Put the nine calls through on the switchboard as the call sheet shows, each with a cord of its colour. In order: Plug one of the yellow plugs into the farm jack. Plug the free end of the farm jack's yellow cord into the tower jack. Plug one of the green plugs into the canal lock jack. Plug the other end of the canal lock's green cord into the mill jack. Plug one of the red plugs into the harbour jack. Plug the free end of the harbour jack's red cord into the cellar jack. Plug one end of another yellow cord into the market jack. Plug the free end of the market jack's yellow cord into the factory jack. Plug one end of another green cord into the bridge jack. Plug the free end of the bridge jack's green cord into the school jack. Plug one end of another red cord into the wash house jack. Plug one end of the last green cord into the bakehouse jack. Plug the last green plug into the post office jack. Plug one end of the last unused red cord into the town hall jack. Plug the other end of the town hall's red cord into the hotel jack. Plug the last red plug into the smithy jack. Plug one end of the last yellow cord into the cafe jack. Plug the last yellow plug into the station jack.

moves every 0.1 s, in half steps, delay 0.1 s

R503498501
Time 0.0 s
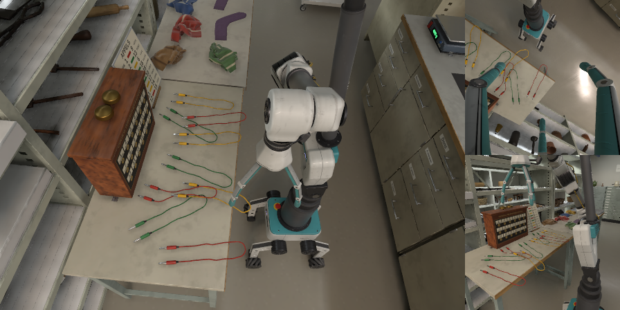C556 R530669340500600500502500400175t500404700i583548700m417548700e552640418

B500502505
B500508517
B500517534
B500524549
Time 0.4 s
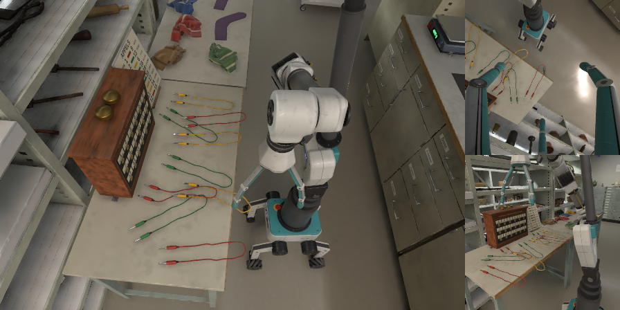C556 R534669336500600499507499400175t500404700i583548700m417548700e551640412

R504504480 B499530560
B499533566
B499533568
B499530565
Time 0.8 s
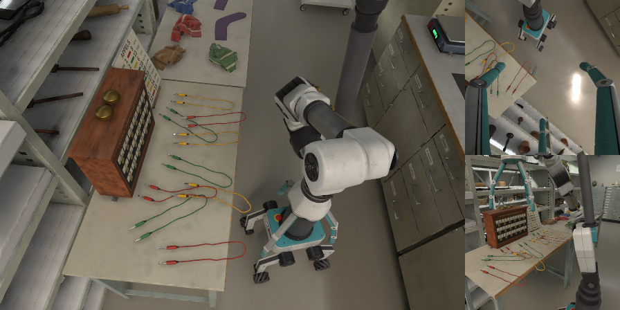C556 R551670306500600500525500403175t500404700i583548700m417548700e554641386

B499526557
B499520545
B499513529
B500505512
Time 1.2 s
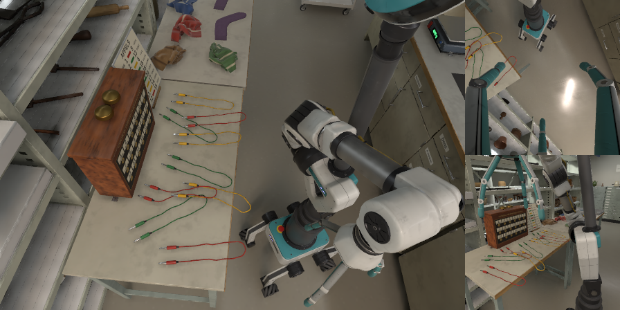C556 R567670289500600501539501408175t500404700i583548700m417548700e558640371

hold
hold
hold
hold
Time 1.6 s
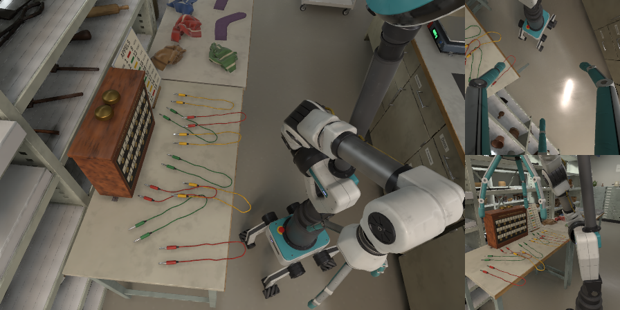C556 R566669291500600500539500408175t500404700i583548700m417548700e557640371

hold
hold
hold
hold
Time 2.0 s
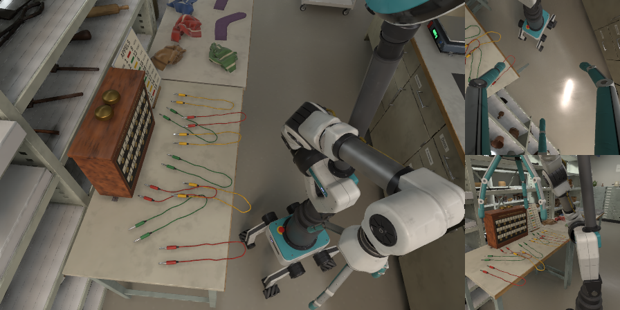C556 R567669290500600500539500408175t500404700i583548700m417548700e558640370

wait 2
R502500500
Re494496501
hold
Re491486507
Re489482509
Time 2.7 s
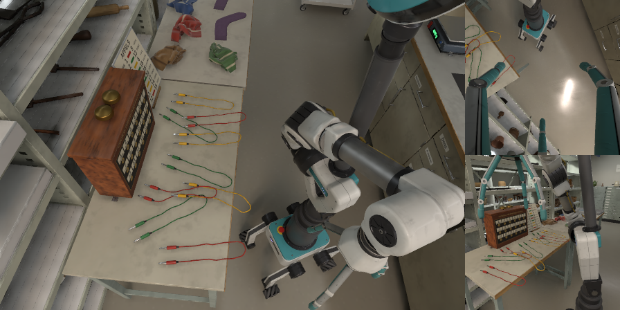C556 R567669290500600500539500408175t500404700i583548700m417548700e557639371

Re487476511
Re487476511
Re487472511
Re487470511
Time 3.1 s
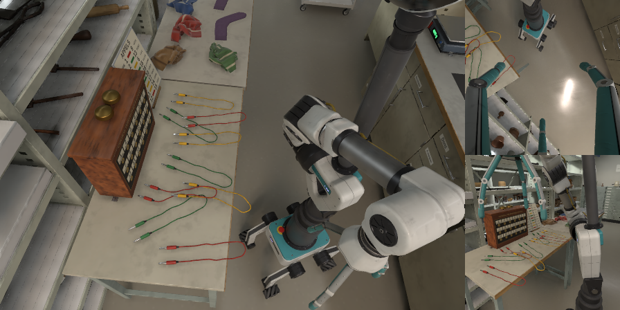C556 R567669290500600500539500408175t500404700i583548700m417548700e556635373

R500500502e487466513
Re487464513
Re487462513
R502500500e487460511
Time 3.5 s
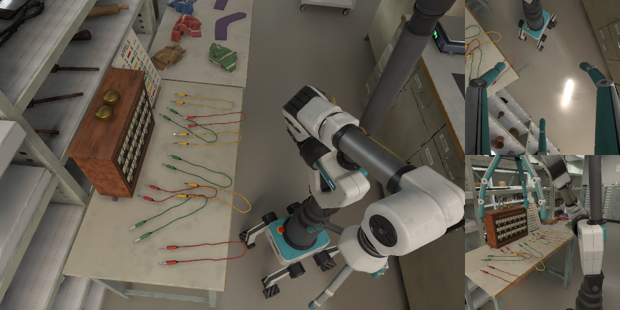C556 R567670290500600500539500408175t500404700i583548700m417548700e554628375

Re487458511
Re489456511
Re489456511
Re489456511
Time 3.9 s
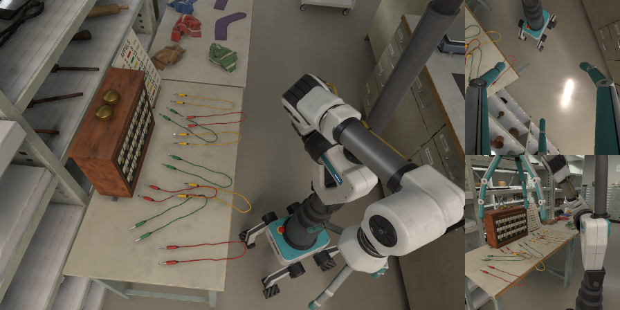C556 R567670290500600500539500408175t500404700i583548700m417548700e553621377

Re489456509
Re489456509
Re491456507
Re490456505
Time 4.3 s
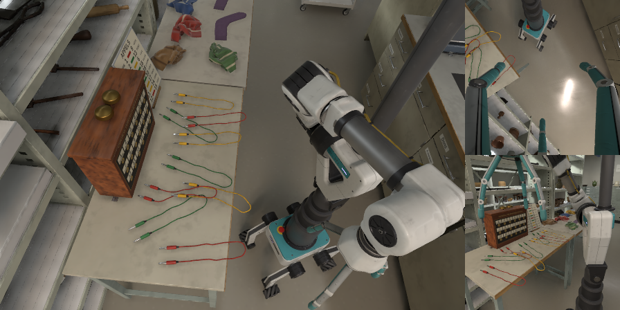C556 R567670290500600500539500408175t500404700i583548700m417548700e551613379

Re490456505
Re490456505
Re492456503
Re492456503
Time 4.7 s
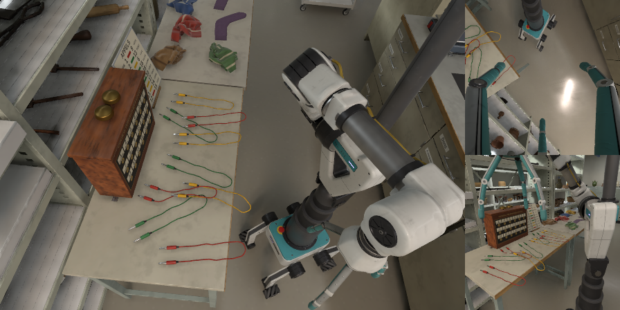C556 R567670290500600500539500408175t500404700i583548700m417548700e550606380

Re492456501
Re492456501
Re492456499
R504498502e492456499
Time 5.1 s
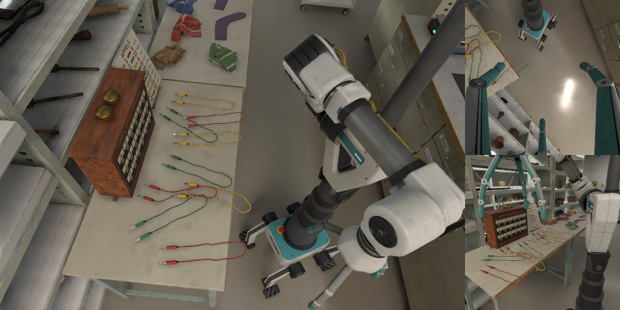C556 R567670290500600500539500408175t500404700i583548700m417548700e549598380

Re492456497
Re492456497
R504498500e491458495
Re491458495
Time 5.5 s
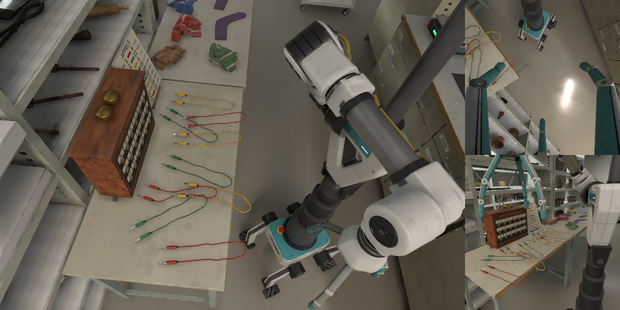C556 R567670290500600500539500408175t500404700i583548700m417548700e548591379

Re493458495
Re493458495
Re493458493
Re493462493
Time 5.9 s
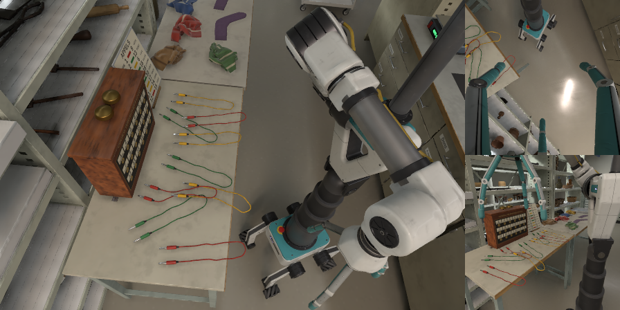C556 R567670290500600500539500408175t500404700i583548700m417548700e547583378

Re493468493
Re495474494
Re495478494
Re496480496
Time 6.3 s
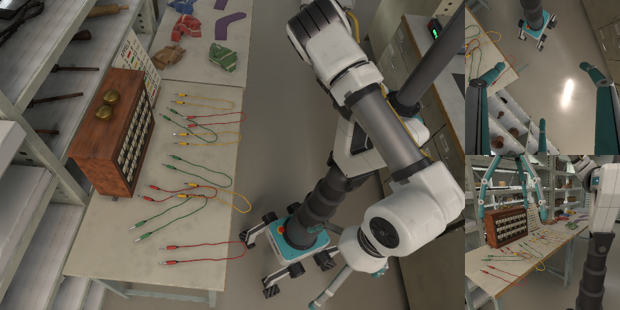C556 R567670290500600500539500408175t500404700i583548700m417548700e546578377

R502496500
Re498486496
hold
hold
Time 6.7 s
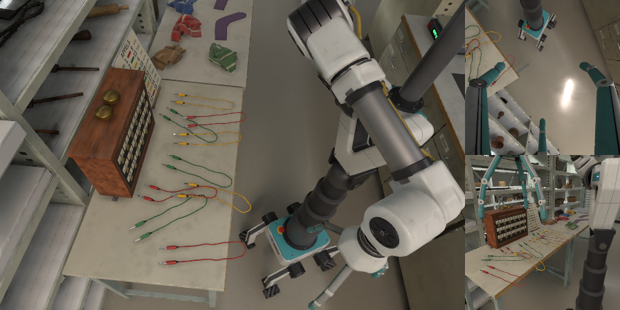C556 R567670290500600500539500408175t500404700i583548700m417548700e546576377

Re498496498
hold
hold
hold
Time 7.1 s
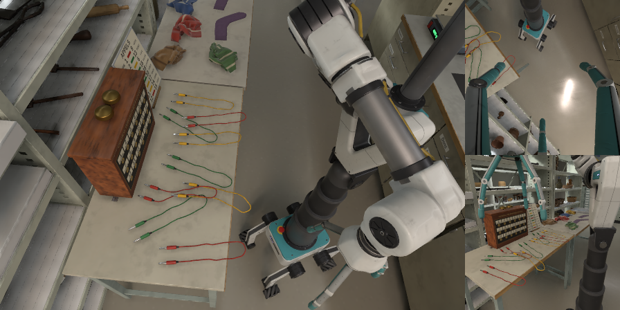C556 R567670290500600500539500408175t500404700i583548700m417548700e546575377

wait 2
R500498500500498500500
R496498500500496500500
R488500501498492500500e474512506
R482502504498486498500e463520509
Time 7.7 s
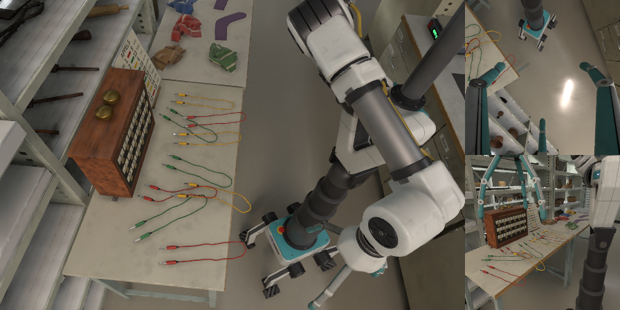C556 R566670290500600500541500409175t500404700i583548700m417548700e544576377

R474506504496482498500e449528513
R464508505494478499500e441534515
R456512506494474499500e432542520
R450516507492470499500e424552523
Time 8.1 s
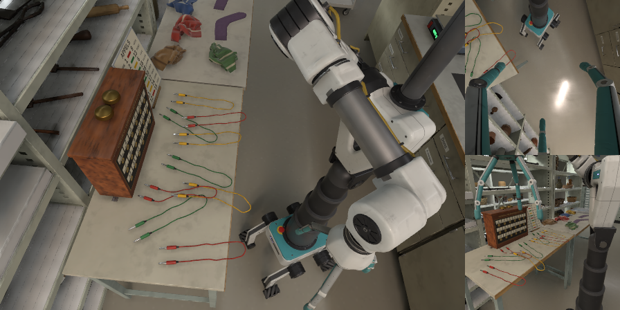C556 R560671290502600497551497414175t500404700i583548700m417548700e535581380

R442522507492468501500e418564528
R434528508490466501500e413576532
R426532509488464501500e411586538
R421538513486462503500e408598547
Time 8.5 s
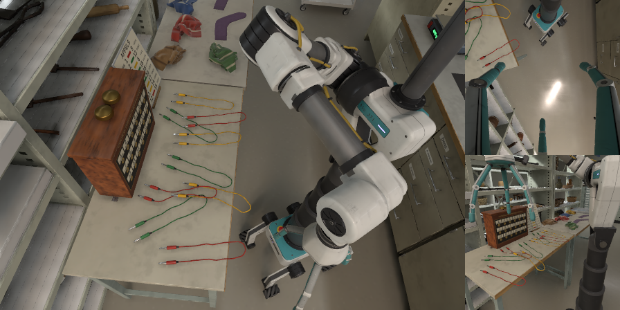C556 R550675291503600492567492426175t500404700i583548700m417548700e521592385

R413546516484462505500e408612552
R409554520484462505500e413620560
R404564527485464507500e420630566
R402572531483466512500e428636573
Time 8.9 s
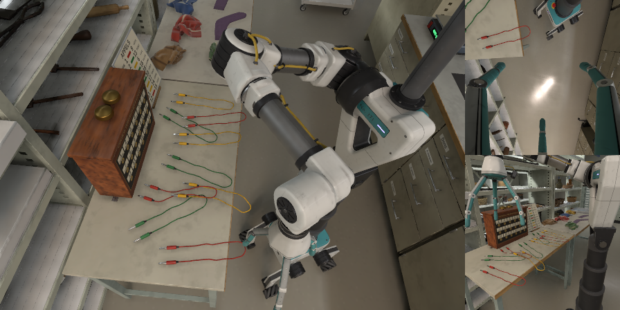C556 R534684294503599484582488444175t500404700i583548700m417548700e506612394

R401580539483468514500e437648580
R400586547486468517500e449650585
R401594557488470519500
R404600569490474521500e477654597
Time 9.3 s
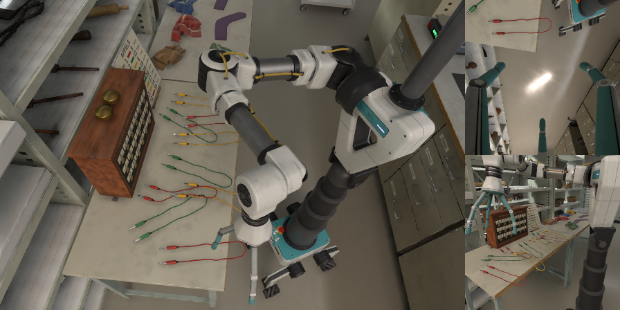C556 R516698301499597475592491462175t500404700i583548700m417548700e497635408

R409602581492476523500e489656603
R414606592496478524500e504662608
R417604602501480528500e516642611
R428604611505482528500e528630612
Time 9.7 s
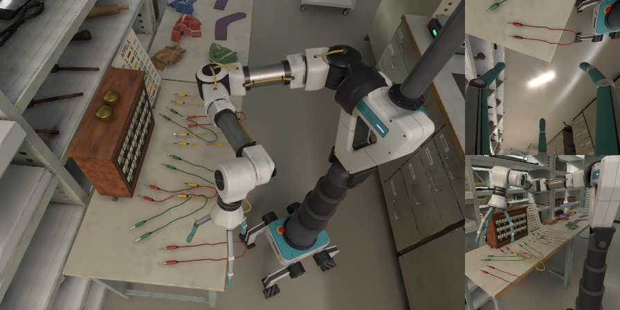C556 R500716315490595471597502475175t500404700i583548700m417548700e496661426

R436600618507484530500e538618613
R445594623511486529500e546604612
R453588629515486529500e552590610
R462578630516486527500e556576605
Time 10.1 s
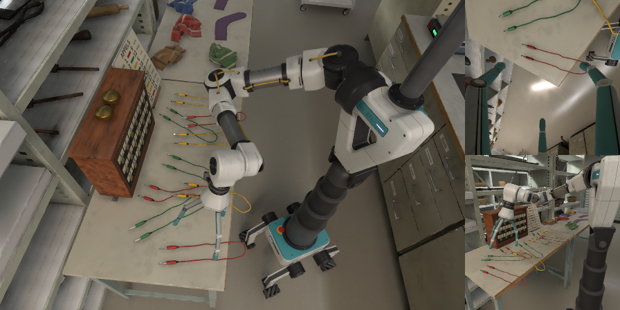C556 R488732336477594474597519484175t500404700i583548700m417548700e503679445

R472570629518486526500e557562601
R479560624520488524500e559554595
R487550620522488524500e558542587
R492542611522488522500e555532579
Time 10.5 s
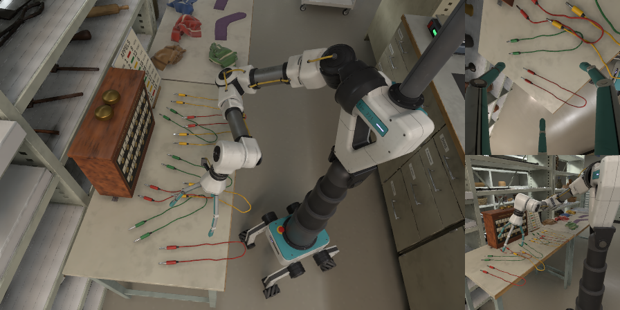C556 R483743358466592482594534495175t500404700i583548700m417548700e513689461

R495534601522490520500e551524572
R498526591520490516500e544516564
R501518578517492514500e539512555
R502512564515494511500e532506547
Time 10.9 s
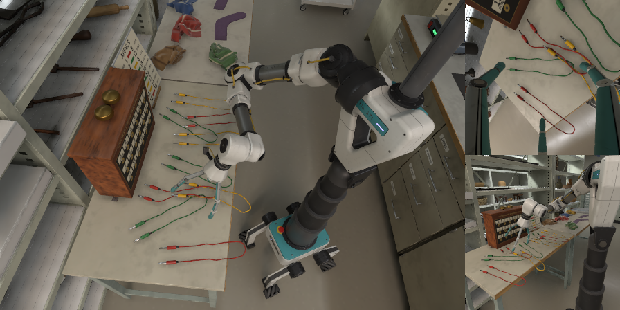C556 R482748375458590489590543505175t500404700i583548700m417548700e521693472

R503508552513494509500e528504538
R503504536511496507500e519500528
R504504524e514500519
hold
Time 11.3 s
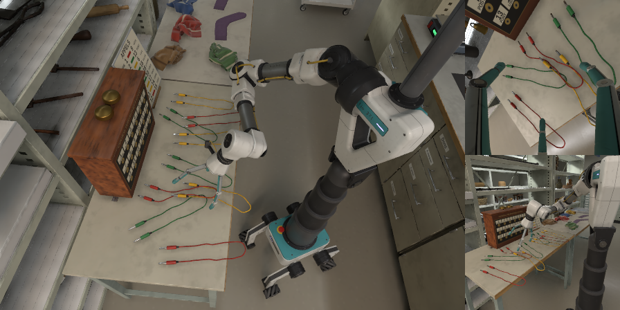C556 R481750383454588494588547510175t500404700i583548700m417548700e524694477

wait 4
R502496498
R504494498
hold
hold
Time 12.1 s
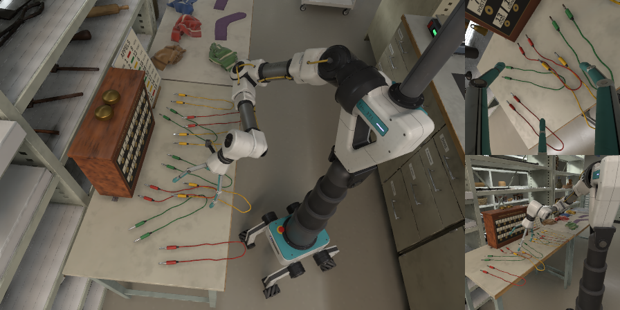C556 R481750383454588494588547510175t500404700i583548700m417548700e524694477

R504496498
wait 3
Rt500504499i496498499m504498499
Rt500517503i484491504m516491504
Rt500528507i476486507m524486507
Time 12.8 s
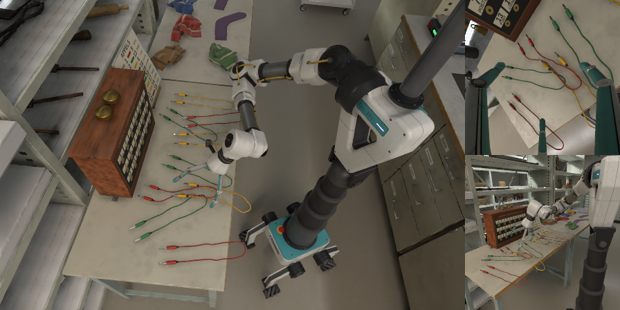C556 R482750383454588494588547510173t500407699i580546700m420546700e524694477

Rt500528505i476486505m524486505
Rt500528503i475486503m525486503
Rt500528501i475486501m525486501
Rt500528500i476486500m524486500
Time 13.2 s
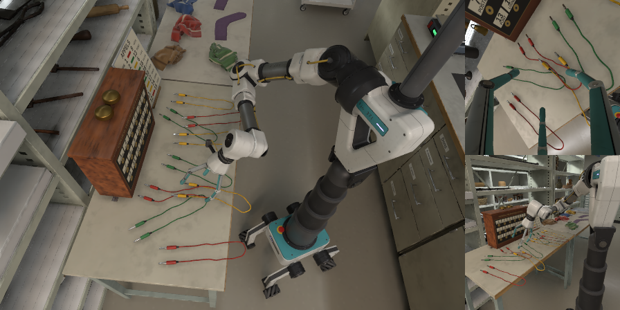C556 R482750383454588494588547510102t500443706i550529706m450529706e524694477

Rt500526498i477486498m523486498
Rt500518497i483490497m517490497
Rt500513496i488493496m512493496
Rt500509496i492495496m508495496
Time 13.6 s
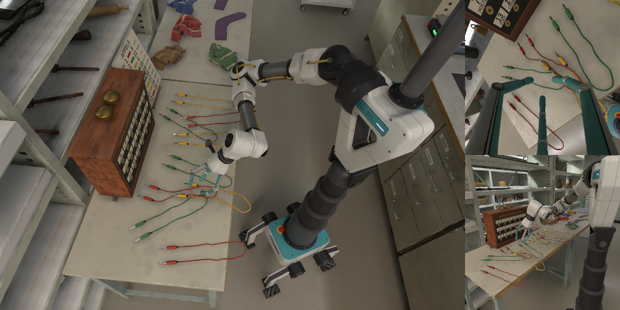C556 R482750383454588494588547510039t500475704i523513704m477513704e524694477

Ri494497496m506497496
Rt500503498
hold
R505500508500500502500
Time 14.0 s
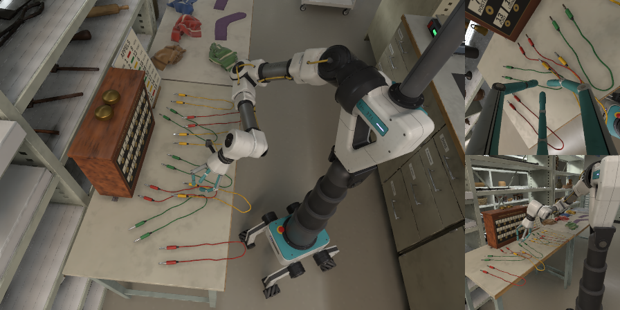C556 R482750383454588494588547510022t500482700i515509699m485509699e524694477

R508502525500500504500
R503510550501502508500
R489518573499502514500
R476526593500504520500
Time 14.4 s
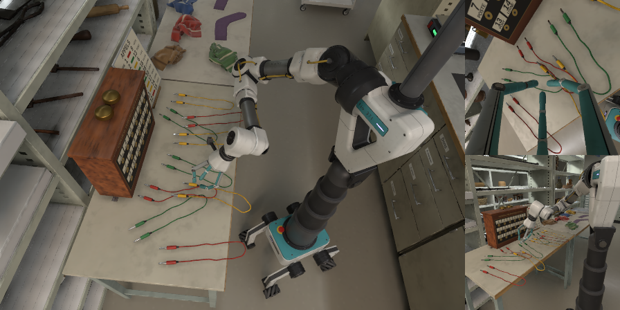C556 R481751390450587495586550510022t500482699i515509699m485509699e528692483

R468532607498506524500
R470532617498506526500
R479532622498506526500
R495532623499506528500
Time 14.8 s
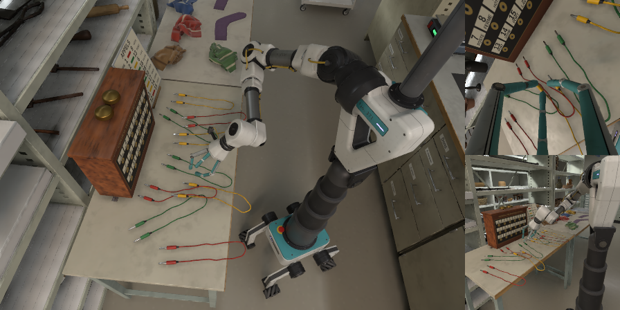C556 R475756409438579496578562506022t500482699i515509699m485509699e537683499

R509530624498506526500
R527530622498506526500
R541528619500506524500
R558528611500504522500
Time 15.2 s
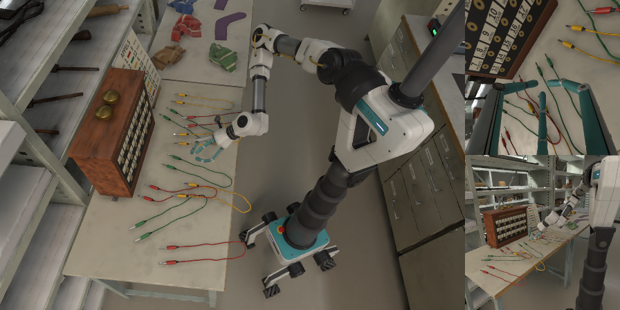C556 R477761430427568498568573503022t500482699i515509699m485509699e546671510

R573528600500504520500
R574528590500504518500
R562530581499504516500
R532528567499502512500
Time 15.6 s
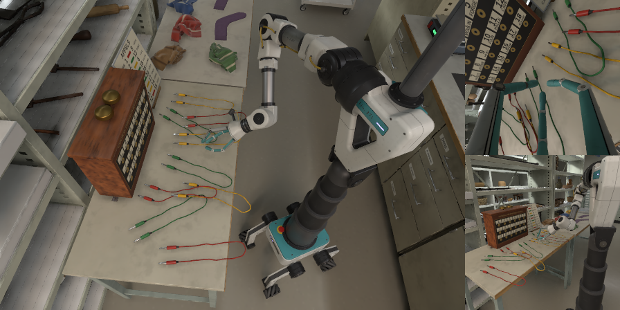C556 R487766447420560500560580501022t500482699i515509699m485509699e551665515

R500528548499502508500
R476524528
R471520515
R476512504
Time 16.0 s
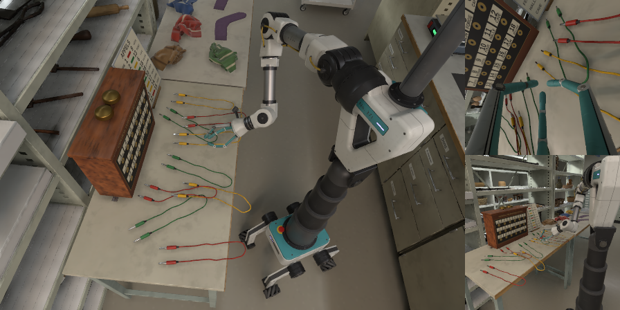C556 R486770453418557500557582500022t500482699i515509699m485509699e552664515

hold
R496500498
hold
hold
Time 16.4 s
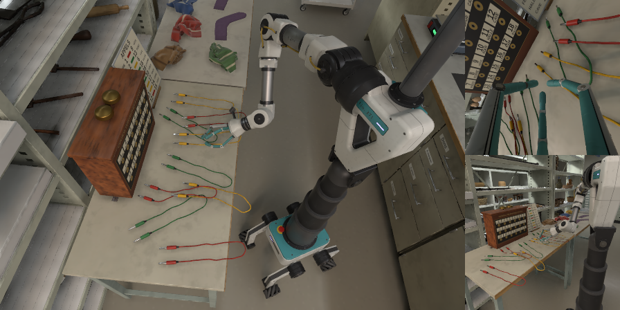C556 R484771454418557500557582500022t500482699i515509699m485509699e552665515

R494502497500502500500
R488508497500504500500
R486510495500506500500
R488510497
hold
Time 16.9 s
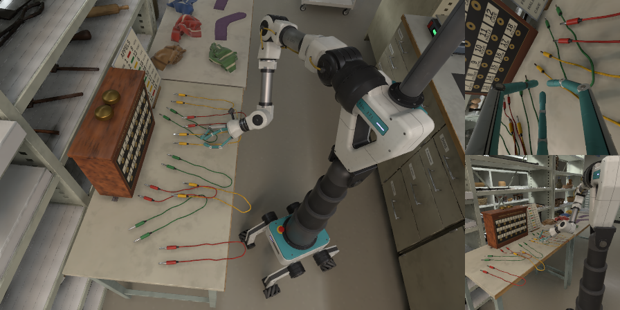C556 R482773453418557502557582499022t500482699i515509699m485509699e552668514

hold
R500498498
hold
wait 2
R486500501
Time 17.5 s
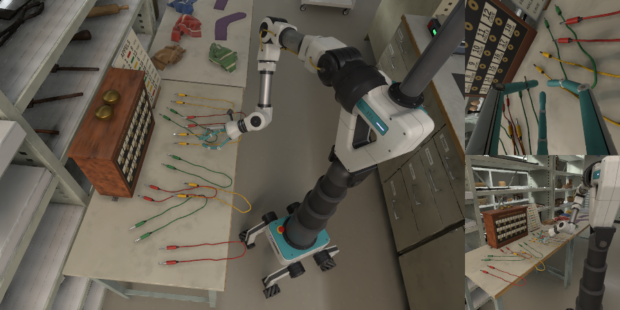C556 R481774453418557502557582498022t500482699i515509699m485509699e551668514

R466506505
R445510509
R433514510500502502500
R431516510
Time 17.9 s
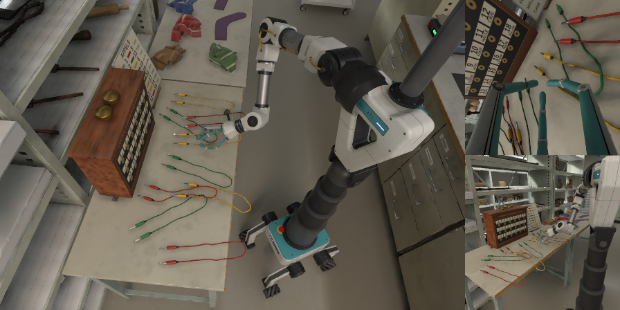C556 R475775454418557502557582498022t500482699i515509699m485509699e550670513

R436520508500502500500
R446524507
R460528506
R478532502
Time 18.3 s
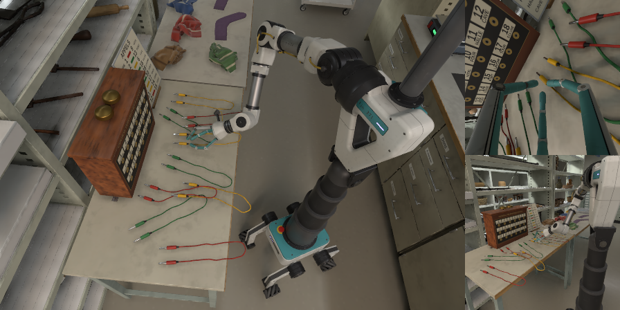C556 R464779456418557503557582498022t500482699i515509699m485509699e549674511

R490530501
R496524500
R500518498
R502510498
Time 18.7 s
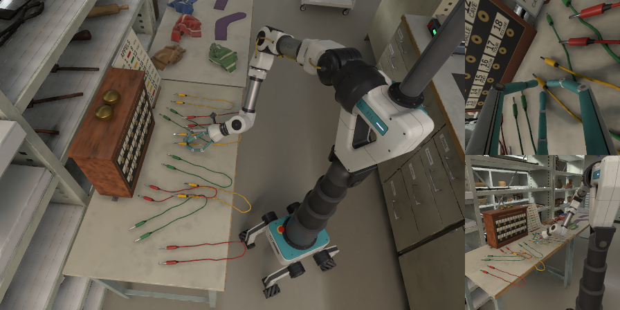C556 R462784457418557503557582498021t500482699i515507699m485507699e549678509

Ri500502501m499502501
Ri500504502m499504502
Ri500505502m499505502
Ri501506502m498506502
Ri501507501m498507502
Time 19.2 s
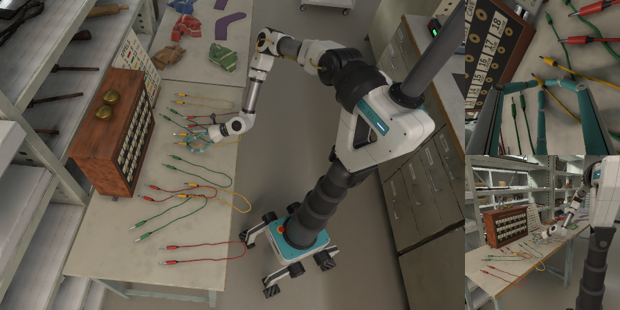C556 R462784456418557503557582498019t500482699i515505699m486505699e549678509

Rt500489500i480494495m519494496
hold
Ri485495497m515495497
Ri490501498m511502498
Ri490503498m510504498
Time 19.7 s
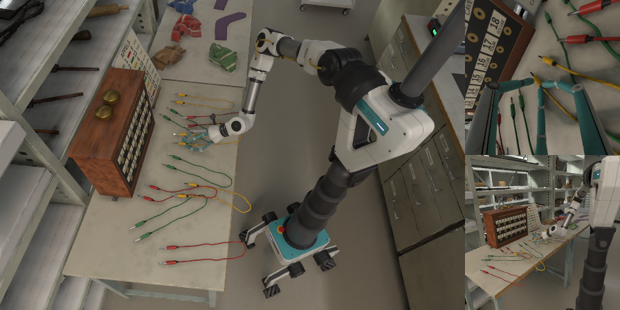C556 R462785456418557503557582498017t500472699i508501698m492500699e549678509

hold
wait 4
R508484499
R512466497
R508436495i490500497m510501497
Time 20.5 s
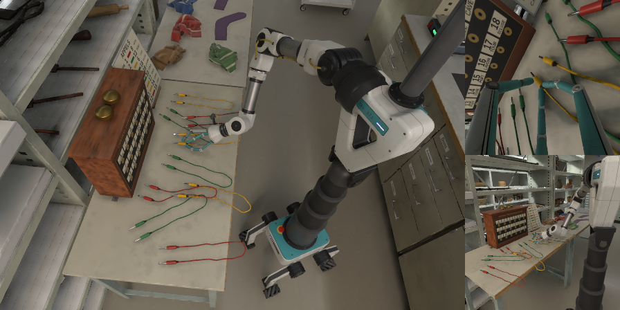C556 R462784456418557503557582498018t500471699i508504699m492504700e549677509

R499410486i490497496m511498496
R484402459
R475406428500502500500e479484494
R471416400
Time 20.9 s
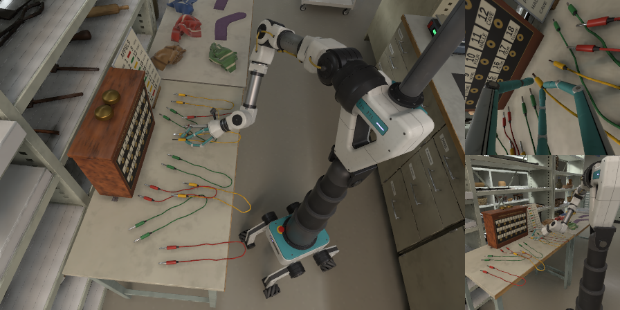C556 R461771453418557503557582498018t500471699i508504699m492504700e548670511

R468424386500504500500
R465432383
R461438383500504502500
R454448392
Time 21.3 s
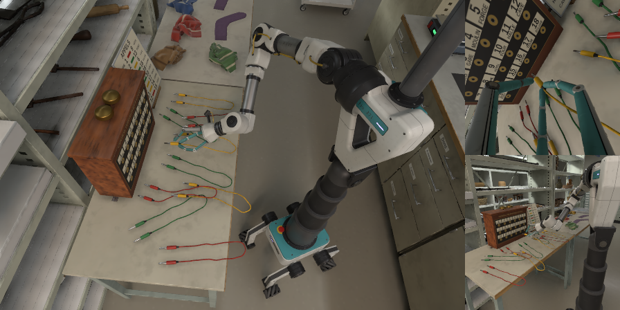C556 R455759435418558505557582496018t500471699i508504699m492504699e542678505

R447456400500504502500
R442466415
R443474427
R444480441
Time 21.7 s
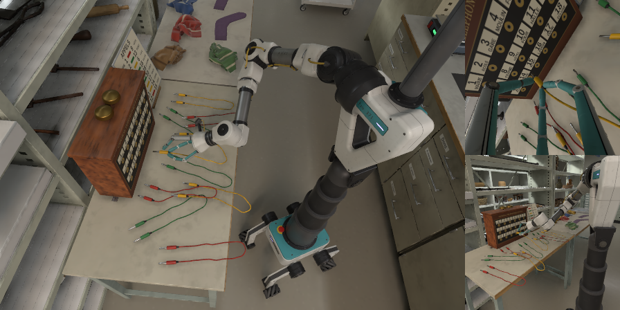C556 R446752419418557506557582495018t500471699i508504699m492504699e535688494

R447484453
R453488470
R458492484
R467494493
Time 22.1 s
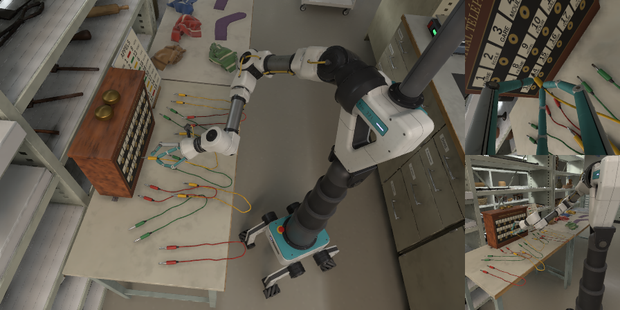C556 R437750411418557507557582495018t500471699i508504699m492504699e531691487

R476496498
R486496499
hold
hold
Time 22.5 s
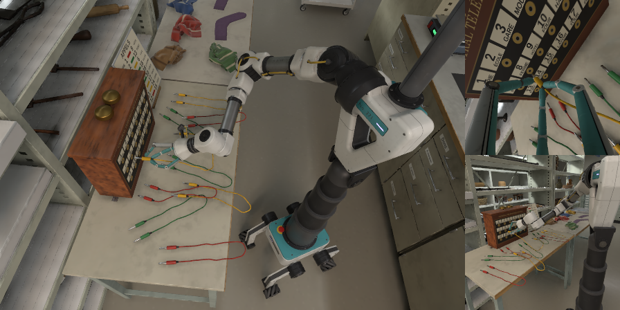C556 R432750411418557507557582495018t500471699i508504699m492504699e530691486

hold
R500494498500504498500
R496492498500508498500
R490492499500508498500
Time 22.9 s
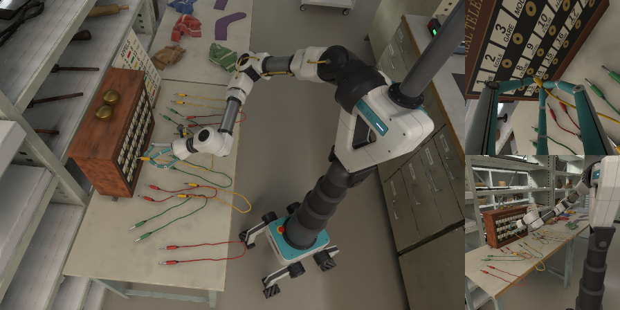C556 R432749411419557508557582494018t500471699i508504699m492504699e529691485

R486496499
R484496501
R484496501
R486496501
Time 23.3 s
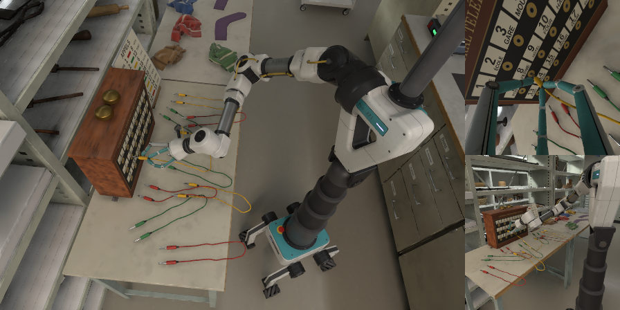C556 R429749412419558510558581493018t500471699i508504699m492504699e528692484

R488496499
R492496501
hold
R500496500
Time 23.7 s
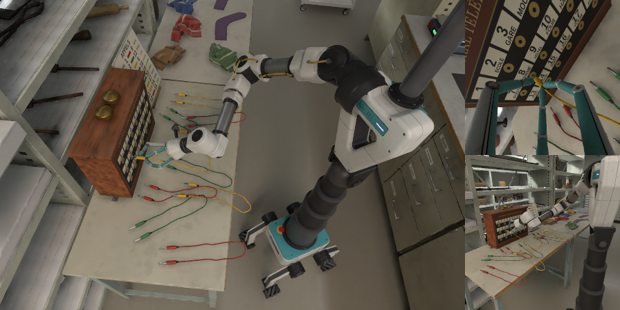C556 R427749412419558510558581493018t500471699i508504699m492505699e528692483

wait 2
R494496501
R488494501
R484492501
R480492500m510496496
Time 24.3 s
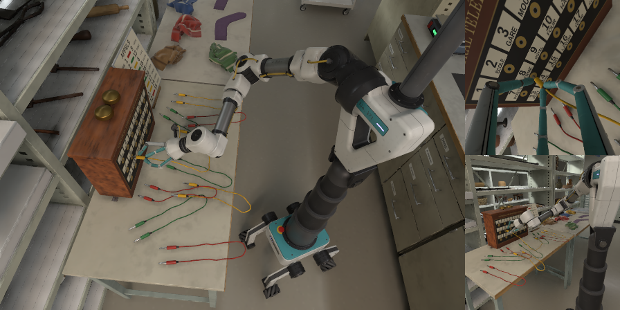C556 R426749412419558510558581493020t500471699i508506699m493507699e527691483

R476492502i489495496
R476492500
R476490502
R472490503
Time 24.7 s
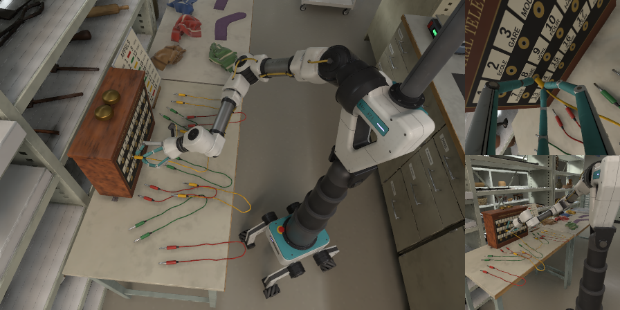C556 R424748412419558509558581493022t500471699i508508699m493509699e526691482

R468492505i489492496m510492496
R466494505i489492496m510492496
R466494505
R476494504
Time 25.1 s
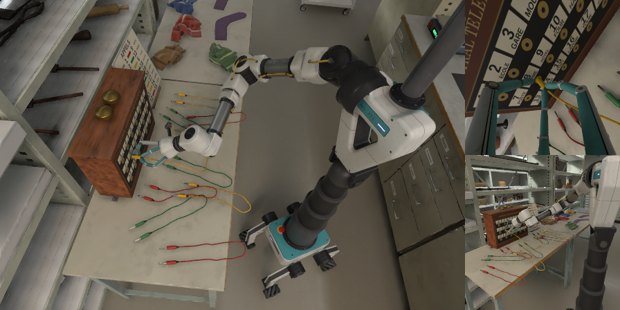C556 R421748412420559509559581493023t500471699i509510699m493510698e526691481

R482494504i493494498m506494498
R486500503
R494502503e498496500
R502504502
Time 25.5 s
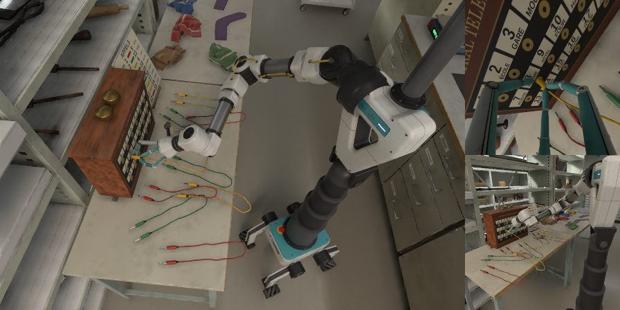C556 R420748412420559509558581493024t500471699i510510699m493511698e525691481

R506504501
R510504501
Ri493497498m507497498
hold
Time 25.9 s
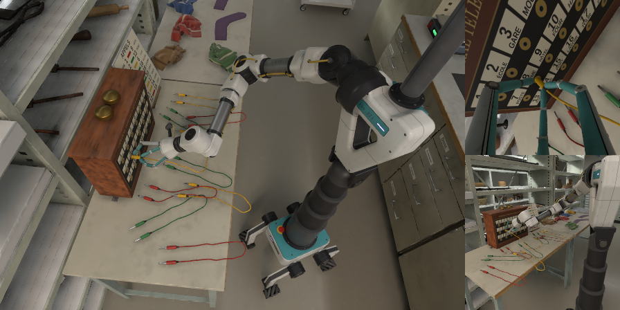C556 R421749412419558509558581493020t500471699i509506699m492507698e526691482

R504498500i494500499
Rm507498498
Ri495499499
Rm507497498
Rt500506500i502500501m497500501
Rt500511500
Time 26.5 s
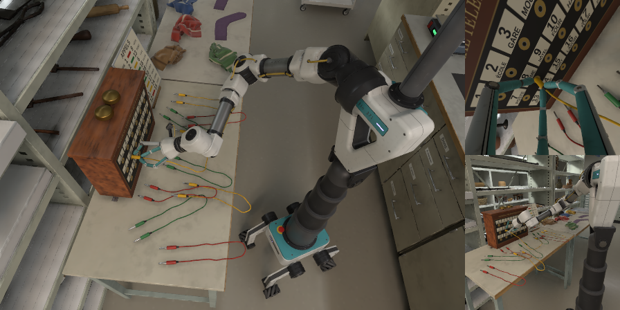C556 R422749412419558510557582493019t500473699i509505699m491506699e526691482

R508494497t500506499i493496498m506496498
R518486496t500505500i506503500m494503500
R540476498m493504500
R566466502i509506501m492506501
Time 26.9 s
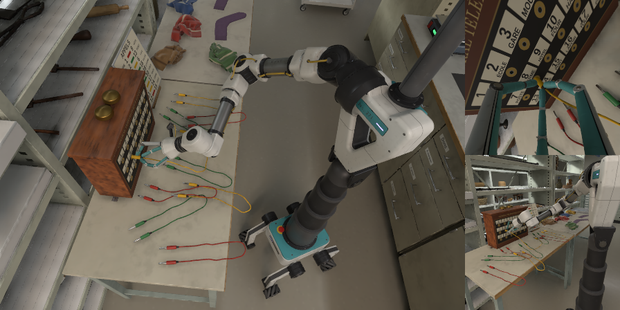C556 R424748412419558509558581493019t500481699i513507699m487507699e526690483

R592464514i503502500m497502500
R611470528500502500500m501500500
R619484545m501499500
R618500562502504500500
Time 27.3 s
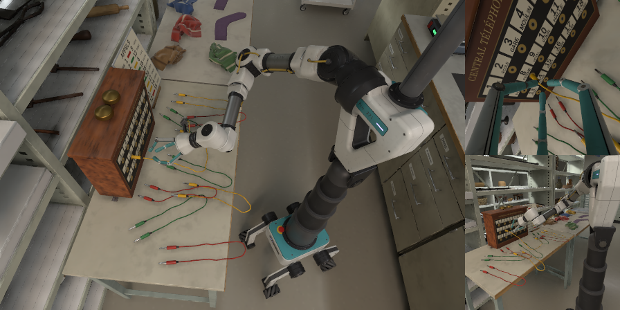C556 R441743416419558510557582493023t500482699i516509699m484509699e532687492

R609516576
R600530587
R589540594500504502500
R583546599
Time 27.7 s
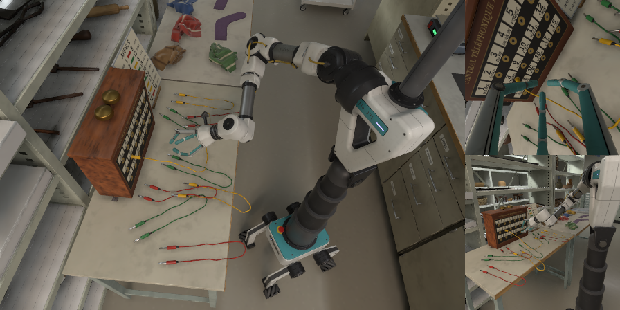C556 R458748430419558511557582492023t500482699i516509699m484509699e541678504

R579550601500504500500
R577550601
R577550601500504500500
R577550601
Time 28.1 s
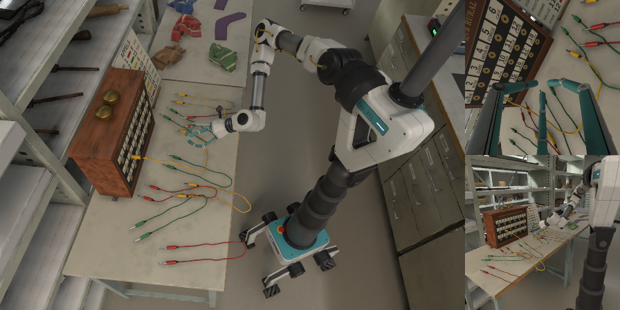C556 R470756448419557513557582491023t500482699i516509699m484509699e548668512

R573550596
R564550589
R545552572
R521552552500502500500
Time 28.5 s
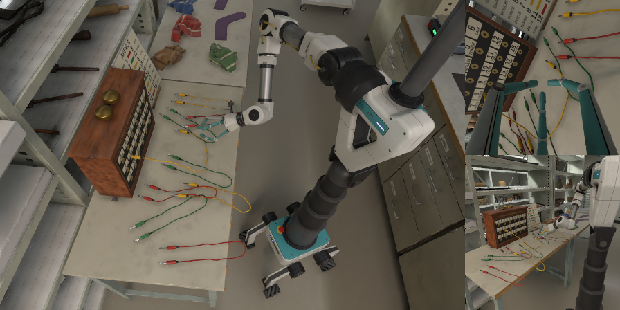C556 R481765463419557513556582490023t500482699i516509699m484509699e551661516

R501548534
R489538517
R491526507
R494512501
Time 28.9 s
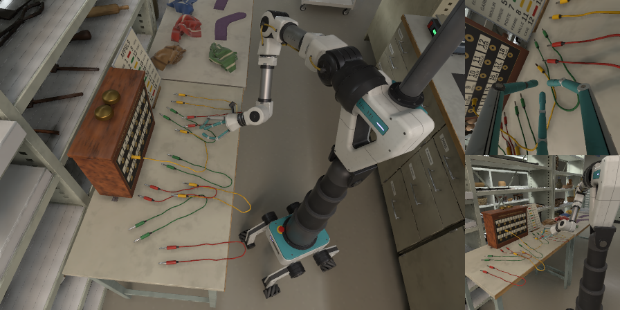C556 R480773468419557514556582490023t500482699i516509699m484509699e552664515

hold
hold
hold
R482500504t500497500i502501500m498501500
R461504510502502500500
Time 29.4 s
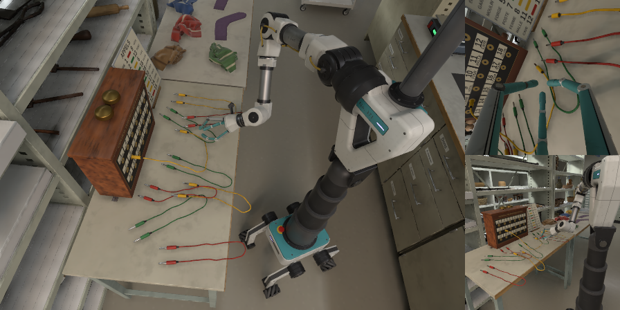C556 R480773468419557514556582490023t500482699i516509699m484509699e552664515

R435508516502506500500
R421512519500508500500m499501500
R418514522500508500500
R422512521500508500500
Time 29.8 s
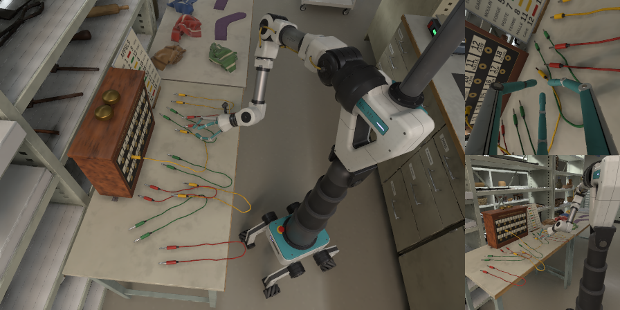C556 R469775471420557517556582489028t500479700i518510699m482510699e550667513

R433516518e485522485
R443518515e485520485
R461526510
R478530506
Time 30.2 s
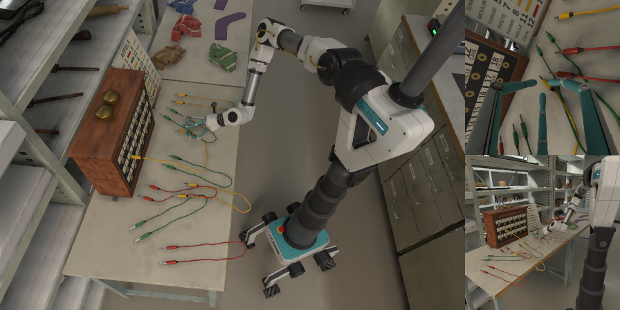C556 R458779474420557519556582487029t500479700i518510699m482510699e548671511

R490528503
R498520500
R500510498
R502504498
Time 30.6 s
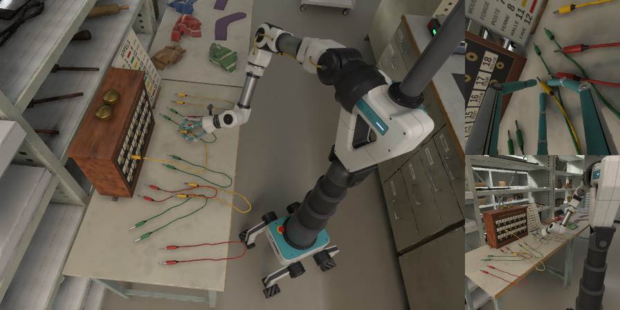C556 R455783475420557519556582487028t500479700i517507699m482510699e548674510

Ri501504501
Ri501505501
Ri501506502
Ri501507502
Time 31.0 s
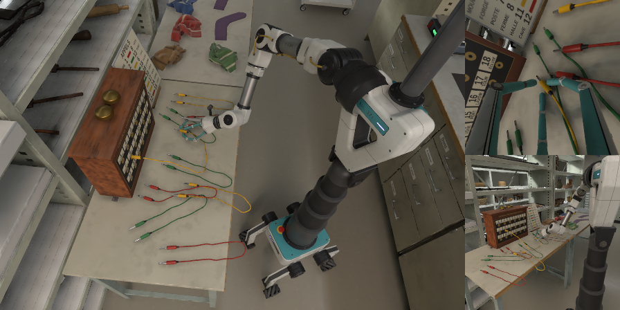C556 R455783475420557520556582487027t500479700i517507698m482510699e548675509

Rt500501500i499503501m501500500
R500504498t500509497i489497497m511494496
R500506498t500520493i476489491m524486490
Rt500529488i465483483m534480483
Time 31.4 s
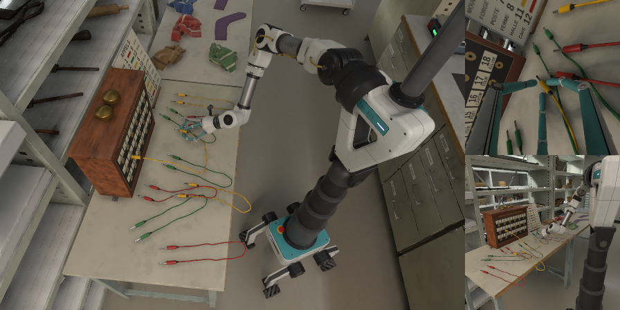C556 R455784475420557520556582487016t500485698i513505697m488507697e548675509

R502500498t500493503i505507503m495505503
Rt500485506i507511504m493510505
Rt500482507i509513504m491513505
Rt500494502i508511503m493509503
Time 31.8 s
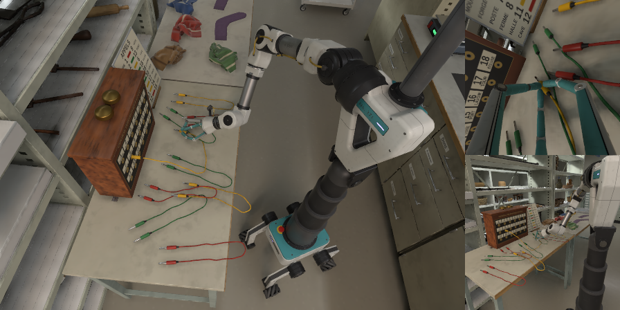C556 R455784475420557519555582487017t500483699i512503698m486507699e548675509

R504502500t500501500i508512504
Ri508512504
Rt500491499i490497500m502500500
Rm515492498
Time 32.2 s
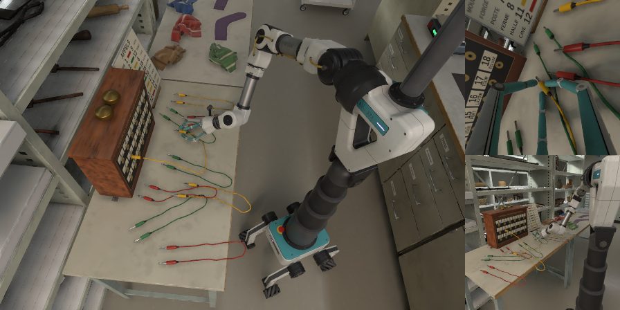C556 R455784475420557519555582487021t500481700i513505699m484509700e548675509

hold
Rt500498500i491499498
Ri485501496
Ri479502494
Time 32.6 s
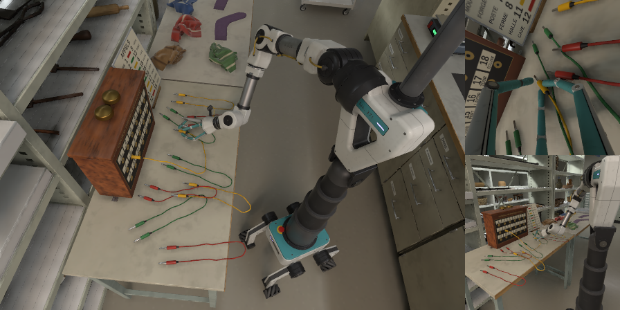C556 R455785475420557519556582487021t500471699i510500699m488503701e548675509

Ri473504492
Ri471503490
Ri471503489
Ri473503489
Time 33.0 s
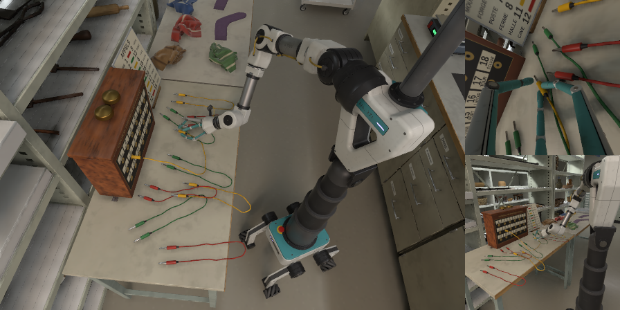C556 R455784475420557519556582487021t500471699i503501698m482503702e548675509

hold
hold
hold
hold
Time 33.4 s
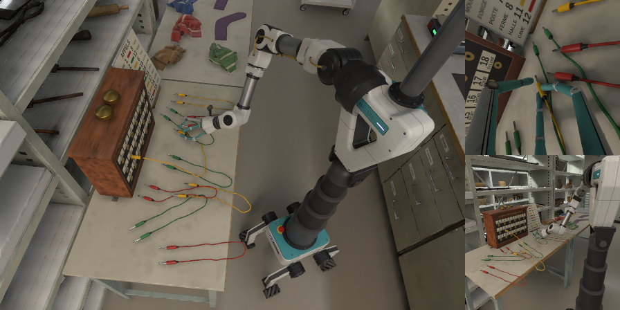C556 R455784475420557519556582487021t500471699i501502697m480503703e548675509

hold
Rt500505500i510506502m505508496
Ri515508502m504517497
Rm502520496
Ri515511502m505518496
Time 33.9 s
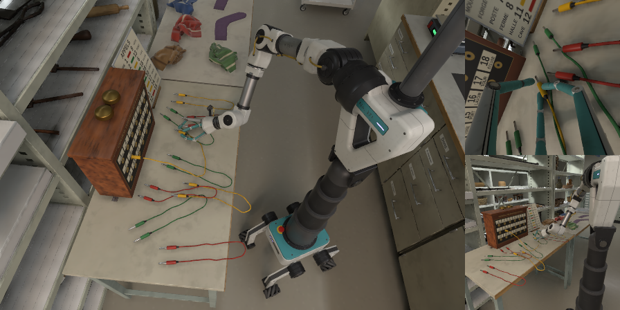C556 R455784474420557519555582487022t500475699i508504698m483508699e548675509

Ri511510502m505517497
Ri504505502m505514501
Ri500503502m505508504
Ri499502501m509500503
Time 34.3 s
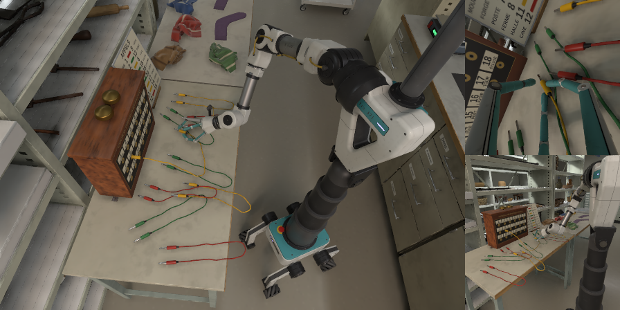C556 R455783474420557519555582487026t500476699i514507698m487513696e548675509

Rm509495503
Ri499504501m504493503
Ri498508501m498495503
Ri497513502m493498501
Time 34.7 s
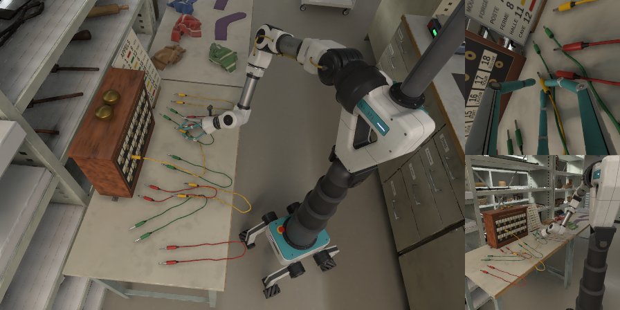C556 R455784474420557519556582487020t500476699i513504698m490506701e548675509

Ri499518503m490502499
Ri501522504m491505497
Ri502514503m498504498
Ri503506501m503502499
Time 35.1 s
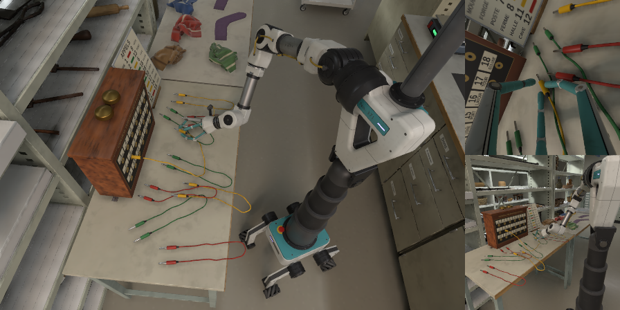C556 R455783475420557520555582487026t500476699i510507699m480508700e548675509

Ri502503500m505500500
R510498495t500505500i505503501
R523484490
R543466484498502500500t500505500
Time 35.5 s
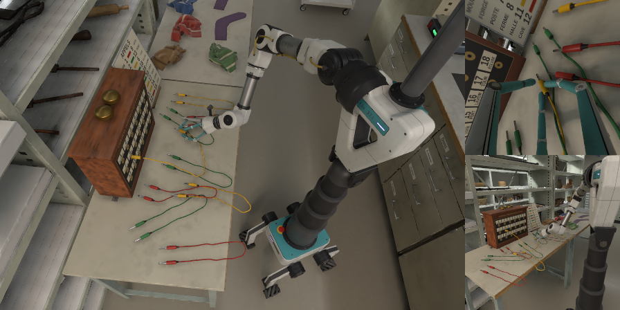C556 R456784475420557519556582487022t500479699i512505698m484508699e548674510

R562444476t500502499i496499499m504498499
R578432469500504502500t500501500i500501500m501500500
R587428462500504502500t500501500m500501500
R591438462500506500500i503502501
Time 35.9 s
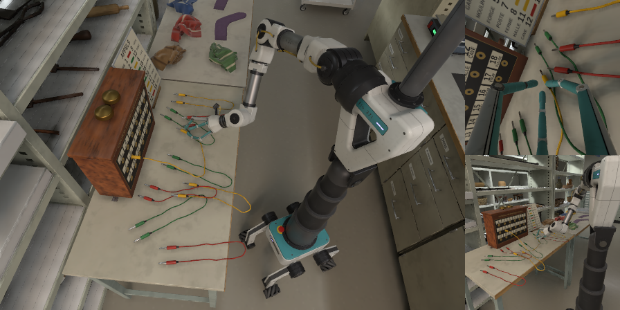C556 R466775471420557520555582486020t500482699i513507699m486508699e549668513

R589450464
R572476473500504500500
R539504486
R512522497
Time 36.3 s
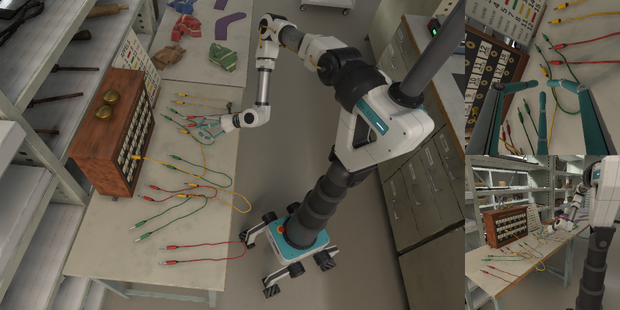C556 R479769466421557522555582484022t500483699i515509700m485509699e551666514

R494528503
R492522503
hold
hold
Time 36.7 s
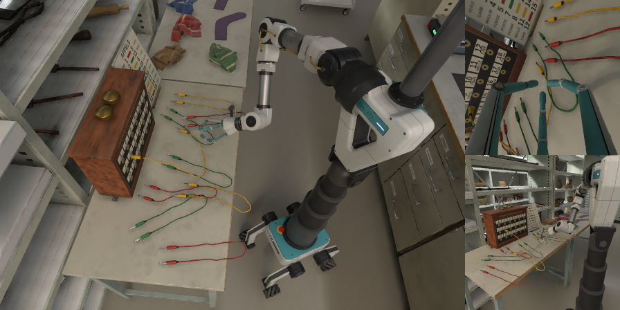C556 R479773466421557522555582484022t500483699i515509700m485509699e551670513

hold
R502498498
hold
R500498498t500497500i503501500m497501500
R482500504500506500500i503502500
R463504509500512500500
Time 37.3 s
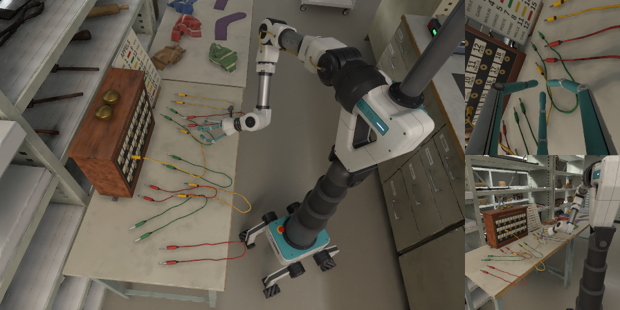C556 R478773466421557523555582484027t500480699i517510700m483510699e551670513

R439510514500520500500
R423512517500526500500
R417514520500528500500
R419514519500526500500
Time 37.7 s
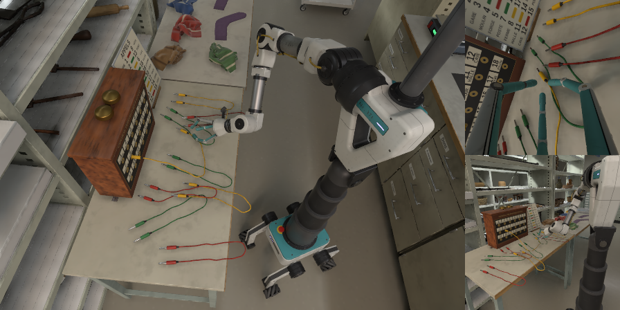C556 R466776470425557533552582477028t500480699i518511700m482510699e548676509

R433518518500520500500
R445522515
R465528511
R483530508
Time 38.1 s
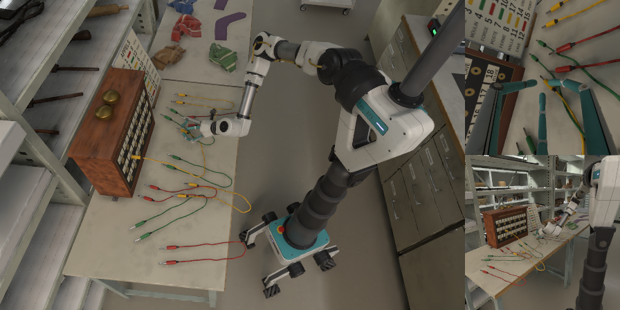C556 R456780473428557539550582472028t500480699i518511700m482510699e546682505

R497526508
R503518508
R505508508
Ri502503501
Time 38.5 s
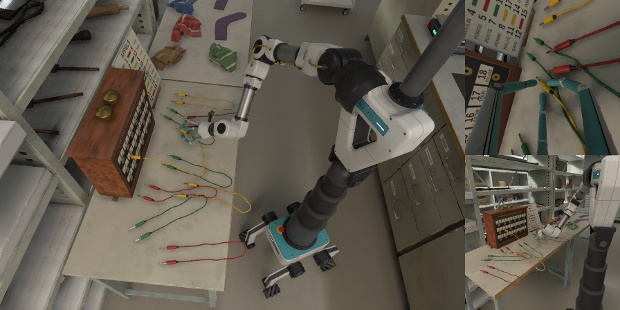C556 R455783474428557539550582472026t500480699i515507698m482510699e546684504

hold
Ri504506502
Ri505506502m500501500
Ri505507502
Ri506508502
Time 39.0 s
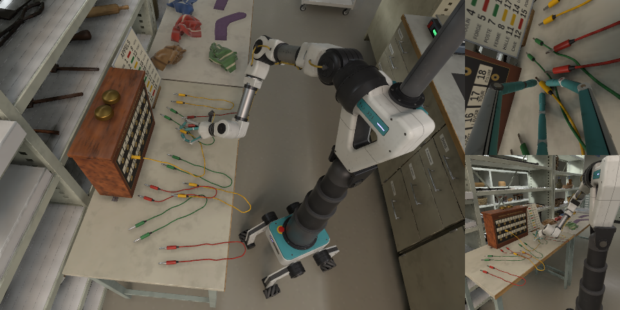C556 R456783474428557539550582472025t500480699i515507698m482510699e546684504

Rt500501500i501503501m501500500
R502504502t500508498i491497498m511494497
Rt500520493i477489491m525486490
R502504502t500529488i465482483m536479482
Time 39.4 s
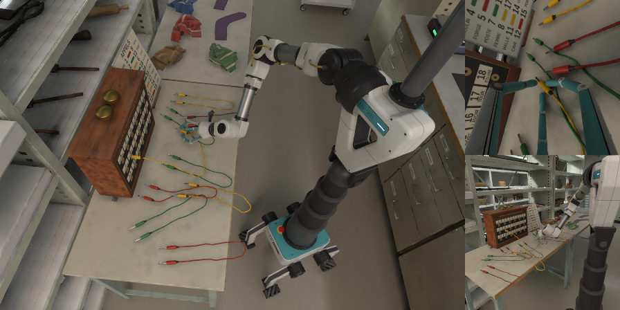C556 R456784475428557539550582472015t500485698i512505697m488507698e546684504

R502500500t500493503i505506503m495504502
Rt500485506i508511504m493509504
Rt500483507i509513505m492511504
Rt500494502i508512504
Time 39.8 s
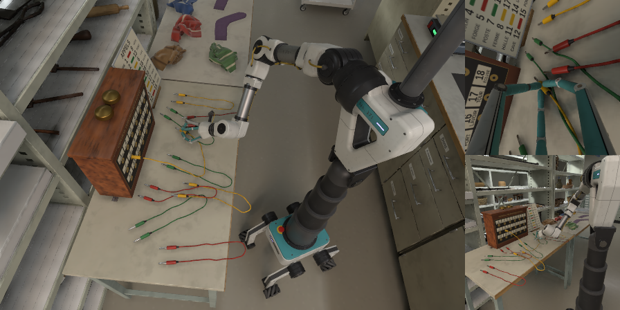C556 R455784475428557539550582472017t500483699i512503698m486507699e546684504

Rt500501500i508512504
Rt500503499i509512503m496505502
Rt500491499i490496499m502499500
Ri490496499m515492498
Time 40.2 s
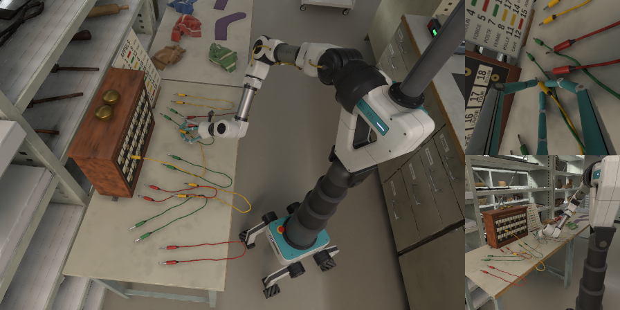C556 R455784475428557539550582472021t500481700i513505699m484509700e546684504

hold
Ri491499498
Ri485501496
Ri478502494
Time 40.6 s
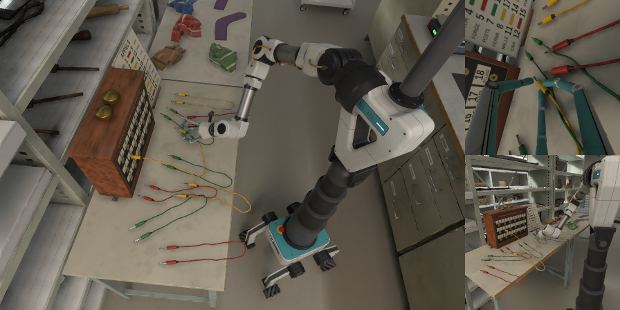C556 R456785475428557539550582472021t500471699i510500699m488504701e546685504

Ri473503492
Ri472504491
Ri472504490
Ri473503489
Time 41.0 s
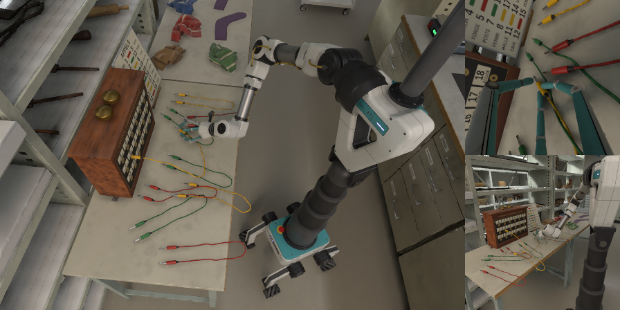C556 R456784475428557539550582472021t500471699i503502698m482504702e546684504

hold
hold
hold
hold
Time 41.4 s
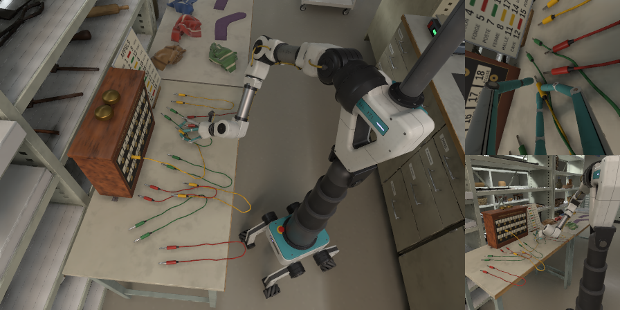C556 R456784475428557539550582472022t500471699i500503697m480503703e546684504

Rt500505500i515509502m506512496
Ri514508501m505519496
Ri514508502m503520496
Ri517512503m505518496
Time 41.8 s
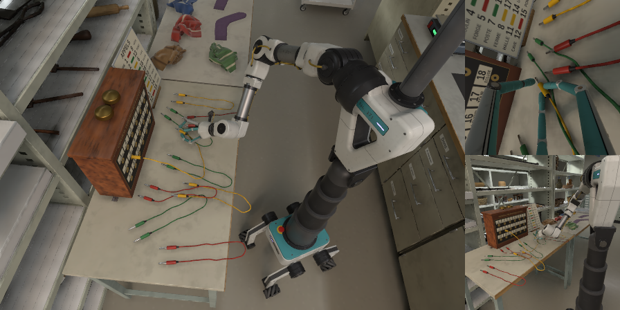C556 R455784475428557539550582472024t500476699i510507697m484511698e546684504

Ri512510503m505515498
Ri504505502m504511502
R508508501502500498500i499502502m505502504
Rm508494503
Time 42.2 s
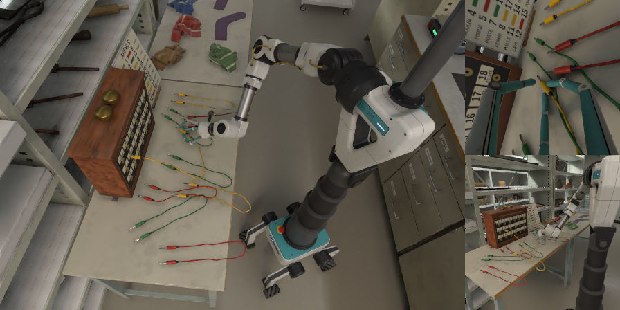C556 R455783474428557539550582472026t500476699i514508698m488513697e546684504

Ri498502501m506490503
Ri498506501m500491503
Ri498511501m495493502
Ri498516502m492498500
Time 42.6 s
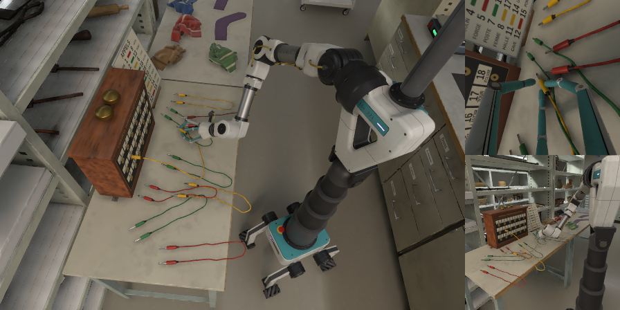C556 R456784475428557540550582473020t500476699i511505698m487503702e546684504

Ri500521502m491506497
Ri501513502m497508497
Ri502506501m502506498
R504498498t500505500i505501501m504502500
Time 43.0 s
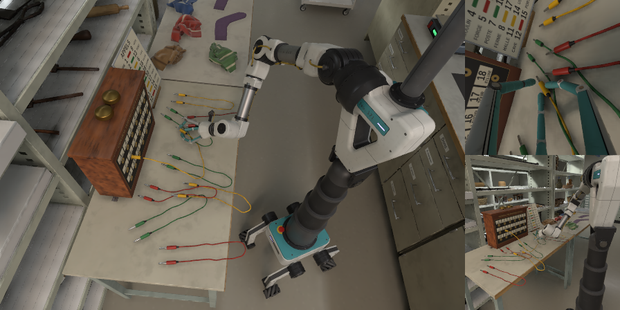C556 R456784475428557540550582473025t500476699i510507698m482509699e546684504

R504484496
R507472493496504496500t500505500
R511466487493512491500t500502499i497499500m504498499
R514468481489518485500t500507498i488493497m510494497
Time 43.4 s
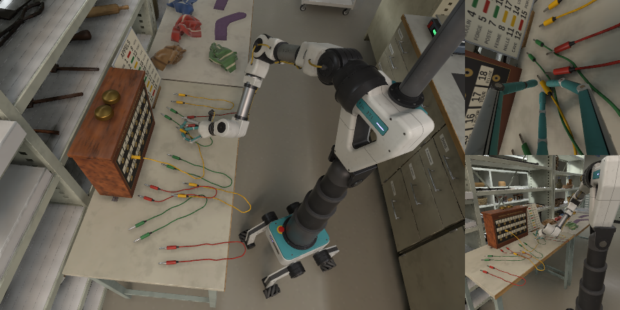C556 R456781474430559540551581470022t500482699i514508699m485509699e546682505

R516474474486520481500t500501500i501501500m500500501
R516480476486520481500m497502501e482484498
R516484478488518483500
R516486482491516485500
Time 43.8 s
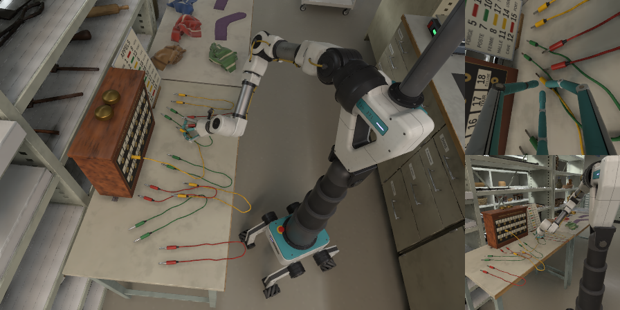C556 R459778471442569542555572458021t500483699i514508699m486508699e543680505

R515488485493512489500
R511490487495508492500
hold
hold
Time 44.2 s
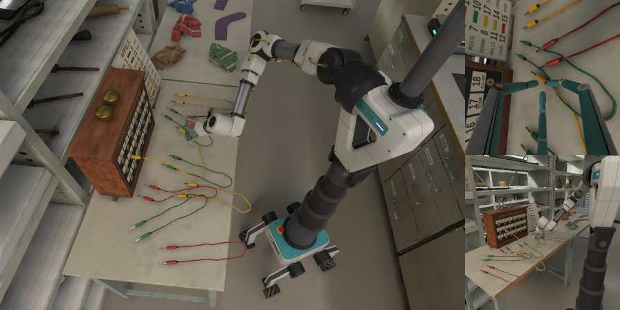C556 R462778469448574543557568453022t500483699i515509699m485509699e542679504

hold
hold
R489500511500496500500
R476504522502492502500
R467510531502488502500
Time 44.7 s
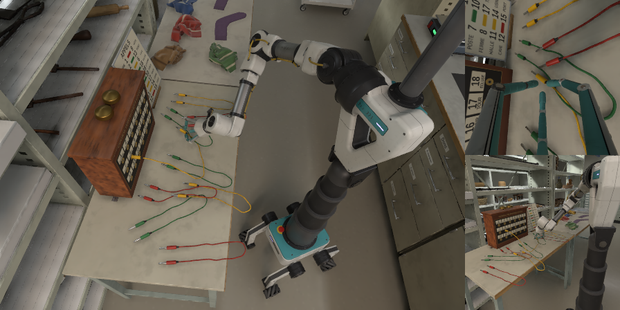C556 R460778470447574543557568454022t500483699i515509699m485509699e542679504

R467514531502488502500
R474520522
R485524515
R495524507
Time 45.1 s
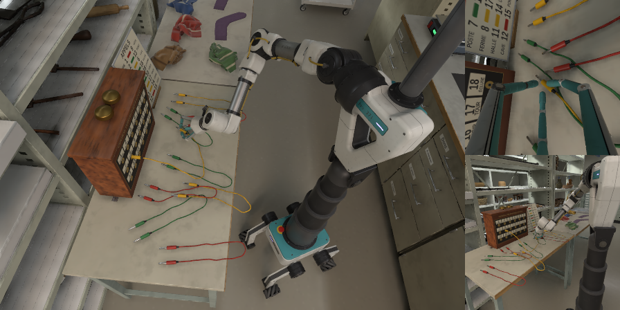C556 R454781474445573540559568457022t500483699i515509699m485509699e542679505

R500520502
R502512500
hold
Ri501502501
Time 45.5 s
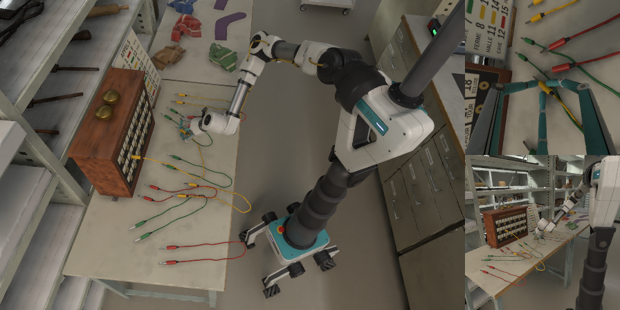C556 R454784475445573540559569457021t500483699i515506698m485508699e542680504

Ri501503502
Ri501504502
Rm499501501
Rt500488500i488495499m512494499
Rm514492498
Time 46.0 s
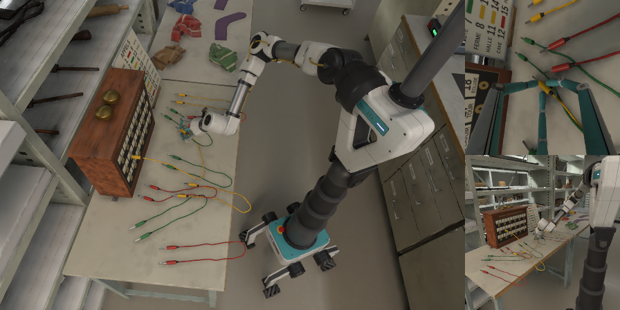C556 R454784475445573540559568457021t500483699i515506699m485508699e542680504

Ri489496499m515492498
Ri484498497m518493495
Ri477499494m522494493
Ri474501493m526495490
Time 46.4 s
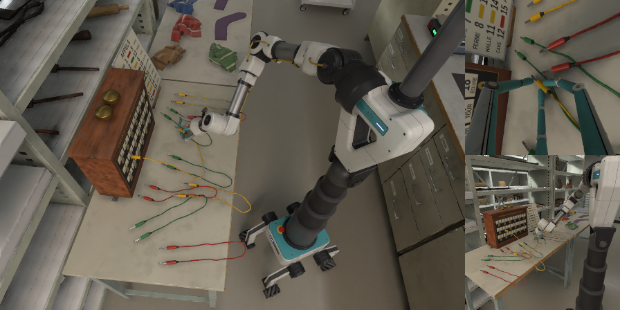C556 R454784475445573540559568457021t500471699i512501700m490502701e542681504

Ri470503489m527497489
Ri469503489m529500489
Rm530502489
hold
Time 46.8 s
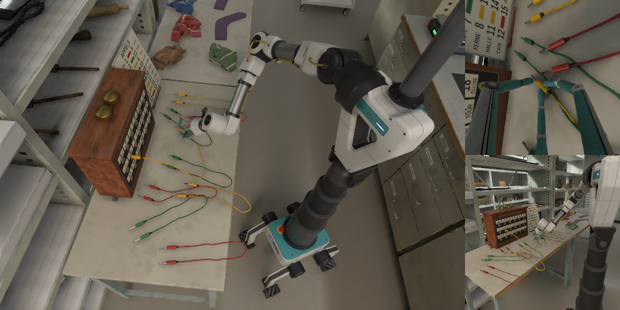C556 R454784475445573541559569457020t500471699i510502700m490503701e542680504

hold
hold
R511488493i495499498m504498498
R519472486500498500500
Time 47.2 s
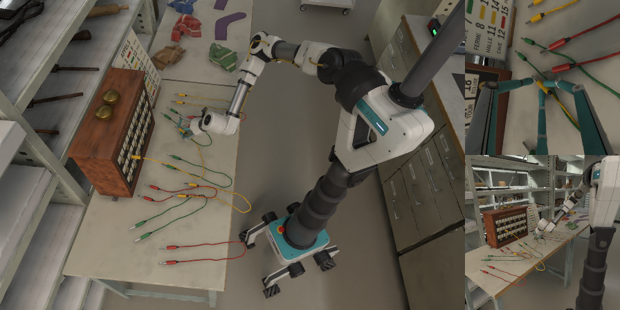C556 R454784475445573541559569457021t500471699i510503700m490504701e542680504

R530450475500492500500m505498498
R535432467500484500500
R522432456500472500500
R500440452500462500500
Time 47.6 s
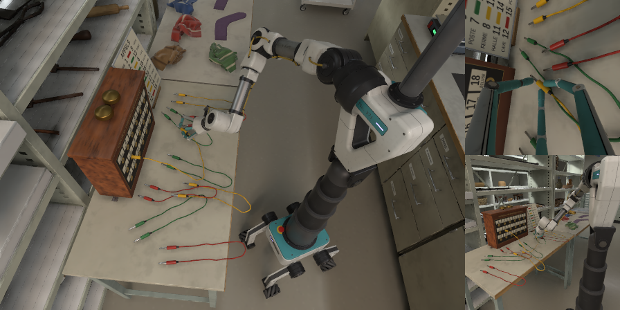C556 R458776471443573537561568461022t500471699i511503700m489503701e544674508

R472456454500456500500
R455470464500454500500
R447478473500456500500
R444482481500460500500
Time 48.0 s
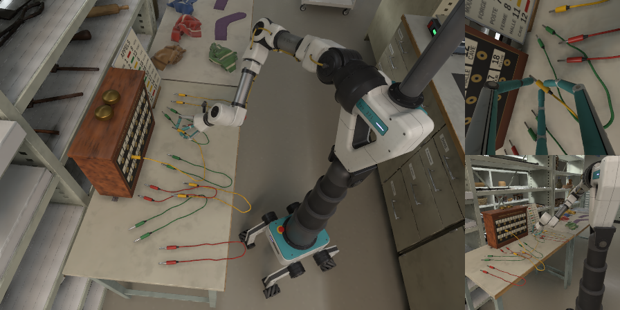C556 R453770463435573522569568477022t500471699i511503700m489503701e544668510

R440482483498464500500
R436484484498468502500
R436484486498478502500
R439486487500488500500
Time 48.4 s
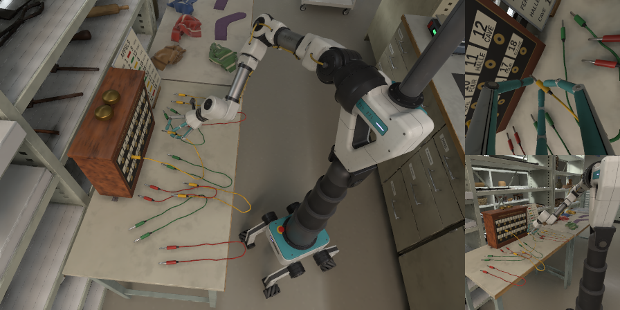C556 R442767459432573508573568492022t500471699i511503700m489503701e543666510

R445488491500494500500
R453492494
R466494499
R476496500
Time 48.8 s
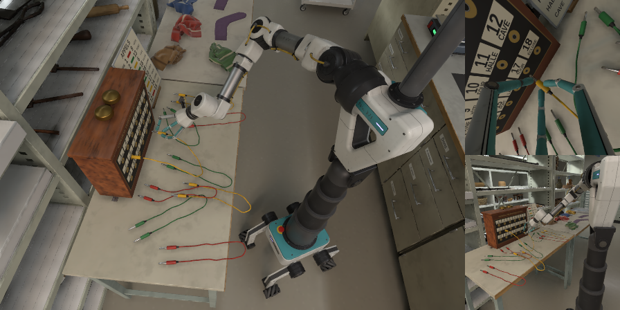C556 R433766458432573505573568494022t500471699i511503700m489503701e541669508

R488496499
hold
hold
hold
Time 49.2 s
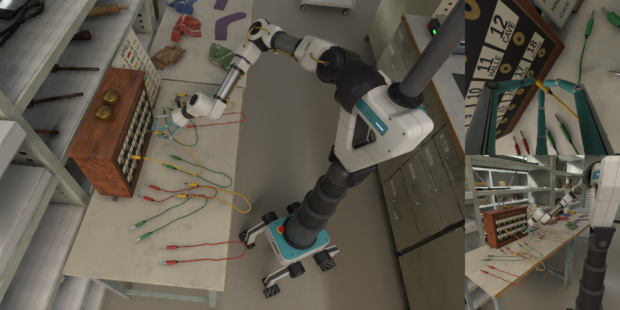C556 R430766458432573505573568494022t500471699i511503700m489503701e540670507

Rt500508500
hold
Rt500508500m505499498
Rt500505500
Ri495499498
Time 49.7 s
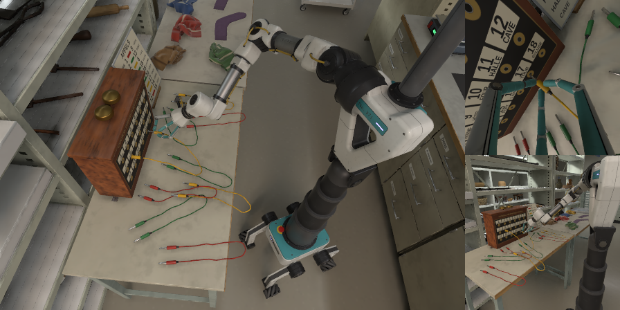C556 R430766458432573505573568494016t500480699i511503700m489503700e540670507

hold
hold
hold
hold
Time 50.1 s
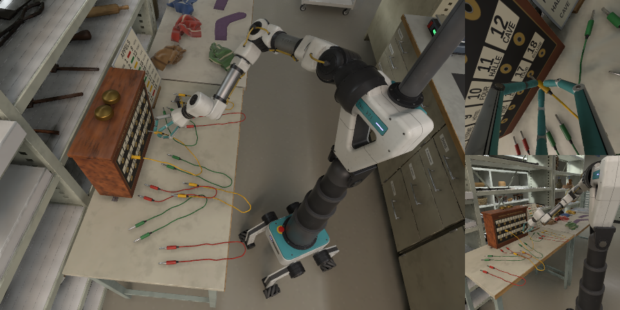C556 R430766458432573505573568494015t500482699i511503700m489503700e540670507

R498498498499502492500
R494498499499504484500
R490496499499504484500
R490496499
R488496499
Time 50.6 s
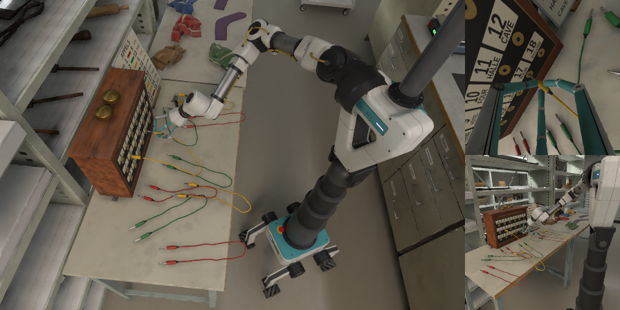C556 R429767458437578506577563492015t500482699i511503700m489503700e538669506

R488496499
R486494499
R488496499
R492496499
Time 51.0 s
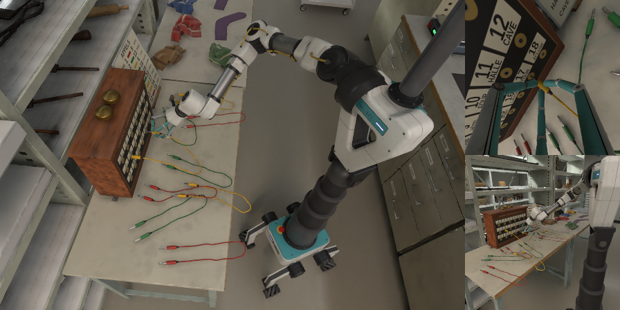C556 R427766458438578506578562492015t500482699i511503700m489503700e537670504

hold
hold
hold
hold
R502498500501500512500
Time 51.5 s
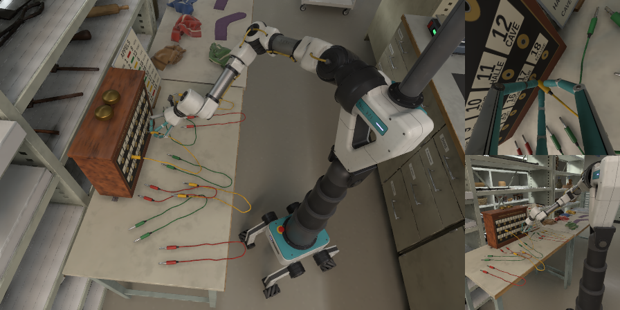C556 R426766458438578506578562492015t500482699i511503700m489504700e536671504

R504500500502500522500
R506502501503498532500
R508504499503498536500
R508504499503496536500
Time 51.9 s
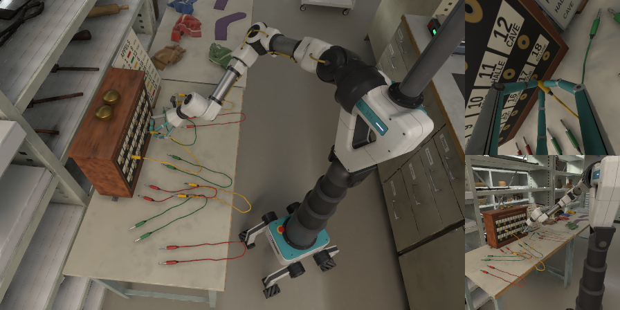C556 R425766458429570507570571493015t500482699i511504700m489504700e539673505

R506504497503496532500
R504502498
hold
R500496498500500504500
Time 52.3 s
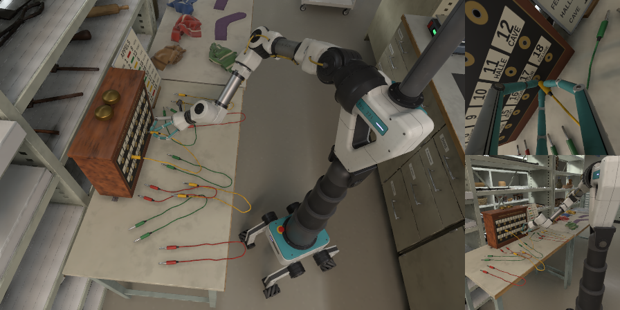C556 R426766458419558507558581496014t500482699i511503700m489504700e542677505

hold
hold
R498496498
R494496499
R488494499
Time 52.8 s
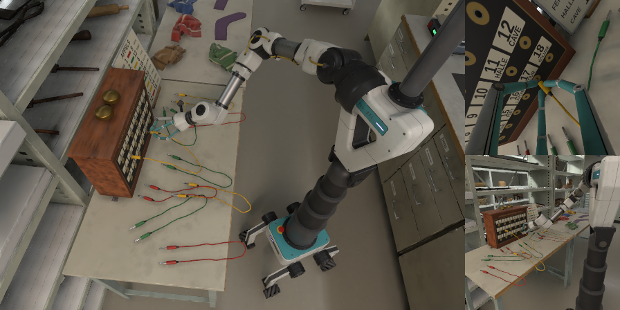C556 R425766458418557507557582496014t500482699i511503700m489504700e542677505

R484492499
R486494499
hold
R502502498
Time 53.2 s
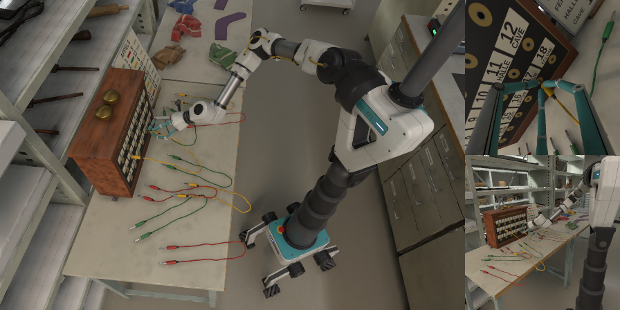C556 R423766458418557507557582496012t500482699i510502699m491503699e541678504

R506504499
R508506499
Ri496501499
Rm503501499
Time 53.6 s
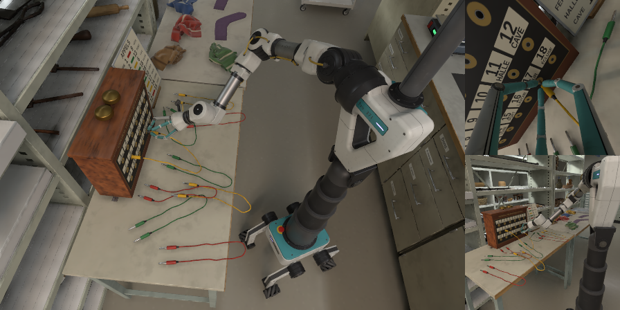C556 R423766459418557507557582496012t500482699i509500699m491501699e541678504

R504500498i497502499
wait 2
R504496496
R503494494
R502490496
R502490500i496501499
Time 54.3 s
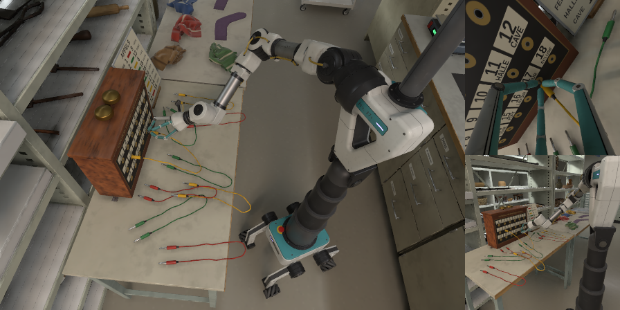C556 R423766458418557507557582496012t500482699i510501698m492501698e541678504

R500492504m502500499
R500498504i495499498m503499498
R498502502
R498502498i497499499
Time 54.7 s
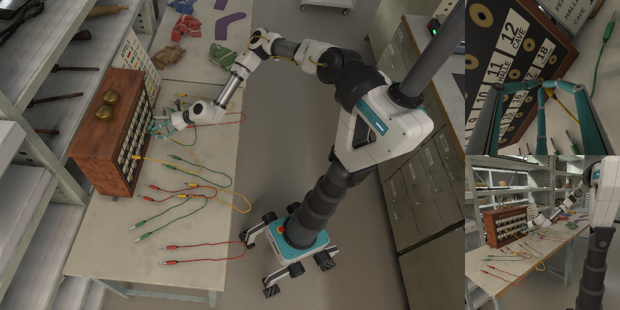C556 R423765459418557507557582496010t500482699i508501698m492501698e541678504

hold
R500498498
R504500498
R508502497
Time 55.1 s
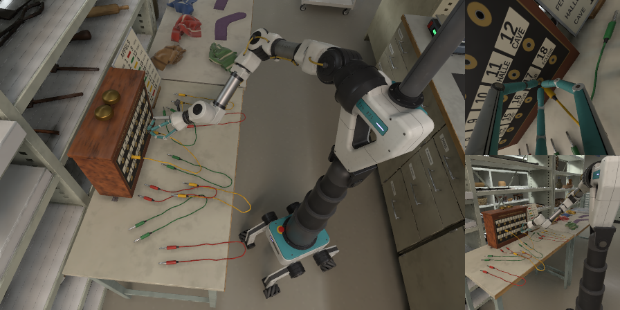C556 R422766459418557507557582496010t500482699i508499697m492500697e541678504

R508504497
R508502497
hold
hold
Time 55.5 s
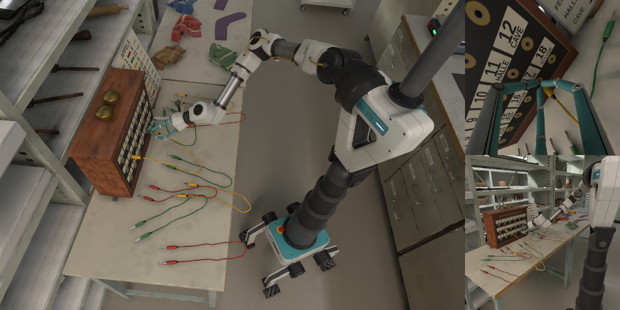C556 R423766458418557507557582496010t500482699i509498697m492499697e541678504

hold
R504496496
R501494494
R502490496
R500490500i496501499m503501499
R500494504i495500498m502499499
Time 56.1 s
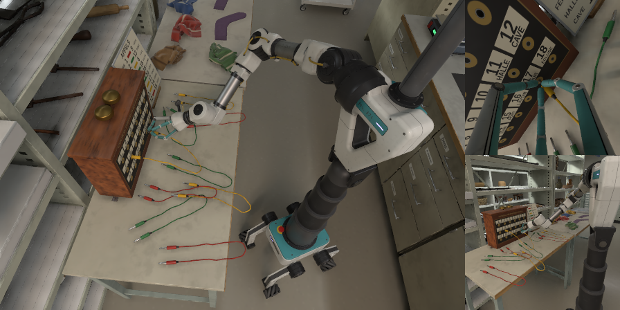C556 R423766458418557507557582496009t500482699i509499698m493500697e541678504

R501498506m503498498
R500502502m502499499
R500502498m503500499
R500498496m503500499
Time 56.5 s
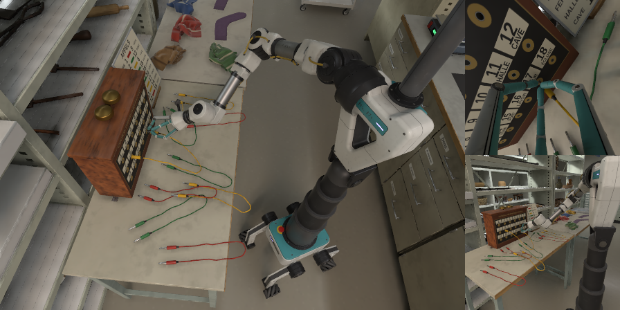C556 R423766459418557507557582496007t500482699i506498696m495498695e541678504

Ri497501499
R504498498
R508502497i496500499
hold
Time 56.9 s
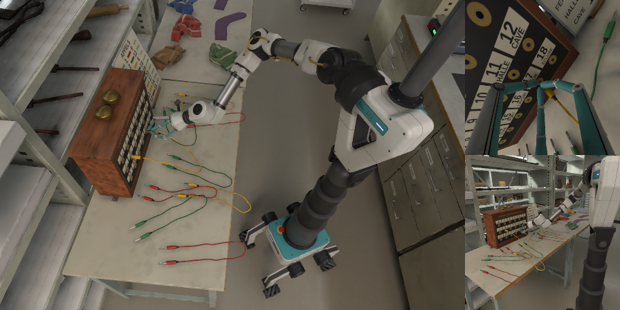C556 R423766459418557507557582496007t500482699i506498696m495498695e541678504

hold
R504500498
Ri497502499
Rm502502500
hold
Rt500491500i508505501m492504501
Rm493504500
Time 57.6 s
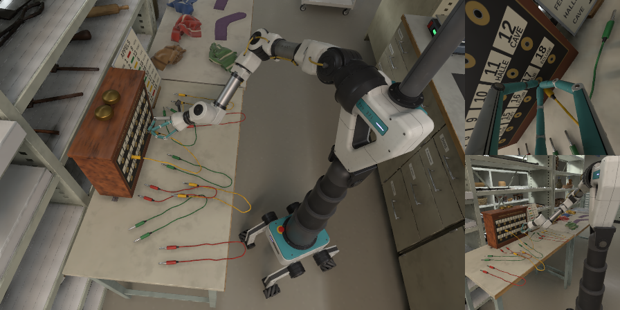C556 R423766458418557507557582496009t500480699i506497695m494497695e541678504

Rt500491500i508505501
Ri509505501m492505500
Ri508507502m492507503
Ri504507503m495507503
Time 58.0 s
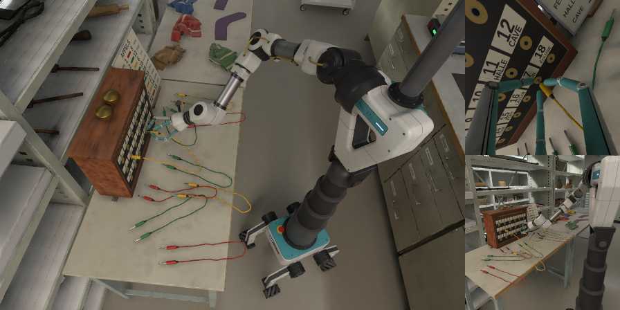C556 R423767458418557507557582496030t500471699i518504697m484504696e541678504

Ri500505503m499505503
Rm501503502
Ri498501500
Ri499501500
hold
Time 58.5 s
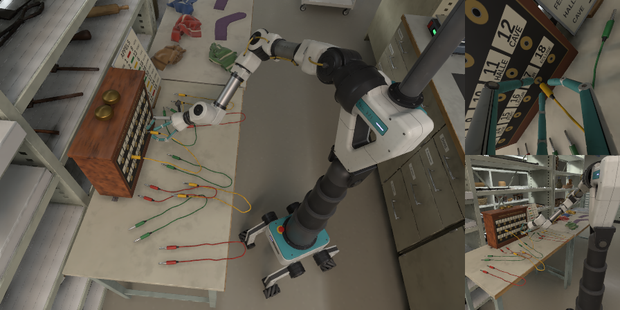C556 R423767458418557507557582496033t500471699i518510699m483509699e541678504

hold
R516498499
R528498497
R538500497
R536498495
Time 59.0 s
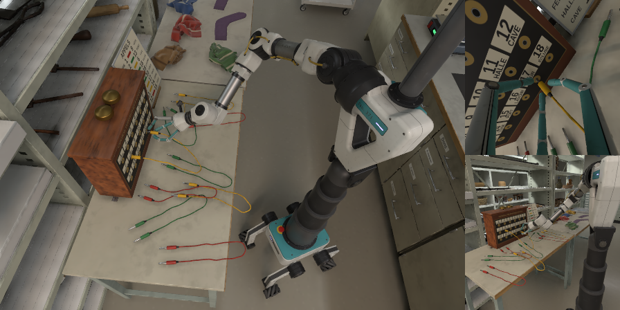C556 R426767458418557507557582496033t500471699i518510699m483509699e542677505

R530500497
R522498496
R516498497
hold
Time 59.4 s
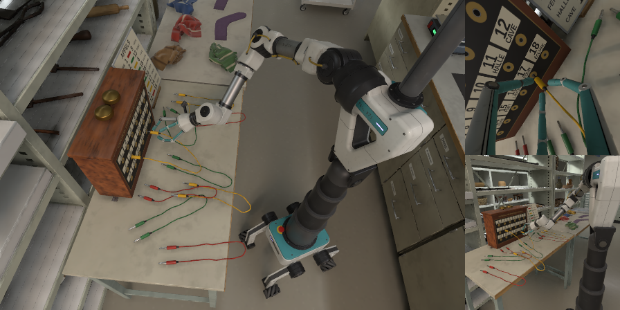C556 R430767458418557507557582496033t500471699i518510699m483509699e543676506

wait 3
R504498500
hold
R504498502
R504498500
hold
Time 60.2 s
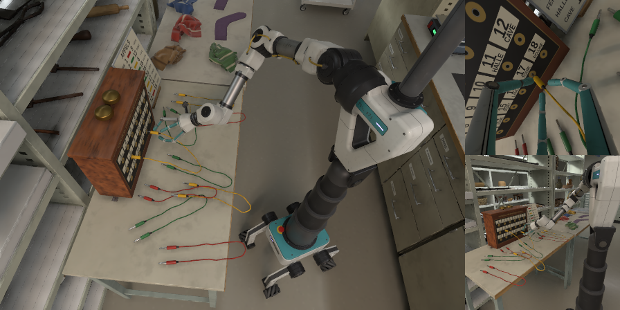C556 R431767458418557507557582496033t500471699i518510699m483509699e544676507

hold
Ri494497500m506497500
hold
Ri494496500m506497500
Ri493496499m507496499
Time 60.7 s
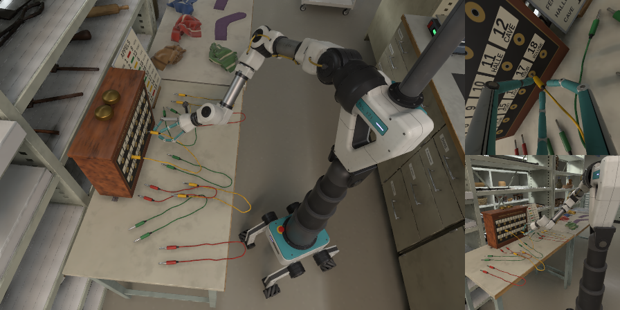C556 R431768458418557507557582496026t500471699i513507699m488507699e544676507

Ri493496499m507496499
Ri493496499m507496499
Ri492496498m508496498
Ri491496497m509496497
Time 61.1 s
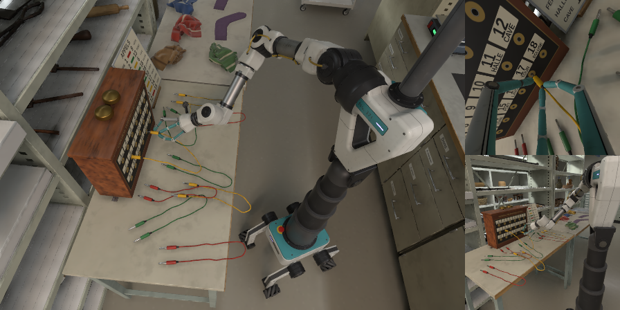C556 R431768458418557507557582496018t500471699i508504699m492504699e544676507

Ri489496496m511496496
Ri488497496m512497496
hold
Ri487498495m513498495
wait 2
R496492500
R490486501
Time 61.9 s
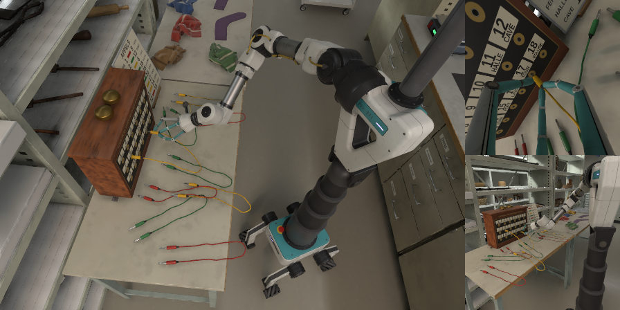C556 R431768458418557507557582496017t500471699i508503699m493503699e544676507

R484486501
R480488500
R480490500
R478490500
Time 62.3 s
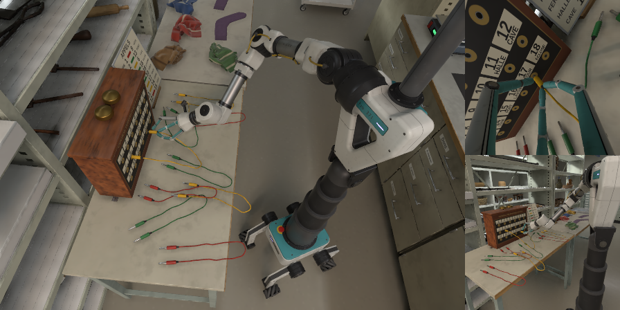C556 R429766458418557507557582496018t500471699i508505699m493505699e543676506

R476490502
R472490503
R472490503m511494496
R474490502i487493495
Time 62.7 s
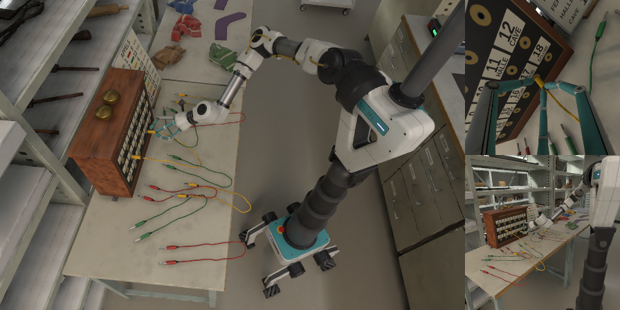C556 R426766458419558507558582496021t500471699i508508699m493508699e542677505

R476492502i487492495
R478492502
R482496502i492493497
R486498501i492495497m507495497
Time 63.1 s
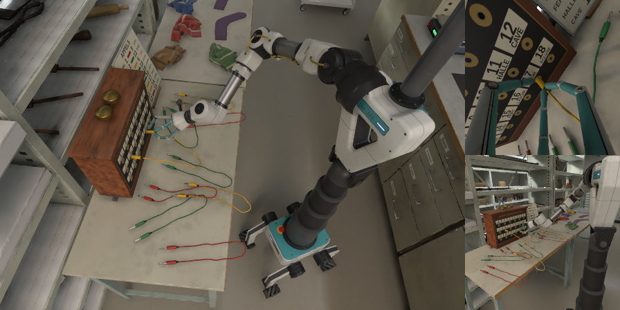C556 R425765458419558507558581496022t500471699i508509699m492509699e542677505

R494500501
R502502500
R508502499
R512502499
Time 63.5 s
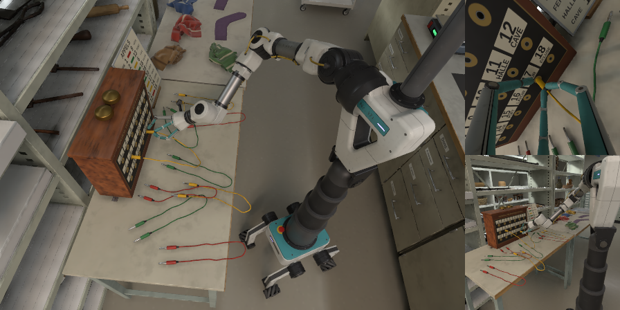C556 R425766458419558507558582496022t500471699i508508698m492508698e542677505

Ri492497498m507497498
hold
R506498497m508499498
hold
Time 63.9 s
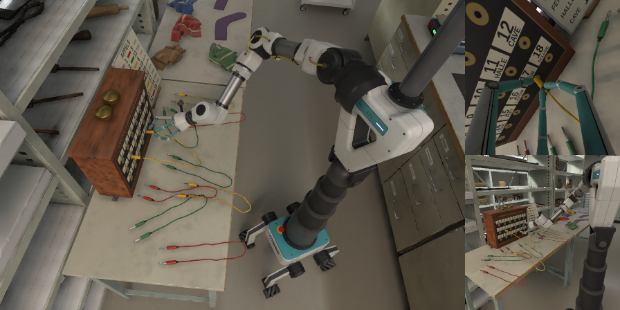C556 R426766458418557507557582496019t500471699i508506699m492505698e542677505

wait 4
R506496499
hold
hold
hold
Rt500505500i502501501m498501501
R506496497t500511500
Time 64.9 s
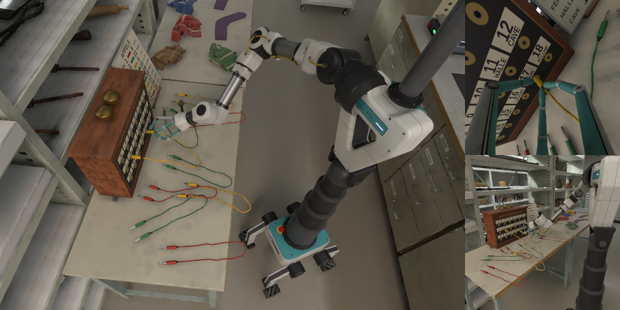C556 R426767458418557507557582496019t500472699i508505699m491505699e542677505

R516490497t500503499i496497499m504498499
R526482496t500506500i506504500m494504500
R547472488
R570468478500502500500i508505501
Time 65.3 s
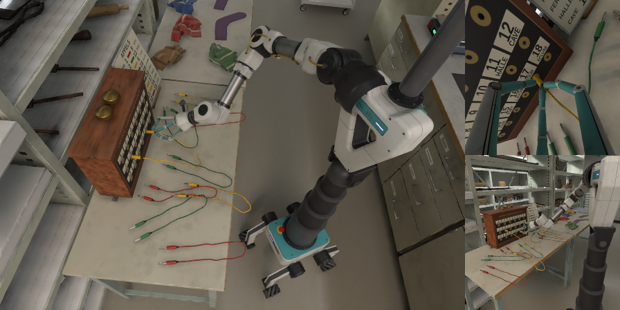C556 R430765458418557507557582496020t500481699i513508699m487507699e543675507

R593470461500506500500i503501500
R608476448500510500500
R617484437500514500500e506510499
R618488433500518502500
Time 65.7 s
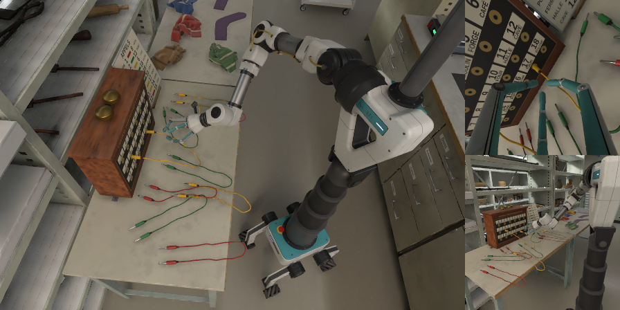C556 R446761451419557510557582493023t500482699i515509699m484509699e545673509

R618490427500520502500
R613496421500522500500
R607506416500522500500
R594516411500520500500
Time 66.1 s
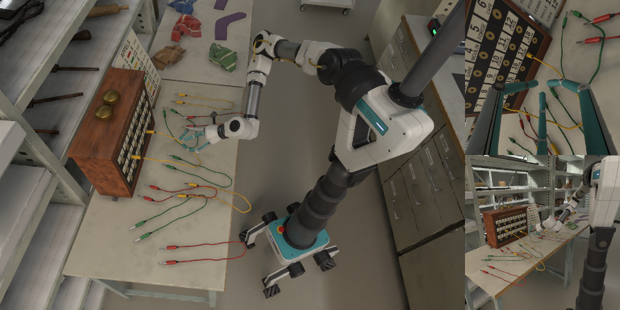C556 R465760439420557520556582486023t500482699i515509699m484509699e546685504

R574528411500518500500
R551538419502514500500
R525548444502510500500
R503550470
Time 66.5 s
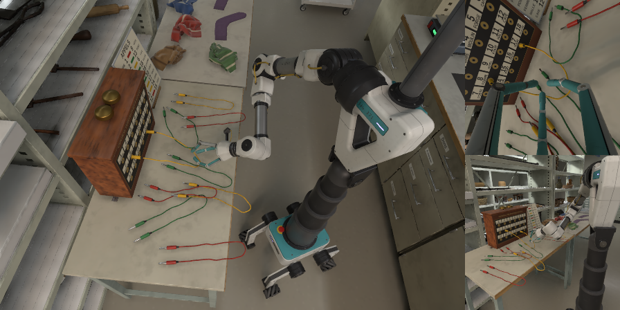C556 R475767426423557527554582481023t500482699i515509699m484509699e547702491

R491544491
R488534501
R492518503
hold
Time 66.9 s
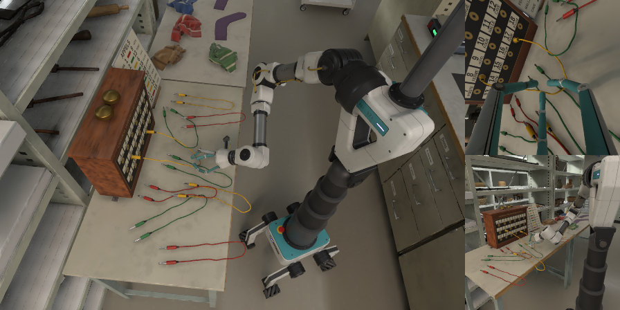C556 R473773425423557528554582481023t500482699i515509699m484509699e548705488

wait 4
R502498500
R500498500
hold
hold
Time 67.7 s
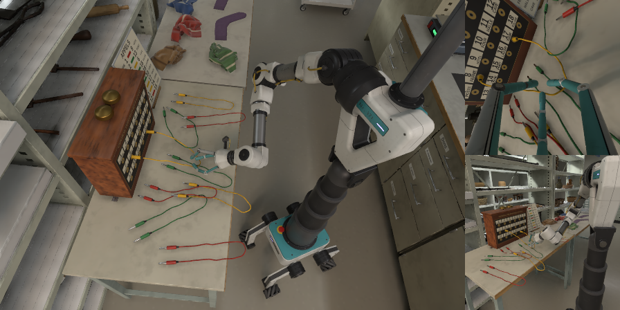C556 R473774425423557528554582481023t500482699i515509699m484509699e548705489

hold
hold
R488502505500502502500
R471506515
R452510522500504500500
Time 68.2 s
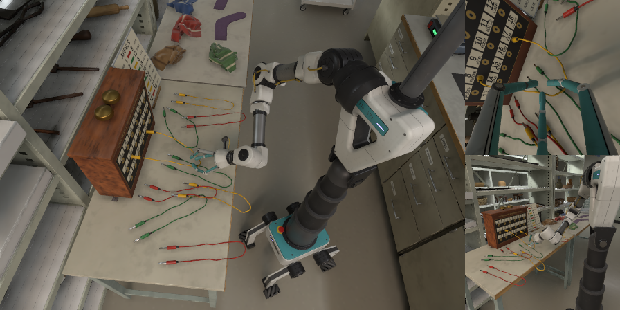C556 R471774426423557528553582481023t500482699i515509699m484509699e547705488

R442514527
R438516530500504500500
R444518527
R456524522
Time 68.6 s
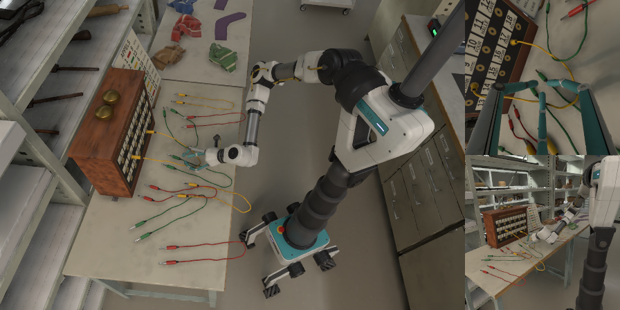C556 R461777431424557530553582480023t500482699i515509699m484509699e545703488

R467528517
R481532510
R490530505
R498526500
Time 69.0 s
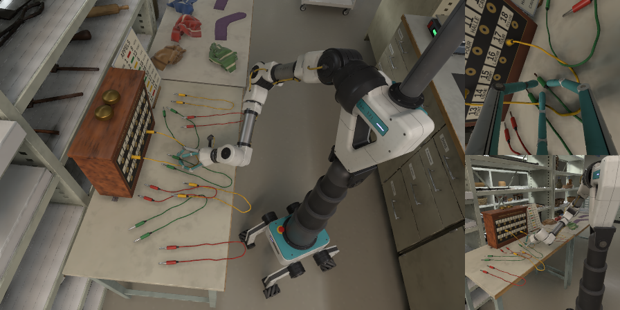C556 R456783434424557530553582480023t500482699i515509699m484508699e544704487

R500518500
R502510500m501501500
Ri500503501m501503501e494496501
Rm501505501
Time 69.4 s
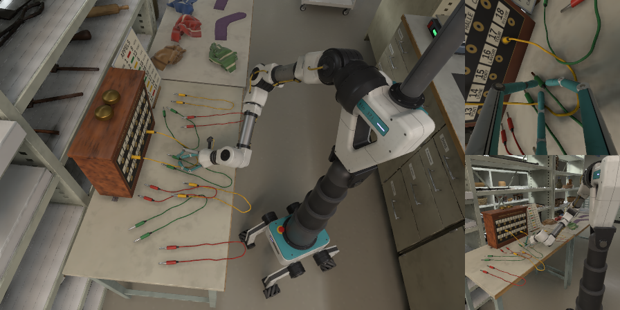C556 R456785433423557530553582479021t500482699i516505699m484505699e544705486

Ri500506501
Rm501507501
Ri499507501m501508501
Rt500489500i482495496m519495496
hold
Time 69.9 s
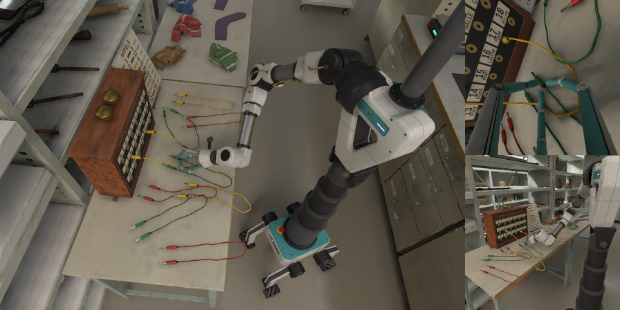C556 R456784433423557530553582479021t500482699i516506699m485505699e544704486

Ri484495497
Ri489499498m511500498
hold
Ri489501497m512501497
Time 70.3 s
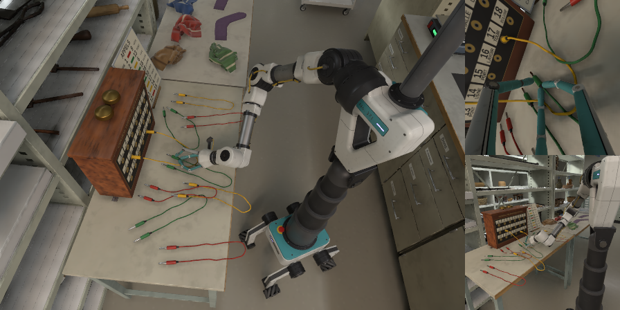C556 R456785434423557530553582479016t500472699i507501698m492500699e544705486

hold
hold
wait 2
R508484497
R510466497
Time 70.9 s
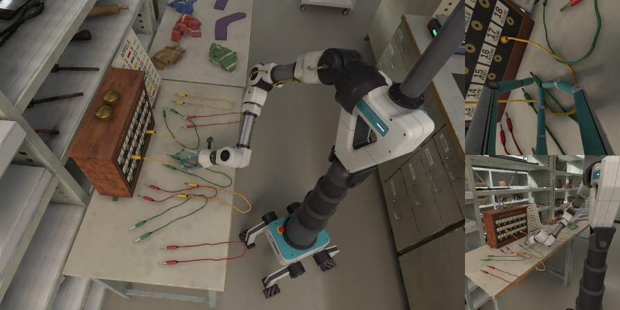C556 R456785434424557530553582479016t500472699i507502699m492501699e544705486

R510438499
R507414505500496500500i489499496m512498496
R516400527500490500500i488498496
R529396552500484500500
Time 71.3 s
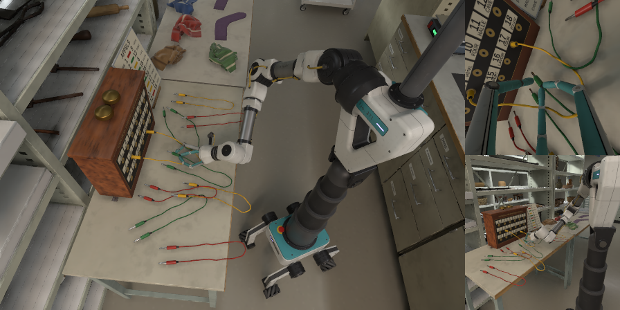C556 R457773435423557528554582480017t500472699i507503699m493502699e544698492

R531406579500480502500
R519418595500478502500
R489444603500476500500
R461468602500476500500
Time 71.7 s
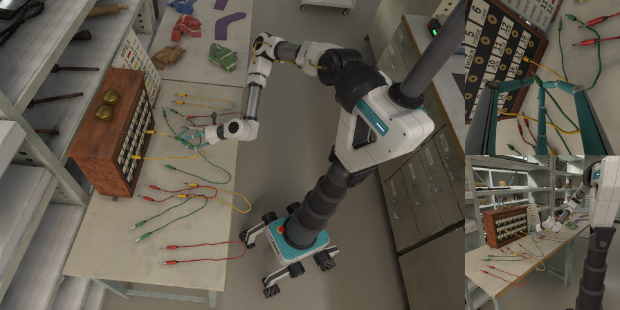C556 R460759449420557518555582487017t500472699i507503699m493502699e547675509

R445496597500478500500
R442516590500482500500
R449530579500486500500
R454534566500488500500
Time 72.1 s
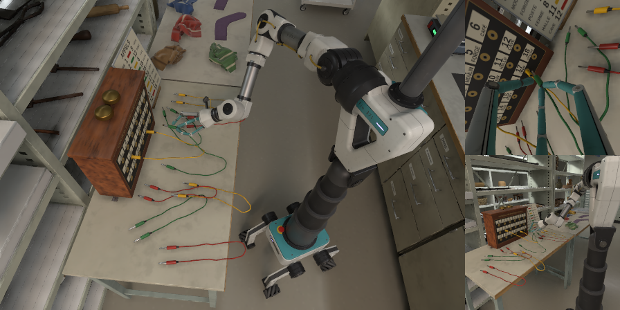C556 R450761464418557509557582493017t500472699i507503699m493502699e548662514

R459532556
R460526544
R463518530
R463508517
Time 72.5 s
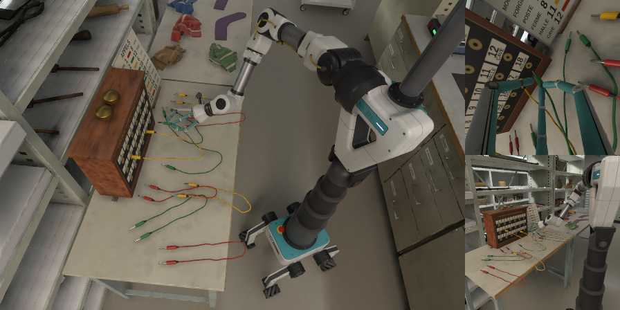C556 R443767472418557507557582495017t500472699i507503699m493502699e548663514

R471500509
R478498502
R488496501
hold
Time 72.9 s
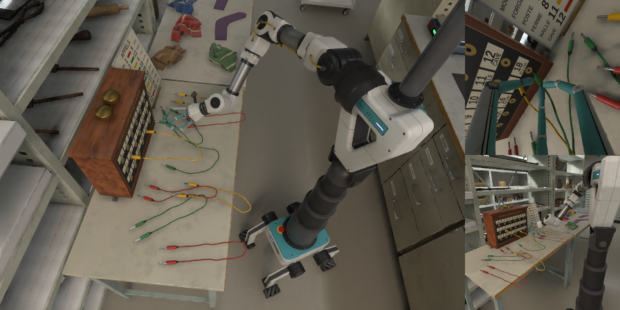C556 R438767473418557507557582495017t500472699i507503699m493502699e548665513

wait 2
R502496498
hold
R500496498500494502500
R498494500500482502500
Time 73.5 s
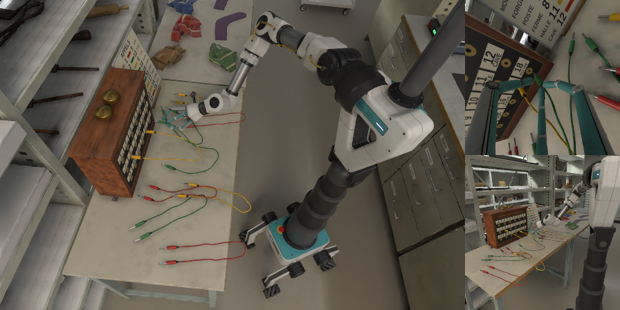C556 R438767473418557507557582495017t500472699i507503699m493502699e547665513

R494494505502478502500
R492496505
R490498501
R486498499
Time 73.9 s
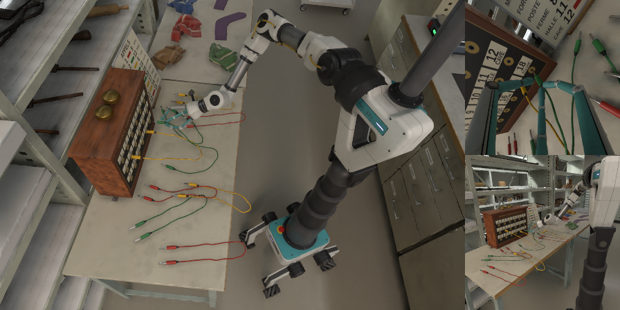C556 R437767473417556499556583501017t500472699i507503699m493502699e548663513

R486496499
R486496499
R490494499
hold
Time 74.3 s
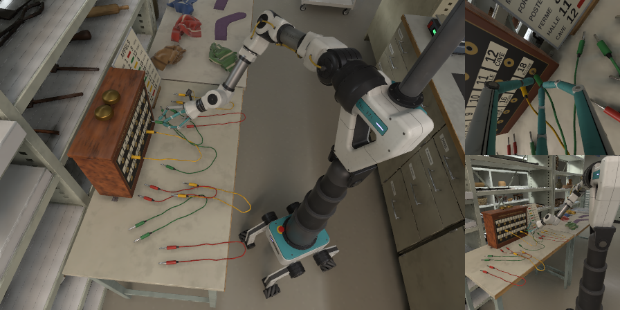C556 R434767474417556499556583502017t500472699i507503699m493502699e547664513

hold
hold
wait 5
R496494498
R490492499
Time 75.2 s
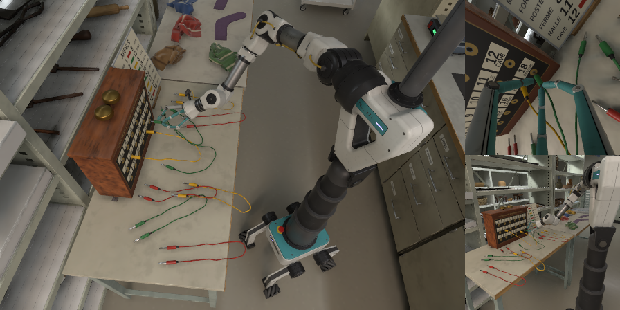C556 R433767473417556499556583502017t500472699i507503699m493502699e547664513

R484492497
R480490500
R478490500
R476490502i489496496
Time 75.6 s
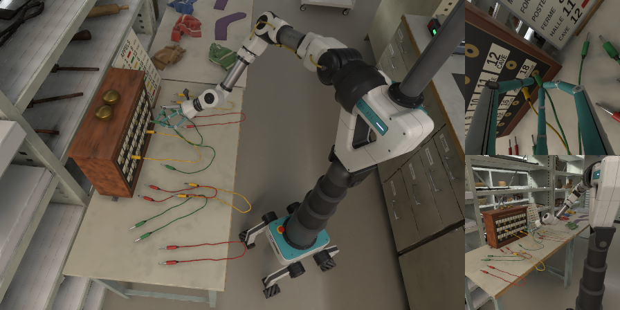C556 R431766473418557498556582502017t500472699i507505699m492503699e547665512

R476490500
R474488500
R472490501
R470490501
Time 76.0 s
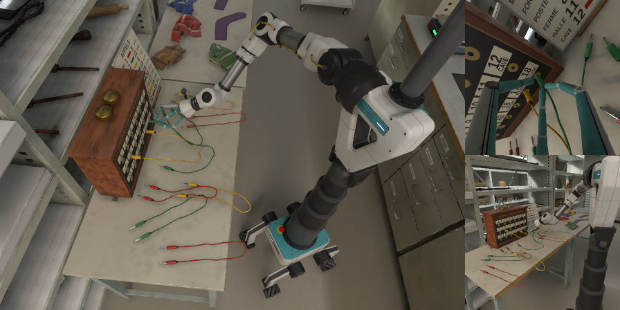C556 R428765474418557498557582502019t500472699i507509699m492505699e546666512

R472492501
R476492500
R484494501
R486498501
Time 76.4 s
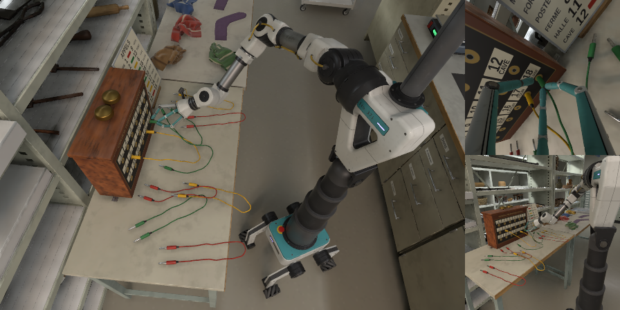C556 R427765474418557498557582502020t500472699i507509699m493505699e546667511

R494500501i492493497m507496498
R502502500i492494497
R508502499m507498498
R512502499i492496498
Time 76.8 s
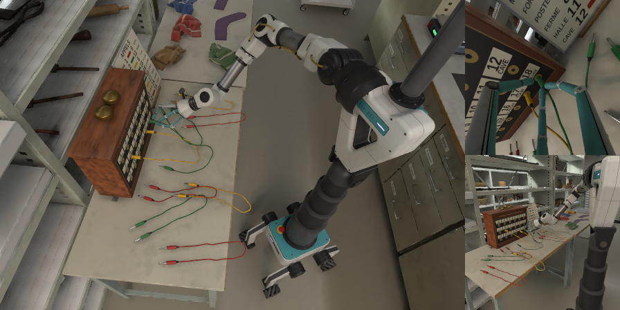C556 R427766474418557498557582502018t500472699i507507699m492503699e546667511

Rm507500498
hold
hold
Rt500502500i502499500m500503501
R506496497t500508500
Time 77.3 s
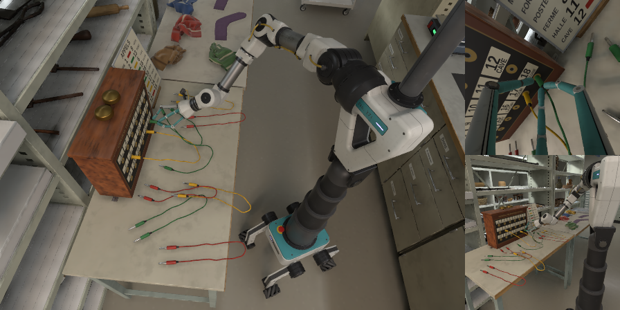C556 R428766474417556499556583502018t500472699i507505699m492502699e546667512

R516488497t500501500i499498500m502502500
R528480497t500508500i507504500m493507500
R553470489m492507500
R576466479m492505500
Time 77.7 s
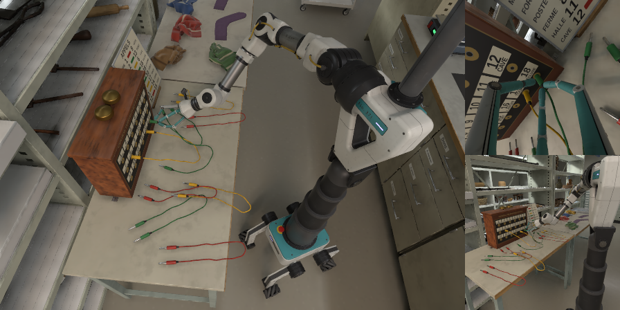C556 R431765474417556499556583502019t500478699i511506699m489506699e547663513

R599466461i502502500m498501500
R609472442500502500500
R609482420500504500500
R602490404500506500500
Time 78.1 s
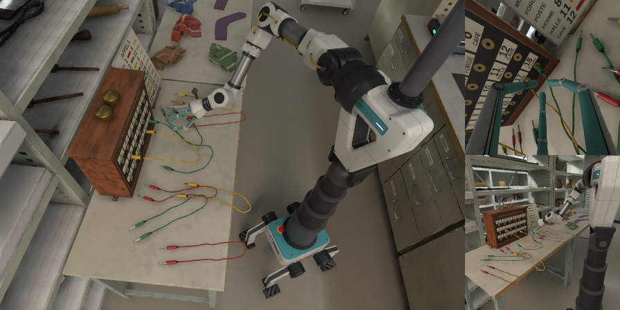C556 R446760467417556499556583501023t500482699i515509699m484509699e549656516

R586494390500506500500
R576500381500506500500
R567506373500506500500e493594470
R563510370500506500500
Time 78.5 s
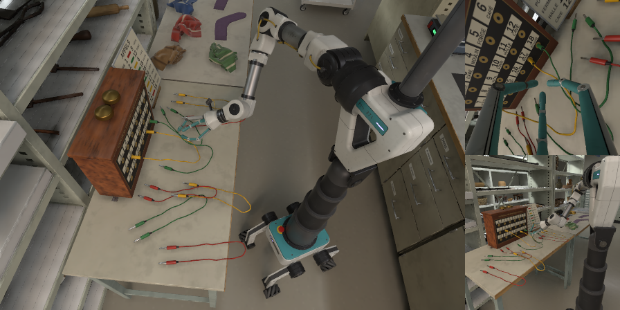C556 R461760449417556502556583499023t500482699i515509699m485509699e549667513

R559514370
R557520372500504498500
R551524381500504500500
R543530396500504500500
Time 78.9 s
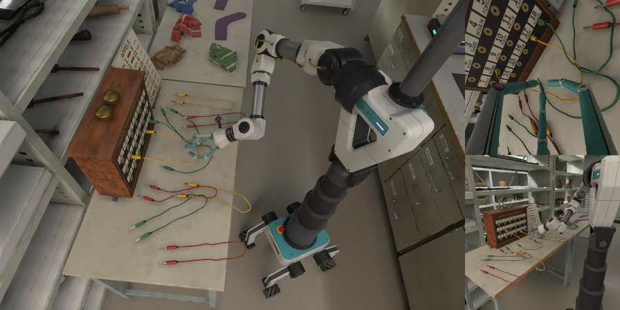C556 R470763428418557504557582498023t500482699i515509699m485509699e548688503

R523536424
R504542451
R492540477
R487534493
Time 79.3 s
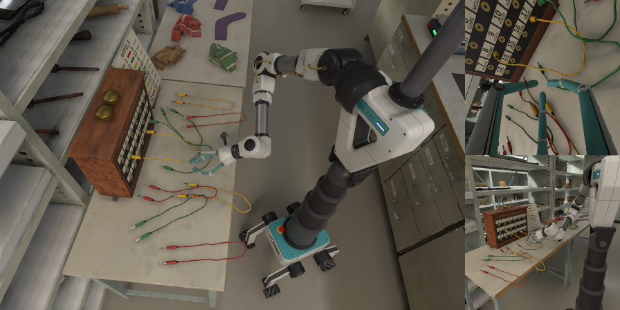C556 R473770416418557506557582497023t500482699i515509699m485509699e548700494

R492520501
R496508500
hold
hold
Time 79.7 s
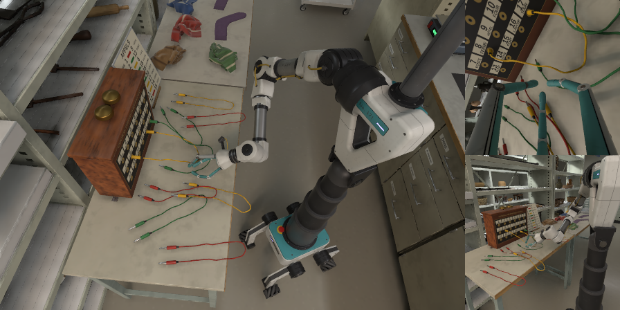C556 R472773415418557505557582497023t500482699i515509699m485509699e548700493

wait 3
R504498500
hold
hold
R497498494500506500500
R493498489500514500500
R488498481500522500500
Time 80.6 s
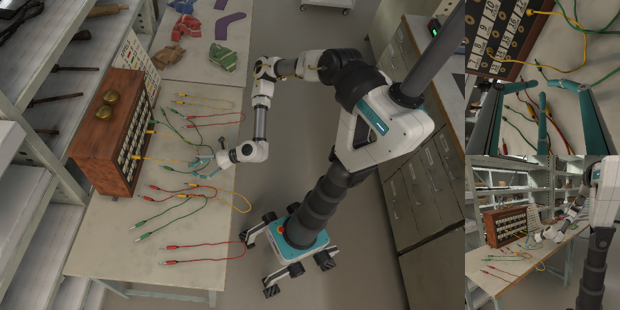C556 R471773415418557507557582496023t500482699i515509699m485509699e548702492

R486498479500526500500
R486496477500528500500
R486496479500528500500
R488498481500524500500
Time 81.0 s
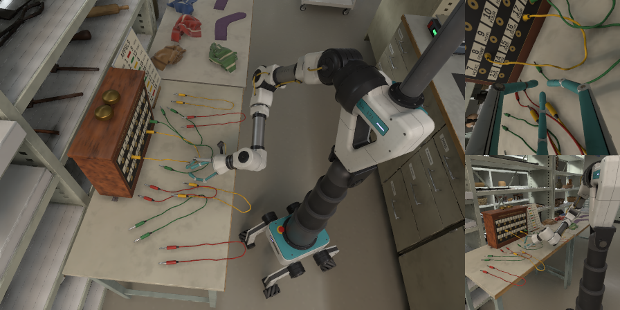C556 R469773413420557518556582487023t500482699i515509699m485509699e547710482

R488498483500520500500e488524457
R491496485500514500500
R493496487500510500500
R495496490
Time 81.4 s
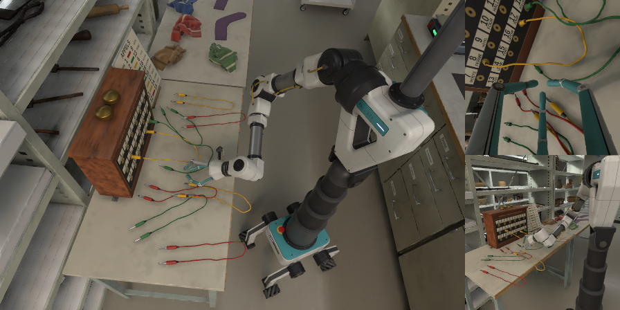C556 R467773411423557527554582481023t500482699i515509699m485509699e546714475

hold
hold
R502498500
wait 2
R487502507
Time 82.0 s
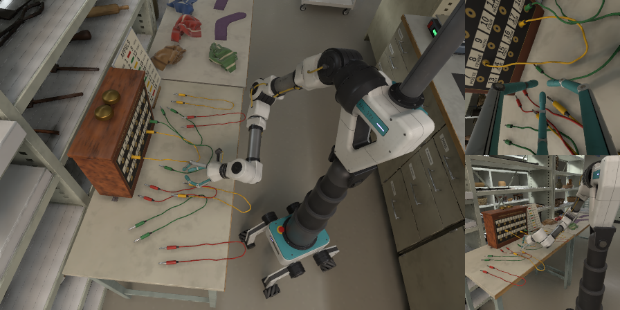C556 R466773410423557528554582480023t500482699i515509699m485509699e545714474

R471506517
R452510526
R441514531
R439516532
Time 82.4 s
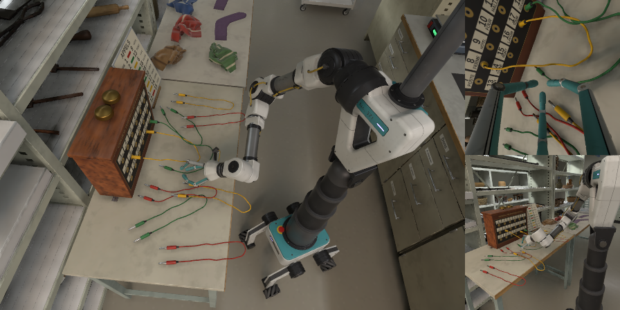C556 R461775413423557528554582480023t500482699i515509699m485509699e544712476

R442518529
R454524524
R466528519
R481532512
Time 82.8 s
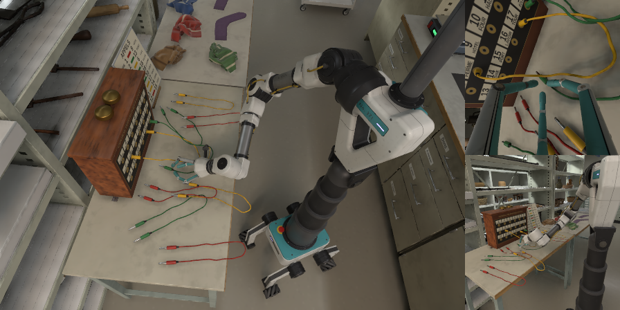C556 R451779418423557528554582480023t500482699i515509699m485509699e542711476

R490530505
R498526500
R500518500
R502510498
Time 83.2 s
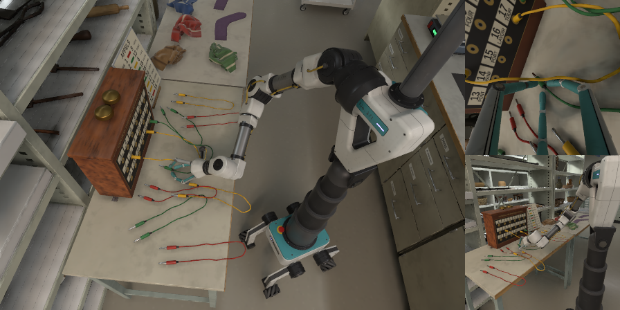C556 R449784419423557528554582480022t500482699i515508699m485507699e542712474

hold
R500506500i500504501m499504501
Rm499505501
Ri500506502m499506502
Ri500507502m499507502
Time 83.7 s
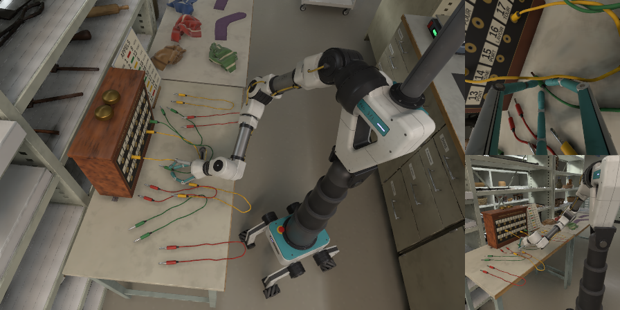C556 R449784419423557528554582480020t500482699i515505699m486505698e542712474

Rt500489500i482495497m518495497
hold
Ri486496497m514496497
Ri492503499m507503499
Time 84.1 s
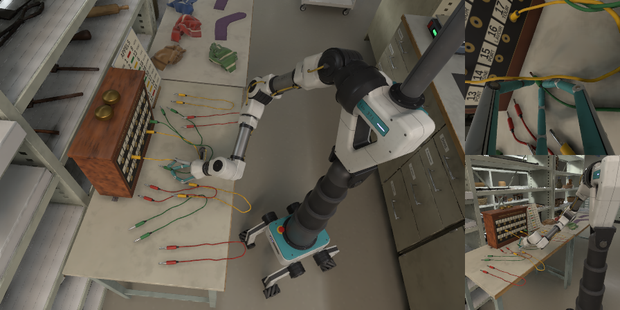C556 R449785419423557528554582480016t500472699i508501699m493501698e542712474

Ri492505499
Rm507504499
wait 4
R516490495
R531480487
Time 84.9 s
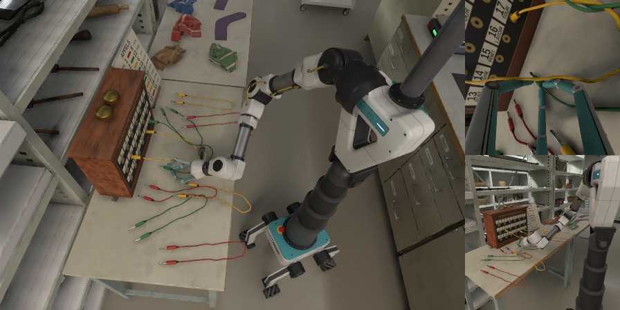C556 R449785419423557528554582480017t500471699i508503699m493503699e542712474

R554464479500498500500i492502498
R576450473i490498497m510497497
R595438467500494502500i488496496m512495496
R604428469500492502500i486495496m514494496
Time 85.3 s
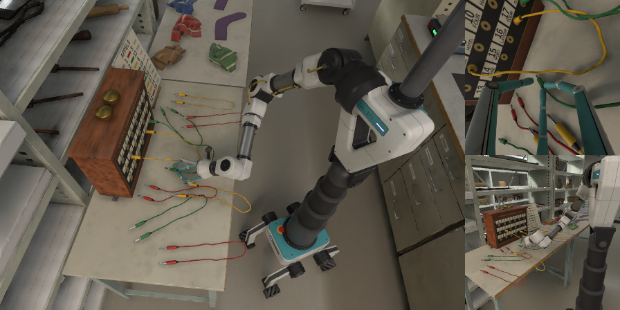C556 R460778415423557527554582481018t500471699i508505700m493505700e545712477

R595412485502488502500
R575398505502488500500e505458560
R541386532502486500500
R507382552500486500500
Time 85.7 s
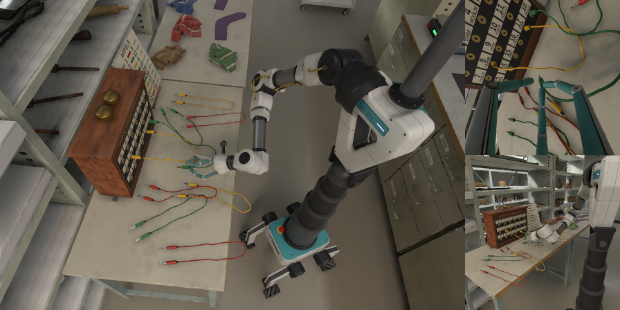C556 R473763414421557521555582485017t500471699i507503700m493503700e547707486

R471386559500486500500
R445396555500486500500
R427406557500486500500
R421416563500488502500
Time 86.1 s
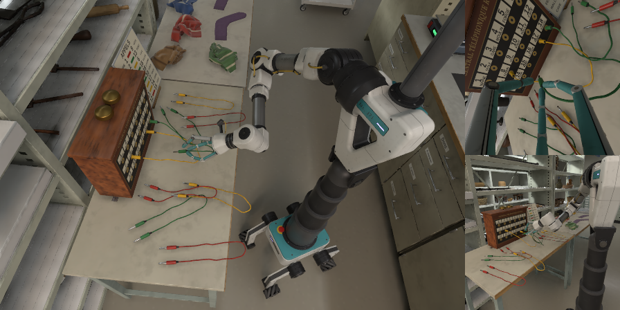C556 R465745424419557515557582490017t500471699i507503700m493503700e544689499

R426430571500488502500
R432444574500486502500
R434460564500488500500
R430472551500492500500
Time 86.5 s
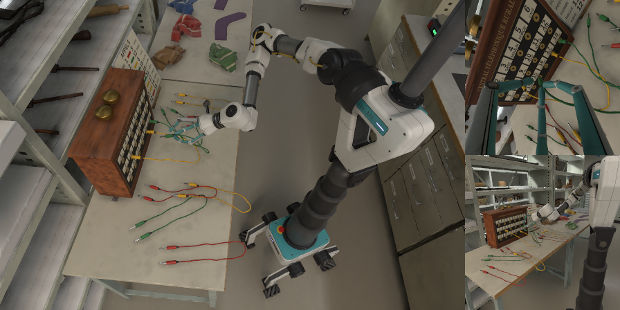C556 R453735436418557509557582494017t500471699i507503700m493503700e544669510

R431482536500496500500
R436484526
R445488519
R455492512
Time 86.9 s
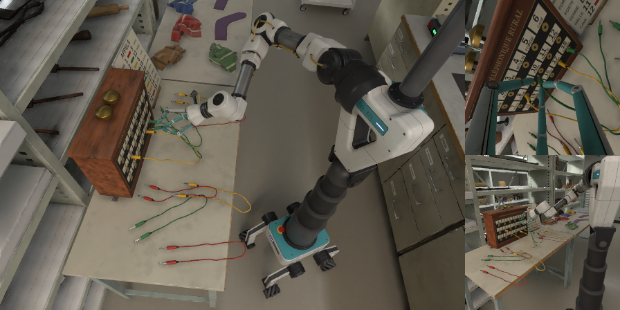C556 R441733441418557507557582495017t500471699i507503700m493503700e544665511

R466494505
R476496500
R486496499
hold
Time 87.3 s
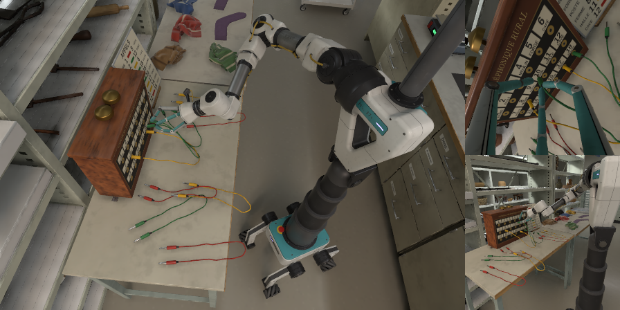C556 R436733442418557507557582495017t500471699i507503700m493503700e543666510

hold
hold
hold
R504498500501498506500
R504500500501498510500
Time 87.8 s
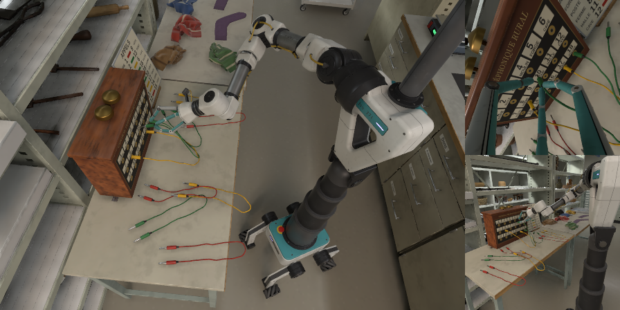C556 R435733442418556507556583495017t500471699i507503700m493503700e543667509

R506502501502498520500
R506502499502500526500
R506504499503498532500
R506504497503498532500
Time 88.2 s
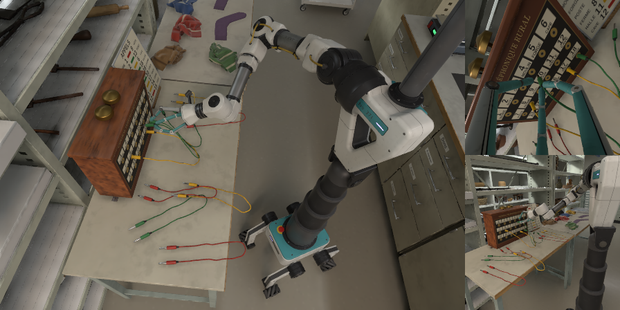C556 R435733442411545507545589497017t500471699i507503700m493503700e544669509

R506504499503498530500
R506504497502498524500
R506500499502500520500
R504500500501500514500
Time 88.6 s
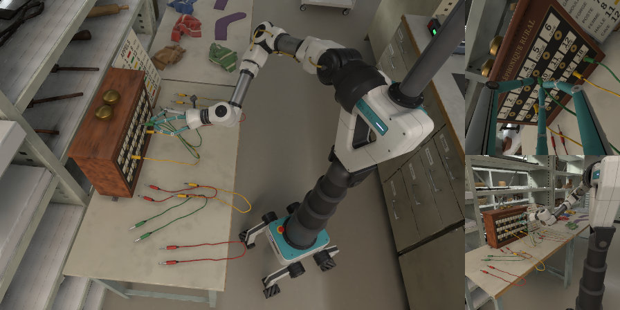C556 R435733442405531507531595498017t500471699i507503700m493503700e545674508

R500498498
R492498501
R488496499
R486496499
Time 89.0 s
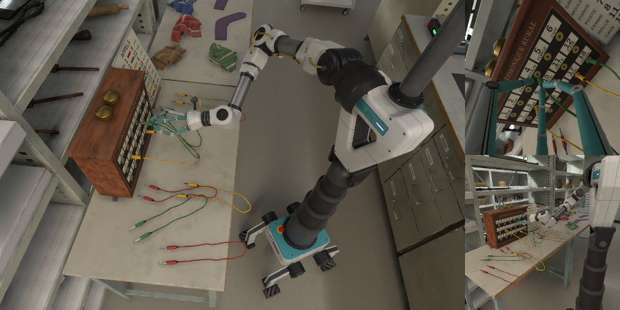C556 R434733442404528507528596498017t500471699i507503700m493503700e545676508

R486496499
R488496501
R492496499
R498496498
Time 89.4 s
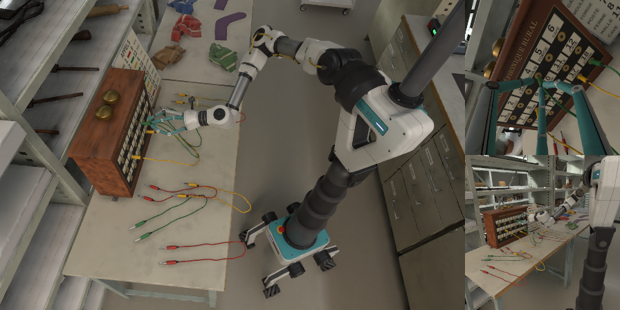C556 R432733443404528507528596498017t500471699i507503700m493503700e545676507

hold
hold
R500494498499500494500
R498492498499500484500
R496488498498500476500
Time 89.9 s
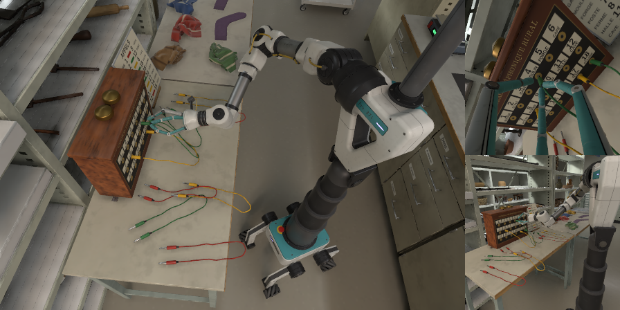C556 R431733443405530507530595498017t500471699i507503700m493503700e544675507

R494488501497502470500
R494486501497502468500
R494488499497502468500
R494488499499502472500
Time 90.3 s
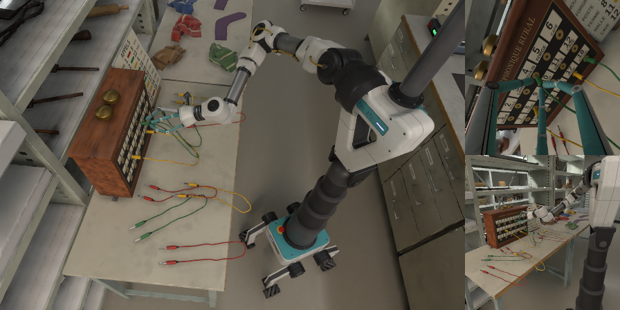C556 R431732443411545507545589496017t500471699i507503700m493503700e543670508

R494492499500500476500
R496494498499500484500
hold
hold
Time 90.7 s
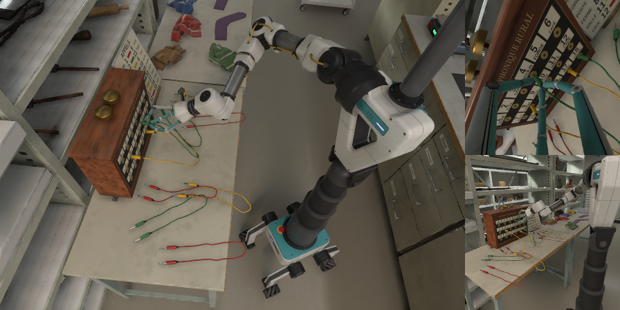C556 R431732443418557507556582496017t500471699i507503700m493503700e541668508

hold
hold
R498496500
R494496501
R488494501
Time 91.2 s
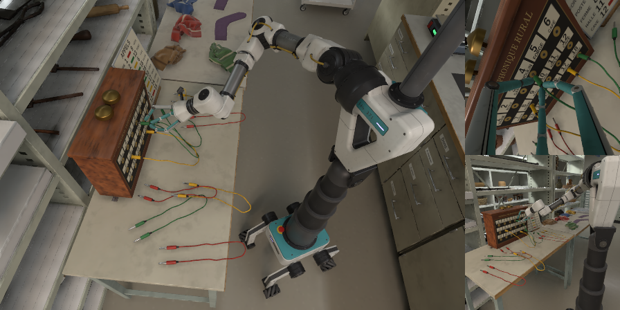C556 R431732442418557506557582495017t500471699i507503700m493503700e541668508

R482492502
R478492500
R478492502
R476490502
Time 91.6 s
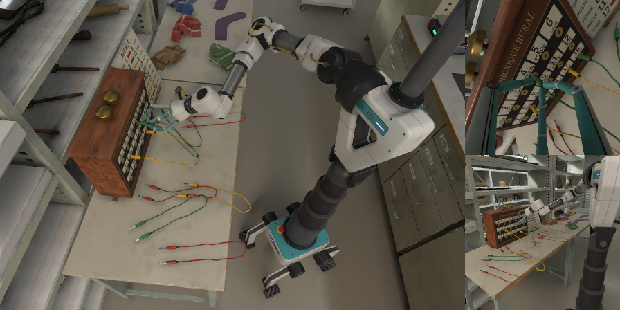C556 R428732442418557506557582495018t500471699i507505700m493504700e541668508

R472490503
R470492503
R470494505m514493495
R474496504
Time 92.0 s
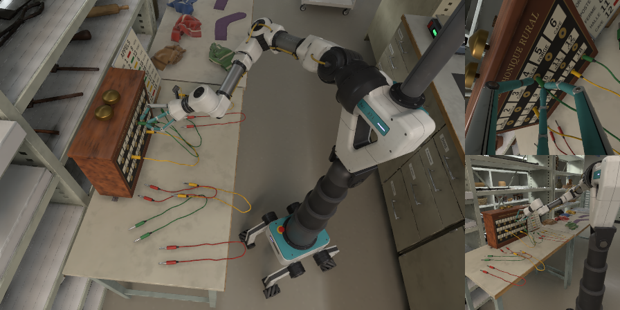C556 R425731443419558506558582495020t500471699i507507701m493506701e540669507

R480496504
R484496501m508495497
R488500501i491495497m508494497
R496504500
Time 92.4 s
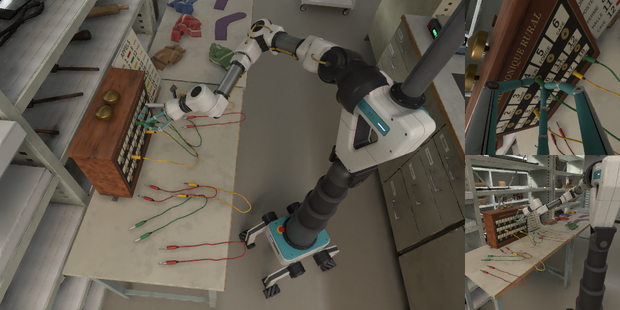C556 R424731443419558506558581495021t500471699i507508701m492507701e539670506

R504506500
R510506499
R514504499
Rm508498497
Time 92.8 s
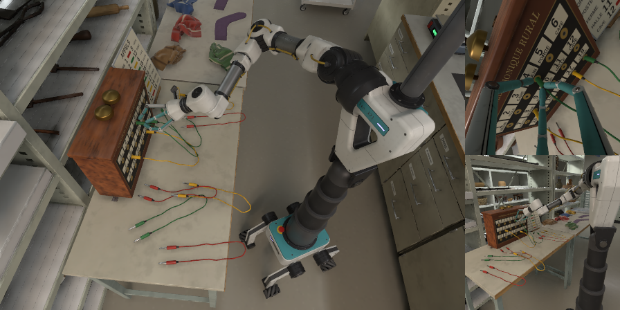C556 R425732443418557506557582495018t500471699i507505700m492503700e540669507

Ri492500498m508500498
Ri493500498m507501498
Ri492499498
hold
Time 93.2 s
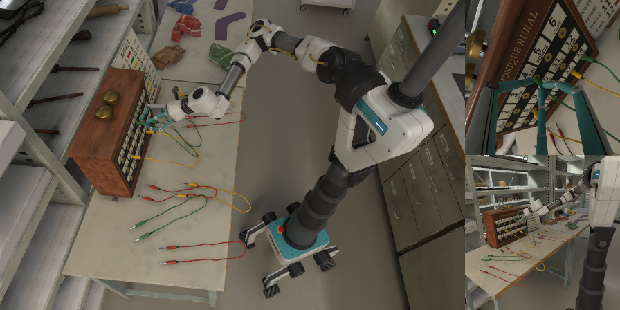C556 R426732443418557506557582495017t500471699i507503700m492502700e540669507

hold
Rt500511500i510507499m491509499
R506496497i512508498m490510499
R516490497i512509498m489511499
R526482496i504502500m496502500
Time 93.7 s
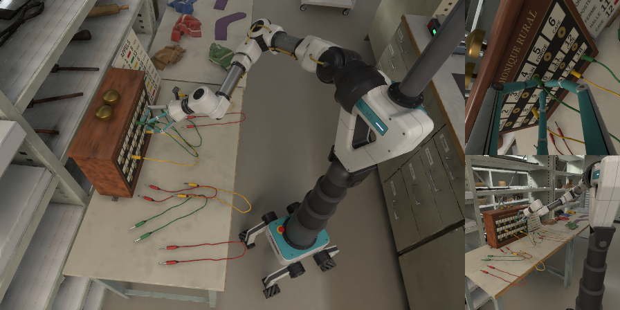C556 R426732443418557506557582495026t500482699i517510698m483511699e540669507

R547472488i499499501m501498501
R566466476i497498501
R584470452500502500500
R590480432500506500500m501499500
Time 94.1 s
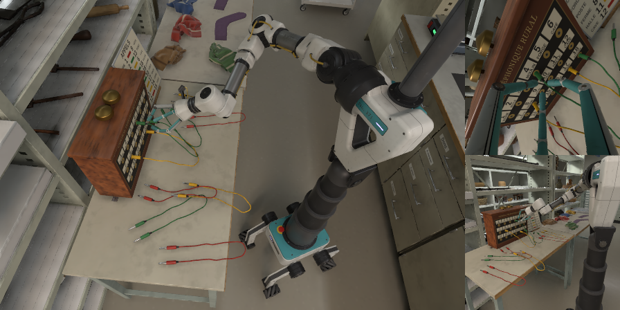C556 R436728440418557507557582495024t500482699i516509699m484509700e542666509

R584508410500508500500
R569534399502510500500e474604438
R553558395502512500500
R541570394500512500500
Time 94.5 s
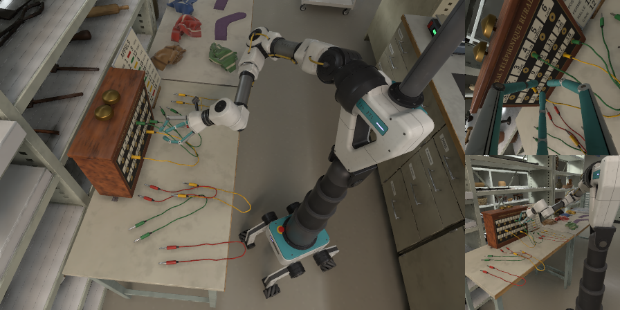C556 R448732425419557511557582492023t500482699i516509699m484509700e538682500

R533580395500512500500
R531582397500512500500
R529584397500512500500
R529584397500512502500
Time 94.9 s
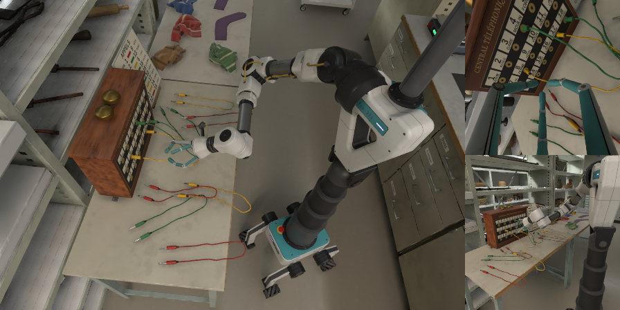C556 R453746408420557517556582488023t500482699i516509699m484509700e535701482

R527582399500512502500
R525580403500510500500
R520578414500508500500
R516576428500506500500
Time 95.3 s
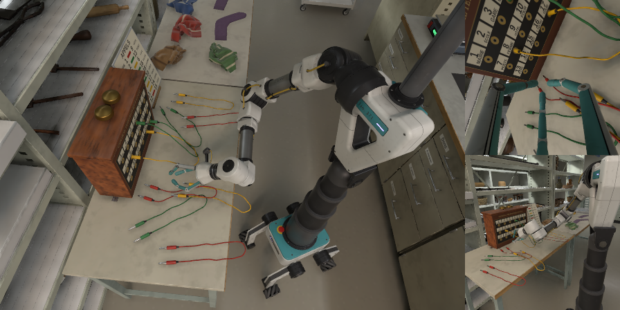C556 R457760392421557522555582485023t500482699i516509699m484509700e536714463

R504568453
R494560476500502500500
R488546495
R488532501
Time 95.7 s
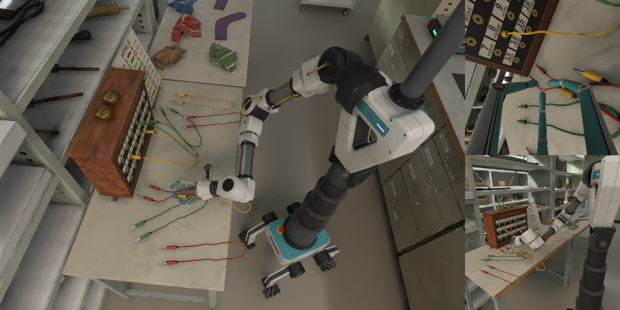C556 R456771386421557524554582484023t500482699i516509699m484509700e537718454

R492516503
hold
R500500500
hold
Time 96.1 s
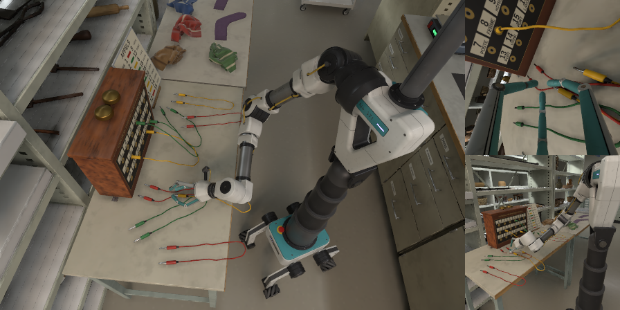C556 R455774386421557524555582484023t500482699i516509699m484509700e537718454

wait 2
R486502505
R469506515
R450510525500502500500
R440512529
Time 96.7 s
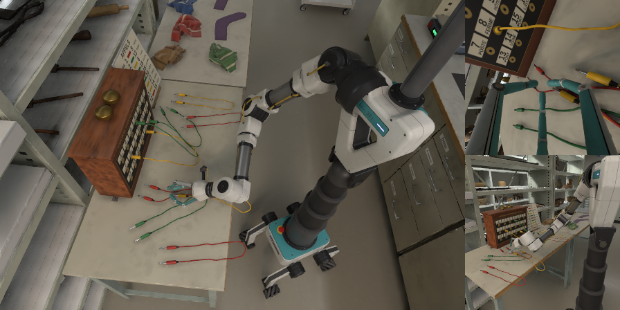C556 R450775389421557524555582484023t500482699i516509699m484509700e536717455

R438516528
R442518525
R454524520
R465530517
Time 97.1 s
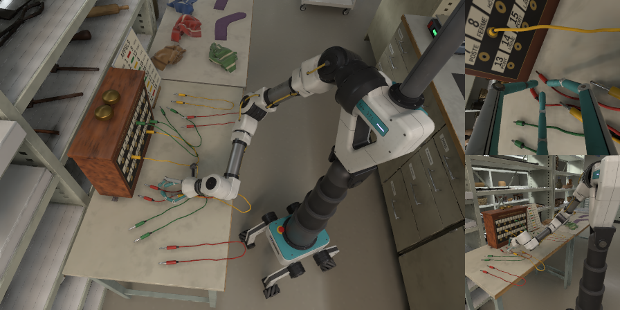C556 R440778393422557525555582483023t500482699i516509699m484509700e534716455

R479532510
R490530505
R498524500
R500518500
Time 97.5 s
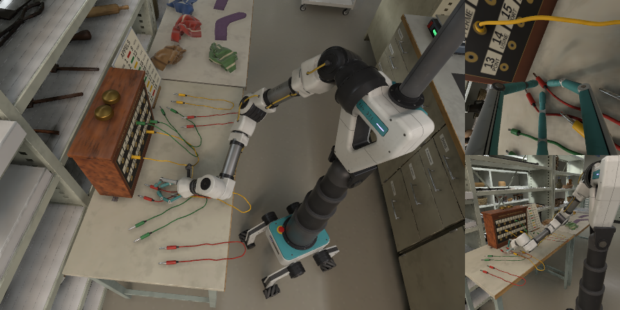C556 R437784395422557524555582483023t500482699i516509699m484508700e534716453

hold
R500508500
Ri499504501m499504501
Rm499505501
Ri499506501m499506501
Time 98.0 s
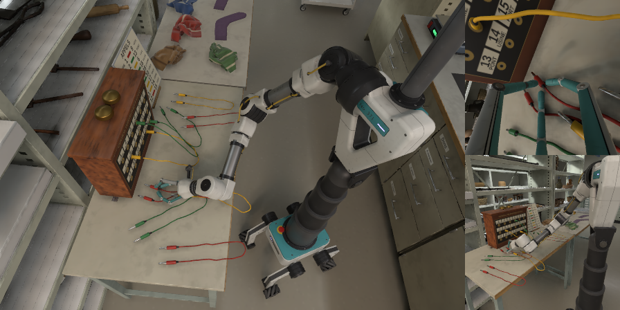C556 R437784394421557524554582483020t500482699i516505699m486505698e534716453

Ri499507501m498507501
Rt500489500i482495497m518495497
hold
Ri487496498m515495498
Ri492503499m508503499
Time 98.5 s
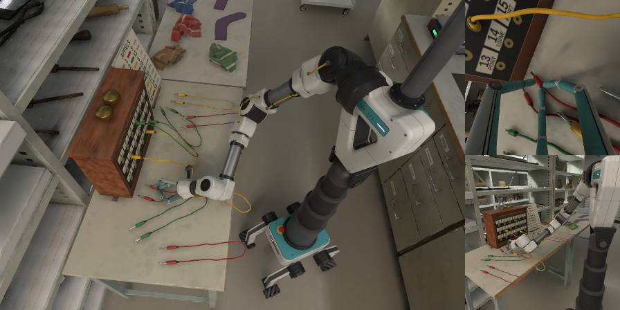C556 R437785394422557524555582483016t500472699i508501698m493501698e534716453

Ri492505499
hold
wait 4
R510486499
R520470496
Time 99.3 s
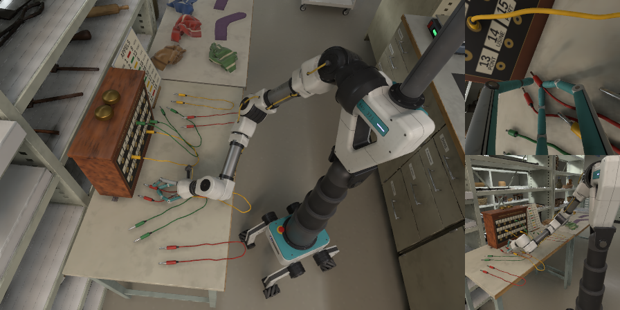C556 R437785394421557524554582483017t500471699i508502699m493502699e534716453

R542450498i492502498m508501498
R564432500i489497497m509497497e506490544
R591426504500496500500i487495496
R607422508500494500500i486495496
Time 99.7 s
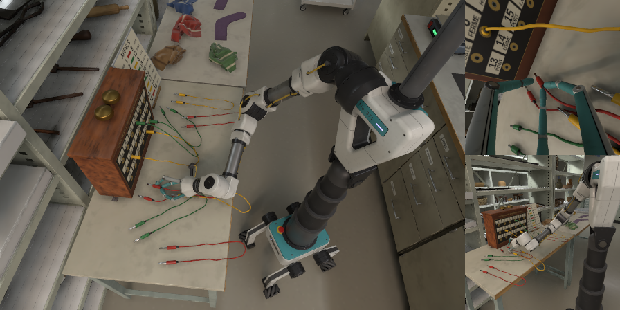C556 R444777394422557524555582483019t500471699i508505700m492505700e535715459

R616424512500492500500
R616422518500492502500
R610426536502492502500
R598432559502490502500
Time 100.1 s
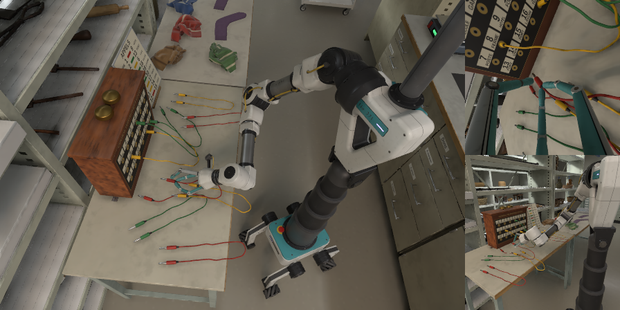C556 R462765396420557520556582486017t500471699i506503700m491503700e540713471

R572444590502490500500
R546456612500490500500
R511472623500490500500
R479490620500488500500
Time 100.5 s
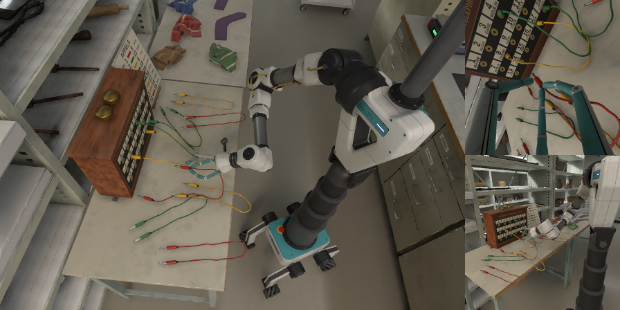C556 R474756411419557515556582489017t500471699i506503700m491503700e545701491

R442510592500488500500
R411528560500490500500
R396538529500492500500
R395538514502494500500
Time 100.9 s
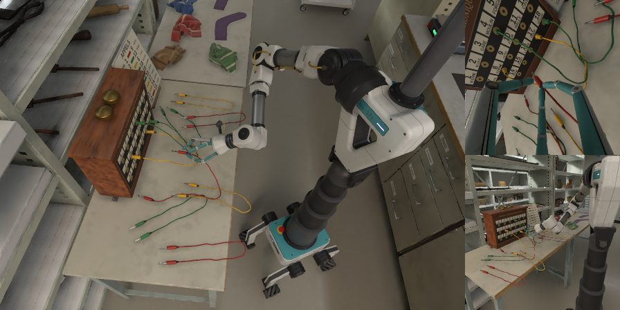C556 R463758426419557510557582493017t500471699i506503700m491503700e545689501

R404534503500494500500
R413528498e476506478
R425524495500496500500
R433516494
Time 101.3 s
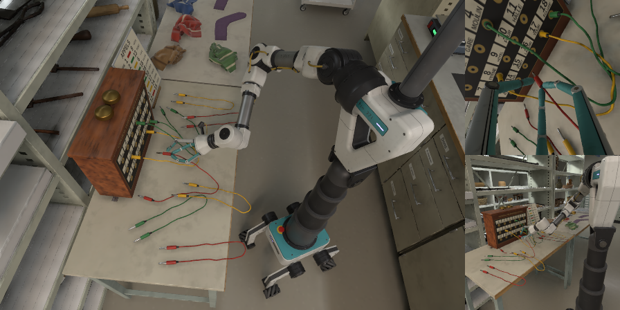C556 R447765427418557507557582495017t500471699i506503700m491503700e541690497

R443510495
R454502498
R464500501
R474496500
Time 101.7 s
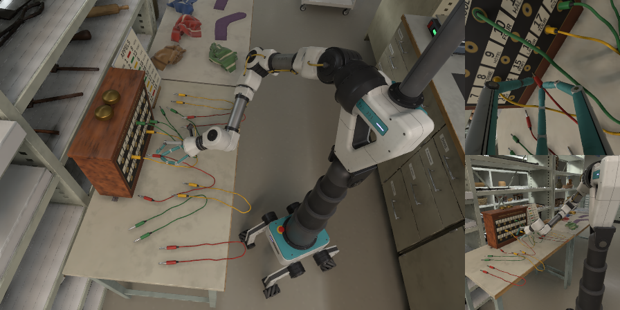C556 R437767426418557507557582496017t500471699i506503700m491503700e538692493

hold
R496496500
hold
hold
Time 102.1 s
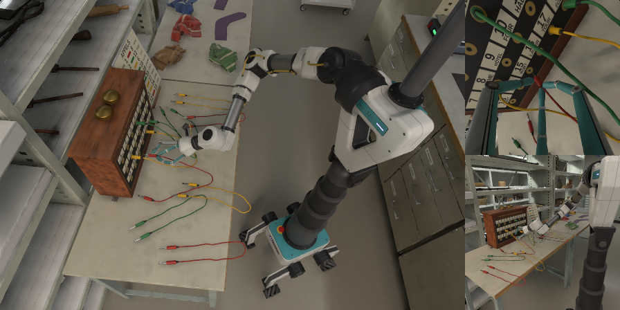C556 R434767426418557507557582496017t500471699i506503700m491503700e538692493

hold
R500498502501494506500
R499498506501490510500
R495498507501490508500
R490498505
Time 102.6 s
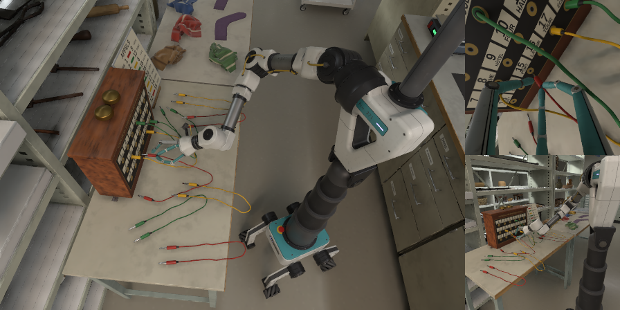C556 R434767427416555504555584498017t500471699i506503700m491503700e539691494

R486496501
R484496501
R486496499
R488496501
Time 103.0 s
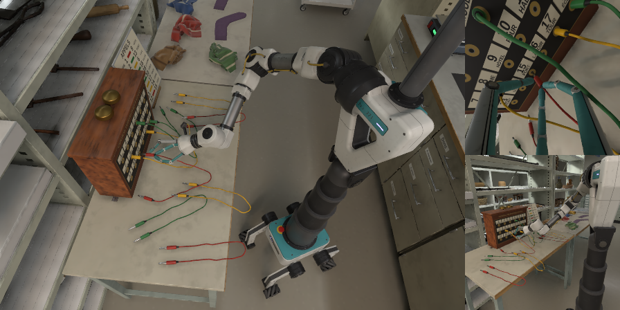C556 R431767427416554503554584499017t500471699i506503700m491503700e538691494

hold
hold
hold
R496496498500500502500
R490494499
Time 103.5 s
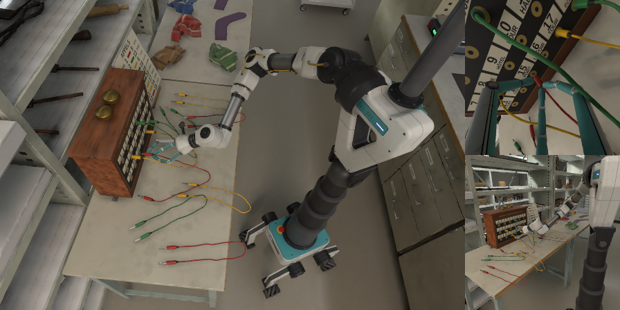C556 R430767428416554503554584499017t500471699i506503700m491503700e538691493

R484492499
R480490500
R476490502
R478492502
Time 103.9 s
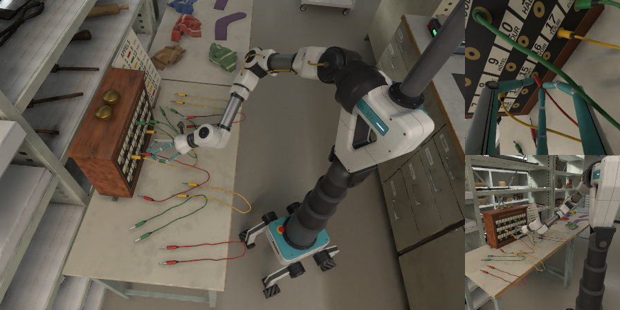C556 R427766428416554503554584499018t500471699i506504700m491504700e537691493

R476490502
R472490503
R470492503
R470492503i489492496m510496497
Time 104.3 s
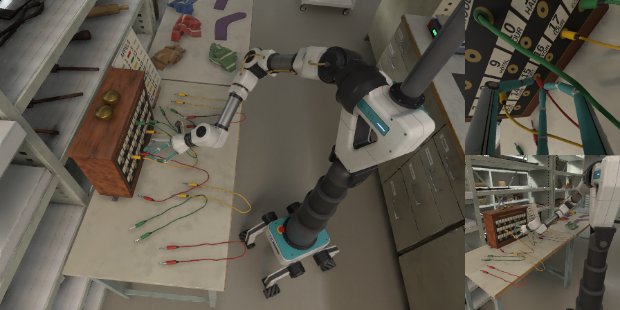C556 R425765428416554503554584499021t500471699i505508700m490507700e536691492

R474494502
R478494502
R484496501
R488500501i489491496
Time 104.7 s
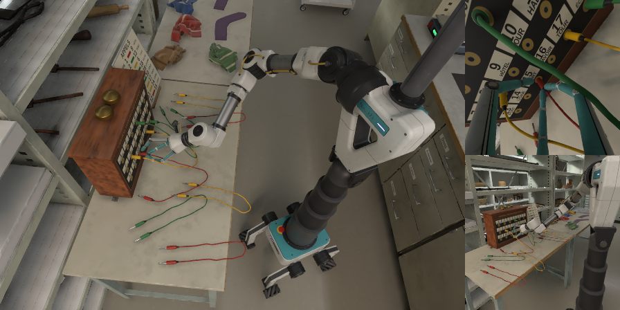C556 R423765428416554503554584499022t500471699i505509700m490508700e535692491

R496502500i493495498
R504504500
R508502499
R512502499
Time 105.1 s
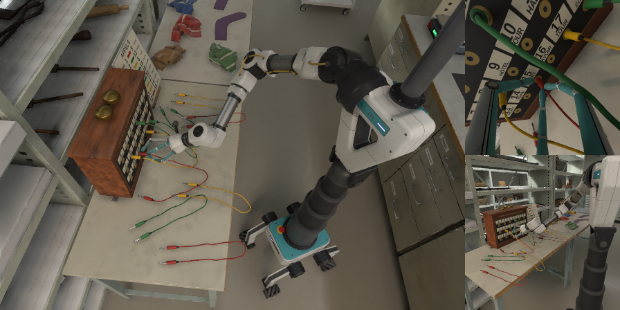C556 R423766428416554503554584499020t500471699i506507700m490505700e536692491

Ri492498498m509499498
R508500499m508500498
Ri493498498
Rm507500498
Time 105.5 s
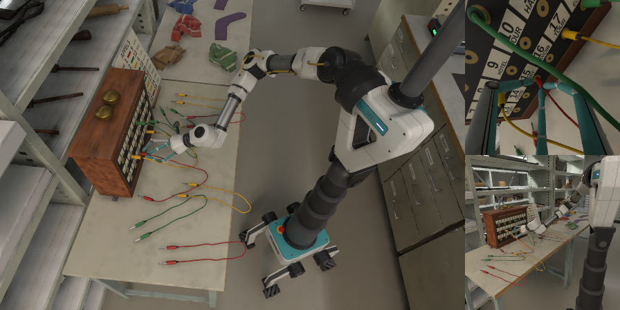C556 R424766428415553503553585499019t500471699i506505700m490503700e536692492

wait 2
Rt500505500i499498499m503502499
R506496499t500511500
R516490499i510505499m495507499
R528482497i511507499m494507499
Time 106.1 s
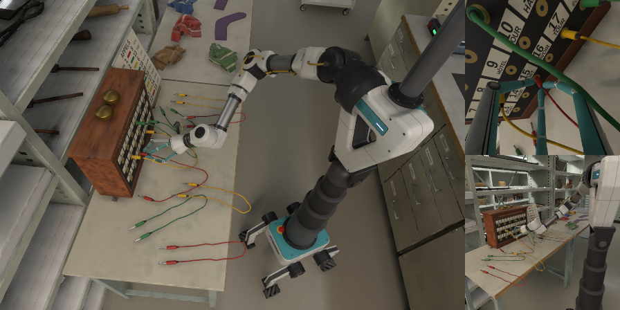C556 R424767428416553503553585499014t500479699i507503700m490504700e537692492

R549472492m493507499
R568468480500502500500i503502500m497501500
R591468462500506500500i499500500m500499500
R601474445500512498500m501498501
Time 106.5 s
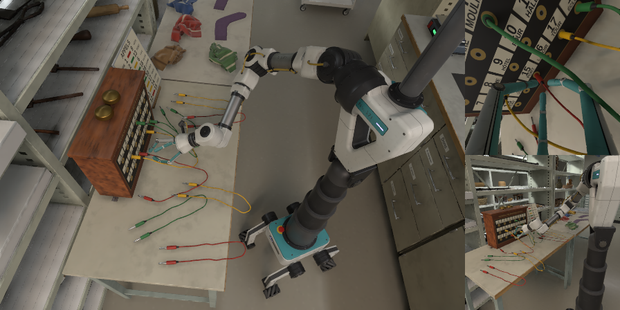C556 R433763426416553503553584498025t500482699i517510699m483510699e539690495

R599484421500516498500
R586492402500520498500
R562500382500524498500
R540506370500526498500e478594365
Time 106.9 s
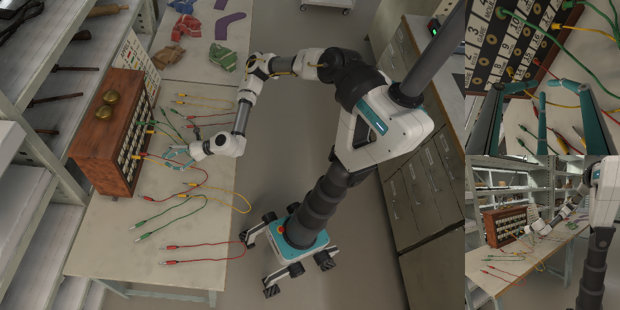C556 R448761414417555511554584493023t500482699i516509699m485509700e539702485

R522510363500528498500
R514514362500526498500
R510514363500524498500
R508514367500522498500
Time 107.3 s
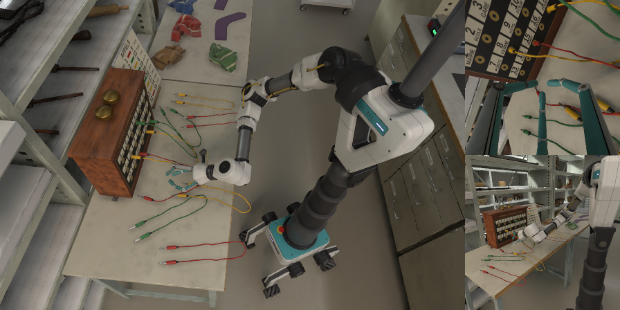C556 R452763392420556523553583484023t500482699i516509699m484509700e535716458

R505516379500520498500
R501522396500516498500
R493532428
R486538461498506500500
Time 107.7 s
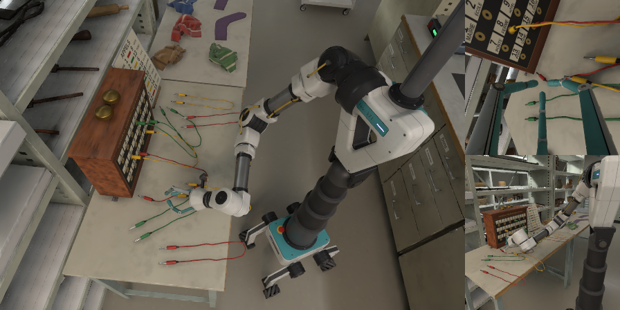C556 R452767373424557532552582479023t500482699i516509699m484509700e534720434

R485538489
R486528501
R490516503
hold
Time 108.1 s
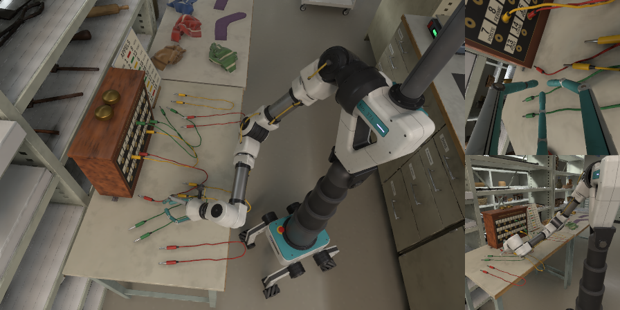C556 R450773370425557533552582477023t500482699i516509699m484509700e535720431

hold
hold
R489502509500498500500
R474506520500494500500
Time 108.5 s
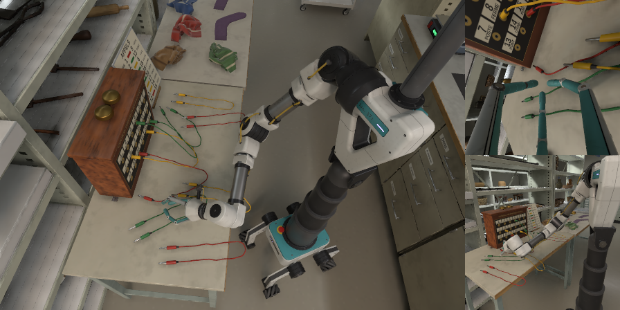C556 R449774371425557533552582477023t500482699i516509699m484509700e534720431

R455510532500492500500
R443514539500488500500
R441516539500488500500
R445518539500490500500
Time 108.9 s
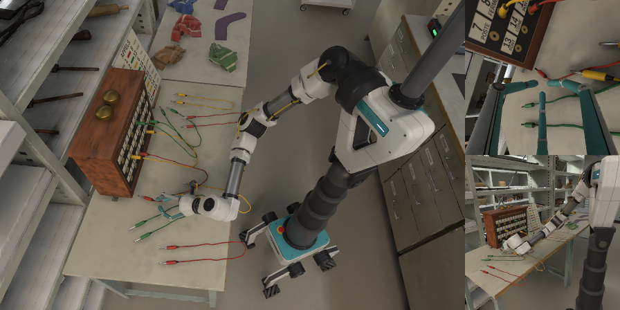C556 R440776376423557529553582480023t500482699i516509699m484509700e532718437

R457524530500492500500
R468530523
R481532512
R491530507
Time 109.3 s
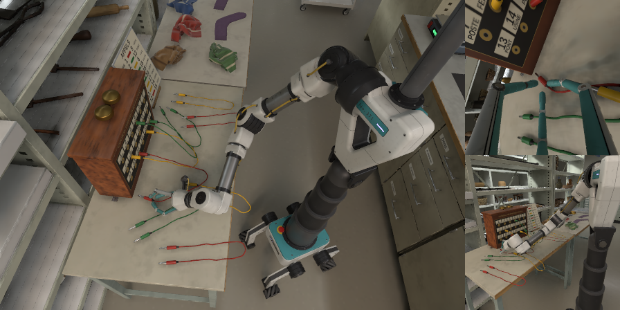C556 R433781381422557526554582482023t500482699i516509699m484509700e531717439

R496524500
R500520500
hold
Ri499502501
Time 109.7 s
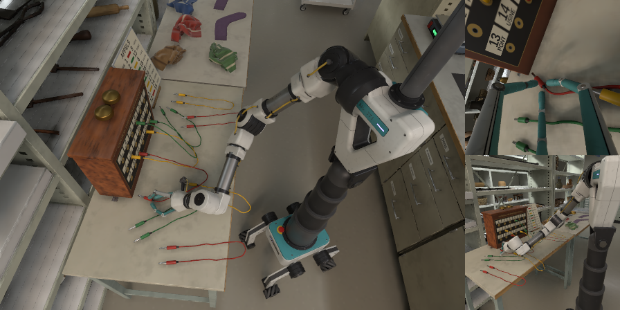C556 R433784381422557526554582482021t500482699i516506698m485506699e531717438

Ri499504501m499504500
Rm499505501
Ri499506501m499506501
Ri499507502m499507502
Rt500489500i482495497m517495497
hold
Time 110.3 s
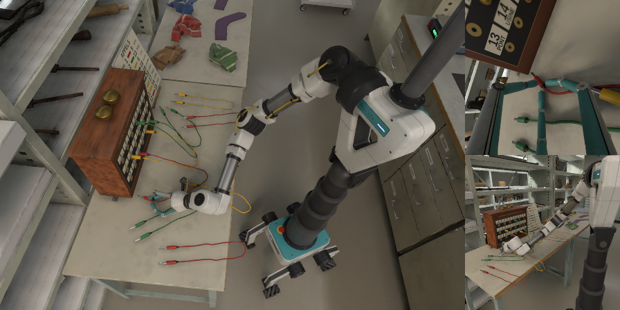C556 R433784381422557526554582482018t500480699i512505699m488505699e531717438

Ri487496497m514495497
Ri493503499m508503499
Ri492505499
Ri493505499
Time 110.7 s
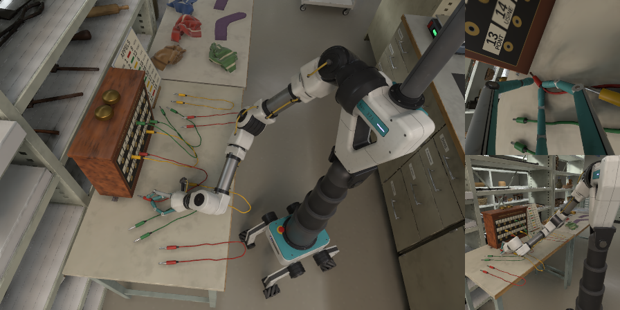C556 R432785381422557526554582482017t500471699i508502699m492502699e531717438

hold
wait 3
R507490509
R512480525
R519470553i493502498m508501498
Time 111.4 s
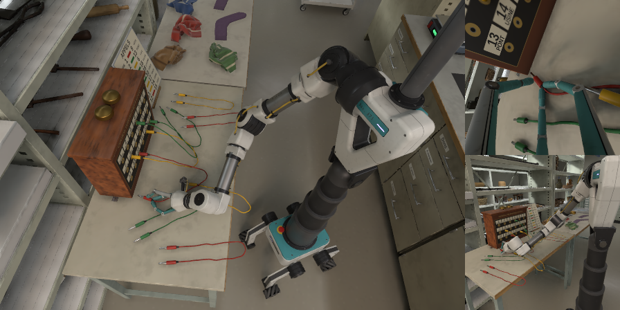C556 R433784382422557526554582482019t500471699i508505700m493505699e531717440

R527460572i492499497m508498497e502482592
R541442579500498500500i490497497m508497497e506476608
R556422569500496500500i487496496
R569402550502494500500
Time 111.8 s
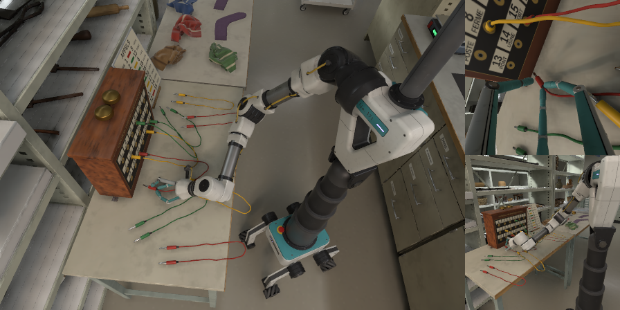C556 R439776394422557525555582482018t500471699i508505700m492505699e533714456

R575392531502494500500
R576386519502494502500
R578386515500494502500
R576388521500494500500
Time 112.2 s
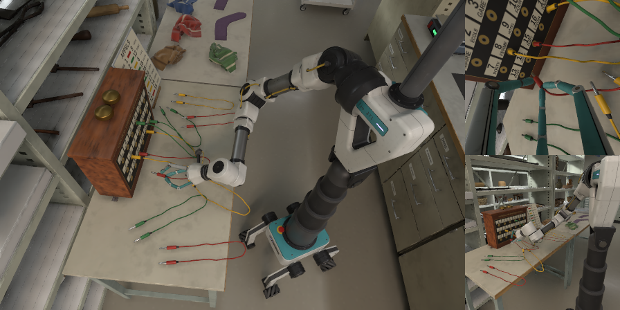C556 R451758399421557521555582485018t500471699i507504699m491504699e535710469

R573392534500494500500
R560404561502492500500
R540418587502492502500
R508436606502492502500
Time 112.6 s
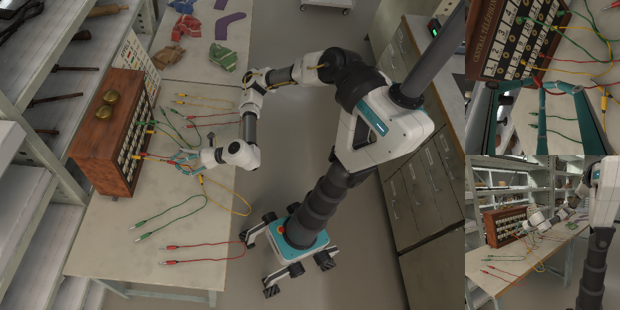C556 R461742408420557518556582487018t500471699i507504699m491504699e537702483

R478448614500492500500
R461458618500492500500
R457462620500492500500
R469468623
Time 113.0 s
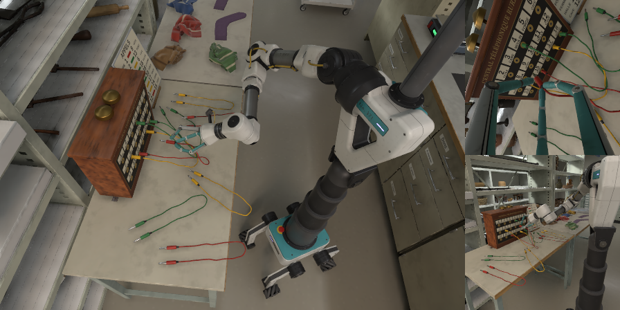C556 R456734427419557514556582490018t500471699i507504699m491504699e541682502

R483474628500494500500
R504490628500494500500
R520506627502492500500
R529530618502492500500
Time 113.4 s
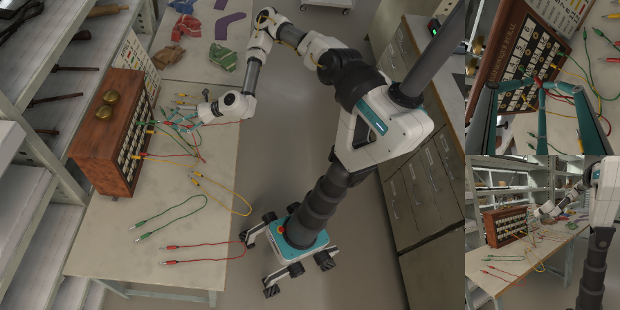C556 R455732449418557511556582492018t500471699i507504699m491504699e547653515

R524548608500492500500
R503556596500494498500
R478556584500494498500
R458550564
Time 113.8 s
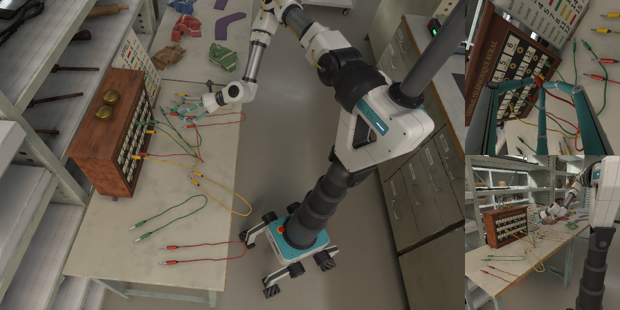C556 R455741466418557508557582495018t500471699i507504699m491504699e550639517

R446546547
R442536527
R443526515
R450516507
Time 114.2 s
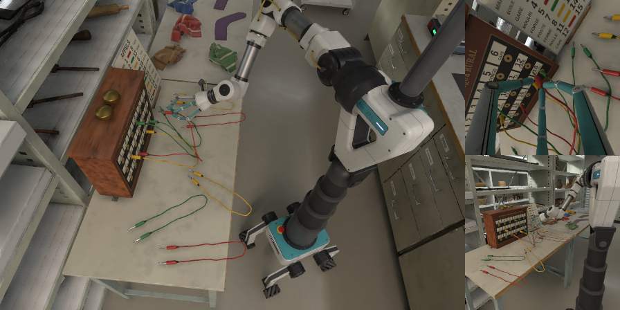C556 R446748472418557507557582495018t500471699i507504699m491504699e549645517

R456508504
R466500503
R476498500
hold
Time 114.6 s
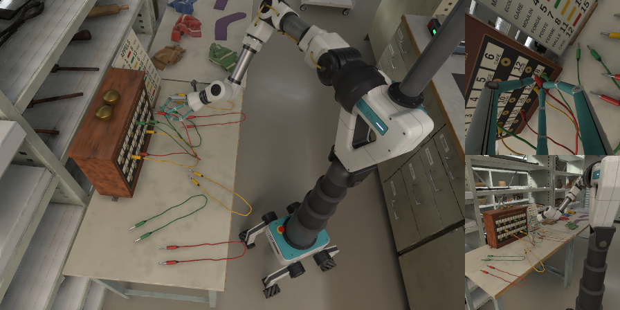C556 R439750473418557507557582495018t500471699i507504699m491504699e549650516

R496496498
hold
hold
hold
R500496502501488506500
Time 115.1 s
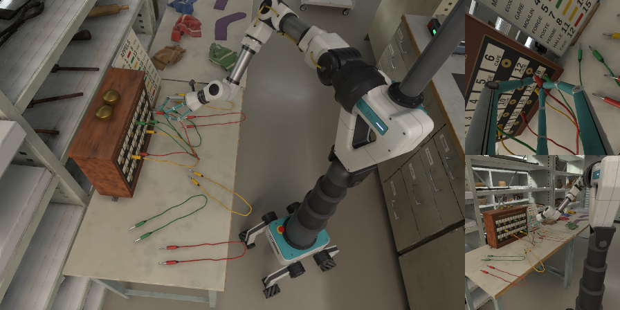C556 R438750473418557507557582495018t500471699i507504699m491504699e548651516

R498496504501480510500
R495496507501482508500
R490498503500488504500
R486496499
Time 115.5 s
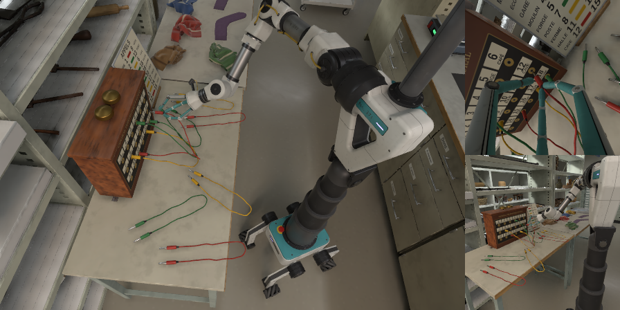C556 R437749474416554500554584500018t500471699i507504699m491504699e549649516

R484496497
R484494499
R486494499
hold
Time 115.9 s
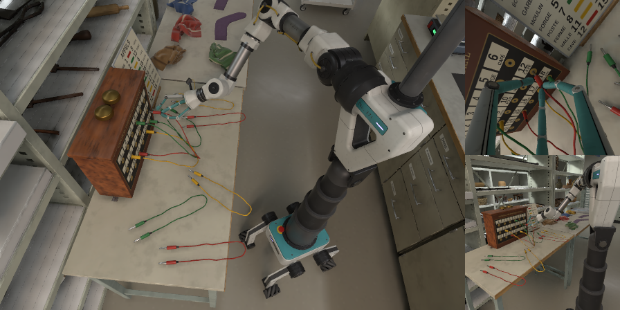C556 R434750474416554499554584501018t500471699i507504699m491504699e549650516

R498496498
hold
hold
R496496498
R490494499
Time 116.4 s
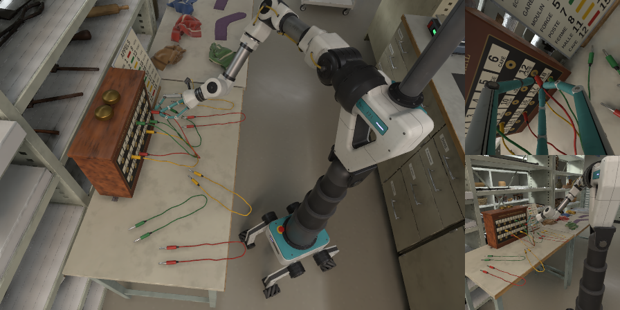C556 R433749474416554499554584501018t500471699i506504699m491504699e548651516

R484492499
R480490500
R478490500i490495496
R478490500
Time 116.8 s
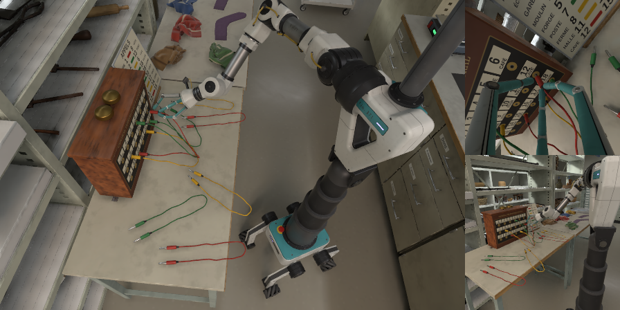C556 R431749474416554499554584501019t500471699i506506699m490505699e548652516

R476490500
R474488500
R470490501
R470490503i493493497
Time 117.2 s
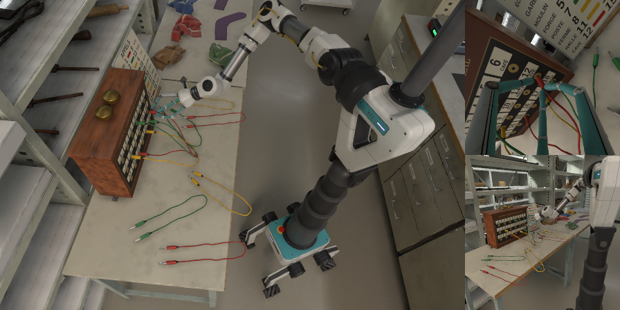C556 R429748474416555499555584501022t500471699i505510699m490508700e548653515

R468492503m509496497
R472494501
R482496500i493493497
R490498499m508496498
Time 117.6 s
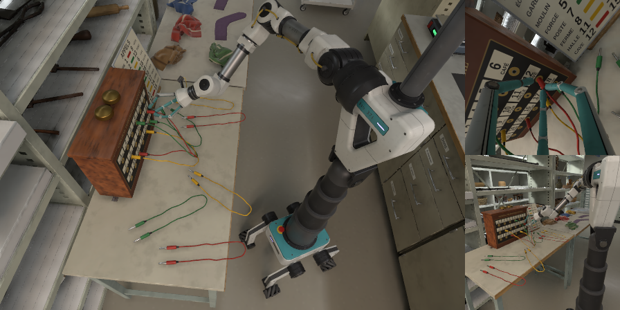C556 R426748474416555499555584501023t500471699i506510699m490508699e547655515

R498500498i495495499
R506502497
R510502497
R512502499
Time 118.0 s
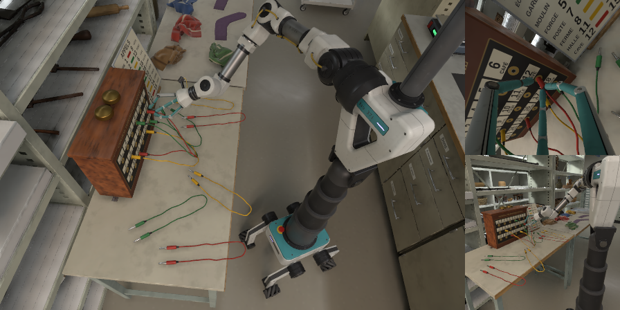C556 R427749474416554499554584501021t500471699i507508699m490505699e548655515

Rm507499498
R508498497m507501498
hold
Rm507500498
hold
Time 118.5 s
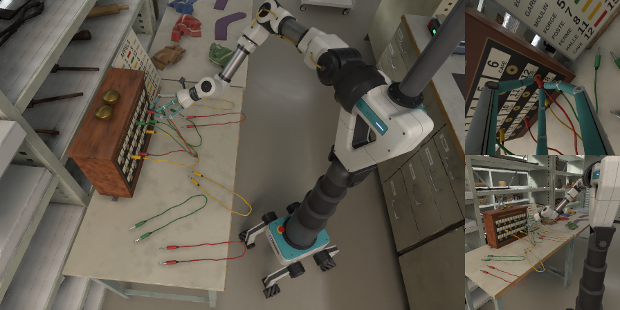C556 R428749474416554499554584501019t500471699i507506699m491504699e548654515

hold
Rt500505500i501498500m500501500
R506494497t500511500
R514488499t500503499i496496498m505499498
R526480498t500506500i508505500m494506500
R550468495m492506500
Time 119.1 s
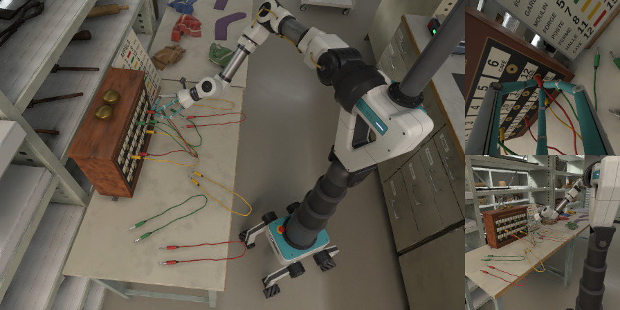C556 R429749474416554499554584501013t500478699i507503699m491504699e548652516

R571462488500502500500m492506501
R591472466500506500500i503501500m498501500
R601488439500508500500
R601508417500510500500i499500500
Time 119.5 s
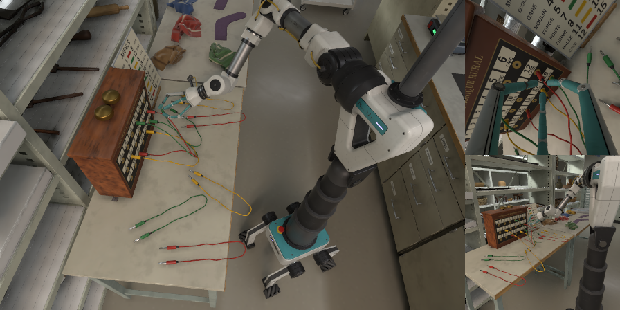C556 R440744471416554500554584500024t500482699i516509700m484510699e549643517

R596522405500514500500
R591530399500516498500
R589534398500516498500
R589534396500518498500e495626470
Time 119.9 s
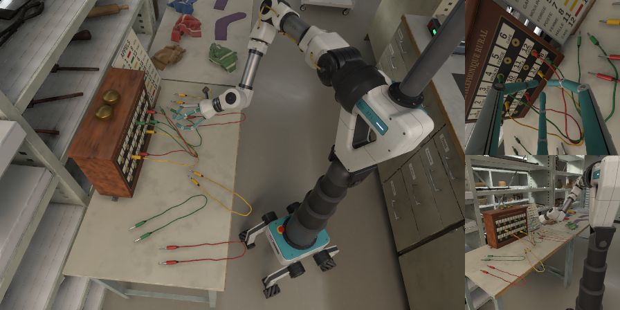C556 R456748456416554507554584495023t500482699i515509700m484509699e549657515

R589534396500518498500e498636460
R587534394500518500500e501644448
R587534396500518498500
R589534396500520498500
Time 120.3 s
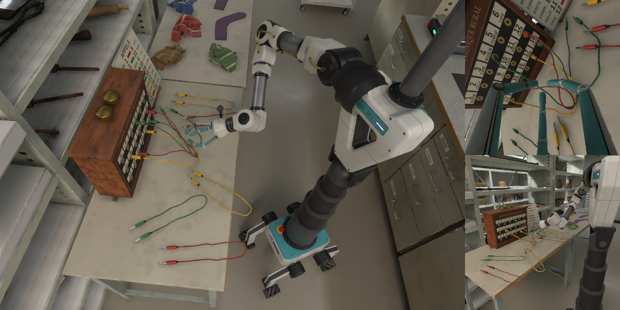C556 R471755440418555515554583490023t500482699i515509700m484509699e549682507

R589532396500520498500
R589534396500518500500
R587534398500518500500
R587534398500516500500
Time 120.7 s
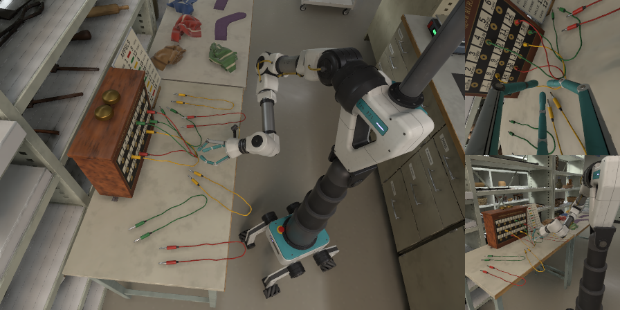C556 R485761423421556524554583484023t500482699i515509700m484509699e553707490

R585534400500514498500
R578534407500512498500e549588397
R567534420500510498500e566578410
R539536446500508500500e569558438
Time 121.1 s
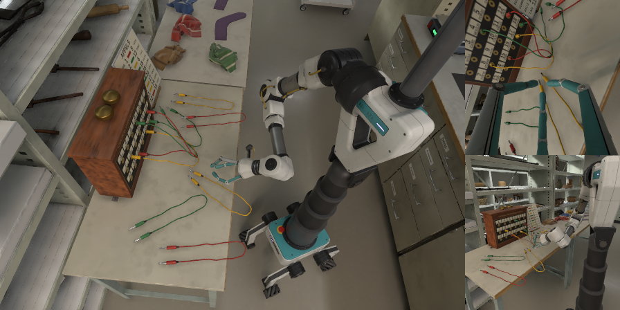C556 R499767407423557530553582479023t500482699i515509700m484509699e561723472

R512534473e559536465
R489528495e539516490
R482522506e524504504
R485512507e513498509
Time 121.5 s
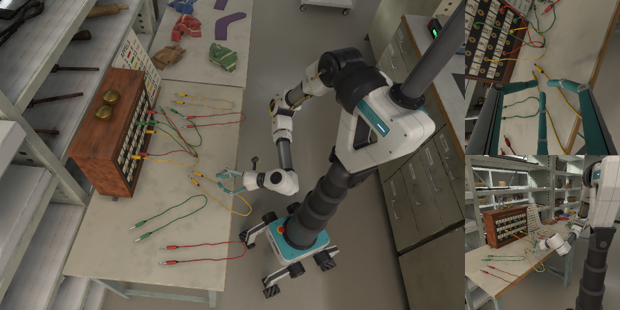C556 R501772402424557532552582478023t500482699i515509700m484509699e569728467

hold
R498498500500500500500
hold
hold
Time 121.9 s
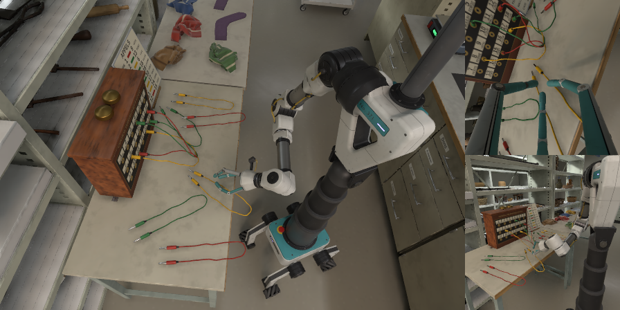C556 R499774403424557532552582478023t500482699i515509700m484509699e569728468

R489502507
R471506515500502500500
R452512524500504500500
R440514529500506500500
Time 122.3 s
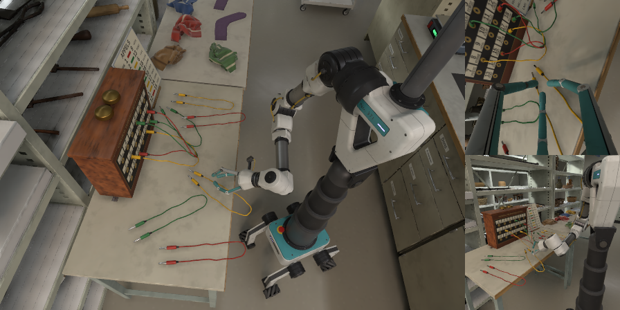C556 R495775405425557533552582477023t500482699i515509700m484509699e568727469

R439516532500506500500
R444520529500506500500
R456526524
R467530517
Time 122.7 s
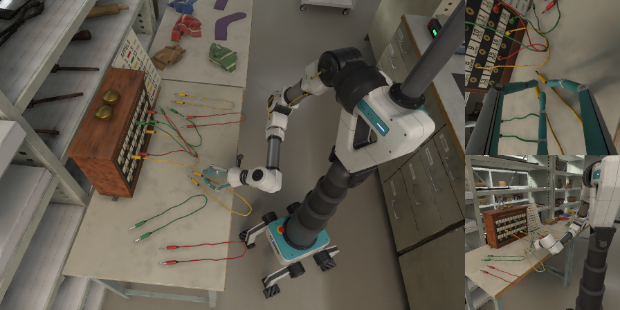C556 R486779410426557536552582475023t500482699i515509700m484509699e564726470

R481532510
R490530505
R498524502
R500518500
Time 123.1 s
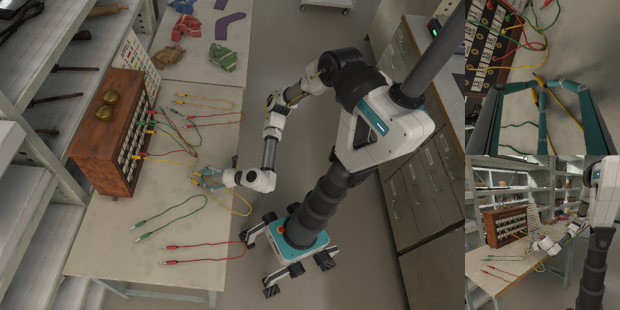C556 R483784412426557536551582475022t500482699i515508699m485508699e564726469

R502512500
hold
Ri500505501m500504502
Ri500506501m499506502
Ri500507501m499507502
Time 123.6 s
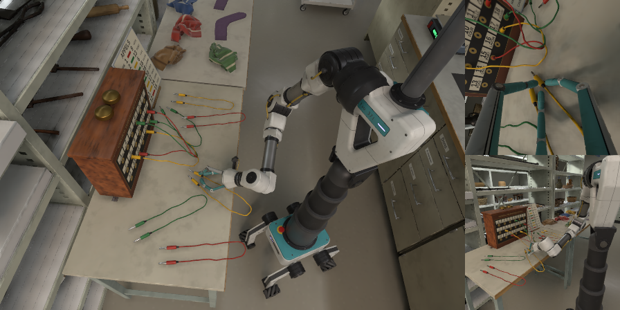C556 R483785412426557536551582475020t500482699i515505699m486505699e564726469

Ri500508501m499508502
Rt500489500i481496496m519495496
hold
Ri485496498m515496497
Ri492503500m509502499
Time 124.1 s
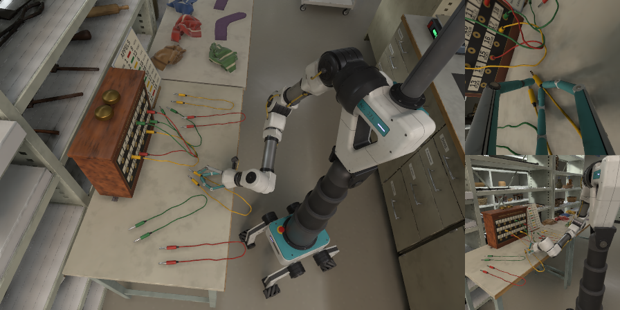C556 R483785412426557536551582475016t500472699i508501698m493501698e564726469

Ri493505500m509504499
hold
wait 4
R508488499
R512470501
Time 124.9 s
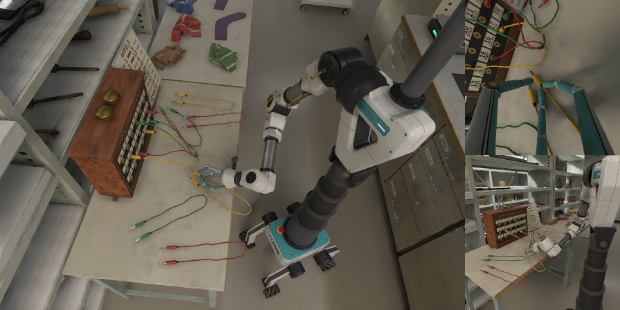C556 R483785412426557536551582475017t500471699i508502699m493502699e564726469

R516448519500498500500i492502498m510501497
R516428545i490497497m512496496
R515420573500492500500i487495496m514494496
R511418597500488500500i485495496m515494496
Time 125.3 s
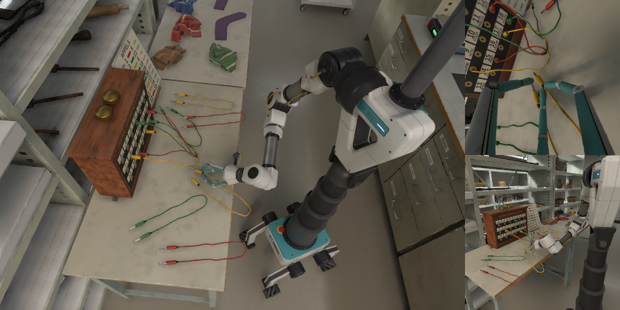C556 R485777416426557535552582476018t500471699i508505700m493505700e565721478

R506418610500484502500
R498418613500484502500
R473422603502484502500
R448428593502482500500
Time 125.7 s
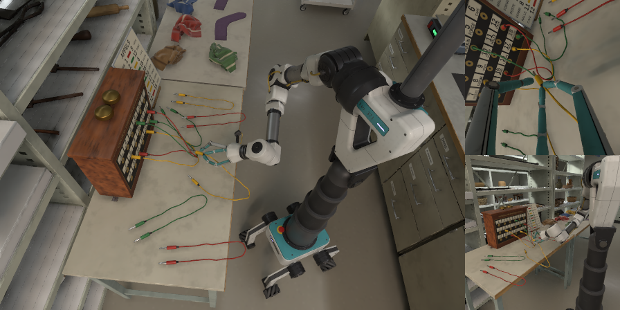C556 R485764434423557528554582480017t500471699i508503701m494503701e563701501

R432436594502482500500
R428442595500482500500
R425452579500478500500
R419464556500476500500
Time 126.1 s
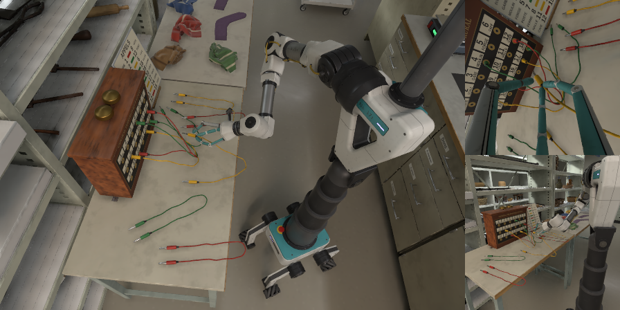C556 R473754450420557520555582486017t500471699i508503701m494503701e556673514

R407476533500476500500
R399486521500482500500
R403490513500486500500
R411494512
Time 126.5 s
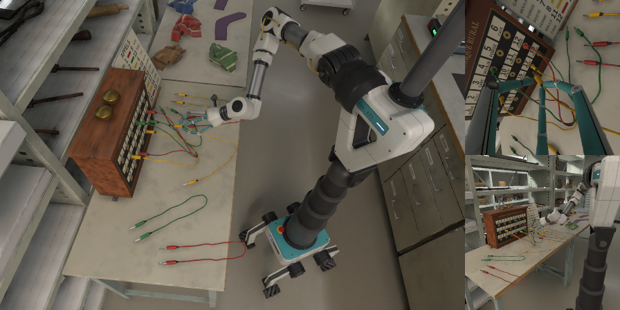C556 R457750455419557510557582493017t500471699i508503701m494503701e552661516

R421492509500494500500
R430494506
R442496505
R454496502
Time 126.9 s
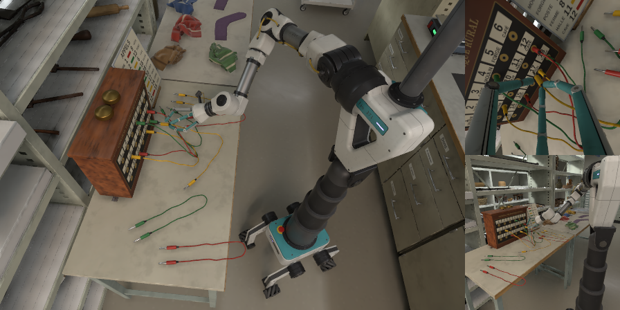C556 R444750457418557507557582495017t500471699i508503701m494503701e551665514

R466496503
R476496500
hold
R496496498500500502500
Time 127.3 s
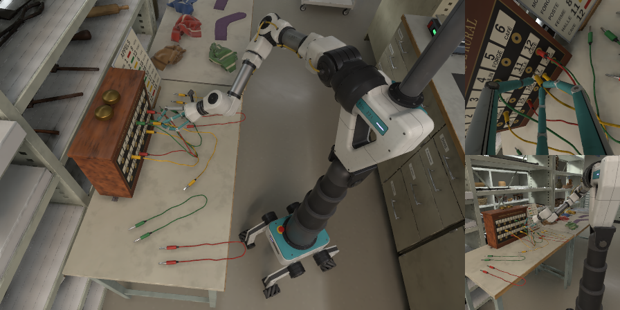C556 R437750458418558507557582495017t500471699i508503701m494503701e550668513

R500496498
hold
hold
R502496498501496508500
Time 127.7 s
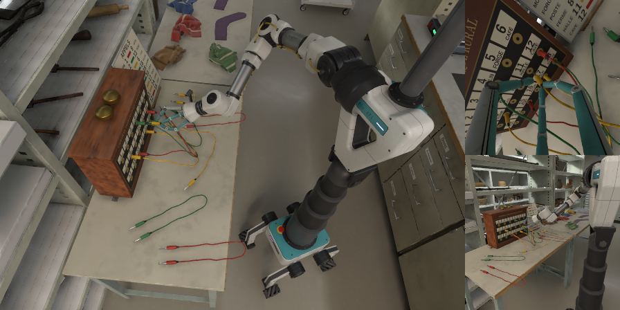C556 R437750458418557507557582495017t500471699i508503701m494503701e550668513

R500498498501492514500
R498498500
R494498499
R490496499
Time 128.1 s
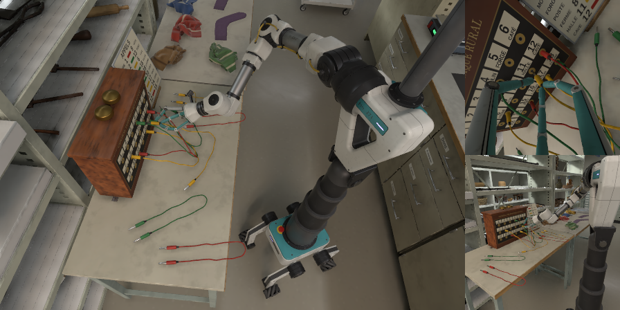C556 R436749458415552504552585497017t500471699i508503701m494503701e551669513

R488498499
R486496499
R488496499
R492496499
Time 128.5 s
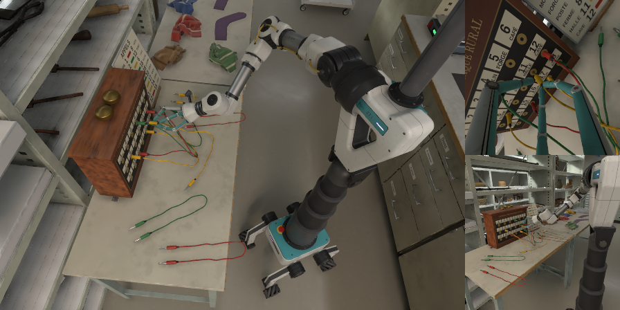C556 R433749457415552504552585498017t500471699i508503701m494503701e551670513

hold
hold
hold
R496494500
R490494501
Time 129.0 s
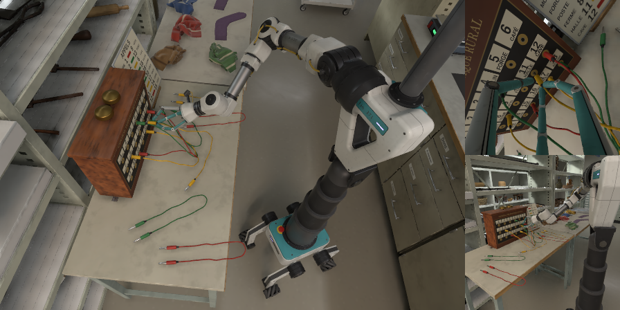C556 R433749458415552504552585498017t500471699i508503701m494503701e551671512

R484492501
R480492500
R476490500
R476492500
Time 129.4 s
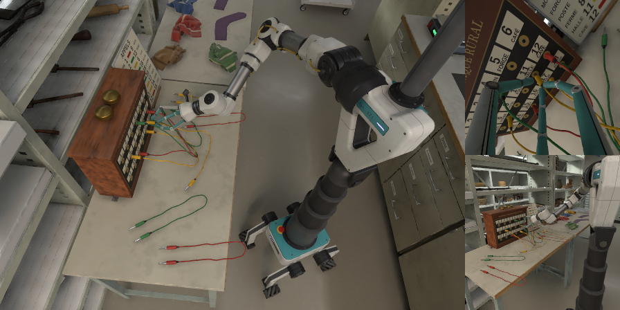C556 R430749458415552504552585498017t500471699i508504701m494503701e550672512

R474490502
R472490503
R468490503
R468492503
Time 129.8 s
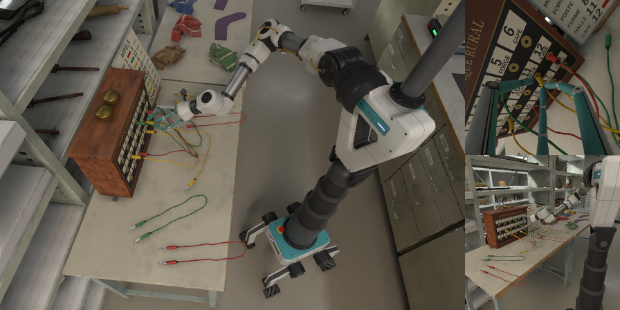C556 R429748458415553504553585498020t500471699i508509701m493506701e549672511

R466492505
R468494503
R480498502i490495497m510495497
R490500501
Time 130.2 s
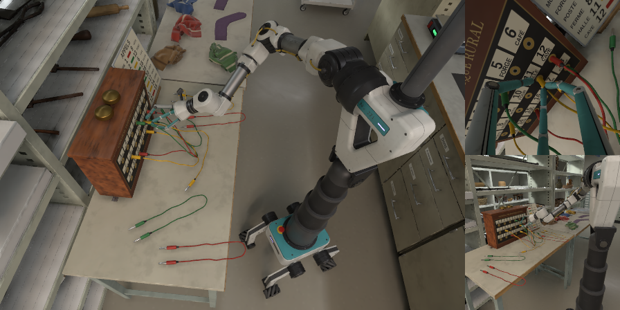C556 R426748458415553504553585498021t500471699i508509701m493507701e549673511

R498502500
R504504498
R508504497
R510504497
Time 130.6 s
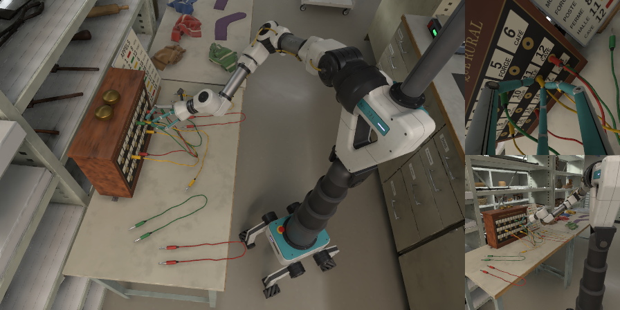C556 R426748458415552504552585498019t500471699i508507701m493505701e549674511

R510502497
hold
Rm509500497
Ri491498497m508500498
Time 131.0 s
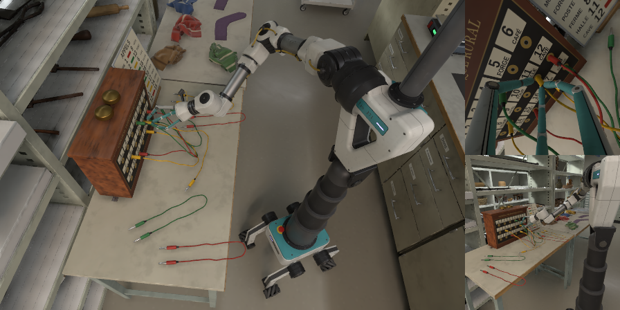C556 R427749458415552504552585498017t500471699i508505701m494502701e549674511

Rm508499498
Ri491497497
Rt500511500i508506498m489509498
Ri509507498m487511497
R510492497i510508498m487512497
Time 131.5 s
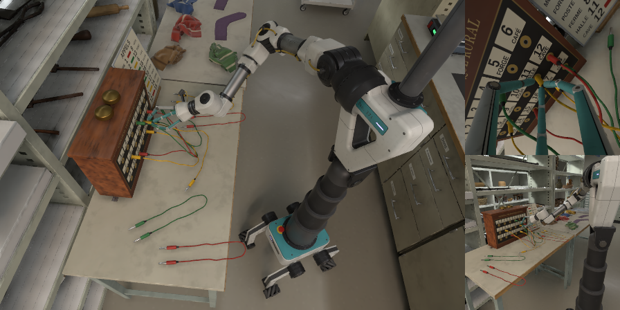C556 R427749458415552504552585498021t500480699i513508699m487508699e549674511

R518486498i504502500m496503500
R534478497i499499501m502498501
R558472497500498500500
R580468497502492500500
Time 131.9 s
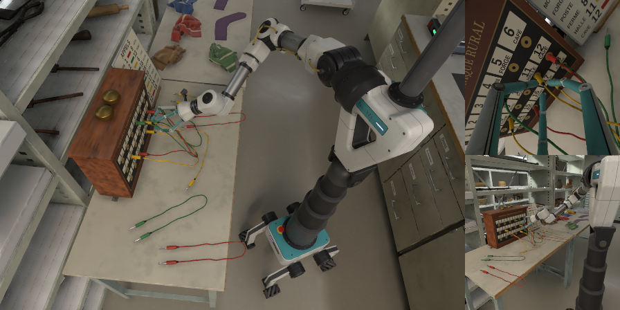C556 R432747458415552504552585498024t500482699i516510700m484510699e550669513

R604470495502480500500i499499500
R614480490502468500500
R613496480500460498500
R604512470500456496500
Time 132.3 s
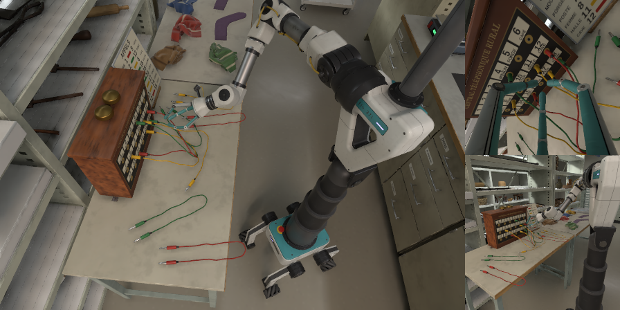C556 R449743456415552492551586506023t500482699i515509700m485509699e548645516

R591524466501454494500
R579530461502452496500
R571534459502452496500
R564538456502454496500
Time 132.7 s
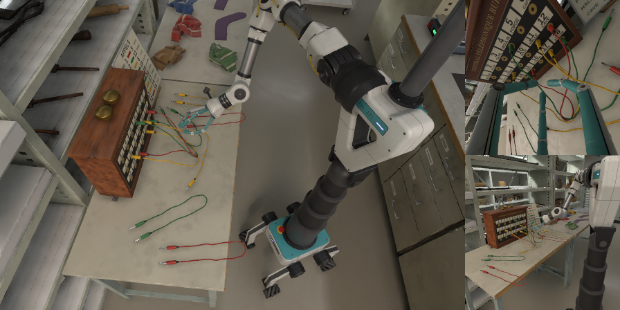C556 R463748448421553470549585520023t500482699i515509700m485509699e547637515

R560538454502454496500
R560540452502454496500
R560540452502454496500
R564542450502454496500
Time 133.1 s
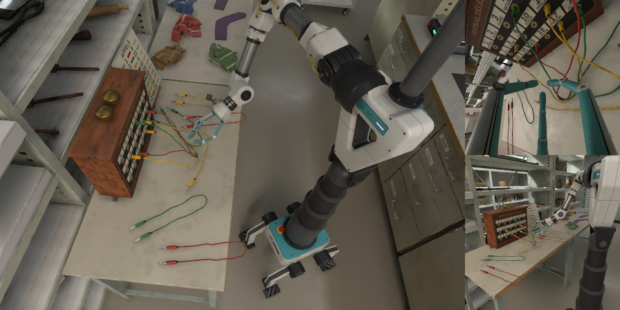C556 R474755439432555451544583533023t500482699i515509700m485509699e547639516

R565544446502454498500
R563548444502458498500
R559552444502464498500
R544552450502472498500
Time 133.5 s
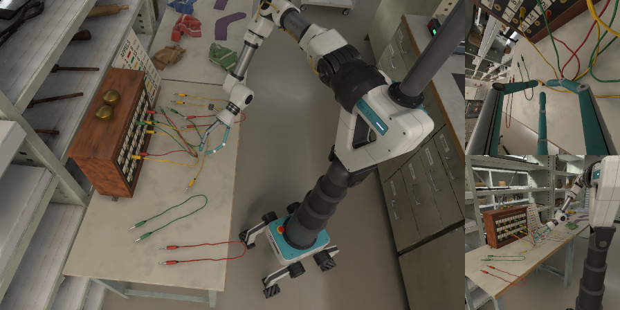C556 R485764430447556437536583543023t500482699i515509700m485509699e549647516

R522550458502480498500
R505542469
R496534478
R497522486502498500500
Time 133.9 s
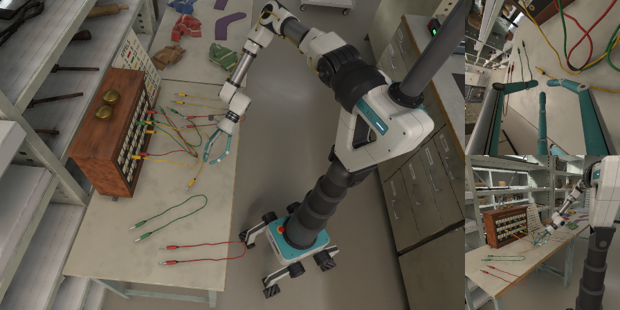C556 R487772424453557433533582547023t500482699i515509700m485509699e551658516

hold
hold
hold
hold
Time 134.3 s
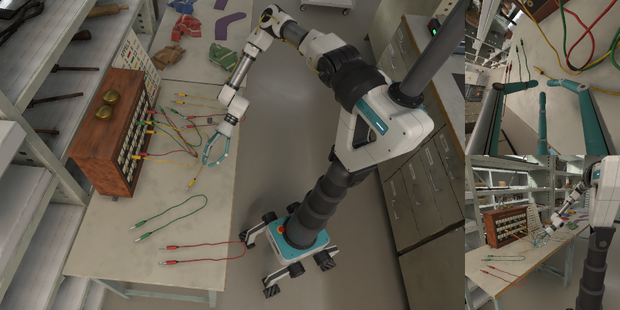C556 R486774423453557433532582547023t500482699i515509700m485509699e551660516

hold
hold
R508496499
hold
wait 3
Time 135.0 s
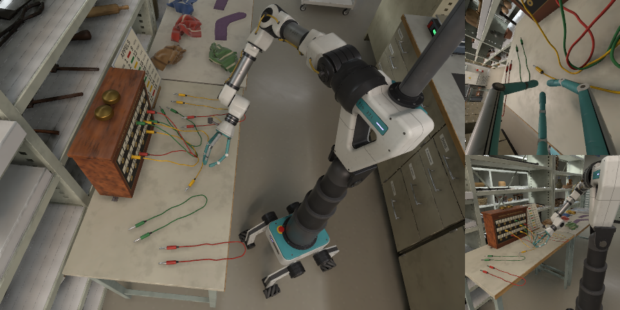C556 R487774423453557433532582547023t500482699i515509700m485509699e551659516

R493502487
R481506472
R466510455
R457514446
R457516444e461536469
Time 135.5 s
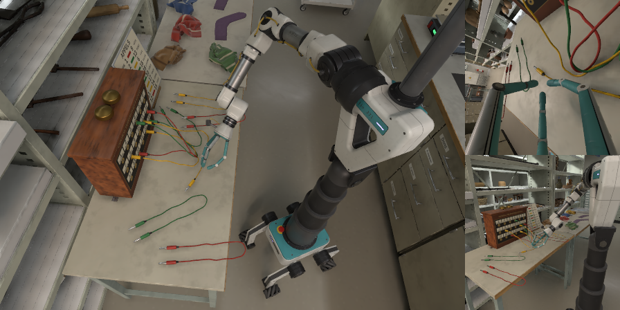C556 R483775418453557432532582547023t500482699i515509700m485509699e549665514

R459518447e457534466
R468524459e461530467
R477530468e469532471
R488532481e478528476
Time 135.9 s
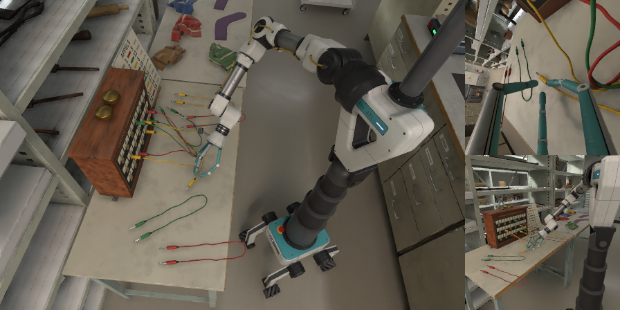C556 R476779410453557432532582547023t500482699i515509700m485509699e543671508

R497532488
R502526496
R504518498
R502510500
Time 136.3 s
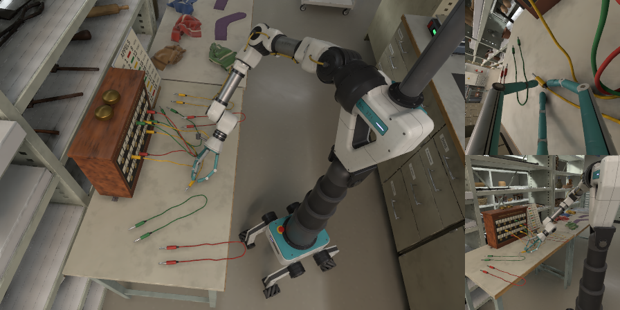C556 R475784408453557432532582547021t500482699i515507699m485507699e541674506

Rm500503501
R502506498i501505501m500505501
Ri501506501m500506502
Ri501507501m500507502
Ri501508502m500508502
Rt500489500i482495496m519495496
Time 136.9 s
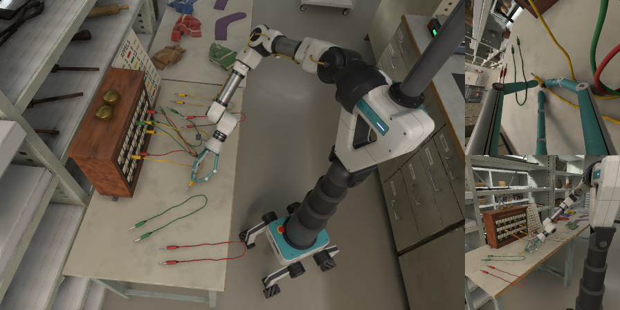C556 R475784408453557432532582547020t500482699i515505698m485505699e541675506

Ri482495497
Ri486496497m515496497
Ri491503499m509503499
Ri492505499
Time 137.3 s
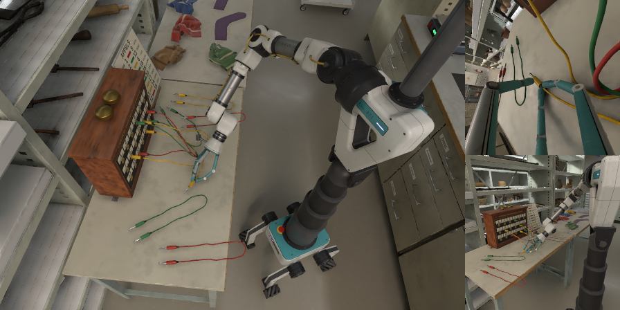C556 R474785408453557433532582547016t500472699i508501698m493500698e541675505

hold
hold
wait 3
Re492496497
hold
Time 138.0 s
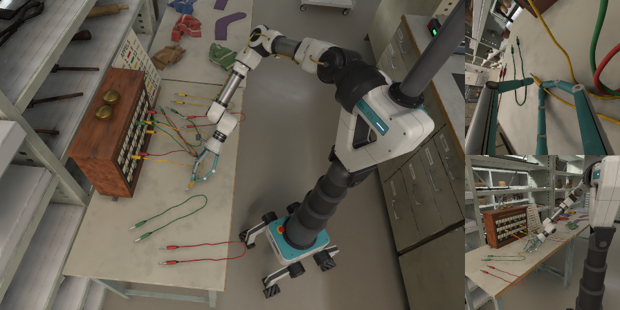C556 R474785408453557432532582547017t500471699i508502699m493502699e541675505

Re481490492
hold
Re477486490
Re477488488
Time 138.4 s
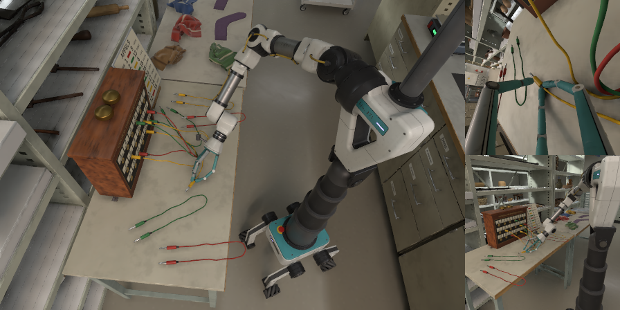C556 R474785408453557432532582547017t500471699i508502699m493502699e538673504

Re475486486
R504498500
R506484499e488480499
R506468495500502500500
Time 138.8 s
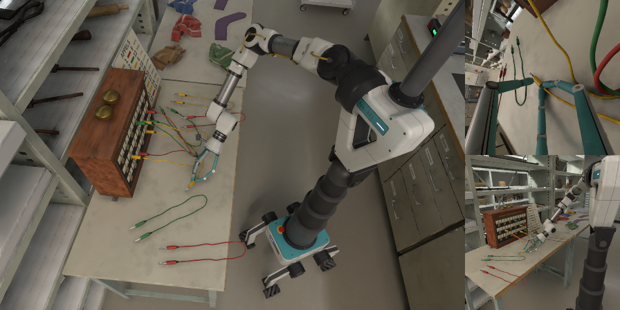C556 R474785408453557433532582547017t500471699i508503699m493503699e535671503

R503452484502506502500
R499442472502512502500i491499497m512497496
R500442460502514504500m514496496e530512515
R497452462502516504500m515496496e527518512
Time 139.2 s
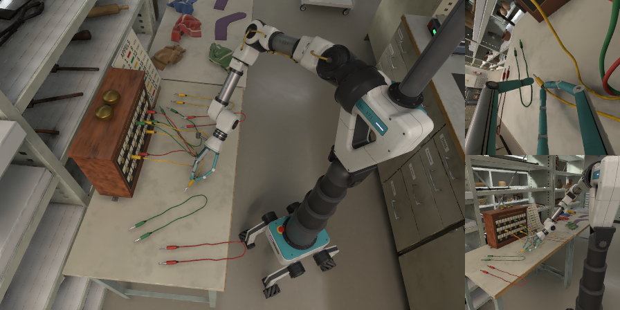C556 R474778406450558435534582547019t500471699i508506700m493505700e539670506

R493466470504520504500i490498497e520524504
R490474475505522506500i488499496e510520499
R488480479507524505500e501522492
R480480480511530505500
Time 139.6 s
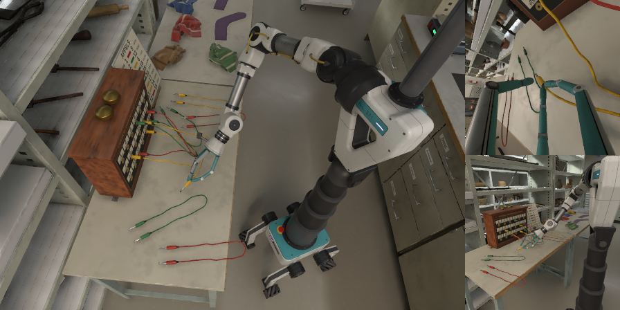C556 R472772401443558442537581545018t500471699i510505700m496504700e541673506

R470480479512538505500
R462482481514542505500
R461488486514546505500
R459490490515546507500
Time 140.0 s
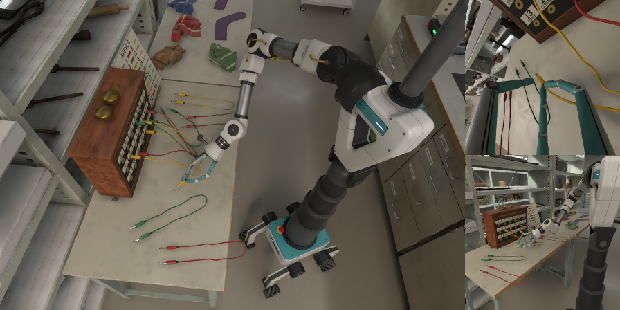C556 R465769399431560459544580541018t500471699i510506700m496504700e537679500

R459494494515546507500
R457492494515546507500
R458494498515546507500
R456492500513546507500
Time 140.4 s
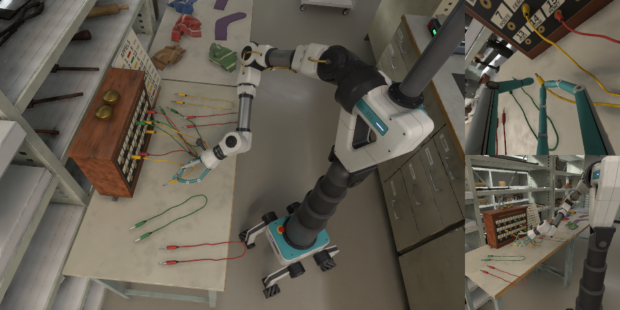C556 R457768400422560483552578535018t500471699i510506700m496504700e532689490

R454494506513544507500
R455494510513542507500
R457494514512540505500
R458492520511536505500
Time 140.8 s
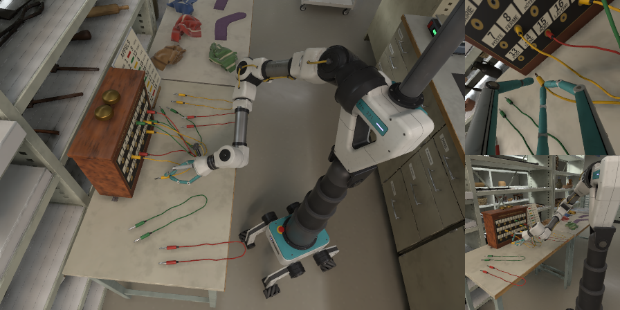C556 R449768403418557507557578527018t500471699i510506700m496504700e528697478

R458492524509530505500
R456494528506520503500
R452494528504512502500
R454494524
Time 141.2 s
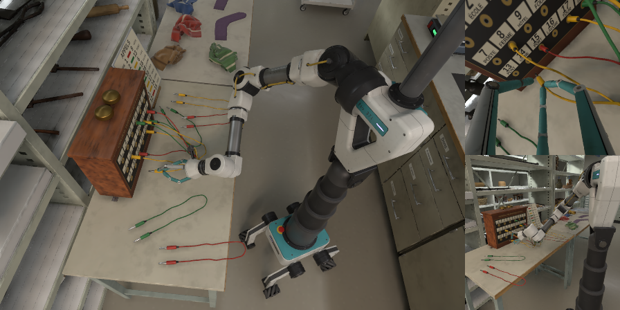C556 R441767408419555523559578521018t500471699i510506700m496504700e526699472

R459496516
R469496509e488486499
R478496502
R486496501
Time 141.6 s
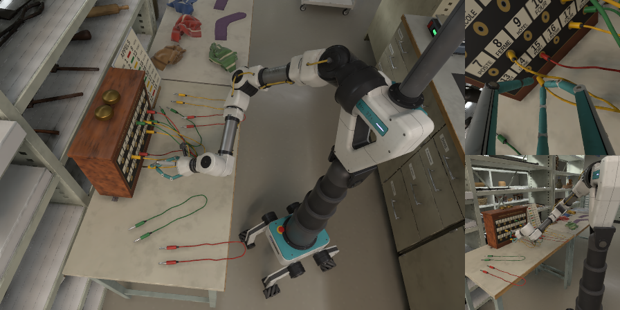C556 R434767411420555525559578521018t500471699i510506700m496504700e524698472

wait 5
R502496498
hold
hold
R500496496501492506500
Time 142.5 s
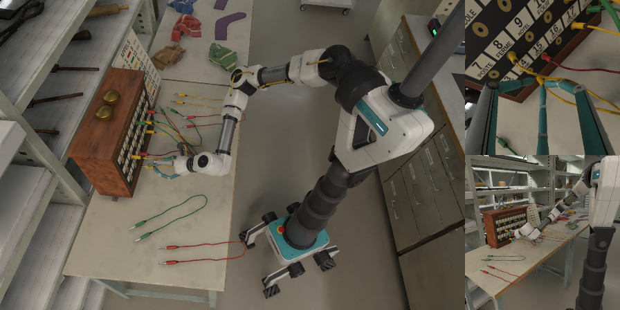C556 R433767411420555524559578521018t500471699i510506700m496504700e524697472

R498496496501486510500
R492498499501486510500
R486496499
R482496500
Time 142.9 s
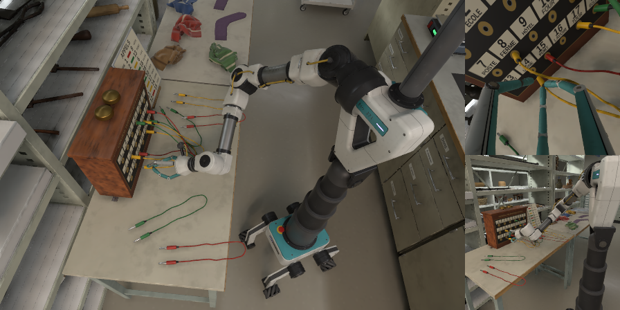C556 R431766410416551520554580525018t500471699i510506700m496504700e525697473

R482496500
R484496501
R482494502
hold
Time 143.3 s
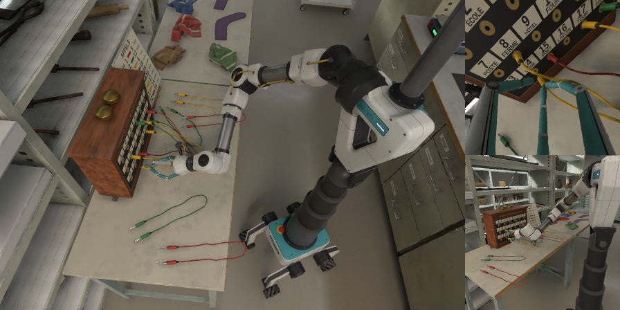C556 R430766410416551519554580525020t500471699i510509700m496505700e524696473

Ri487494496m509495497
R486496505
Rm510494496
Ri489493496m511494496
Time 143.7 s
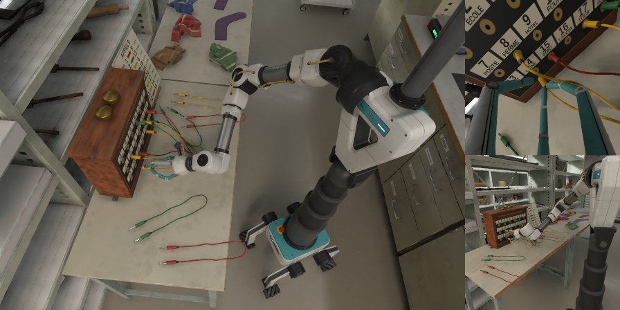C556 R429767409416551518554580525021t500471699i509510700m495507700e524696473

hold
R492494505
R500494504
R508496503
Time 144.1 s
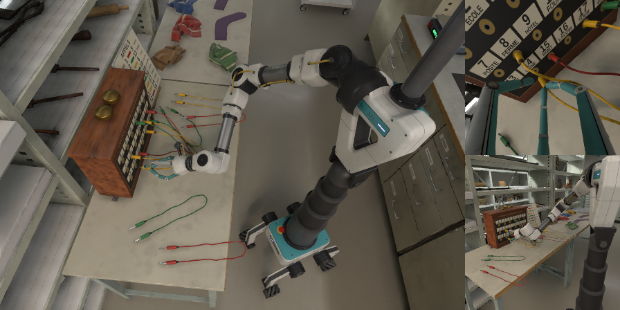C556 R429766409416551518554580525021t500471699i509510700m495506700e524696473

R514496503
R518496500
R518496498i489498497m510499497
Ri490498497m508500498
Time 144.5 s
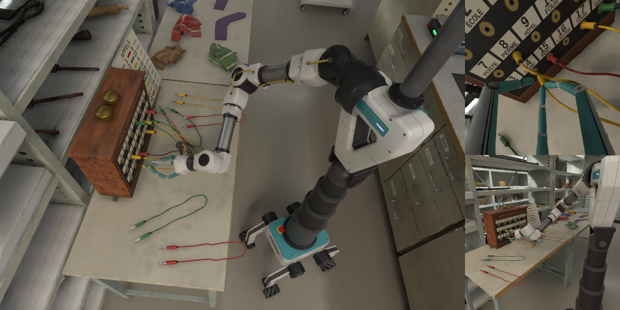C556 R431766410416551519554580525017t500471699i509507700m496502699e525697474

hold
Ri491496497
R504498498i490496497m508499498
hold
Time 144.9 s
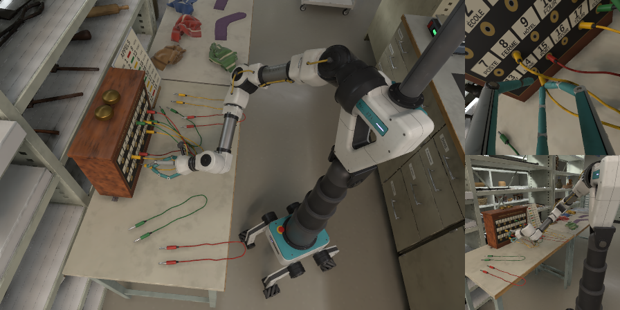C556 R432766410416550519554581525017t500471699i508507700m495502700e525697474

hold
hold
R502496500500496502500
R502496502500492502500
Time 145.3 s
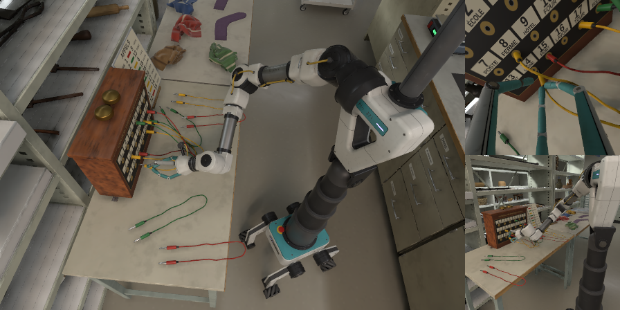C556 R432766410416550519554581525017t500471699i507507700m495501700e525697474

R503496506500486500500
R503498506500480500500
R503498506500478500500
R502498504500480500500
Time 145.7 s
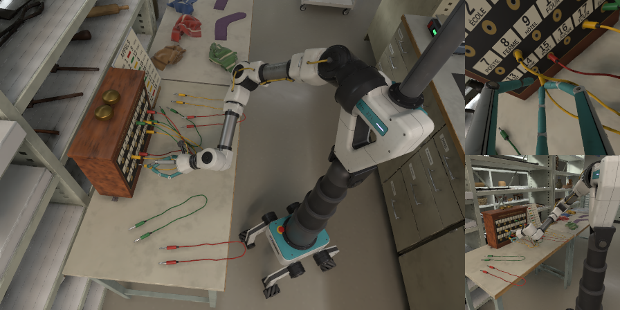C556 R432766410414550512551581529017t500471699i507507700m495501700e526694479

R500496504500484500500
R500496502500488500500
R496496502
R492496501
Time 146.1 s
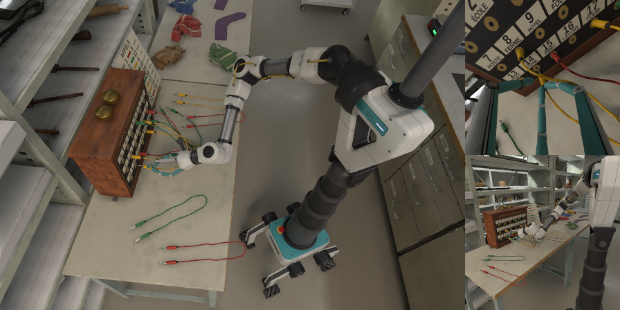C556 R432766410414550504548581534017t500471699i507507700m495501700e527691482

R488496501
R486496499
R486496499
R484496499
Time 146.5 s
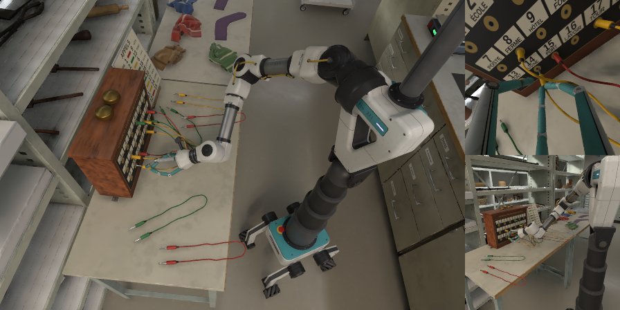C556 R429766411414550503548581534014t500471699i504507699m497501700e526691482

hold
hold
hold
hold
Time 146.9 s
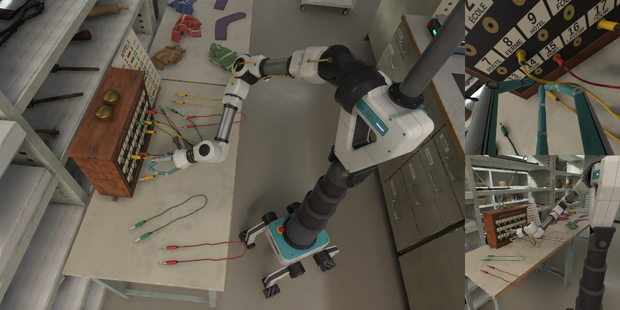C556 R428766411414550503548581534013t500471699i503508699m500499699e526691482

R496496498
R490494499
R484492499
R484492499
R482492498
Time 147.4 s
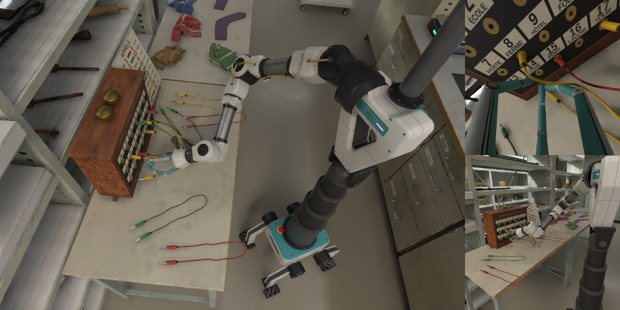C556 R426766411414550503548581534013t500471699i503508699m501499698e525691481

R482492498
R482492498
R482492500
R482494500
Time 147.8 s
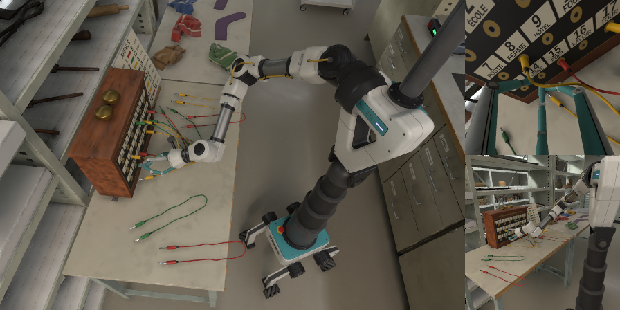C556 R422765410414550503548581534013t500471699i502508699m501498698e524691480

R484494499
R486496499
R490496501
R496500500
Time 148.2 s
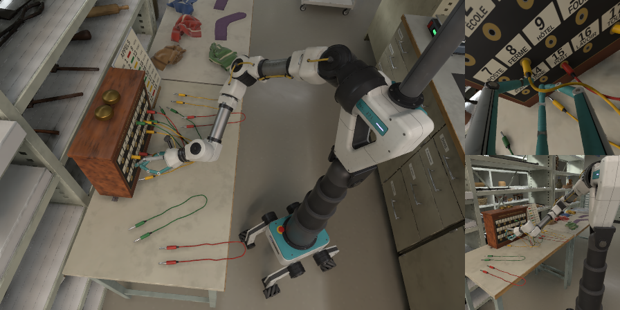C556 R419765411414550503548581534013t500471699i502508699m501498698e524691479

R504502502
R514504501
R522504500
R522502500
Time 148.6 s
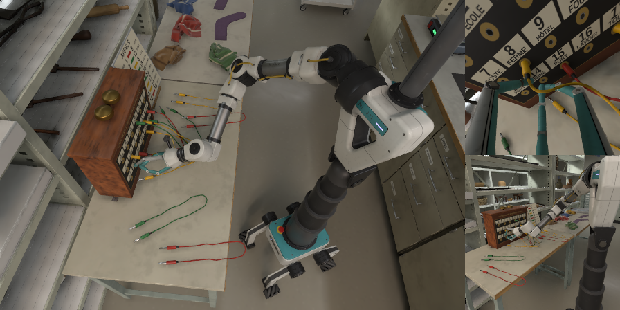C556 R419766411414550503548581534013t500471699i502508699m501498698e524691479

R518502500
R512500501
hold
hold
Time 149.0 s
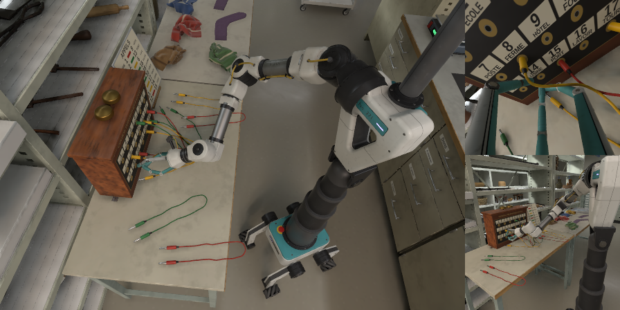C556 R422766411414550503548581534013t500471699i502508699m501498698e525691480

hold
Ri508498500m496504500
Rm496503499
Ri509499500
Ri508502500m494504500
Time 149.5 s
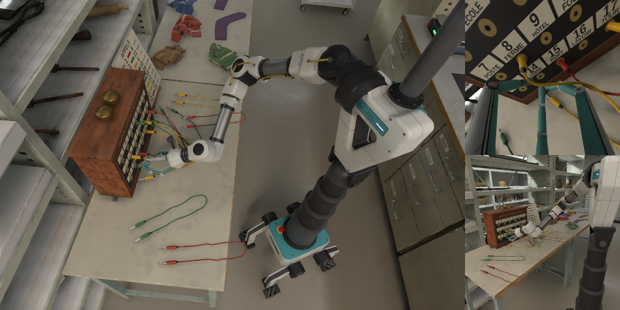C556 R422766411414550503548581534015t500471699i509506699m498501697e525691480

Ri507504501m493505501
Rm493505502
Rm492505501
Rm492504501
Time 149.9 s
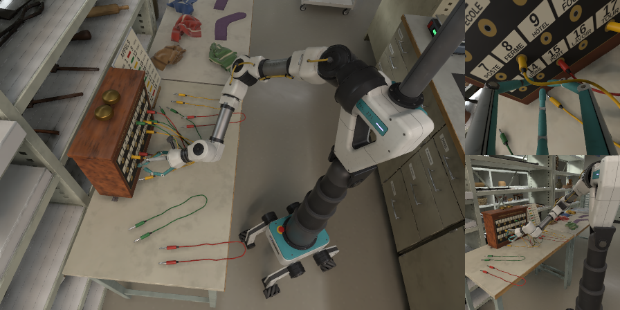C556 R422766411414550503548581534026t500471699i516510699m490506699e525691480

Ri501500500m494504501
hold
hold
R516498497496496498500t500505500i499499500m501499500
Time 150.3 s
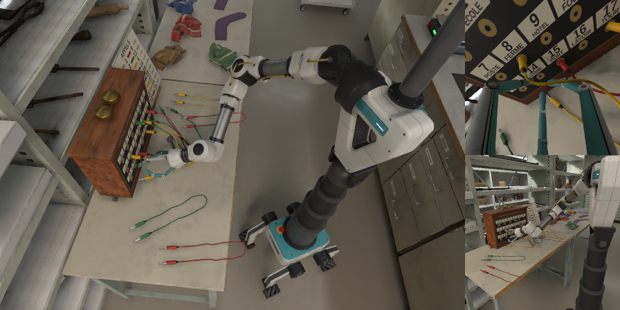C556 R422766411414550503548581534032t500471699i517510700m484510700e525691480

R530500495489492495500t500511500
R542506496481488492500t500509498i488493496m512492496
R544512498475484490500t500501500i499500500m501499500
R534522501473482488500t500502501
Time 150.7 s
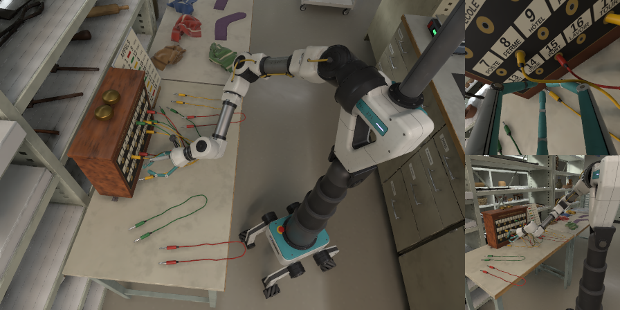C556 R428768410416553494550582530014t500481698i509505697m491505698e528689485

R520530504473482488500t500510498i491495497m509495497
R507536507475482488500t500501501i503501501m497502501
R499540510477484490500t500499500
R497546508483488491500
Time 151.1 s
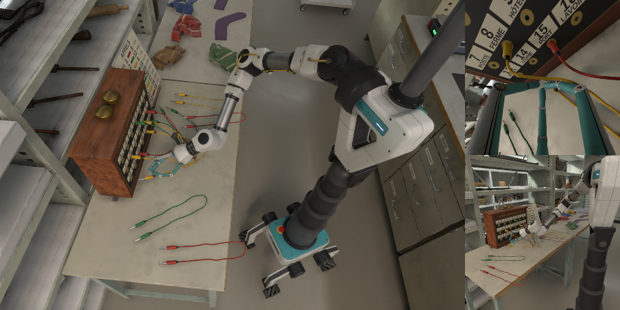C556 R430774410421557478552582523018t500483699i512507699m488507699e531687490

R497548506488492495500
R498546504i501501500
R498540500i501501500
R500530500
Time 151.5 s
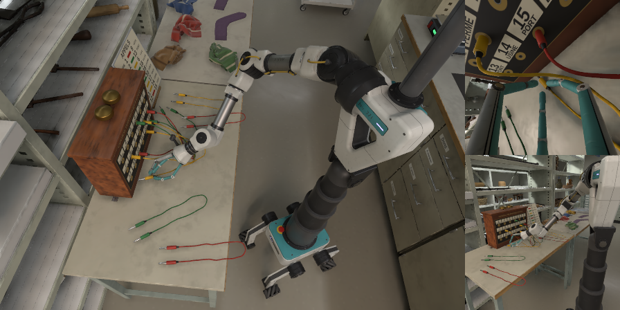C556 R429782411423557472553582520022t500483699i515508700m485509700e533691489

R500520498
hold
R502508500i501503500e496500496
Re496498496
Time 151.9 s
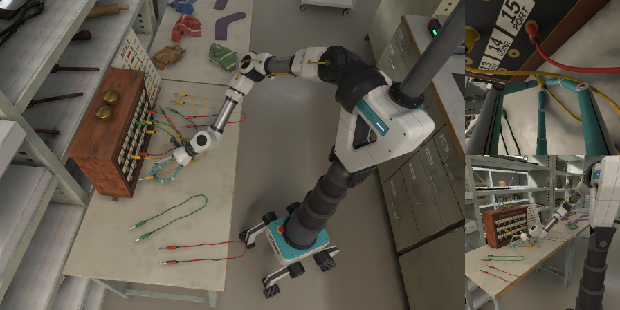C556 R429784411423557472553582520020t500483699i516505699m485505699e533693488

Ri500506501m499506501
hold
Ri501507502m499508501
R502504498t500489500i483495497m519495496
hold
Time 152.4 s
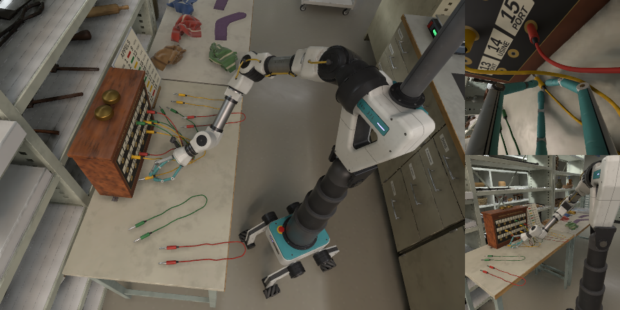C556 R429784411423557472553582520020t500482699i515505699m485505699e532692488

Ri486496498m515496497
R502498500500500500500i492504499m508503499
Ri492505499
Rm508504499
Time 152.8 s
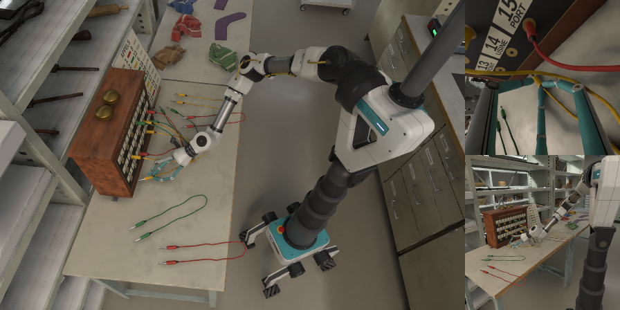C556 R429785411423557472553582520017t500472699i508501699m493501698e533692488

hold
hold
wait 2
R512488501
R522476500
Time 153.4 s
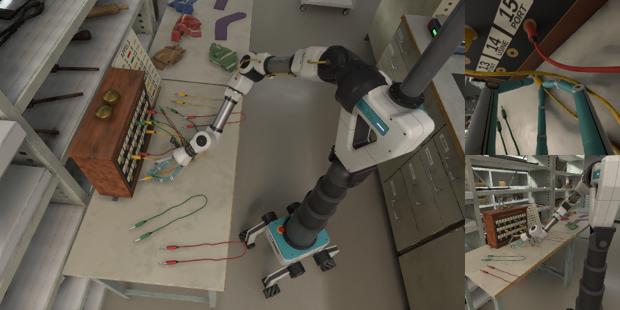C556 R429785411423557471553582520018t500472699i509503699m492503699e533692488

R536464495504506502500i492502498
R543454484508512503500i491498497m508498497
R542458478516522503500
R538466474522530502500
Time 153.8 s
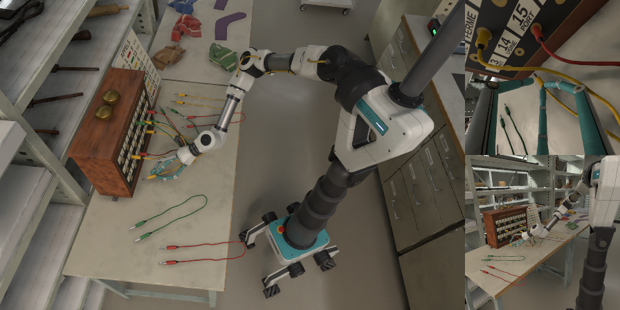C556 R434779410421557478554582520019t500472699i509505700m493505699e532689490

R532474473526536502500
R528478475528538503500
R526480478526536504500
R522478480524534504500
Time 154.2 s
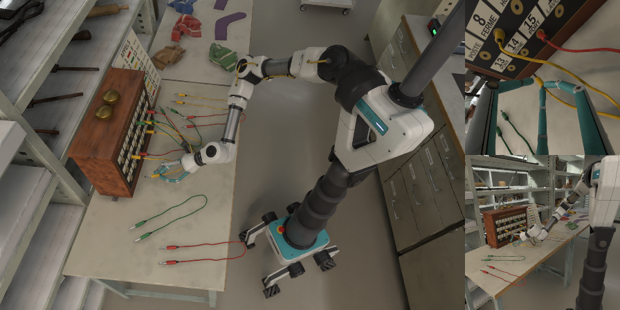C556 R439775407418557503557580521019t500472699i509505700m493505699e529695481

R518474482522530504500
R513470487520526502500
R501464494514518503500
R486458499
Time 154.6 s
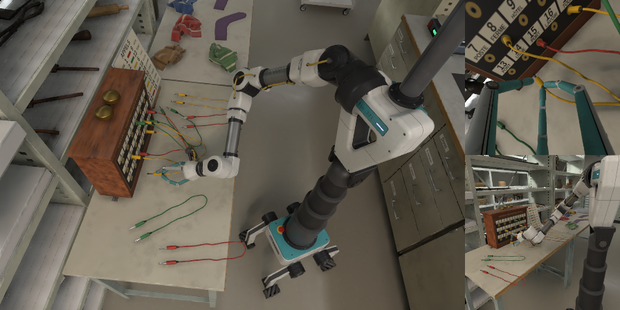C556 R441771406419555522559578521019t500472699i509505700m493504699e526701471

R474464504
R468476505500502500500
R470488505500502500500
R476494502
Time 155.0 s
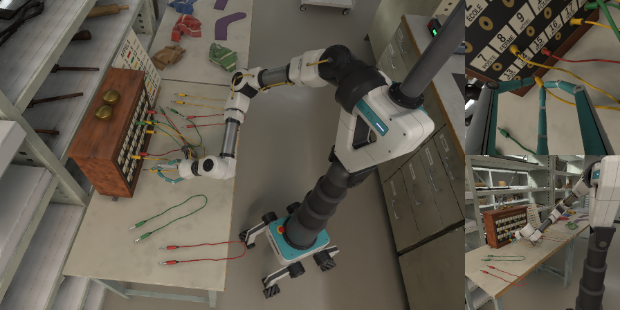C556 R436766407420554524559578521019t500472699i509505700m493504699e524699470

R486496499
hold
hold
hold
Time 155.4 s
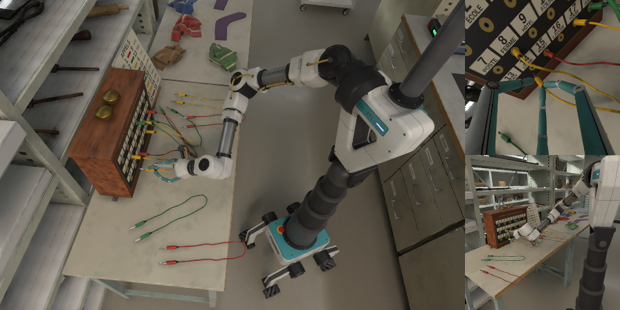C556 R434766407420554524559578521019t500472699i509505700m493504699e524699469

R499498506500500504500
R493500515501498506500
R492500519501498506500
R490500519501498506500
R489498511500500504500
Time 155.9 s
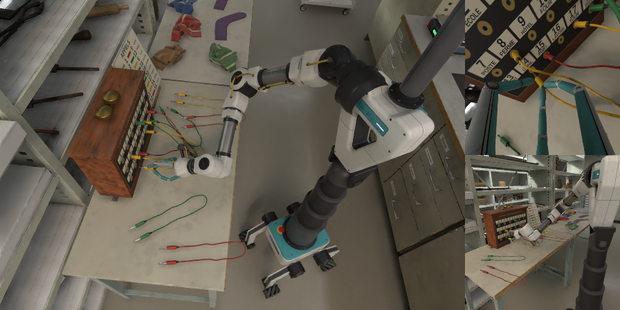C556 R432767410418552524556580521019t500472699i509505700m493504699e524698471

R487496507
R484496501
R484496499
R486496499
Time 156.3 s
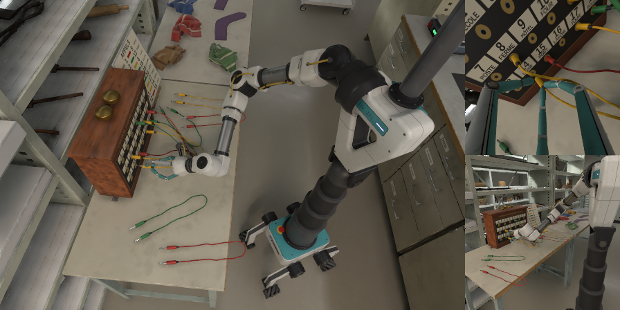C556 R429767411417551524556580521019t500472699i509505700m493504699e524698470

R488496499
R492496501
hold
R500496500
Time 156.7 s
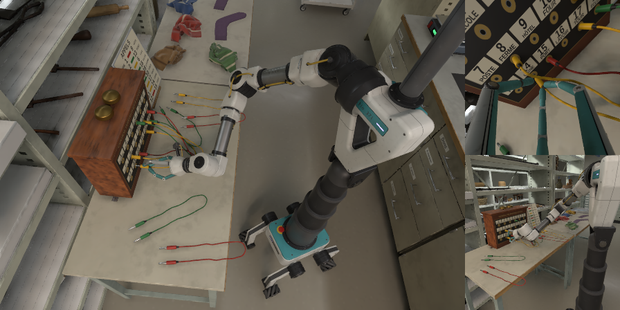C556 R427767411418551524556580521019t500472699i509505700m493504699e523698470

hold
hold
R496496498
R490494499
R484492499
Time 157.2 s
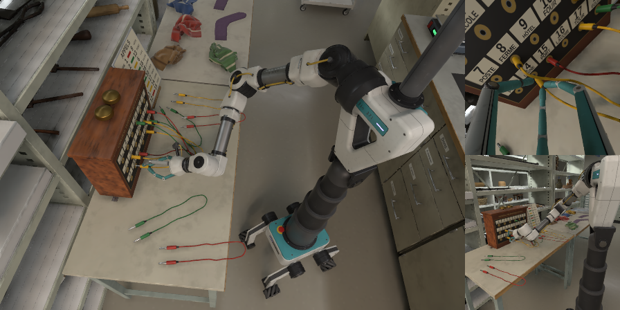C556 R427766411418551524556580521019t500472699i509505700m493505699e523698470

R480492500
R478490500m509497497
R478492500
R476490500
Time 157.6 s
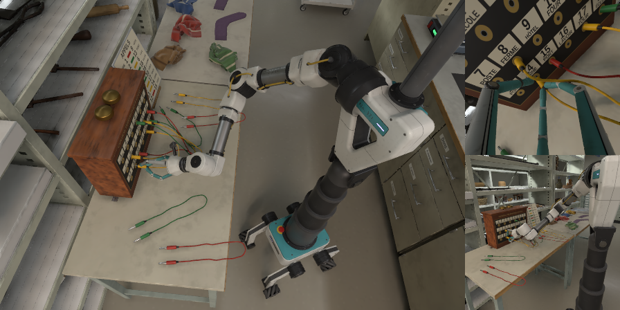C556 R424766411418551524556580521021t500472699i509508700m493507699e522697469

R474490500
R470492503i493495498m507495498
R472494501
R476494500
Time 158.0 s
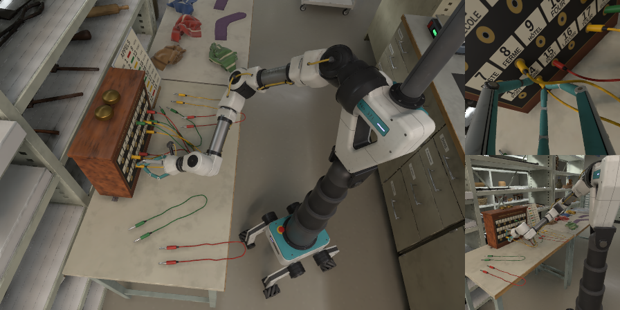C556 R421765411418552524557580521023t500472699i509510700m493509699e522697468

R480492502i492493497
R482496504m505493498
R486500503i495496499m504495499
R494502505
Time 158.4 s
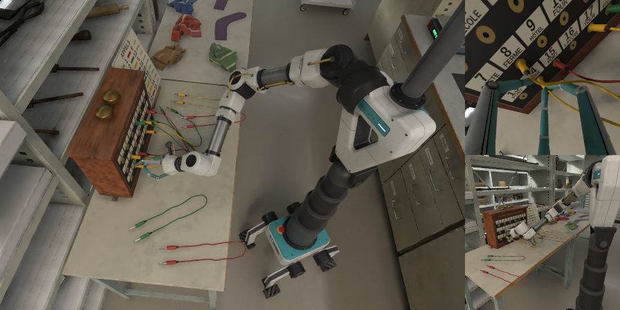C556 R421765411418552524557580521024t500472699i510511699m493510699e521697467

R502502504
R506504503
R508502503
R508502501m505498499
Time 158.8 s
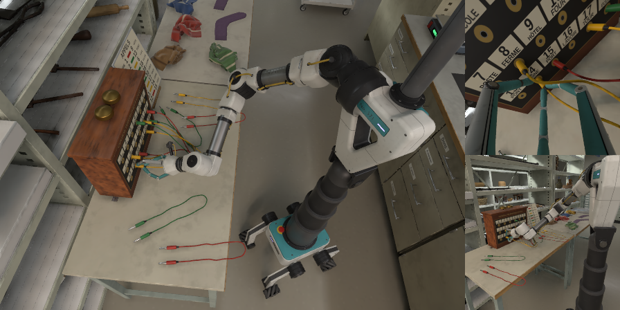C556 R422766411418551524556580521021t500472699i510508700m493507699e522697468

Ri496500499
Ri496500499
Ri496500499
Ri496499499m505499498
hold
Rt500505500i500499499m499499500
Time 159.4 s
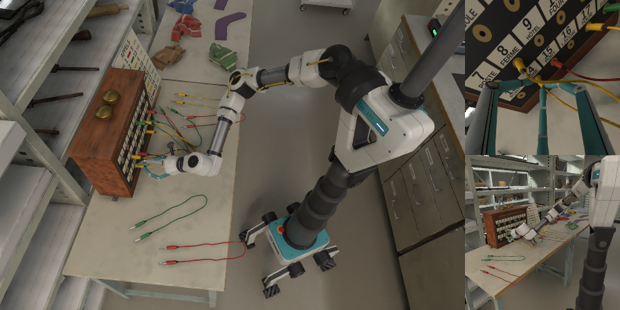C556 R422766411417551524556580521020t500472699i510506700m493505699e522698468

Rt500510500
R508494497t500502500i494496498m504497499
R516488495t500506500i505503500m492505500
R533480489i507504500m491506500
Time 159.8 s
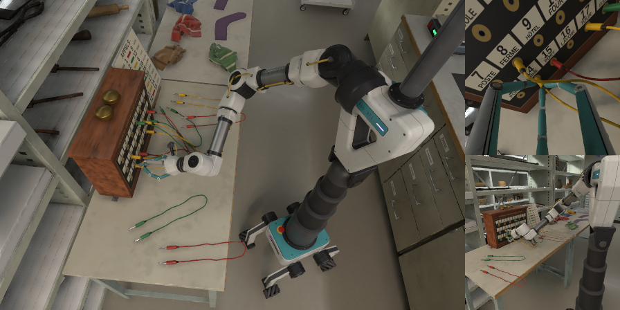C556 R423766411418551524556580521016t500477699i509505699m491504699e522698469

R552472479i508506500m490507500
R574468471498494498500i503502500m497502500
R591470462494482497500m501500500e514484545
R596476455488472495500i499499500m502499500e519476558
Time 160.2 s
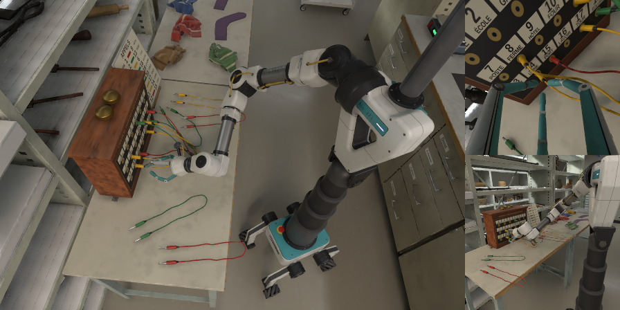C556 R433762407417552520556580522025t500482699i516510699m483510699e524697472

R590486450484466495500
R573496443481462494500
R555504437481460494500
R540512432483460493500
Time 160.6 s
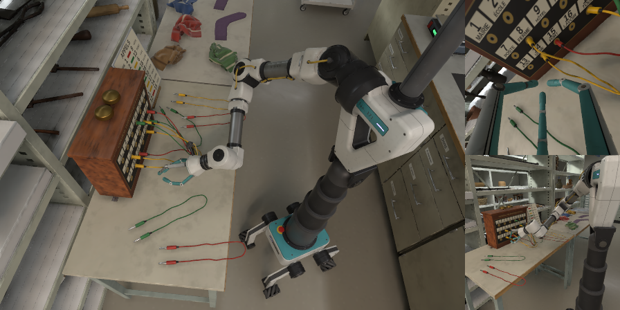C556 R446761396417556498553581525023t500482699i516509699m484509699e527693481

R528516427483460491500
R515520424481460492500
R507522421481460494500
R501526422483462493500
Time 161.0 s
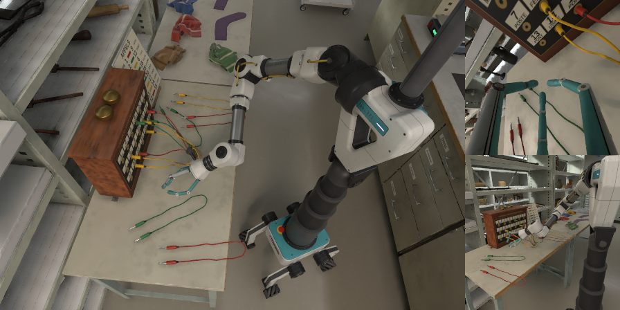C556 R449765382423558474551581529023t500482699i516509699m484509699e528692483

R495528422486466495500
R488530431488474495500
R479530446492484497500
R475526464496490498500
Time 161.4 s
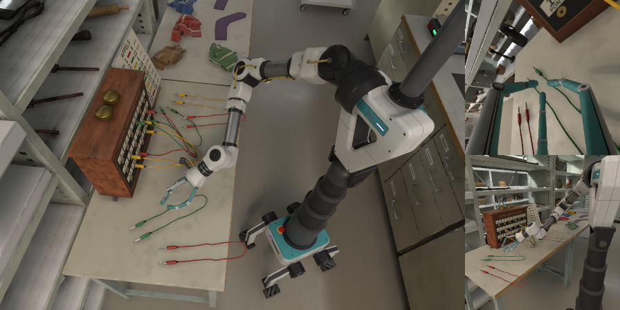C556 R448770369430557457548582531023t500482699i516509699m484509699e527695479

R478520476
R485514485
hold
hold
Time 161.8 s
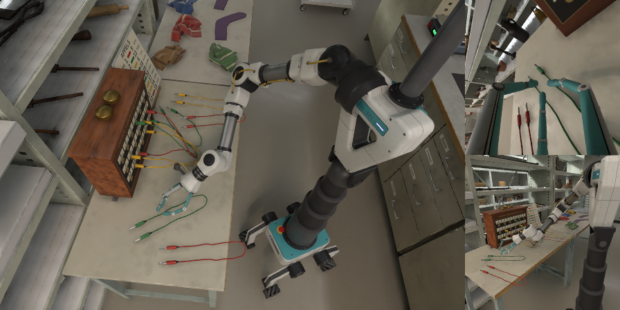C556 R444774366431557455548582532023t500482699i516509699m484509699e526697475

hold
hold
R483502489500502500500
R462508479500504500500
R441514467500506500500
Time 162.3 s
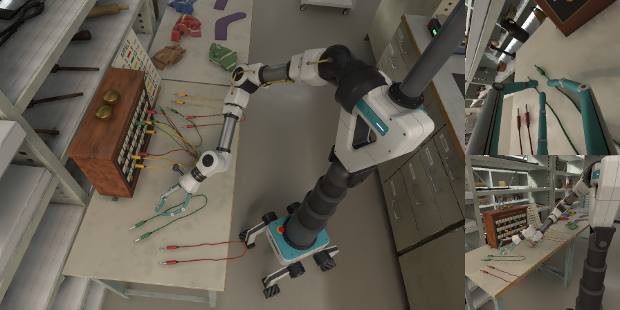C556 R442774365431557456548582531023t500482699i516509699m484509699e525697473

R432518464500506500500
R437524466
R447528473500504500500
R466536481
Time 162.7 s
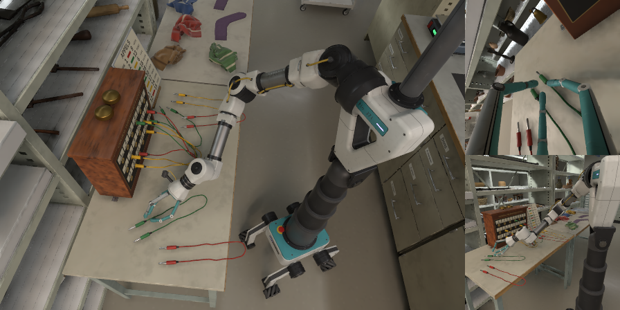C556 R431779359430557458549582530023t500482699i516509699m484509699e522701462

R481538488
R491532495
R498524496
hold
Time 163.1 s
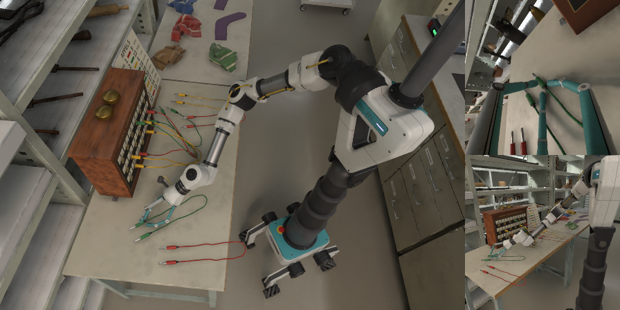C556 R428784358429557458549582529022t500482699i515507699m485507699e523704457

Ri500502501m500502501
R502506500
Ri500505502m499505502
Ri500506502m499506502
Ri500507502m499507502
Rt500489500i481495496m519495496
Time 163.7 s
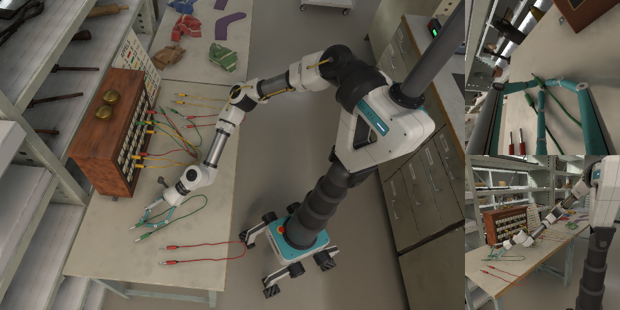C556 R428784358429557458549582529020t500482699i515505699m485505699e523705457

hold
Ri485496497m515496497
Ri491503499m509503499
hold
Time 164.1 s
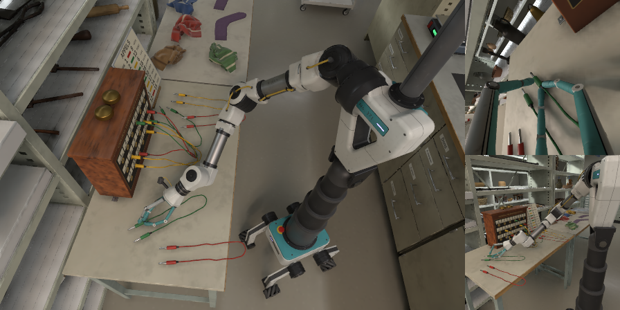C556 R428785358429557458549582529017t500472699i508501699m492501699e523705457

hold
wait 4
R512492505
R523480510
R538462523500506500500
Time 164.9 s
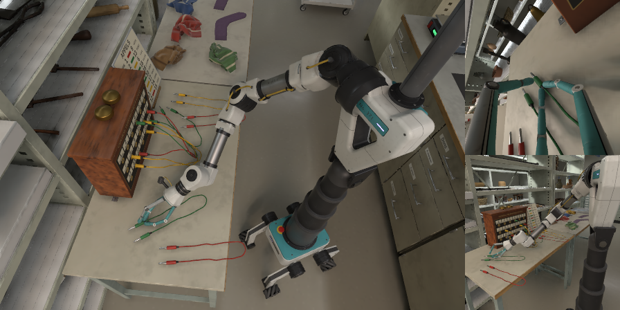C556 R429784359429557458549582529018t500472699i508504700m492504700e523704459

R549446534500512500500i490499497m510499497
R551444548500524500500i490497497m510497497
R545448556500534500500
R533458559500542502500
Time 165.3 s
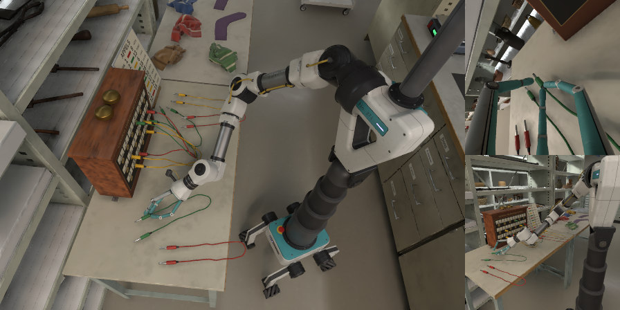C556 R436776366425557466552582524018t500472699i508504700m492504700e525701467

R525466558500546502500e511506511
R521472558500546502500
R517476557500544500500
R515476555500542500500
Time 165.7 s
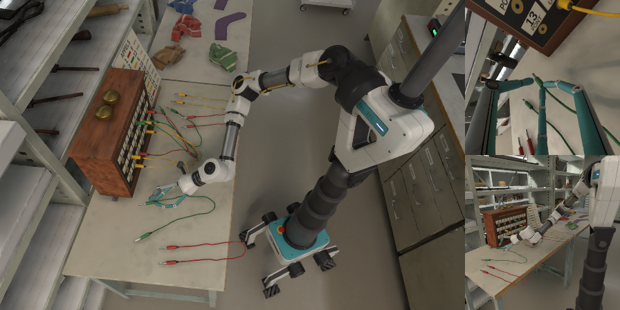C556 R439771378419557486556582509018t500472699i508504700m492504700e527703469

R511478555502538500500
R507478558502534500500
R501478558500528500500
R487480553500518502500
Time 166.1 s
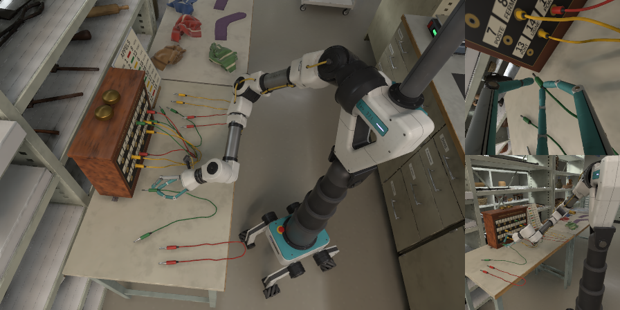C556 R440768389418557503557582498018t500472699i508504700m492504700e528704469

R474484547
R467490531
R465494517500502500500
R470496507
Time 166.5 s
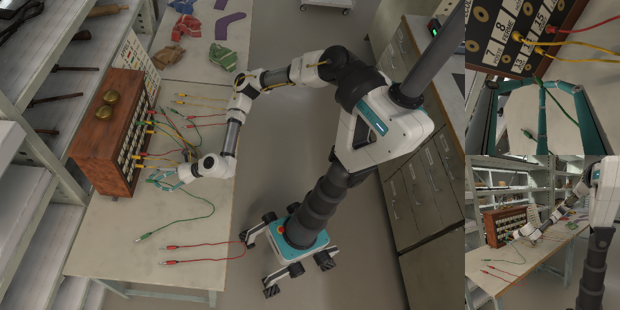C556 R435767395418557506557582496018t500472699i508504700m492504700e527702471

R478496502
R488496499
hold
hold
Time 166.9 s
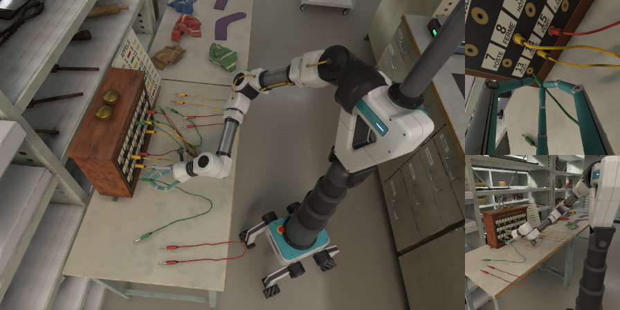C556 R432766396418557507557582495018t500472699i508504700m492504700e526701470

hold
R492498499500502504500
R482500500501502508500
R478500500501502508500
R480498500
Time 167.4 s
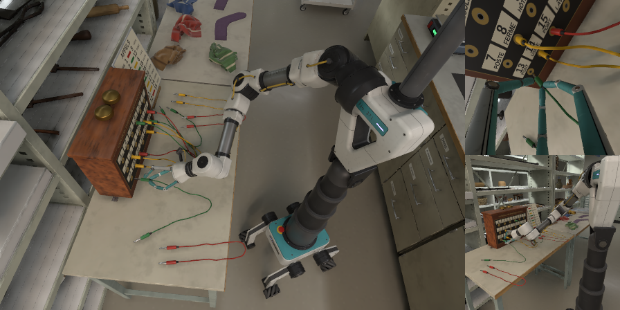C556 R430767396417555508555583495018t500472699i508504700m492504700e526702469

R484496501
R486494501
hold
hold
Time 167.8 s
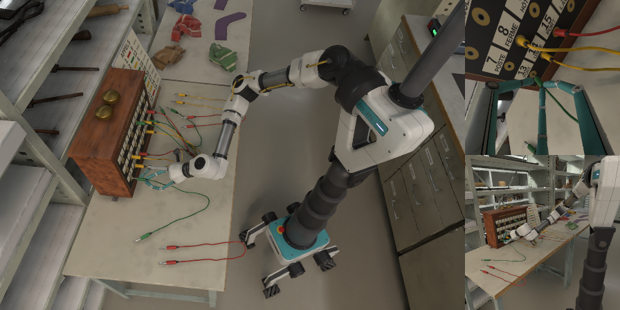C556 R426766396416554508554584495018t500472699i508504700m492504700e526702468

hold
R496496500
R490494501
R484494499
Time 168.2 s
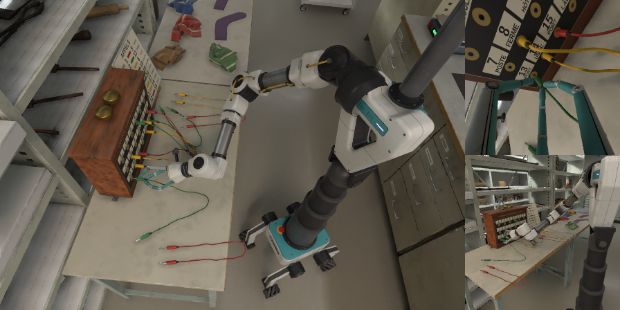C556 R426766396416554508554584495018t500472699i508504700m492504700e525702468

R480492500
R478492502
R478492502
R476490502
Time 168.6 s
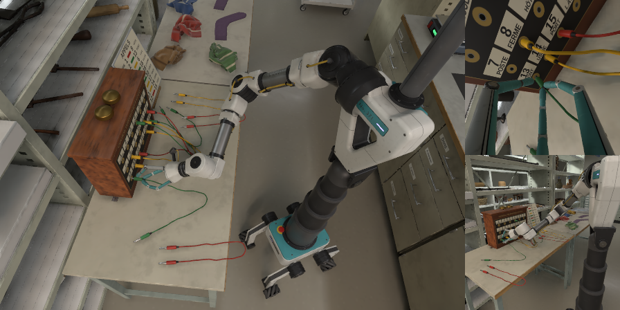C556 R423766396416554508554584495020t500472699i508506700m492506700e525701467

R472490503
R470492505
R472494503
R476494502
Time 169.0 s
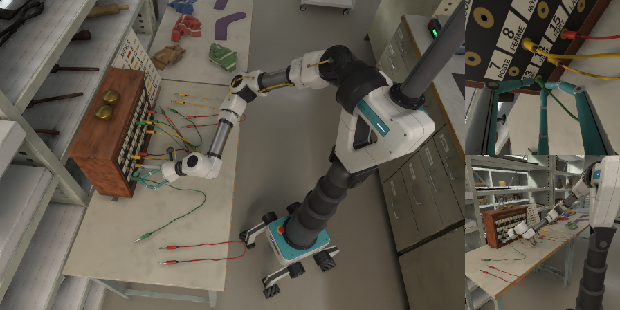C556 R420765396417555508554584495022t500472699i509508700m493508700e524701466

R478492502
R480496502i493495498
R486500503i493495498m506495498
R494504503
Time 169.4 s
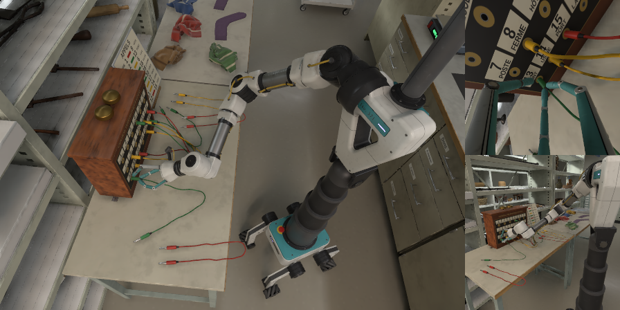C556 R420765396417555508555584495024t500472699i510511700m494510700e523701466

R502504502
R506504501
R508504501i494498499m506497498
hold
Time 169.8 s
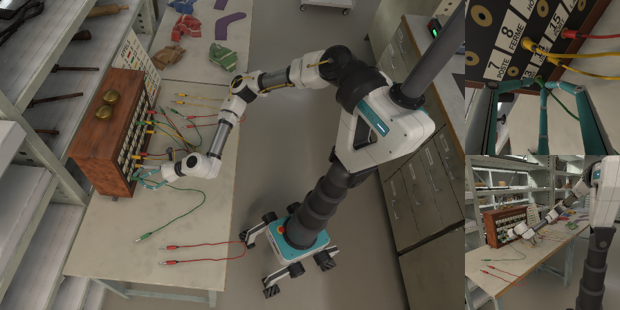C556 R420766396416554508554584495021t500472699i509507700m493506700e524701466

hold
R504500500
Rm507498498
Ri495499499
Rm506498498
Rt500505500i499498499m500499500
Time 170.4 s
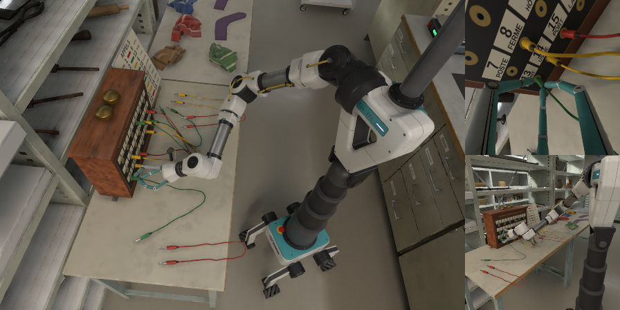C556 R421766396416554508554584495020t500472699i509506700m493505700e524701466

Rt500510500
R508494497t500502499i494496497m505497498
R518486496t500506500i507505499m492505499
R535478493i508506499m490507499
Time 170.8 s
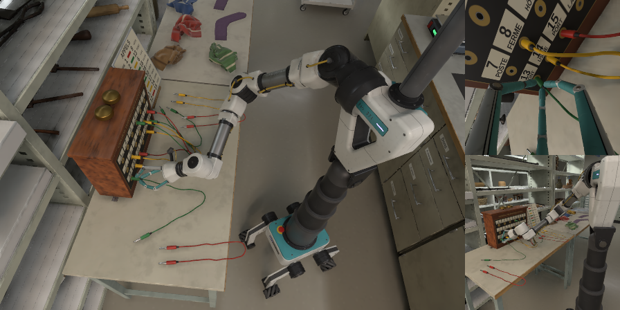C556 R422766396416554508554584495015t500477699i509504699m492504699e524701467

R559470485t500505501i509507500
R582468474502492500500i502502501m497502501
R601472461502482500500i499499501m501499501e513490537
R606480448502470498500
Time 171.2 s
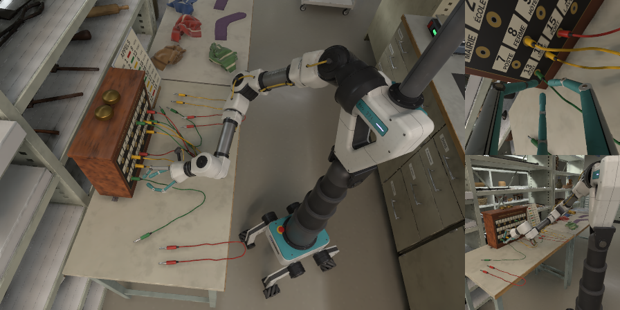C556 R433761393416554505554584498025t500482700i517510700m483510700e526701471

R601490437500460498500i499499500m502499500
R588502428500456498500
R575514419500454498500
R562520414502454496500
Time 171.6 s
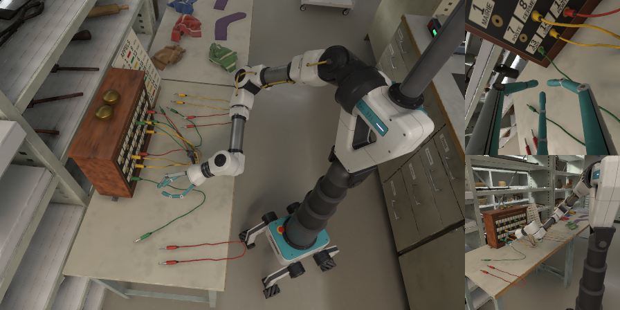C556 R448761380418555485554583510023t500482700i516509700m485509700e528700475

R552526407502452496500
R542530408500456498500
R534534411500462498500
R519534422500472498500
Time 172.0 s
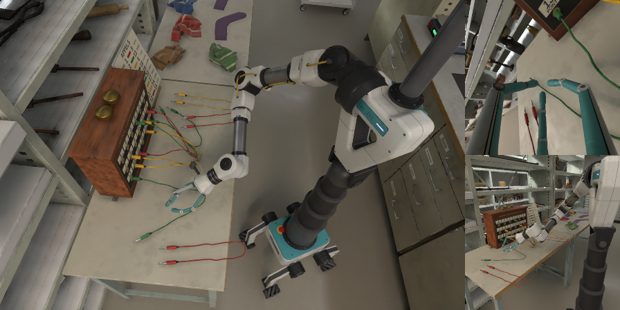C556 R456767363425556466551583524023t500482700i516509700m485509700e528701473

R498534438500482498500
R484530457500490498500
R479524472
R483514486
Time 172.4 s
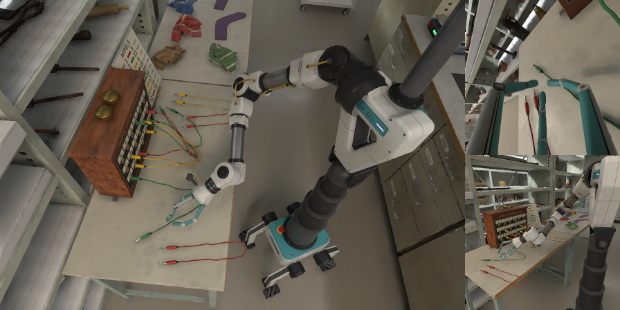C556 R455773354429557460550582529023t500482700i516509700m485509700e526703467

R491506491
hold
hold
hold
R485502493
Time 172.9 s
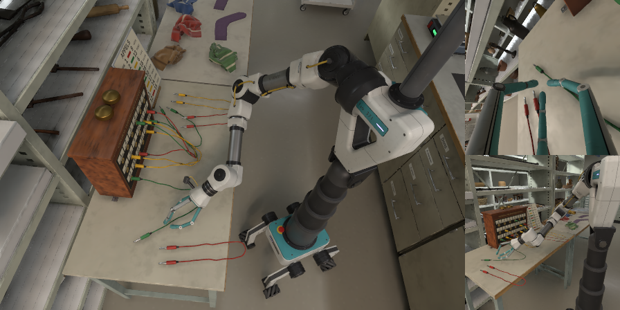C556 R454774353429557459550582529023t500482700i516509700m485509700e526704466

R468506485500498502500
R446510477
R435514472500496500500
R431514470
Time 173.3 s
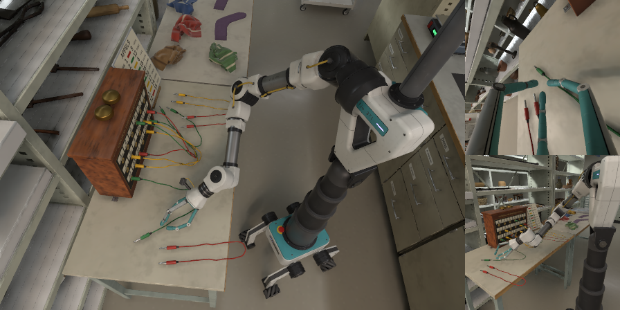C556 R448775351429557459549582529023t500482700i516509700m485509700e524704461

R437516472500496500500
R450524476
R462528481
R477532490
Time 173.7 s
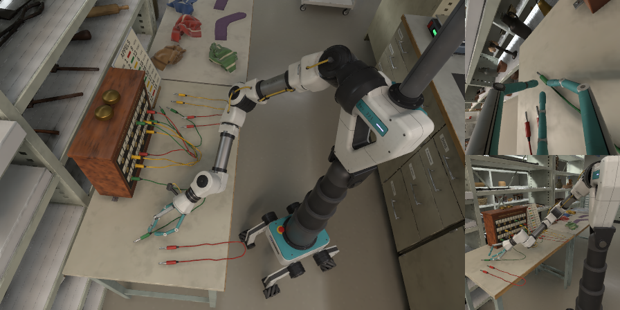C556 R437779346430557457549582530023t500482700i516509700m485509700e522705454

R489532493
R498528498
R500520498
R500512500
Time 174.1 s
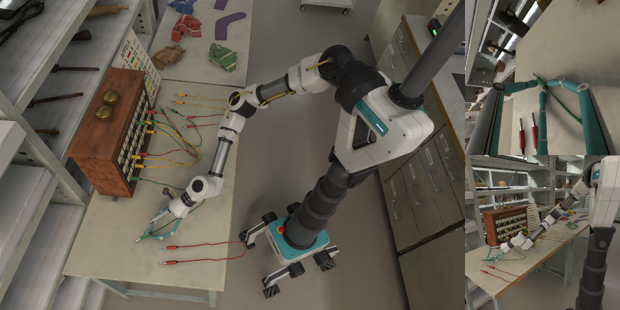C556 R435784345430557457548582530021t500482700i515507699m485507699e523707450

hold
Ri500505501m499505501
Rm499506501
Ri501507501m498507502
Ri501508502m498508502
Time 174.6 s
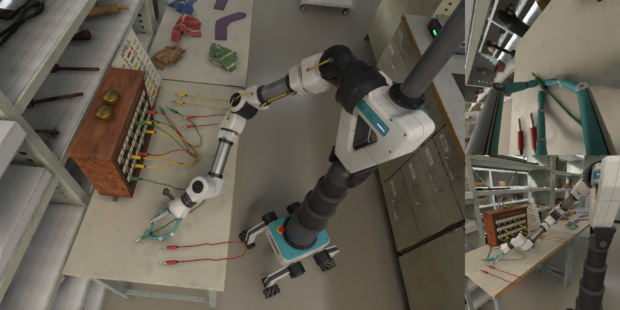C556 R435785345430557457548582530019t500482700i515505699m486505698e523708450

R502504500i501509502m498509502
R504500502i501509502m498510502
R506502501i501510502m498510502
R506506501m498510502
Ri502510501m498510502
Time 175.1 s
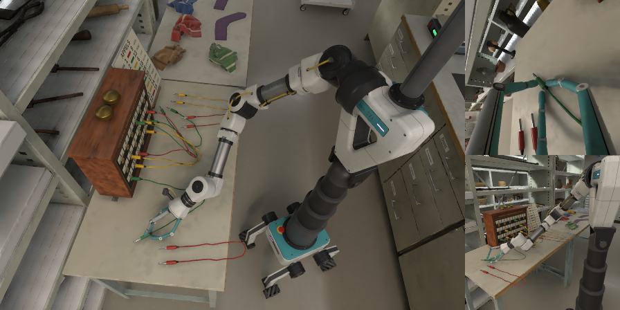C556 R434784345429556457548583530021t500482700i515507699m485507699e523708450

hold
R506510501i502510501m497511502
hold
Ri502510502
Ri502511502m497512502
Rt500489500i488494499m512495499
Ri483492496m518492495
hold
Ri492501499m508501499
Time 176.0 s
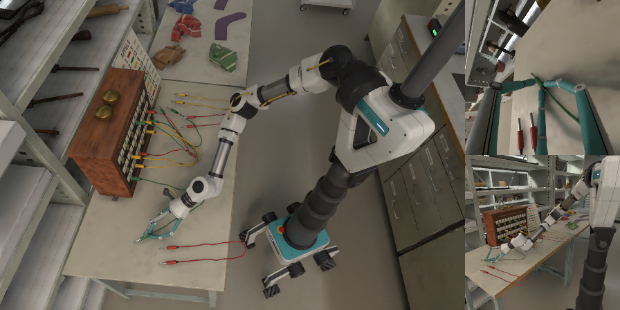C556 R435785345430557457548582530016t500472700i508500698m492500698e523708450

Ri492504499m508503499
hold
Rm507503499
hold
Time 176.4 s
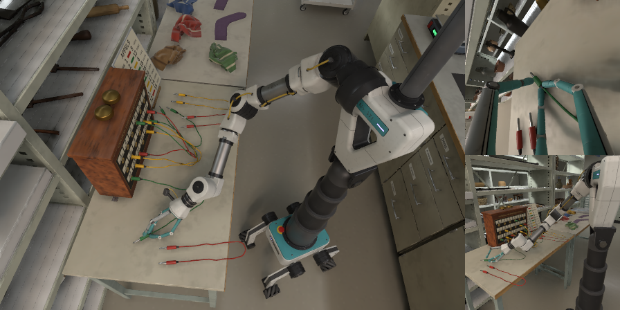C556 R435785345430557457548582530017t500471700i508501699m492501699e523708450

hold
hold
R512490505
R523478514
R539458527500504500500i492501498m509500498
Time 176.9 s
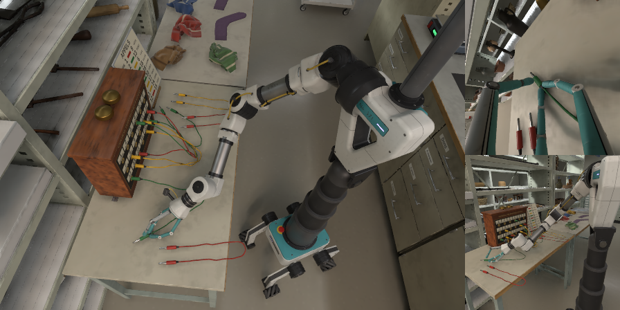C556 R436785346430557457549582530018t500471700i508503699m492502700e523707452

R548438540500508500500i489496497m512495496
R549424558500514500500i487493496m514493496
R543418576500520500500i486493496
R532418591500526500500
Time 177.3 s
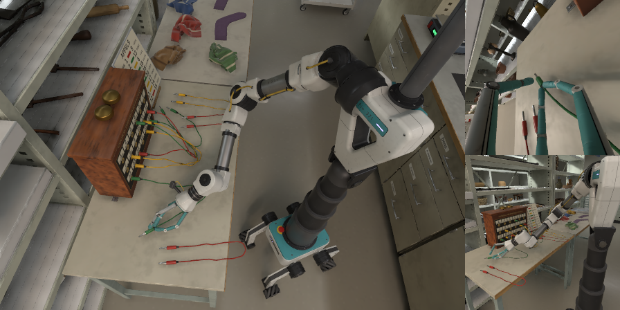C556 R443775353428557461550582527016t500471700i507501700m493500700e524703464

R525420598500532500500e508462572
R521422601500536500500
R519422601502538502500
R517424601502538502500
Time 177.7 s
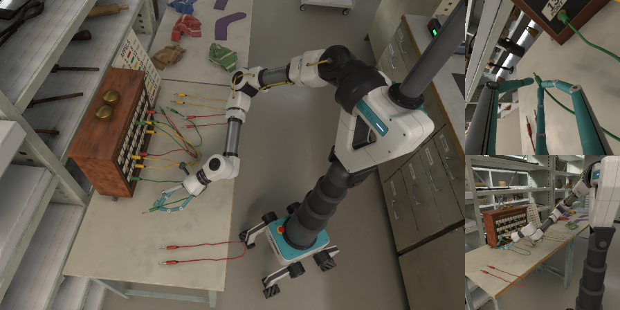C556 R446762371422557474555582518016t500471700i507500700m493499700e526697475

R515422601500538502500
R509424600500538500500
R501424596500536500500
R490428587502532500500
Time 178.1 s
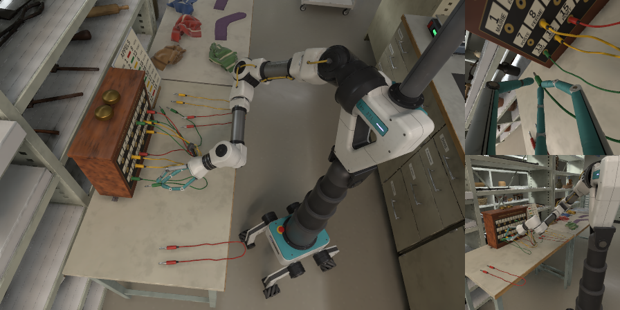C556 R448750389418557492557582505016t500471700i507500700m493499700e528692482

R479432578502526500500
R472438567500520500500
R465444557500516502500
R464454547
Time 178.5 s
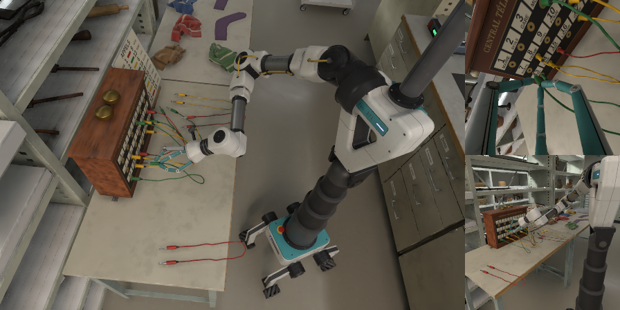C556 R444739404418557504557582497016t500471700i507500700m493499700e528686487

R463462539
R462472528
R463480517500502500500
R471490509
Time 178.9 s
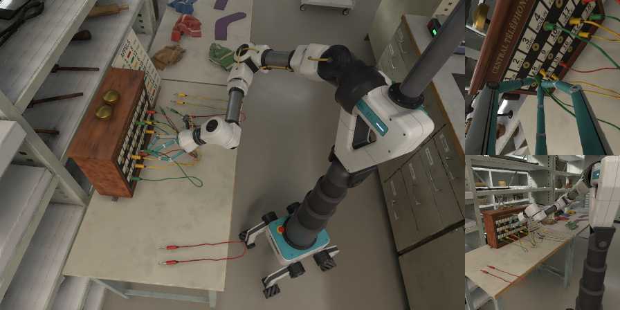C556 R437733410418557506557582496016t500471700i507500700m493499700e527682490

R478496502
hold
R496496498
hold
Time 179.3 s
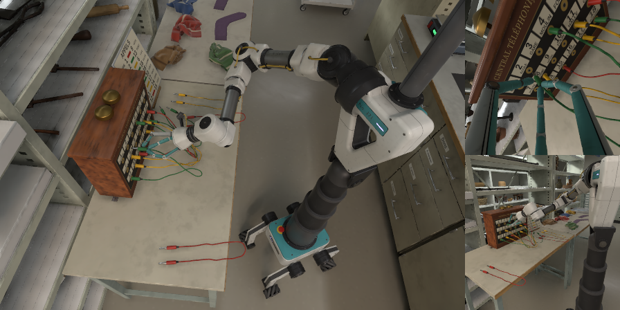C556 R433733411418557507557582495016t500471700i507500700m493499700e526682489

hold
hold
hold
hold
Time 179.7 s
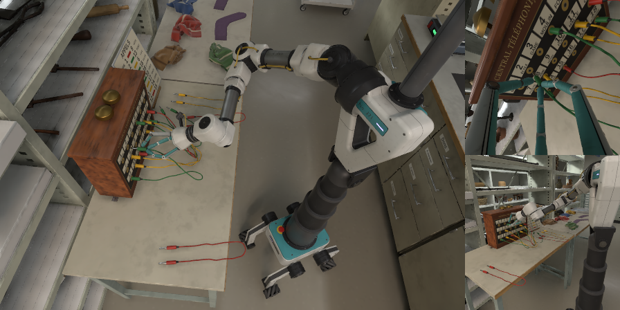C556 R433733411418557507557582495016t500471700i507500700m493499700e526682489

hold
hold
hold
hold
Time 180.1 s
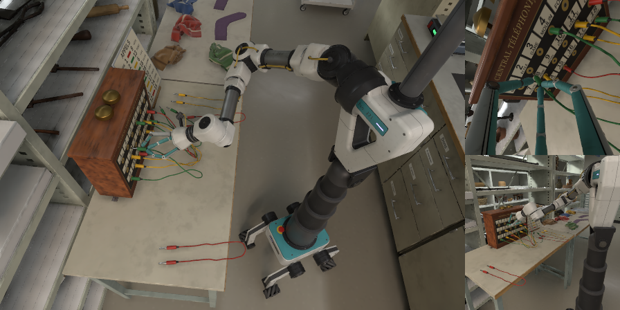C556 R433733411418557507557582495016t500471700i507500700m493499700e526682489

hold
R502498500500498504500
R502500502501496508500
R502502504501494512500
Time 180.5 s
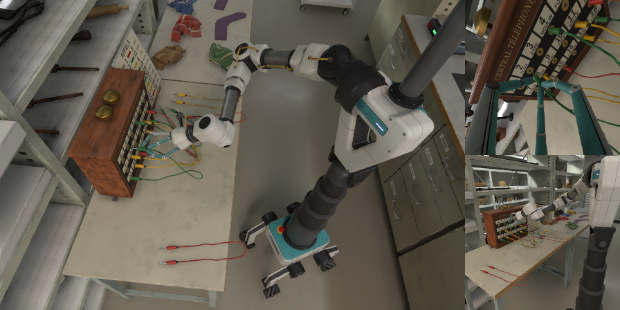C556 R433733411418556507556583496016t500471700i507500700m493499700e527682490

R504502502501494514500
R504504502501496514500
R502502500501496512500
R496500498
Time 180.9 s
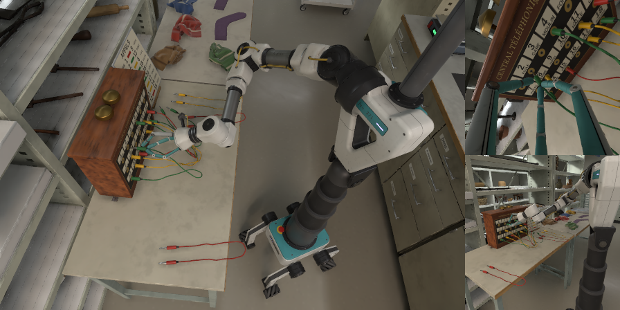C556 R433733411414550504550587498016t500471700i507500700m493499700e529683491

R492498499
R488496499
R486496499
R486496501
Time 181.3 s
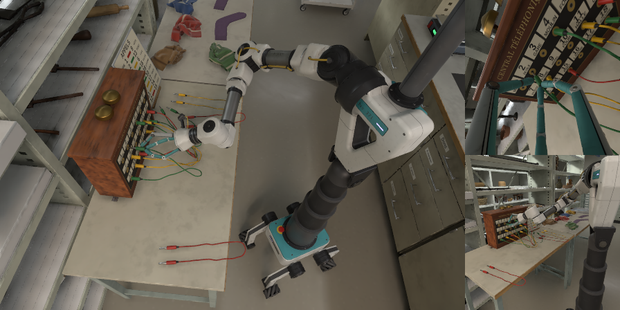C556 R431733411412548504548588498016t500471700i507500700m493499700e528683491

R488496501
hold
hold
hold
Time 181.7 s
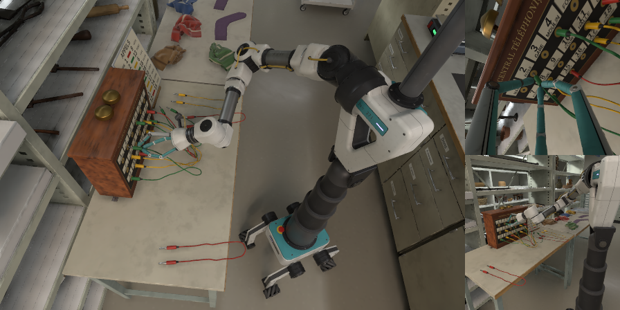C556 R429733412412548504548588498016t500471700i507500700m493499700e528683490

hold
hold
hold
hold
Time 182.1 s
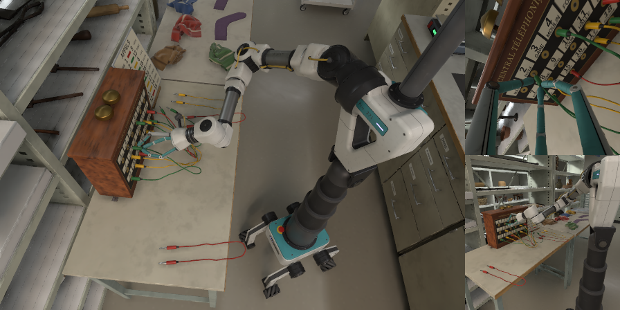C556 R429733412412548504548588498016t500471700i507500700m493499700e528683490

hold
hold
hold
hold
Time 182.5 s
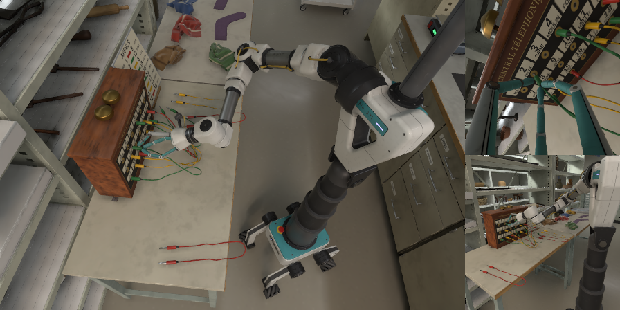C556 R429733412412548504548588498016t500471700i507500700m493499700e528683490

hold
R496496498
R490494499
R484492499
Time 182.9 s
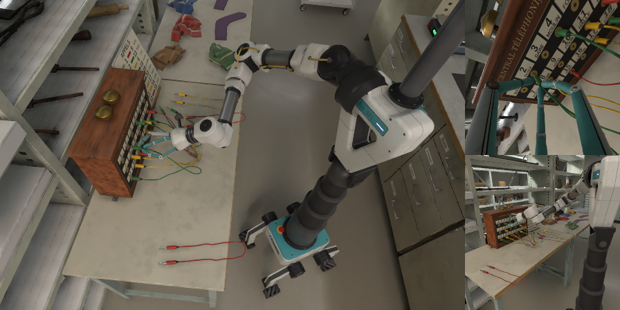C556 R428733412412548504548588498016t500471700i507500700m493499700e528683490

R480492500
R476492502
R476494502
R476490504
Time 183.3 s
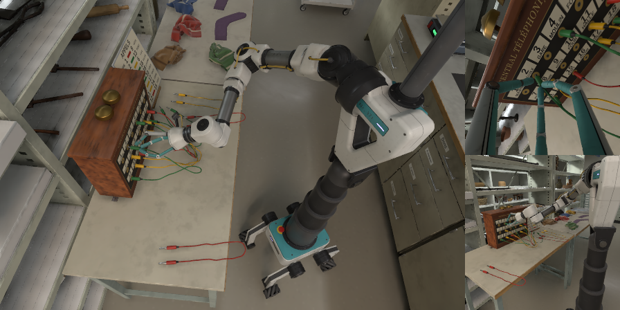C556 R426732412413548503548587498015t500471700i506502700m493500700e527683489

R472490505
R468492505
R466494505
R472496503
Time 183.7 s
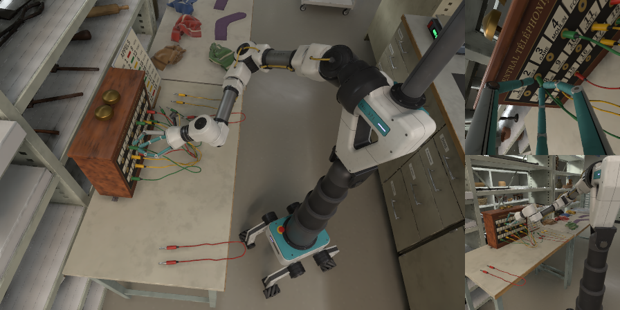C556 R423732412413549503549587498017t500471700i507504700m493502701e526683489

R478494502
R478498502i492495498
R482502504i492494497m508496497
R490506503
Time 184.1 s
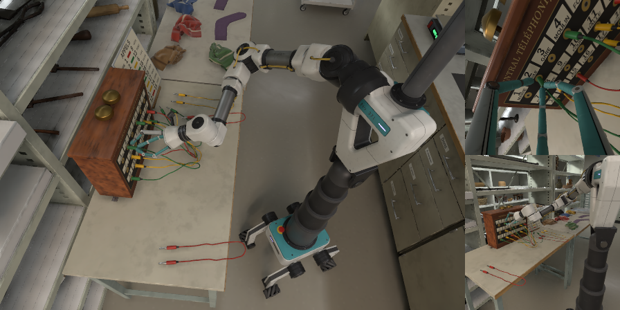C556 R423731412413549503549587498018t500471700i508506700m494504700e526683489

R498508502
R504508502
R506506501i493497498m508498498
Ri494499499m508500499
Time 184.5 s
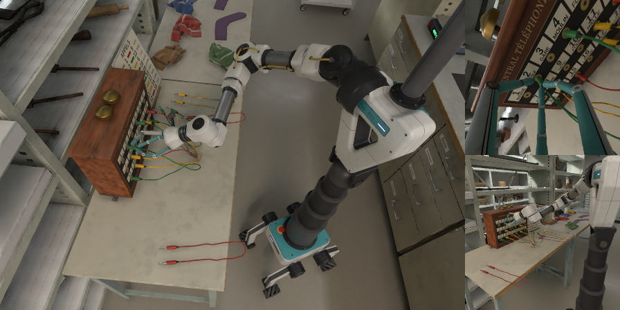C556 R423732412413548503548588498016t500471700i508502700m493500699e527683489

Ri494500499
Rm507501498
Rm507500498
hold
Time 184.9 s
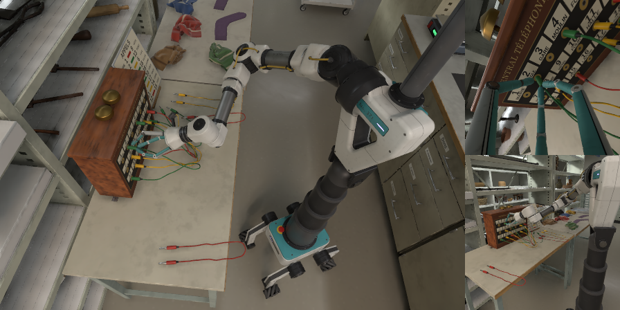C556 R423733412412548503548588498016t500471700i508502700m493500700e527683489

hold
Rt500511500i509508499m490511500
R504500500i511510499m488513499
R514494499i512510499m487514499
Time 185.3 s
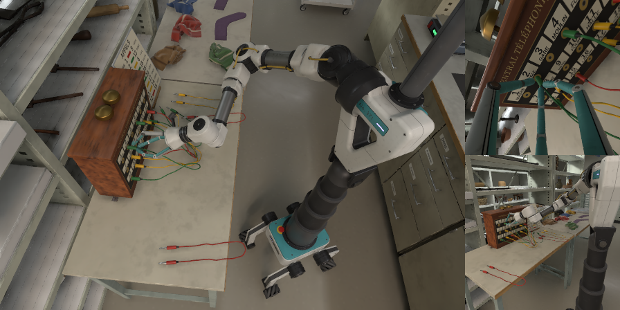C556 R423733412412548504548588498021t500480700i513508699m487508699e527683489

R530486497i504502500m495504500
R552474501i498498501m501498501e510480523
R573470507m504496501e517472535
R589480528500498500500i498498500
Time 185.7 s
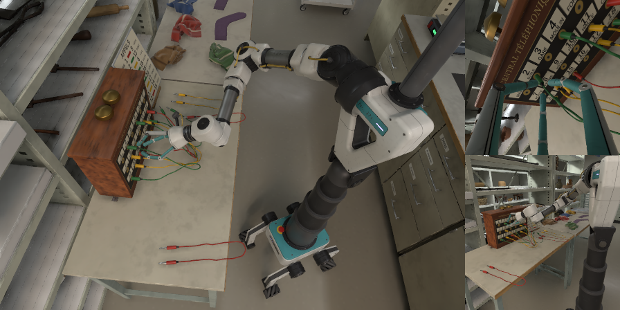C556 R430730412412548504548588498025t500482700i516510700m483510700e528681492

R597500553500498498500
R593522578502496498500
R587538591502494496500
R581546595502494496500
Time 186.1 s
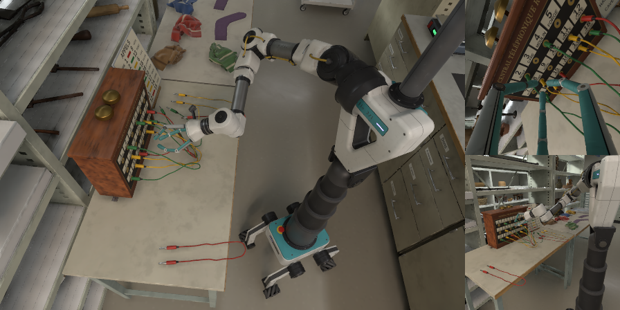C556 R445733424413549502549587500023t500482700i516509699m485509700e537672504

R577548595500494496500
R577550595500494496500
R577552597499492494500
R577550597499492494500
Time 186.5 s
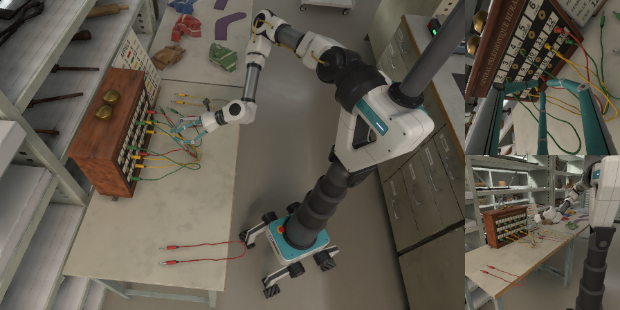C556 R458741440414551499551586501023t500482700i516509699m485509700e546659513

R577552599501492494500
R575550598501492494500
R575552598501492494500
R575550598499492494500
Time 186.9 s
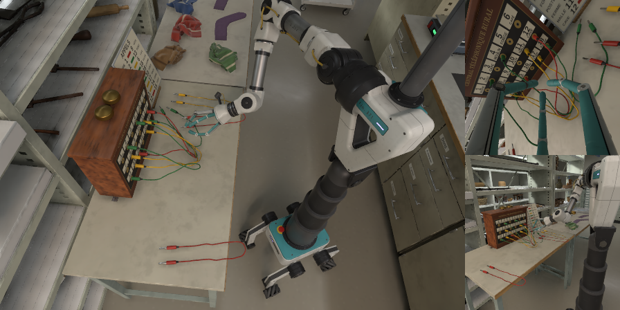C556 R470751456416554495554584504023t500482700i516509699m485509700e551646518

R577550597500494496500
R575550598500494496500
R573552594502494496500
R564552587502494496500
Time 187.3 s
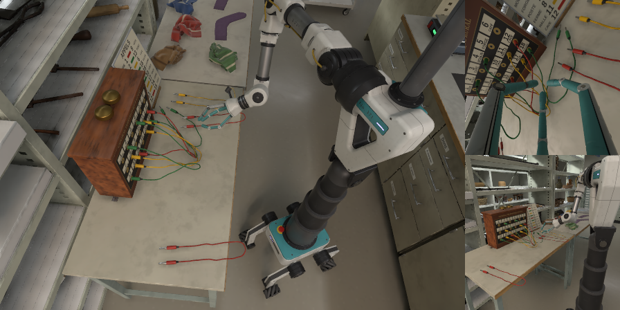C556 R482760473417555492555583506023t500482700i516509699m485509700e553640518

R553552576
R529550554500498498500
R507550532
R491542515
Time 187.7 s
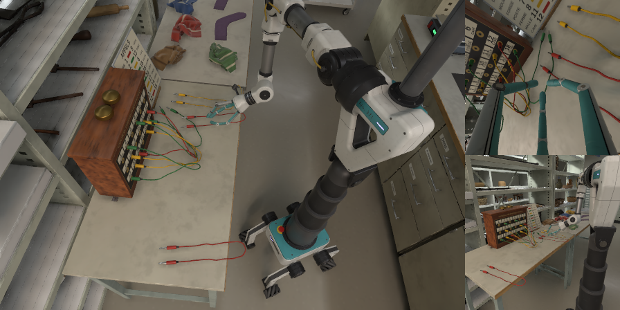C556 R488769483418556490556583507023t500482700i516509699m485509700e553643518

R488532505
R492518499
hold
hold
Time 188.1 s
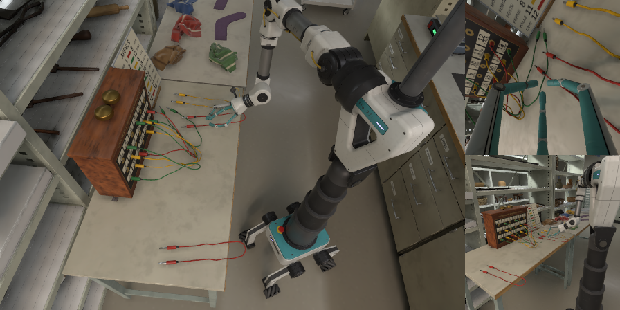C556 R487773484418557490556582507023t500482700i516509699m485509700e553647518

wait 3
R500498498
hold
R500498496
hold
hold
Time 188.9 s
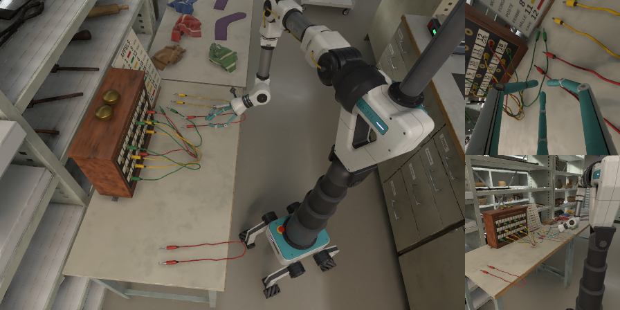C556 R486774484418557490556582507023t500482700i516509699m485509700e553647518

hold
R482500498501498494500t500499500i501501500m499500500
R458502498501498488500
R432504498502498480500
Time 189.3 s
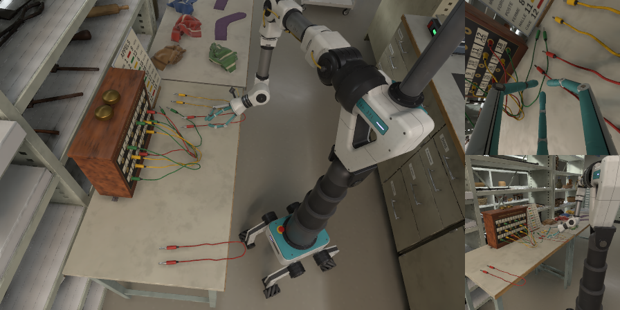C556 R484774484420559490558581508024t500482700i516509699m484509700e552646518

R418506499504498474500
R411506498505498471500
R415508498504498474500
R425512497502500482500
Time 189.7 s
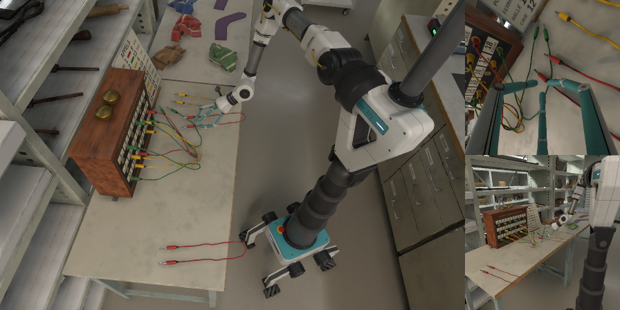C556 R470777484430571490570571510025t500481700i517509699m484509700e552645518

R439518495501500488500
R459524494
R478528496
R490526497
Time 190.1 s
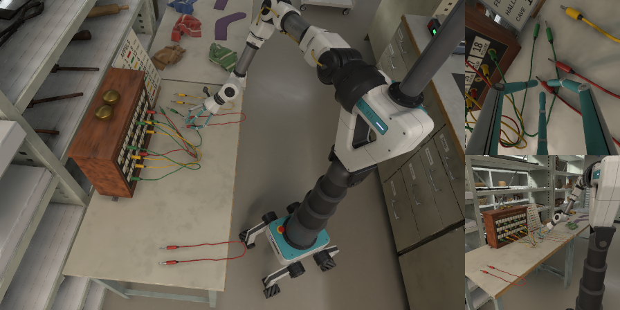C556 R462781484434574490574567510025t500481700i517509699m484509700e550650517

R496520496
hold
hold
Rm499502500
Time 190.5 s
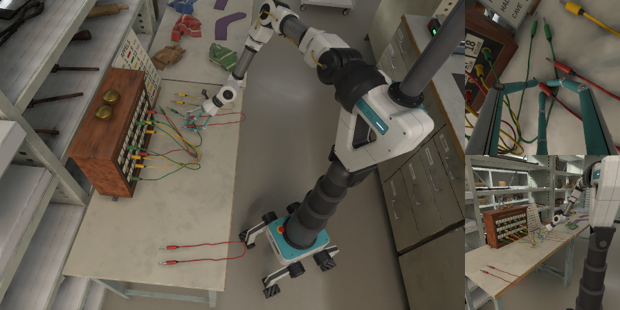C556 R461784484434574491574567510023t500481700i516508699m484508699e549653516

R502500496i500502501
Rm499503501
R502500496
Rt500490500i488496502m511496502
hold
Ri491497502m508498502
Ri497503501m504504501
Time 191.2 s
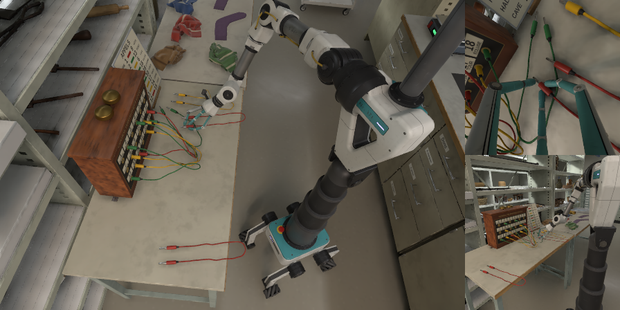C556 R461784484434574491574567510022t500472700i511504702m488504702e549653516

Ri497505500
Rm504505500
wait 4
R497490488
R488480477
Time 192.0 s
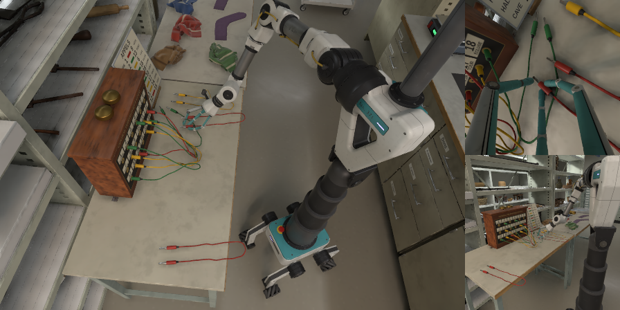C556 R461784484433574491573567510023t500471700i511505702m489505702e549653516

R476478462
R470482453i494498499m504498499
R472494452i493496499
R474504458i491495499
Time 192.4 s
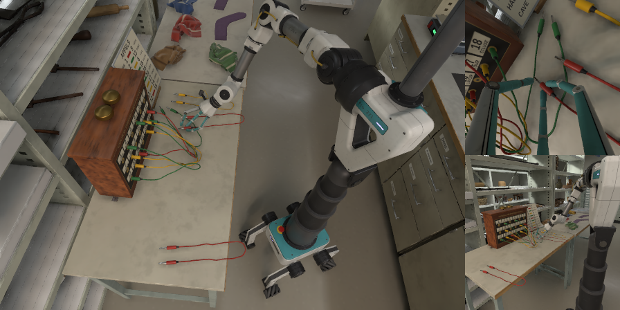C556 R457781478434574491574567510025t500471700i512508703m488508703e549655515

R483510467
R488512479500500502500
R495506488
hold
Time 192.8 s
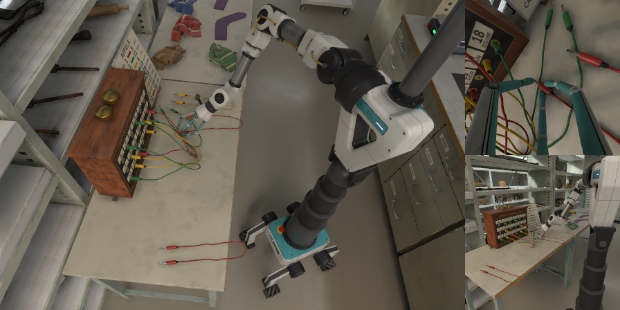C556 R454783473434574491573567510023t500471700i510504704m487506703e547659514

Rm505501499
hold
hold
Ri496500499m502501500
Ri499500500m500500501
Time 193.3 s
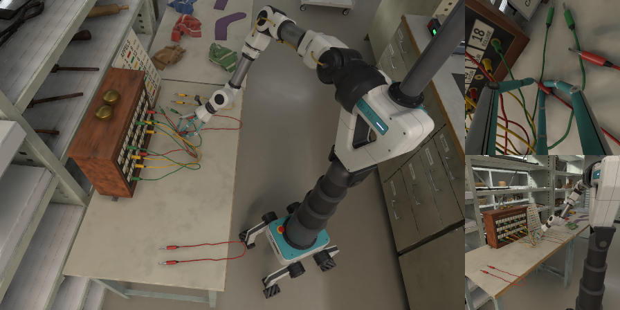C556 R454784473433574491573567510023t500471700i510504704m487506703e547659514

Rt500499500i501501500m499501500
Rt500498500i501501500m498501500
Ri501502500m498502500
Rt500501500
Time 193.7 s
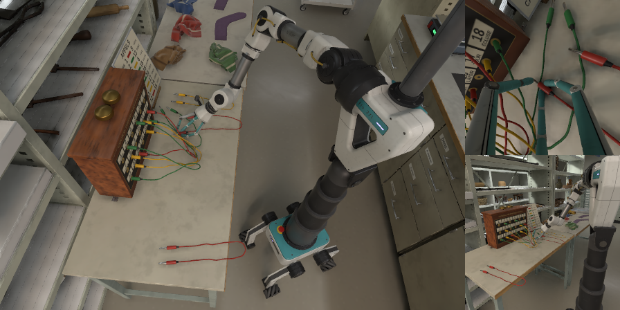C556 R454784473433574491573567510025t500470700i511504704m486505703e547659514

R504498498t500503500i501502500
R510496497500498502500t500504500m499503500
R516496501499496508500t500504500m498503500
R520496502497494514500t500504500i501503500
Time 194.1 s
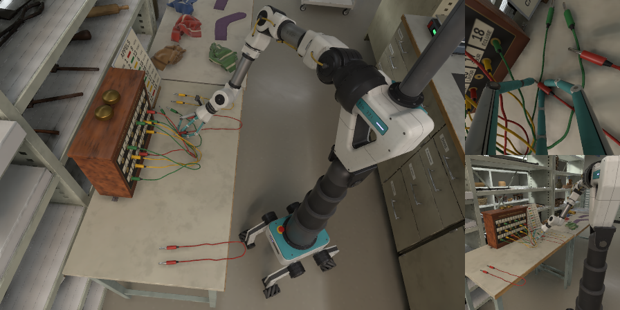C556 R454783473432573490572568511024t500474700i512505704m486506702e548659514

R522496504498492518500t500504500i501502500m499503500
R520498502496490520500t500504500i501501500
R520498502496490520500t500505500
R520500502496492518500t500504500i499499500m500499500
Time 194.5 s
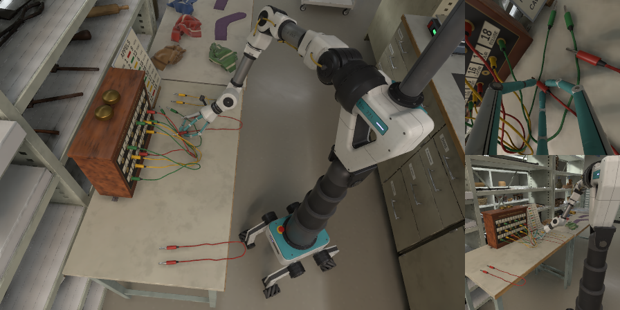C556 R457783474425565485563576513022t500479700i513506704m485508702e549660515

R516502501497492516500
R514506499497494514500t500501500i499499499
R510508499497494510500i500501498m499501499
R508512497i502502497m498502498
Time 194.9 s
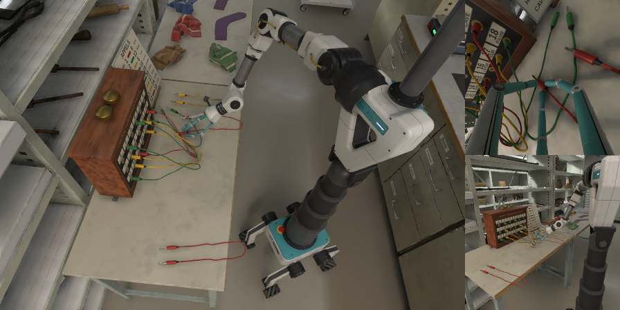C556 R459784474421558481556582514019t500482700i512505703m485506702e549662514

R504510500m497504498
Ri503504499m496506499
R504504498i504505500m496508500
Ri505506501m495509501
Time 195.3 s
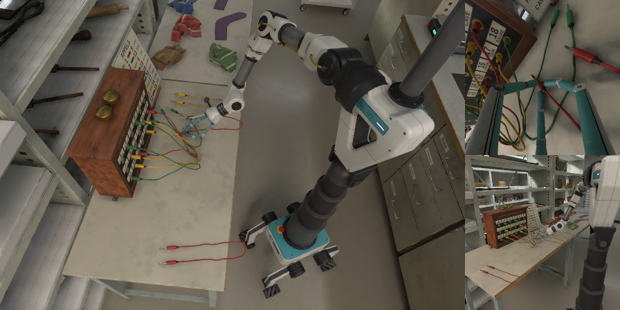C556 R459785474420557480555582514018t500482700i512504699m485504698e549664514

Ri505507502m495510502
Ri505507502m495511503
Ri505508503m494512503
Ri506508503m494512503
R510500499i506509503m494513504
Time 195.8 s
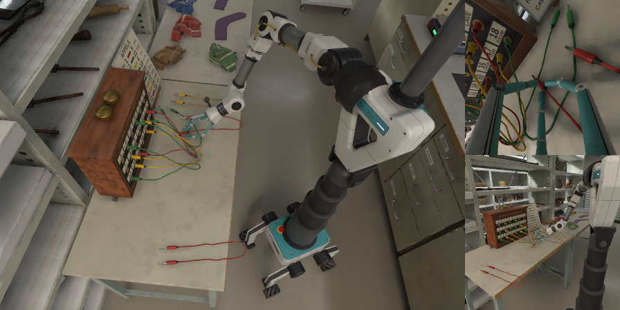C556 R459784474420556480555583514020t500482700i513505699m484506698e549663514

R514498501m493513504
R514504501i505509502m493513503
R512508499m495513503
R510510499m496513502
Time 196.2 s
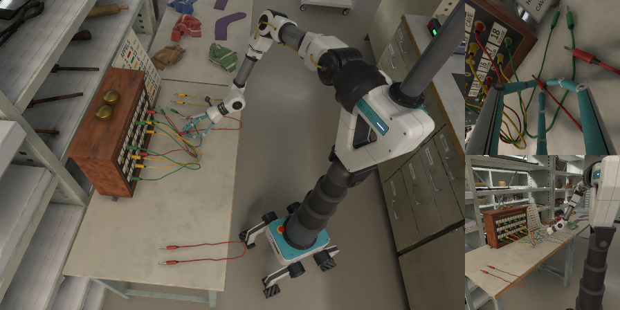C556 R460784474420556480555583513025t500482700i516508701m481508700e549663514

hold
R508510497502500498500
Ri502508502m496514502
Rm497514502
Ri501508502m497515502
Rt500489500i479490493m520492495
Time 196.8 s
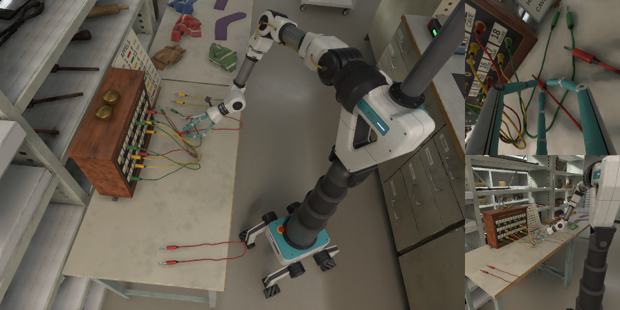C556 R460784474420556480554583514025t500482700i516508701m481508700e549663514

Ri478490492m521492494
Ri483491494m518494495
Ri487496495m513499497
Ri487498495m512501497
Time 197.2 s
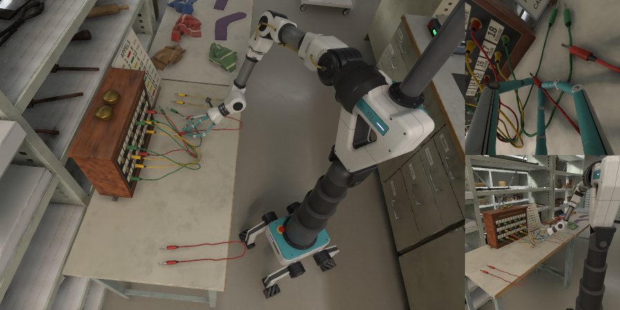C556 R461785475420557480555582514017t500471700i506500698m491500698e549663514

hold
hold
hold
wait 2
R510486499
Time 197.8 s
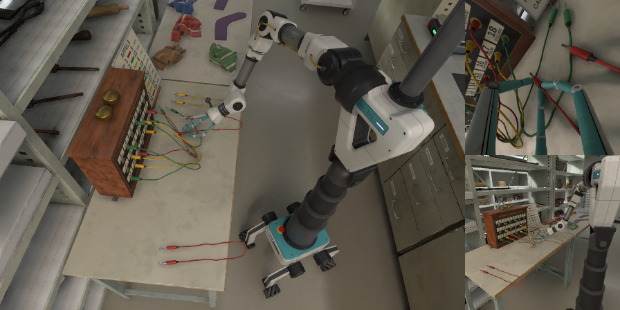C556 R460785475420557480555582514017t500471700i506500698m491501698e549663514

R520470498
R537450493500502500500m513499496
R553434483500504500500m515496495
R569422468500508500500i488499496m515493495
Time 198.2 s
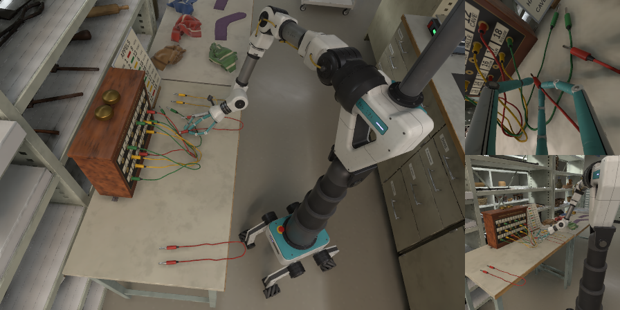C556 R465779474420557481556582513016t500471700i505500697m492502699e550657516

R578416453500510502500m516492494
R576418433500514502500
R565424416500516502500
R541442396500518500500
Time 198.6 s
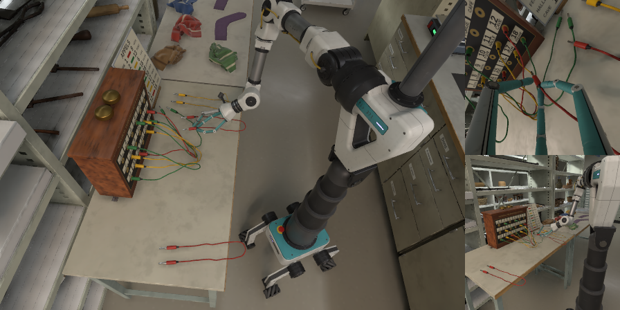C556 R477766464419557487556582509016t500471700i506499697m493500698e551648518

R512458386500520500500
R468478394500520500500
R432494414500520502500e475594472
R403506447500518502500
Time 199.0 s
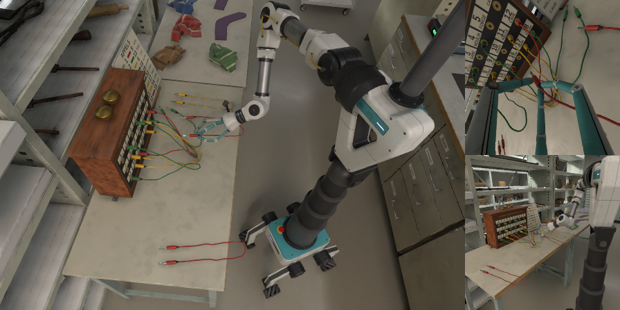C556 R474761448418557496557582503016t500471700i506499697m493500698e550660515

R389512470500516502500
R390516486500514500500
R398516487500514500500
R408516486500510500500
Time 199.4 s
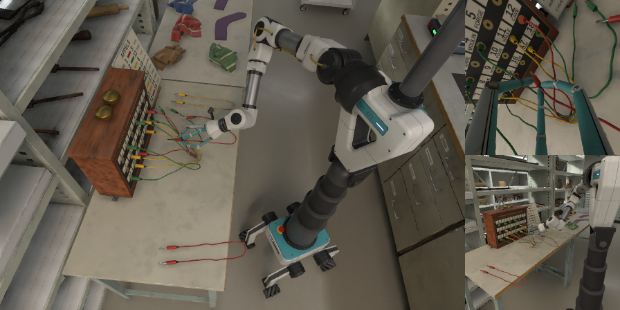C556 R456764445418557504557582498016t500471700i506499697m493500698e545671509

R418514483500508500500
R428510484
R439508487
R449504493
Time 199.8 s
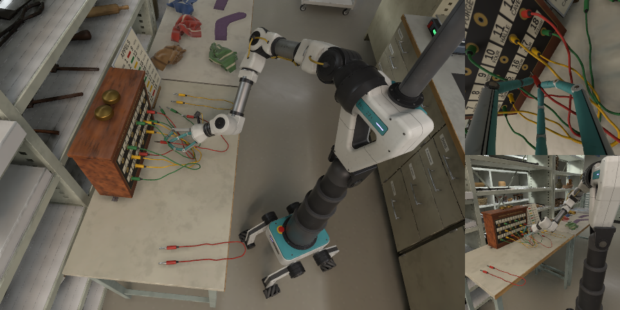C556 R443767442418557506557582496016t500471700i506499697m493500698e541678504

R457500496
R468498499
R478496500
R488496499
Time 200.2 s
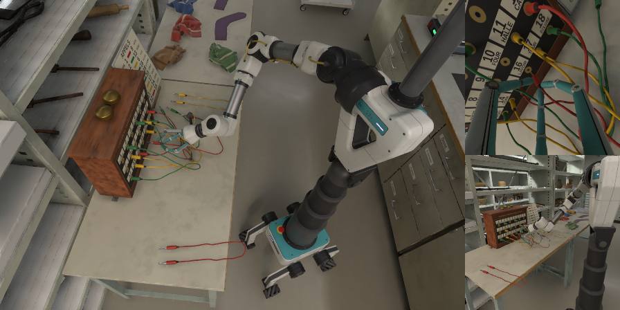C556 R436767442418557507557582496016t500471700i506499697m493500698e539680502

hold
hold
hold
hold
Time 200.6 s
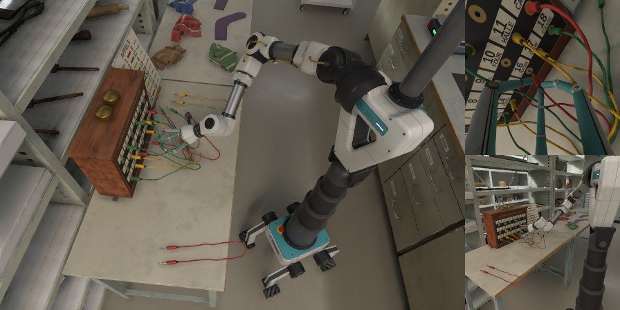C556 R435767442418557506557582496016t500471700i506499697m493500698e539680502

hold
hold
R504496502
hold
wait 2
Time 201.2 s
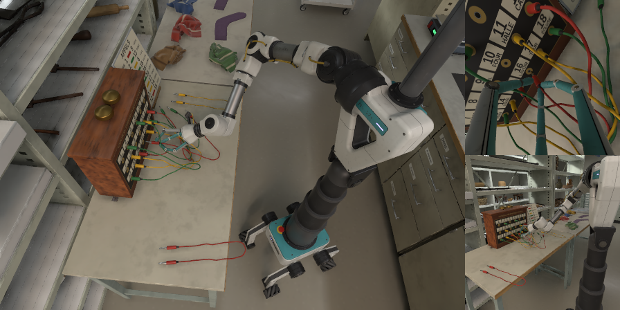C556 R435767443418557506557582496016t500471700i506499697m493500698e539680502

R502500504501490506500
R503504506501482510500
R501504508501482508500
R496502504
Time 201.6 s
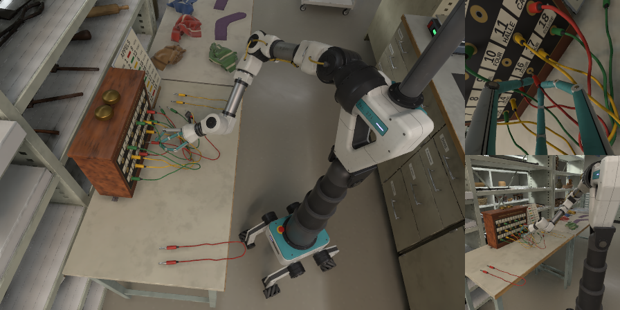C556 R435768443416554501554584500016t500471700i506499697m493500698e540679503

R490498501
R486496499
R486496499
R486496501
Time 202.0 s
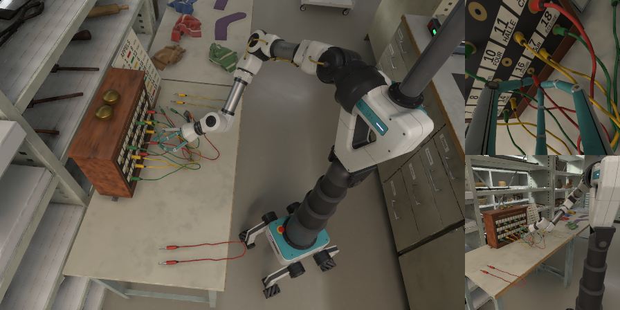C556 R433768443416554499554584501016t500471700i506499697m493500698e540678503

hold
hold
R502496498
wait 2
R496496498m516494494
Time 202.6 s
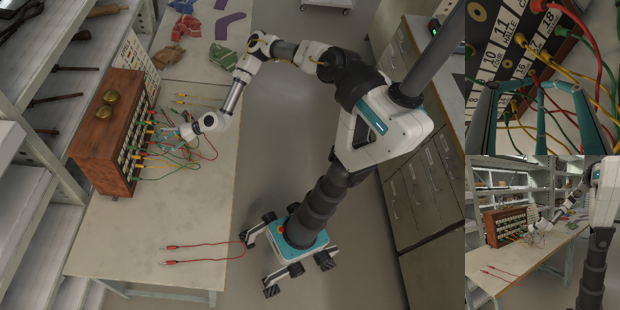C556 R432768443416554499554584501016t500471700i506499697m493500698e540679503

R490494499m517494494
R484492501m518493493
R482492502
R480490502
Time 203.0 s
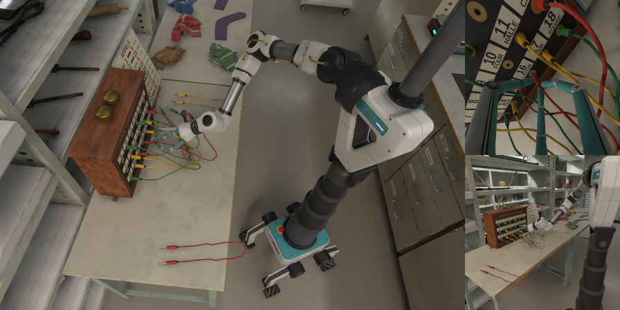C556 R430768443416554499554584501015t500471700i506500697m493500699e539679502

R476488502m514494495
R472488503
R470486505
R466486507
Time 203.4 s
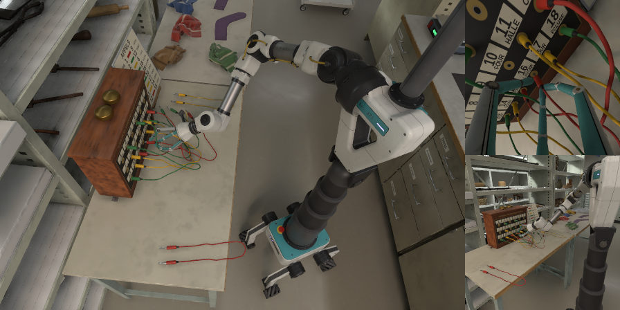C556 R428767443416555498555584501015t500471700i503507698m496504698e539679502

R463488507
R463490507m508493498
R468488507
R477490508m508492497
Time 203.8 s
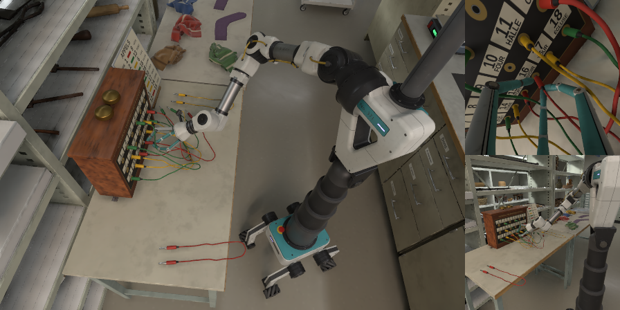C556 R425767443416555498555584501019t500471700i502509698m494507699e538680501

R486494505i493492497
R496496504
R506496503m505495498
R508496503i493493496
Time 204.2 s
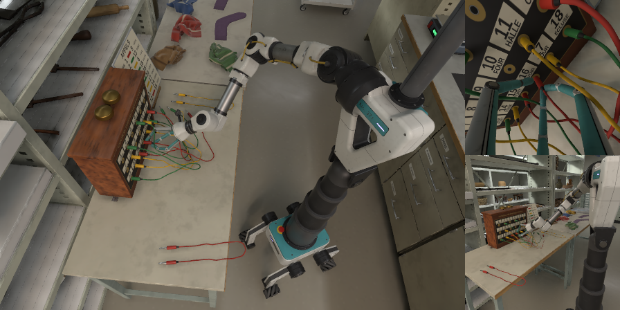C556 R425768443416555499555584501018t500471700i502507698m493505699e538680501

R510496503
R510496501m507497498
hold
Ri495495497
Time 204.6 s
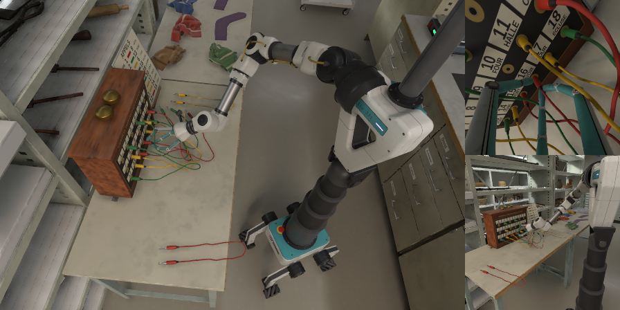C556 R426768444416554499554584501017t500471700i501506697m491504700e538680501

Ri493494497m507497498
Rm506496498
hold
Ri505503500m496503499
Ri504503499
Ri504503499m497505499
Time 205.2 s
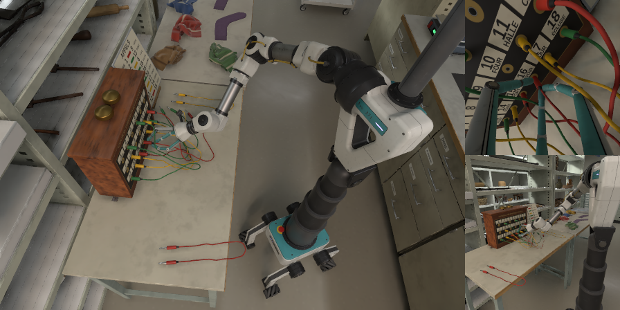C556 R426768444416554499554584501020t500471700i503507697m489505699e538680501

Ri506504501m495505500
Ri509504502m495504501
Ri511503503
Ri509501502
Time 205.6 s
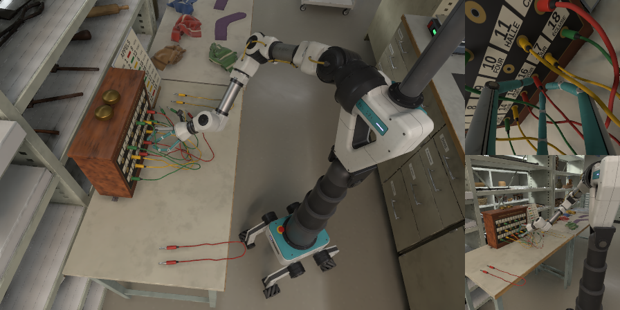C556 R426768444416554499554584501029t500471700i512511698m484509700e538680501

Rm499501500
hold
Ri501500500
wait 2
R500494496500504500500
R499492494500510496500
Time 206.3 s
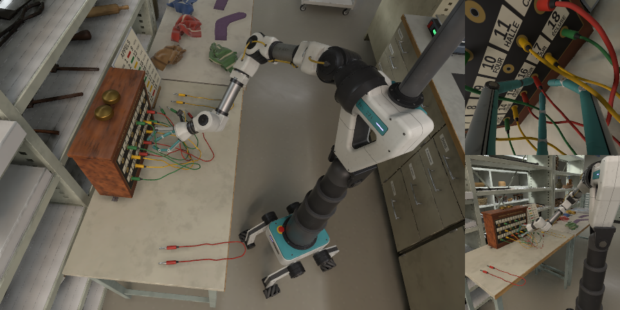C556 R426768444416554499554584501033t500471700i517510699m484509699e538680501

R499490492500512496500
R499490492499514494500
R499490494
R499490494500508498500
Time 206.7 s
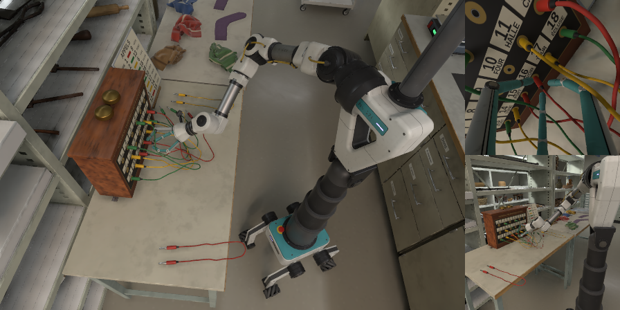C556 R426767443417556504556583497033t500471700i517510699m484510699e537681499

hold
hold
R502496498
hold
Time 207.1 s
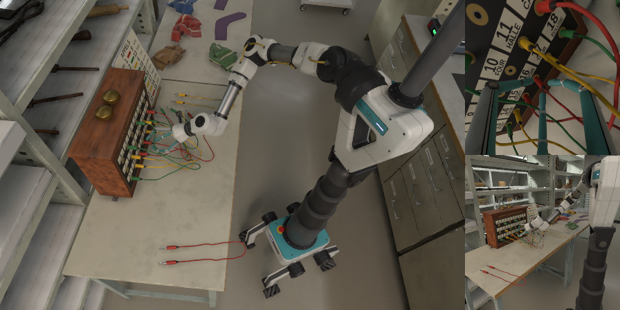C556 R426766443418557506557582495033t500471700i517510699m483510699e536681499

hold
Ri494496500m506496500
hold
Ri494496500m506496500
Ri493496499m507495499
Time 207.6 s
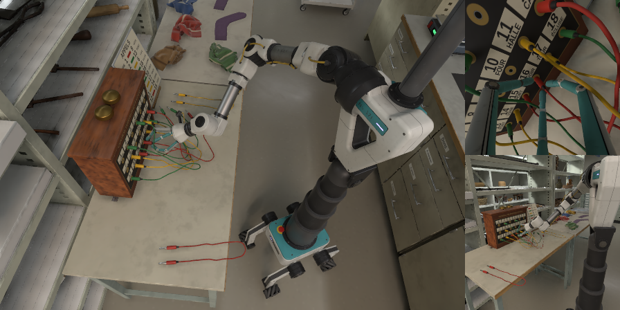C556 R426766443418557506556582495024t500471700i511507699m489507700e536681499

Ri493496499m507495499
Ri493496499m507495498
Ri492495498m509495497
Ri490495497m511494496
Ri489495496m511495496
Ri488496496m511496496
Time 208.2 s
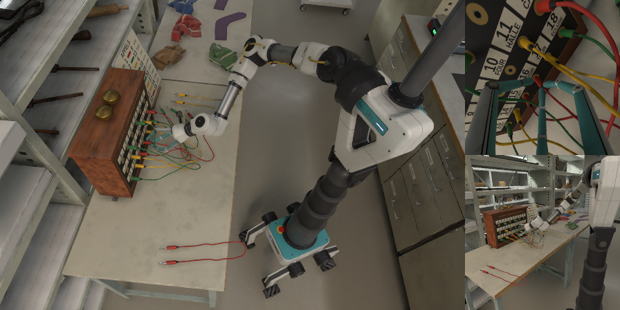C556 R426767443418557506557582495018t500471700i508504700m492504700e536681499

Ri488498496m512497496
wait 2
R496494498
R490494499
R484492499
R480490500
R476490500m509496497
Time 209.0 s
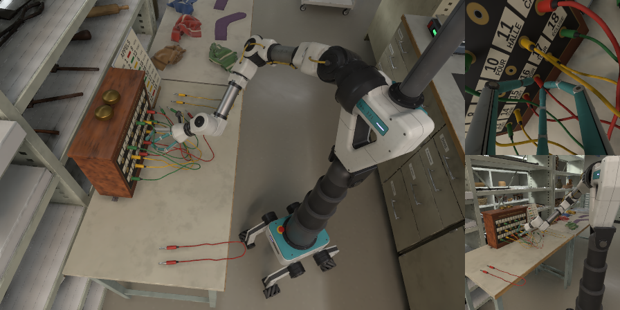C556 R425766443418557506557582496020t500471700i508506700m493506700e536682498

R474490500i488494496m509495497
R474488502m509494497
R472488503i488491496m509492497
R474492502i488492496m509493497
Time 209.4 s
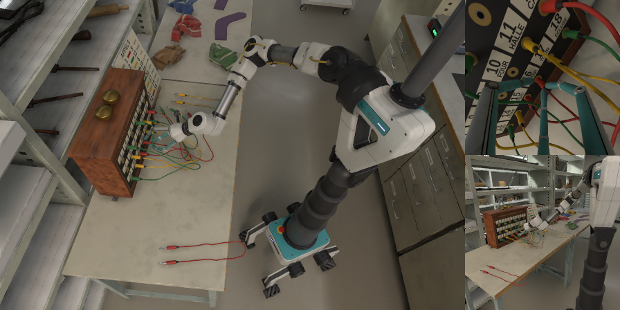C556 R423766443419558506557582496024t500471700i509510700m493510700e535681498

R480494502i492494498m505495498
R490498501500502502500
R502502500
R508504499
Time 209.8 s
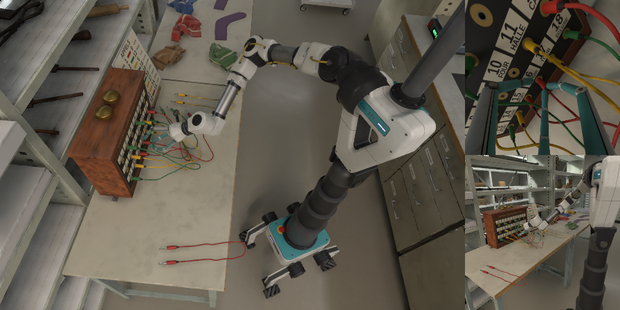C556 R423765443419558507558582495025t500471700i509511700m492510699e535681498

R510504499
Ri493497498m507497498
R506498497m507499498
hold
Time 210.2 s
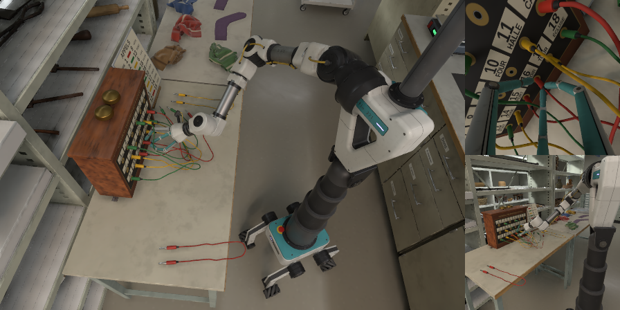C556 R424766443418557507557582495021t500471700i508507700m491507699e536682498

Rm507499498
Rm507498498
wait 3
R504498498
hold
hold
R504496498t500506500i500498499m499499500
R506496497t500511500
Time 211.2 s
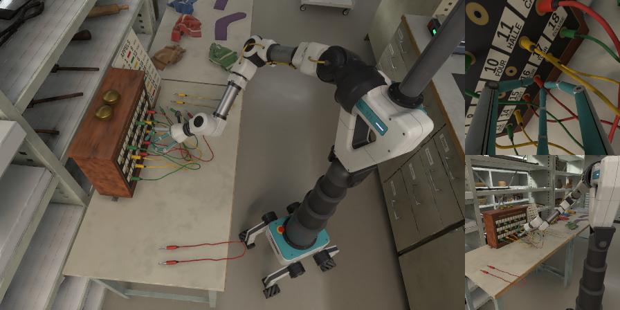C556 R425766443418557507557582495020t500471700i508507700m492506699e536682498

R514488497t500506498i491494496m508495497
R528478495t500508497i483490494m515491494
R550462495t500500499i489494498m509495498
R572450493i493498499m506498499
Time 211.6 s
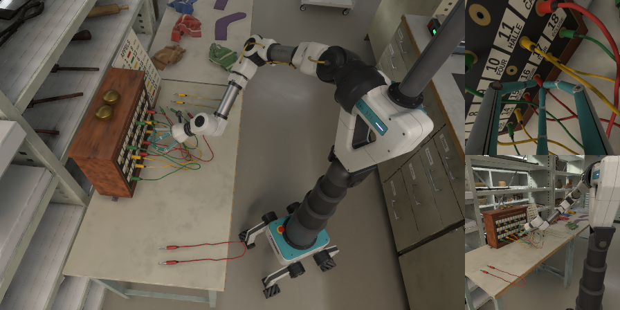C556 R427765442418557507557582495005t500482697i504500698m496500698e537680500

R592436496i495500499
R602428501t500503502i510509501m491508501
R605428525500504500500t500502501i511509500m490508500
R597436551500510500500
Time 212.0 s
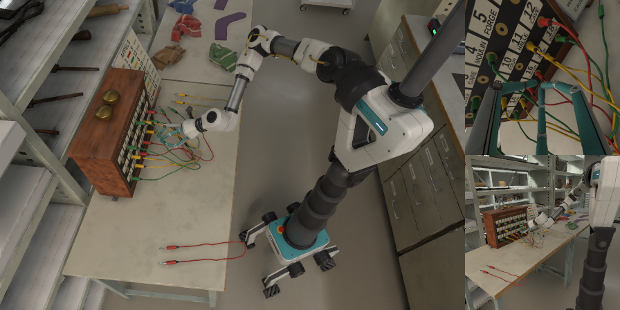C556 R442755442418557507557582495011t500482699i508504699m492504699e542670508

R576452581500522500500m496503500
R551470600500534500500
R530488606500544500500
R516500605502548500500
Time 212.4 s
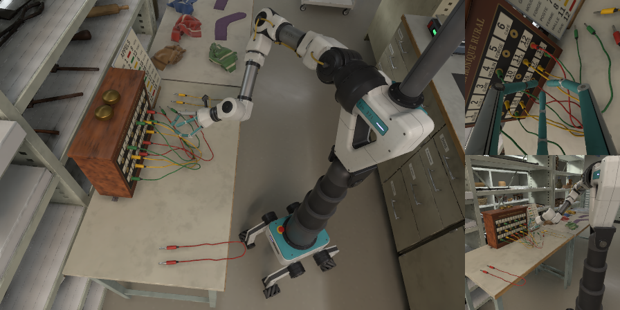C556 R454747457420557517556582487022t500482699i515509699m485509699e546659513

R505510598502550500500
R495518595502550500500
R486528590500550500500
R480538586500550502500e480538480
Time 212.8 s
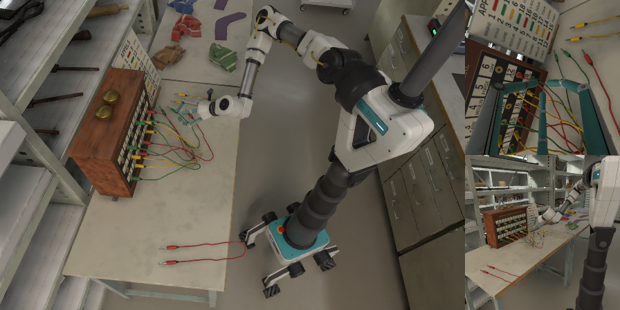C556 R455750475428557539550582472022t500482699i515509699m485509699e545661513

R470550587500550502500
R461558584500546500500
R452564573500538500500
R449566557500530500500
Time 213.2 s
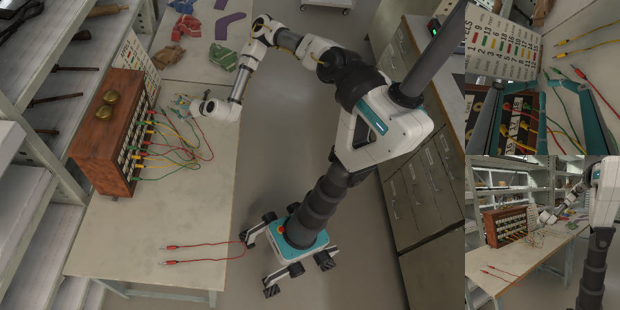C556 R450759491441557558540582460022t500482699i515509699m485509699e541670508

R451562535
R455554518
R467540507
R476528502500500500500
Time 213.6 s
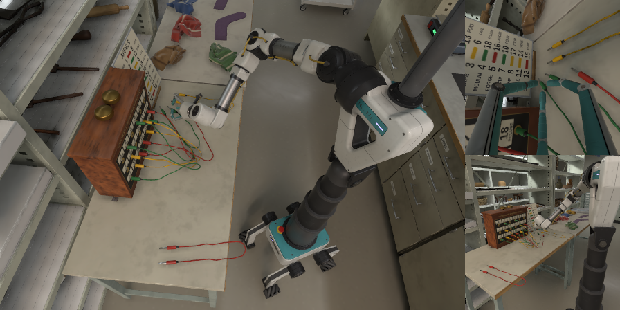C556 R442769498448557563536582456022t500482699i515509699m485509699e538679501

R486514499
hold
hold
hold
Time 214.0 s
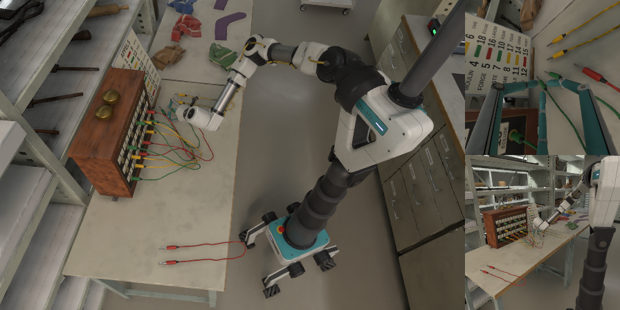C556 R439773498448557563536582456022t500482699i515509699m485509699e537681499

R488506501
R474514504500502500500
R460524506500504500500
R456528506500506500500
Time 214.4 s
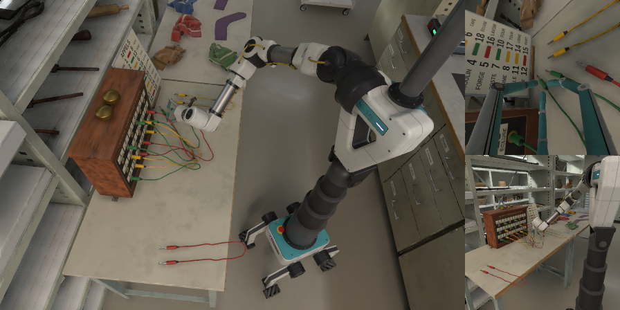C556 R435775499449557564536582455022t500482699i515509699m485509699e535684497

R464534505
R474534504
R486534503
R494530503
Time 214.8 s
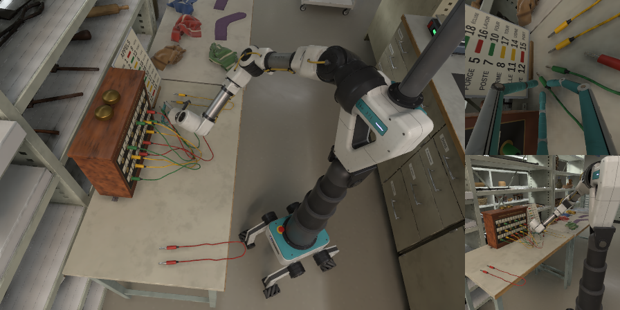C556 R430781500450557565535582455022t500482699i515509699m485509699e533690491

R500524500
R502518502m499500500
hold
R502506500500502500500i500502501m499502501
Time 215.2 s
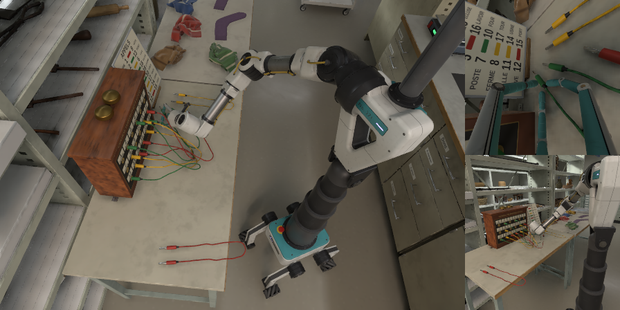C556 R429784500450557565535582455021t500482699i515506698m485506698e533692489

R502504500
Ri501504502m499504502
Ri501505502m498505502
Ri501506501
Rt500489501i481494496m518493496
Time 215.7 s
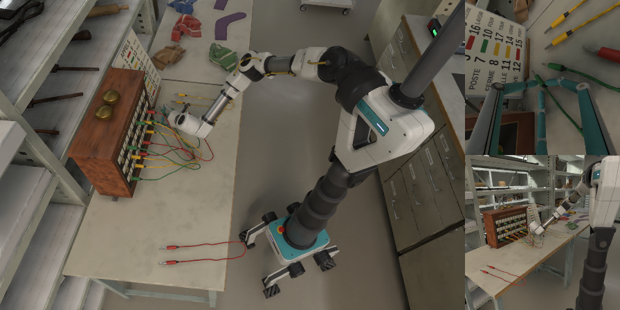C556 R429784500450557565534582454020t500482699i515506699m485506699e533692488

Rt500489500m519493495
Ri485495496m515495496
Ri491502499m511501498
Ri492504499m511502498
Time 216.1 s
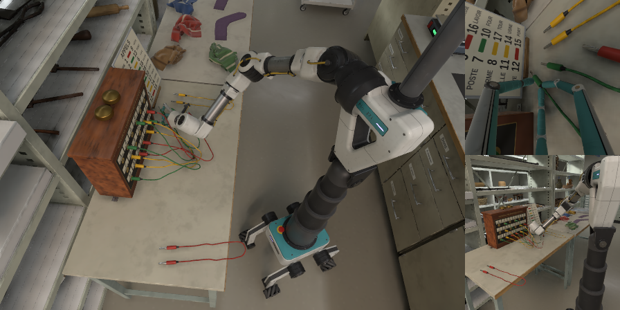C556 R429785500450557565535582454016t500471699i507501698m492501698e532692488

hold
hold
hold
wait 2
R510484499
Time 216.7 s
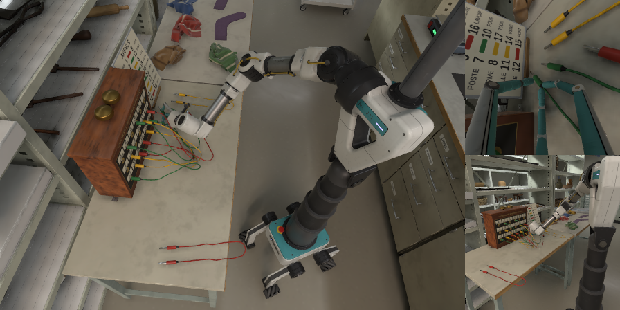C556 R429785500450557565534582454017t500471699i507502699m492502699e533692488

R520468498
R536442497500496502500i491501498m511499497
R550420495498492502500i490499497m510497496
R564400492494484505500i490498497
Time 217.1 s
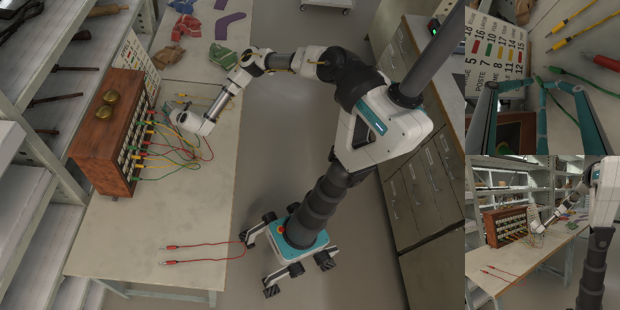C556 R434778500449557564535582455018t500471699i508505700m493505700e535686495

R571390488492478505500
R577386483489470507500
R580384477487466507500
R579388467485462507500
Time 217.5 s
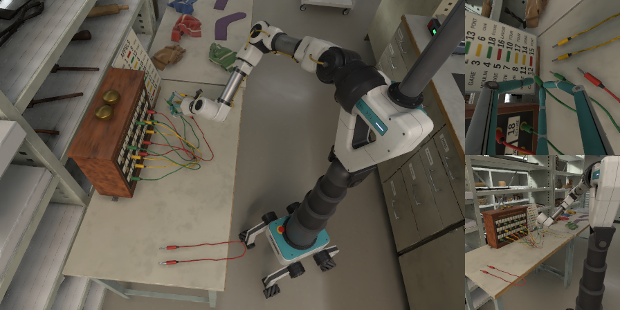C556 R445760497438558552539581456018t500471699i508504700m493504699e544665511

R574398449485458507500
R557420425485456507500
R539442402485456507500
R522464386483456508500
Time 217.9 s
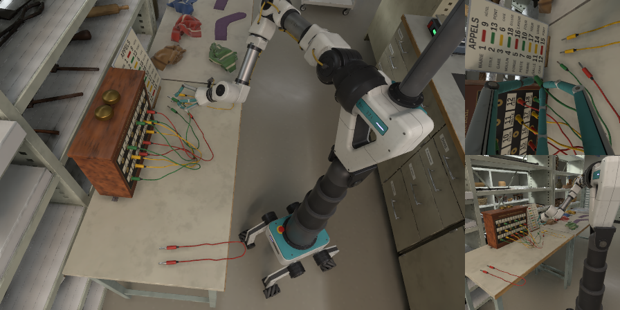C556 R454745485425559530545579459018t500471699i508504700m493504699e550644517

R509476379483456508500
R501488377485458507500
R495498380487462507500
R484512387487466507500
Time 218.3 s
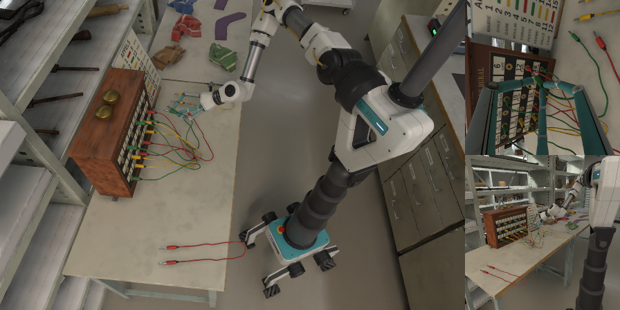C556 R454743463418557506552578464018t500471699i508504700m493504699e550644517

R475522400489472507500
R464528417490476505500
R456528432492482505500
R449522450494488503500
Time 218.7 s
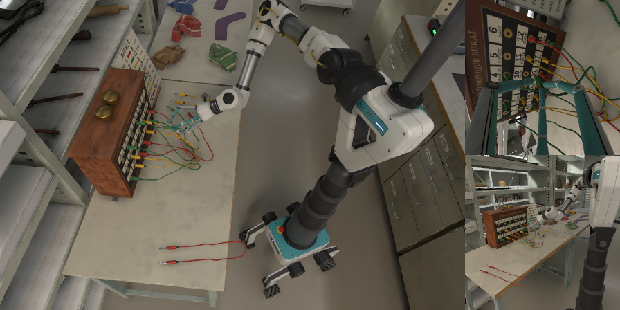C556 R448747447417554490554577467018t500471699i508504700m493504699e548654515

R447514465
R450506480
R455500492e485518487
R466498497
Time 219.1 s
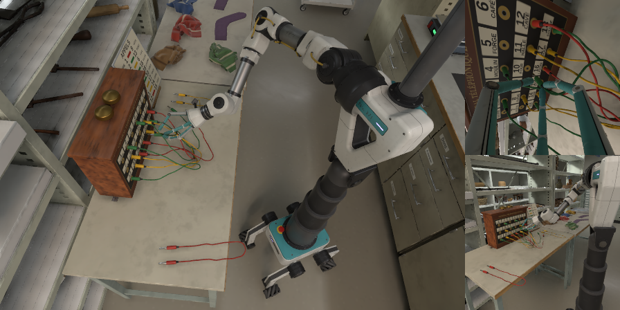C556 R439750442417554487555577467018t500471699i508504700m493504699e545661512

R474496500
hold
R496496498
hold
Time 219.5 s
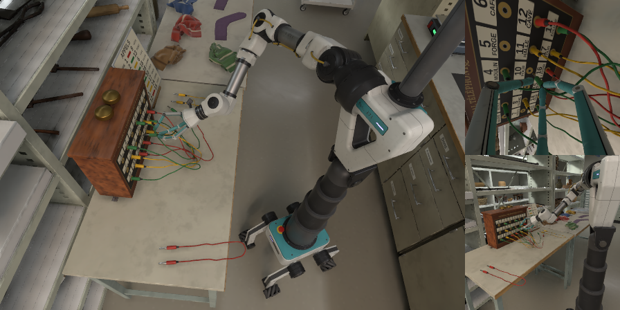C556 R436750443417554487555577467018t500471699i508504700m493504699e544662511

hold
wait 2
R494496499501502506500
R486496499501504508500
R482498500501504508500
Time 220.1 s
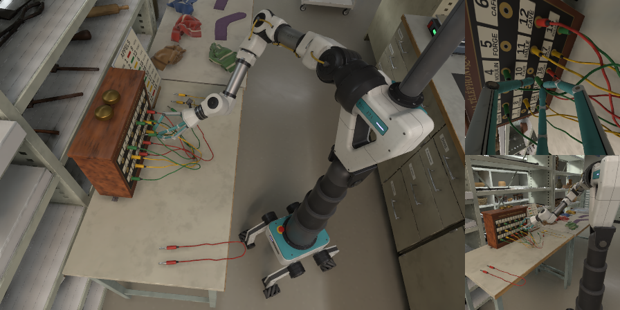C556 R434749443416552488553578467018t500471699i508504700m493504699e543663511

R482496500
R486496499
R484494501
hold
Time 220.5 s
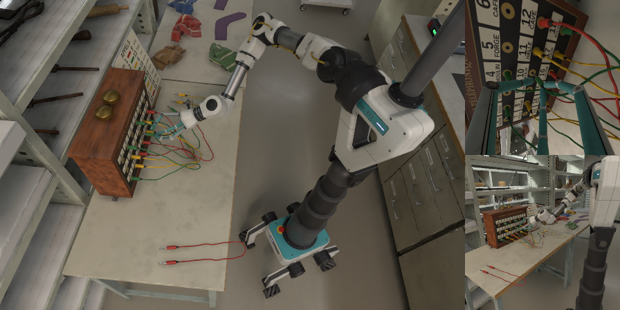C556 R433749443415551489551579467019t500471699i508506700m493506699e543665510

hold
hold
hold
R498496500
R504496500
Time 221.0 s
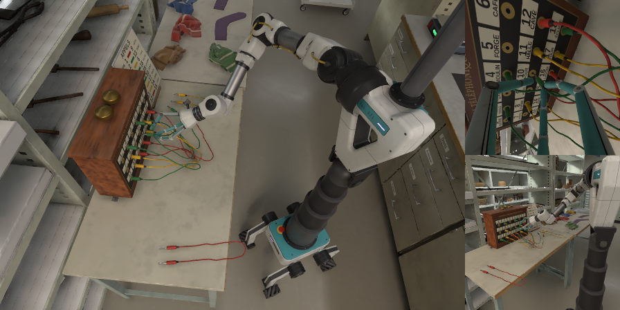C556 R432749443415551489552579467020t500471699i508506700m493507699e543665510

R508496499
R510496497
R510494501
R510492501
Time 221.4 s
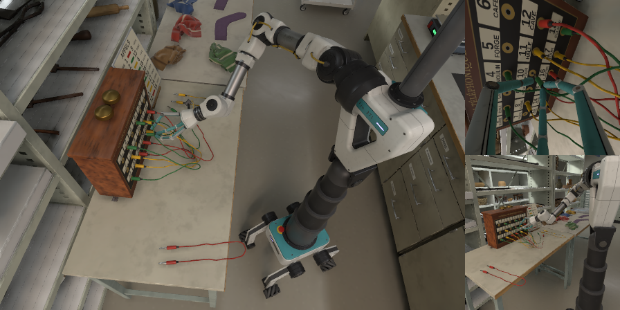C556 R433749443414551489551579466018t500471699i508504700m493505699e543665510

R508492503
hold
hold
hold
R504494500
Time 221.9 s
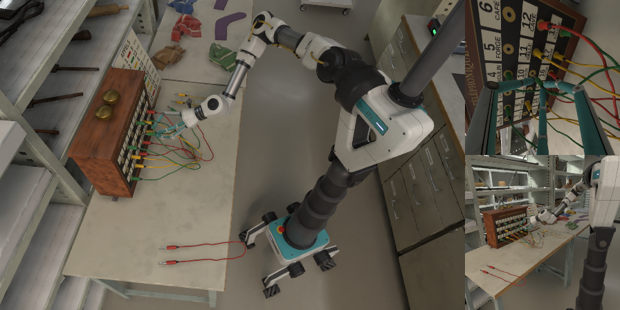C556 R434749443414551489551579466018t500471699i508504700m493505699e543664511

R506492503
R507492505
R505492508
hold
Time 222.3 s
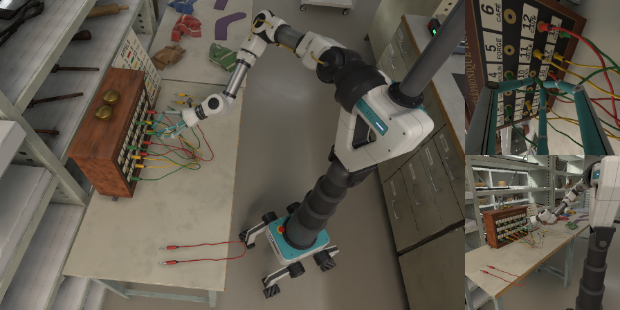C556 R434748444414550489551579466018t500471699i508504700m493505699e544663511

hold
R502496500
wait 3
R500498498
R498498498
R494498499
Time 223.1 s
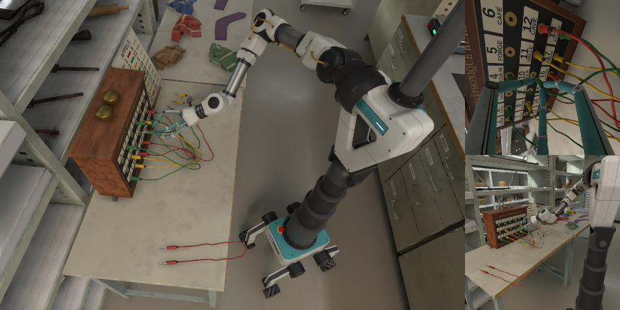C556 R434748445414550489551579466018t500471699i508504700m493505699e544662511

R492498499
R491498495
R493498491
R491498489
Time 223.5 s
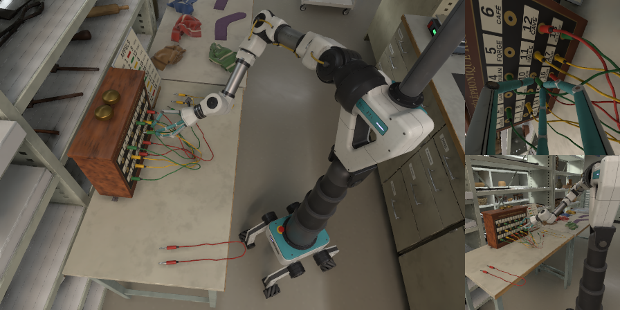C556 R433749445414551489551579466018t500471699i508504700m493505699e543663511

R491500489
hold
R499498494
hold
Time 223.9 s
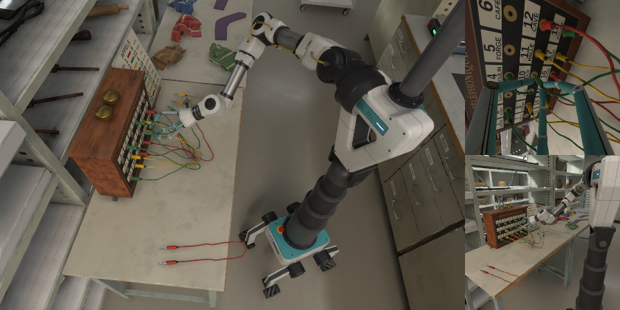C556 R431749443414551489551579466018t500471699i508504700m493504699e543665510

hold
R500500496
R497502494
R493500495
R490496497
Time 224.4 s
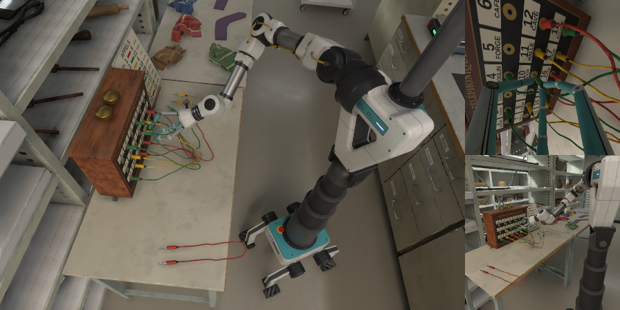C556 R431749443414550489551579466018t500471699i508504700m493504699e542666510

R484494499
R480492502
R476492504
R474492504
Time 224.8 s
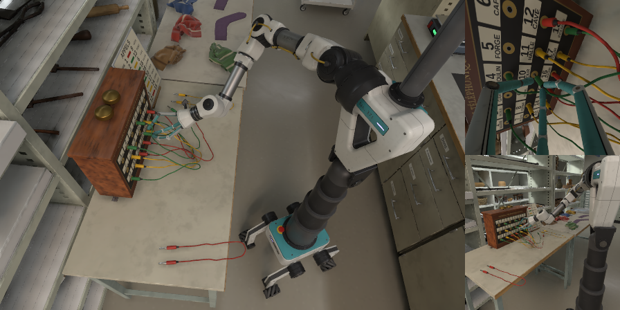C556 R429749443414551489551579467018t500471699i508505700m493505699e542666509

R476490502
R472490503
R470492503
R468492505
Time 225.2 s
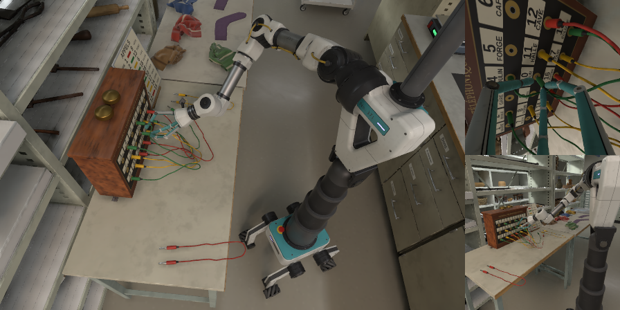C556 R426748443415551488552579467022t500471699i509509700m493507699e541667509

R468494505m507495498
R468494503
R480498500
R490498499
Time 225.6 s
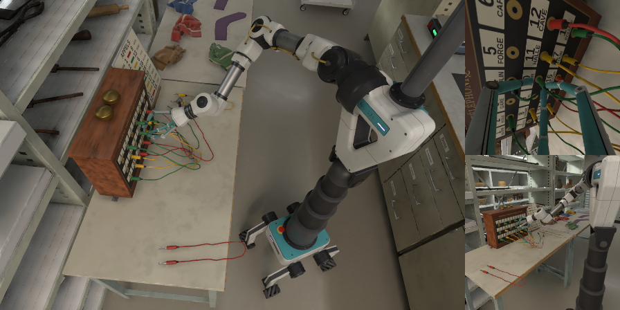C556 R424748443415551488552579467022t500471699i509510700m493507699e541667508

R496502496i494496498
R504502496
R508502495
R510502497
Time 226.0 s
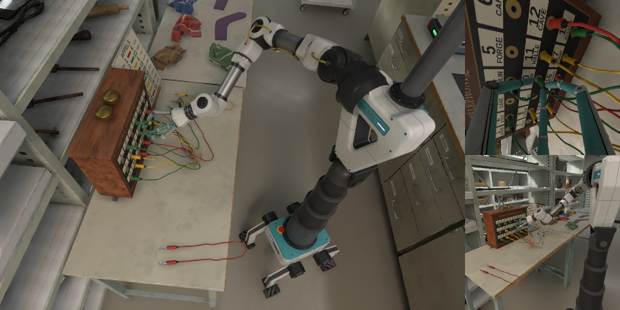C556 R424749443415551489551579467020t500471699i510508700m493505699e541668508

hold
Rm506500498
hold
Ri494499498m506500498
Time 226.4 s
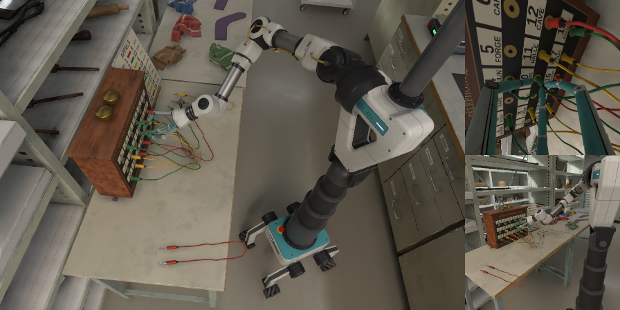C556 R425749443414550489551579466019t500471699i510506700m494503698e541668508

Ri494498498
Rm505499499
R504498498t500505500i499500500m498502501
Rt500510500
R508494499t500503499i494497498m504499499
R518488498t500506500i505504499m492506500
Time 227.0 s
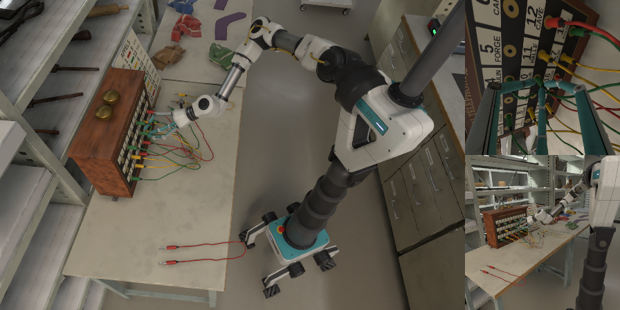C556 R425749443414550489551579466014t500479699i510505700m493503699e541668508

R534476503i507505499m490507500
R555464505i508506500m488508501
R575454511i503502501m492505501
R594448522i499500500
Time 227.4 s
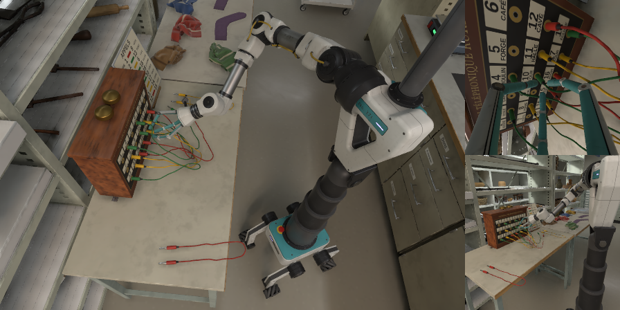C556 R433745444414550489551579466027t500482699i517510699m482511699e544661512

R600454541502504498500i498499500m501499500
R594470564505510493500m504497500
R578488583511518487500
R561506595514524483500
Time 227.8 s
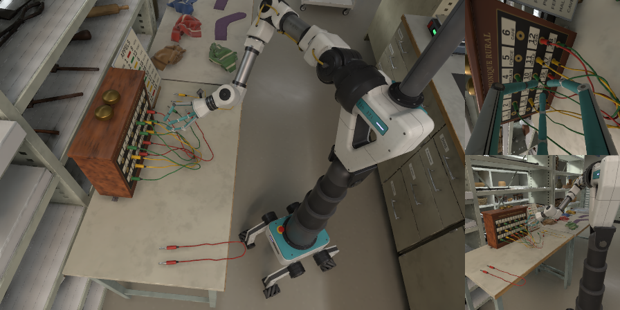C556 R448740454416553494552578466024t500482699i515509699m484510700e549646517

R547522598516530478500
R535532599518534476500
R525544594518534474500
R516552593520534474500
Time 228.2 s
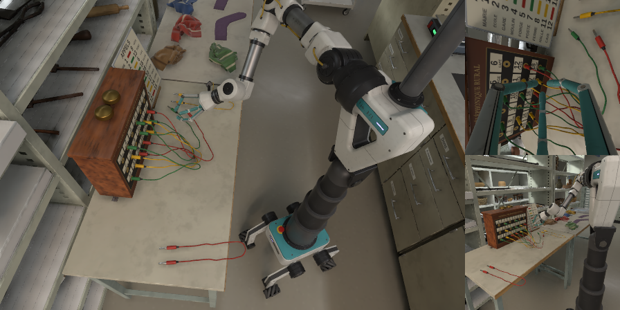C556 R455746472424563514556575464023t500482699i515509699m484509700e551641517

R508564590518534476500
R502572584518532478500
R495576575514528481500
R490574563511522485500
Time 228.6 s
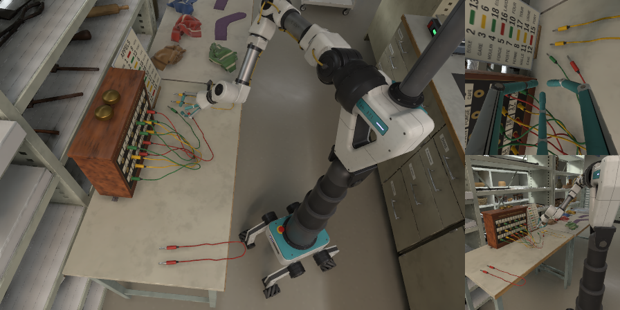C556 R456758488437570533558571461023t500482699i515509699m484509700e549649516

R484568550507514491500
R483562536
R484550524
R487536515
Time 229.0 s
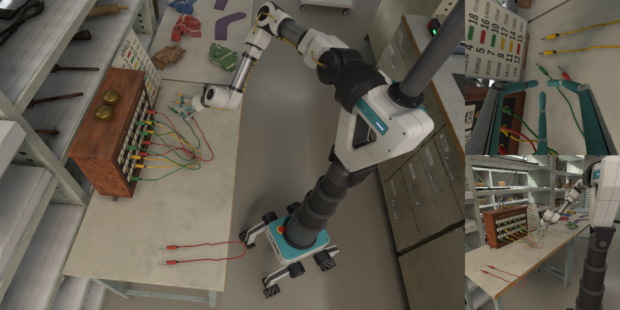C556 R454769496442572539559570459023t500482699i515509699m484509700e547658514

R493522509
hold
R500502500
R502498498
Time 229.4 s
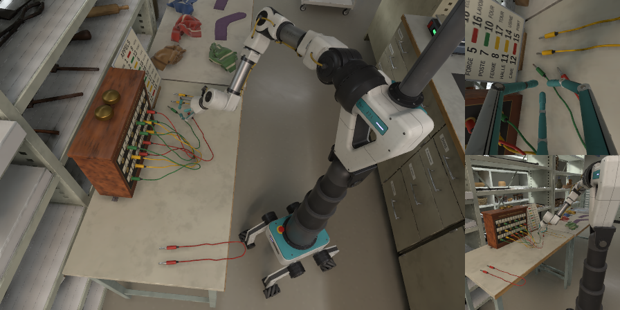C556 R452773497442572539559570459023t500482699i515509699m484509700e546661513

hold
hold
R489504511500502498500
R476512522500506498500
R465520533498508496500
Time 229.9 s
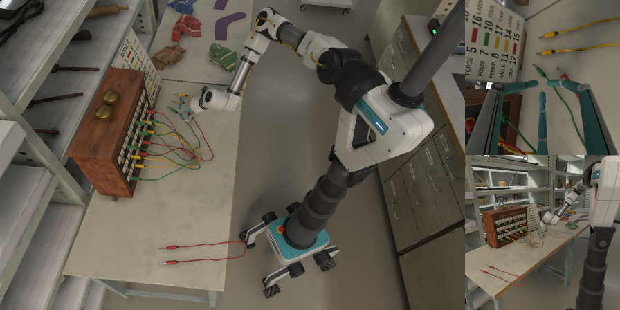C556 R451773498443572540559570459023t500482699i515509699m484509700e546662513

R461524536498510496500e482526484
R465528533498510496500
R470532527
R484534518
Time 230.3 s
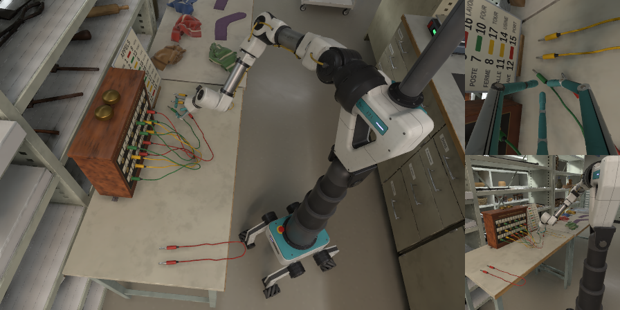C556 R445778504447574542558568455023t500482699i515509699m484509700e543667510

R493532509
R500526504
R502520502
hold
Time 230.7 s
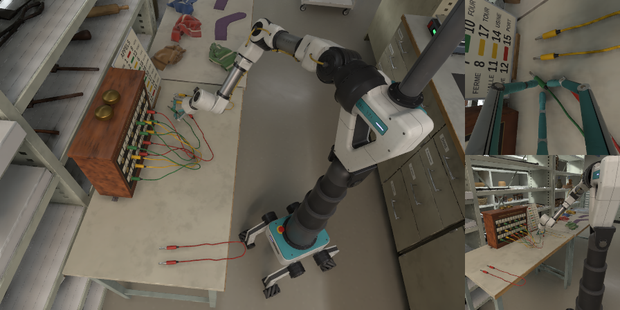C556 R443784506447574542558567454022t500482699i515509699m485508699e543670508

hold
Rm500503501
Ri501503501
Ri501504501m500504501
Rm499505501
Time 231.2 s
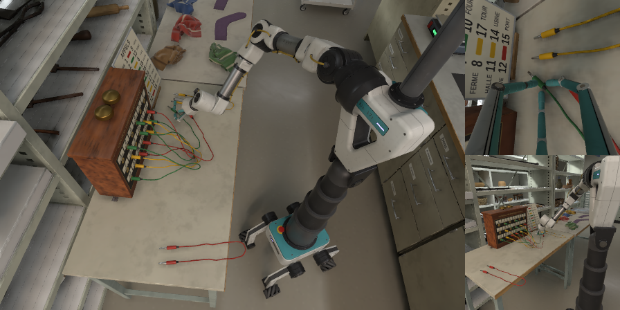C556 R443784506447574542558568454021t500482699i515506699m485506699e543671508

Rt500489500i483493497m518493496
hold
Ri487495497m514494497
Ri489500497m511499497
R502496498
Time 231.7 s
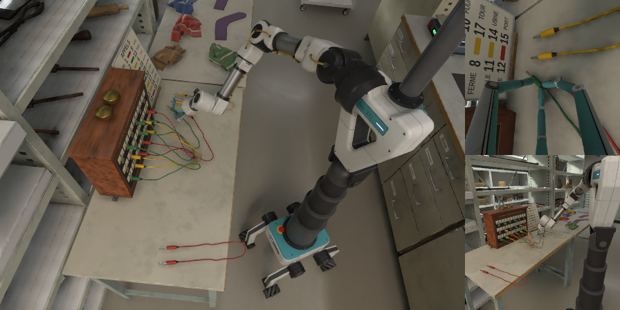C556 R443785506447574542558567454017t500471699i508501698m492501698e543671508

Rm511500497
hold
hold
hold
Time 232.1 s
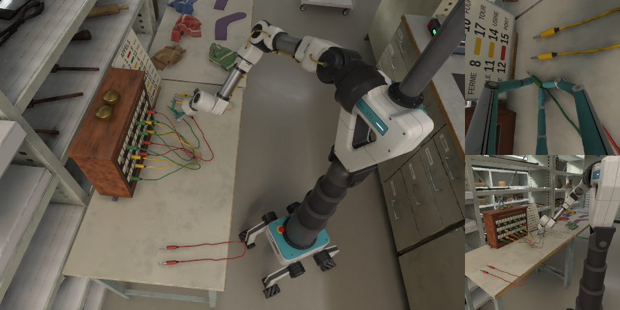C556 R443785506447574542558567454017t500471699i508502698m492502698e542671508

hold
R506482495
R509464491
R515434485
R522412474500498500500
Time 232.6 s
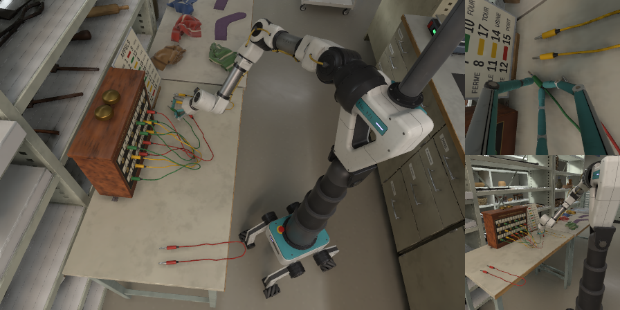C556 R444781505447574542558567454017t500471699i508503699m492503699e543668509

R528394459500494500500i489499496
R535386447500492500500
R540384434502488500500
R542386428502488498500
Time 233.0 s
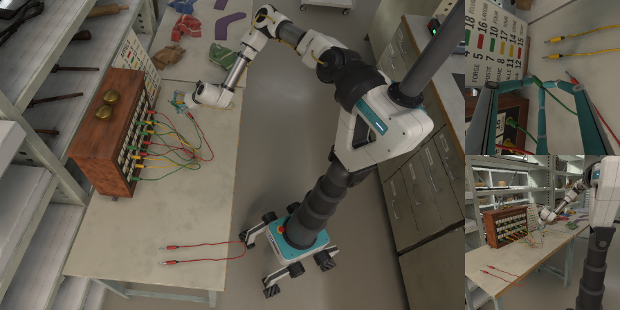C556 R449763497445574540560568457018t500471699i508503699m492503699e546655514

R541388422502486498500
R541392418502484498500
R540404410502484500500
R539418398504484500500
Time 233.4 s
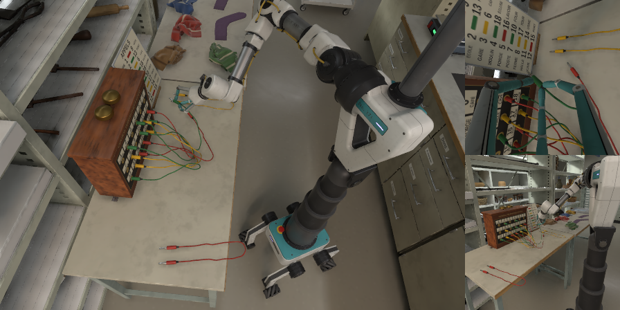C556 R455745483443574536564567463018t500471699i508503699m492503699e549646516

R536438384504482500500
R531456375504482500500
R526468369502482498500
R522476365502482498500
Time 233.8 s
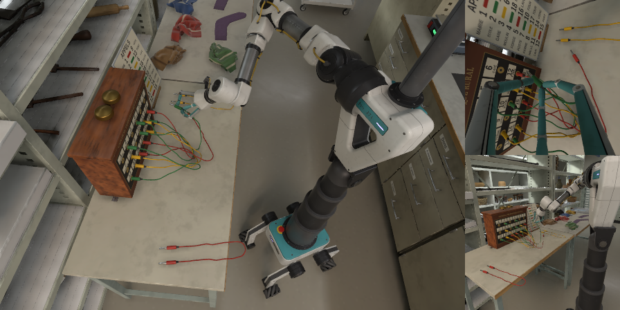C556 R460737463440574531568568471018t500471699i508503699m492503699e546652514

R512478364502480500500
R506482363504480500500
R504486363504480500500e448590438
R508492363502482500500e445584429
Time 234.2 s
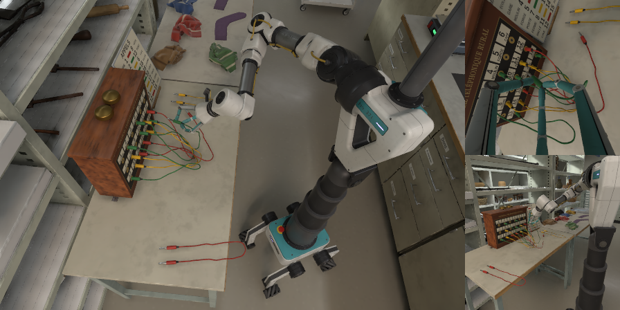C556 R461734440437574525571567480018t500471699i508502699m492503699e537668506

R512498362502482500500e449582422
R514502362502482500500e452582416
R508508365502482500500e453576408
R496516368502484500500
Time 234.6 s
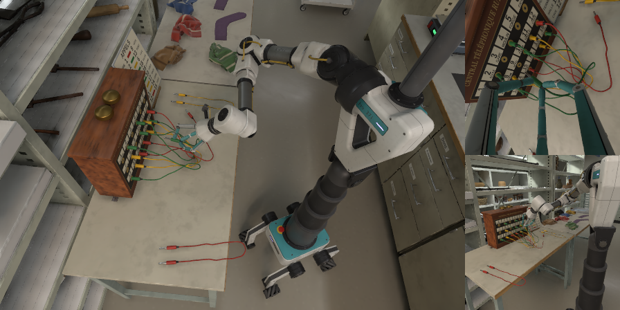C556 R462734417435574519573567488018t500471699i508502698m492503699e528683490

R475528378502484500500
R454540390502484500500
R438550415502486500500
R428552438500488500500
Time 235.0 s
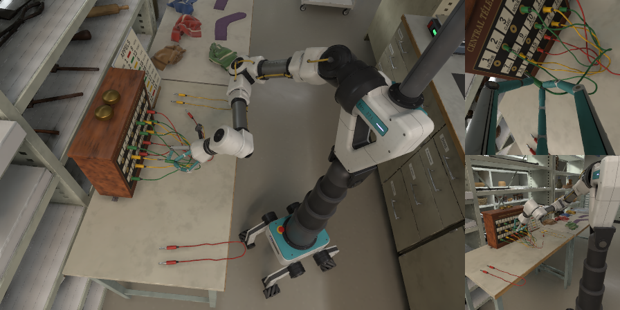C556 R456741397434574515574567496018t500471699i508502698m492503699e522692475

R423546467500492500500
R423536489500492500500
R428524507
R435516512
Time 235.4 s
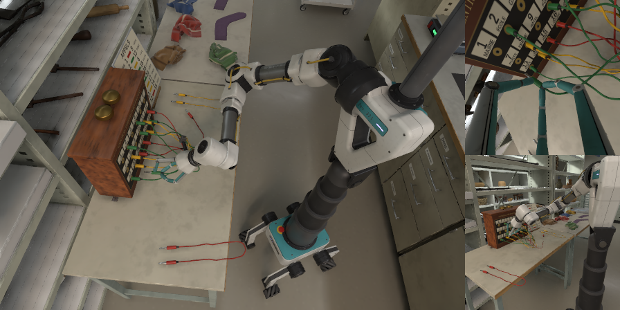C556 R442748394434574513575567500018t500471699i508502698m492504699e519693470

R445506511
R453502508
R464498503
R474498502
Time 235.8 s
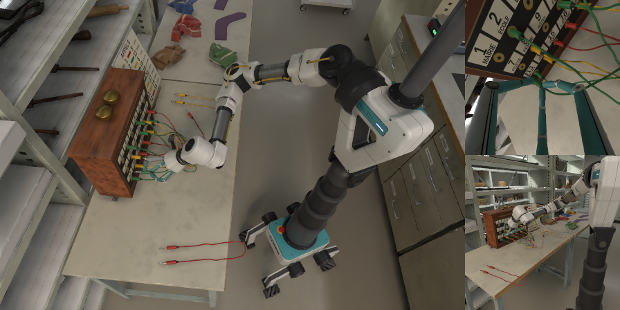C556 R433750395434574512575567500018t500471699i508502698m492504699e518691470

hold
hold
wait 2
R496496504
R489498511
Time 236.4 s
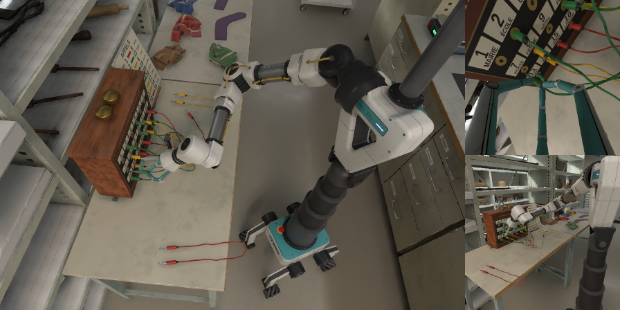C556 R431750396434574512574567500018t500471699i508502698m492504699e518691469

R487496513
R489498511
hold
hold
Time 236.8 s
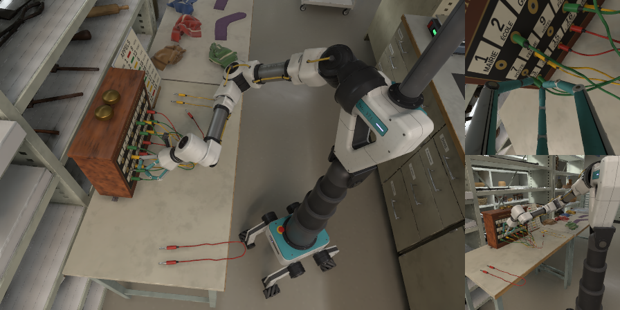C556 R429750398434574512574567500018t500471699i508502698m492504699e518690470

hold
R502496500
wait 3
R500496500
R498496498
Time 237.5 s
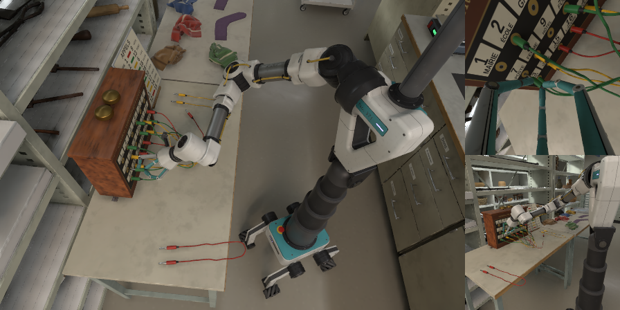C556 R429750398434574512574567500018t500471699i508502698m492504699e518690470

R496496496
R493496491
R493496489
R493496489
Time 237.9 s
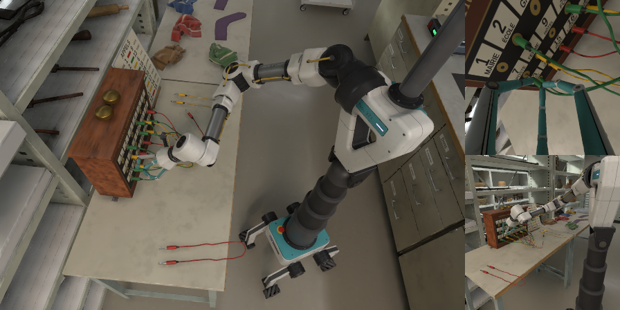C556 R427749397434574512574567500018t500471699i508502698m492504699e517690469

hold
hold
hold
R502496498
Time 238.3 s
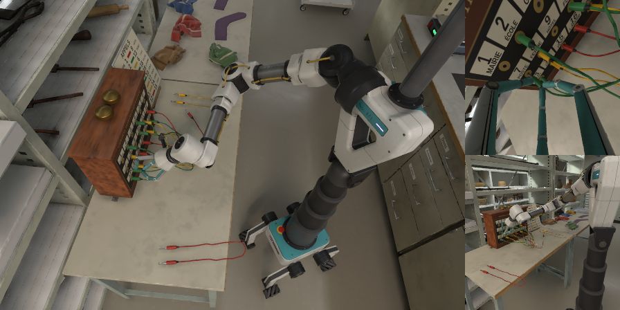C556 R426749396434574512574567500018t500471699i508502698m492504699e517690468

hold
hold
hold
hold
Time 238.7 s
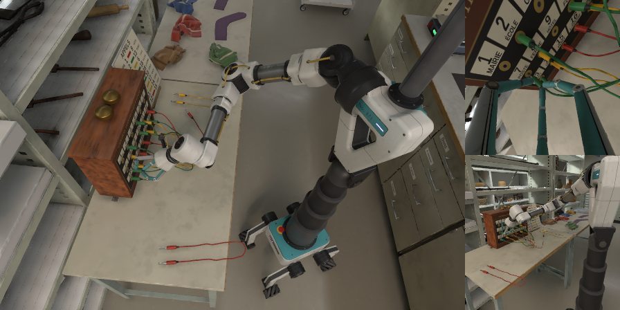C556 R426749396434574512574567500018t500471699i508502698m492504699e517690468

hold
hold
hold
R504500498501498516500
R504502498503498530500
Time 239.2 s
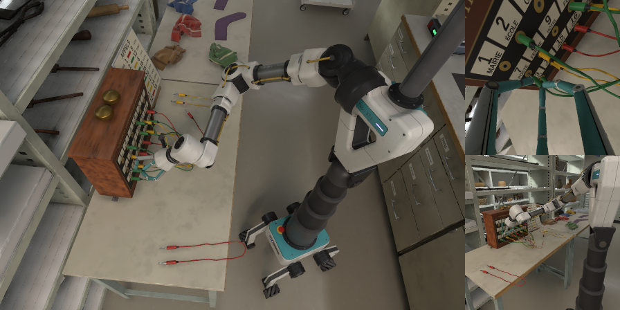C556 R426749396432573512573568500018t500471699i508502698m492504699e517691468

R504504498503498528500
R496498498
R490494499
R484492499
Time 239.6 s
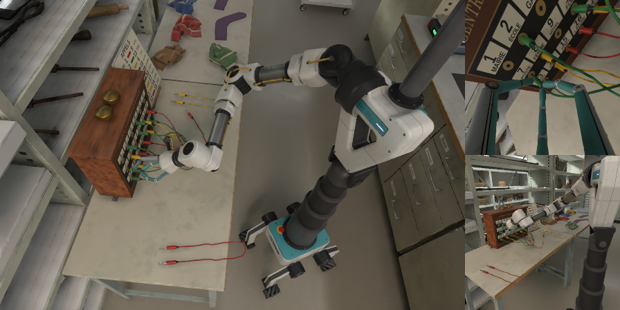C556 R425749396424564512565576501018t500471699i508503698m493505699e519693469

R480490500
R478492500
R478492502
R476490502
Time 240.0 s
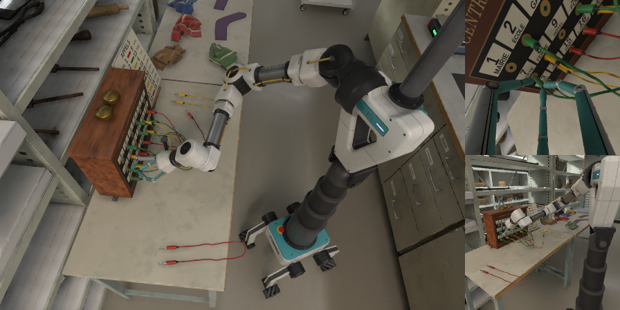C556 R423749396424564512565576501020t500471699i508506698m492507699e518693468

R474490502
R472492503
R474494502
R478494502
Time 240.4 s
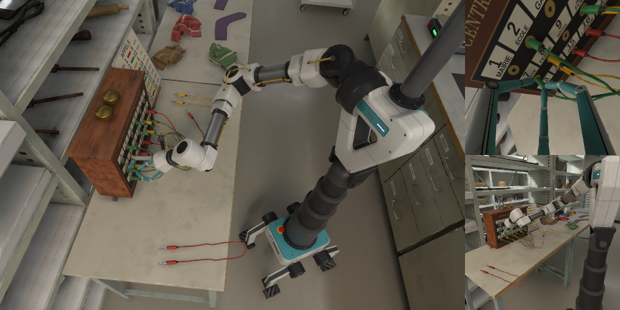C556 R420748396424564512565576501022t500471699i508508699m493509699e517692467

R486496503
R490500503i492494497m510491496
R498504502m507492497
R506504501m507493497
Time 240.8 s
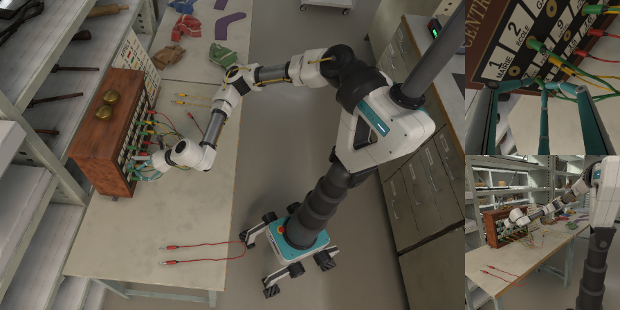C556 R420749396424564512565576501022t500471699i509508698m493509699e517692467

R510504501
R512502501
Ri493498498m508497497
hold
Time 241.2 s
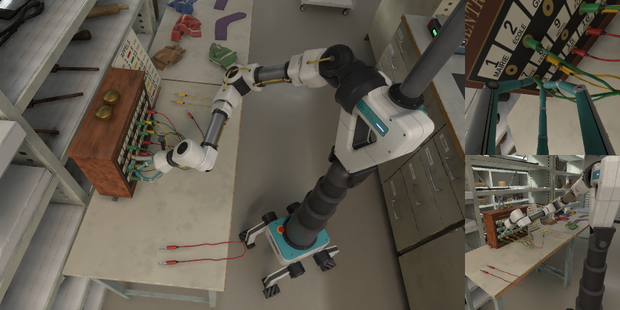C556 R421749396424564512564577501019t500471699i508504698m492505699e518693468

Rm508498497
Ri494499498m508497497
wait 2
Rt500505501i503503502m499501501
R506496497t500511501
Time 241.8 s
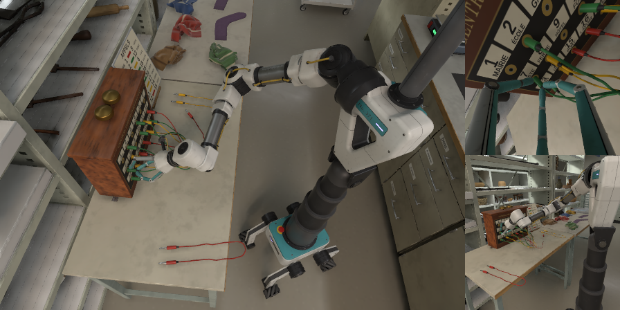C556 R421750396424564512564577501018t500472699i508504698m491504699e518693468

R514488497t500503499i496499499m505498498
R526480496t500506499i505504500m494504500
R547468488
R570464478500498500500i507504501m492505501
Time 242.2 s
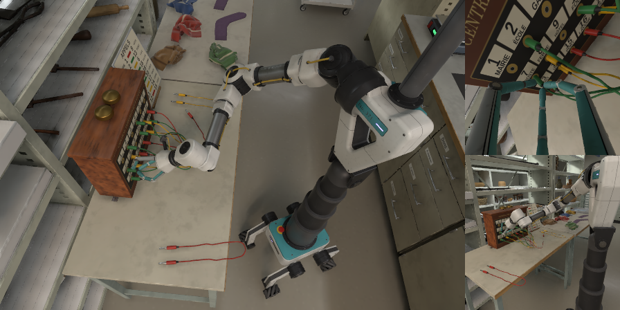C556 R424747396424564512564577501019t500481699i513508699m488507699e518692469

R593466459500496502500
R608474446498496502500
R612484430498494502500
R607490420496494502500
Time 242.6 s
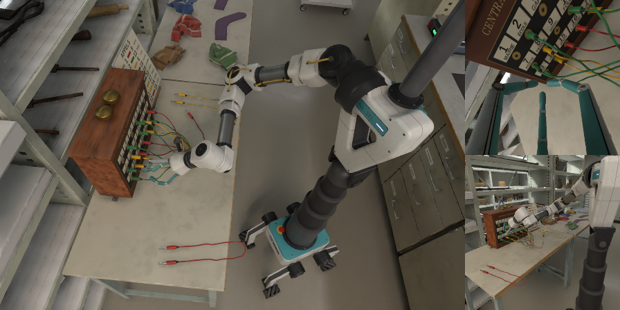C556 R440743388423563509564577502023t500482699i515509699m484509699e520695468

R600498411496492504500
R596504403496492504500
R589510398496490504500e504538435
R587518396496490504500
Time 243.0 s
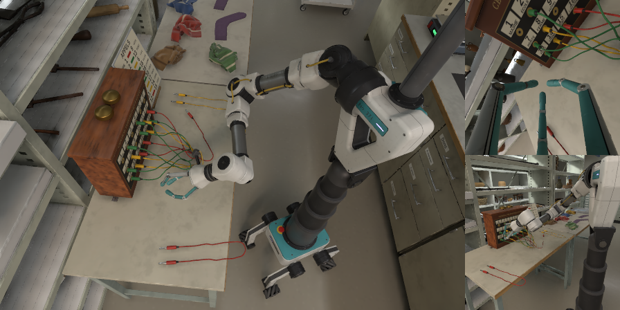C556 R456743372421562504562579504023t500482699i515509699m484509699e521702458

R583528396496490504500
R581538398496490504500
R577550401494490505500
R574560405494490505500
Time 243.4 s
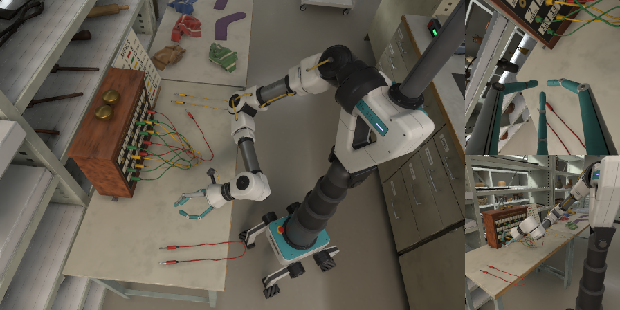C556 R470749354420560498559580505023t500482699i515509699m484509699e524710445

R572566409496490504500
R568570411496490504500
R559570420496492502500
R546568432496494502500
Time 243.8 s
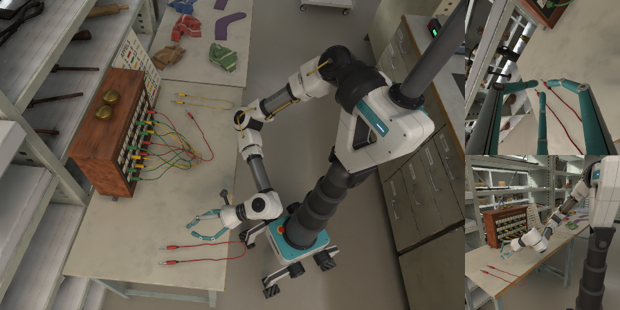C556 R480761339418558493557582507023t500482699i515509699m484509699e530717433

R526564449
R507558469498496500500
R491546485
R488534495500498500500
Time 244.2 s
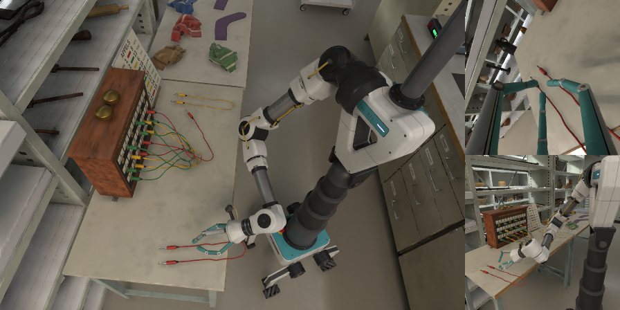C556 R483771332418557491557582507023t500482699i515509699m484509699e533719428

hold
R498508500
hold
hold
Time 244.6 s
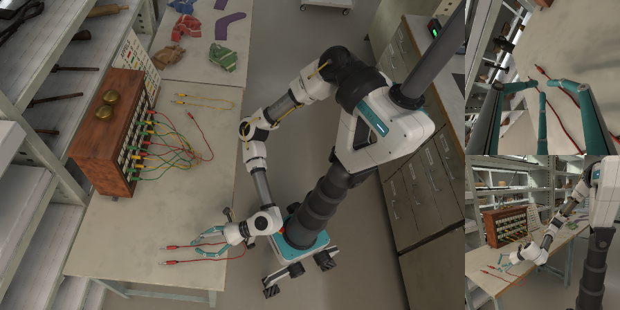C556 R481774332418557491557582507023t500482699i515509699m484509699e533719428

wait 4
R500498498
hold
hold
hold
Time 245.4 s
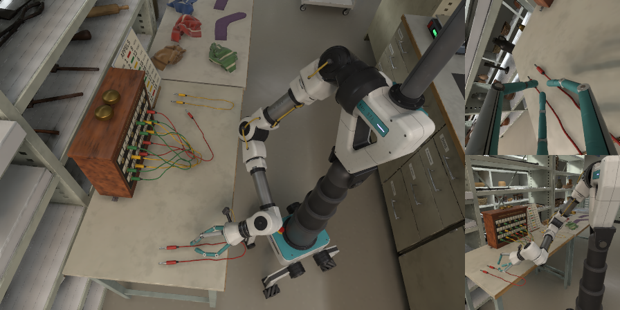C556 R481774332418557491557582507023t500482699i515509699m484509699e533719428

R482502500
R458508502500502500500
R434516502500504500500e478482496
R424520501500504500500
R430526500500504500500
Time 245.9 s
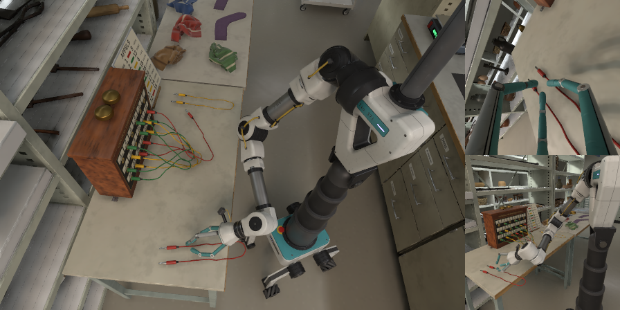C556 R474776333418557492557582506023t500482699i515509699m484509699e530717427

R442530501
R462534501
R478536500
R492532499
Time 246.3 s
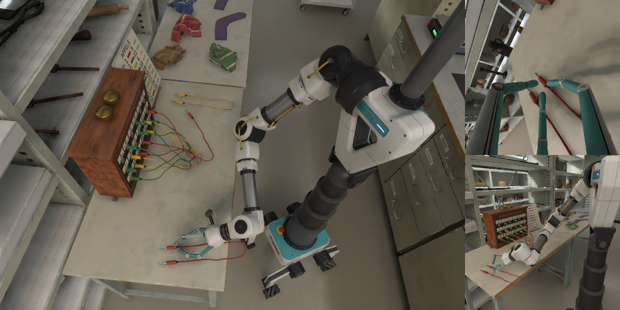C556 R464781333418557493557582505023t500482699i515509699m484509699e530716425

R498526498
hold
hold
Ri500504501
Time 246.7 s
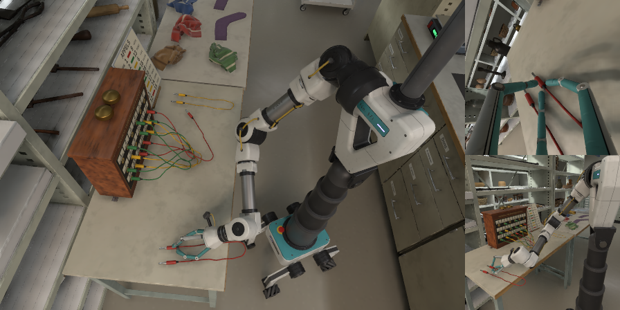C556 R463784333418557493557582505020t500482699i515505699m486505698e530717424

Ri500506501m499506502
Rm498507502
Ri500508502
Rt500489501i481496497m518495497
hold
Rt500491500i486497497m515496497
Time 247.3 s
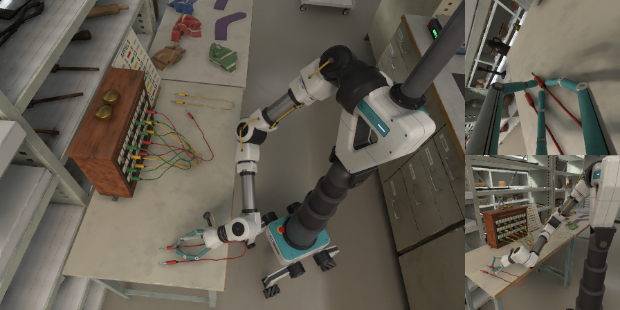C556 R463785333418557493557582505015t500476700i509503698m492503698e530717424

Ri493504500m509503499
Ri492506500m509504499
Ri493506499m508504499
hold
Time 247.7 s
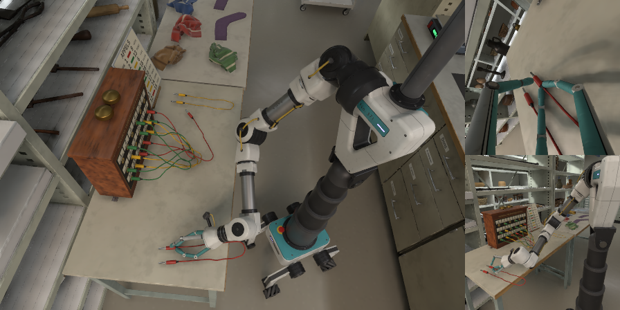C556 R463785333418557493557582505017t500471699i508502700m493502699e530717424

R502504502
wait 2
R502488502
R501470506
R495442514
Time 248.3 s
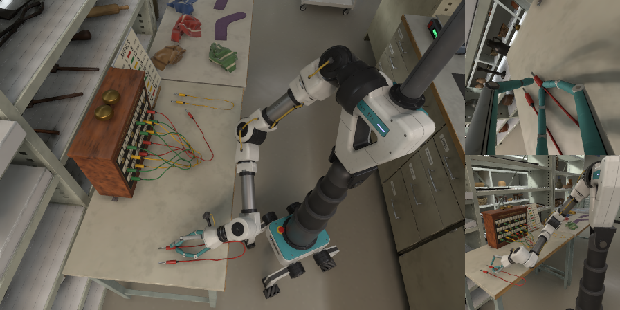C556 R463784333418557493557582505020t500471699i509506700m493505700e530717424

R490416525500502500500i492498497m510496497
R480402546500504500500m512495496
R474398565500506500500m514494496
R467400579500508502500
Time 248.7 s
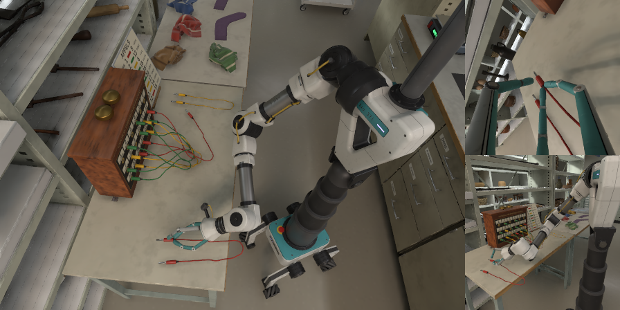C556 R460769340418558494557582504019t500471699i510505700m495504700e525713433

R466402585500510502500
R464404590500510502500e471458575
R464404590500510500500
R464408594500510500500
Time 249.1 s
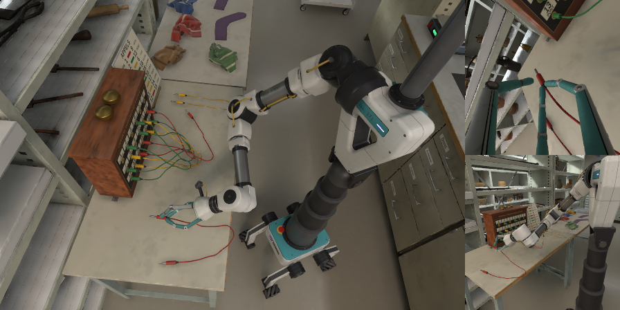C556 R453754355418557498557582501018t500471699i511506700m496502699e521706446

R467414597502512500500
R471424603502512502500
R474434607502510502500
R478444606500508502500
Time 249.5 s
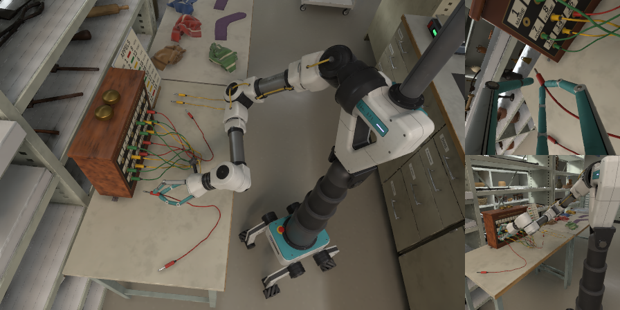C556 R448741372418557503557582498018t500471699i511506700m496501699e519699459

R477452600500508500500
R474462589500506500500
R469470577500506500500
R461480560
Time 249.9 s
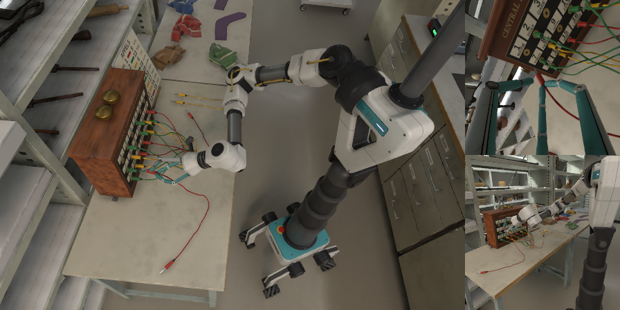C556 R443734389418557506557582496018t500471699i511506700m496501699e520693472

R456486544
R454492528
R457494516
R466496507
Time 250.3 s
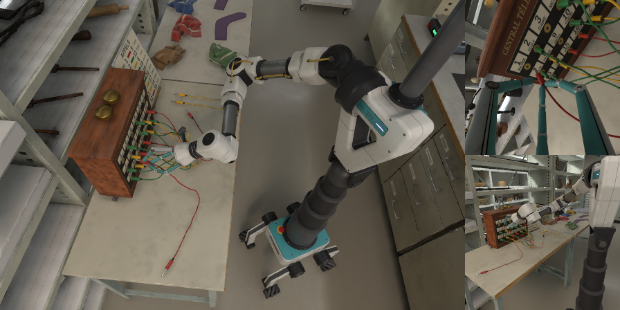C556 R435733395418557507557582495018t500471699i511506700m496501699e521689476

R476496502
R488498499
hold
hold
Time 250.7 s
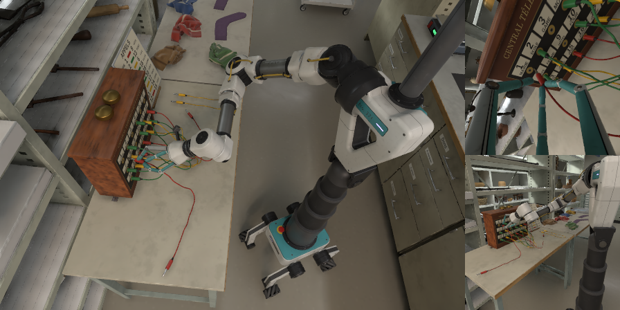C556 R432733395418557507557582495018t500471699i511506700m496501699e520689476

hold
R495494490
R488494483
R486492479
R488494481
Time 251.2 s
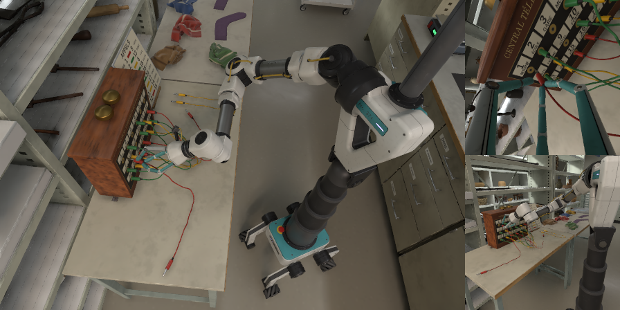C556 R430732394418557507557582495018t500471699i511506700m496501699e519689474

R495494486
hold
R502496498
hold
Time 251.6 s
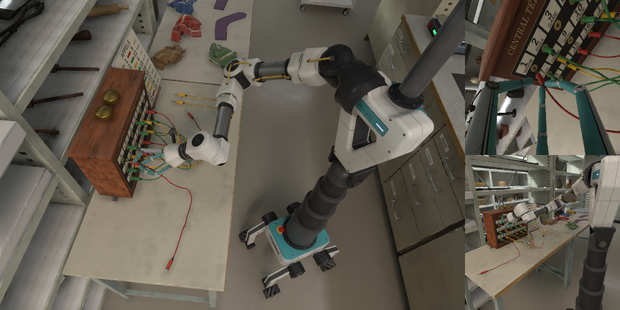C556 R429732392418557507557582495018t500471699i511506700m496501699e518689472

hold
R500498496
R498500496
R496500496
R494500499
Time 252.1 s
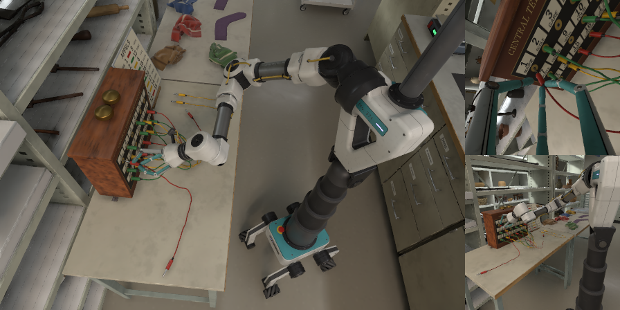C556 R428732392418557507557582495018t500471699i511506700m496501699e518689472

R494498505
R493496513
R494496519
R496496520
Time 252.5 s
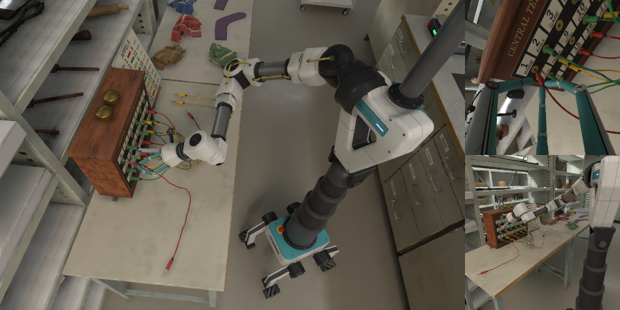C556 R426732393418557507557582495018t500471699i511506700m496501699e518689473

R497496514
hold
hold
hold
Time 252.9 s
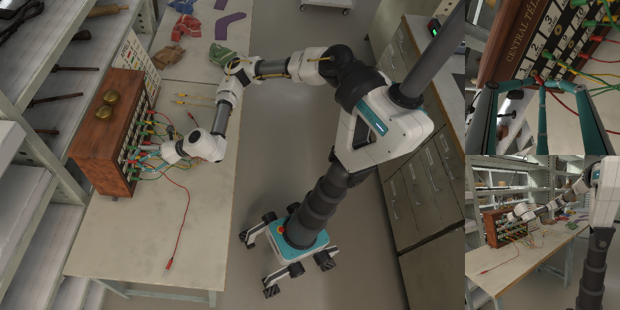C556 R426732395418557507557582495018t500471699i512506700m496502699e519688474

R500496502
R500496504
R496494504
R492494503
R486494501
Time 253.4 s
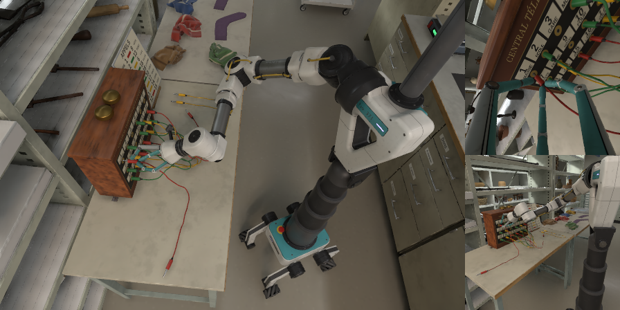C556 R426732396418557507557582495018t500471699i512506700m497502699e519688475

R480492502m508497497
R478492502
R478490502
R476490502
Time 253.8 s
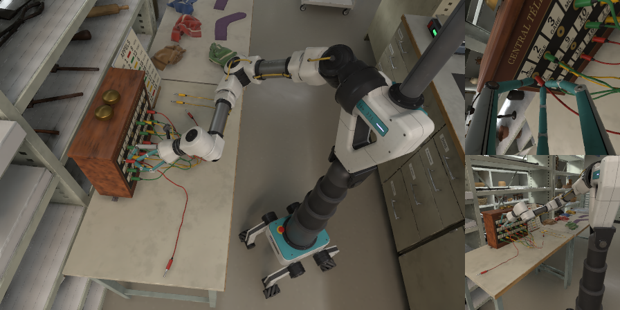C556 R423732396419558507557582495020t500471699i511508700m496505700e518687474

R474490502
R470492505
R472494505
R476492504
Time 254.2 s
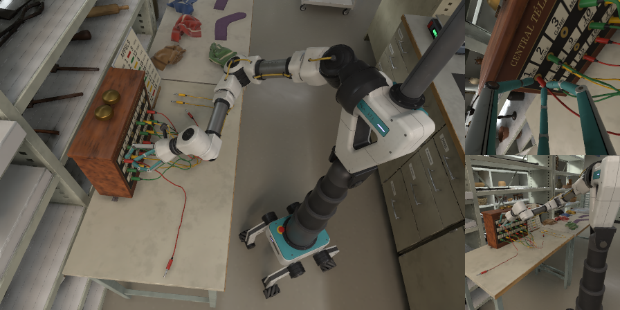C556 R420731396419558507558581495022t500471699i511510700m495507700e517687473

R480494504m510492496
R482498504i490492496m509490496
R486502503i492494497m506494498
R494504503
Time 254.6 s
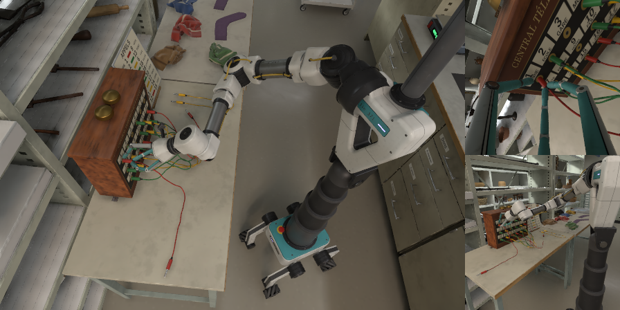C556 R419731396419558506558581495024t500471699i512512700m496509700e517687473

R502504504
R508504501
R510504501
Ri493497498m506499499e501494506
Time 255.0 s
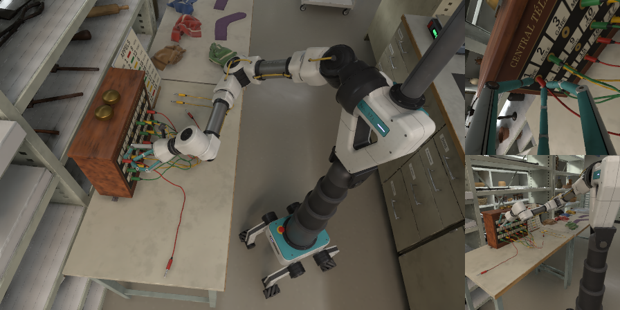C556 R420732396419558507557582495021t500471699i511509700m495506700e517687473

hold
Rm507502499
Ri494498498
Ri494497498m507501498
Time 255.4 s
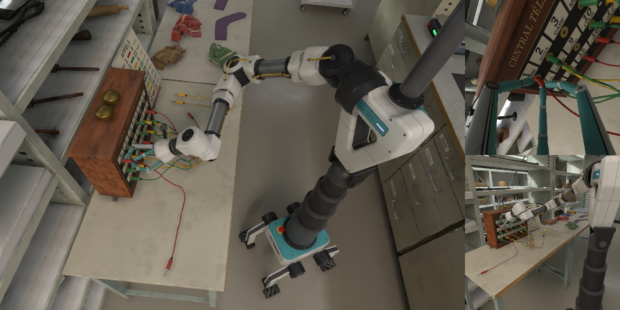C556 R421732396418557507557582495020t500471699i511507700m494505700e517686474

hold
Rt500505500i500499500m501498499
Rt500511500
R508494499t500502499i496497498m505496498
R518486498t500506500i504502500m490506500
R536474495i505503500m489507500
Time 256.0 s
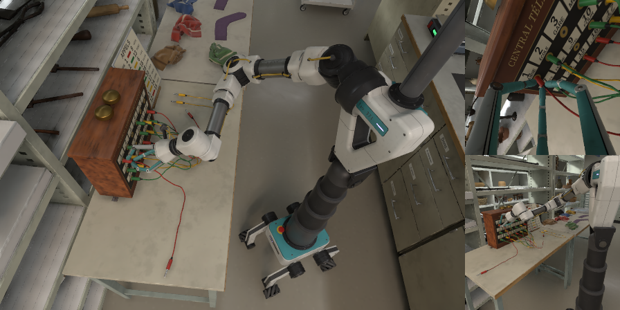C556 R421732396418557507557582495015t500477699i511506699m494503699e517686474

R559462491m488508500
R576464475500494500500i502501500m496502500
R588478454502484500500m501500500
R588500432502472498500m502499500
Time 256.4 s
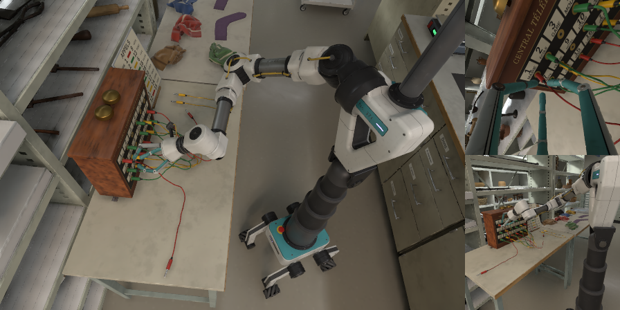C556 R430727394418557505557582496025t500482699i516509700m483510699e518686476

R579520419502462498500
R569534415502456498500
R559542420502454498500
R551542425502454496500
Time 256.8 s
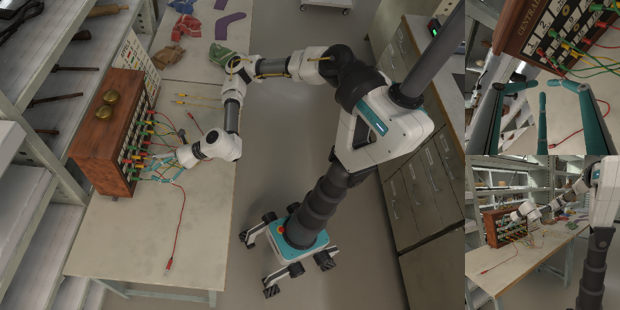C556 R443731380419558489557581510023t500482699i516509699m484509699e520688476

R546544430502452496500
R542544432502452496500
R540548436502452496500
R539550438502452496500
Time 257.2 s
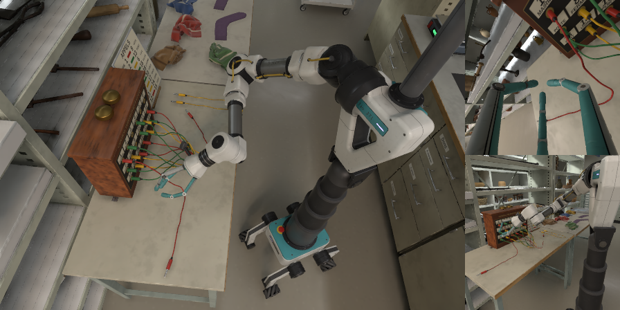C556 R451739367427560468554580526023t500482699i516509699m484509699e521688478

R539552438502452496500
R537554438502452498500
R536556436502452498500
R536562434502454496500
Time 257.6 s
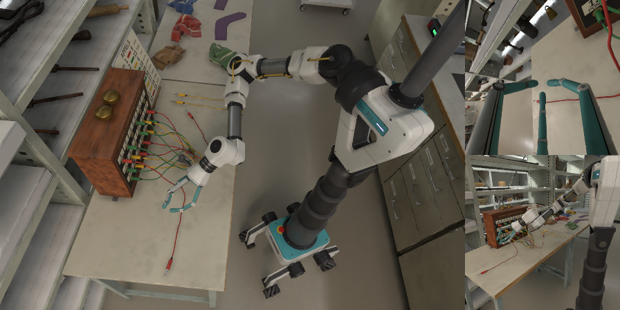C556 R458748355439562451547578541023t500482699i516509699m484509699e521689477

R538566428502454496500
R536568428502458496500
R532570433500462498500
R525568446500470498500
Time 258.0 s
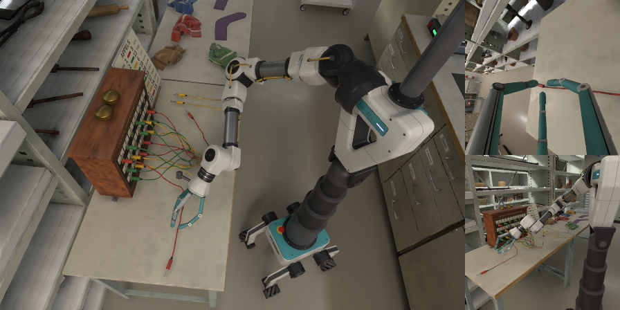C556 R464760343455564438536577553023t500482699i516509699m484509699e519690471

R514564459500480498500
R507552471
R504540480
R503526488
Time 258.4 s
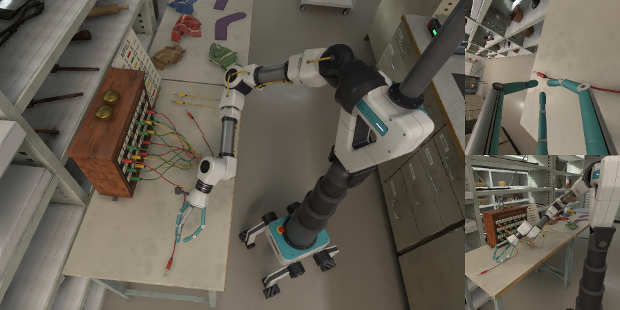C556 R467770335463564433531577556023t500482699i516509699m484509699e518694466

hold
hold
hold
hold
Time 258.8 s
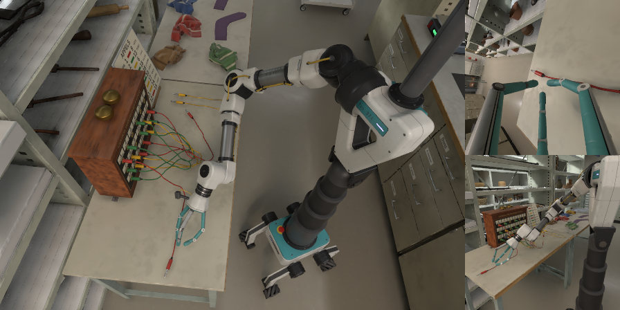C556 R467773334463564433531577556023t500482699i516509699m484509699e519696465

R491504485500496500500
R477512470500490500500
R466522455500484502500
R461528451500482502500
R464532455500484502500
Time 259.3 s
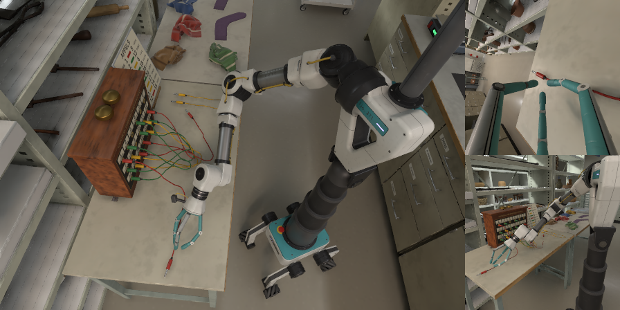C556 R463776329467564431527577558023t500482699i516509699m484509699e515695457

R471532465500488500500
R482536478
R493534487
R499528494
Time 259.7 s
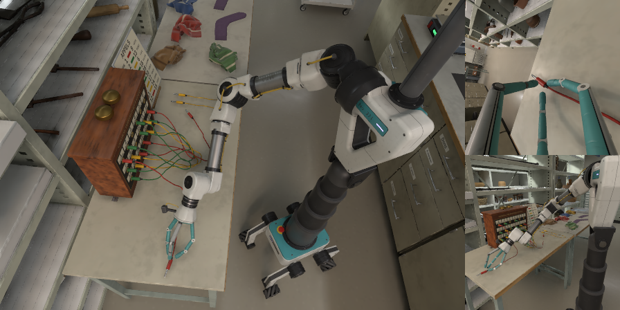C556 R459782324472564429523577559023t500482699i516509699m484509699e513695449

R502522498
hold
Ri500503501m500503501
Ri500505501
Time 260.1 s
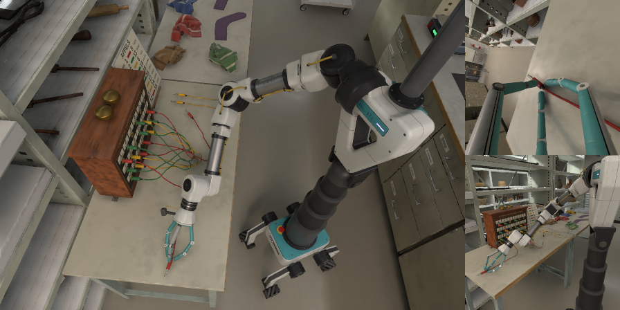C556 R458785323472564428523577559020t500482699i515505698m485505698e513697448

Ri501506502m499506502
Ri501507502m499507502
Ri501508502m498508502
R504506498i502509502m498509503
R503504494i502509502
Ri502510502m498510503
R503508494
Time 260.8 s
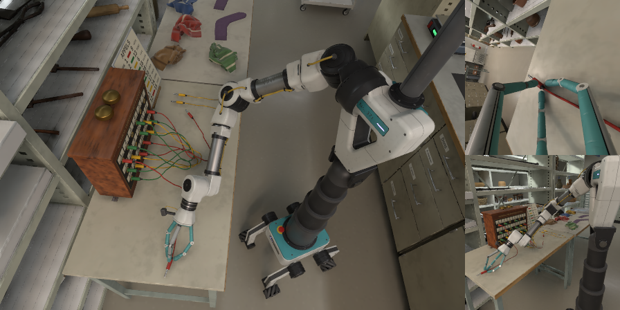C556 R458784323471564428523577559020t500482699i514507699m486506699e513696448

R504512496i502509502m497509502
Rm496509502
hold
Ri503509503m496510503
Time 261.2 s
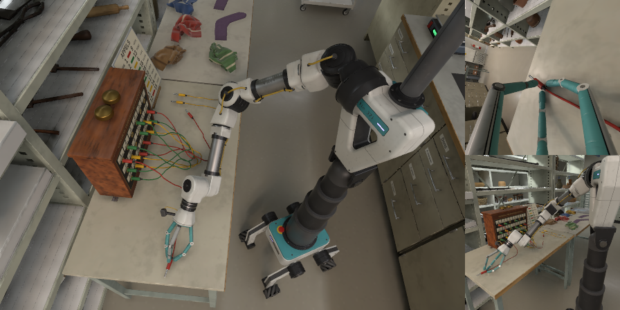C556 R458784322471563428523577559020t500482699i514507699m486507699e513696447

Ri503510503m495510503
Rm495511503
Rt500489500i489494499m515492497
Ri483491496m518491496
Rm516492496
Ri491502499m507501499
Ri491505499
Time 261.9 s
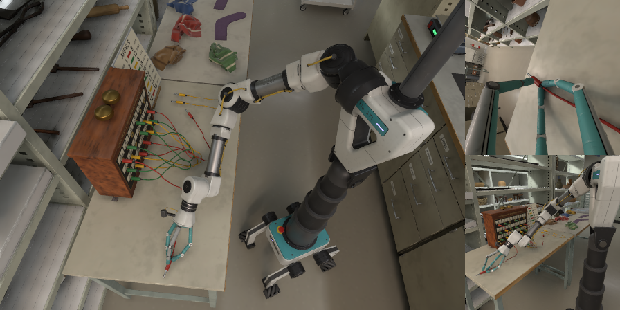C556 R458786322472564429523577559017t500471699i509499698m493499698e513697447

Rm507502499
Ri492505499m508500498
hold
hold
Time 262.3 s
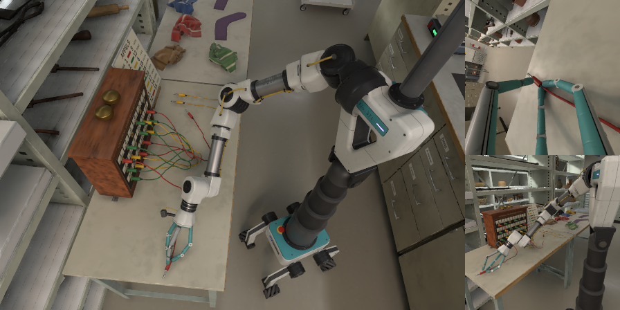C556 R458785322471564428523577559017t500471699i509500699m493500699e513697447

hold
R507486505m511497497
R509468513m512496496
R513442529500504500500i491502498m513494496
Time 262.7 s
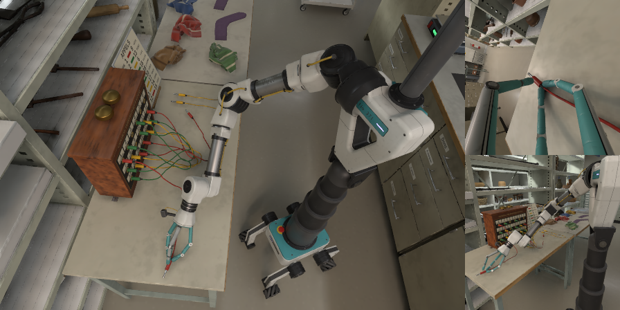C556 R459784323471564429523577560017t500471699i509505700m494500699e513696449

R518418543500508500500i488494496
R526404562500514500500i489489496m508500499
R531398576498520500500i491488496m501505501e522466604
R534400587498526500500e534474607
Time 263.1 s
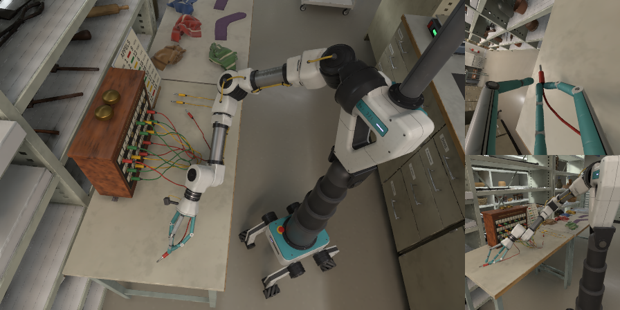C556 R462770332466564431528577558017t500471699i505504700m500491697e513689462

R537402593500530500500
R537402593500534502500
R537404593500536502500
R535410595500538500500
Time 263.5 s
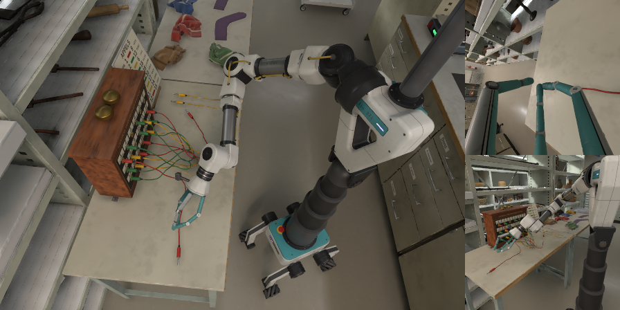C556 R466754349454564438538577551013t500471699i503502699m500493697e520685479

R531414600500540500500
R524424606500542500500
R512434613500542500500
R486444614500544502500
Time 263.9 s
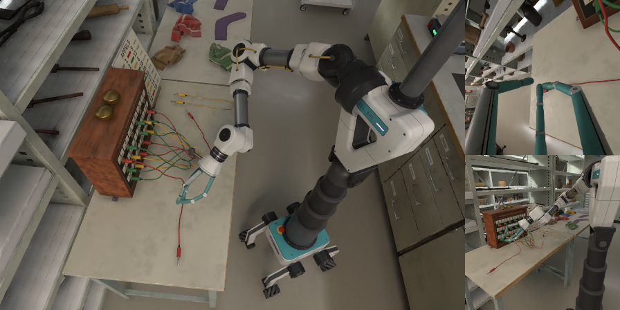C556 R469741368441564451549577541013t500471699i503502699m500493697e526679491

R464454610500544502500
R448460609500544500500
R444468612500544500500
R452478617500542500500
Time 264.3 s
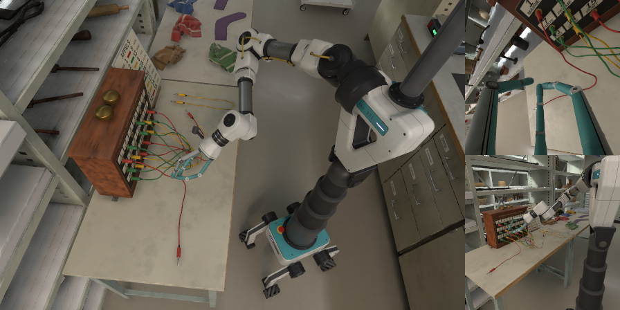C556 R461734388430564467557577527013t500471699i503502699m500493697e530672498

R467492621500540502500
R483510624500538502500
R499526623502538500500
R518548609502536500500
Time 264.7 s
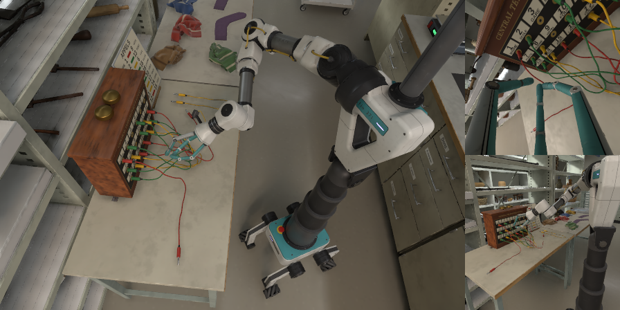C556 R456735410424563483562577513013t500471699i503502699m500493697e536666505

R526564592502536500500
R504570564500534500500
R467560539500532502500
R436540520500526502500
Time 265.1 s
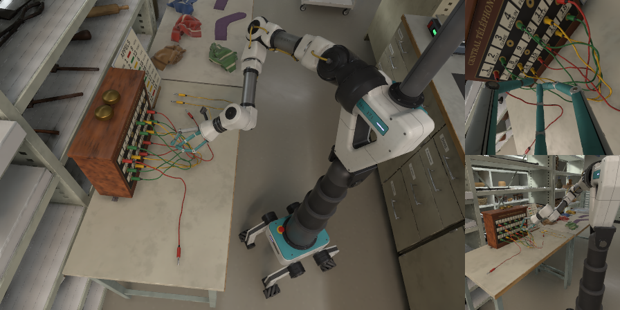C556 R457746424423563499563577501013t500471699i503502699m500493697e537669505

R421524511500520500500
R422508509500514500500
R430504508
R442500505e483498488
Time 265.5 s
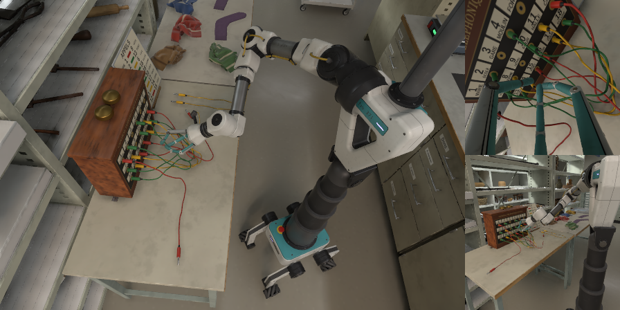C556 R443749426423563506563577495013t500471699i503502699m500493697e533674500

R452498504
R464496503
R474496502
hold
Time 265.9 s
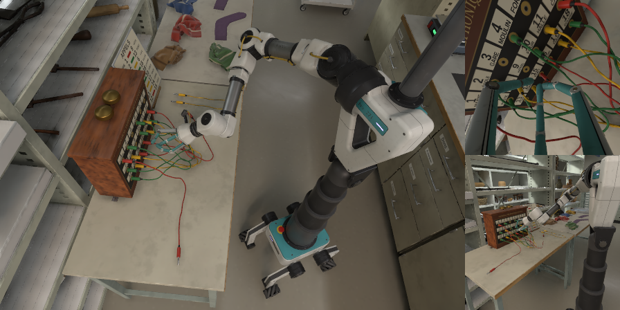C556 R436749427423563506563577495013t500471699i503502699m500493697e531674498

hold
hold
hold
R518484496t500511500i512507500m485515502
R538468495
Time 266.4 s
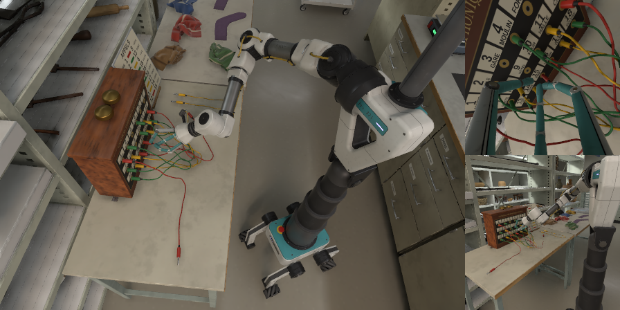C556 R436749427423563506563577495012t500473699i505503699m497496697e531674498

R562448492m488513502
R579434491500498500500i504503501
R586426476500490500500
R581426459500480500500
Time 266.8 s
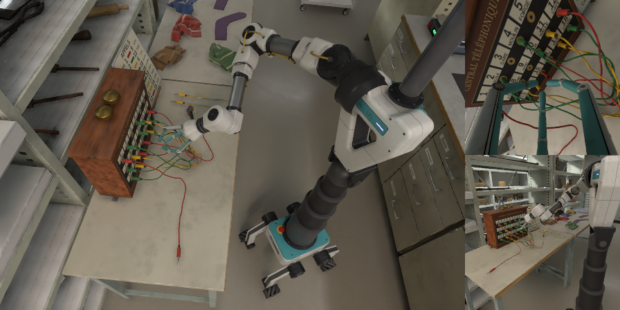C556 R447740425423563505563577496022t500482699i515509700m485508699e534669503

R554440433500468502500
R529456417500460502500m499500500
R516476408500454502500
R516488408498452502500
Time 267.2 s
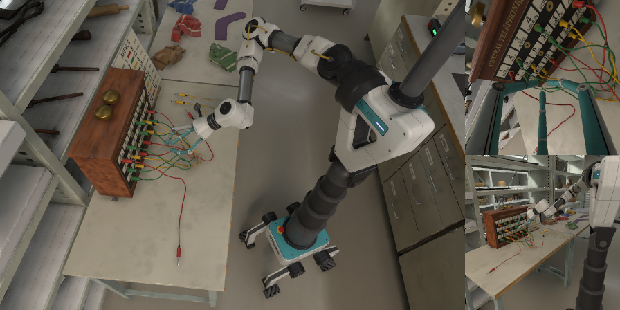C556 R453732412423563489562578509023t500482699i515509700m485509699e535667504

R526500411498452502500
R535506417498452502500
R543512422498452500500
R550518427498452500500
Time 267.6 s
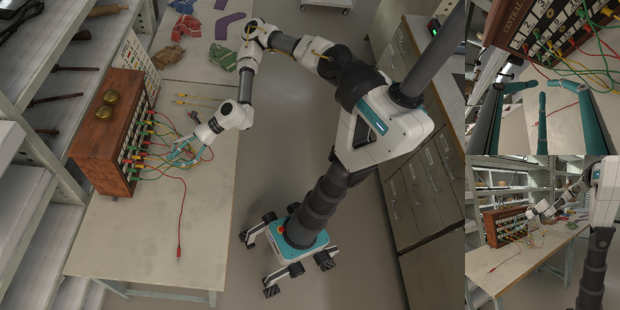C556 R459732396428562468557579525023t500482699i515509700m485509699e535667504

R550522431498452500500
R544526432498452502500
R528526431498452502500
R514528428498452502500
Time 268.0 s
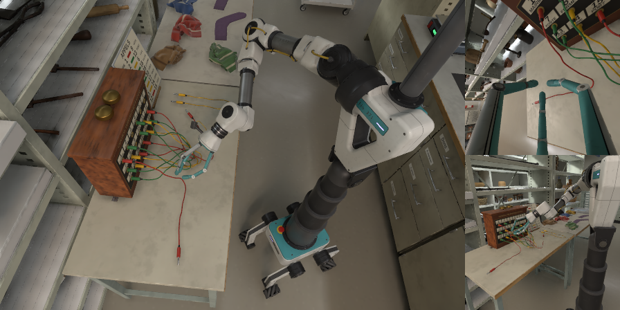C556 R466737384440561449547579539023t500482699i515509700m485509699e535668504

R503528427498452502500
R497530426498452502500
R495532424498452502500
R495536424500452500500
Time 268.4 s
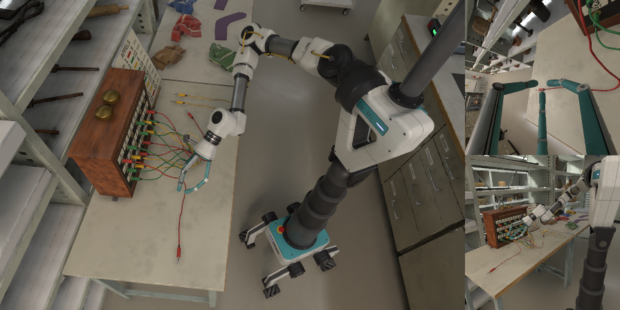C556 R467742370455560434534580549023t500482699i515509700m485509699e530671499

R495542422500452500500
R493546422498452500500
R491558424498452502500
R490566429498454502500
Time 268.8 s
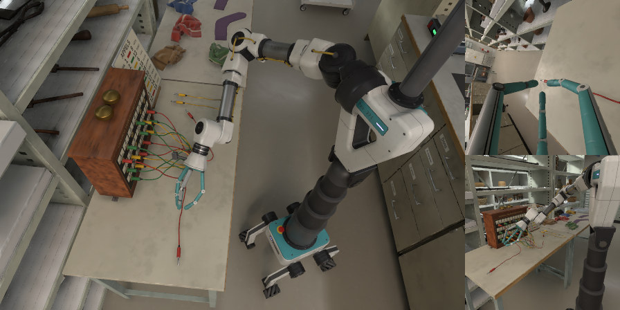C556 R467751357476559423519581556023t500482699i515509700m485509699e519670488

R488574435500460502500
R489576445500464502500
R492572459500472502500
R495564472500480502500
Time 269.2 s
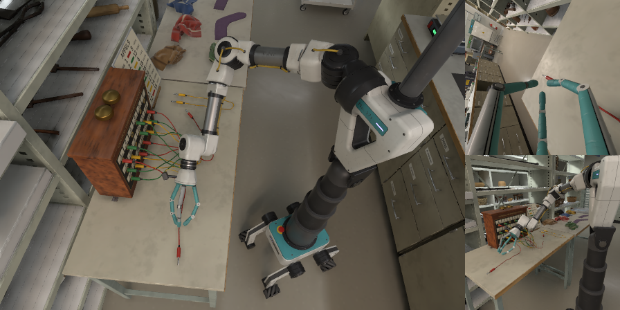C556 R466764346492558419505581558023t500482699i515509700m485509699e507668470

R501552484
R503538492
R504522496
hold
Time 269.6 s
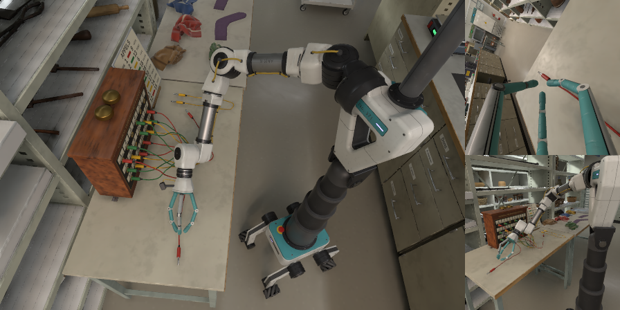C556 R466771344496558419502581558023t500482699i515509700m485509699e506672465

hold
hold
hold
R501508484500496500500
R495518470500494500500
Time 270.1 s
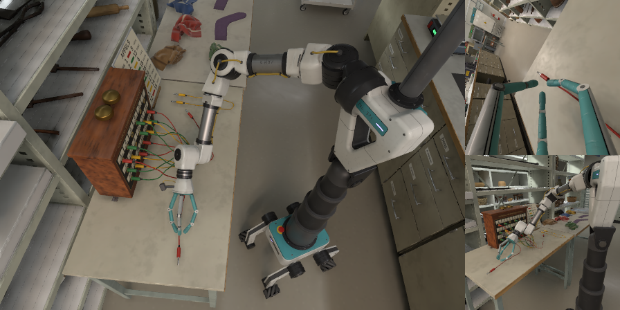C556 R466772344496559419502581558023t500482699i515509700m485509699e506672464

R492530455500490500500
R490536451498488500500
R492538457498488500500
R495540466
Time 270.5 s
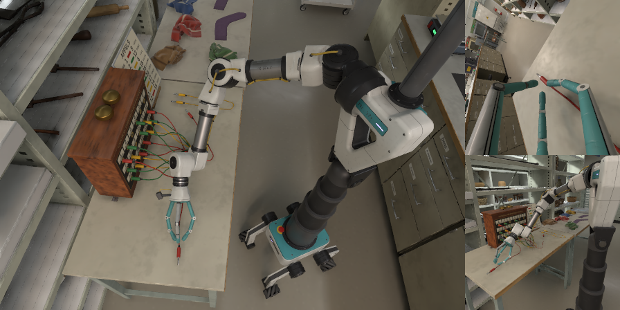C556 R464778337502558418499582558023t500482699i515509700m485509699e503676452

R498536478500496500500
R501534488
R504526496
R504520498
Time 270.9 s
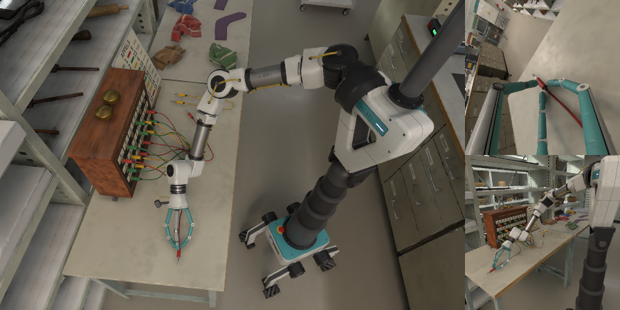C556 R464784334503558418498582558021t500482699i514507699m484507699e504680446

R504512500500500502500i501502500
R504510498m501504501
Ri502506501
Ri502507502m501507502
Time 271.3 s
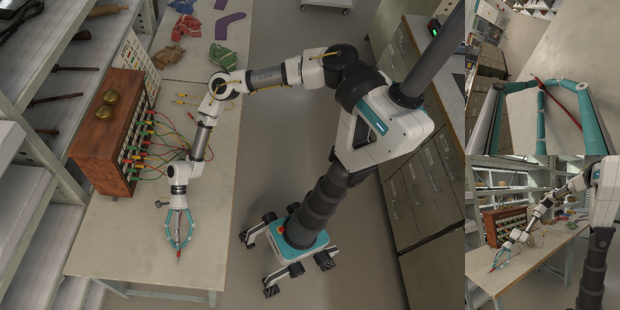C556 R464785334503557418497582557019t500482699i514504698m485504698e504681446

Ri502508502m500509502
Ri503509502m500510502
Rt500489500i482496497m520496496
Rm520496496
Ri485496498m515497497
Ri492504500m508504499
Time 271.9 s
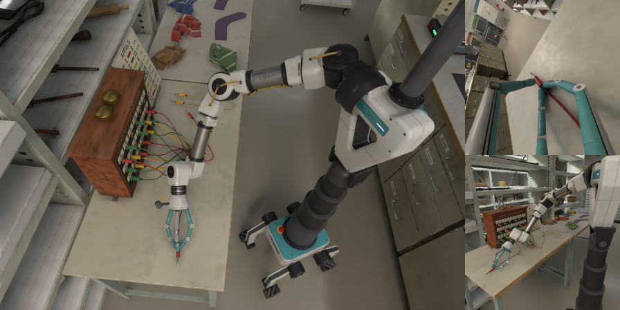C556 R464785334503558418497582558016t500472699i508500698m493500698e504682446

Ri492506500m509505499
Ri493506499
hold
hold
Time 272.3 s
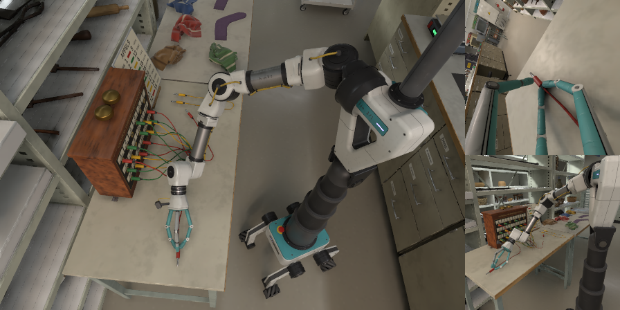C556 R464785334503557418497582557017t500471699i508502699m493501699e504682446

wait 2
R504498500
R504492500
R502482502
R502474504i491502498m509501498
R503466506i490499497m511497497
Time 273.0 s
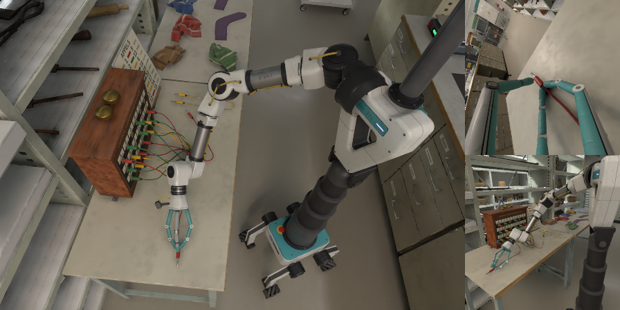C556 R464784334503558418497582558019t500471699i509506700m493505700e504680447

R505466506i488495496m513495496e491470515
R511478511506506497500e494472521
R518496516512512495500
R524508524517518492500
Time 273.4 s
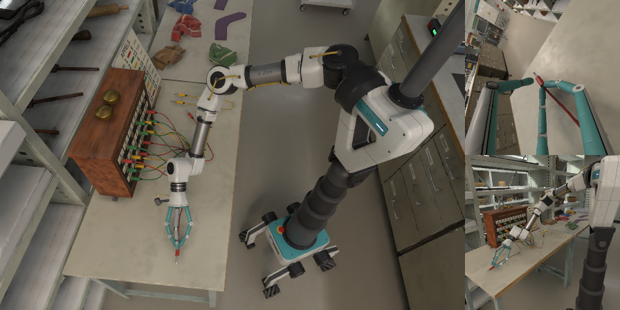C556 R464780335502559419499581559018t500471699i509504700m494503700e503676451

R528508526518522494500
R529504528518524494500
R527500530516526497500
R523490528514528499500
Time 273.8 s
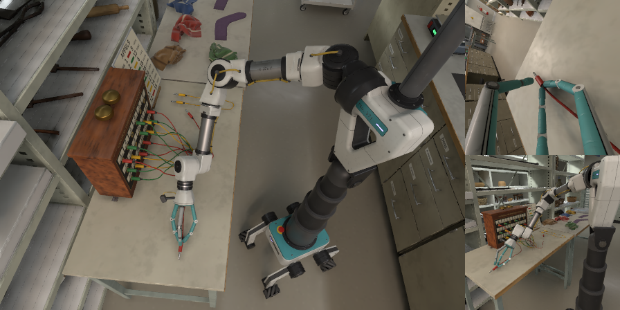C556 R468782340495567426510574566018t500471699i509504700m494503700e505675458

R521484528512528501500
R521472528510530501500
R519462530508534503500
R515448531505538506500
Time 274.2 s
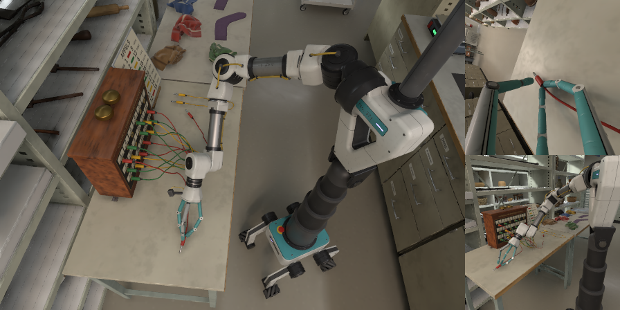C556 R470780346483572433521570569018t500471699i509504700m494503700e510678468

R513436533501540508500
R509420533497542510500
R507408534493544513500
R505398534487544513500
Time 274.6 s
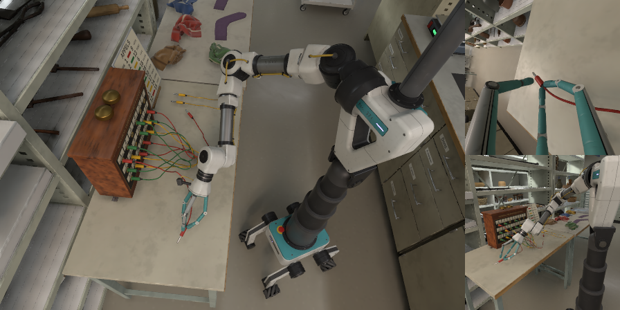C556 R471769352465571439534570563018t500471699i509504700m494503700e518683478

R505394534485542513500
R505398532483538512500
R507406528483534512500
R506424524485526509500
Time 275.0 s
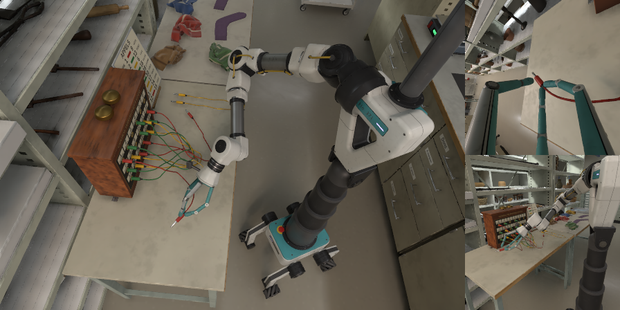C556 R470751358446563444542577547018t500471699i509504700m494503700e524684485

R505440516489520507500
R503464510492512505500
hold
hold
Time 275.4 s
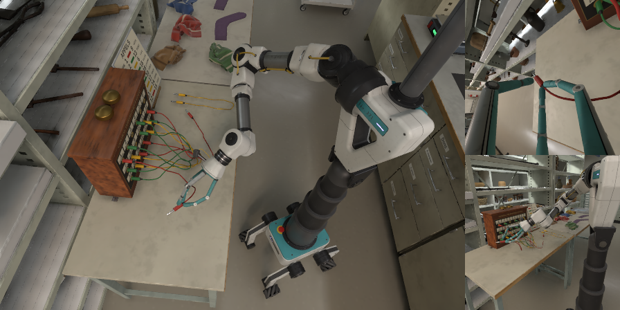C556 R470742361438558447544582538018t500471699i509504700m494503700e525684487

R504496500
hold
hold
R503494512
R505488528
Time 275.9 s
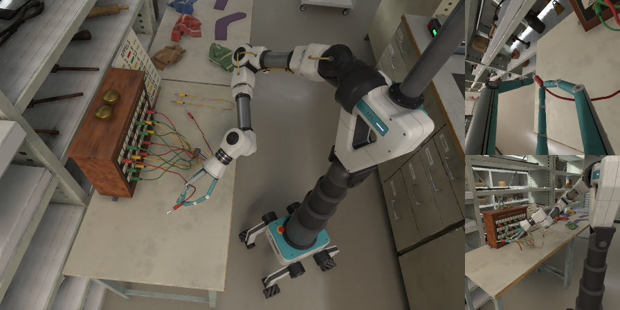C556 R470742362437557447544582537018t500471699i509504700m494503700e526683488

R505480554500502500500
R503472576500506500500
R486466592500514502500
R467462599500522502500
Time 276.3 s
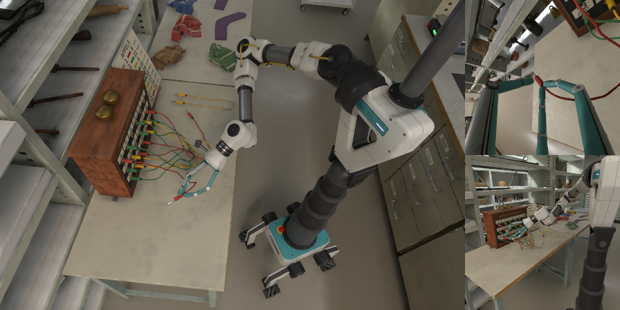C556 R470738373436557449545582536018t500471699i509504700m494503700e530676496

R453464601500528502500
R445466601500532502500
R449474605500534502500
R458482610500536502500
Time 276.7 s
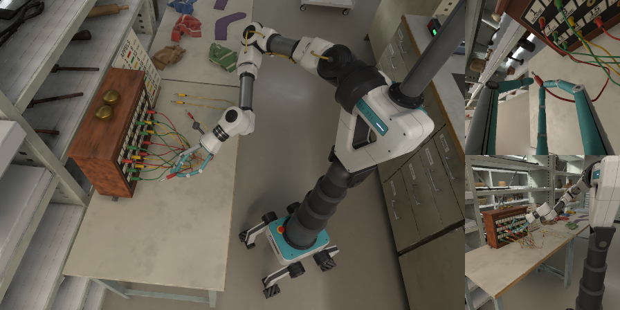C556 R460733391428557461549582527018t500471699i509504700m494503700e535668504

R472500615500540500500
R488516616500540500500
R506534610500542502500
R519548601500542502500
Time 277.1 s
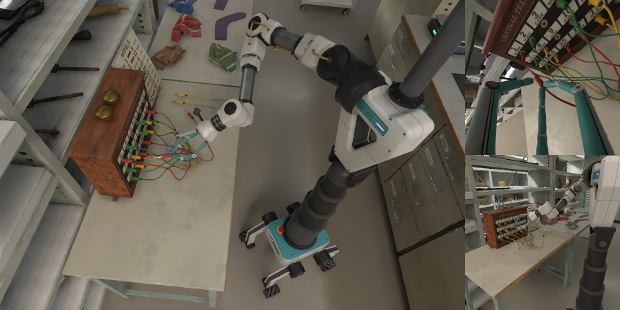C556 R456735412421557478554583515018t500471699i509504700m494502700e539664508

R525562576500542502500
R518568549500542502500
R484556524500536502500
R449538511500530502500
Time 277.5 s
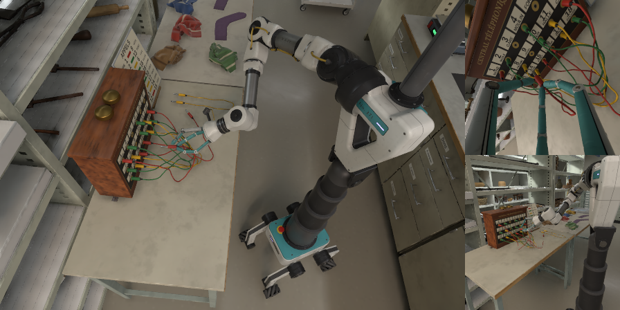C556 R458746424417556497556583502018t500471699i509504700m494502700e539671506

R424518509502524500500
R420506507500518500500
R428500507
R438498506
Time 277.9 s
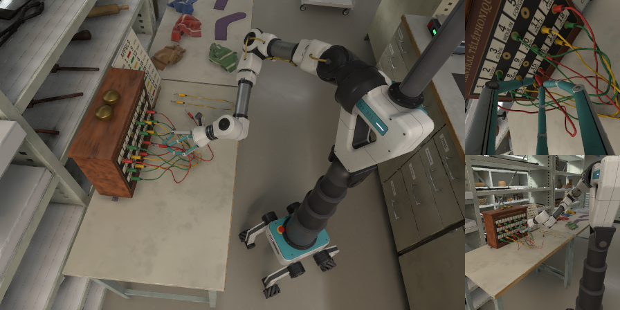C556 R445749426417556506555583496017t500471699i509504700m494502700e535677500

R448496505
R458496504
R468496501
R478498502
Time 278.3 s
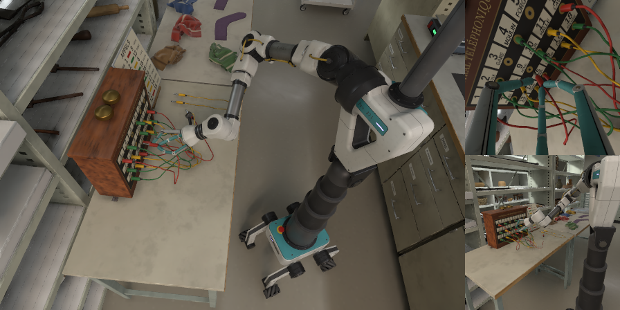C556 R437748427417556507555583495017t500471699i509504700m494502700e533677498

hold
R496496500
hold
hold
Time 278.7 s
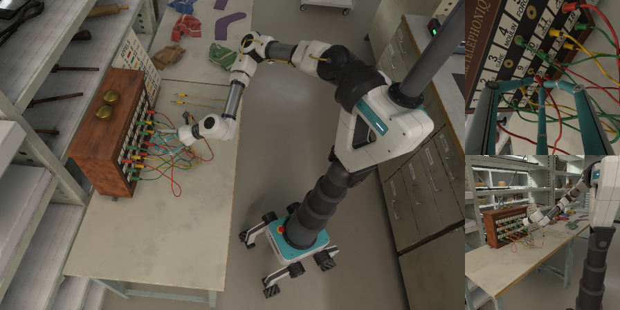C556 R435749427417556507555583495017t500471699i509504700m494502700e533677498

hold
hold
hold
hold
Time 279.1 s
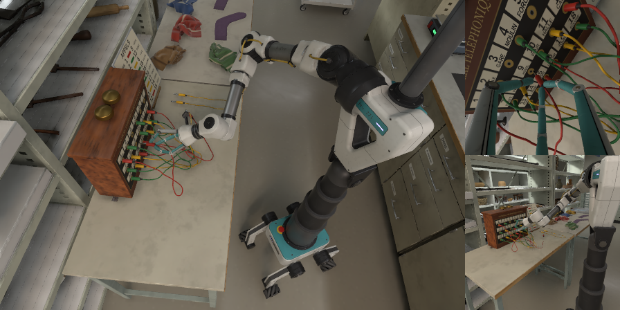C556 R435749427417556507555583495017t500471699i509504700m494502700e533677498

hold
R497500494e494496497
R491502489
R489502487
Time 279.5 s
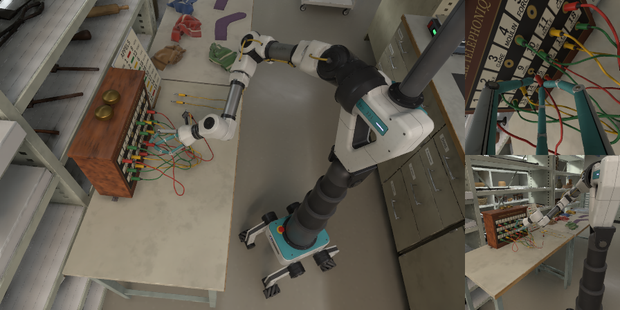C556 R434749426417555507555583495017t500471699i509504700m494502700e532677497

R491502487
hold
hold
hold
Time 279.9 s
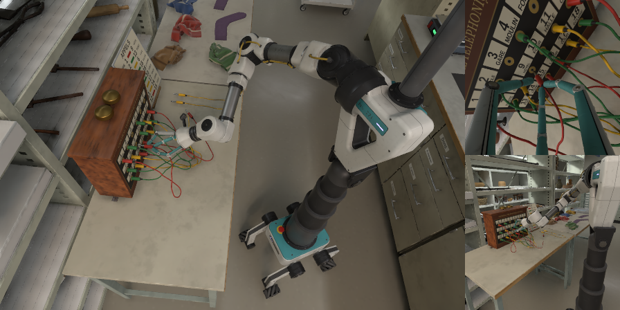C556 R433749425417556507555583495017t500471699i509504700m494502700e531678496

hold
hold
hold
hold
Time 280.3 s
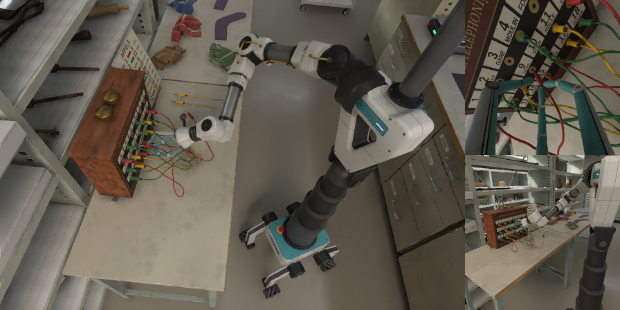C556 R433749425417556507555583495017t500471699i509504700m494502700e531678496

R498498500
R494498503
R490498503
R490498501
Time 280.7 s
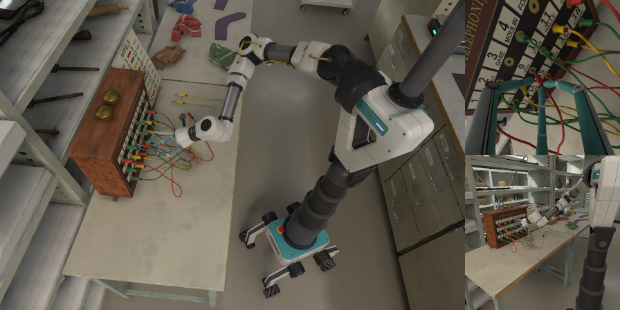C556 R432750425417556507555583495017t500471699i509504700m494502700e531678496

R492496503
R494496505
R495494507
R495494507
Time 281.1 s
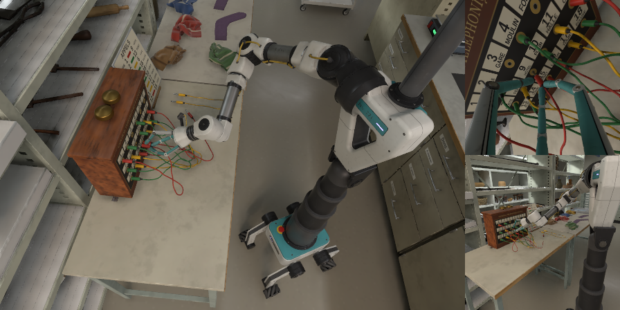C556 R430750426417555507555583495017t500471699i509504700m494502700e530678496

R496494504
R498496502
hold
hold
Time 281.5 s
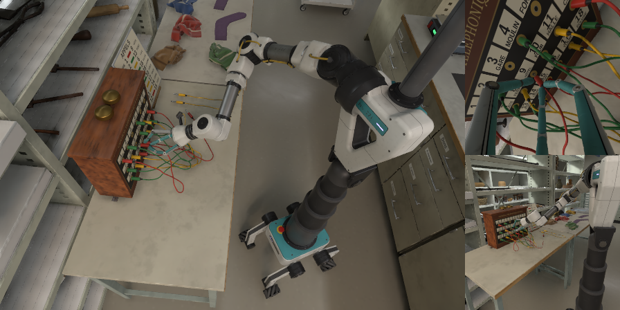C556 R429749427417556506555583495017t500471699i509504700m494502700e530678496

hold
hold
hold
hold
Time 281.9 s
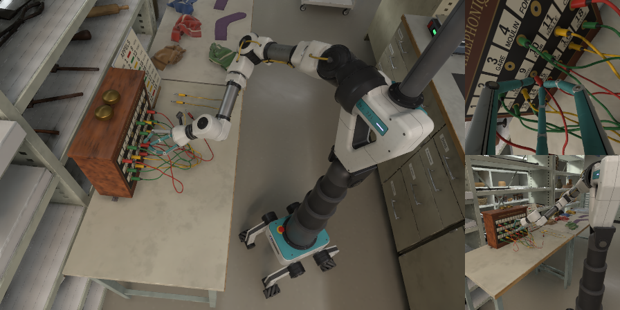C556 R429749427417556506555583495017t500471699i509504700m494502700e530678496

R498496500
R494496501
R486494499
R482492500
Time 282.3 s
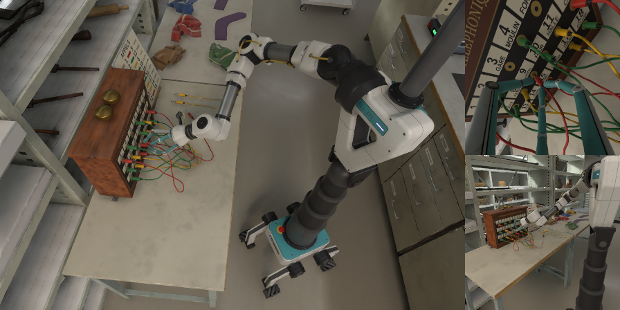C556 R428749427417556506556583495018t500471699i509504700m494502700e530678496

R478490500
R476490502i488495496m510498497
R476490502
R474490504
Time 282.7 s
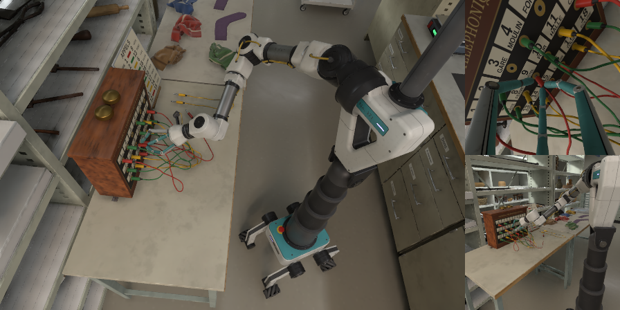C556 R426749427417556506556583495019t500471699i509507700m494505700e529678495

R470492503
R468492503
R468494505m506496498
R474496502
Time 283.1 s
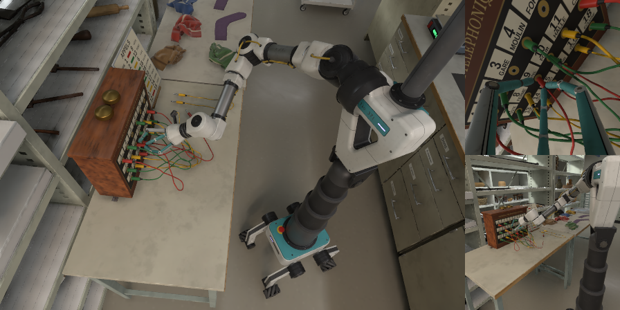C556 R423748427418556506556583496022t500471699i509509700m494507700e529678494

R486496501
R490500501i493494498m507494498
R498502500
R504504500m505496499
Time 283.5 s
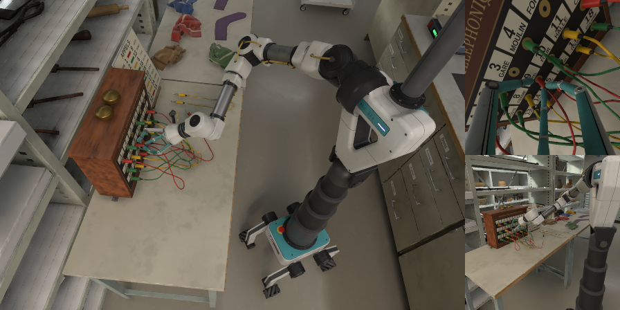C556 R423748427418556506556583496022t500471699i509509700m493507700e529678494

R510504499
R512502499
Ri493497498m506500499
Ri494498498
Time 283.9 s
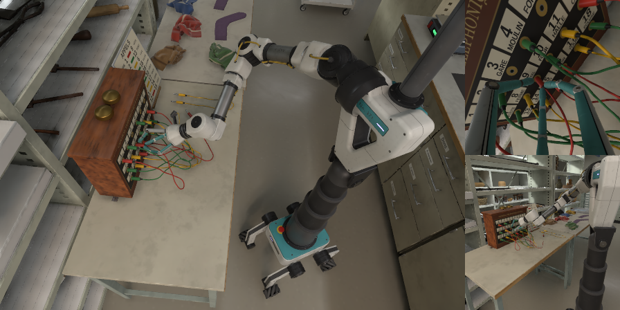C556 R424749427417556507555583495019t500471699i509505700m492504700e529678495

R506498497m506501499
Rm506500499
Ri494498498m506499498
hold
Rt500511500i508505499m491507499
Ri509506499m489508499
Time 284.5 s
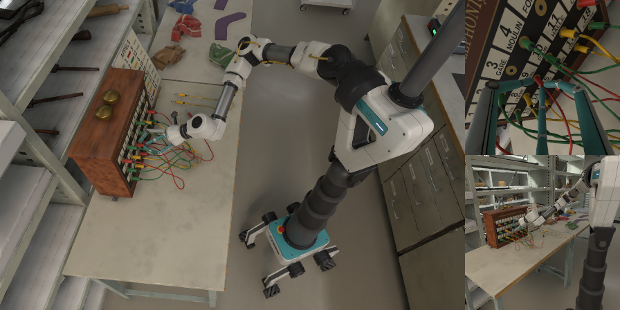C556 R424749427417555507555583495018t500471699i509504700m493503700e529678494

R510492497i509507499m488508499
R520486496i503502500m497502500
R538472497i499499500m501499500
R560458495m503498500
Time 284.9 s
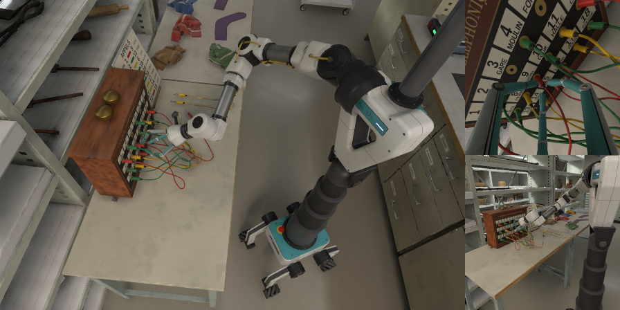C556 R426749427417556507555583495027t500482699i518511699m482511699e530677496

R584444496i498499500
R604438501
R614442518502502500500
R616454540500506500500
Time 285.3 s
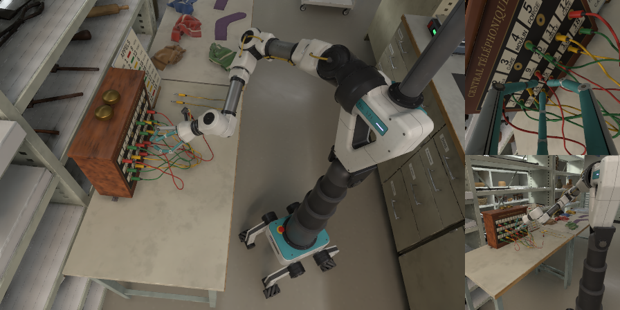C556 R439740427417555506555583495023t500482699i516509699m484509699e534671502

R606480565500516500500
R586506583500530500500
R572528590500540500500
R568544588500546500500
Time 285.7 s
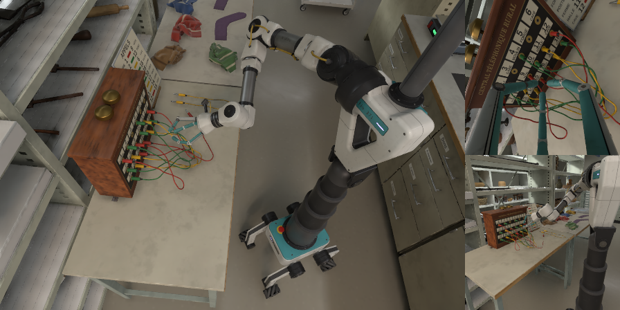C556 R456737438418556515555583490023t500482699i515509699m484509699e540666508

R568554584500548498500
R561558579500550498500
R549560576500550498500e497530486
R539562575500550500500e495530484
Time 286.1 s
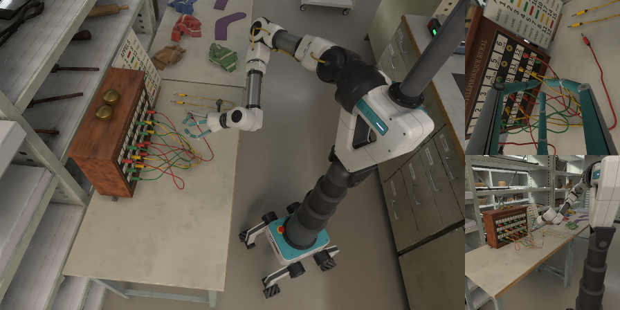C556 R467747454426557536550583474023t500482699i515509699m484509699e541671507

R531566578502550500500
R528572582500550500500
R519576579500546498500
R507578574500540498500
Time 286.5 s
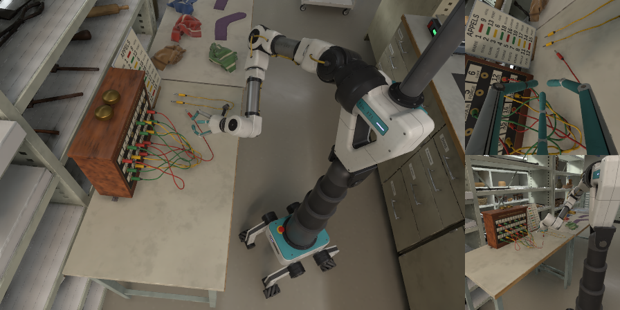C556 R473759469439557556541582461023t500482699i515509699m484509699e541676505

R495572561500530498500
R488566549500520500500
R489552537
R490538527500504500500
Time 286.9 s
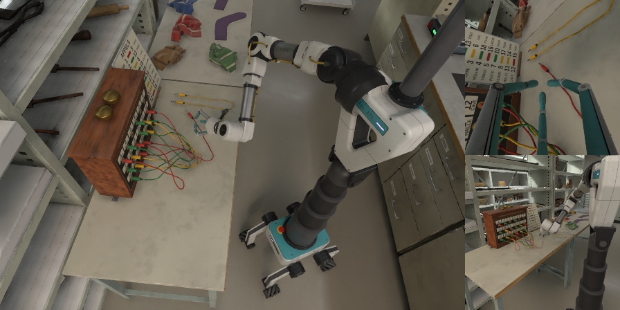C556 R473771480450557565534582455023t500482699i515509699m484509699e541681502

R493522517
R497510508
hold
hold
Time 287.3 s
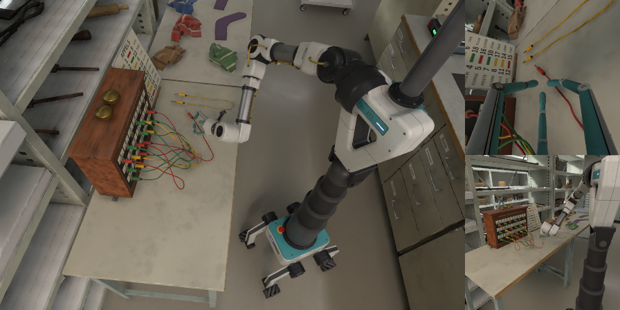C556 R471776483451557566534582454023t500482699i515509699m484509699e541682502

hold
R493500517
R485504535
R477508552
R473510561500502500500
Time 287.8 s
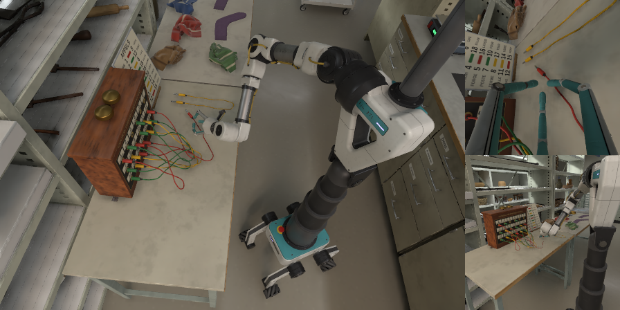C556 R470776487451557566534582454023t500482699i515509699m484509699e541680503

R475518554
R478524546
R487530529
R493532517
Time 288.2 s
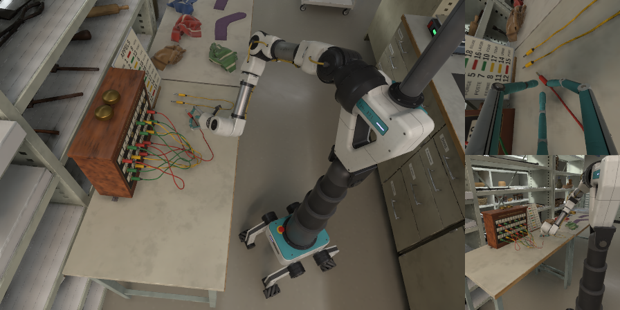C556 R465780496451557566534582454023t500482699i515509699m484509699e541680503

R499528506
R500520500
R502512500
Ri500502501m500502501
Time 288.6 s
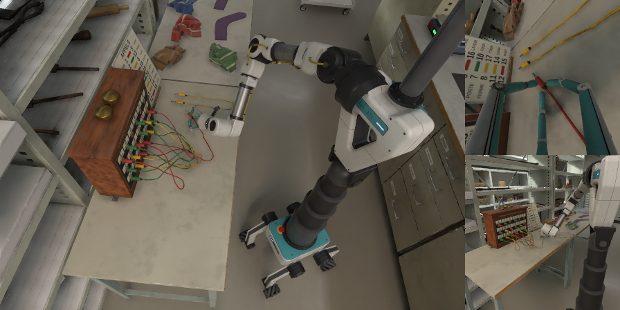C556 R464784497451557566534582454021t500482699i516506699m485506698e541682502

Ri500504501m499504501
Ri500505502m500505502
Ri500507502m499506502
Rm499507502
Rt500489500i481495496m518495496
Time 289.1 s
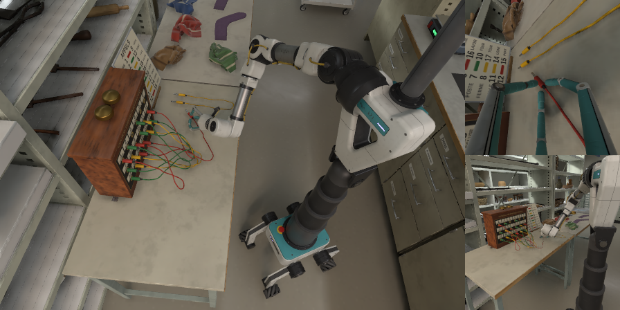C556 R464785497451557566534582454020t500482699i515505699m485505699e542682502

Ri481496496m519496496
Ri485497497m515496497
Ri491503499m509503499
Ri491504499m509505499
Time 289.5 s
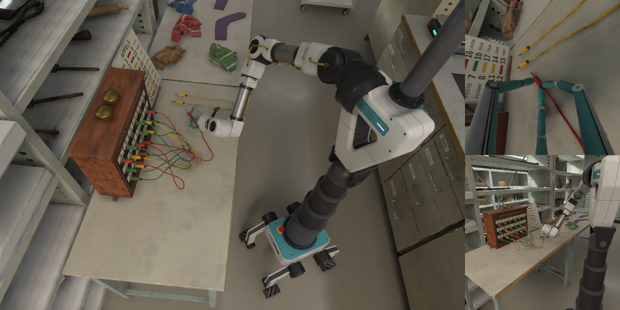C556 R464785497451557566534582454017t500471699i508501699m492501699e542683502

hold
hold
R502500498
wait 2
R506486495
R507470491
R510442481500496500500i491501498m509502498
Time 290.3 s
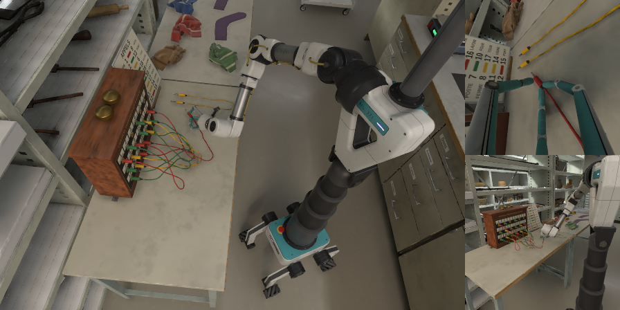C556 R464784497451557566534582454019t500471699i508505700m492505700e542682503

R511418471500490502500i490497497m510498497
R511398461500478502500
R510388453500468500500i489496496
R508386451500460500500
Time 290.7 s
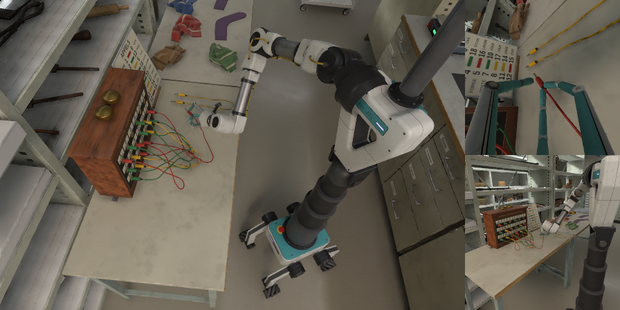C556 R465771492446557562537582457019t500471699i508505700m492505700e543672508

R506390451500456500500
R502398452502454500500
R500406452502454500500
R491414447500454500500
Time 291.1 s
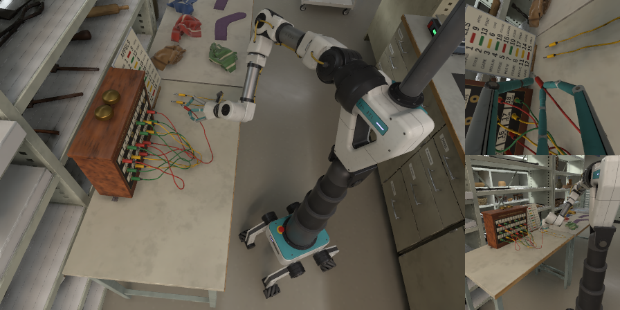C556 R465754483433557547547582467019t500471699i508505700m492505700e547656514

R483418443500454500500
R474426438500454500500
R466434433500454502500
R456442432500458502500
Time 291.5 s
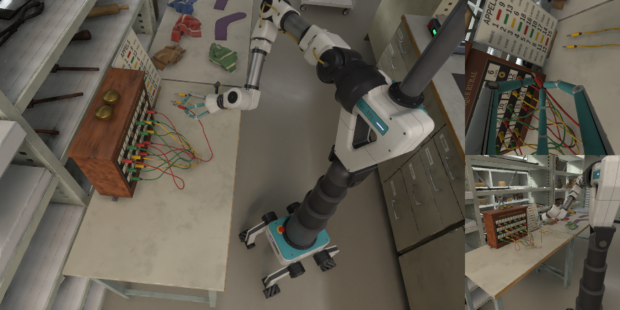C556 R461741472423557528554582481019t500471699i508505700m492505700e550645517

R450450434500462500500
R443462443500470500500
R438474455500476500500
R437486468
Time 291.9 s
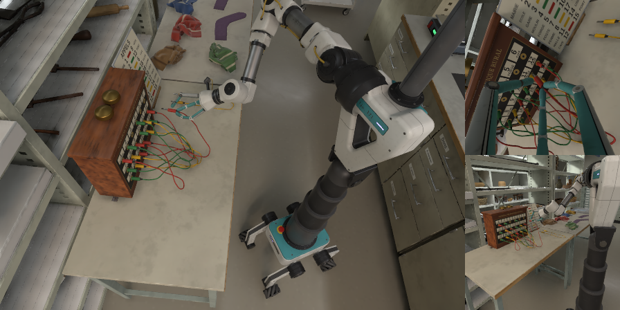C556 R452733461419557511557582493019t500471699i508505700m492505700e550643517

R440494479
R447496489
R457498494498498502500
R468496499
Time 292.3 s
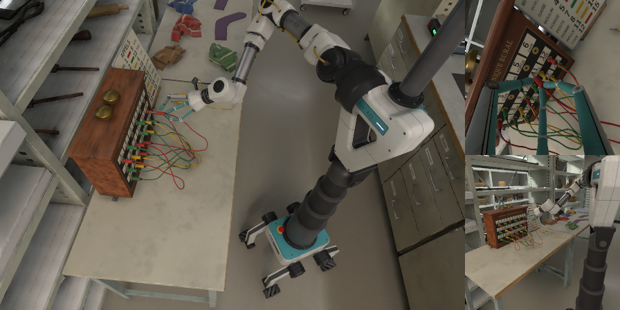C556 R441733457418557508557582495019t500471699i508505700m492505700e548648516

R478496502
R488496499
hold
hold
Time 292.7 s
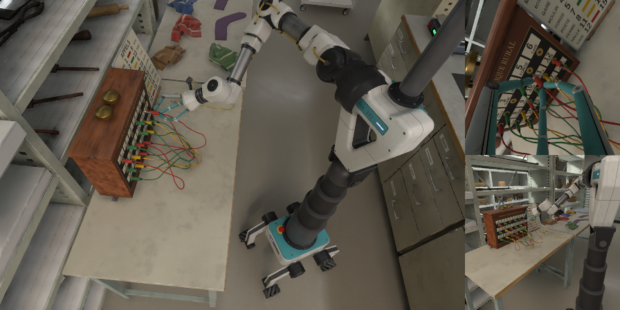C556 R437733457418557507557582495019t500471699i508505700m492505700e547650515

hold
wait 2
R500496500
R496494500
R490494501
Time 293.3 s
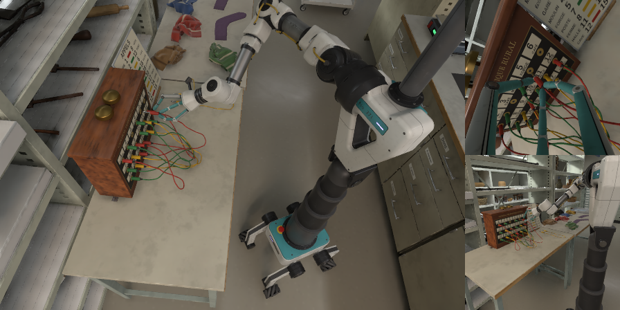C556 R437733457418557507557582495019t500471699i508505700m492505700e547650515

R486494501
R484496501
R484496501
R486496499
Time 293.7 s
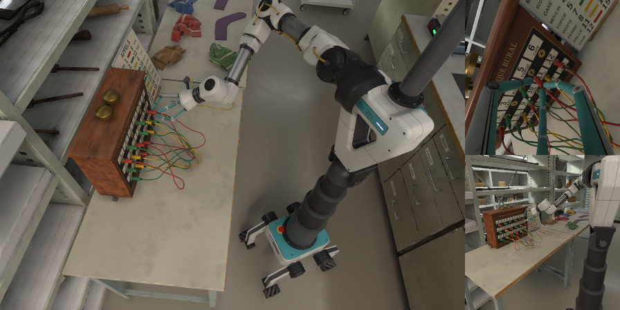C556 R434732458418557507557582495019t500471699i508505700m492505700e546651515

R488496499
hold
hold
hold
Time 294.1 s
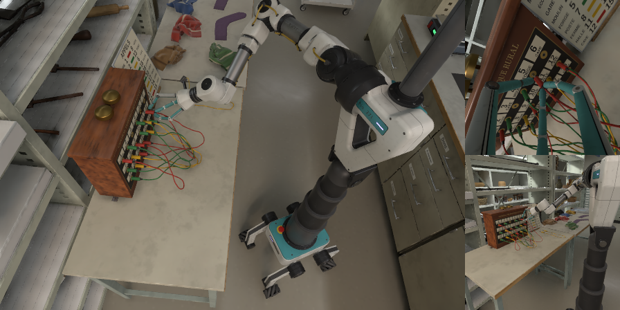C556 R432732458418557506557582495019t500471699i508505700m492505700e546652514

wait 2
R498494498
R492494499
R486492499
R482492502
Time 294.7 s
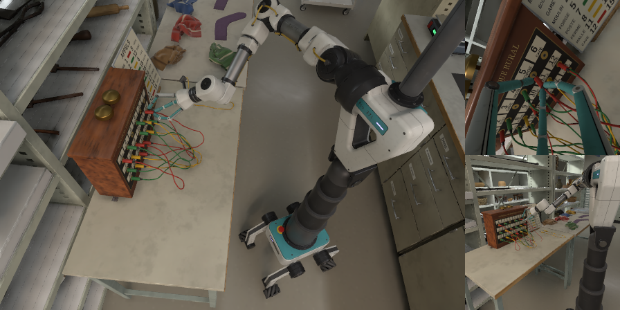C556 R431732458418557507557582495019t500471699i508505700m492506700e545652514

R478490502m510497497
R474490500
R474492500
R476490500
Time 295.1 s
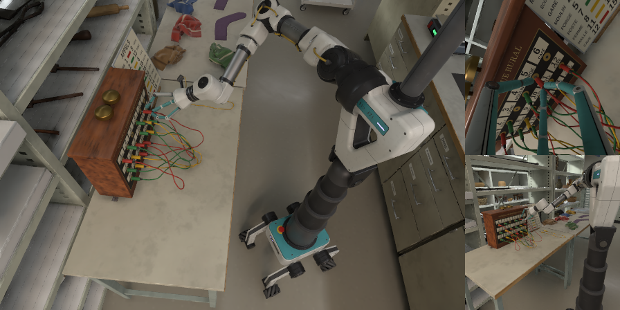C556 R428731458418557506557582495021t500471699i508507700m492508700e544653513

R472490503
R470492503
R468494503
R468494505502502502500
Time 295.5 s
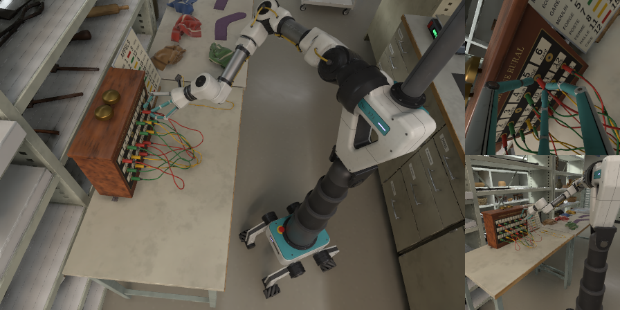C556 R427731458419558506557582495025t500471699i508511700m492511700e544654513

R478498502
R490500501i492495498m507495498
R498502500i492494497
R506504499
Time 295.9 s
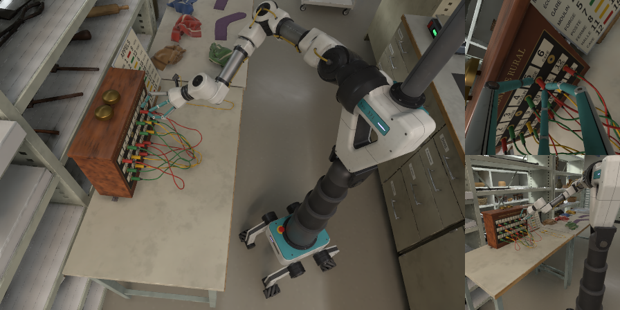C556 R425731459419558507558582495024t500471699i507510700m491511700e543655513

R510504499
R512502499
R512500499
hold
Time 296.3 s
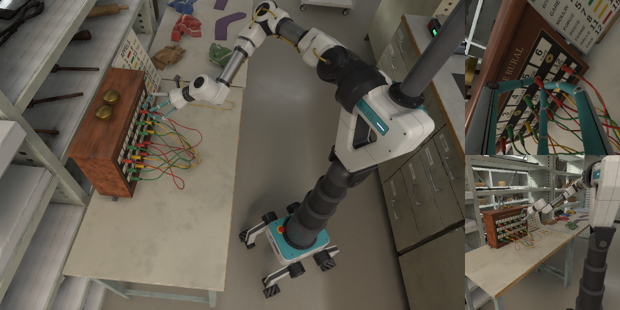C556 R426732459418557507557582495020t500471699i507506699m491507700e544655513

R508498497i493498498
Rm508499498
Ri493498498
Rm507499498
Rt500505500i501500500m502499499
Rt500511500
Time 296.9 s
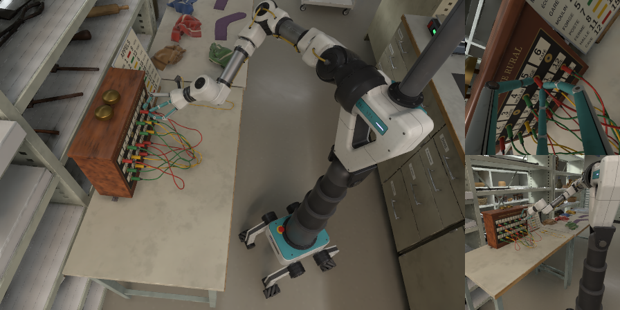C556 R426732459418557507557582495019t500471699i507504699m490505700e544655513

R510492497i509505500m494504499
R520484498i509506500m493505499
R536472497m493505499
R558458495i502502500m498502500
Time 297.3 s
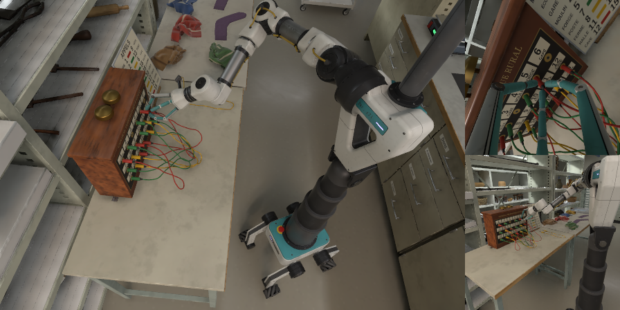C556 R428731458418557507557582495022t500482699i515509699m485508699e545652514

R579450503i499500500
R598450519m501499500e551406528
R600468545m501499500e561396527
R593496574e564400522
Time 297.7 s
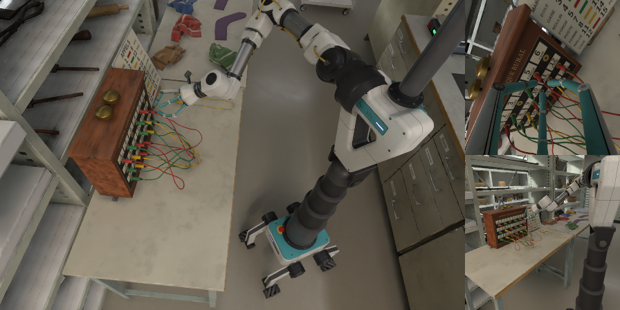C556 R441724460418557508557582496023t500482699i516509699m484509699e552639518

R577524595
R562542609
R552556612
R544564610
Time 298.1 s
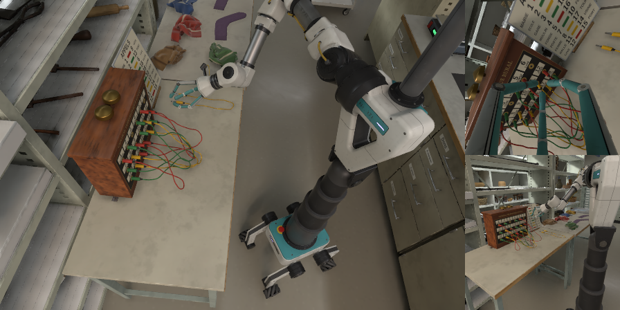C556 R453728476418557508556582495023t500482699i515509699m485509699e560627520

R536574605
R527582602
R521588599
R517590595
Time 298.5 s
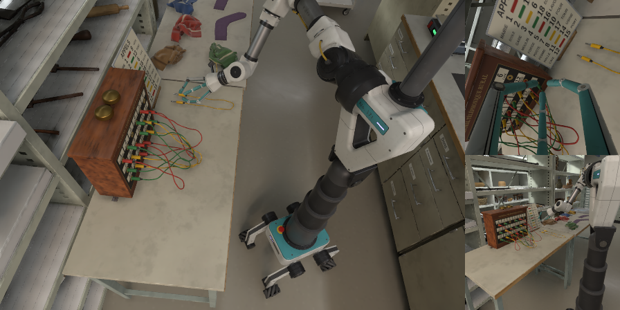C556 R459741494418557507557582495023t500482699i515509699m485509699e562628521

R514592593500502500500
R514592589
R515592581
R516588571
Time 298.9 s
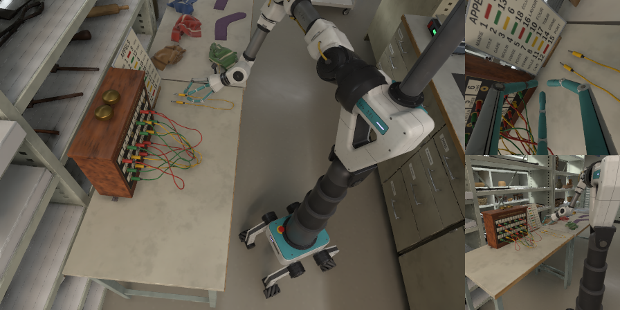C556 R461757510418557508556583495023t500482699i515509699m485509699e558636520

R519580553
R519568534
R518556520
R515542511
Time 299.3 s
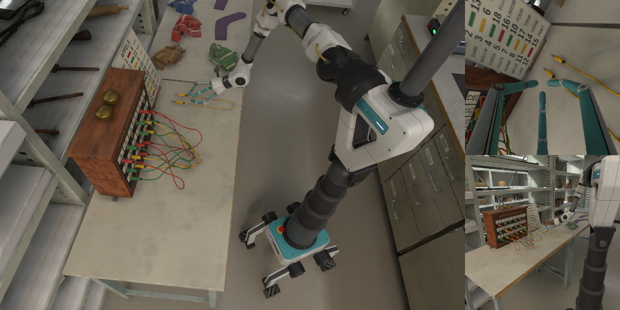C556 R464770519418557508556582495023t500482699i515509699m485509699e553645519

R511528505
hold
hold
hold
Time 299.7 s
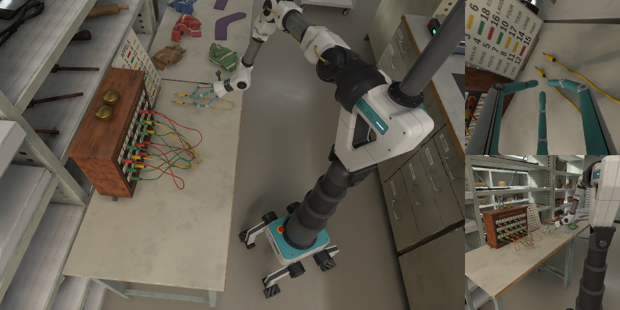C556 R465776520418557508557582495023t500482699i515509699m485509699e552648518

hold
R502496498
R500496498
R484498501500502500500
R466502505
R449508509500504500500
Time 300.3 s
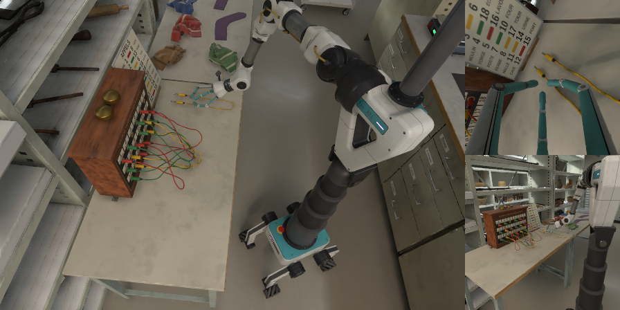C556 R464776521418557508557582494023t500482699i515509699m485509699e552649518

R441514509500504500500
R445520509500504500500
R457526508
R474530502
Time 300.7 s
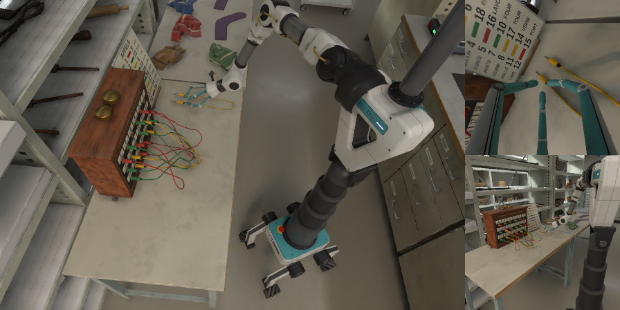C556 R454779523418557510556582493023t500482699i515509699m485509699e549655515

R488530499
R496524498
R500518498
R500510500
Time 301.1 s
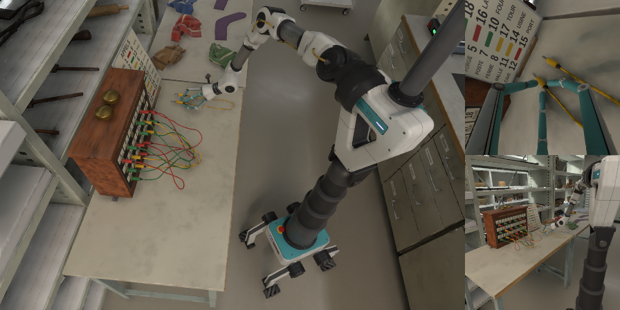C556 R451784523418557510556582493022t500482699i515508699m485508699e547660514

hold
Rm500503501
R502504496i501504501m500505501
Ri502505501
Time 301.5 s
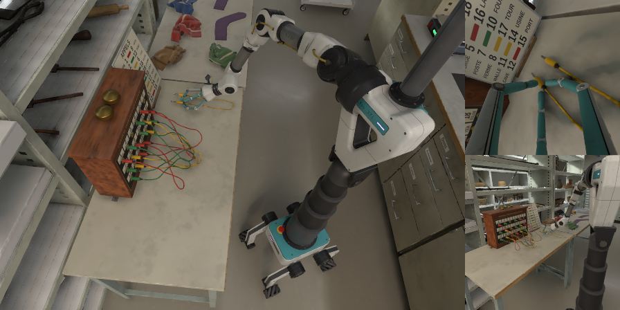C556 R451784524418557510556582493020t500482699i515506699m485505699e547660513

Ri502506502m500506501
Rt500489500i483494497m518494497
hold
Ri486495497m514495497
Ri491502499m508502499
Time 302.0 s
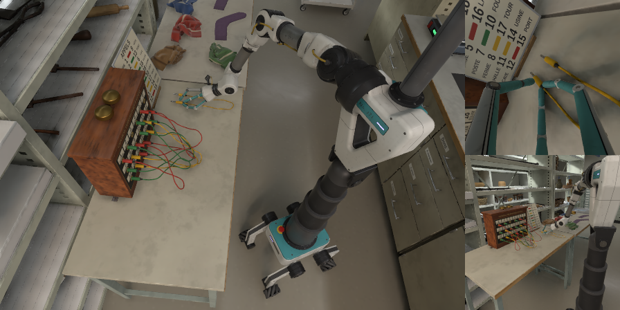C556 R451785523418557510556582493017t500472699i508501699m493501699e546661513

Ri491504499m508504499
hold
hold
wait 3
R508484495
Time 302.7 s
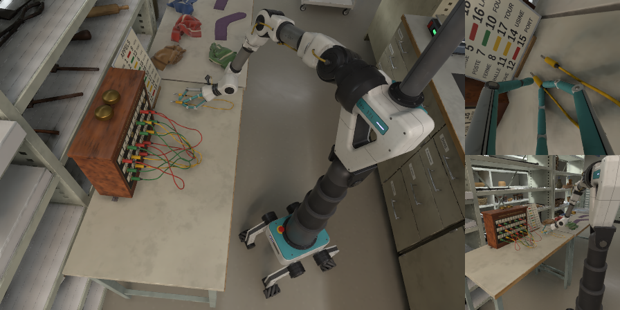C556 R451785523418557510556582493017t500471699i508502699m492502699e546661513

R513466493
R518436482i491501498
R521412468i491498497m509498497
R520392450
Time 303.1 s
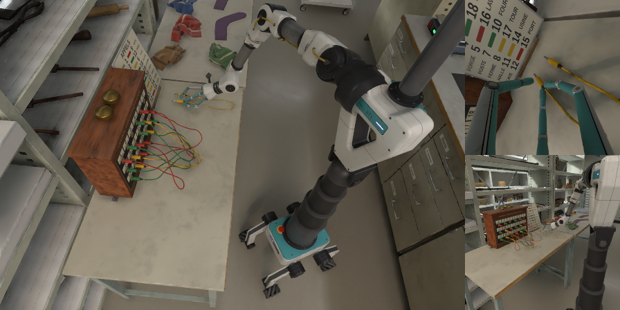C556 R453777522419557510557582493019t500471699i508505700m492505700e549653516

R518384434500498500500
R513380424e542420520
R511382419500496500500e544426516
R510386413e541438512
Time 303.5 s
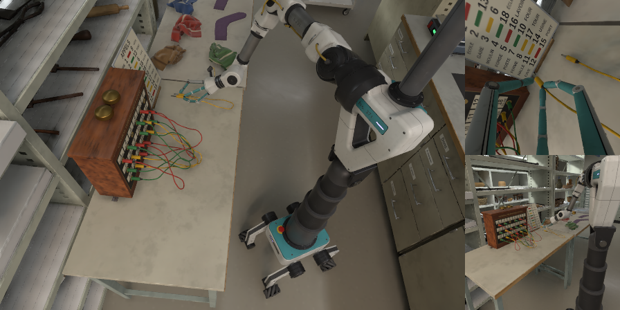C556 R455758510419558510557582494019t500471699i508505700m492505700e557638520

R506392407500496502500
R499402398498496502500
R492414392500496502500
R486428391500496502500
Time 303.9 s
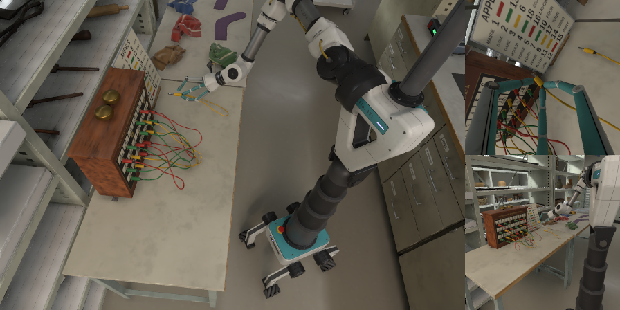C556 R455742494418557508557582494019t500471699i508505700m492505700e561630521

R480442395
R473454406500498500500
R465466419500498500500
R454478438
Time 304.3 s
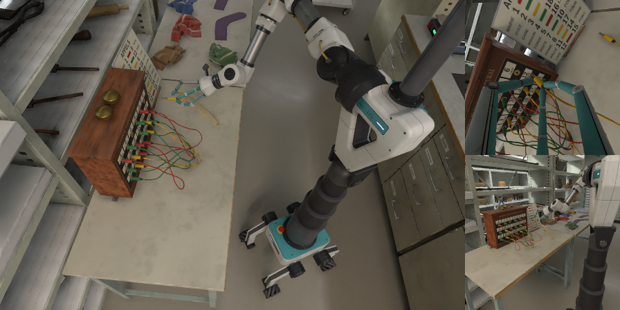C556 R451734478418557507557582495019t500471699i508505700m492505700e558632520

R446488459
R448494477
R453496490
R465496495
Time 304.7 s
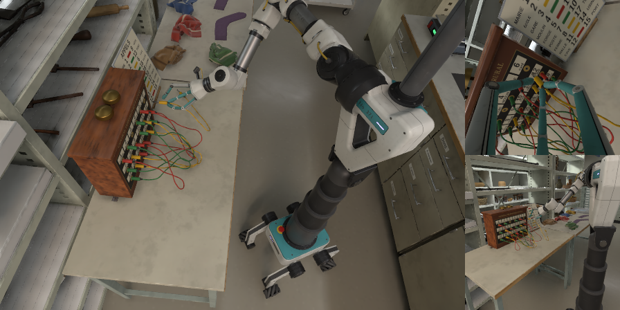C556 R442732473418557507557582496019t500471699i508505700m492505700e554638519

R474496498
hold
hold
hold
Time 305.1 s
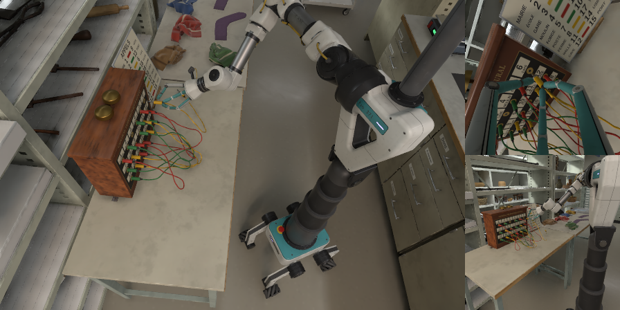C556 R438732473418557507557582496019t500471699i508505700m492505700e553640518

hold
R496496500
R492494503
R488492503
R492492503
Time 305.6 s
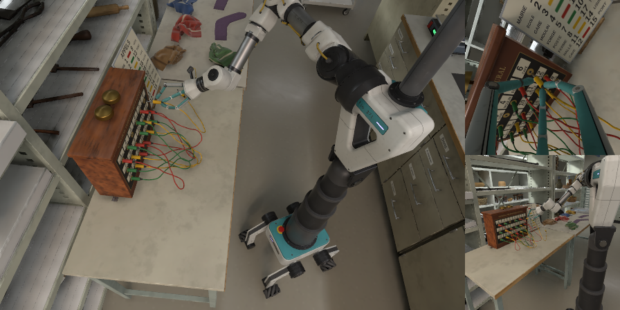C556 R437732474418557507557582496019t500471699i508505700m492505700e552640518

R496494500
hold
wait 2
R500496498
R498498498
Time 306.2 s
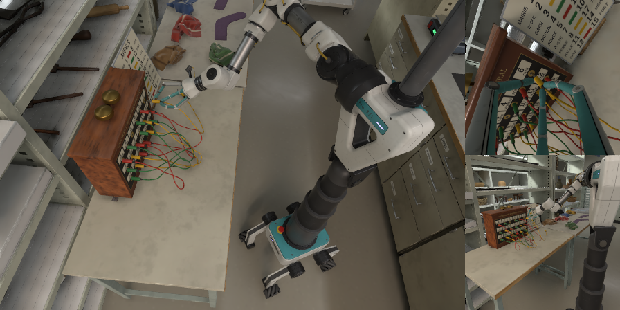C556 R436732474418557507557582496019t500471699i508505700m492505700e552640518

R494498499
R492498499
R492496499
R494496499
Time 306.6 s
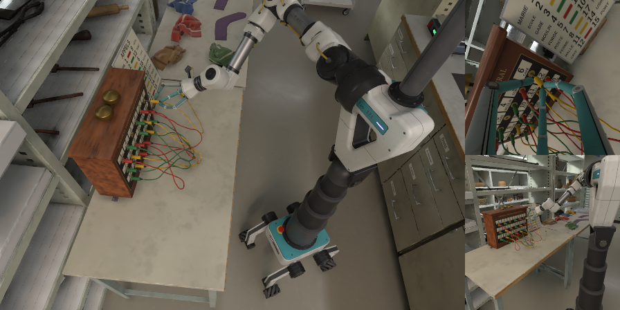C556 R435732474418557507557582496019t500471699i508505700m492505700e552641518

R494494497
R494494497
hold
hold
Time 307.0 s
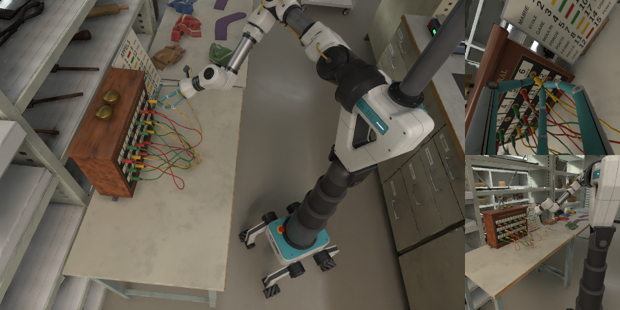C556 R433732474418557507557582496019t500471699i508505700m492505700e551642518

hold
R496496498
R488494497
R482492498
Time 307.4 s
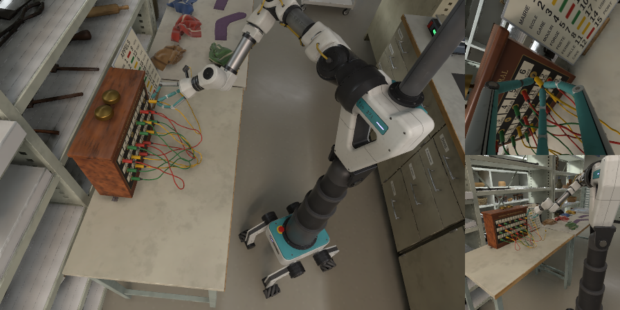C556 R432732474418557507557582496019t500471699i508505700m492505700e551642517

R478490498
R476490500i491496497m509496497
R476492500
R476490502
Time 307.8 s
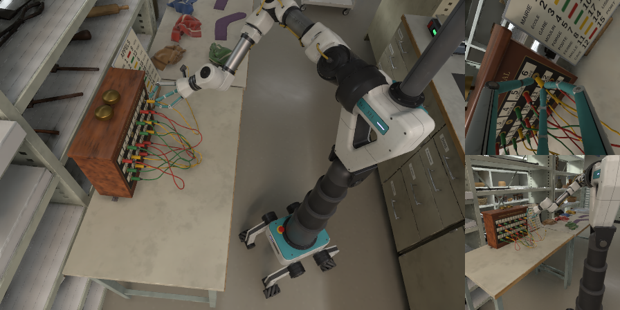C556 R430731473419558507557582496021t500471699i508507700m492507700e550643517

R474490502
R470490503
R468492503i491491497m507494498
R466494503i491492497
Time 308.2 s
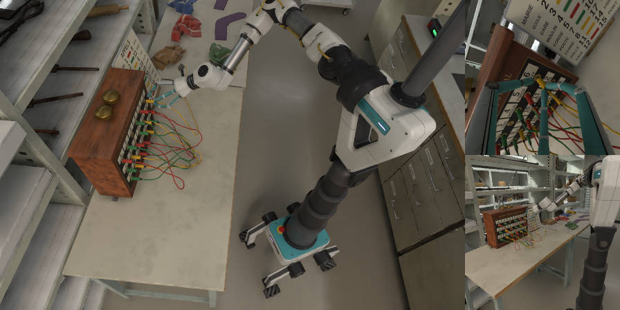C556 R428730474419558507558582496024t500471699i508511700m492510700e549645517

R474494500
R484494499
R486498499i495494498
R494502501
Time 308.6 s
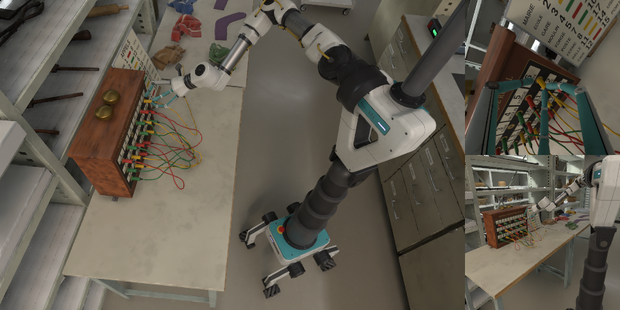C556 R426731474419558507558581496025t500471699i508511700m492511700e548645516

R502502500
R506502499
R508502499
R508500499i494497498m506497498
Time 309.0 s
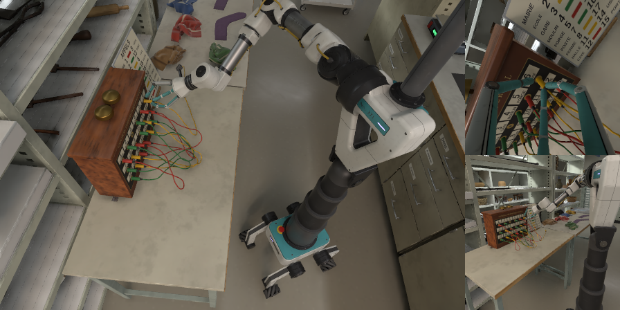C556 R427731474418558507557582496021t500471699i509508700m493507700e549645516

hold
hold
Ri495499499m506499499
Ri495498499
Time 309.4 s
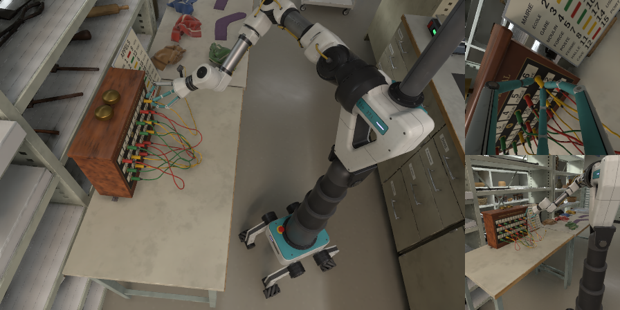C556 R427732474418557507557582496020t500471699i509506700m492506701e549645517

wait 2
Rt500503500i499498499m502498499
R504496498t500508500
R512488497t500511500i507503499m492504499
R526480496i508505499m491505498
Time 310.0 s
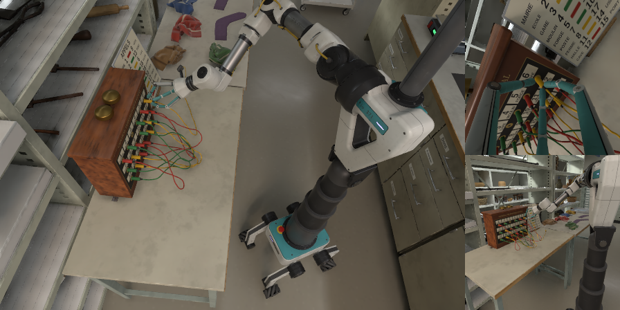C556 R427732474418557507557582496016t500479699i510505700m491505700e549644517

R548464494i507504500
R570454498i502501500m498501500
R588456516i499500500
R598468541500502500500e566420518
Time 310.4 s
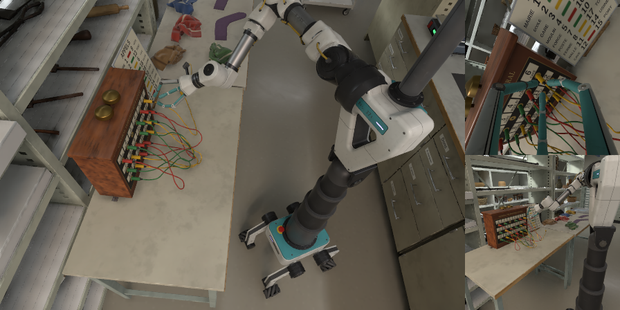C556 R437726474418557507557582496024t500483699i516509699m484509699e555636519

R593494568500510500500i499500500
R578520585498522500500
R560542591498534500500
R544558588500542500500
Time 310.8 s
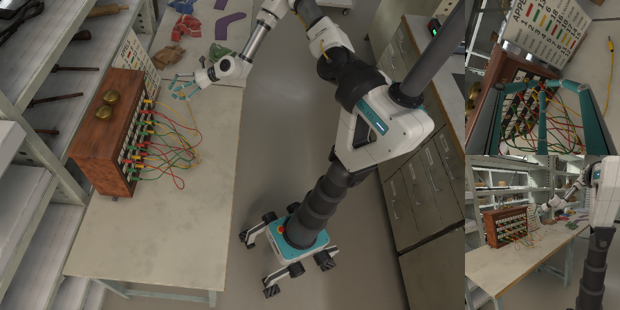C556 R451727487419557515556582489023t500483699i515509699m484509699e562627521

R533564579500546500500
R524570568500548500500
R515572559500548500500
R511576553502548500500
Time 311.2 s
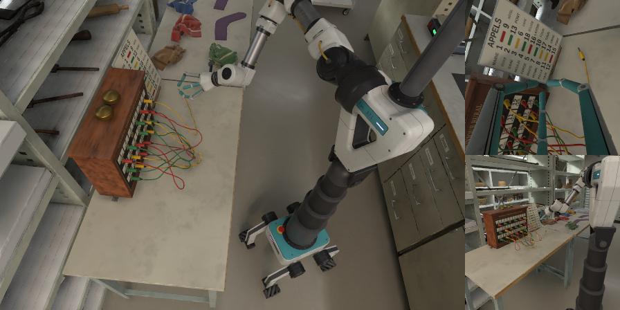C556 R455739502426557536551582475023t500483699i515509699m485509699e557635520

R507578552502548500500
R507580552502548500500
R505582554500548500500
R503588552500548500500
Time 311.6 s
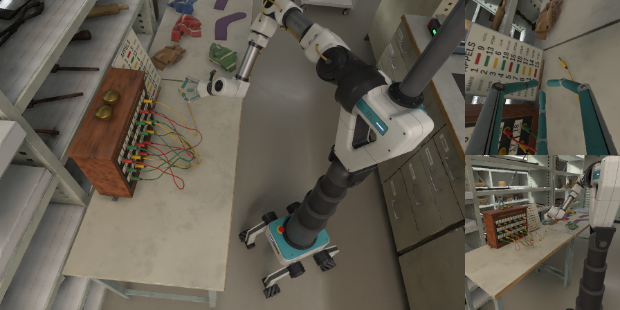C556 R457753512438557555542582462023t500483699i515509699m485509699e550648517

R498590548500544500500
R496588541500536500500
R493578529500526500500
R493566517500516500500
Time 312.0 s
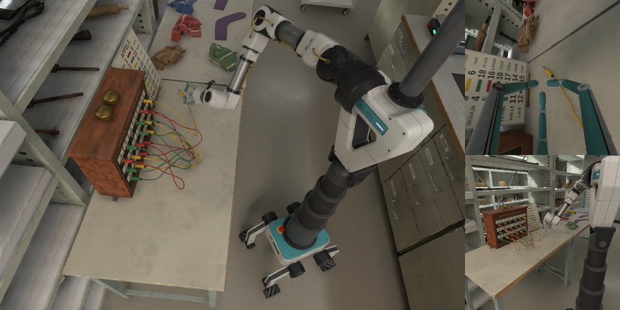C556 R457768521452557567533582453023t500483699i515509699m485509699e543662511

R495550509
R496536504
R498520504
R500508500500500500500
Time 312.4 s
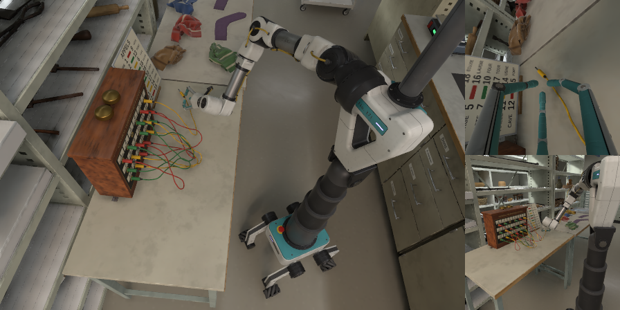C556 R456776522454557568531582452023t500483699i515509699m484509699e541668508

hold
hold
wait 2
R495498514
R487500531
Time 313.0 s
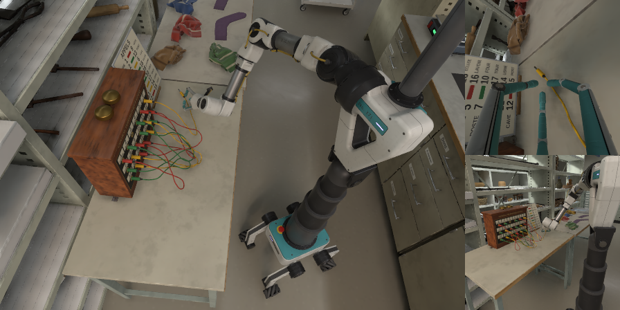C556 R456777522455557568531582452023t500483699i515509699m484509699e541668508

R480504548
R477508552e491504493
R480516546
R485524533
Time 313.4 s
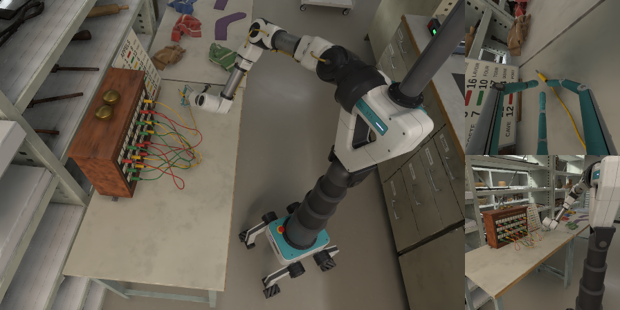C556 R452778530455557569531582452023t500483699i515509699m484509699e540668507

R492530521
R497530510
R500524504
R502518500
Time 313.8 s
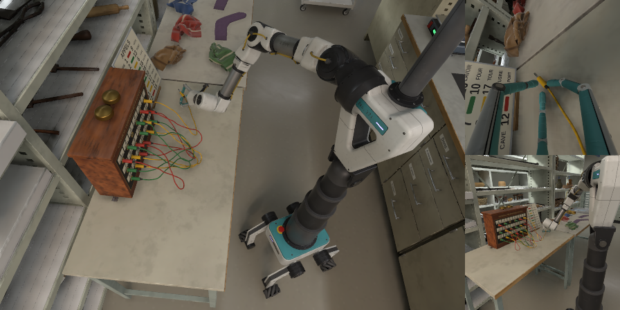C556 R450783534455557568531582452023t500483699i515509699m484509699e539672505

hold
hold
Ri500504501m500504501
hold
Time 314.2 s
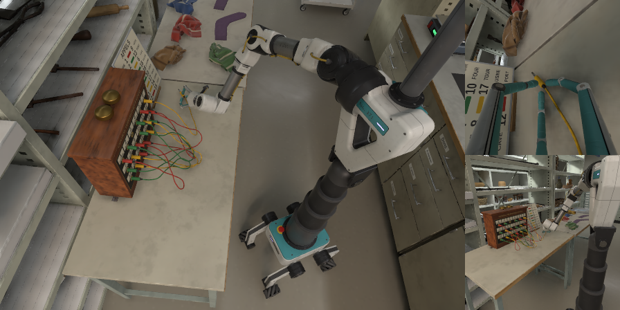C556 R450784533454557569531582453020t500483699i515506699m485506699e539673505

Ri500505501m500505501
Ri500506501m500506501
Rt500488500i482494496m518494496
hold
Ri487495498m514495498
Ri492501499m508502499
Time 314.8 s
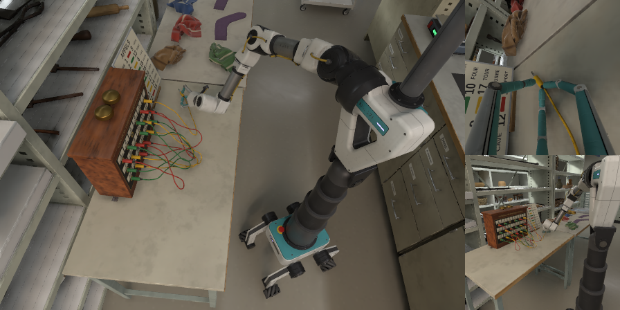C556 R450785534455557568531582452016t500472699i507502698m492502698e539674504

Ri492503499m508504499
hold
hold
hold
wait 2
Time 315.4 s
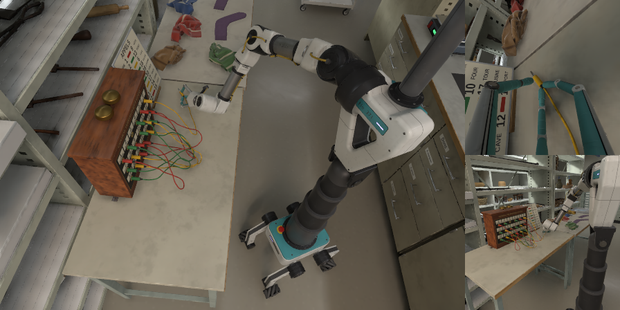C556 R450785534455557569531582453018t500471699i508503699m492503699e539673504

R505484493
R511466489
R518438478i492500498m508501498
R525416466500496500500i492498497m509499497
R533402447500490500500m509498497
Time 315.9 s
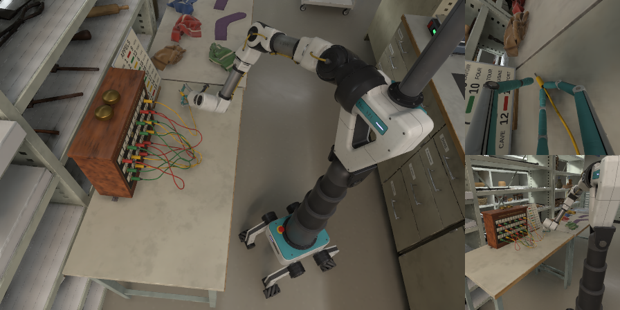C556 R452779532454557568531582452019t500471699i508505700m492505700e541667508

R540396432500486500500
R545392424500482500500
R547392419500478500500
R547394419500476500500
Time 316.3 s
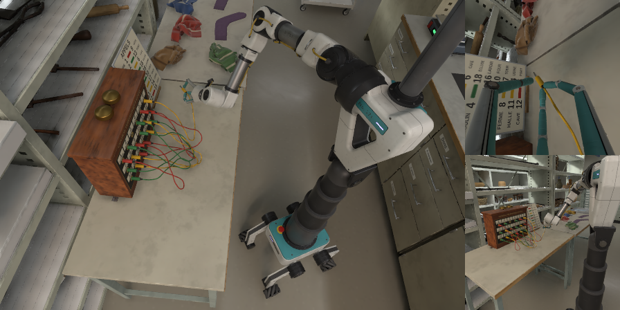C556 R457762520449557564536582455019t500471699i508505699m492505700e546654514

R547396419500474500500
R542400414502474500500
R538406406502472502500
R531420395500470502500
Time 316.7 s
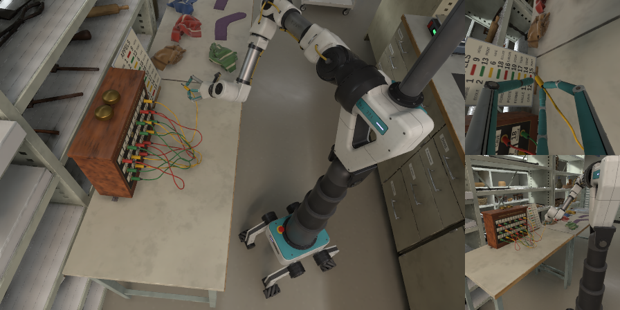C556 R464746506440557556542582461019t500471699i508505699m492505700e552643518

R520432388500470500500
R497446384500468500500
R473454382500468500500
R453460384500468502500
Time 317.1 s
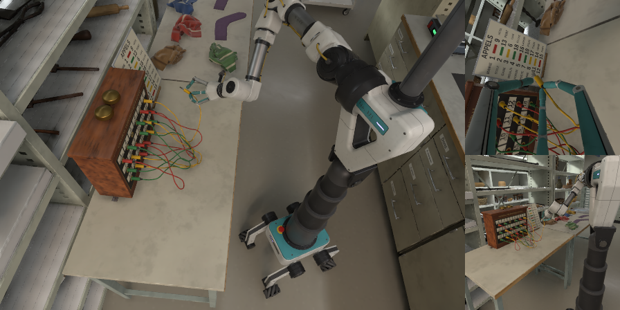C556 R466735487431557544548582469019t500471699i508505699m492505700e553641518

R447464384500470500500
R453470380500470500500
R459476375500472500500
R468484372500472502500
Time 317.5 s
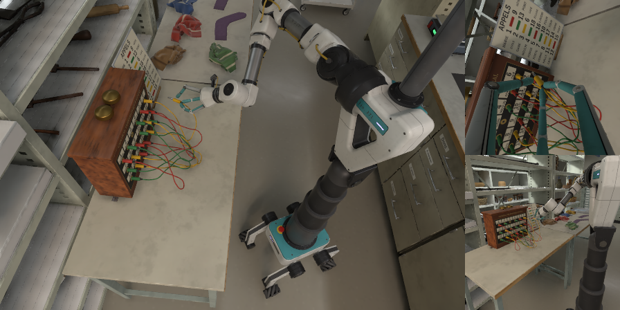C556 R457729466424557532553582478019t500471699i508505699m492505700e547649515

R476494370500474502500
R486498369500474502500e452556462
R496502370500476502500e452556458
R501504377500476502500
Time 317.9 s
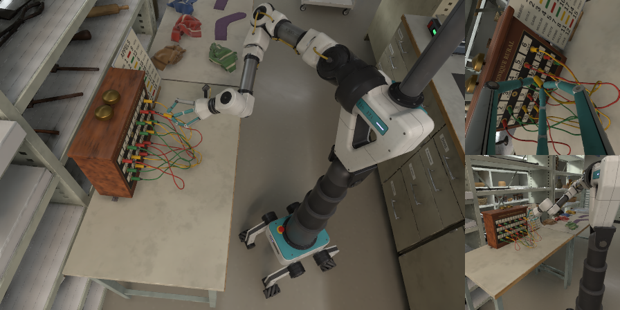C556 R452729444420557520555582486019t500471699i508505699m492505700e539660509

R500510390500478500500
R477512426500480500500
R452512460500484500500
R437510488498488500500
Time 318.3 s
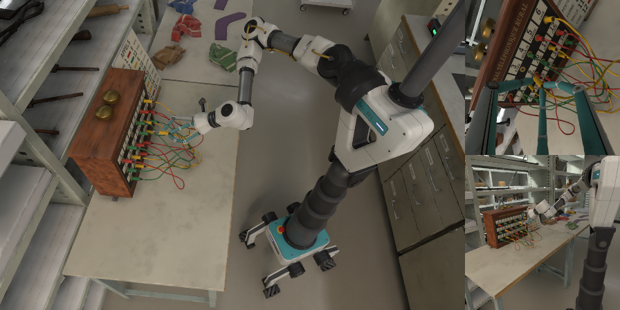C556 R450731427418557510556582494019t500471699i508505699m492505700e533667503

R436506498
R444502503
R452500502
R464498501
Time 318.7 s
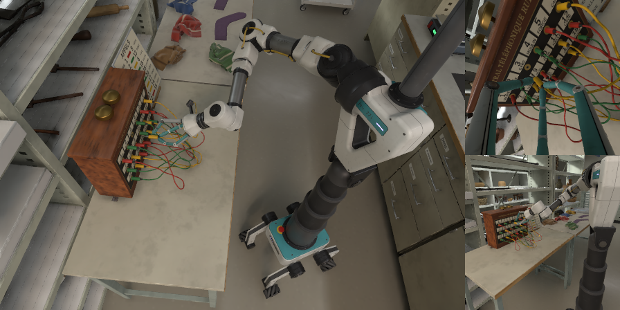C556 R439732426418557506557582495019t500471699i508505699m492505700e532667502

R476498500
R488496501
R496496500
hold
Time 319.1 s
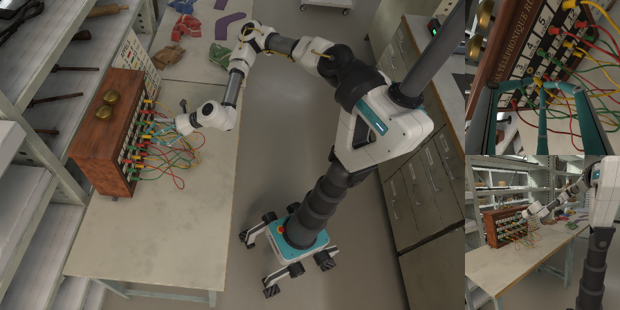C556 R434732426418557506557582495019t500471699i508505699m492505700e531668501

hold
hold
R498498500
R496498504
R494498505
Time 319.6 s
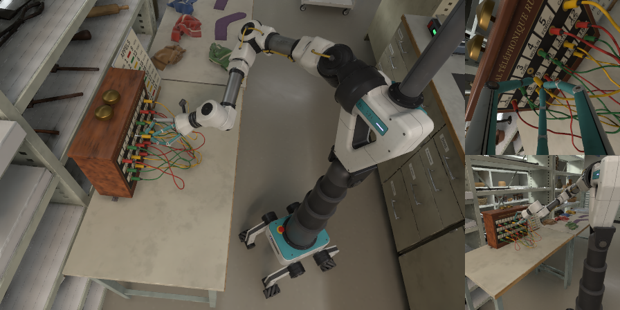C556 R434732427418557506557582495019t500471699i508505699m492505700e531668501

R495496507
hold
hold
R502498498502500500500
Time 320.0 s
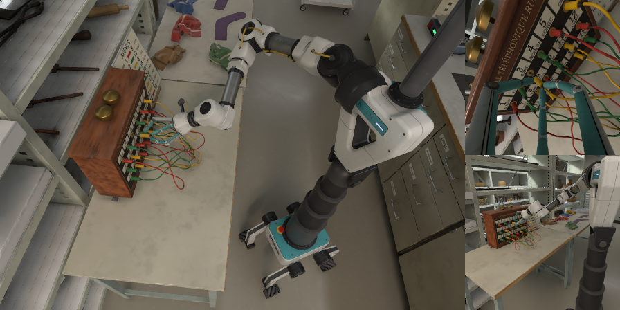C556 R433732428418557506557582495019t500471699i508505699m492505700e531667501

hold
R504498498
hold
hold
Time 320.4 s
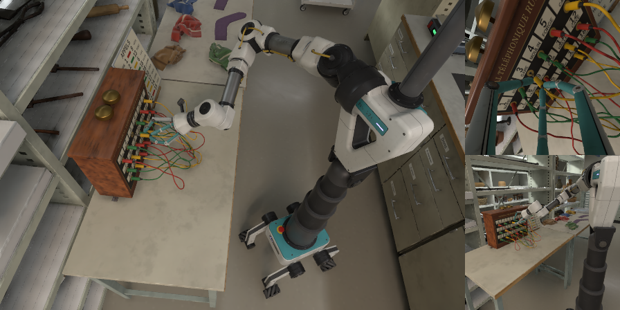C556 R433733428418557507557582496019t500471699i508505699m492505700e531667501

hold
R504496500
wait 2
R502496498
R498496498
R494496499
R492496499
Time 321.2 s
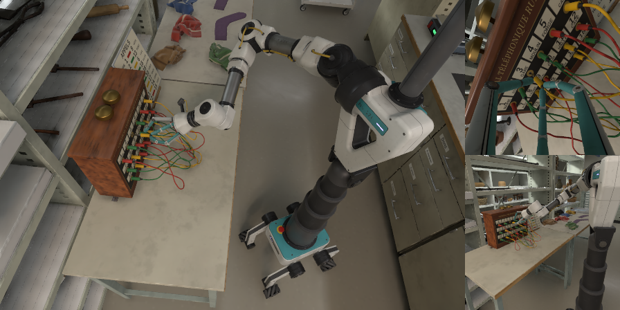C556 R432732428418557507557582496019t500471699i508505699m492505700e531667501

R492496497
R493496495
R493496495
R493496495
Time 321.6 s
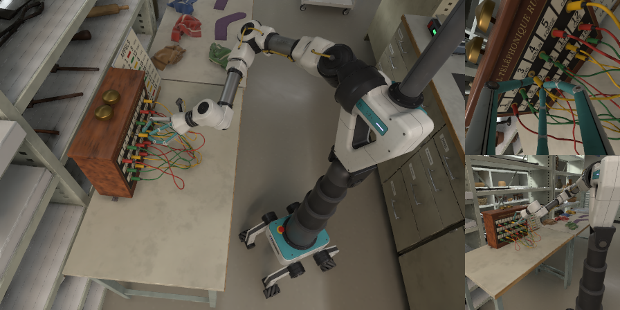C556 R431732427418557507557582496019t500471699i508505699m492505700e530668500

hold
hold
R502496498
hold
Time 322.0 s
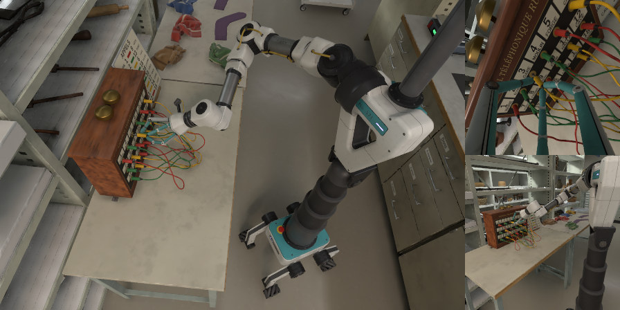C556 R429732427418557507557582496019t500471699i508505699m492505700e530668500

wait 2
R494496499
R488494499
R482492500
R480490500
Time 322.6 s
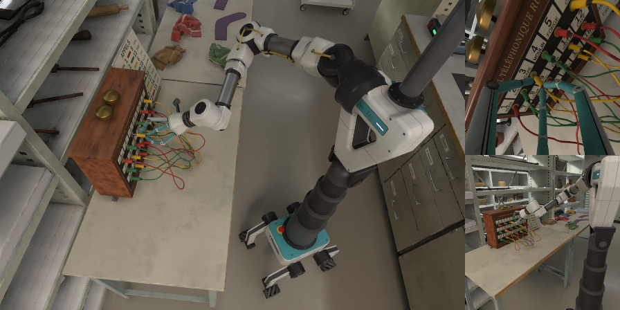C556 R428732427418557507557582496019t500471699i508505699m493506699e529668499

R478492500m508497497
R478492500
R476490502
R474490502
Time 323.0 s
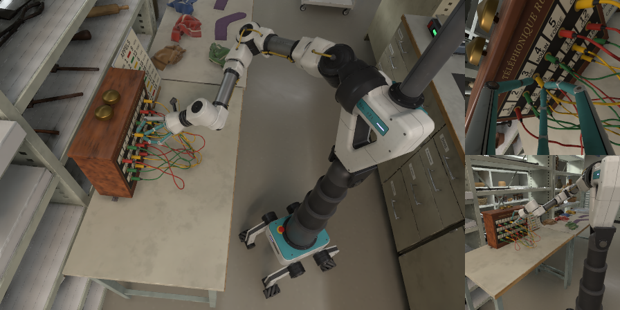C556 R425731427419558507557582496021t500471699i508508699m492507699e528668498

R472492503
R474494502i493495498
R476494502
R480494502
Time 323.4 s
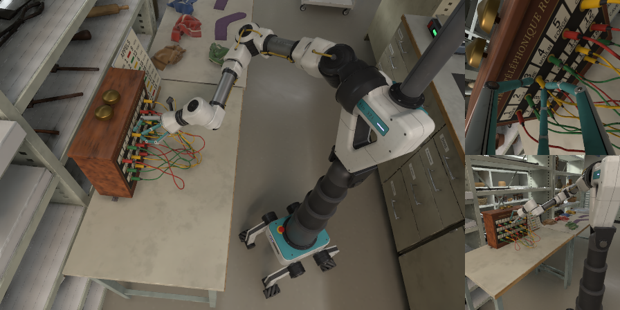C556 R422731427419558506558582496023t500471699i509509700m493509699e528669497

R484496501i492494497
R490500501m506494498
R498502502i494495498
R504504502
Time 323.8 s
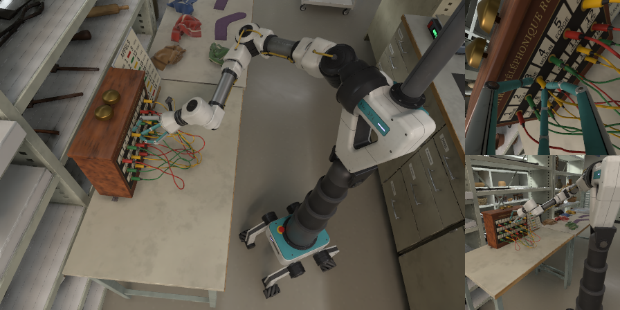C556 R422731427419558507558582496023t500471699i509509699m493509699e527669497

R508504501
R512504501
Ri494499498m506498498
Ri495500499
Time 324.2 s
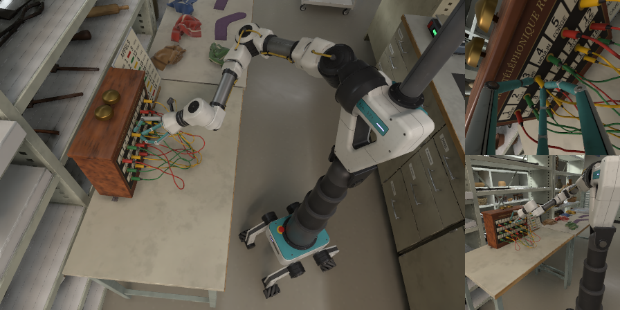C556 R423732427418557507557582496020t500471699i509506699m493505699e528669498

hold
Ri496500499m506499498
Ri496499499
hold
Ri498500499m503500499
R504496498i500501500m500501500
Rt500499500i501501500m499501500
Rt500498500i502502500m499502500
Rt500497500i502502500m498502500
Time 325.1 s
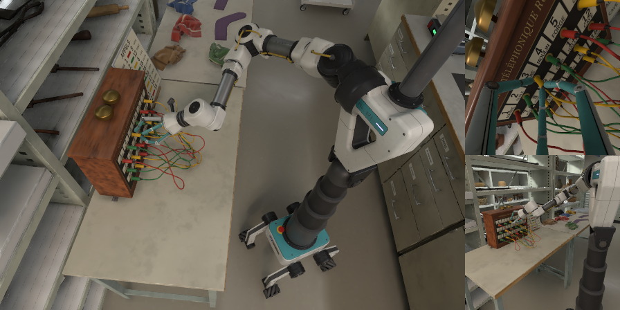C556 R424732427418557507557582496023t500469699i510506699m491505699e528669498

Rt500496500i502502500m498502500
Rt500492500i511506500m489506500
Rt500487500i519511500m480512500
Rt500484500i522512500m477513500
Rt500483500i520511500m479512500
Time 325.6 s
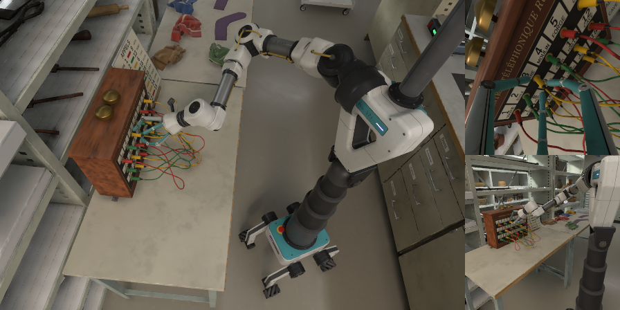C556 R424732427418557507557582496053t500458699i525514699m476514699e528669498

Rt500484500i516509500m483509500
Rt500491500
Rt500498500
hold
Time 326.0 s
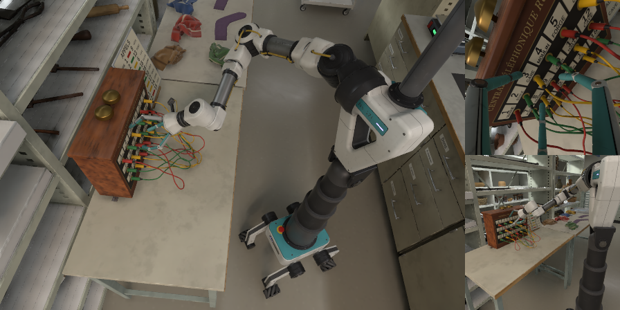C556 R424732427418557507557582496092t500443700i543525699m457525699e528669498

R508494499t500499500m499501500
R518486498t500498500
R536474497t500499500
R558458493t500502500
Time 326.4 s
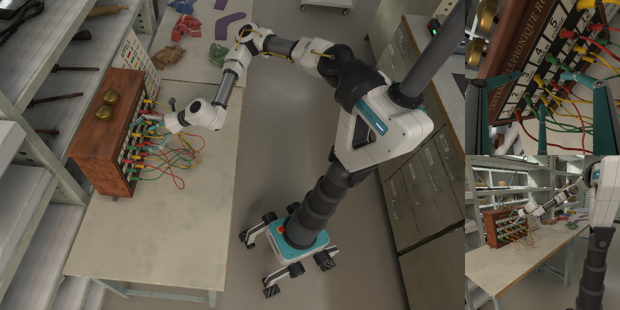C556 R426731427418557507557582496094t500442700i544525699m456526699e529668499

R577442487500500498500t500503500
R588424478499498492500t500504500
R588414470500494482500t500504500
R581410467501490470500t500504500
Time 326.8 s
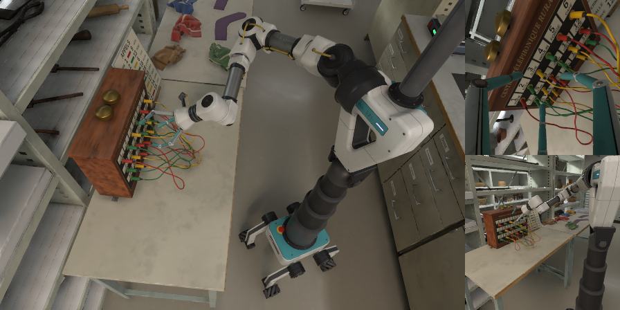C556 R439720424420560505560580496092t500446700i544525699m456526699e531663503

R573412463500488460500
R567416462500486456500
R563422460500486456500
R559426463500486460500
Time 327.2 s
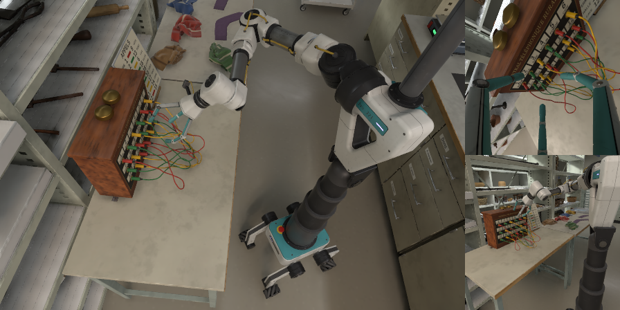C556 R451707418436577500577564501090t500448700i544525699m455526699e529656503

R555434465501488466500e479466488
R549440469500490474500
R542452476500494482500
R532464481
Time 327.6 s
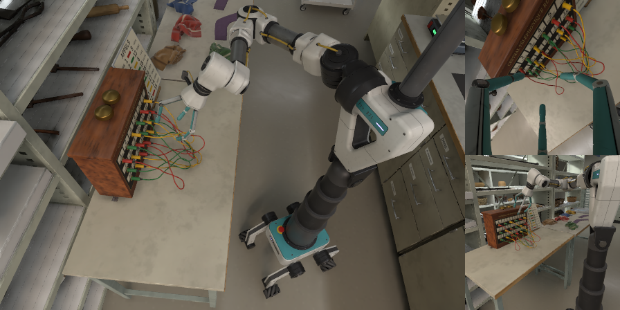C556 R460698413450586497586550506090t500448700i544525699m455526699e525652500

R523476486
hold
hold
hold
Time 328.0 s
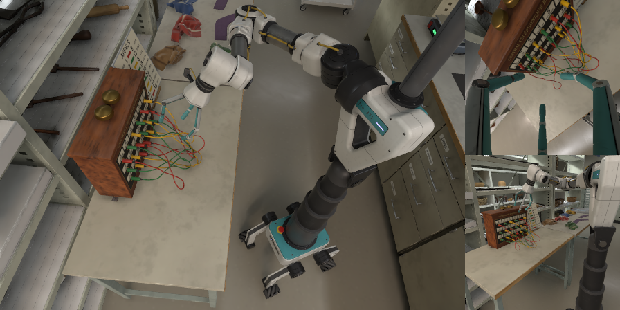C556 R463695411451587497587549507090t500448700i544525699m455526699e524651499

hold
hold
hold
hold
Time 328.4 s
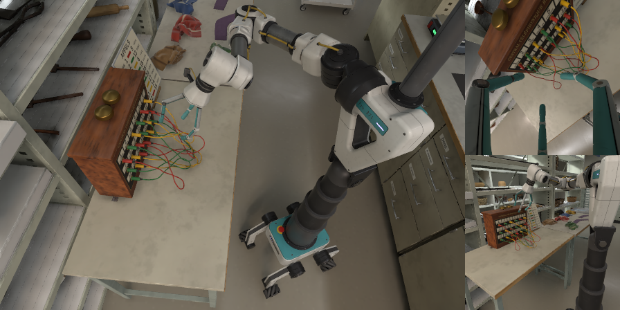C556 R463695411451587497587549507090t500448700i544525699m455526699e524651499

R502496498
hold
hold
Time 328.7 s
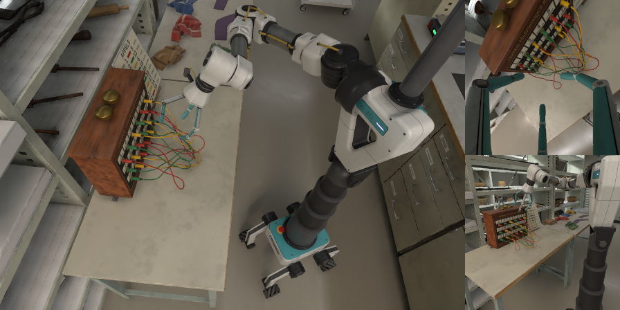C556 R462695411451587497587549507090t500448700i544525699m455526699e524651499

hold
R504498498
done
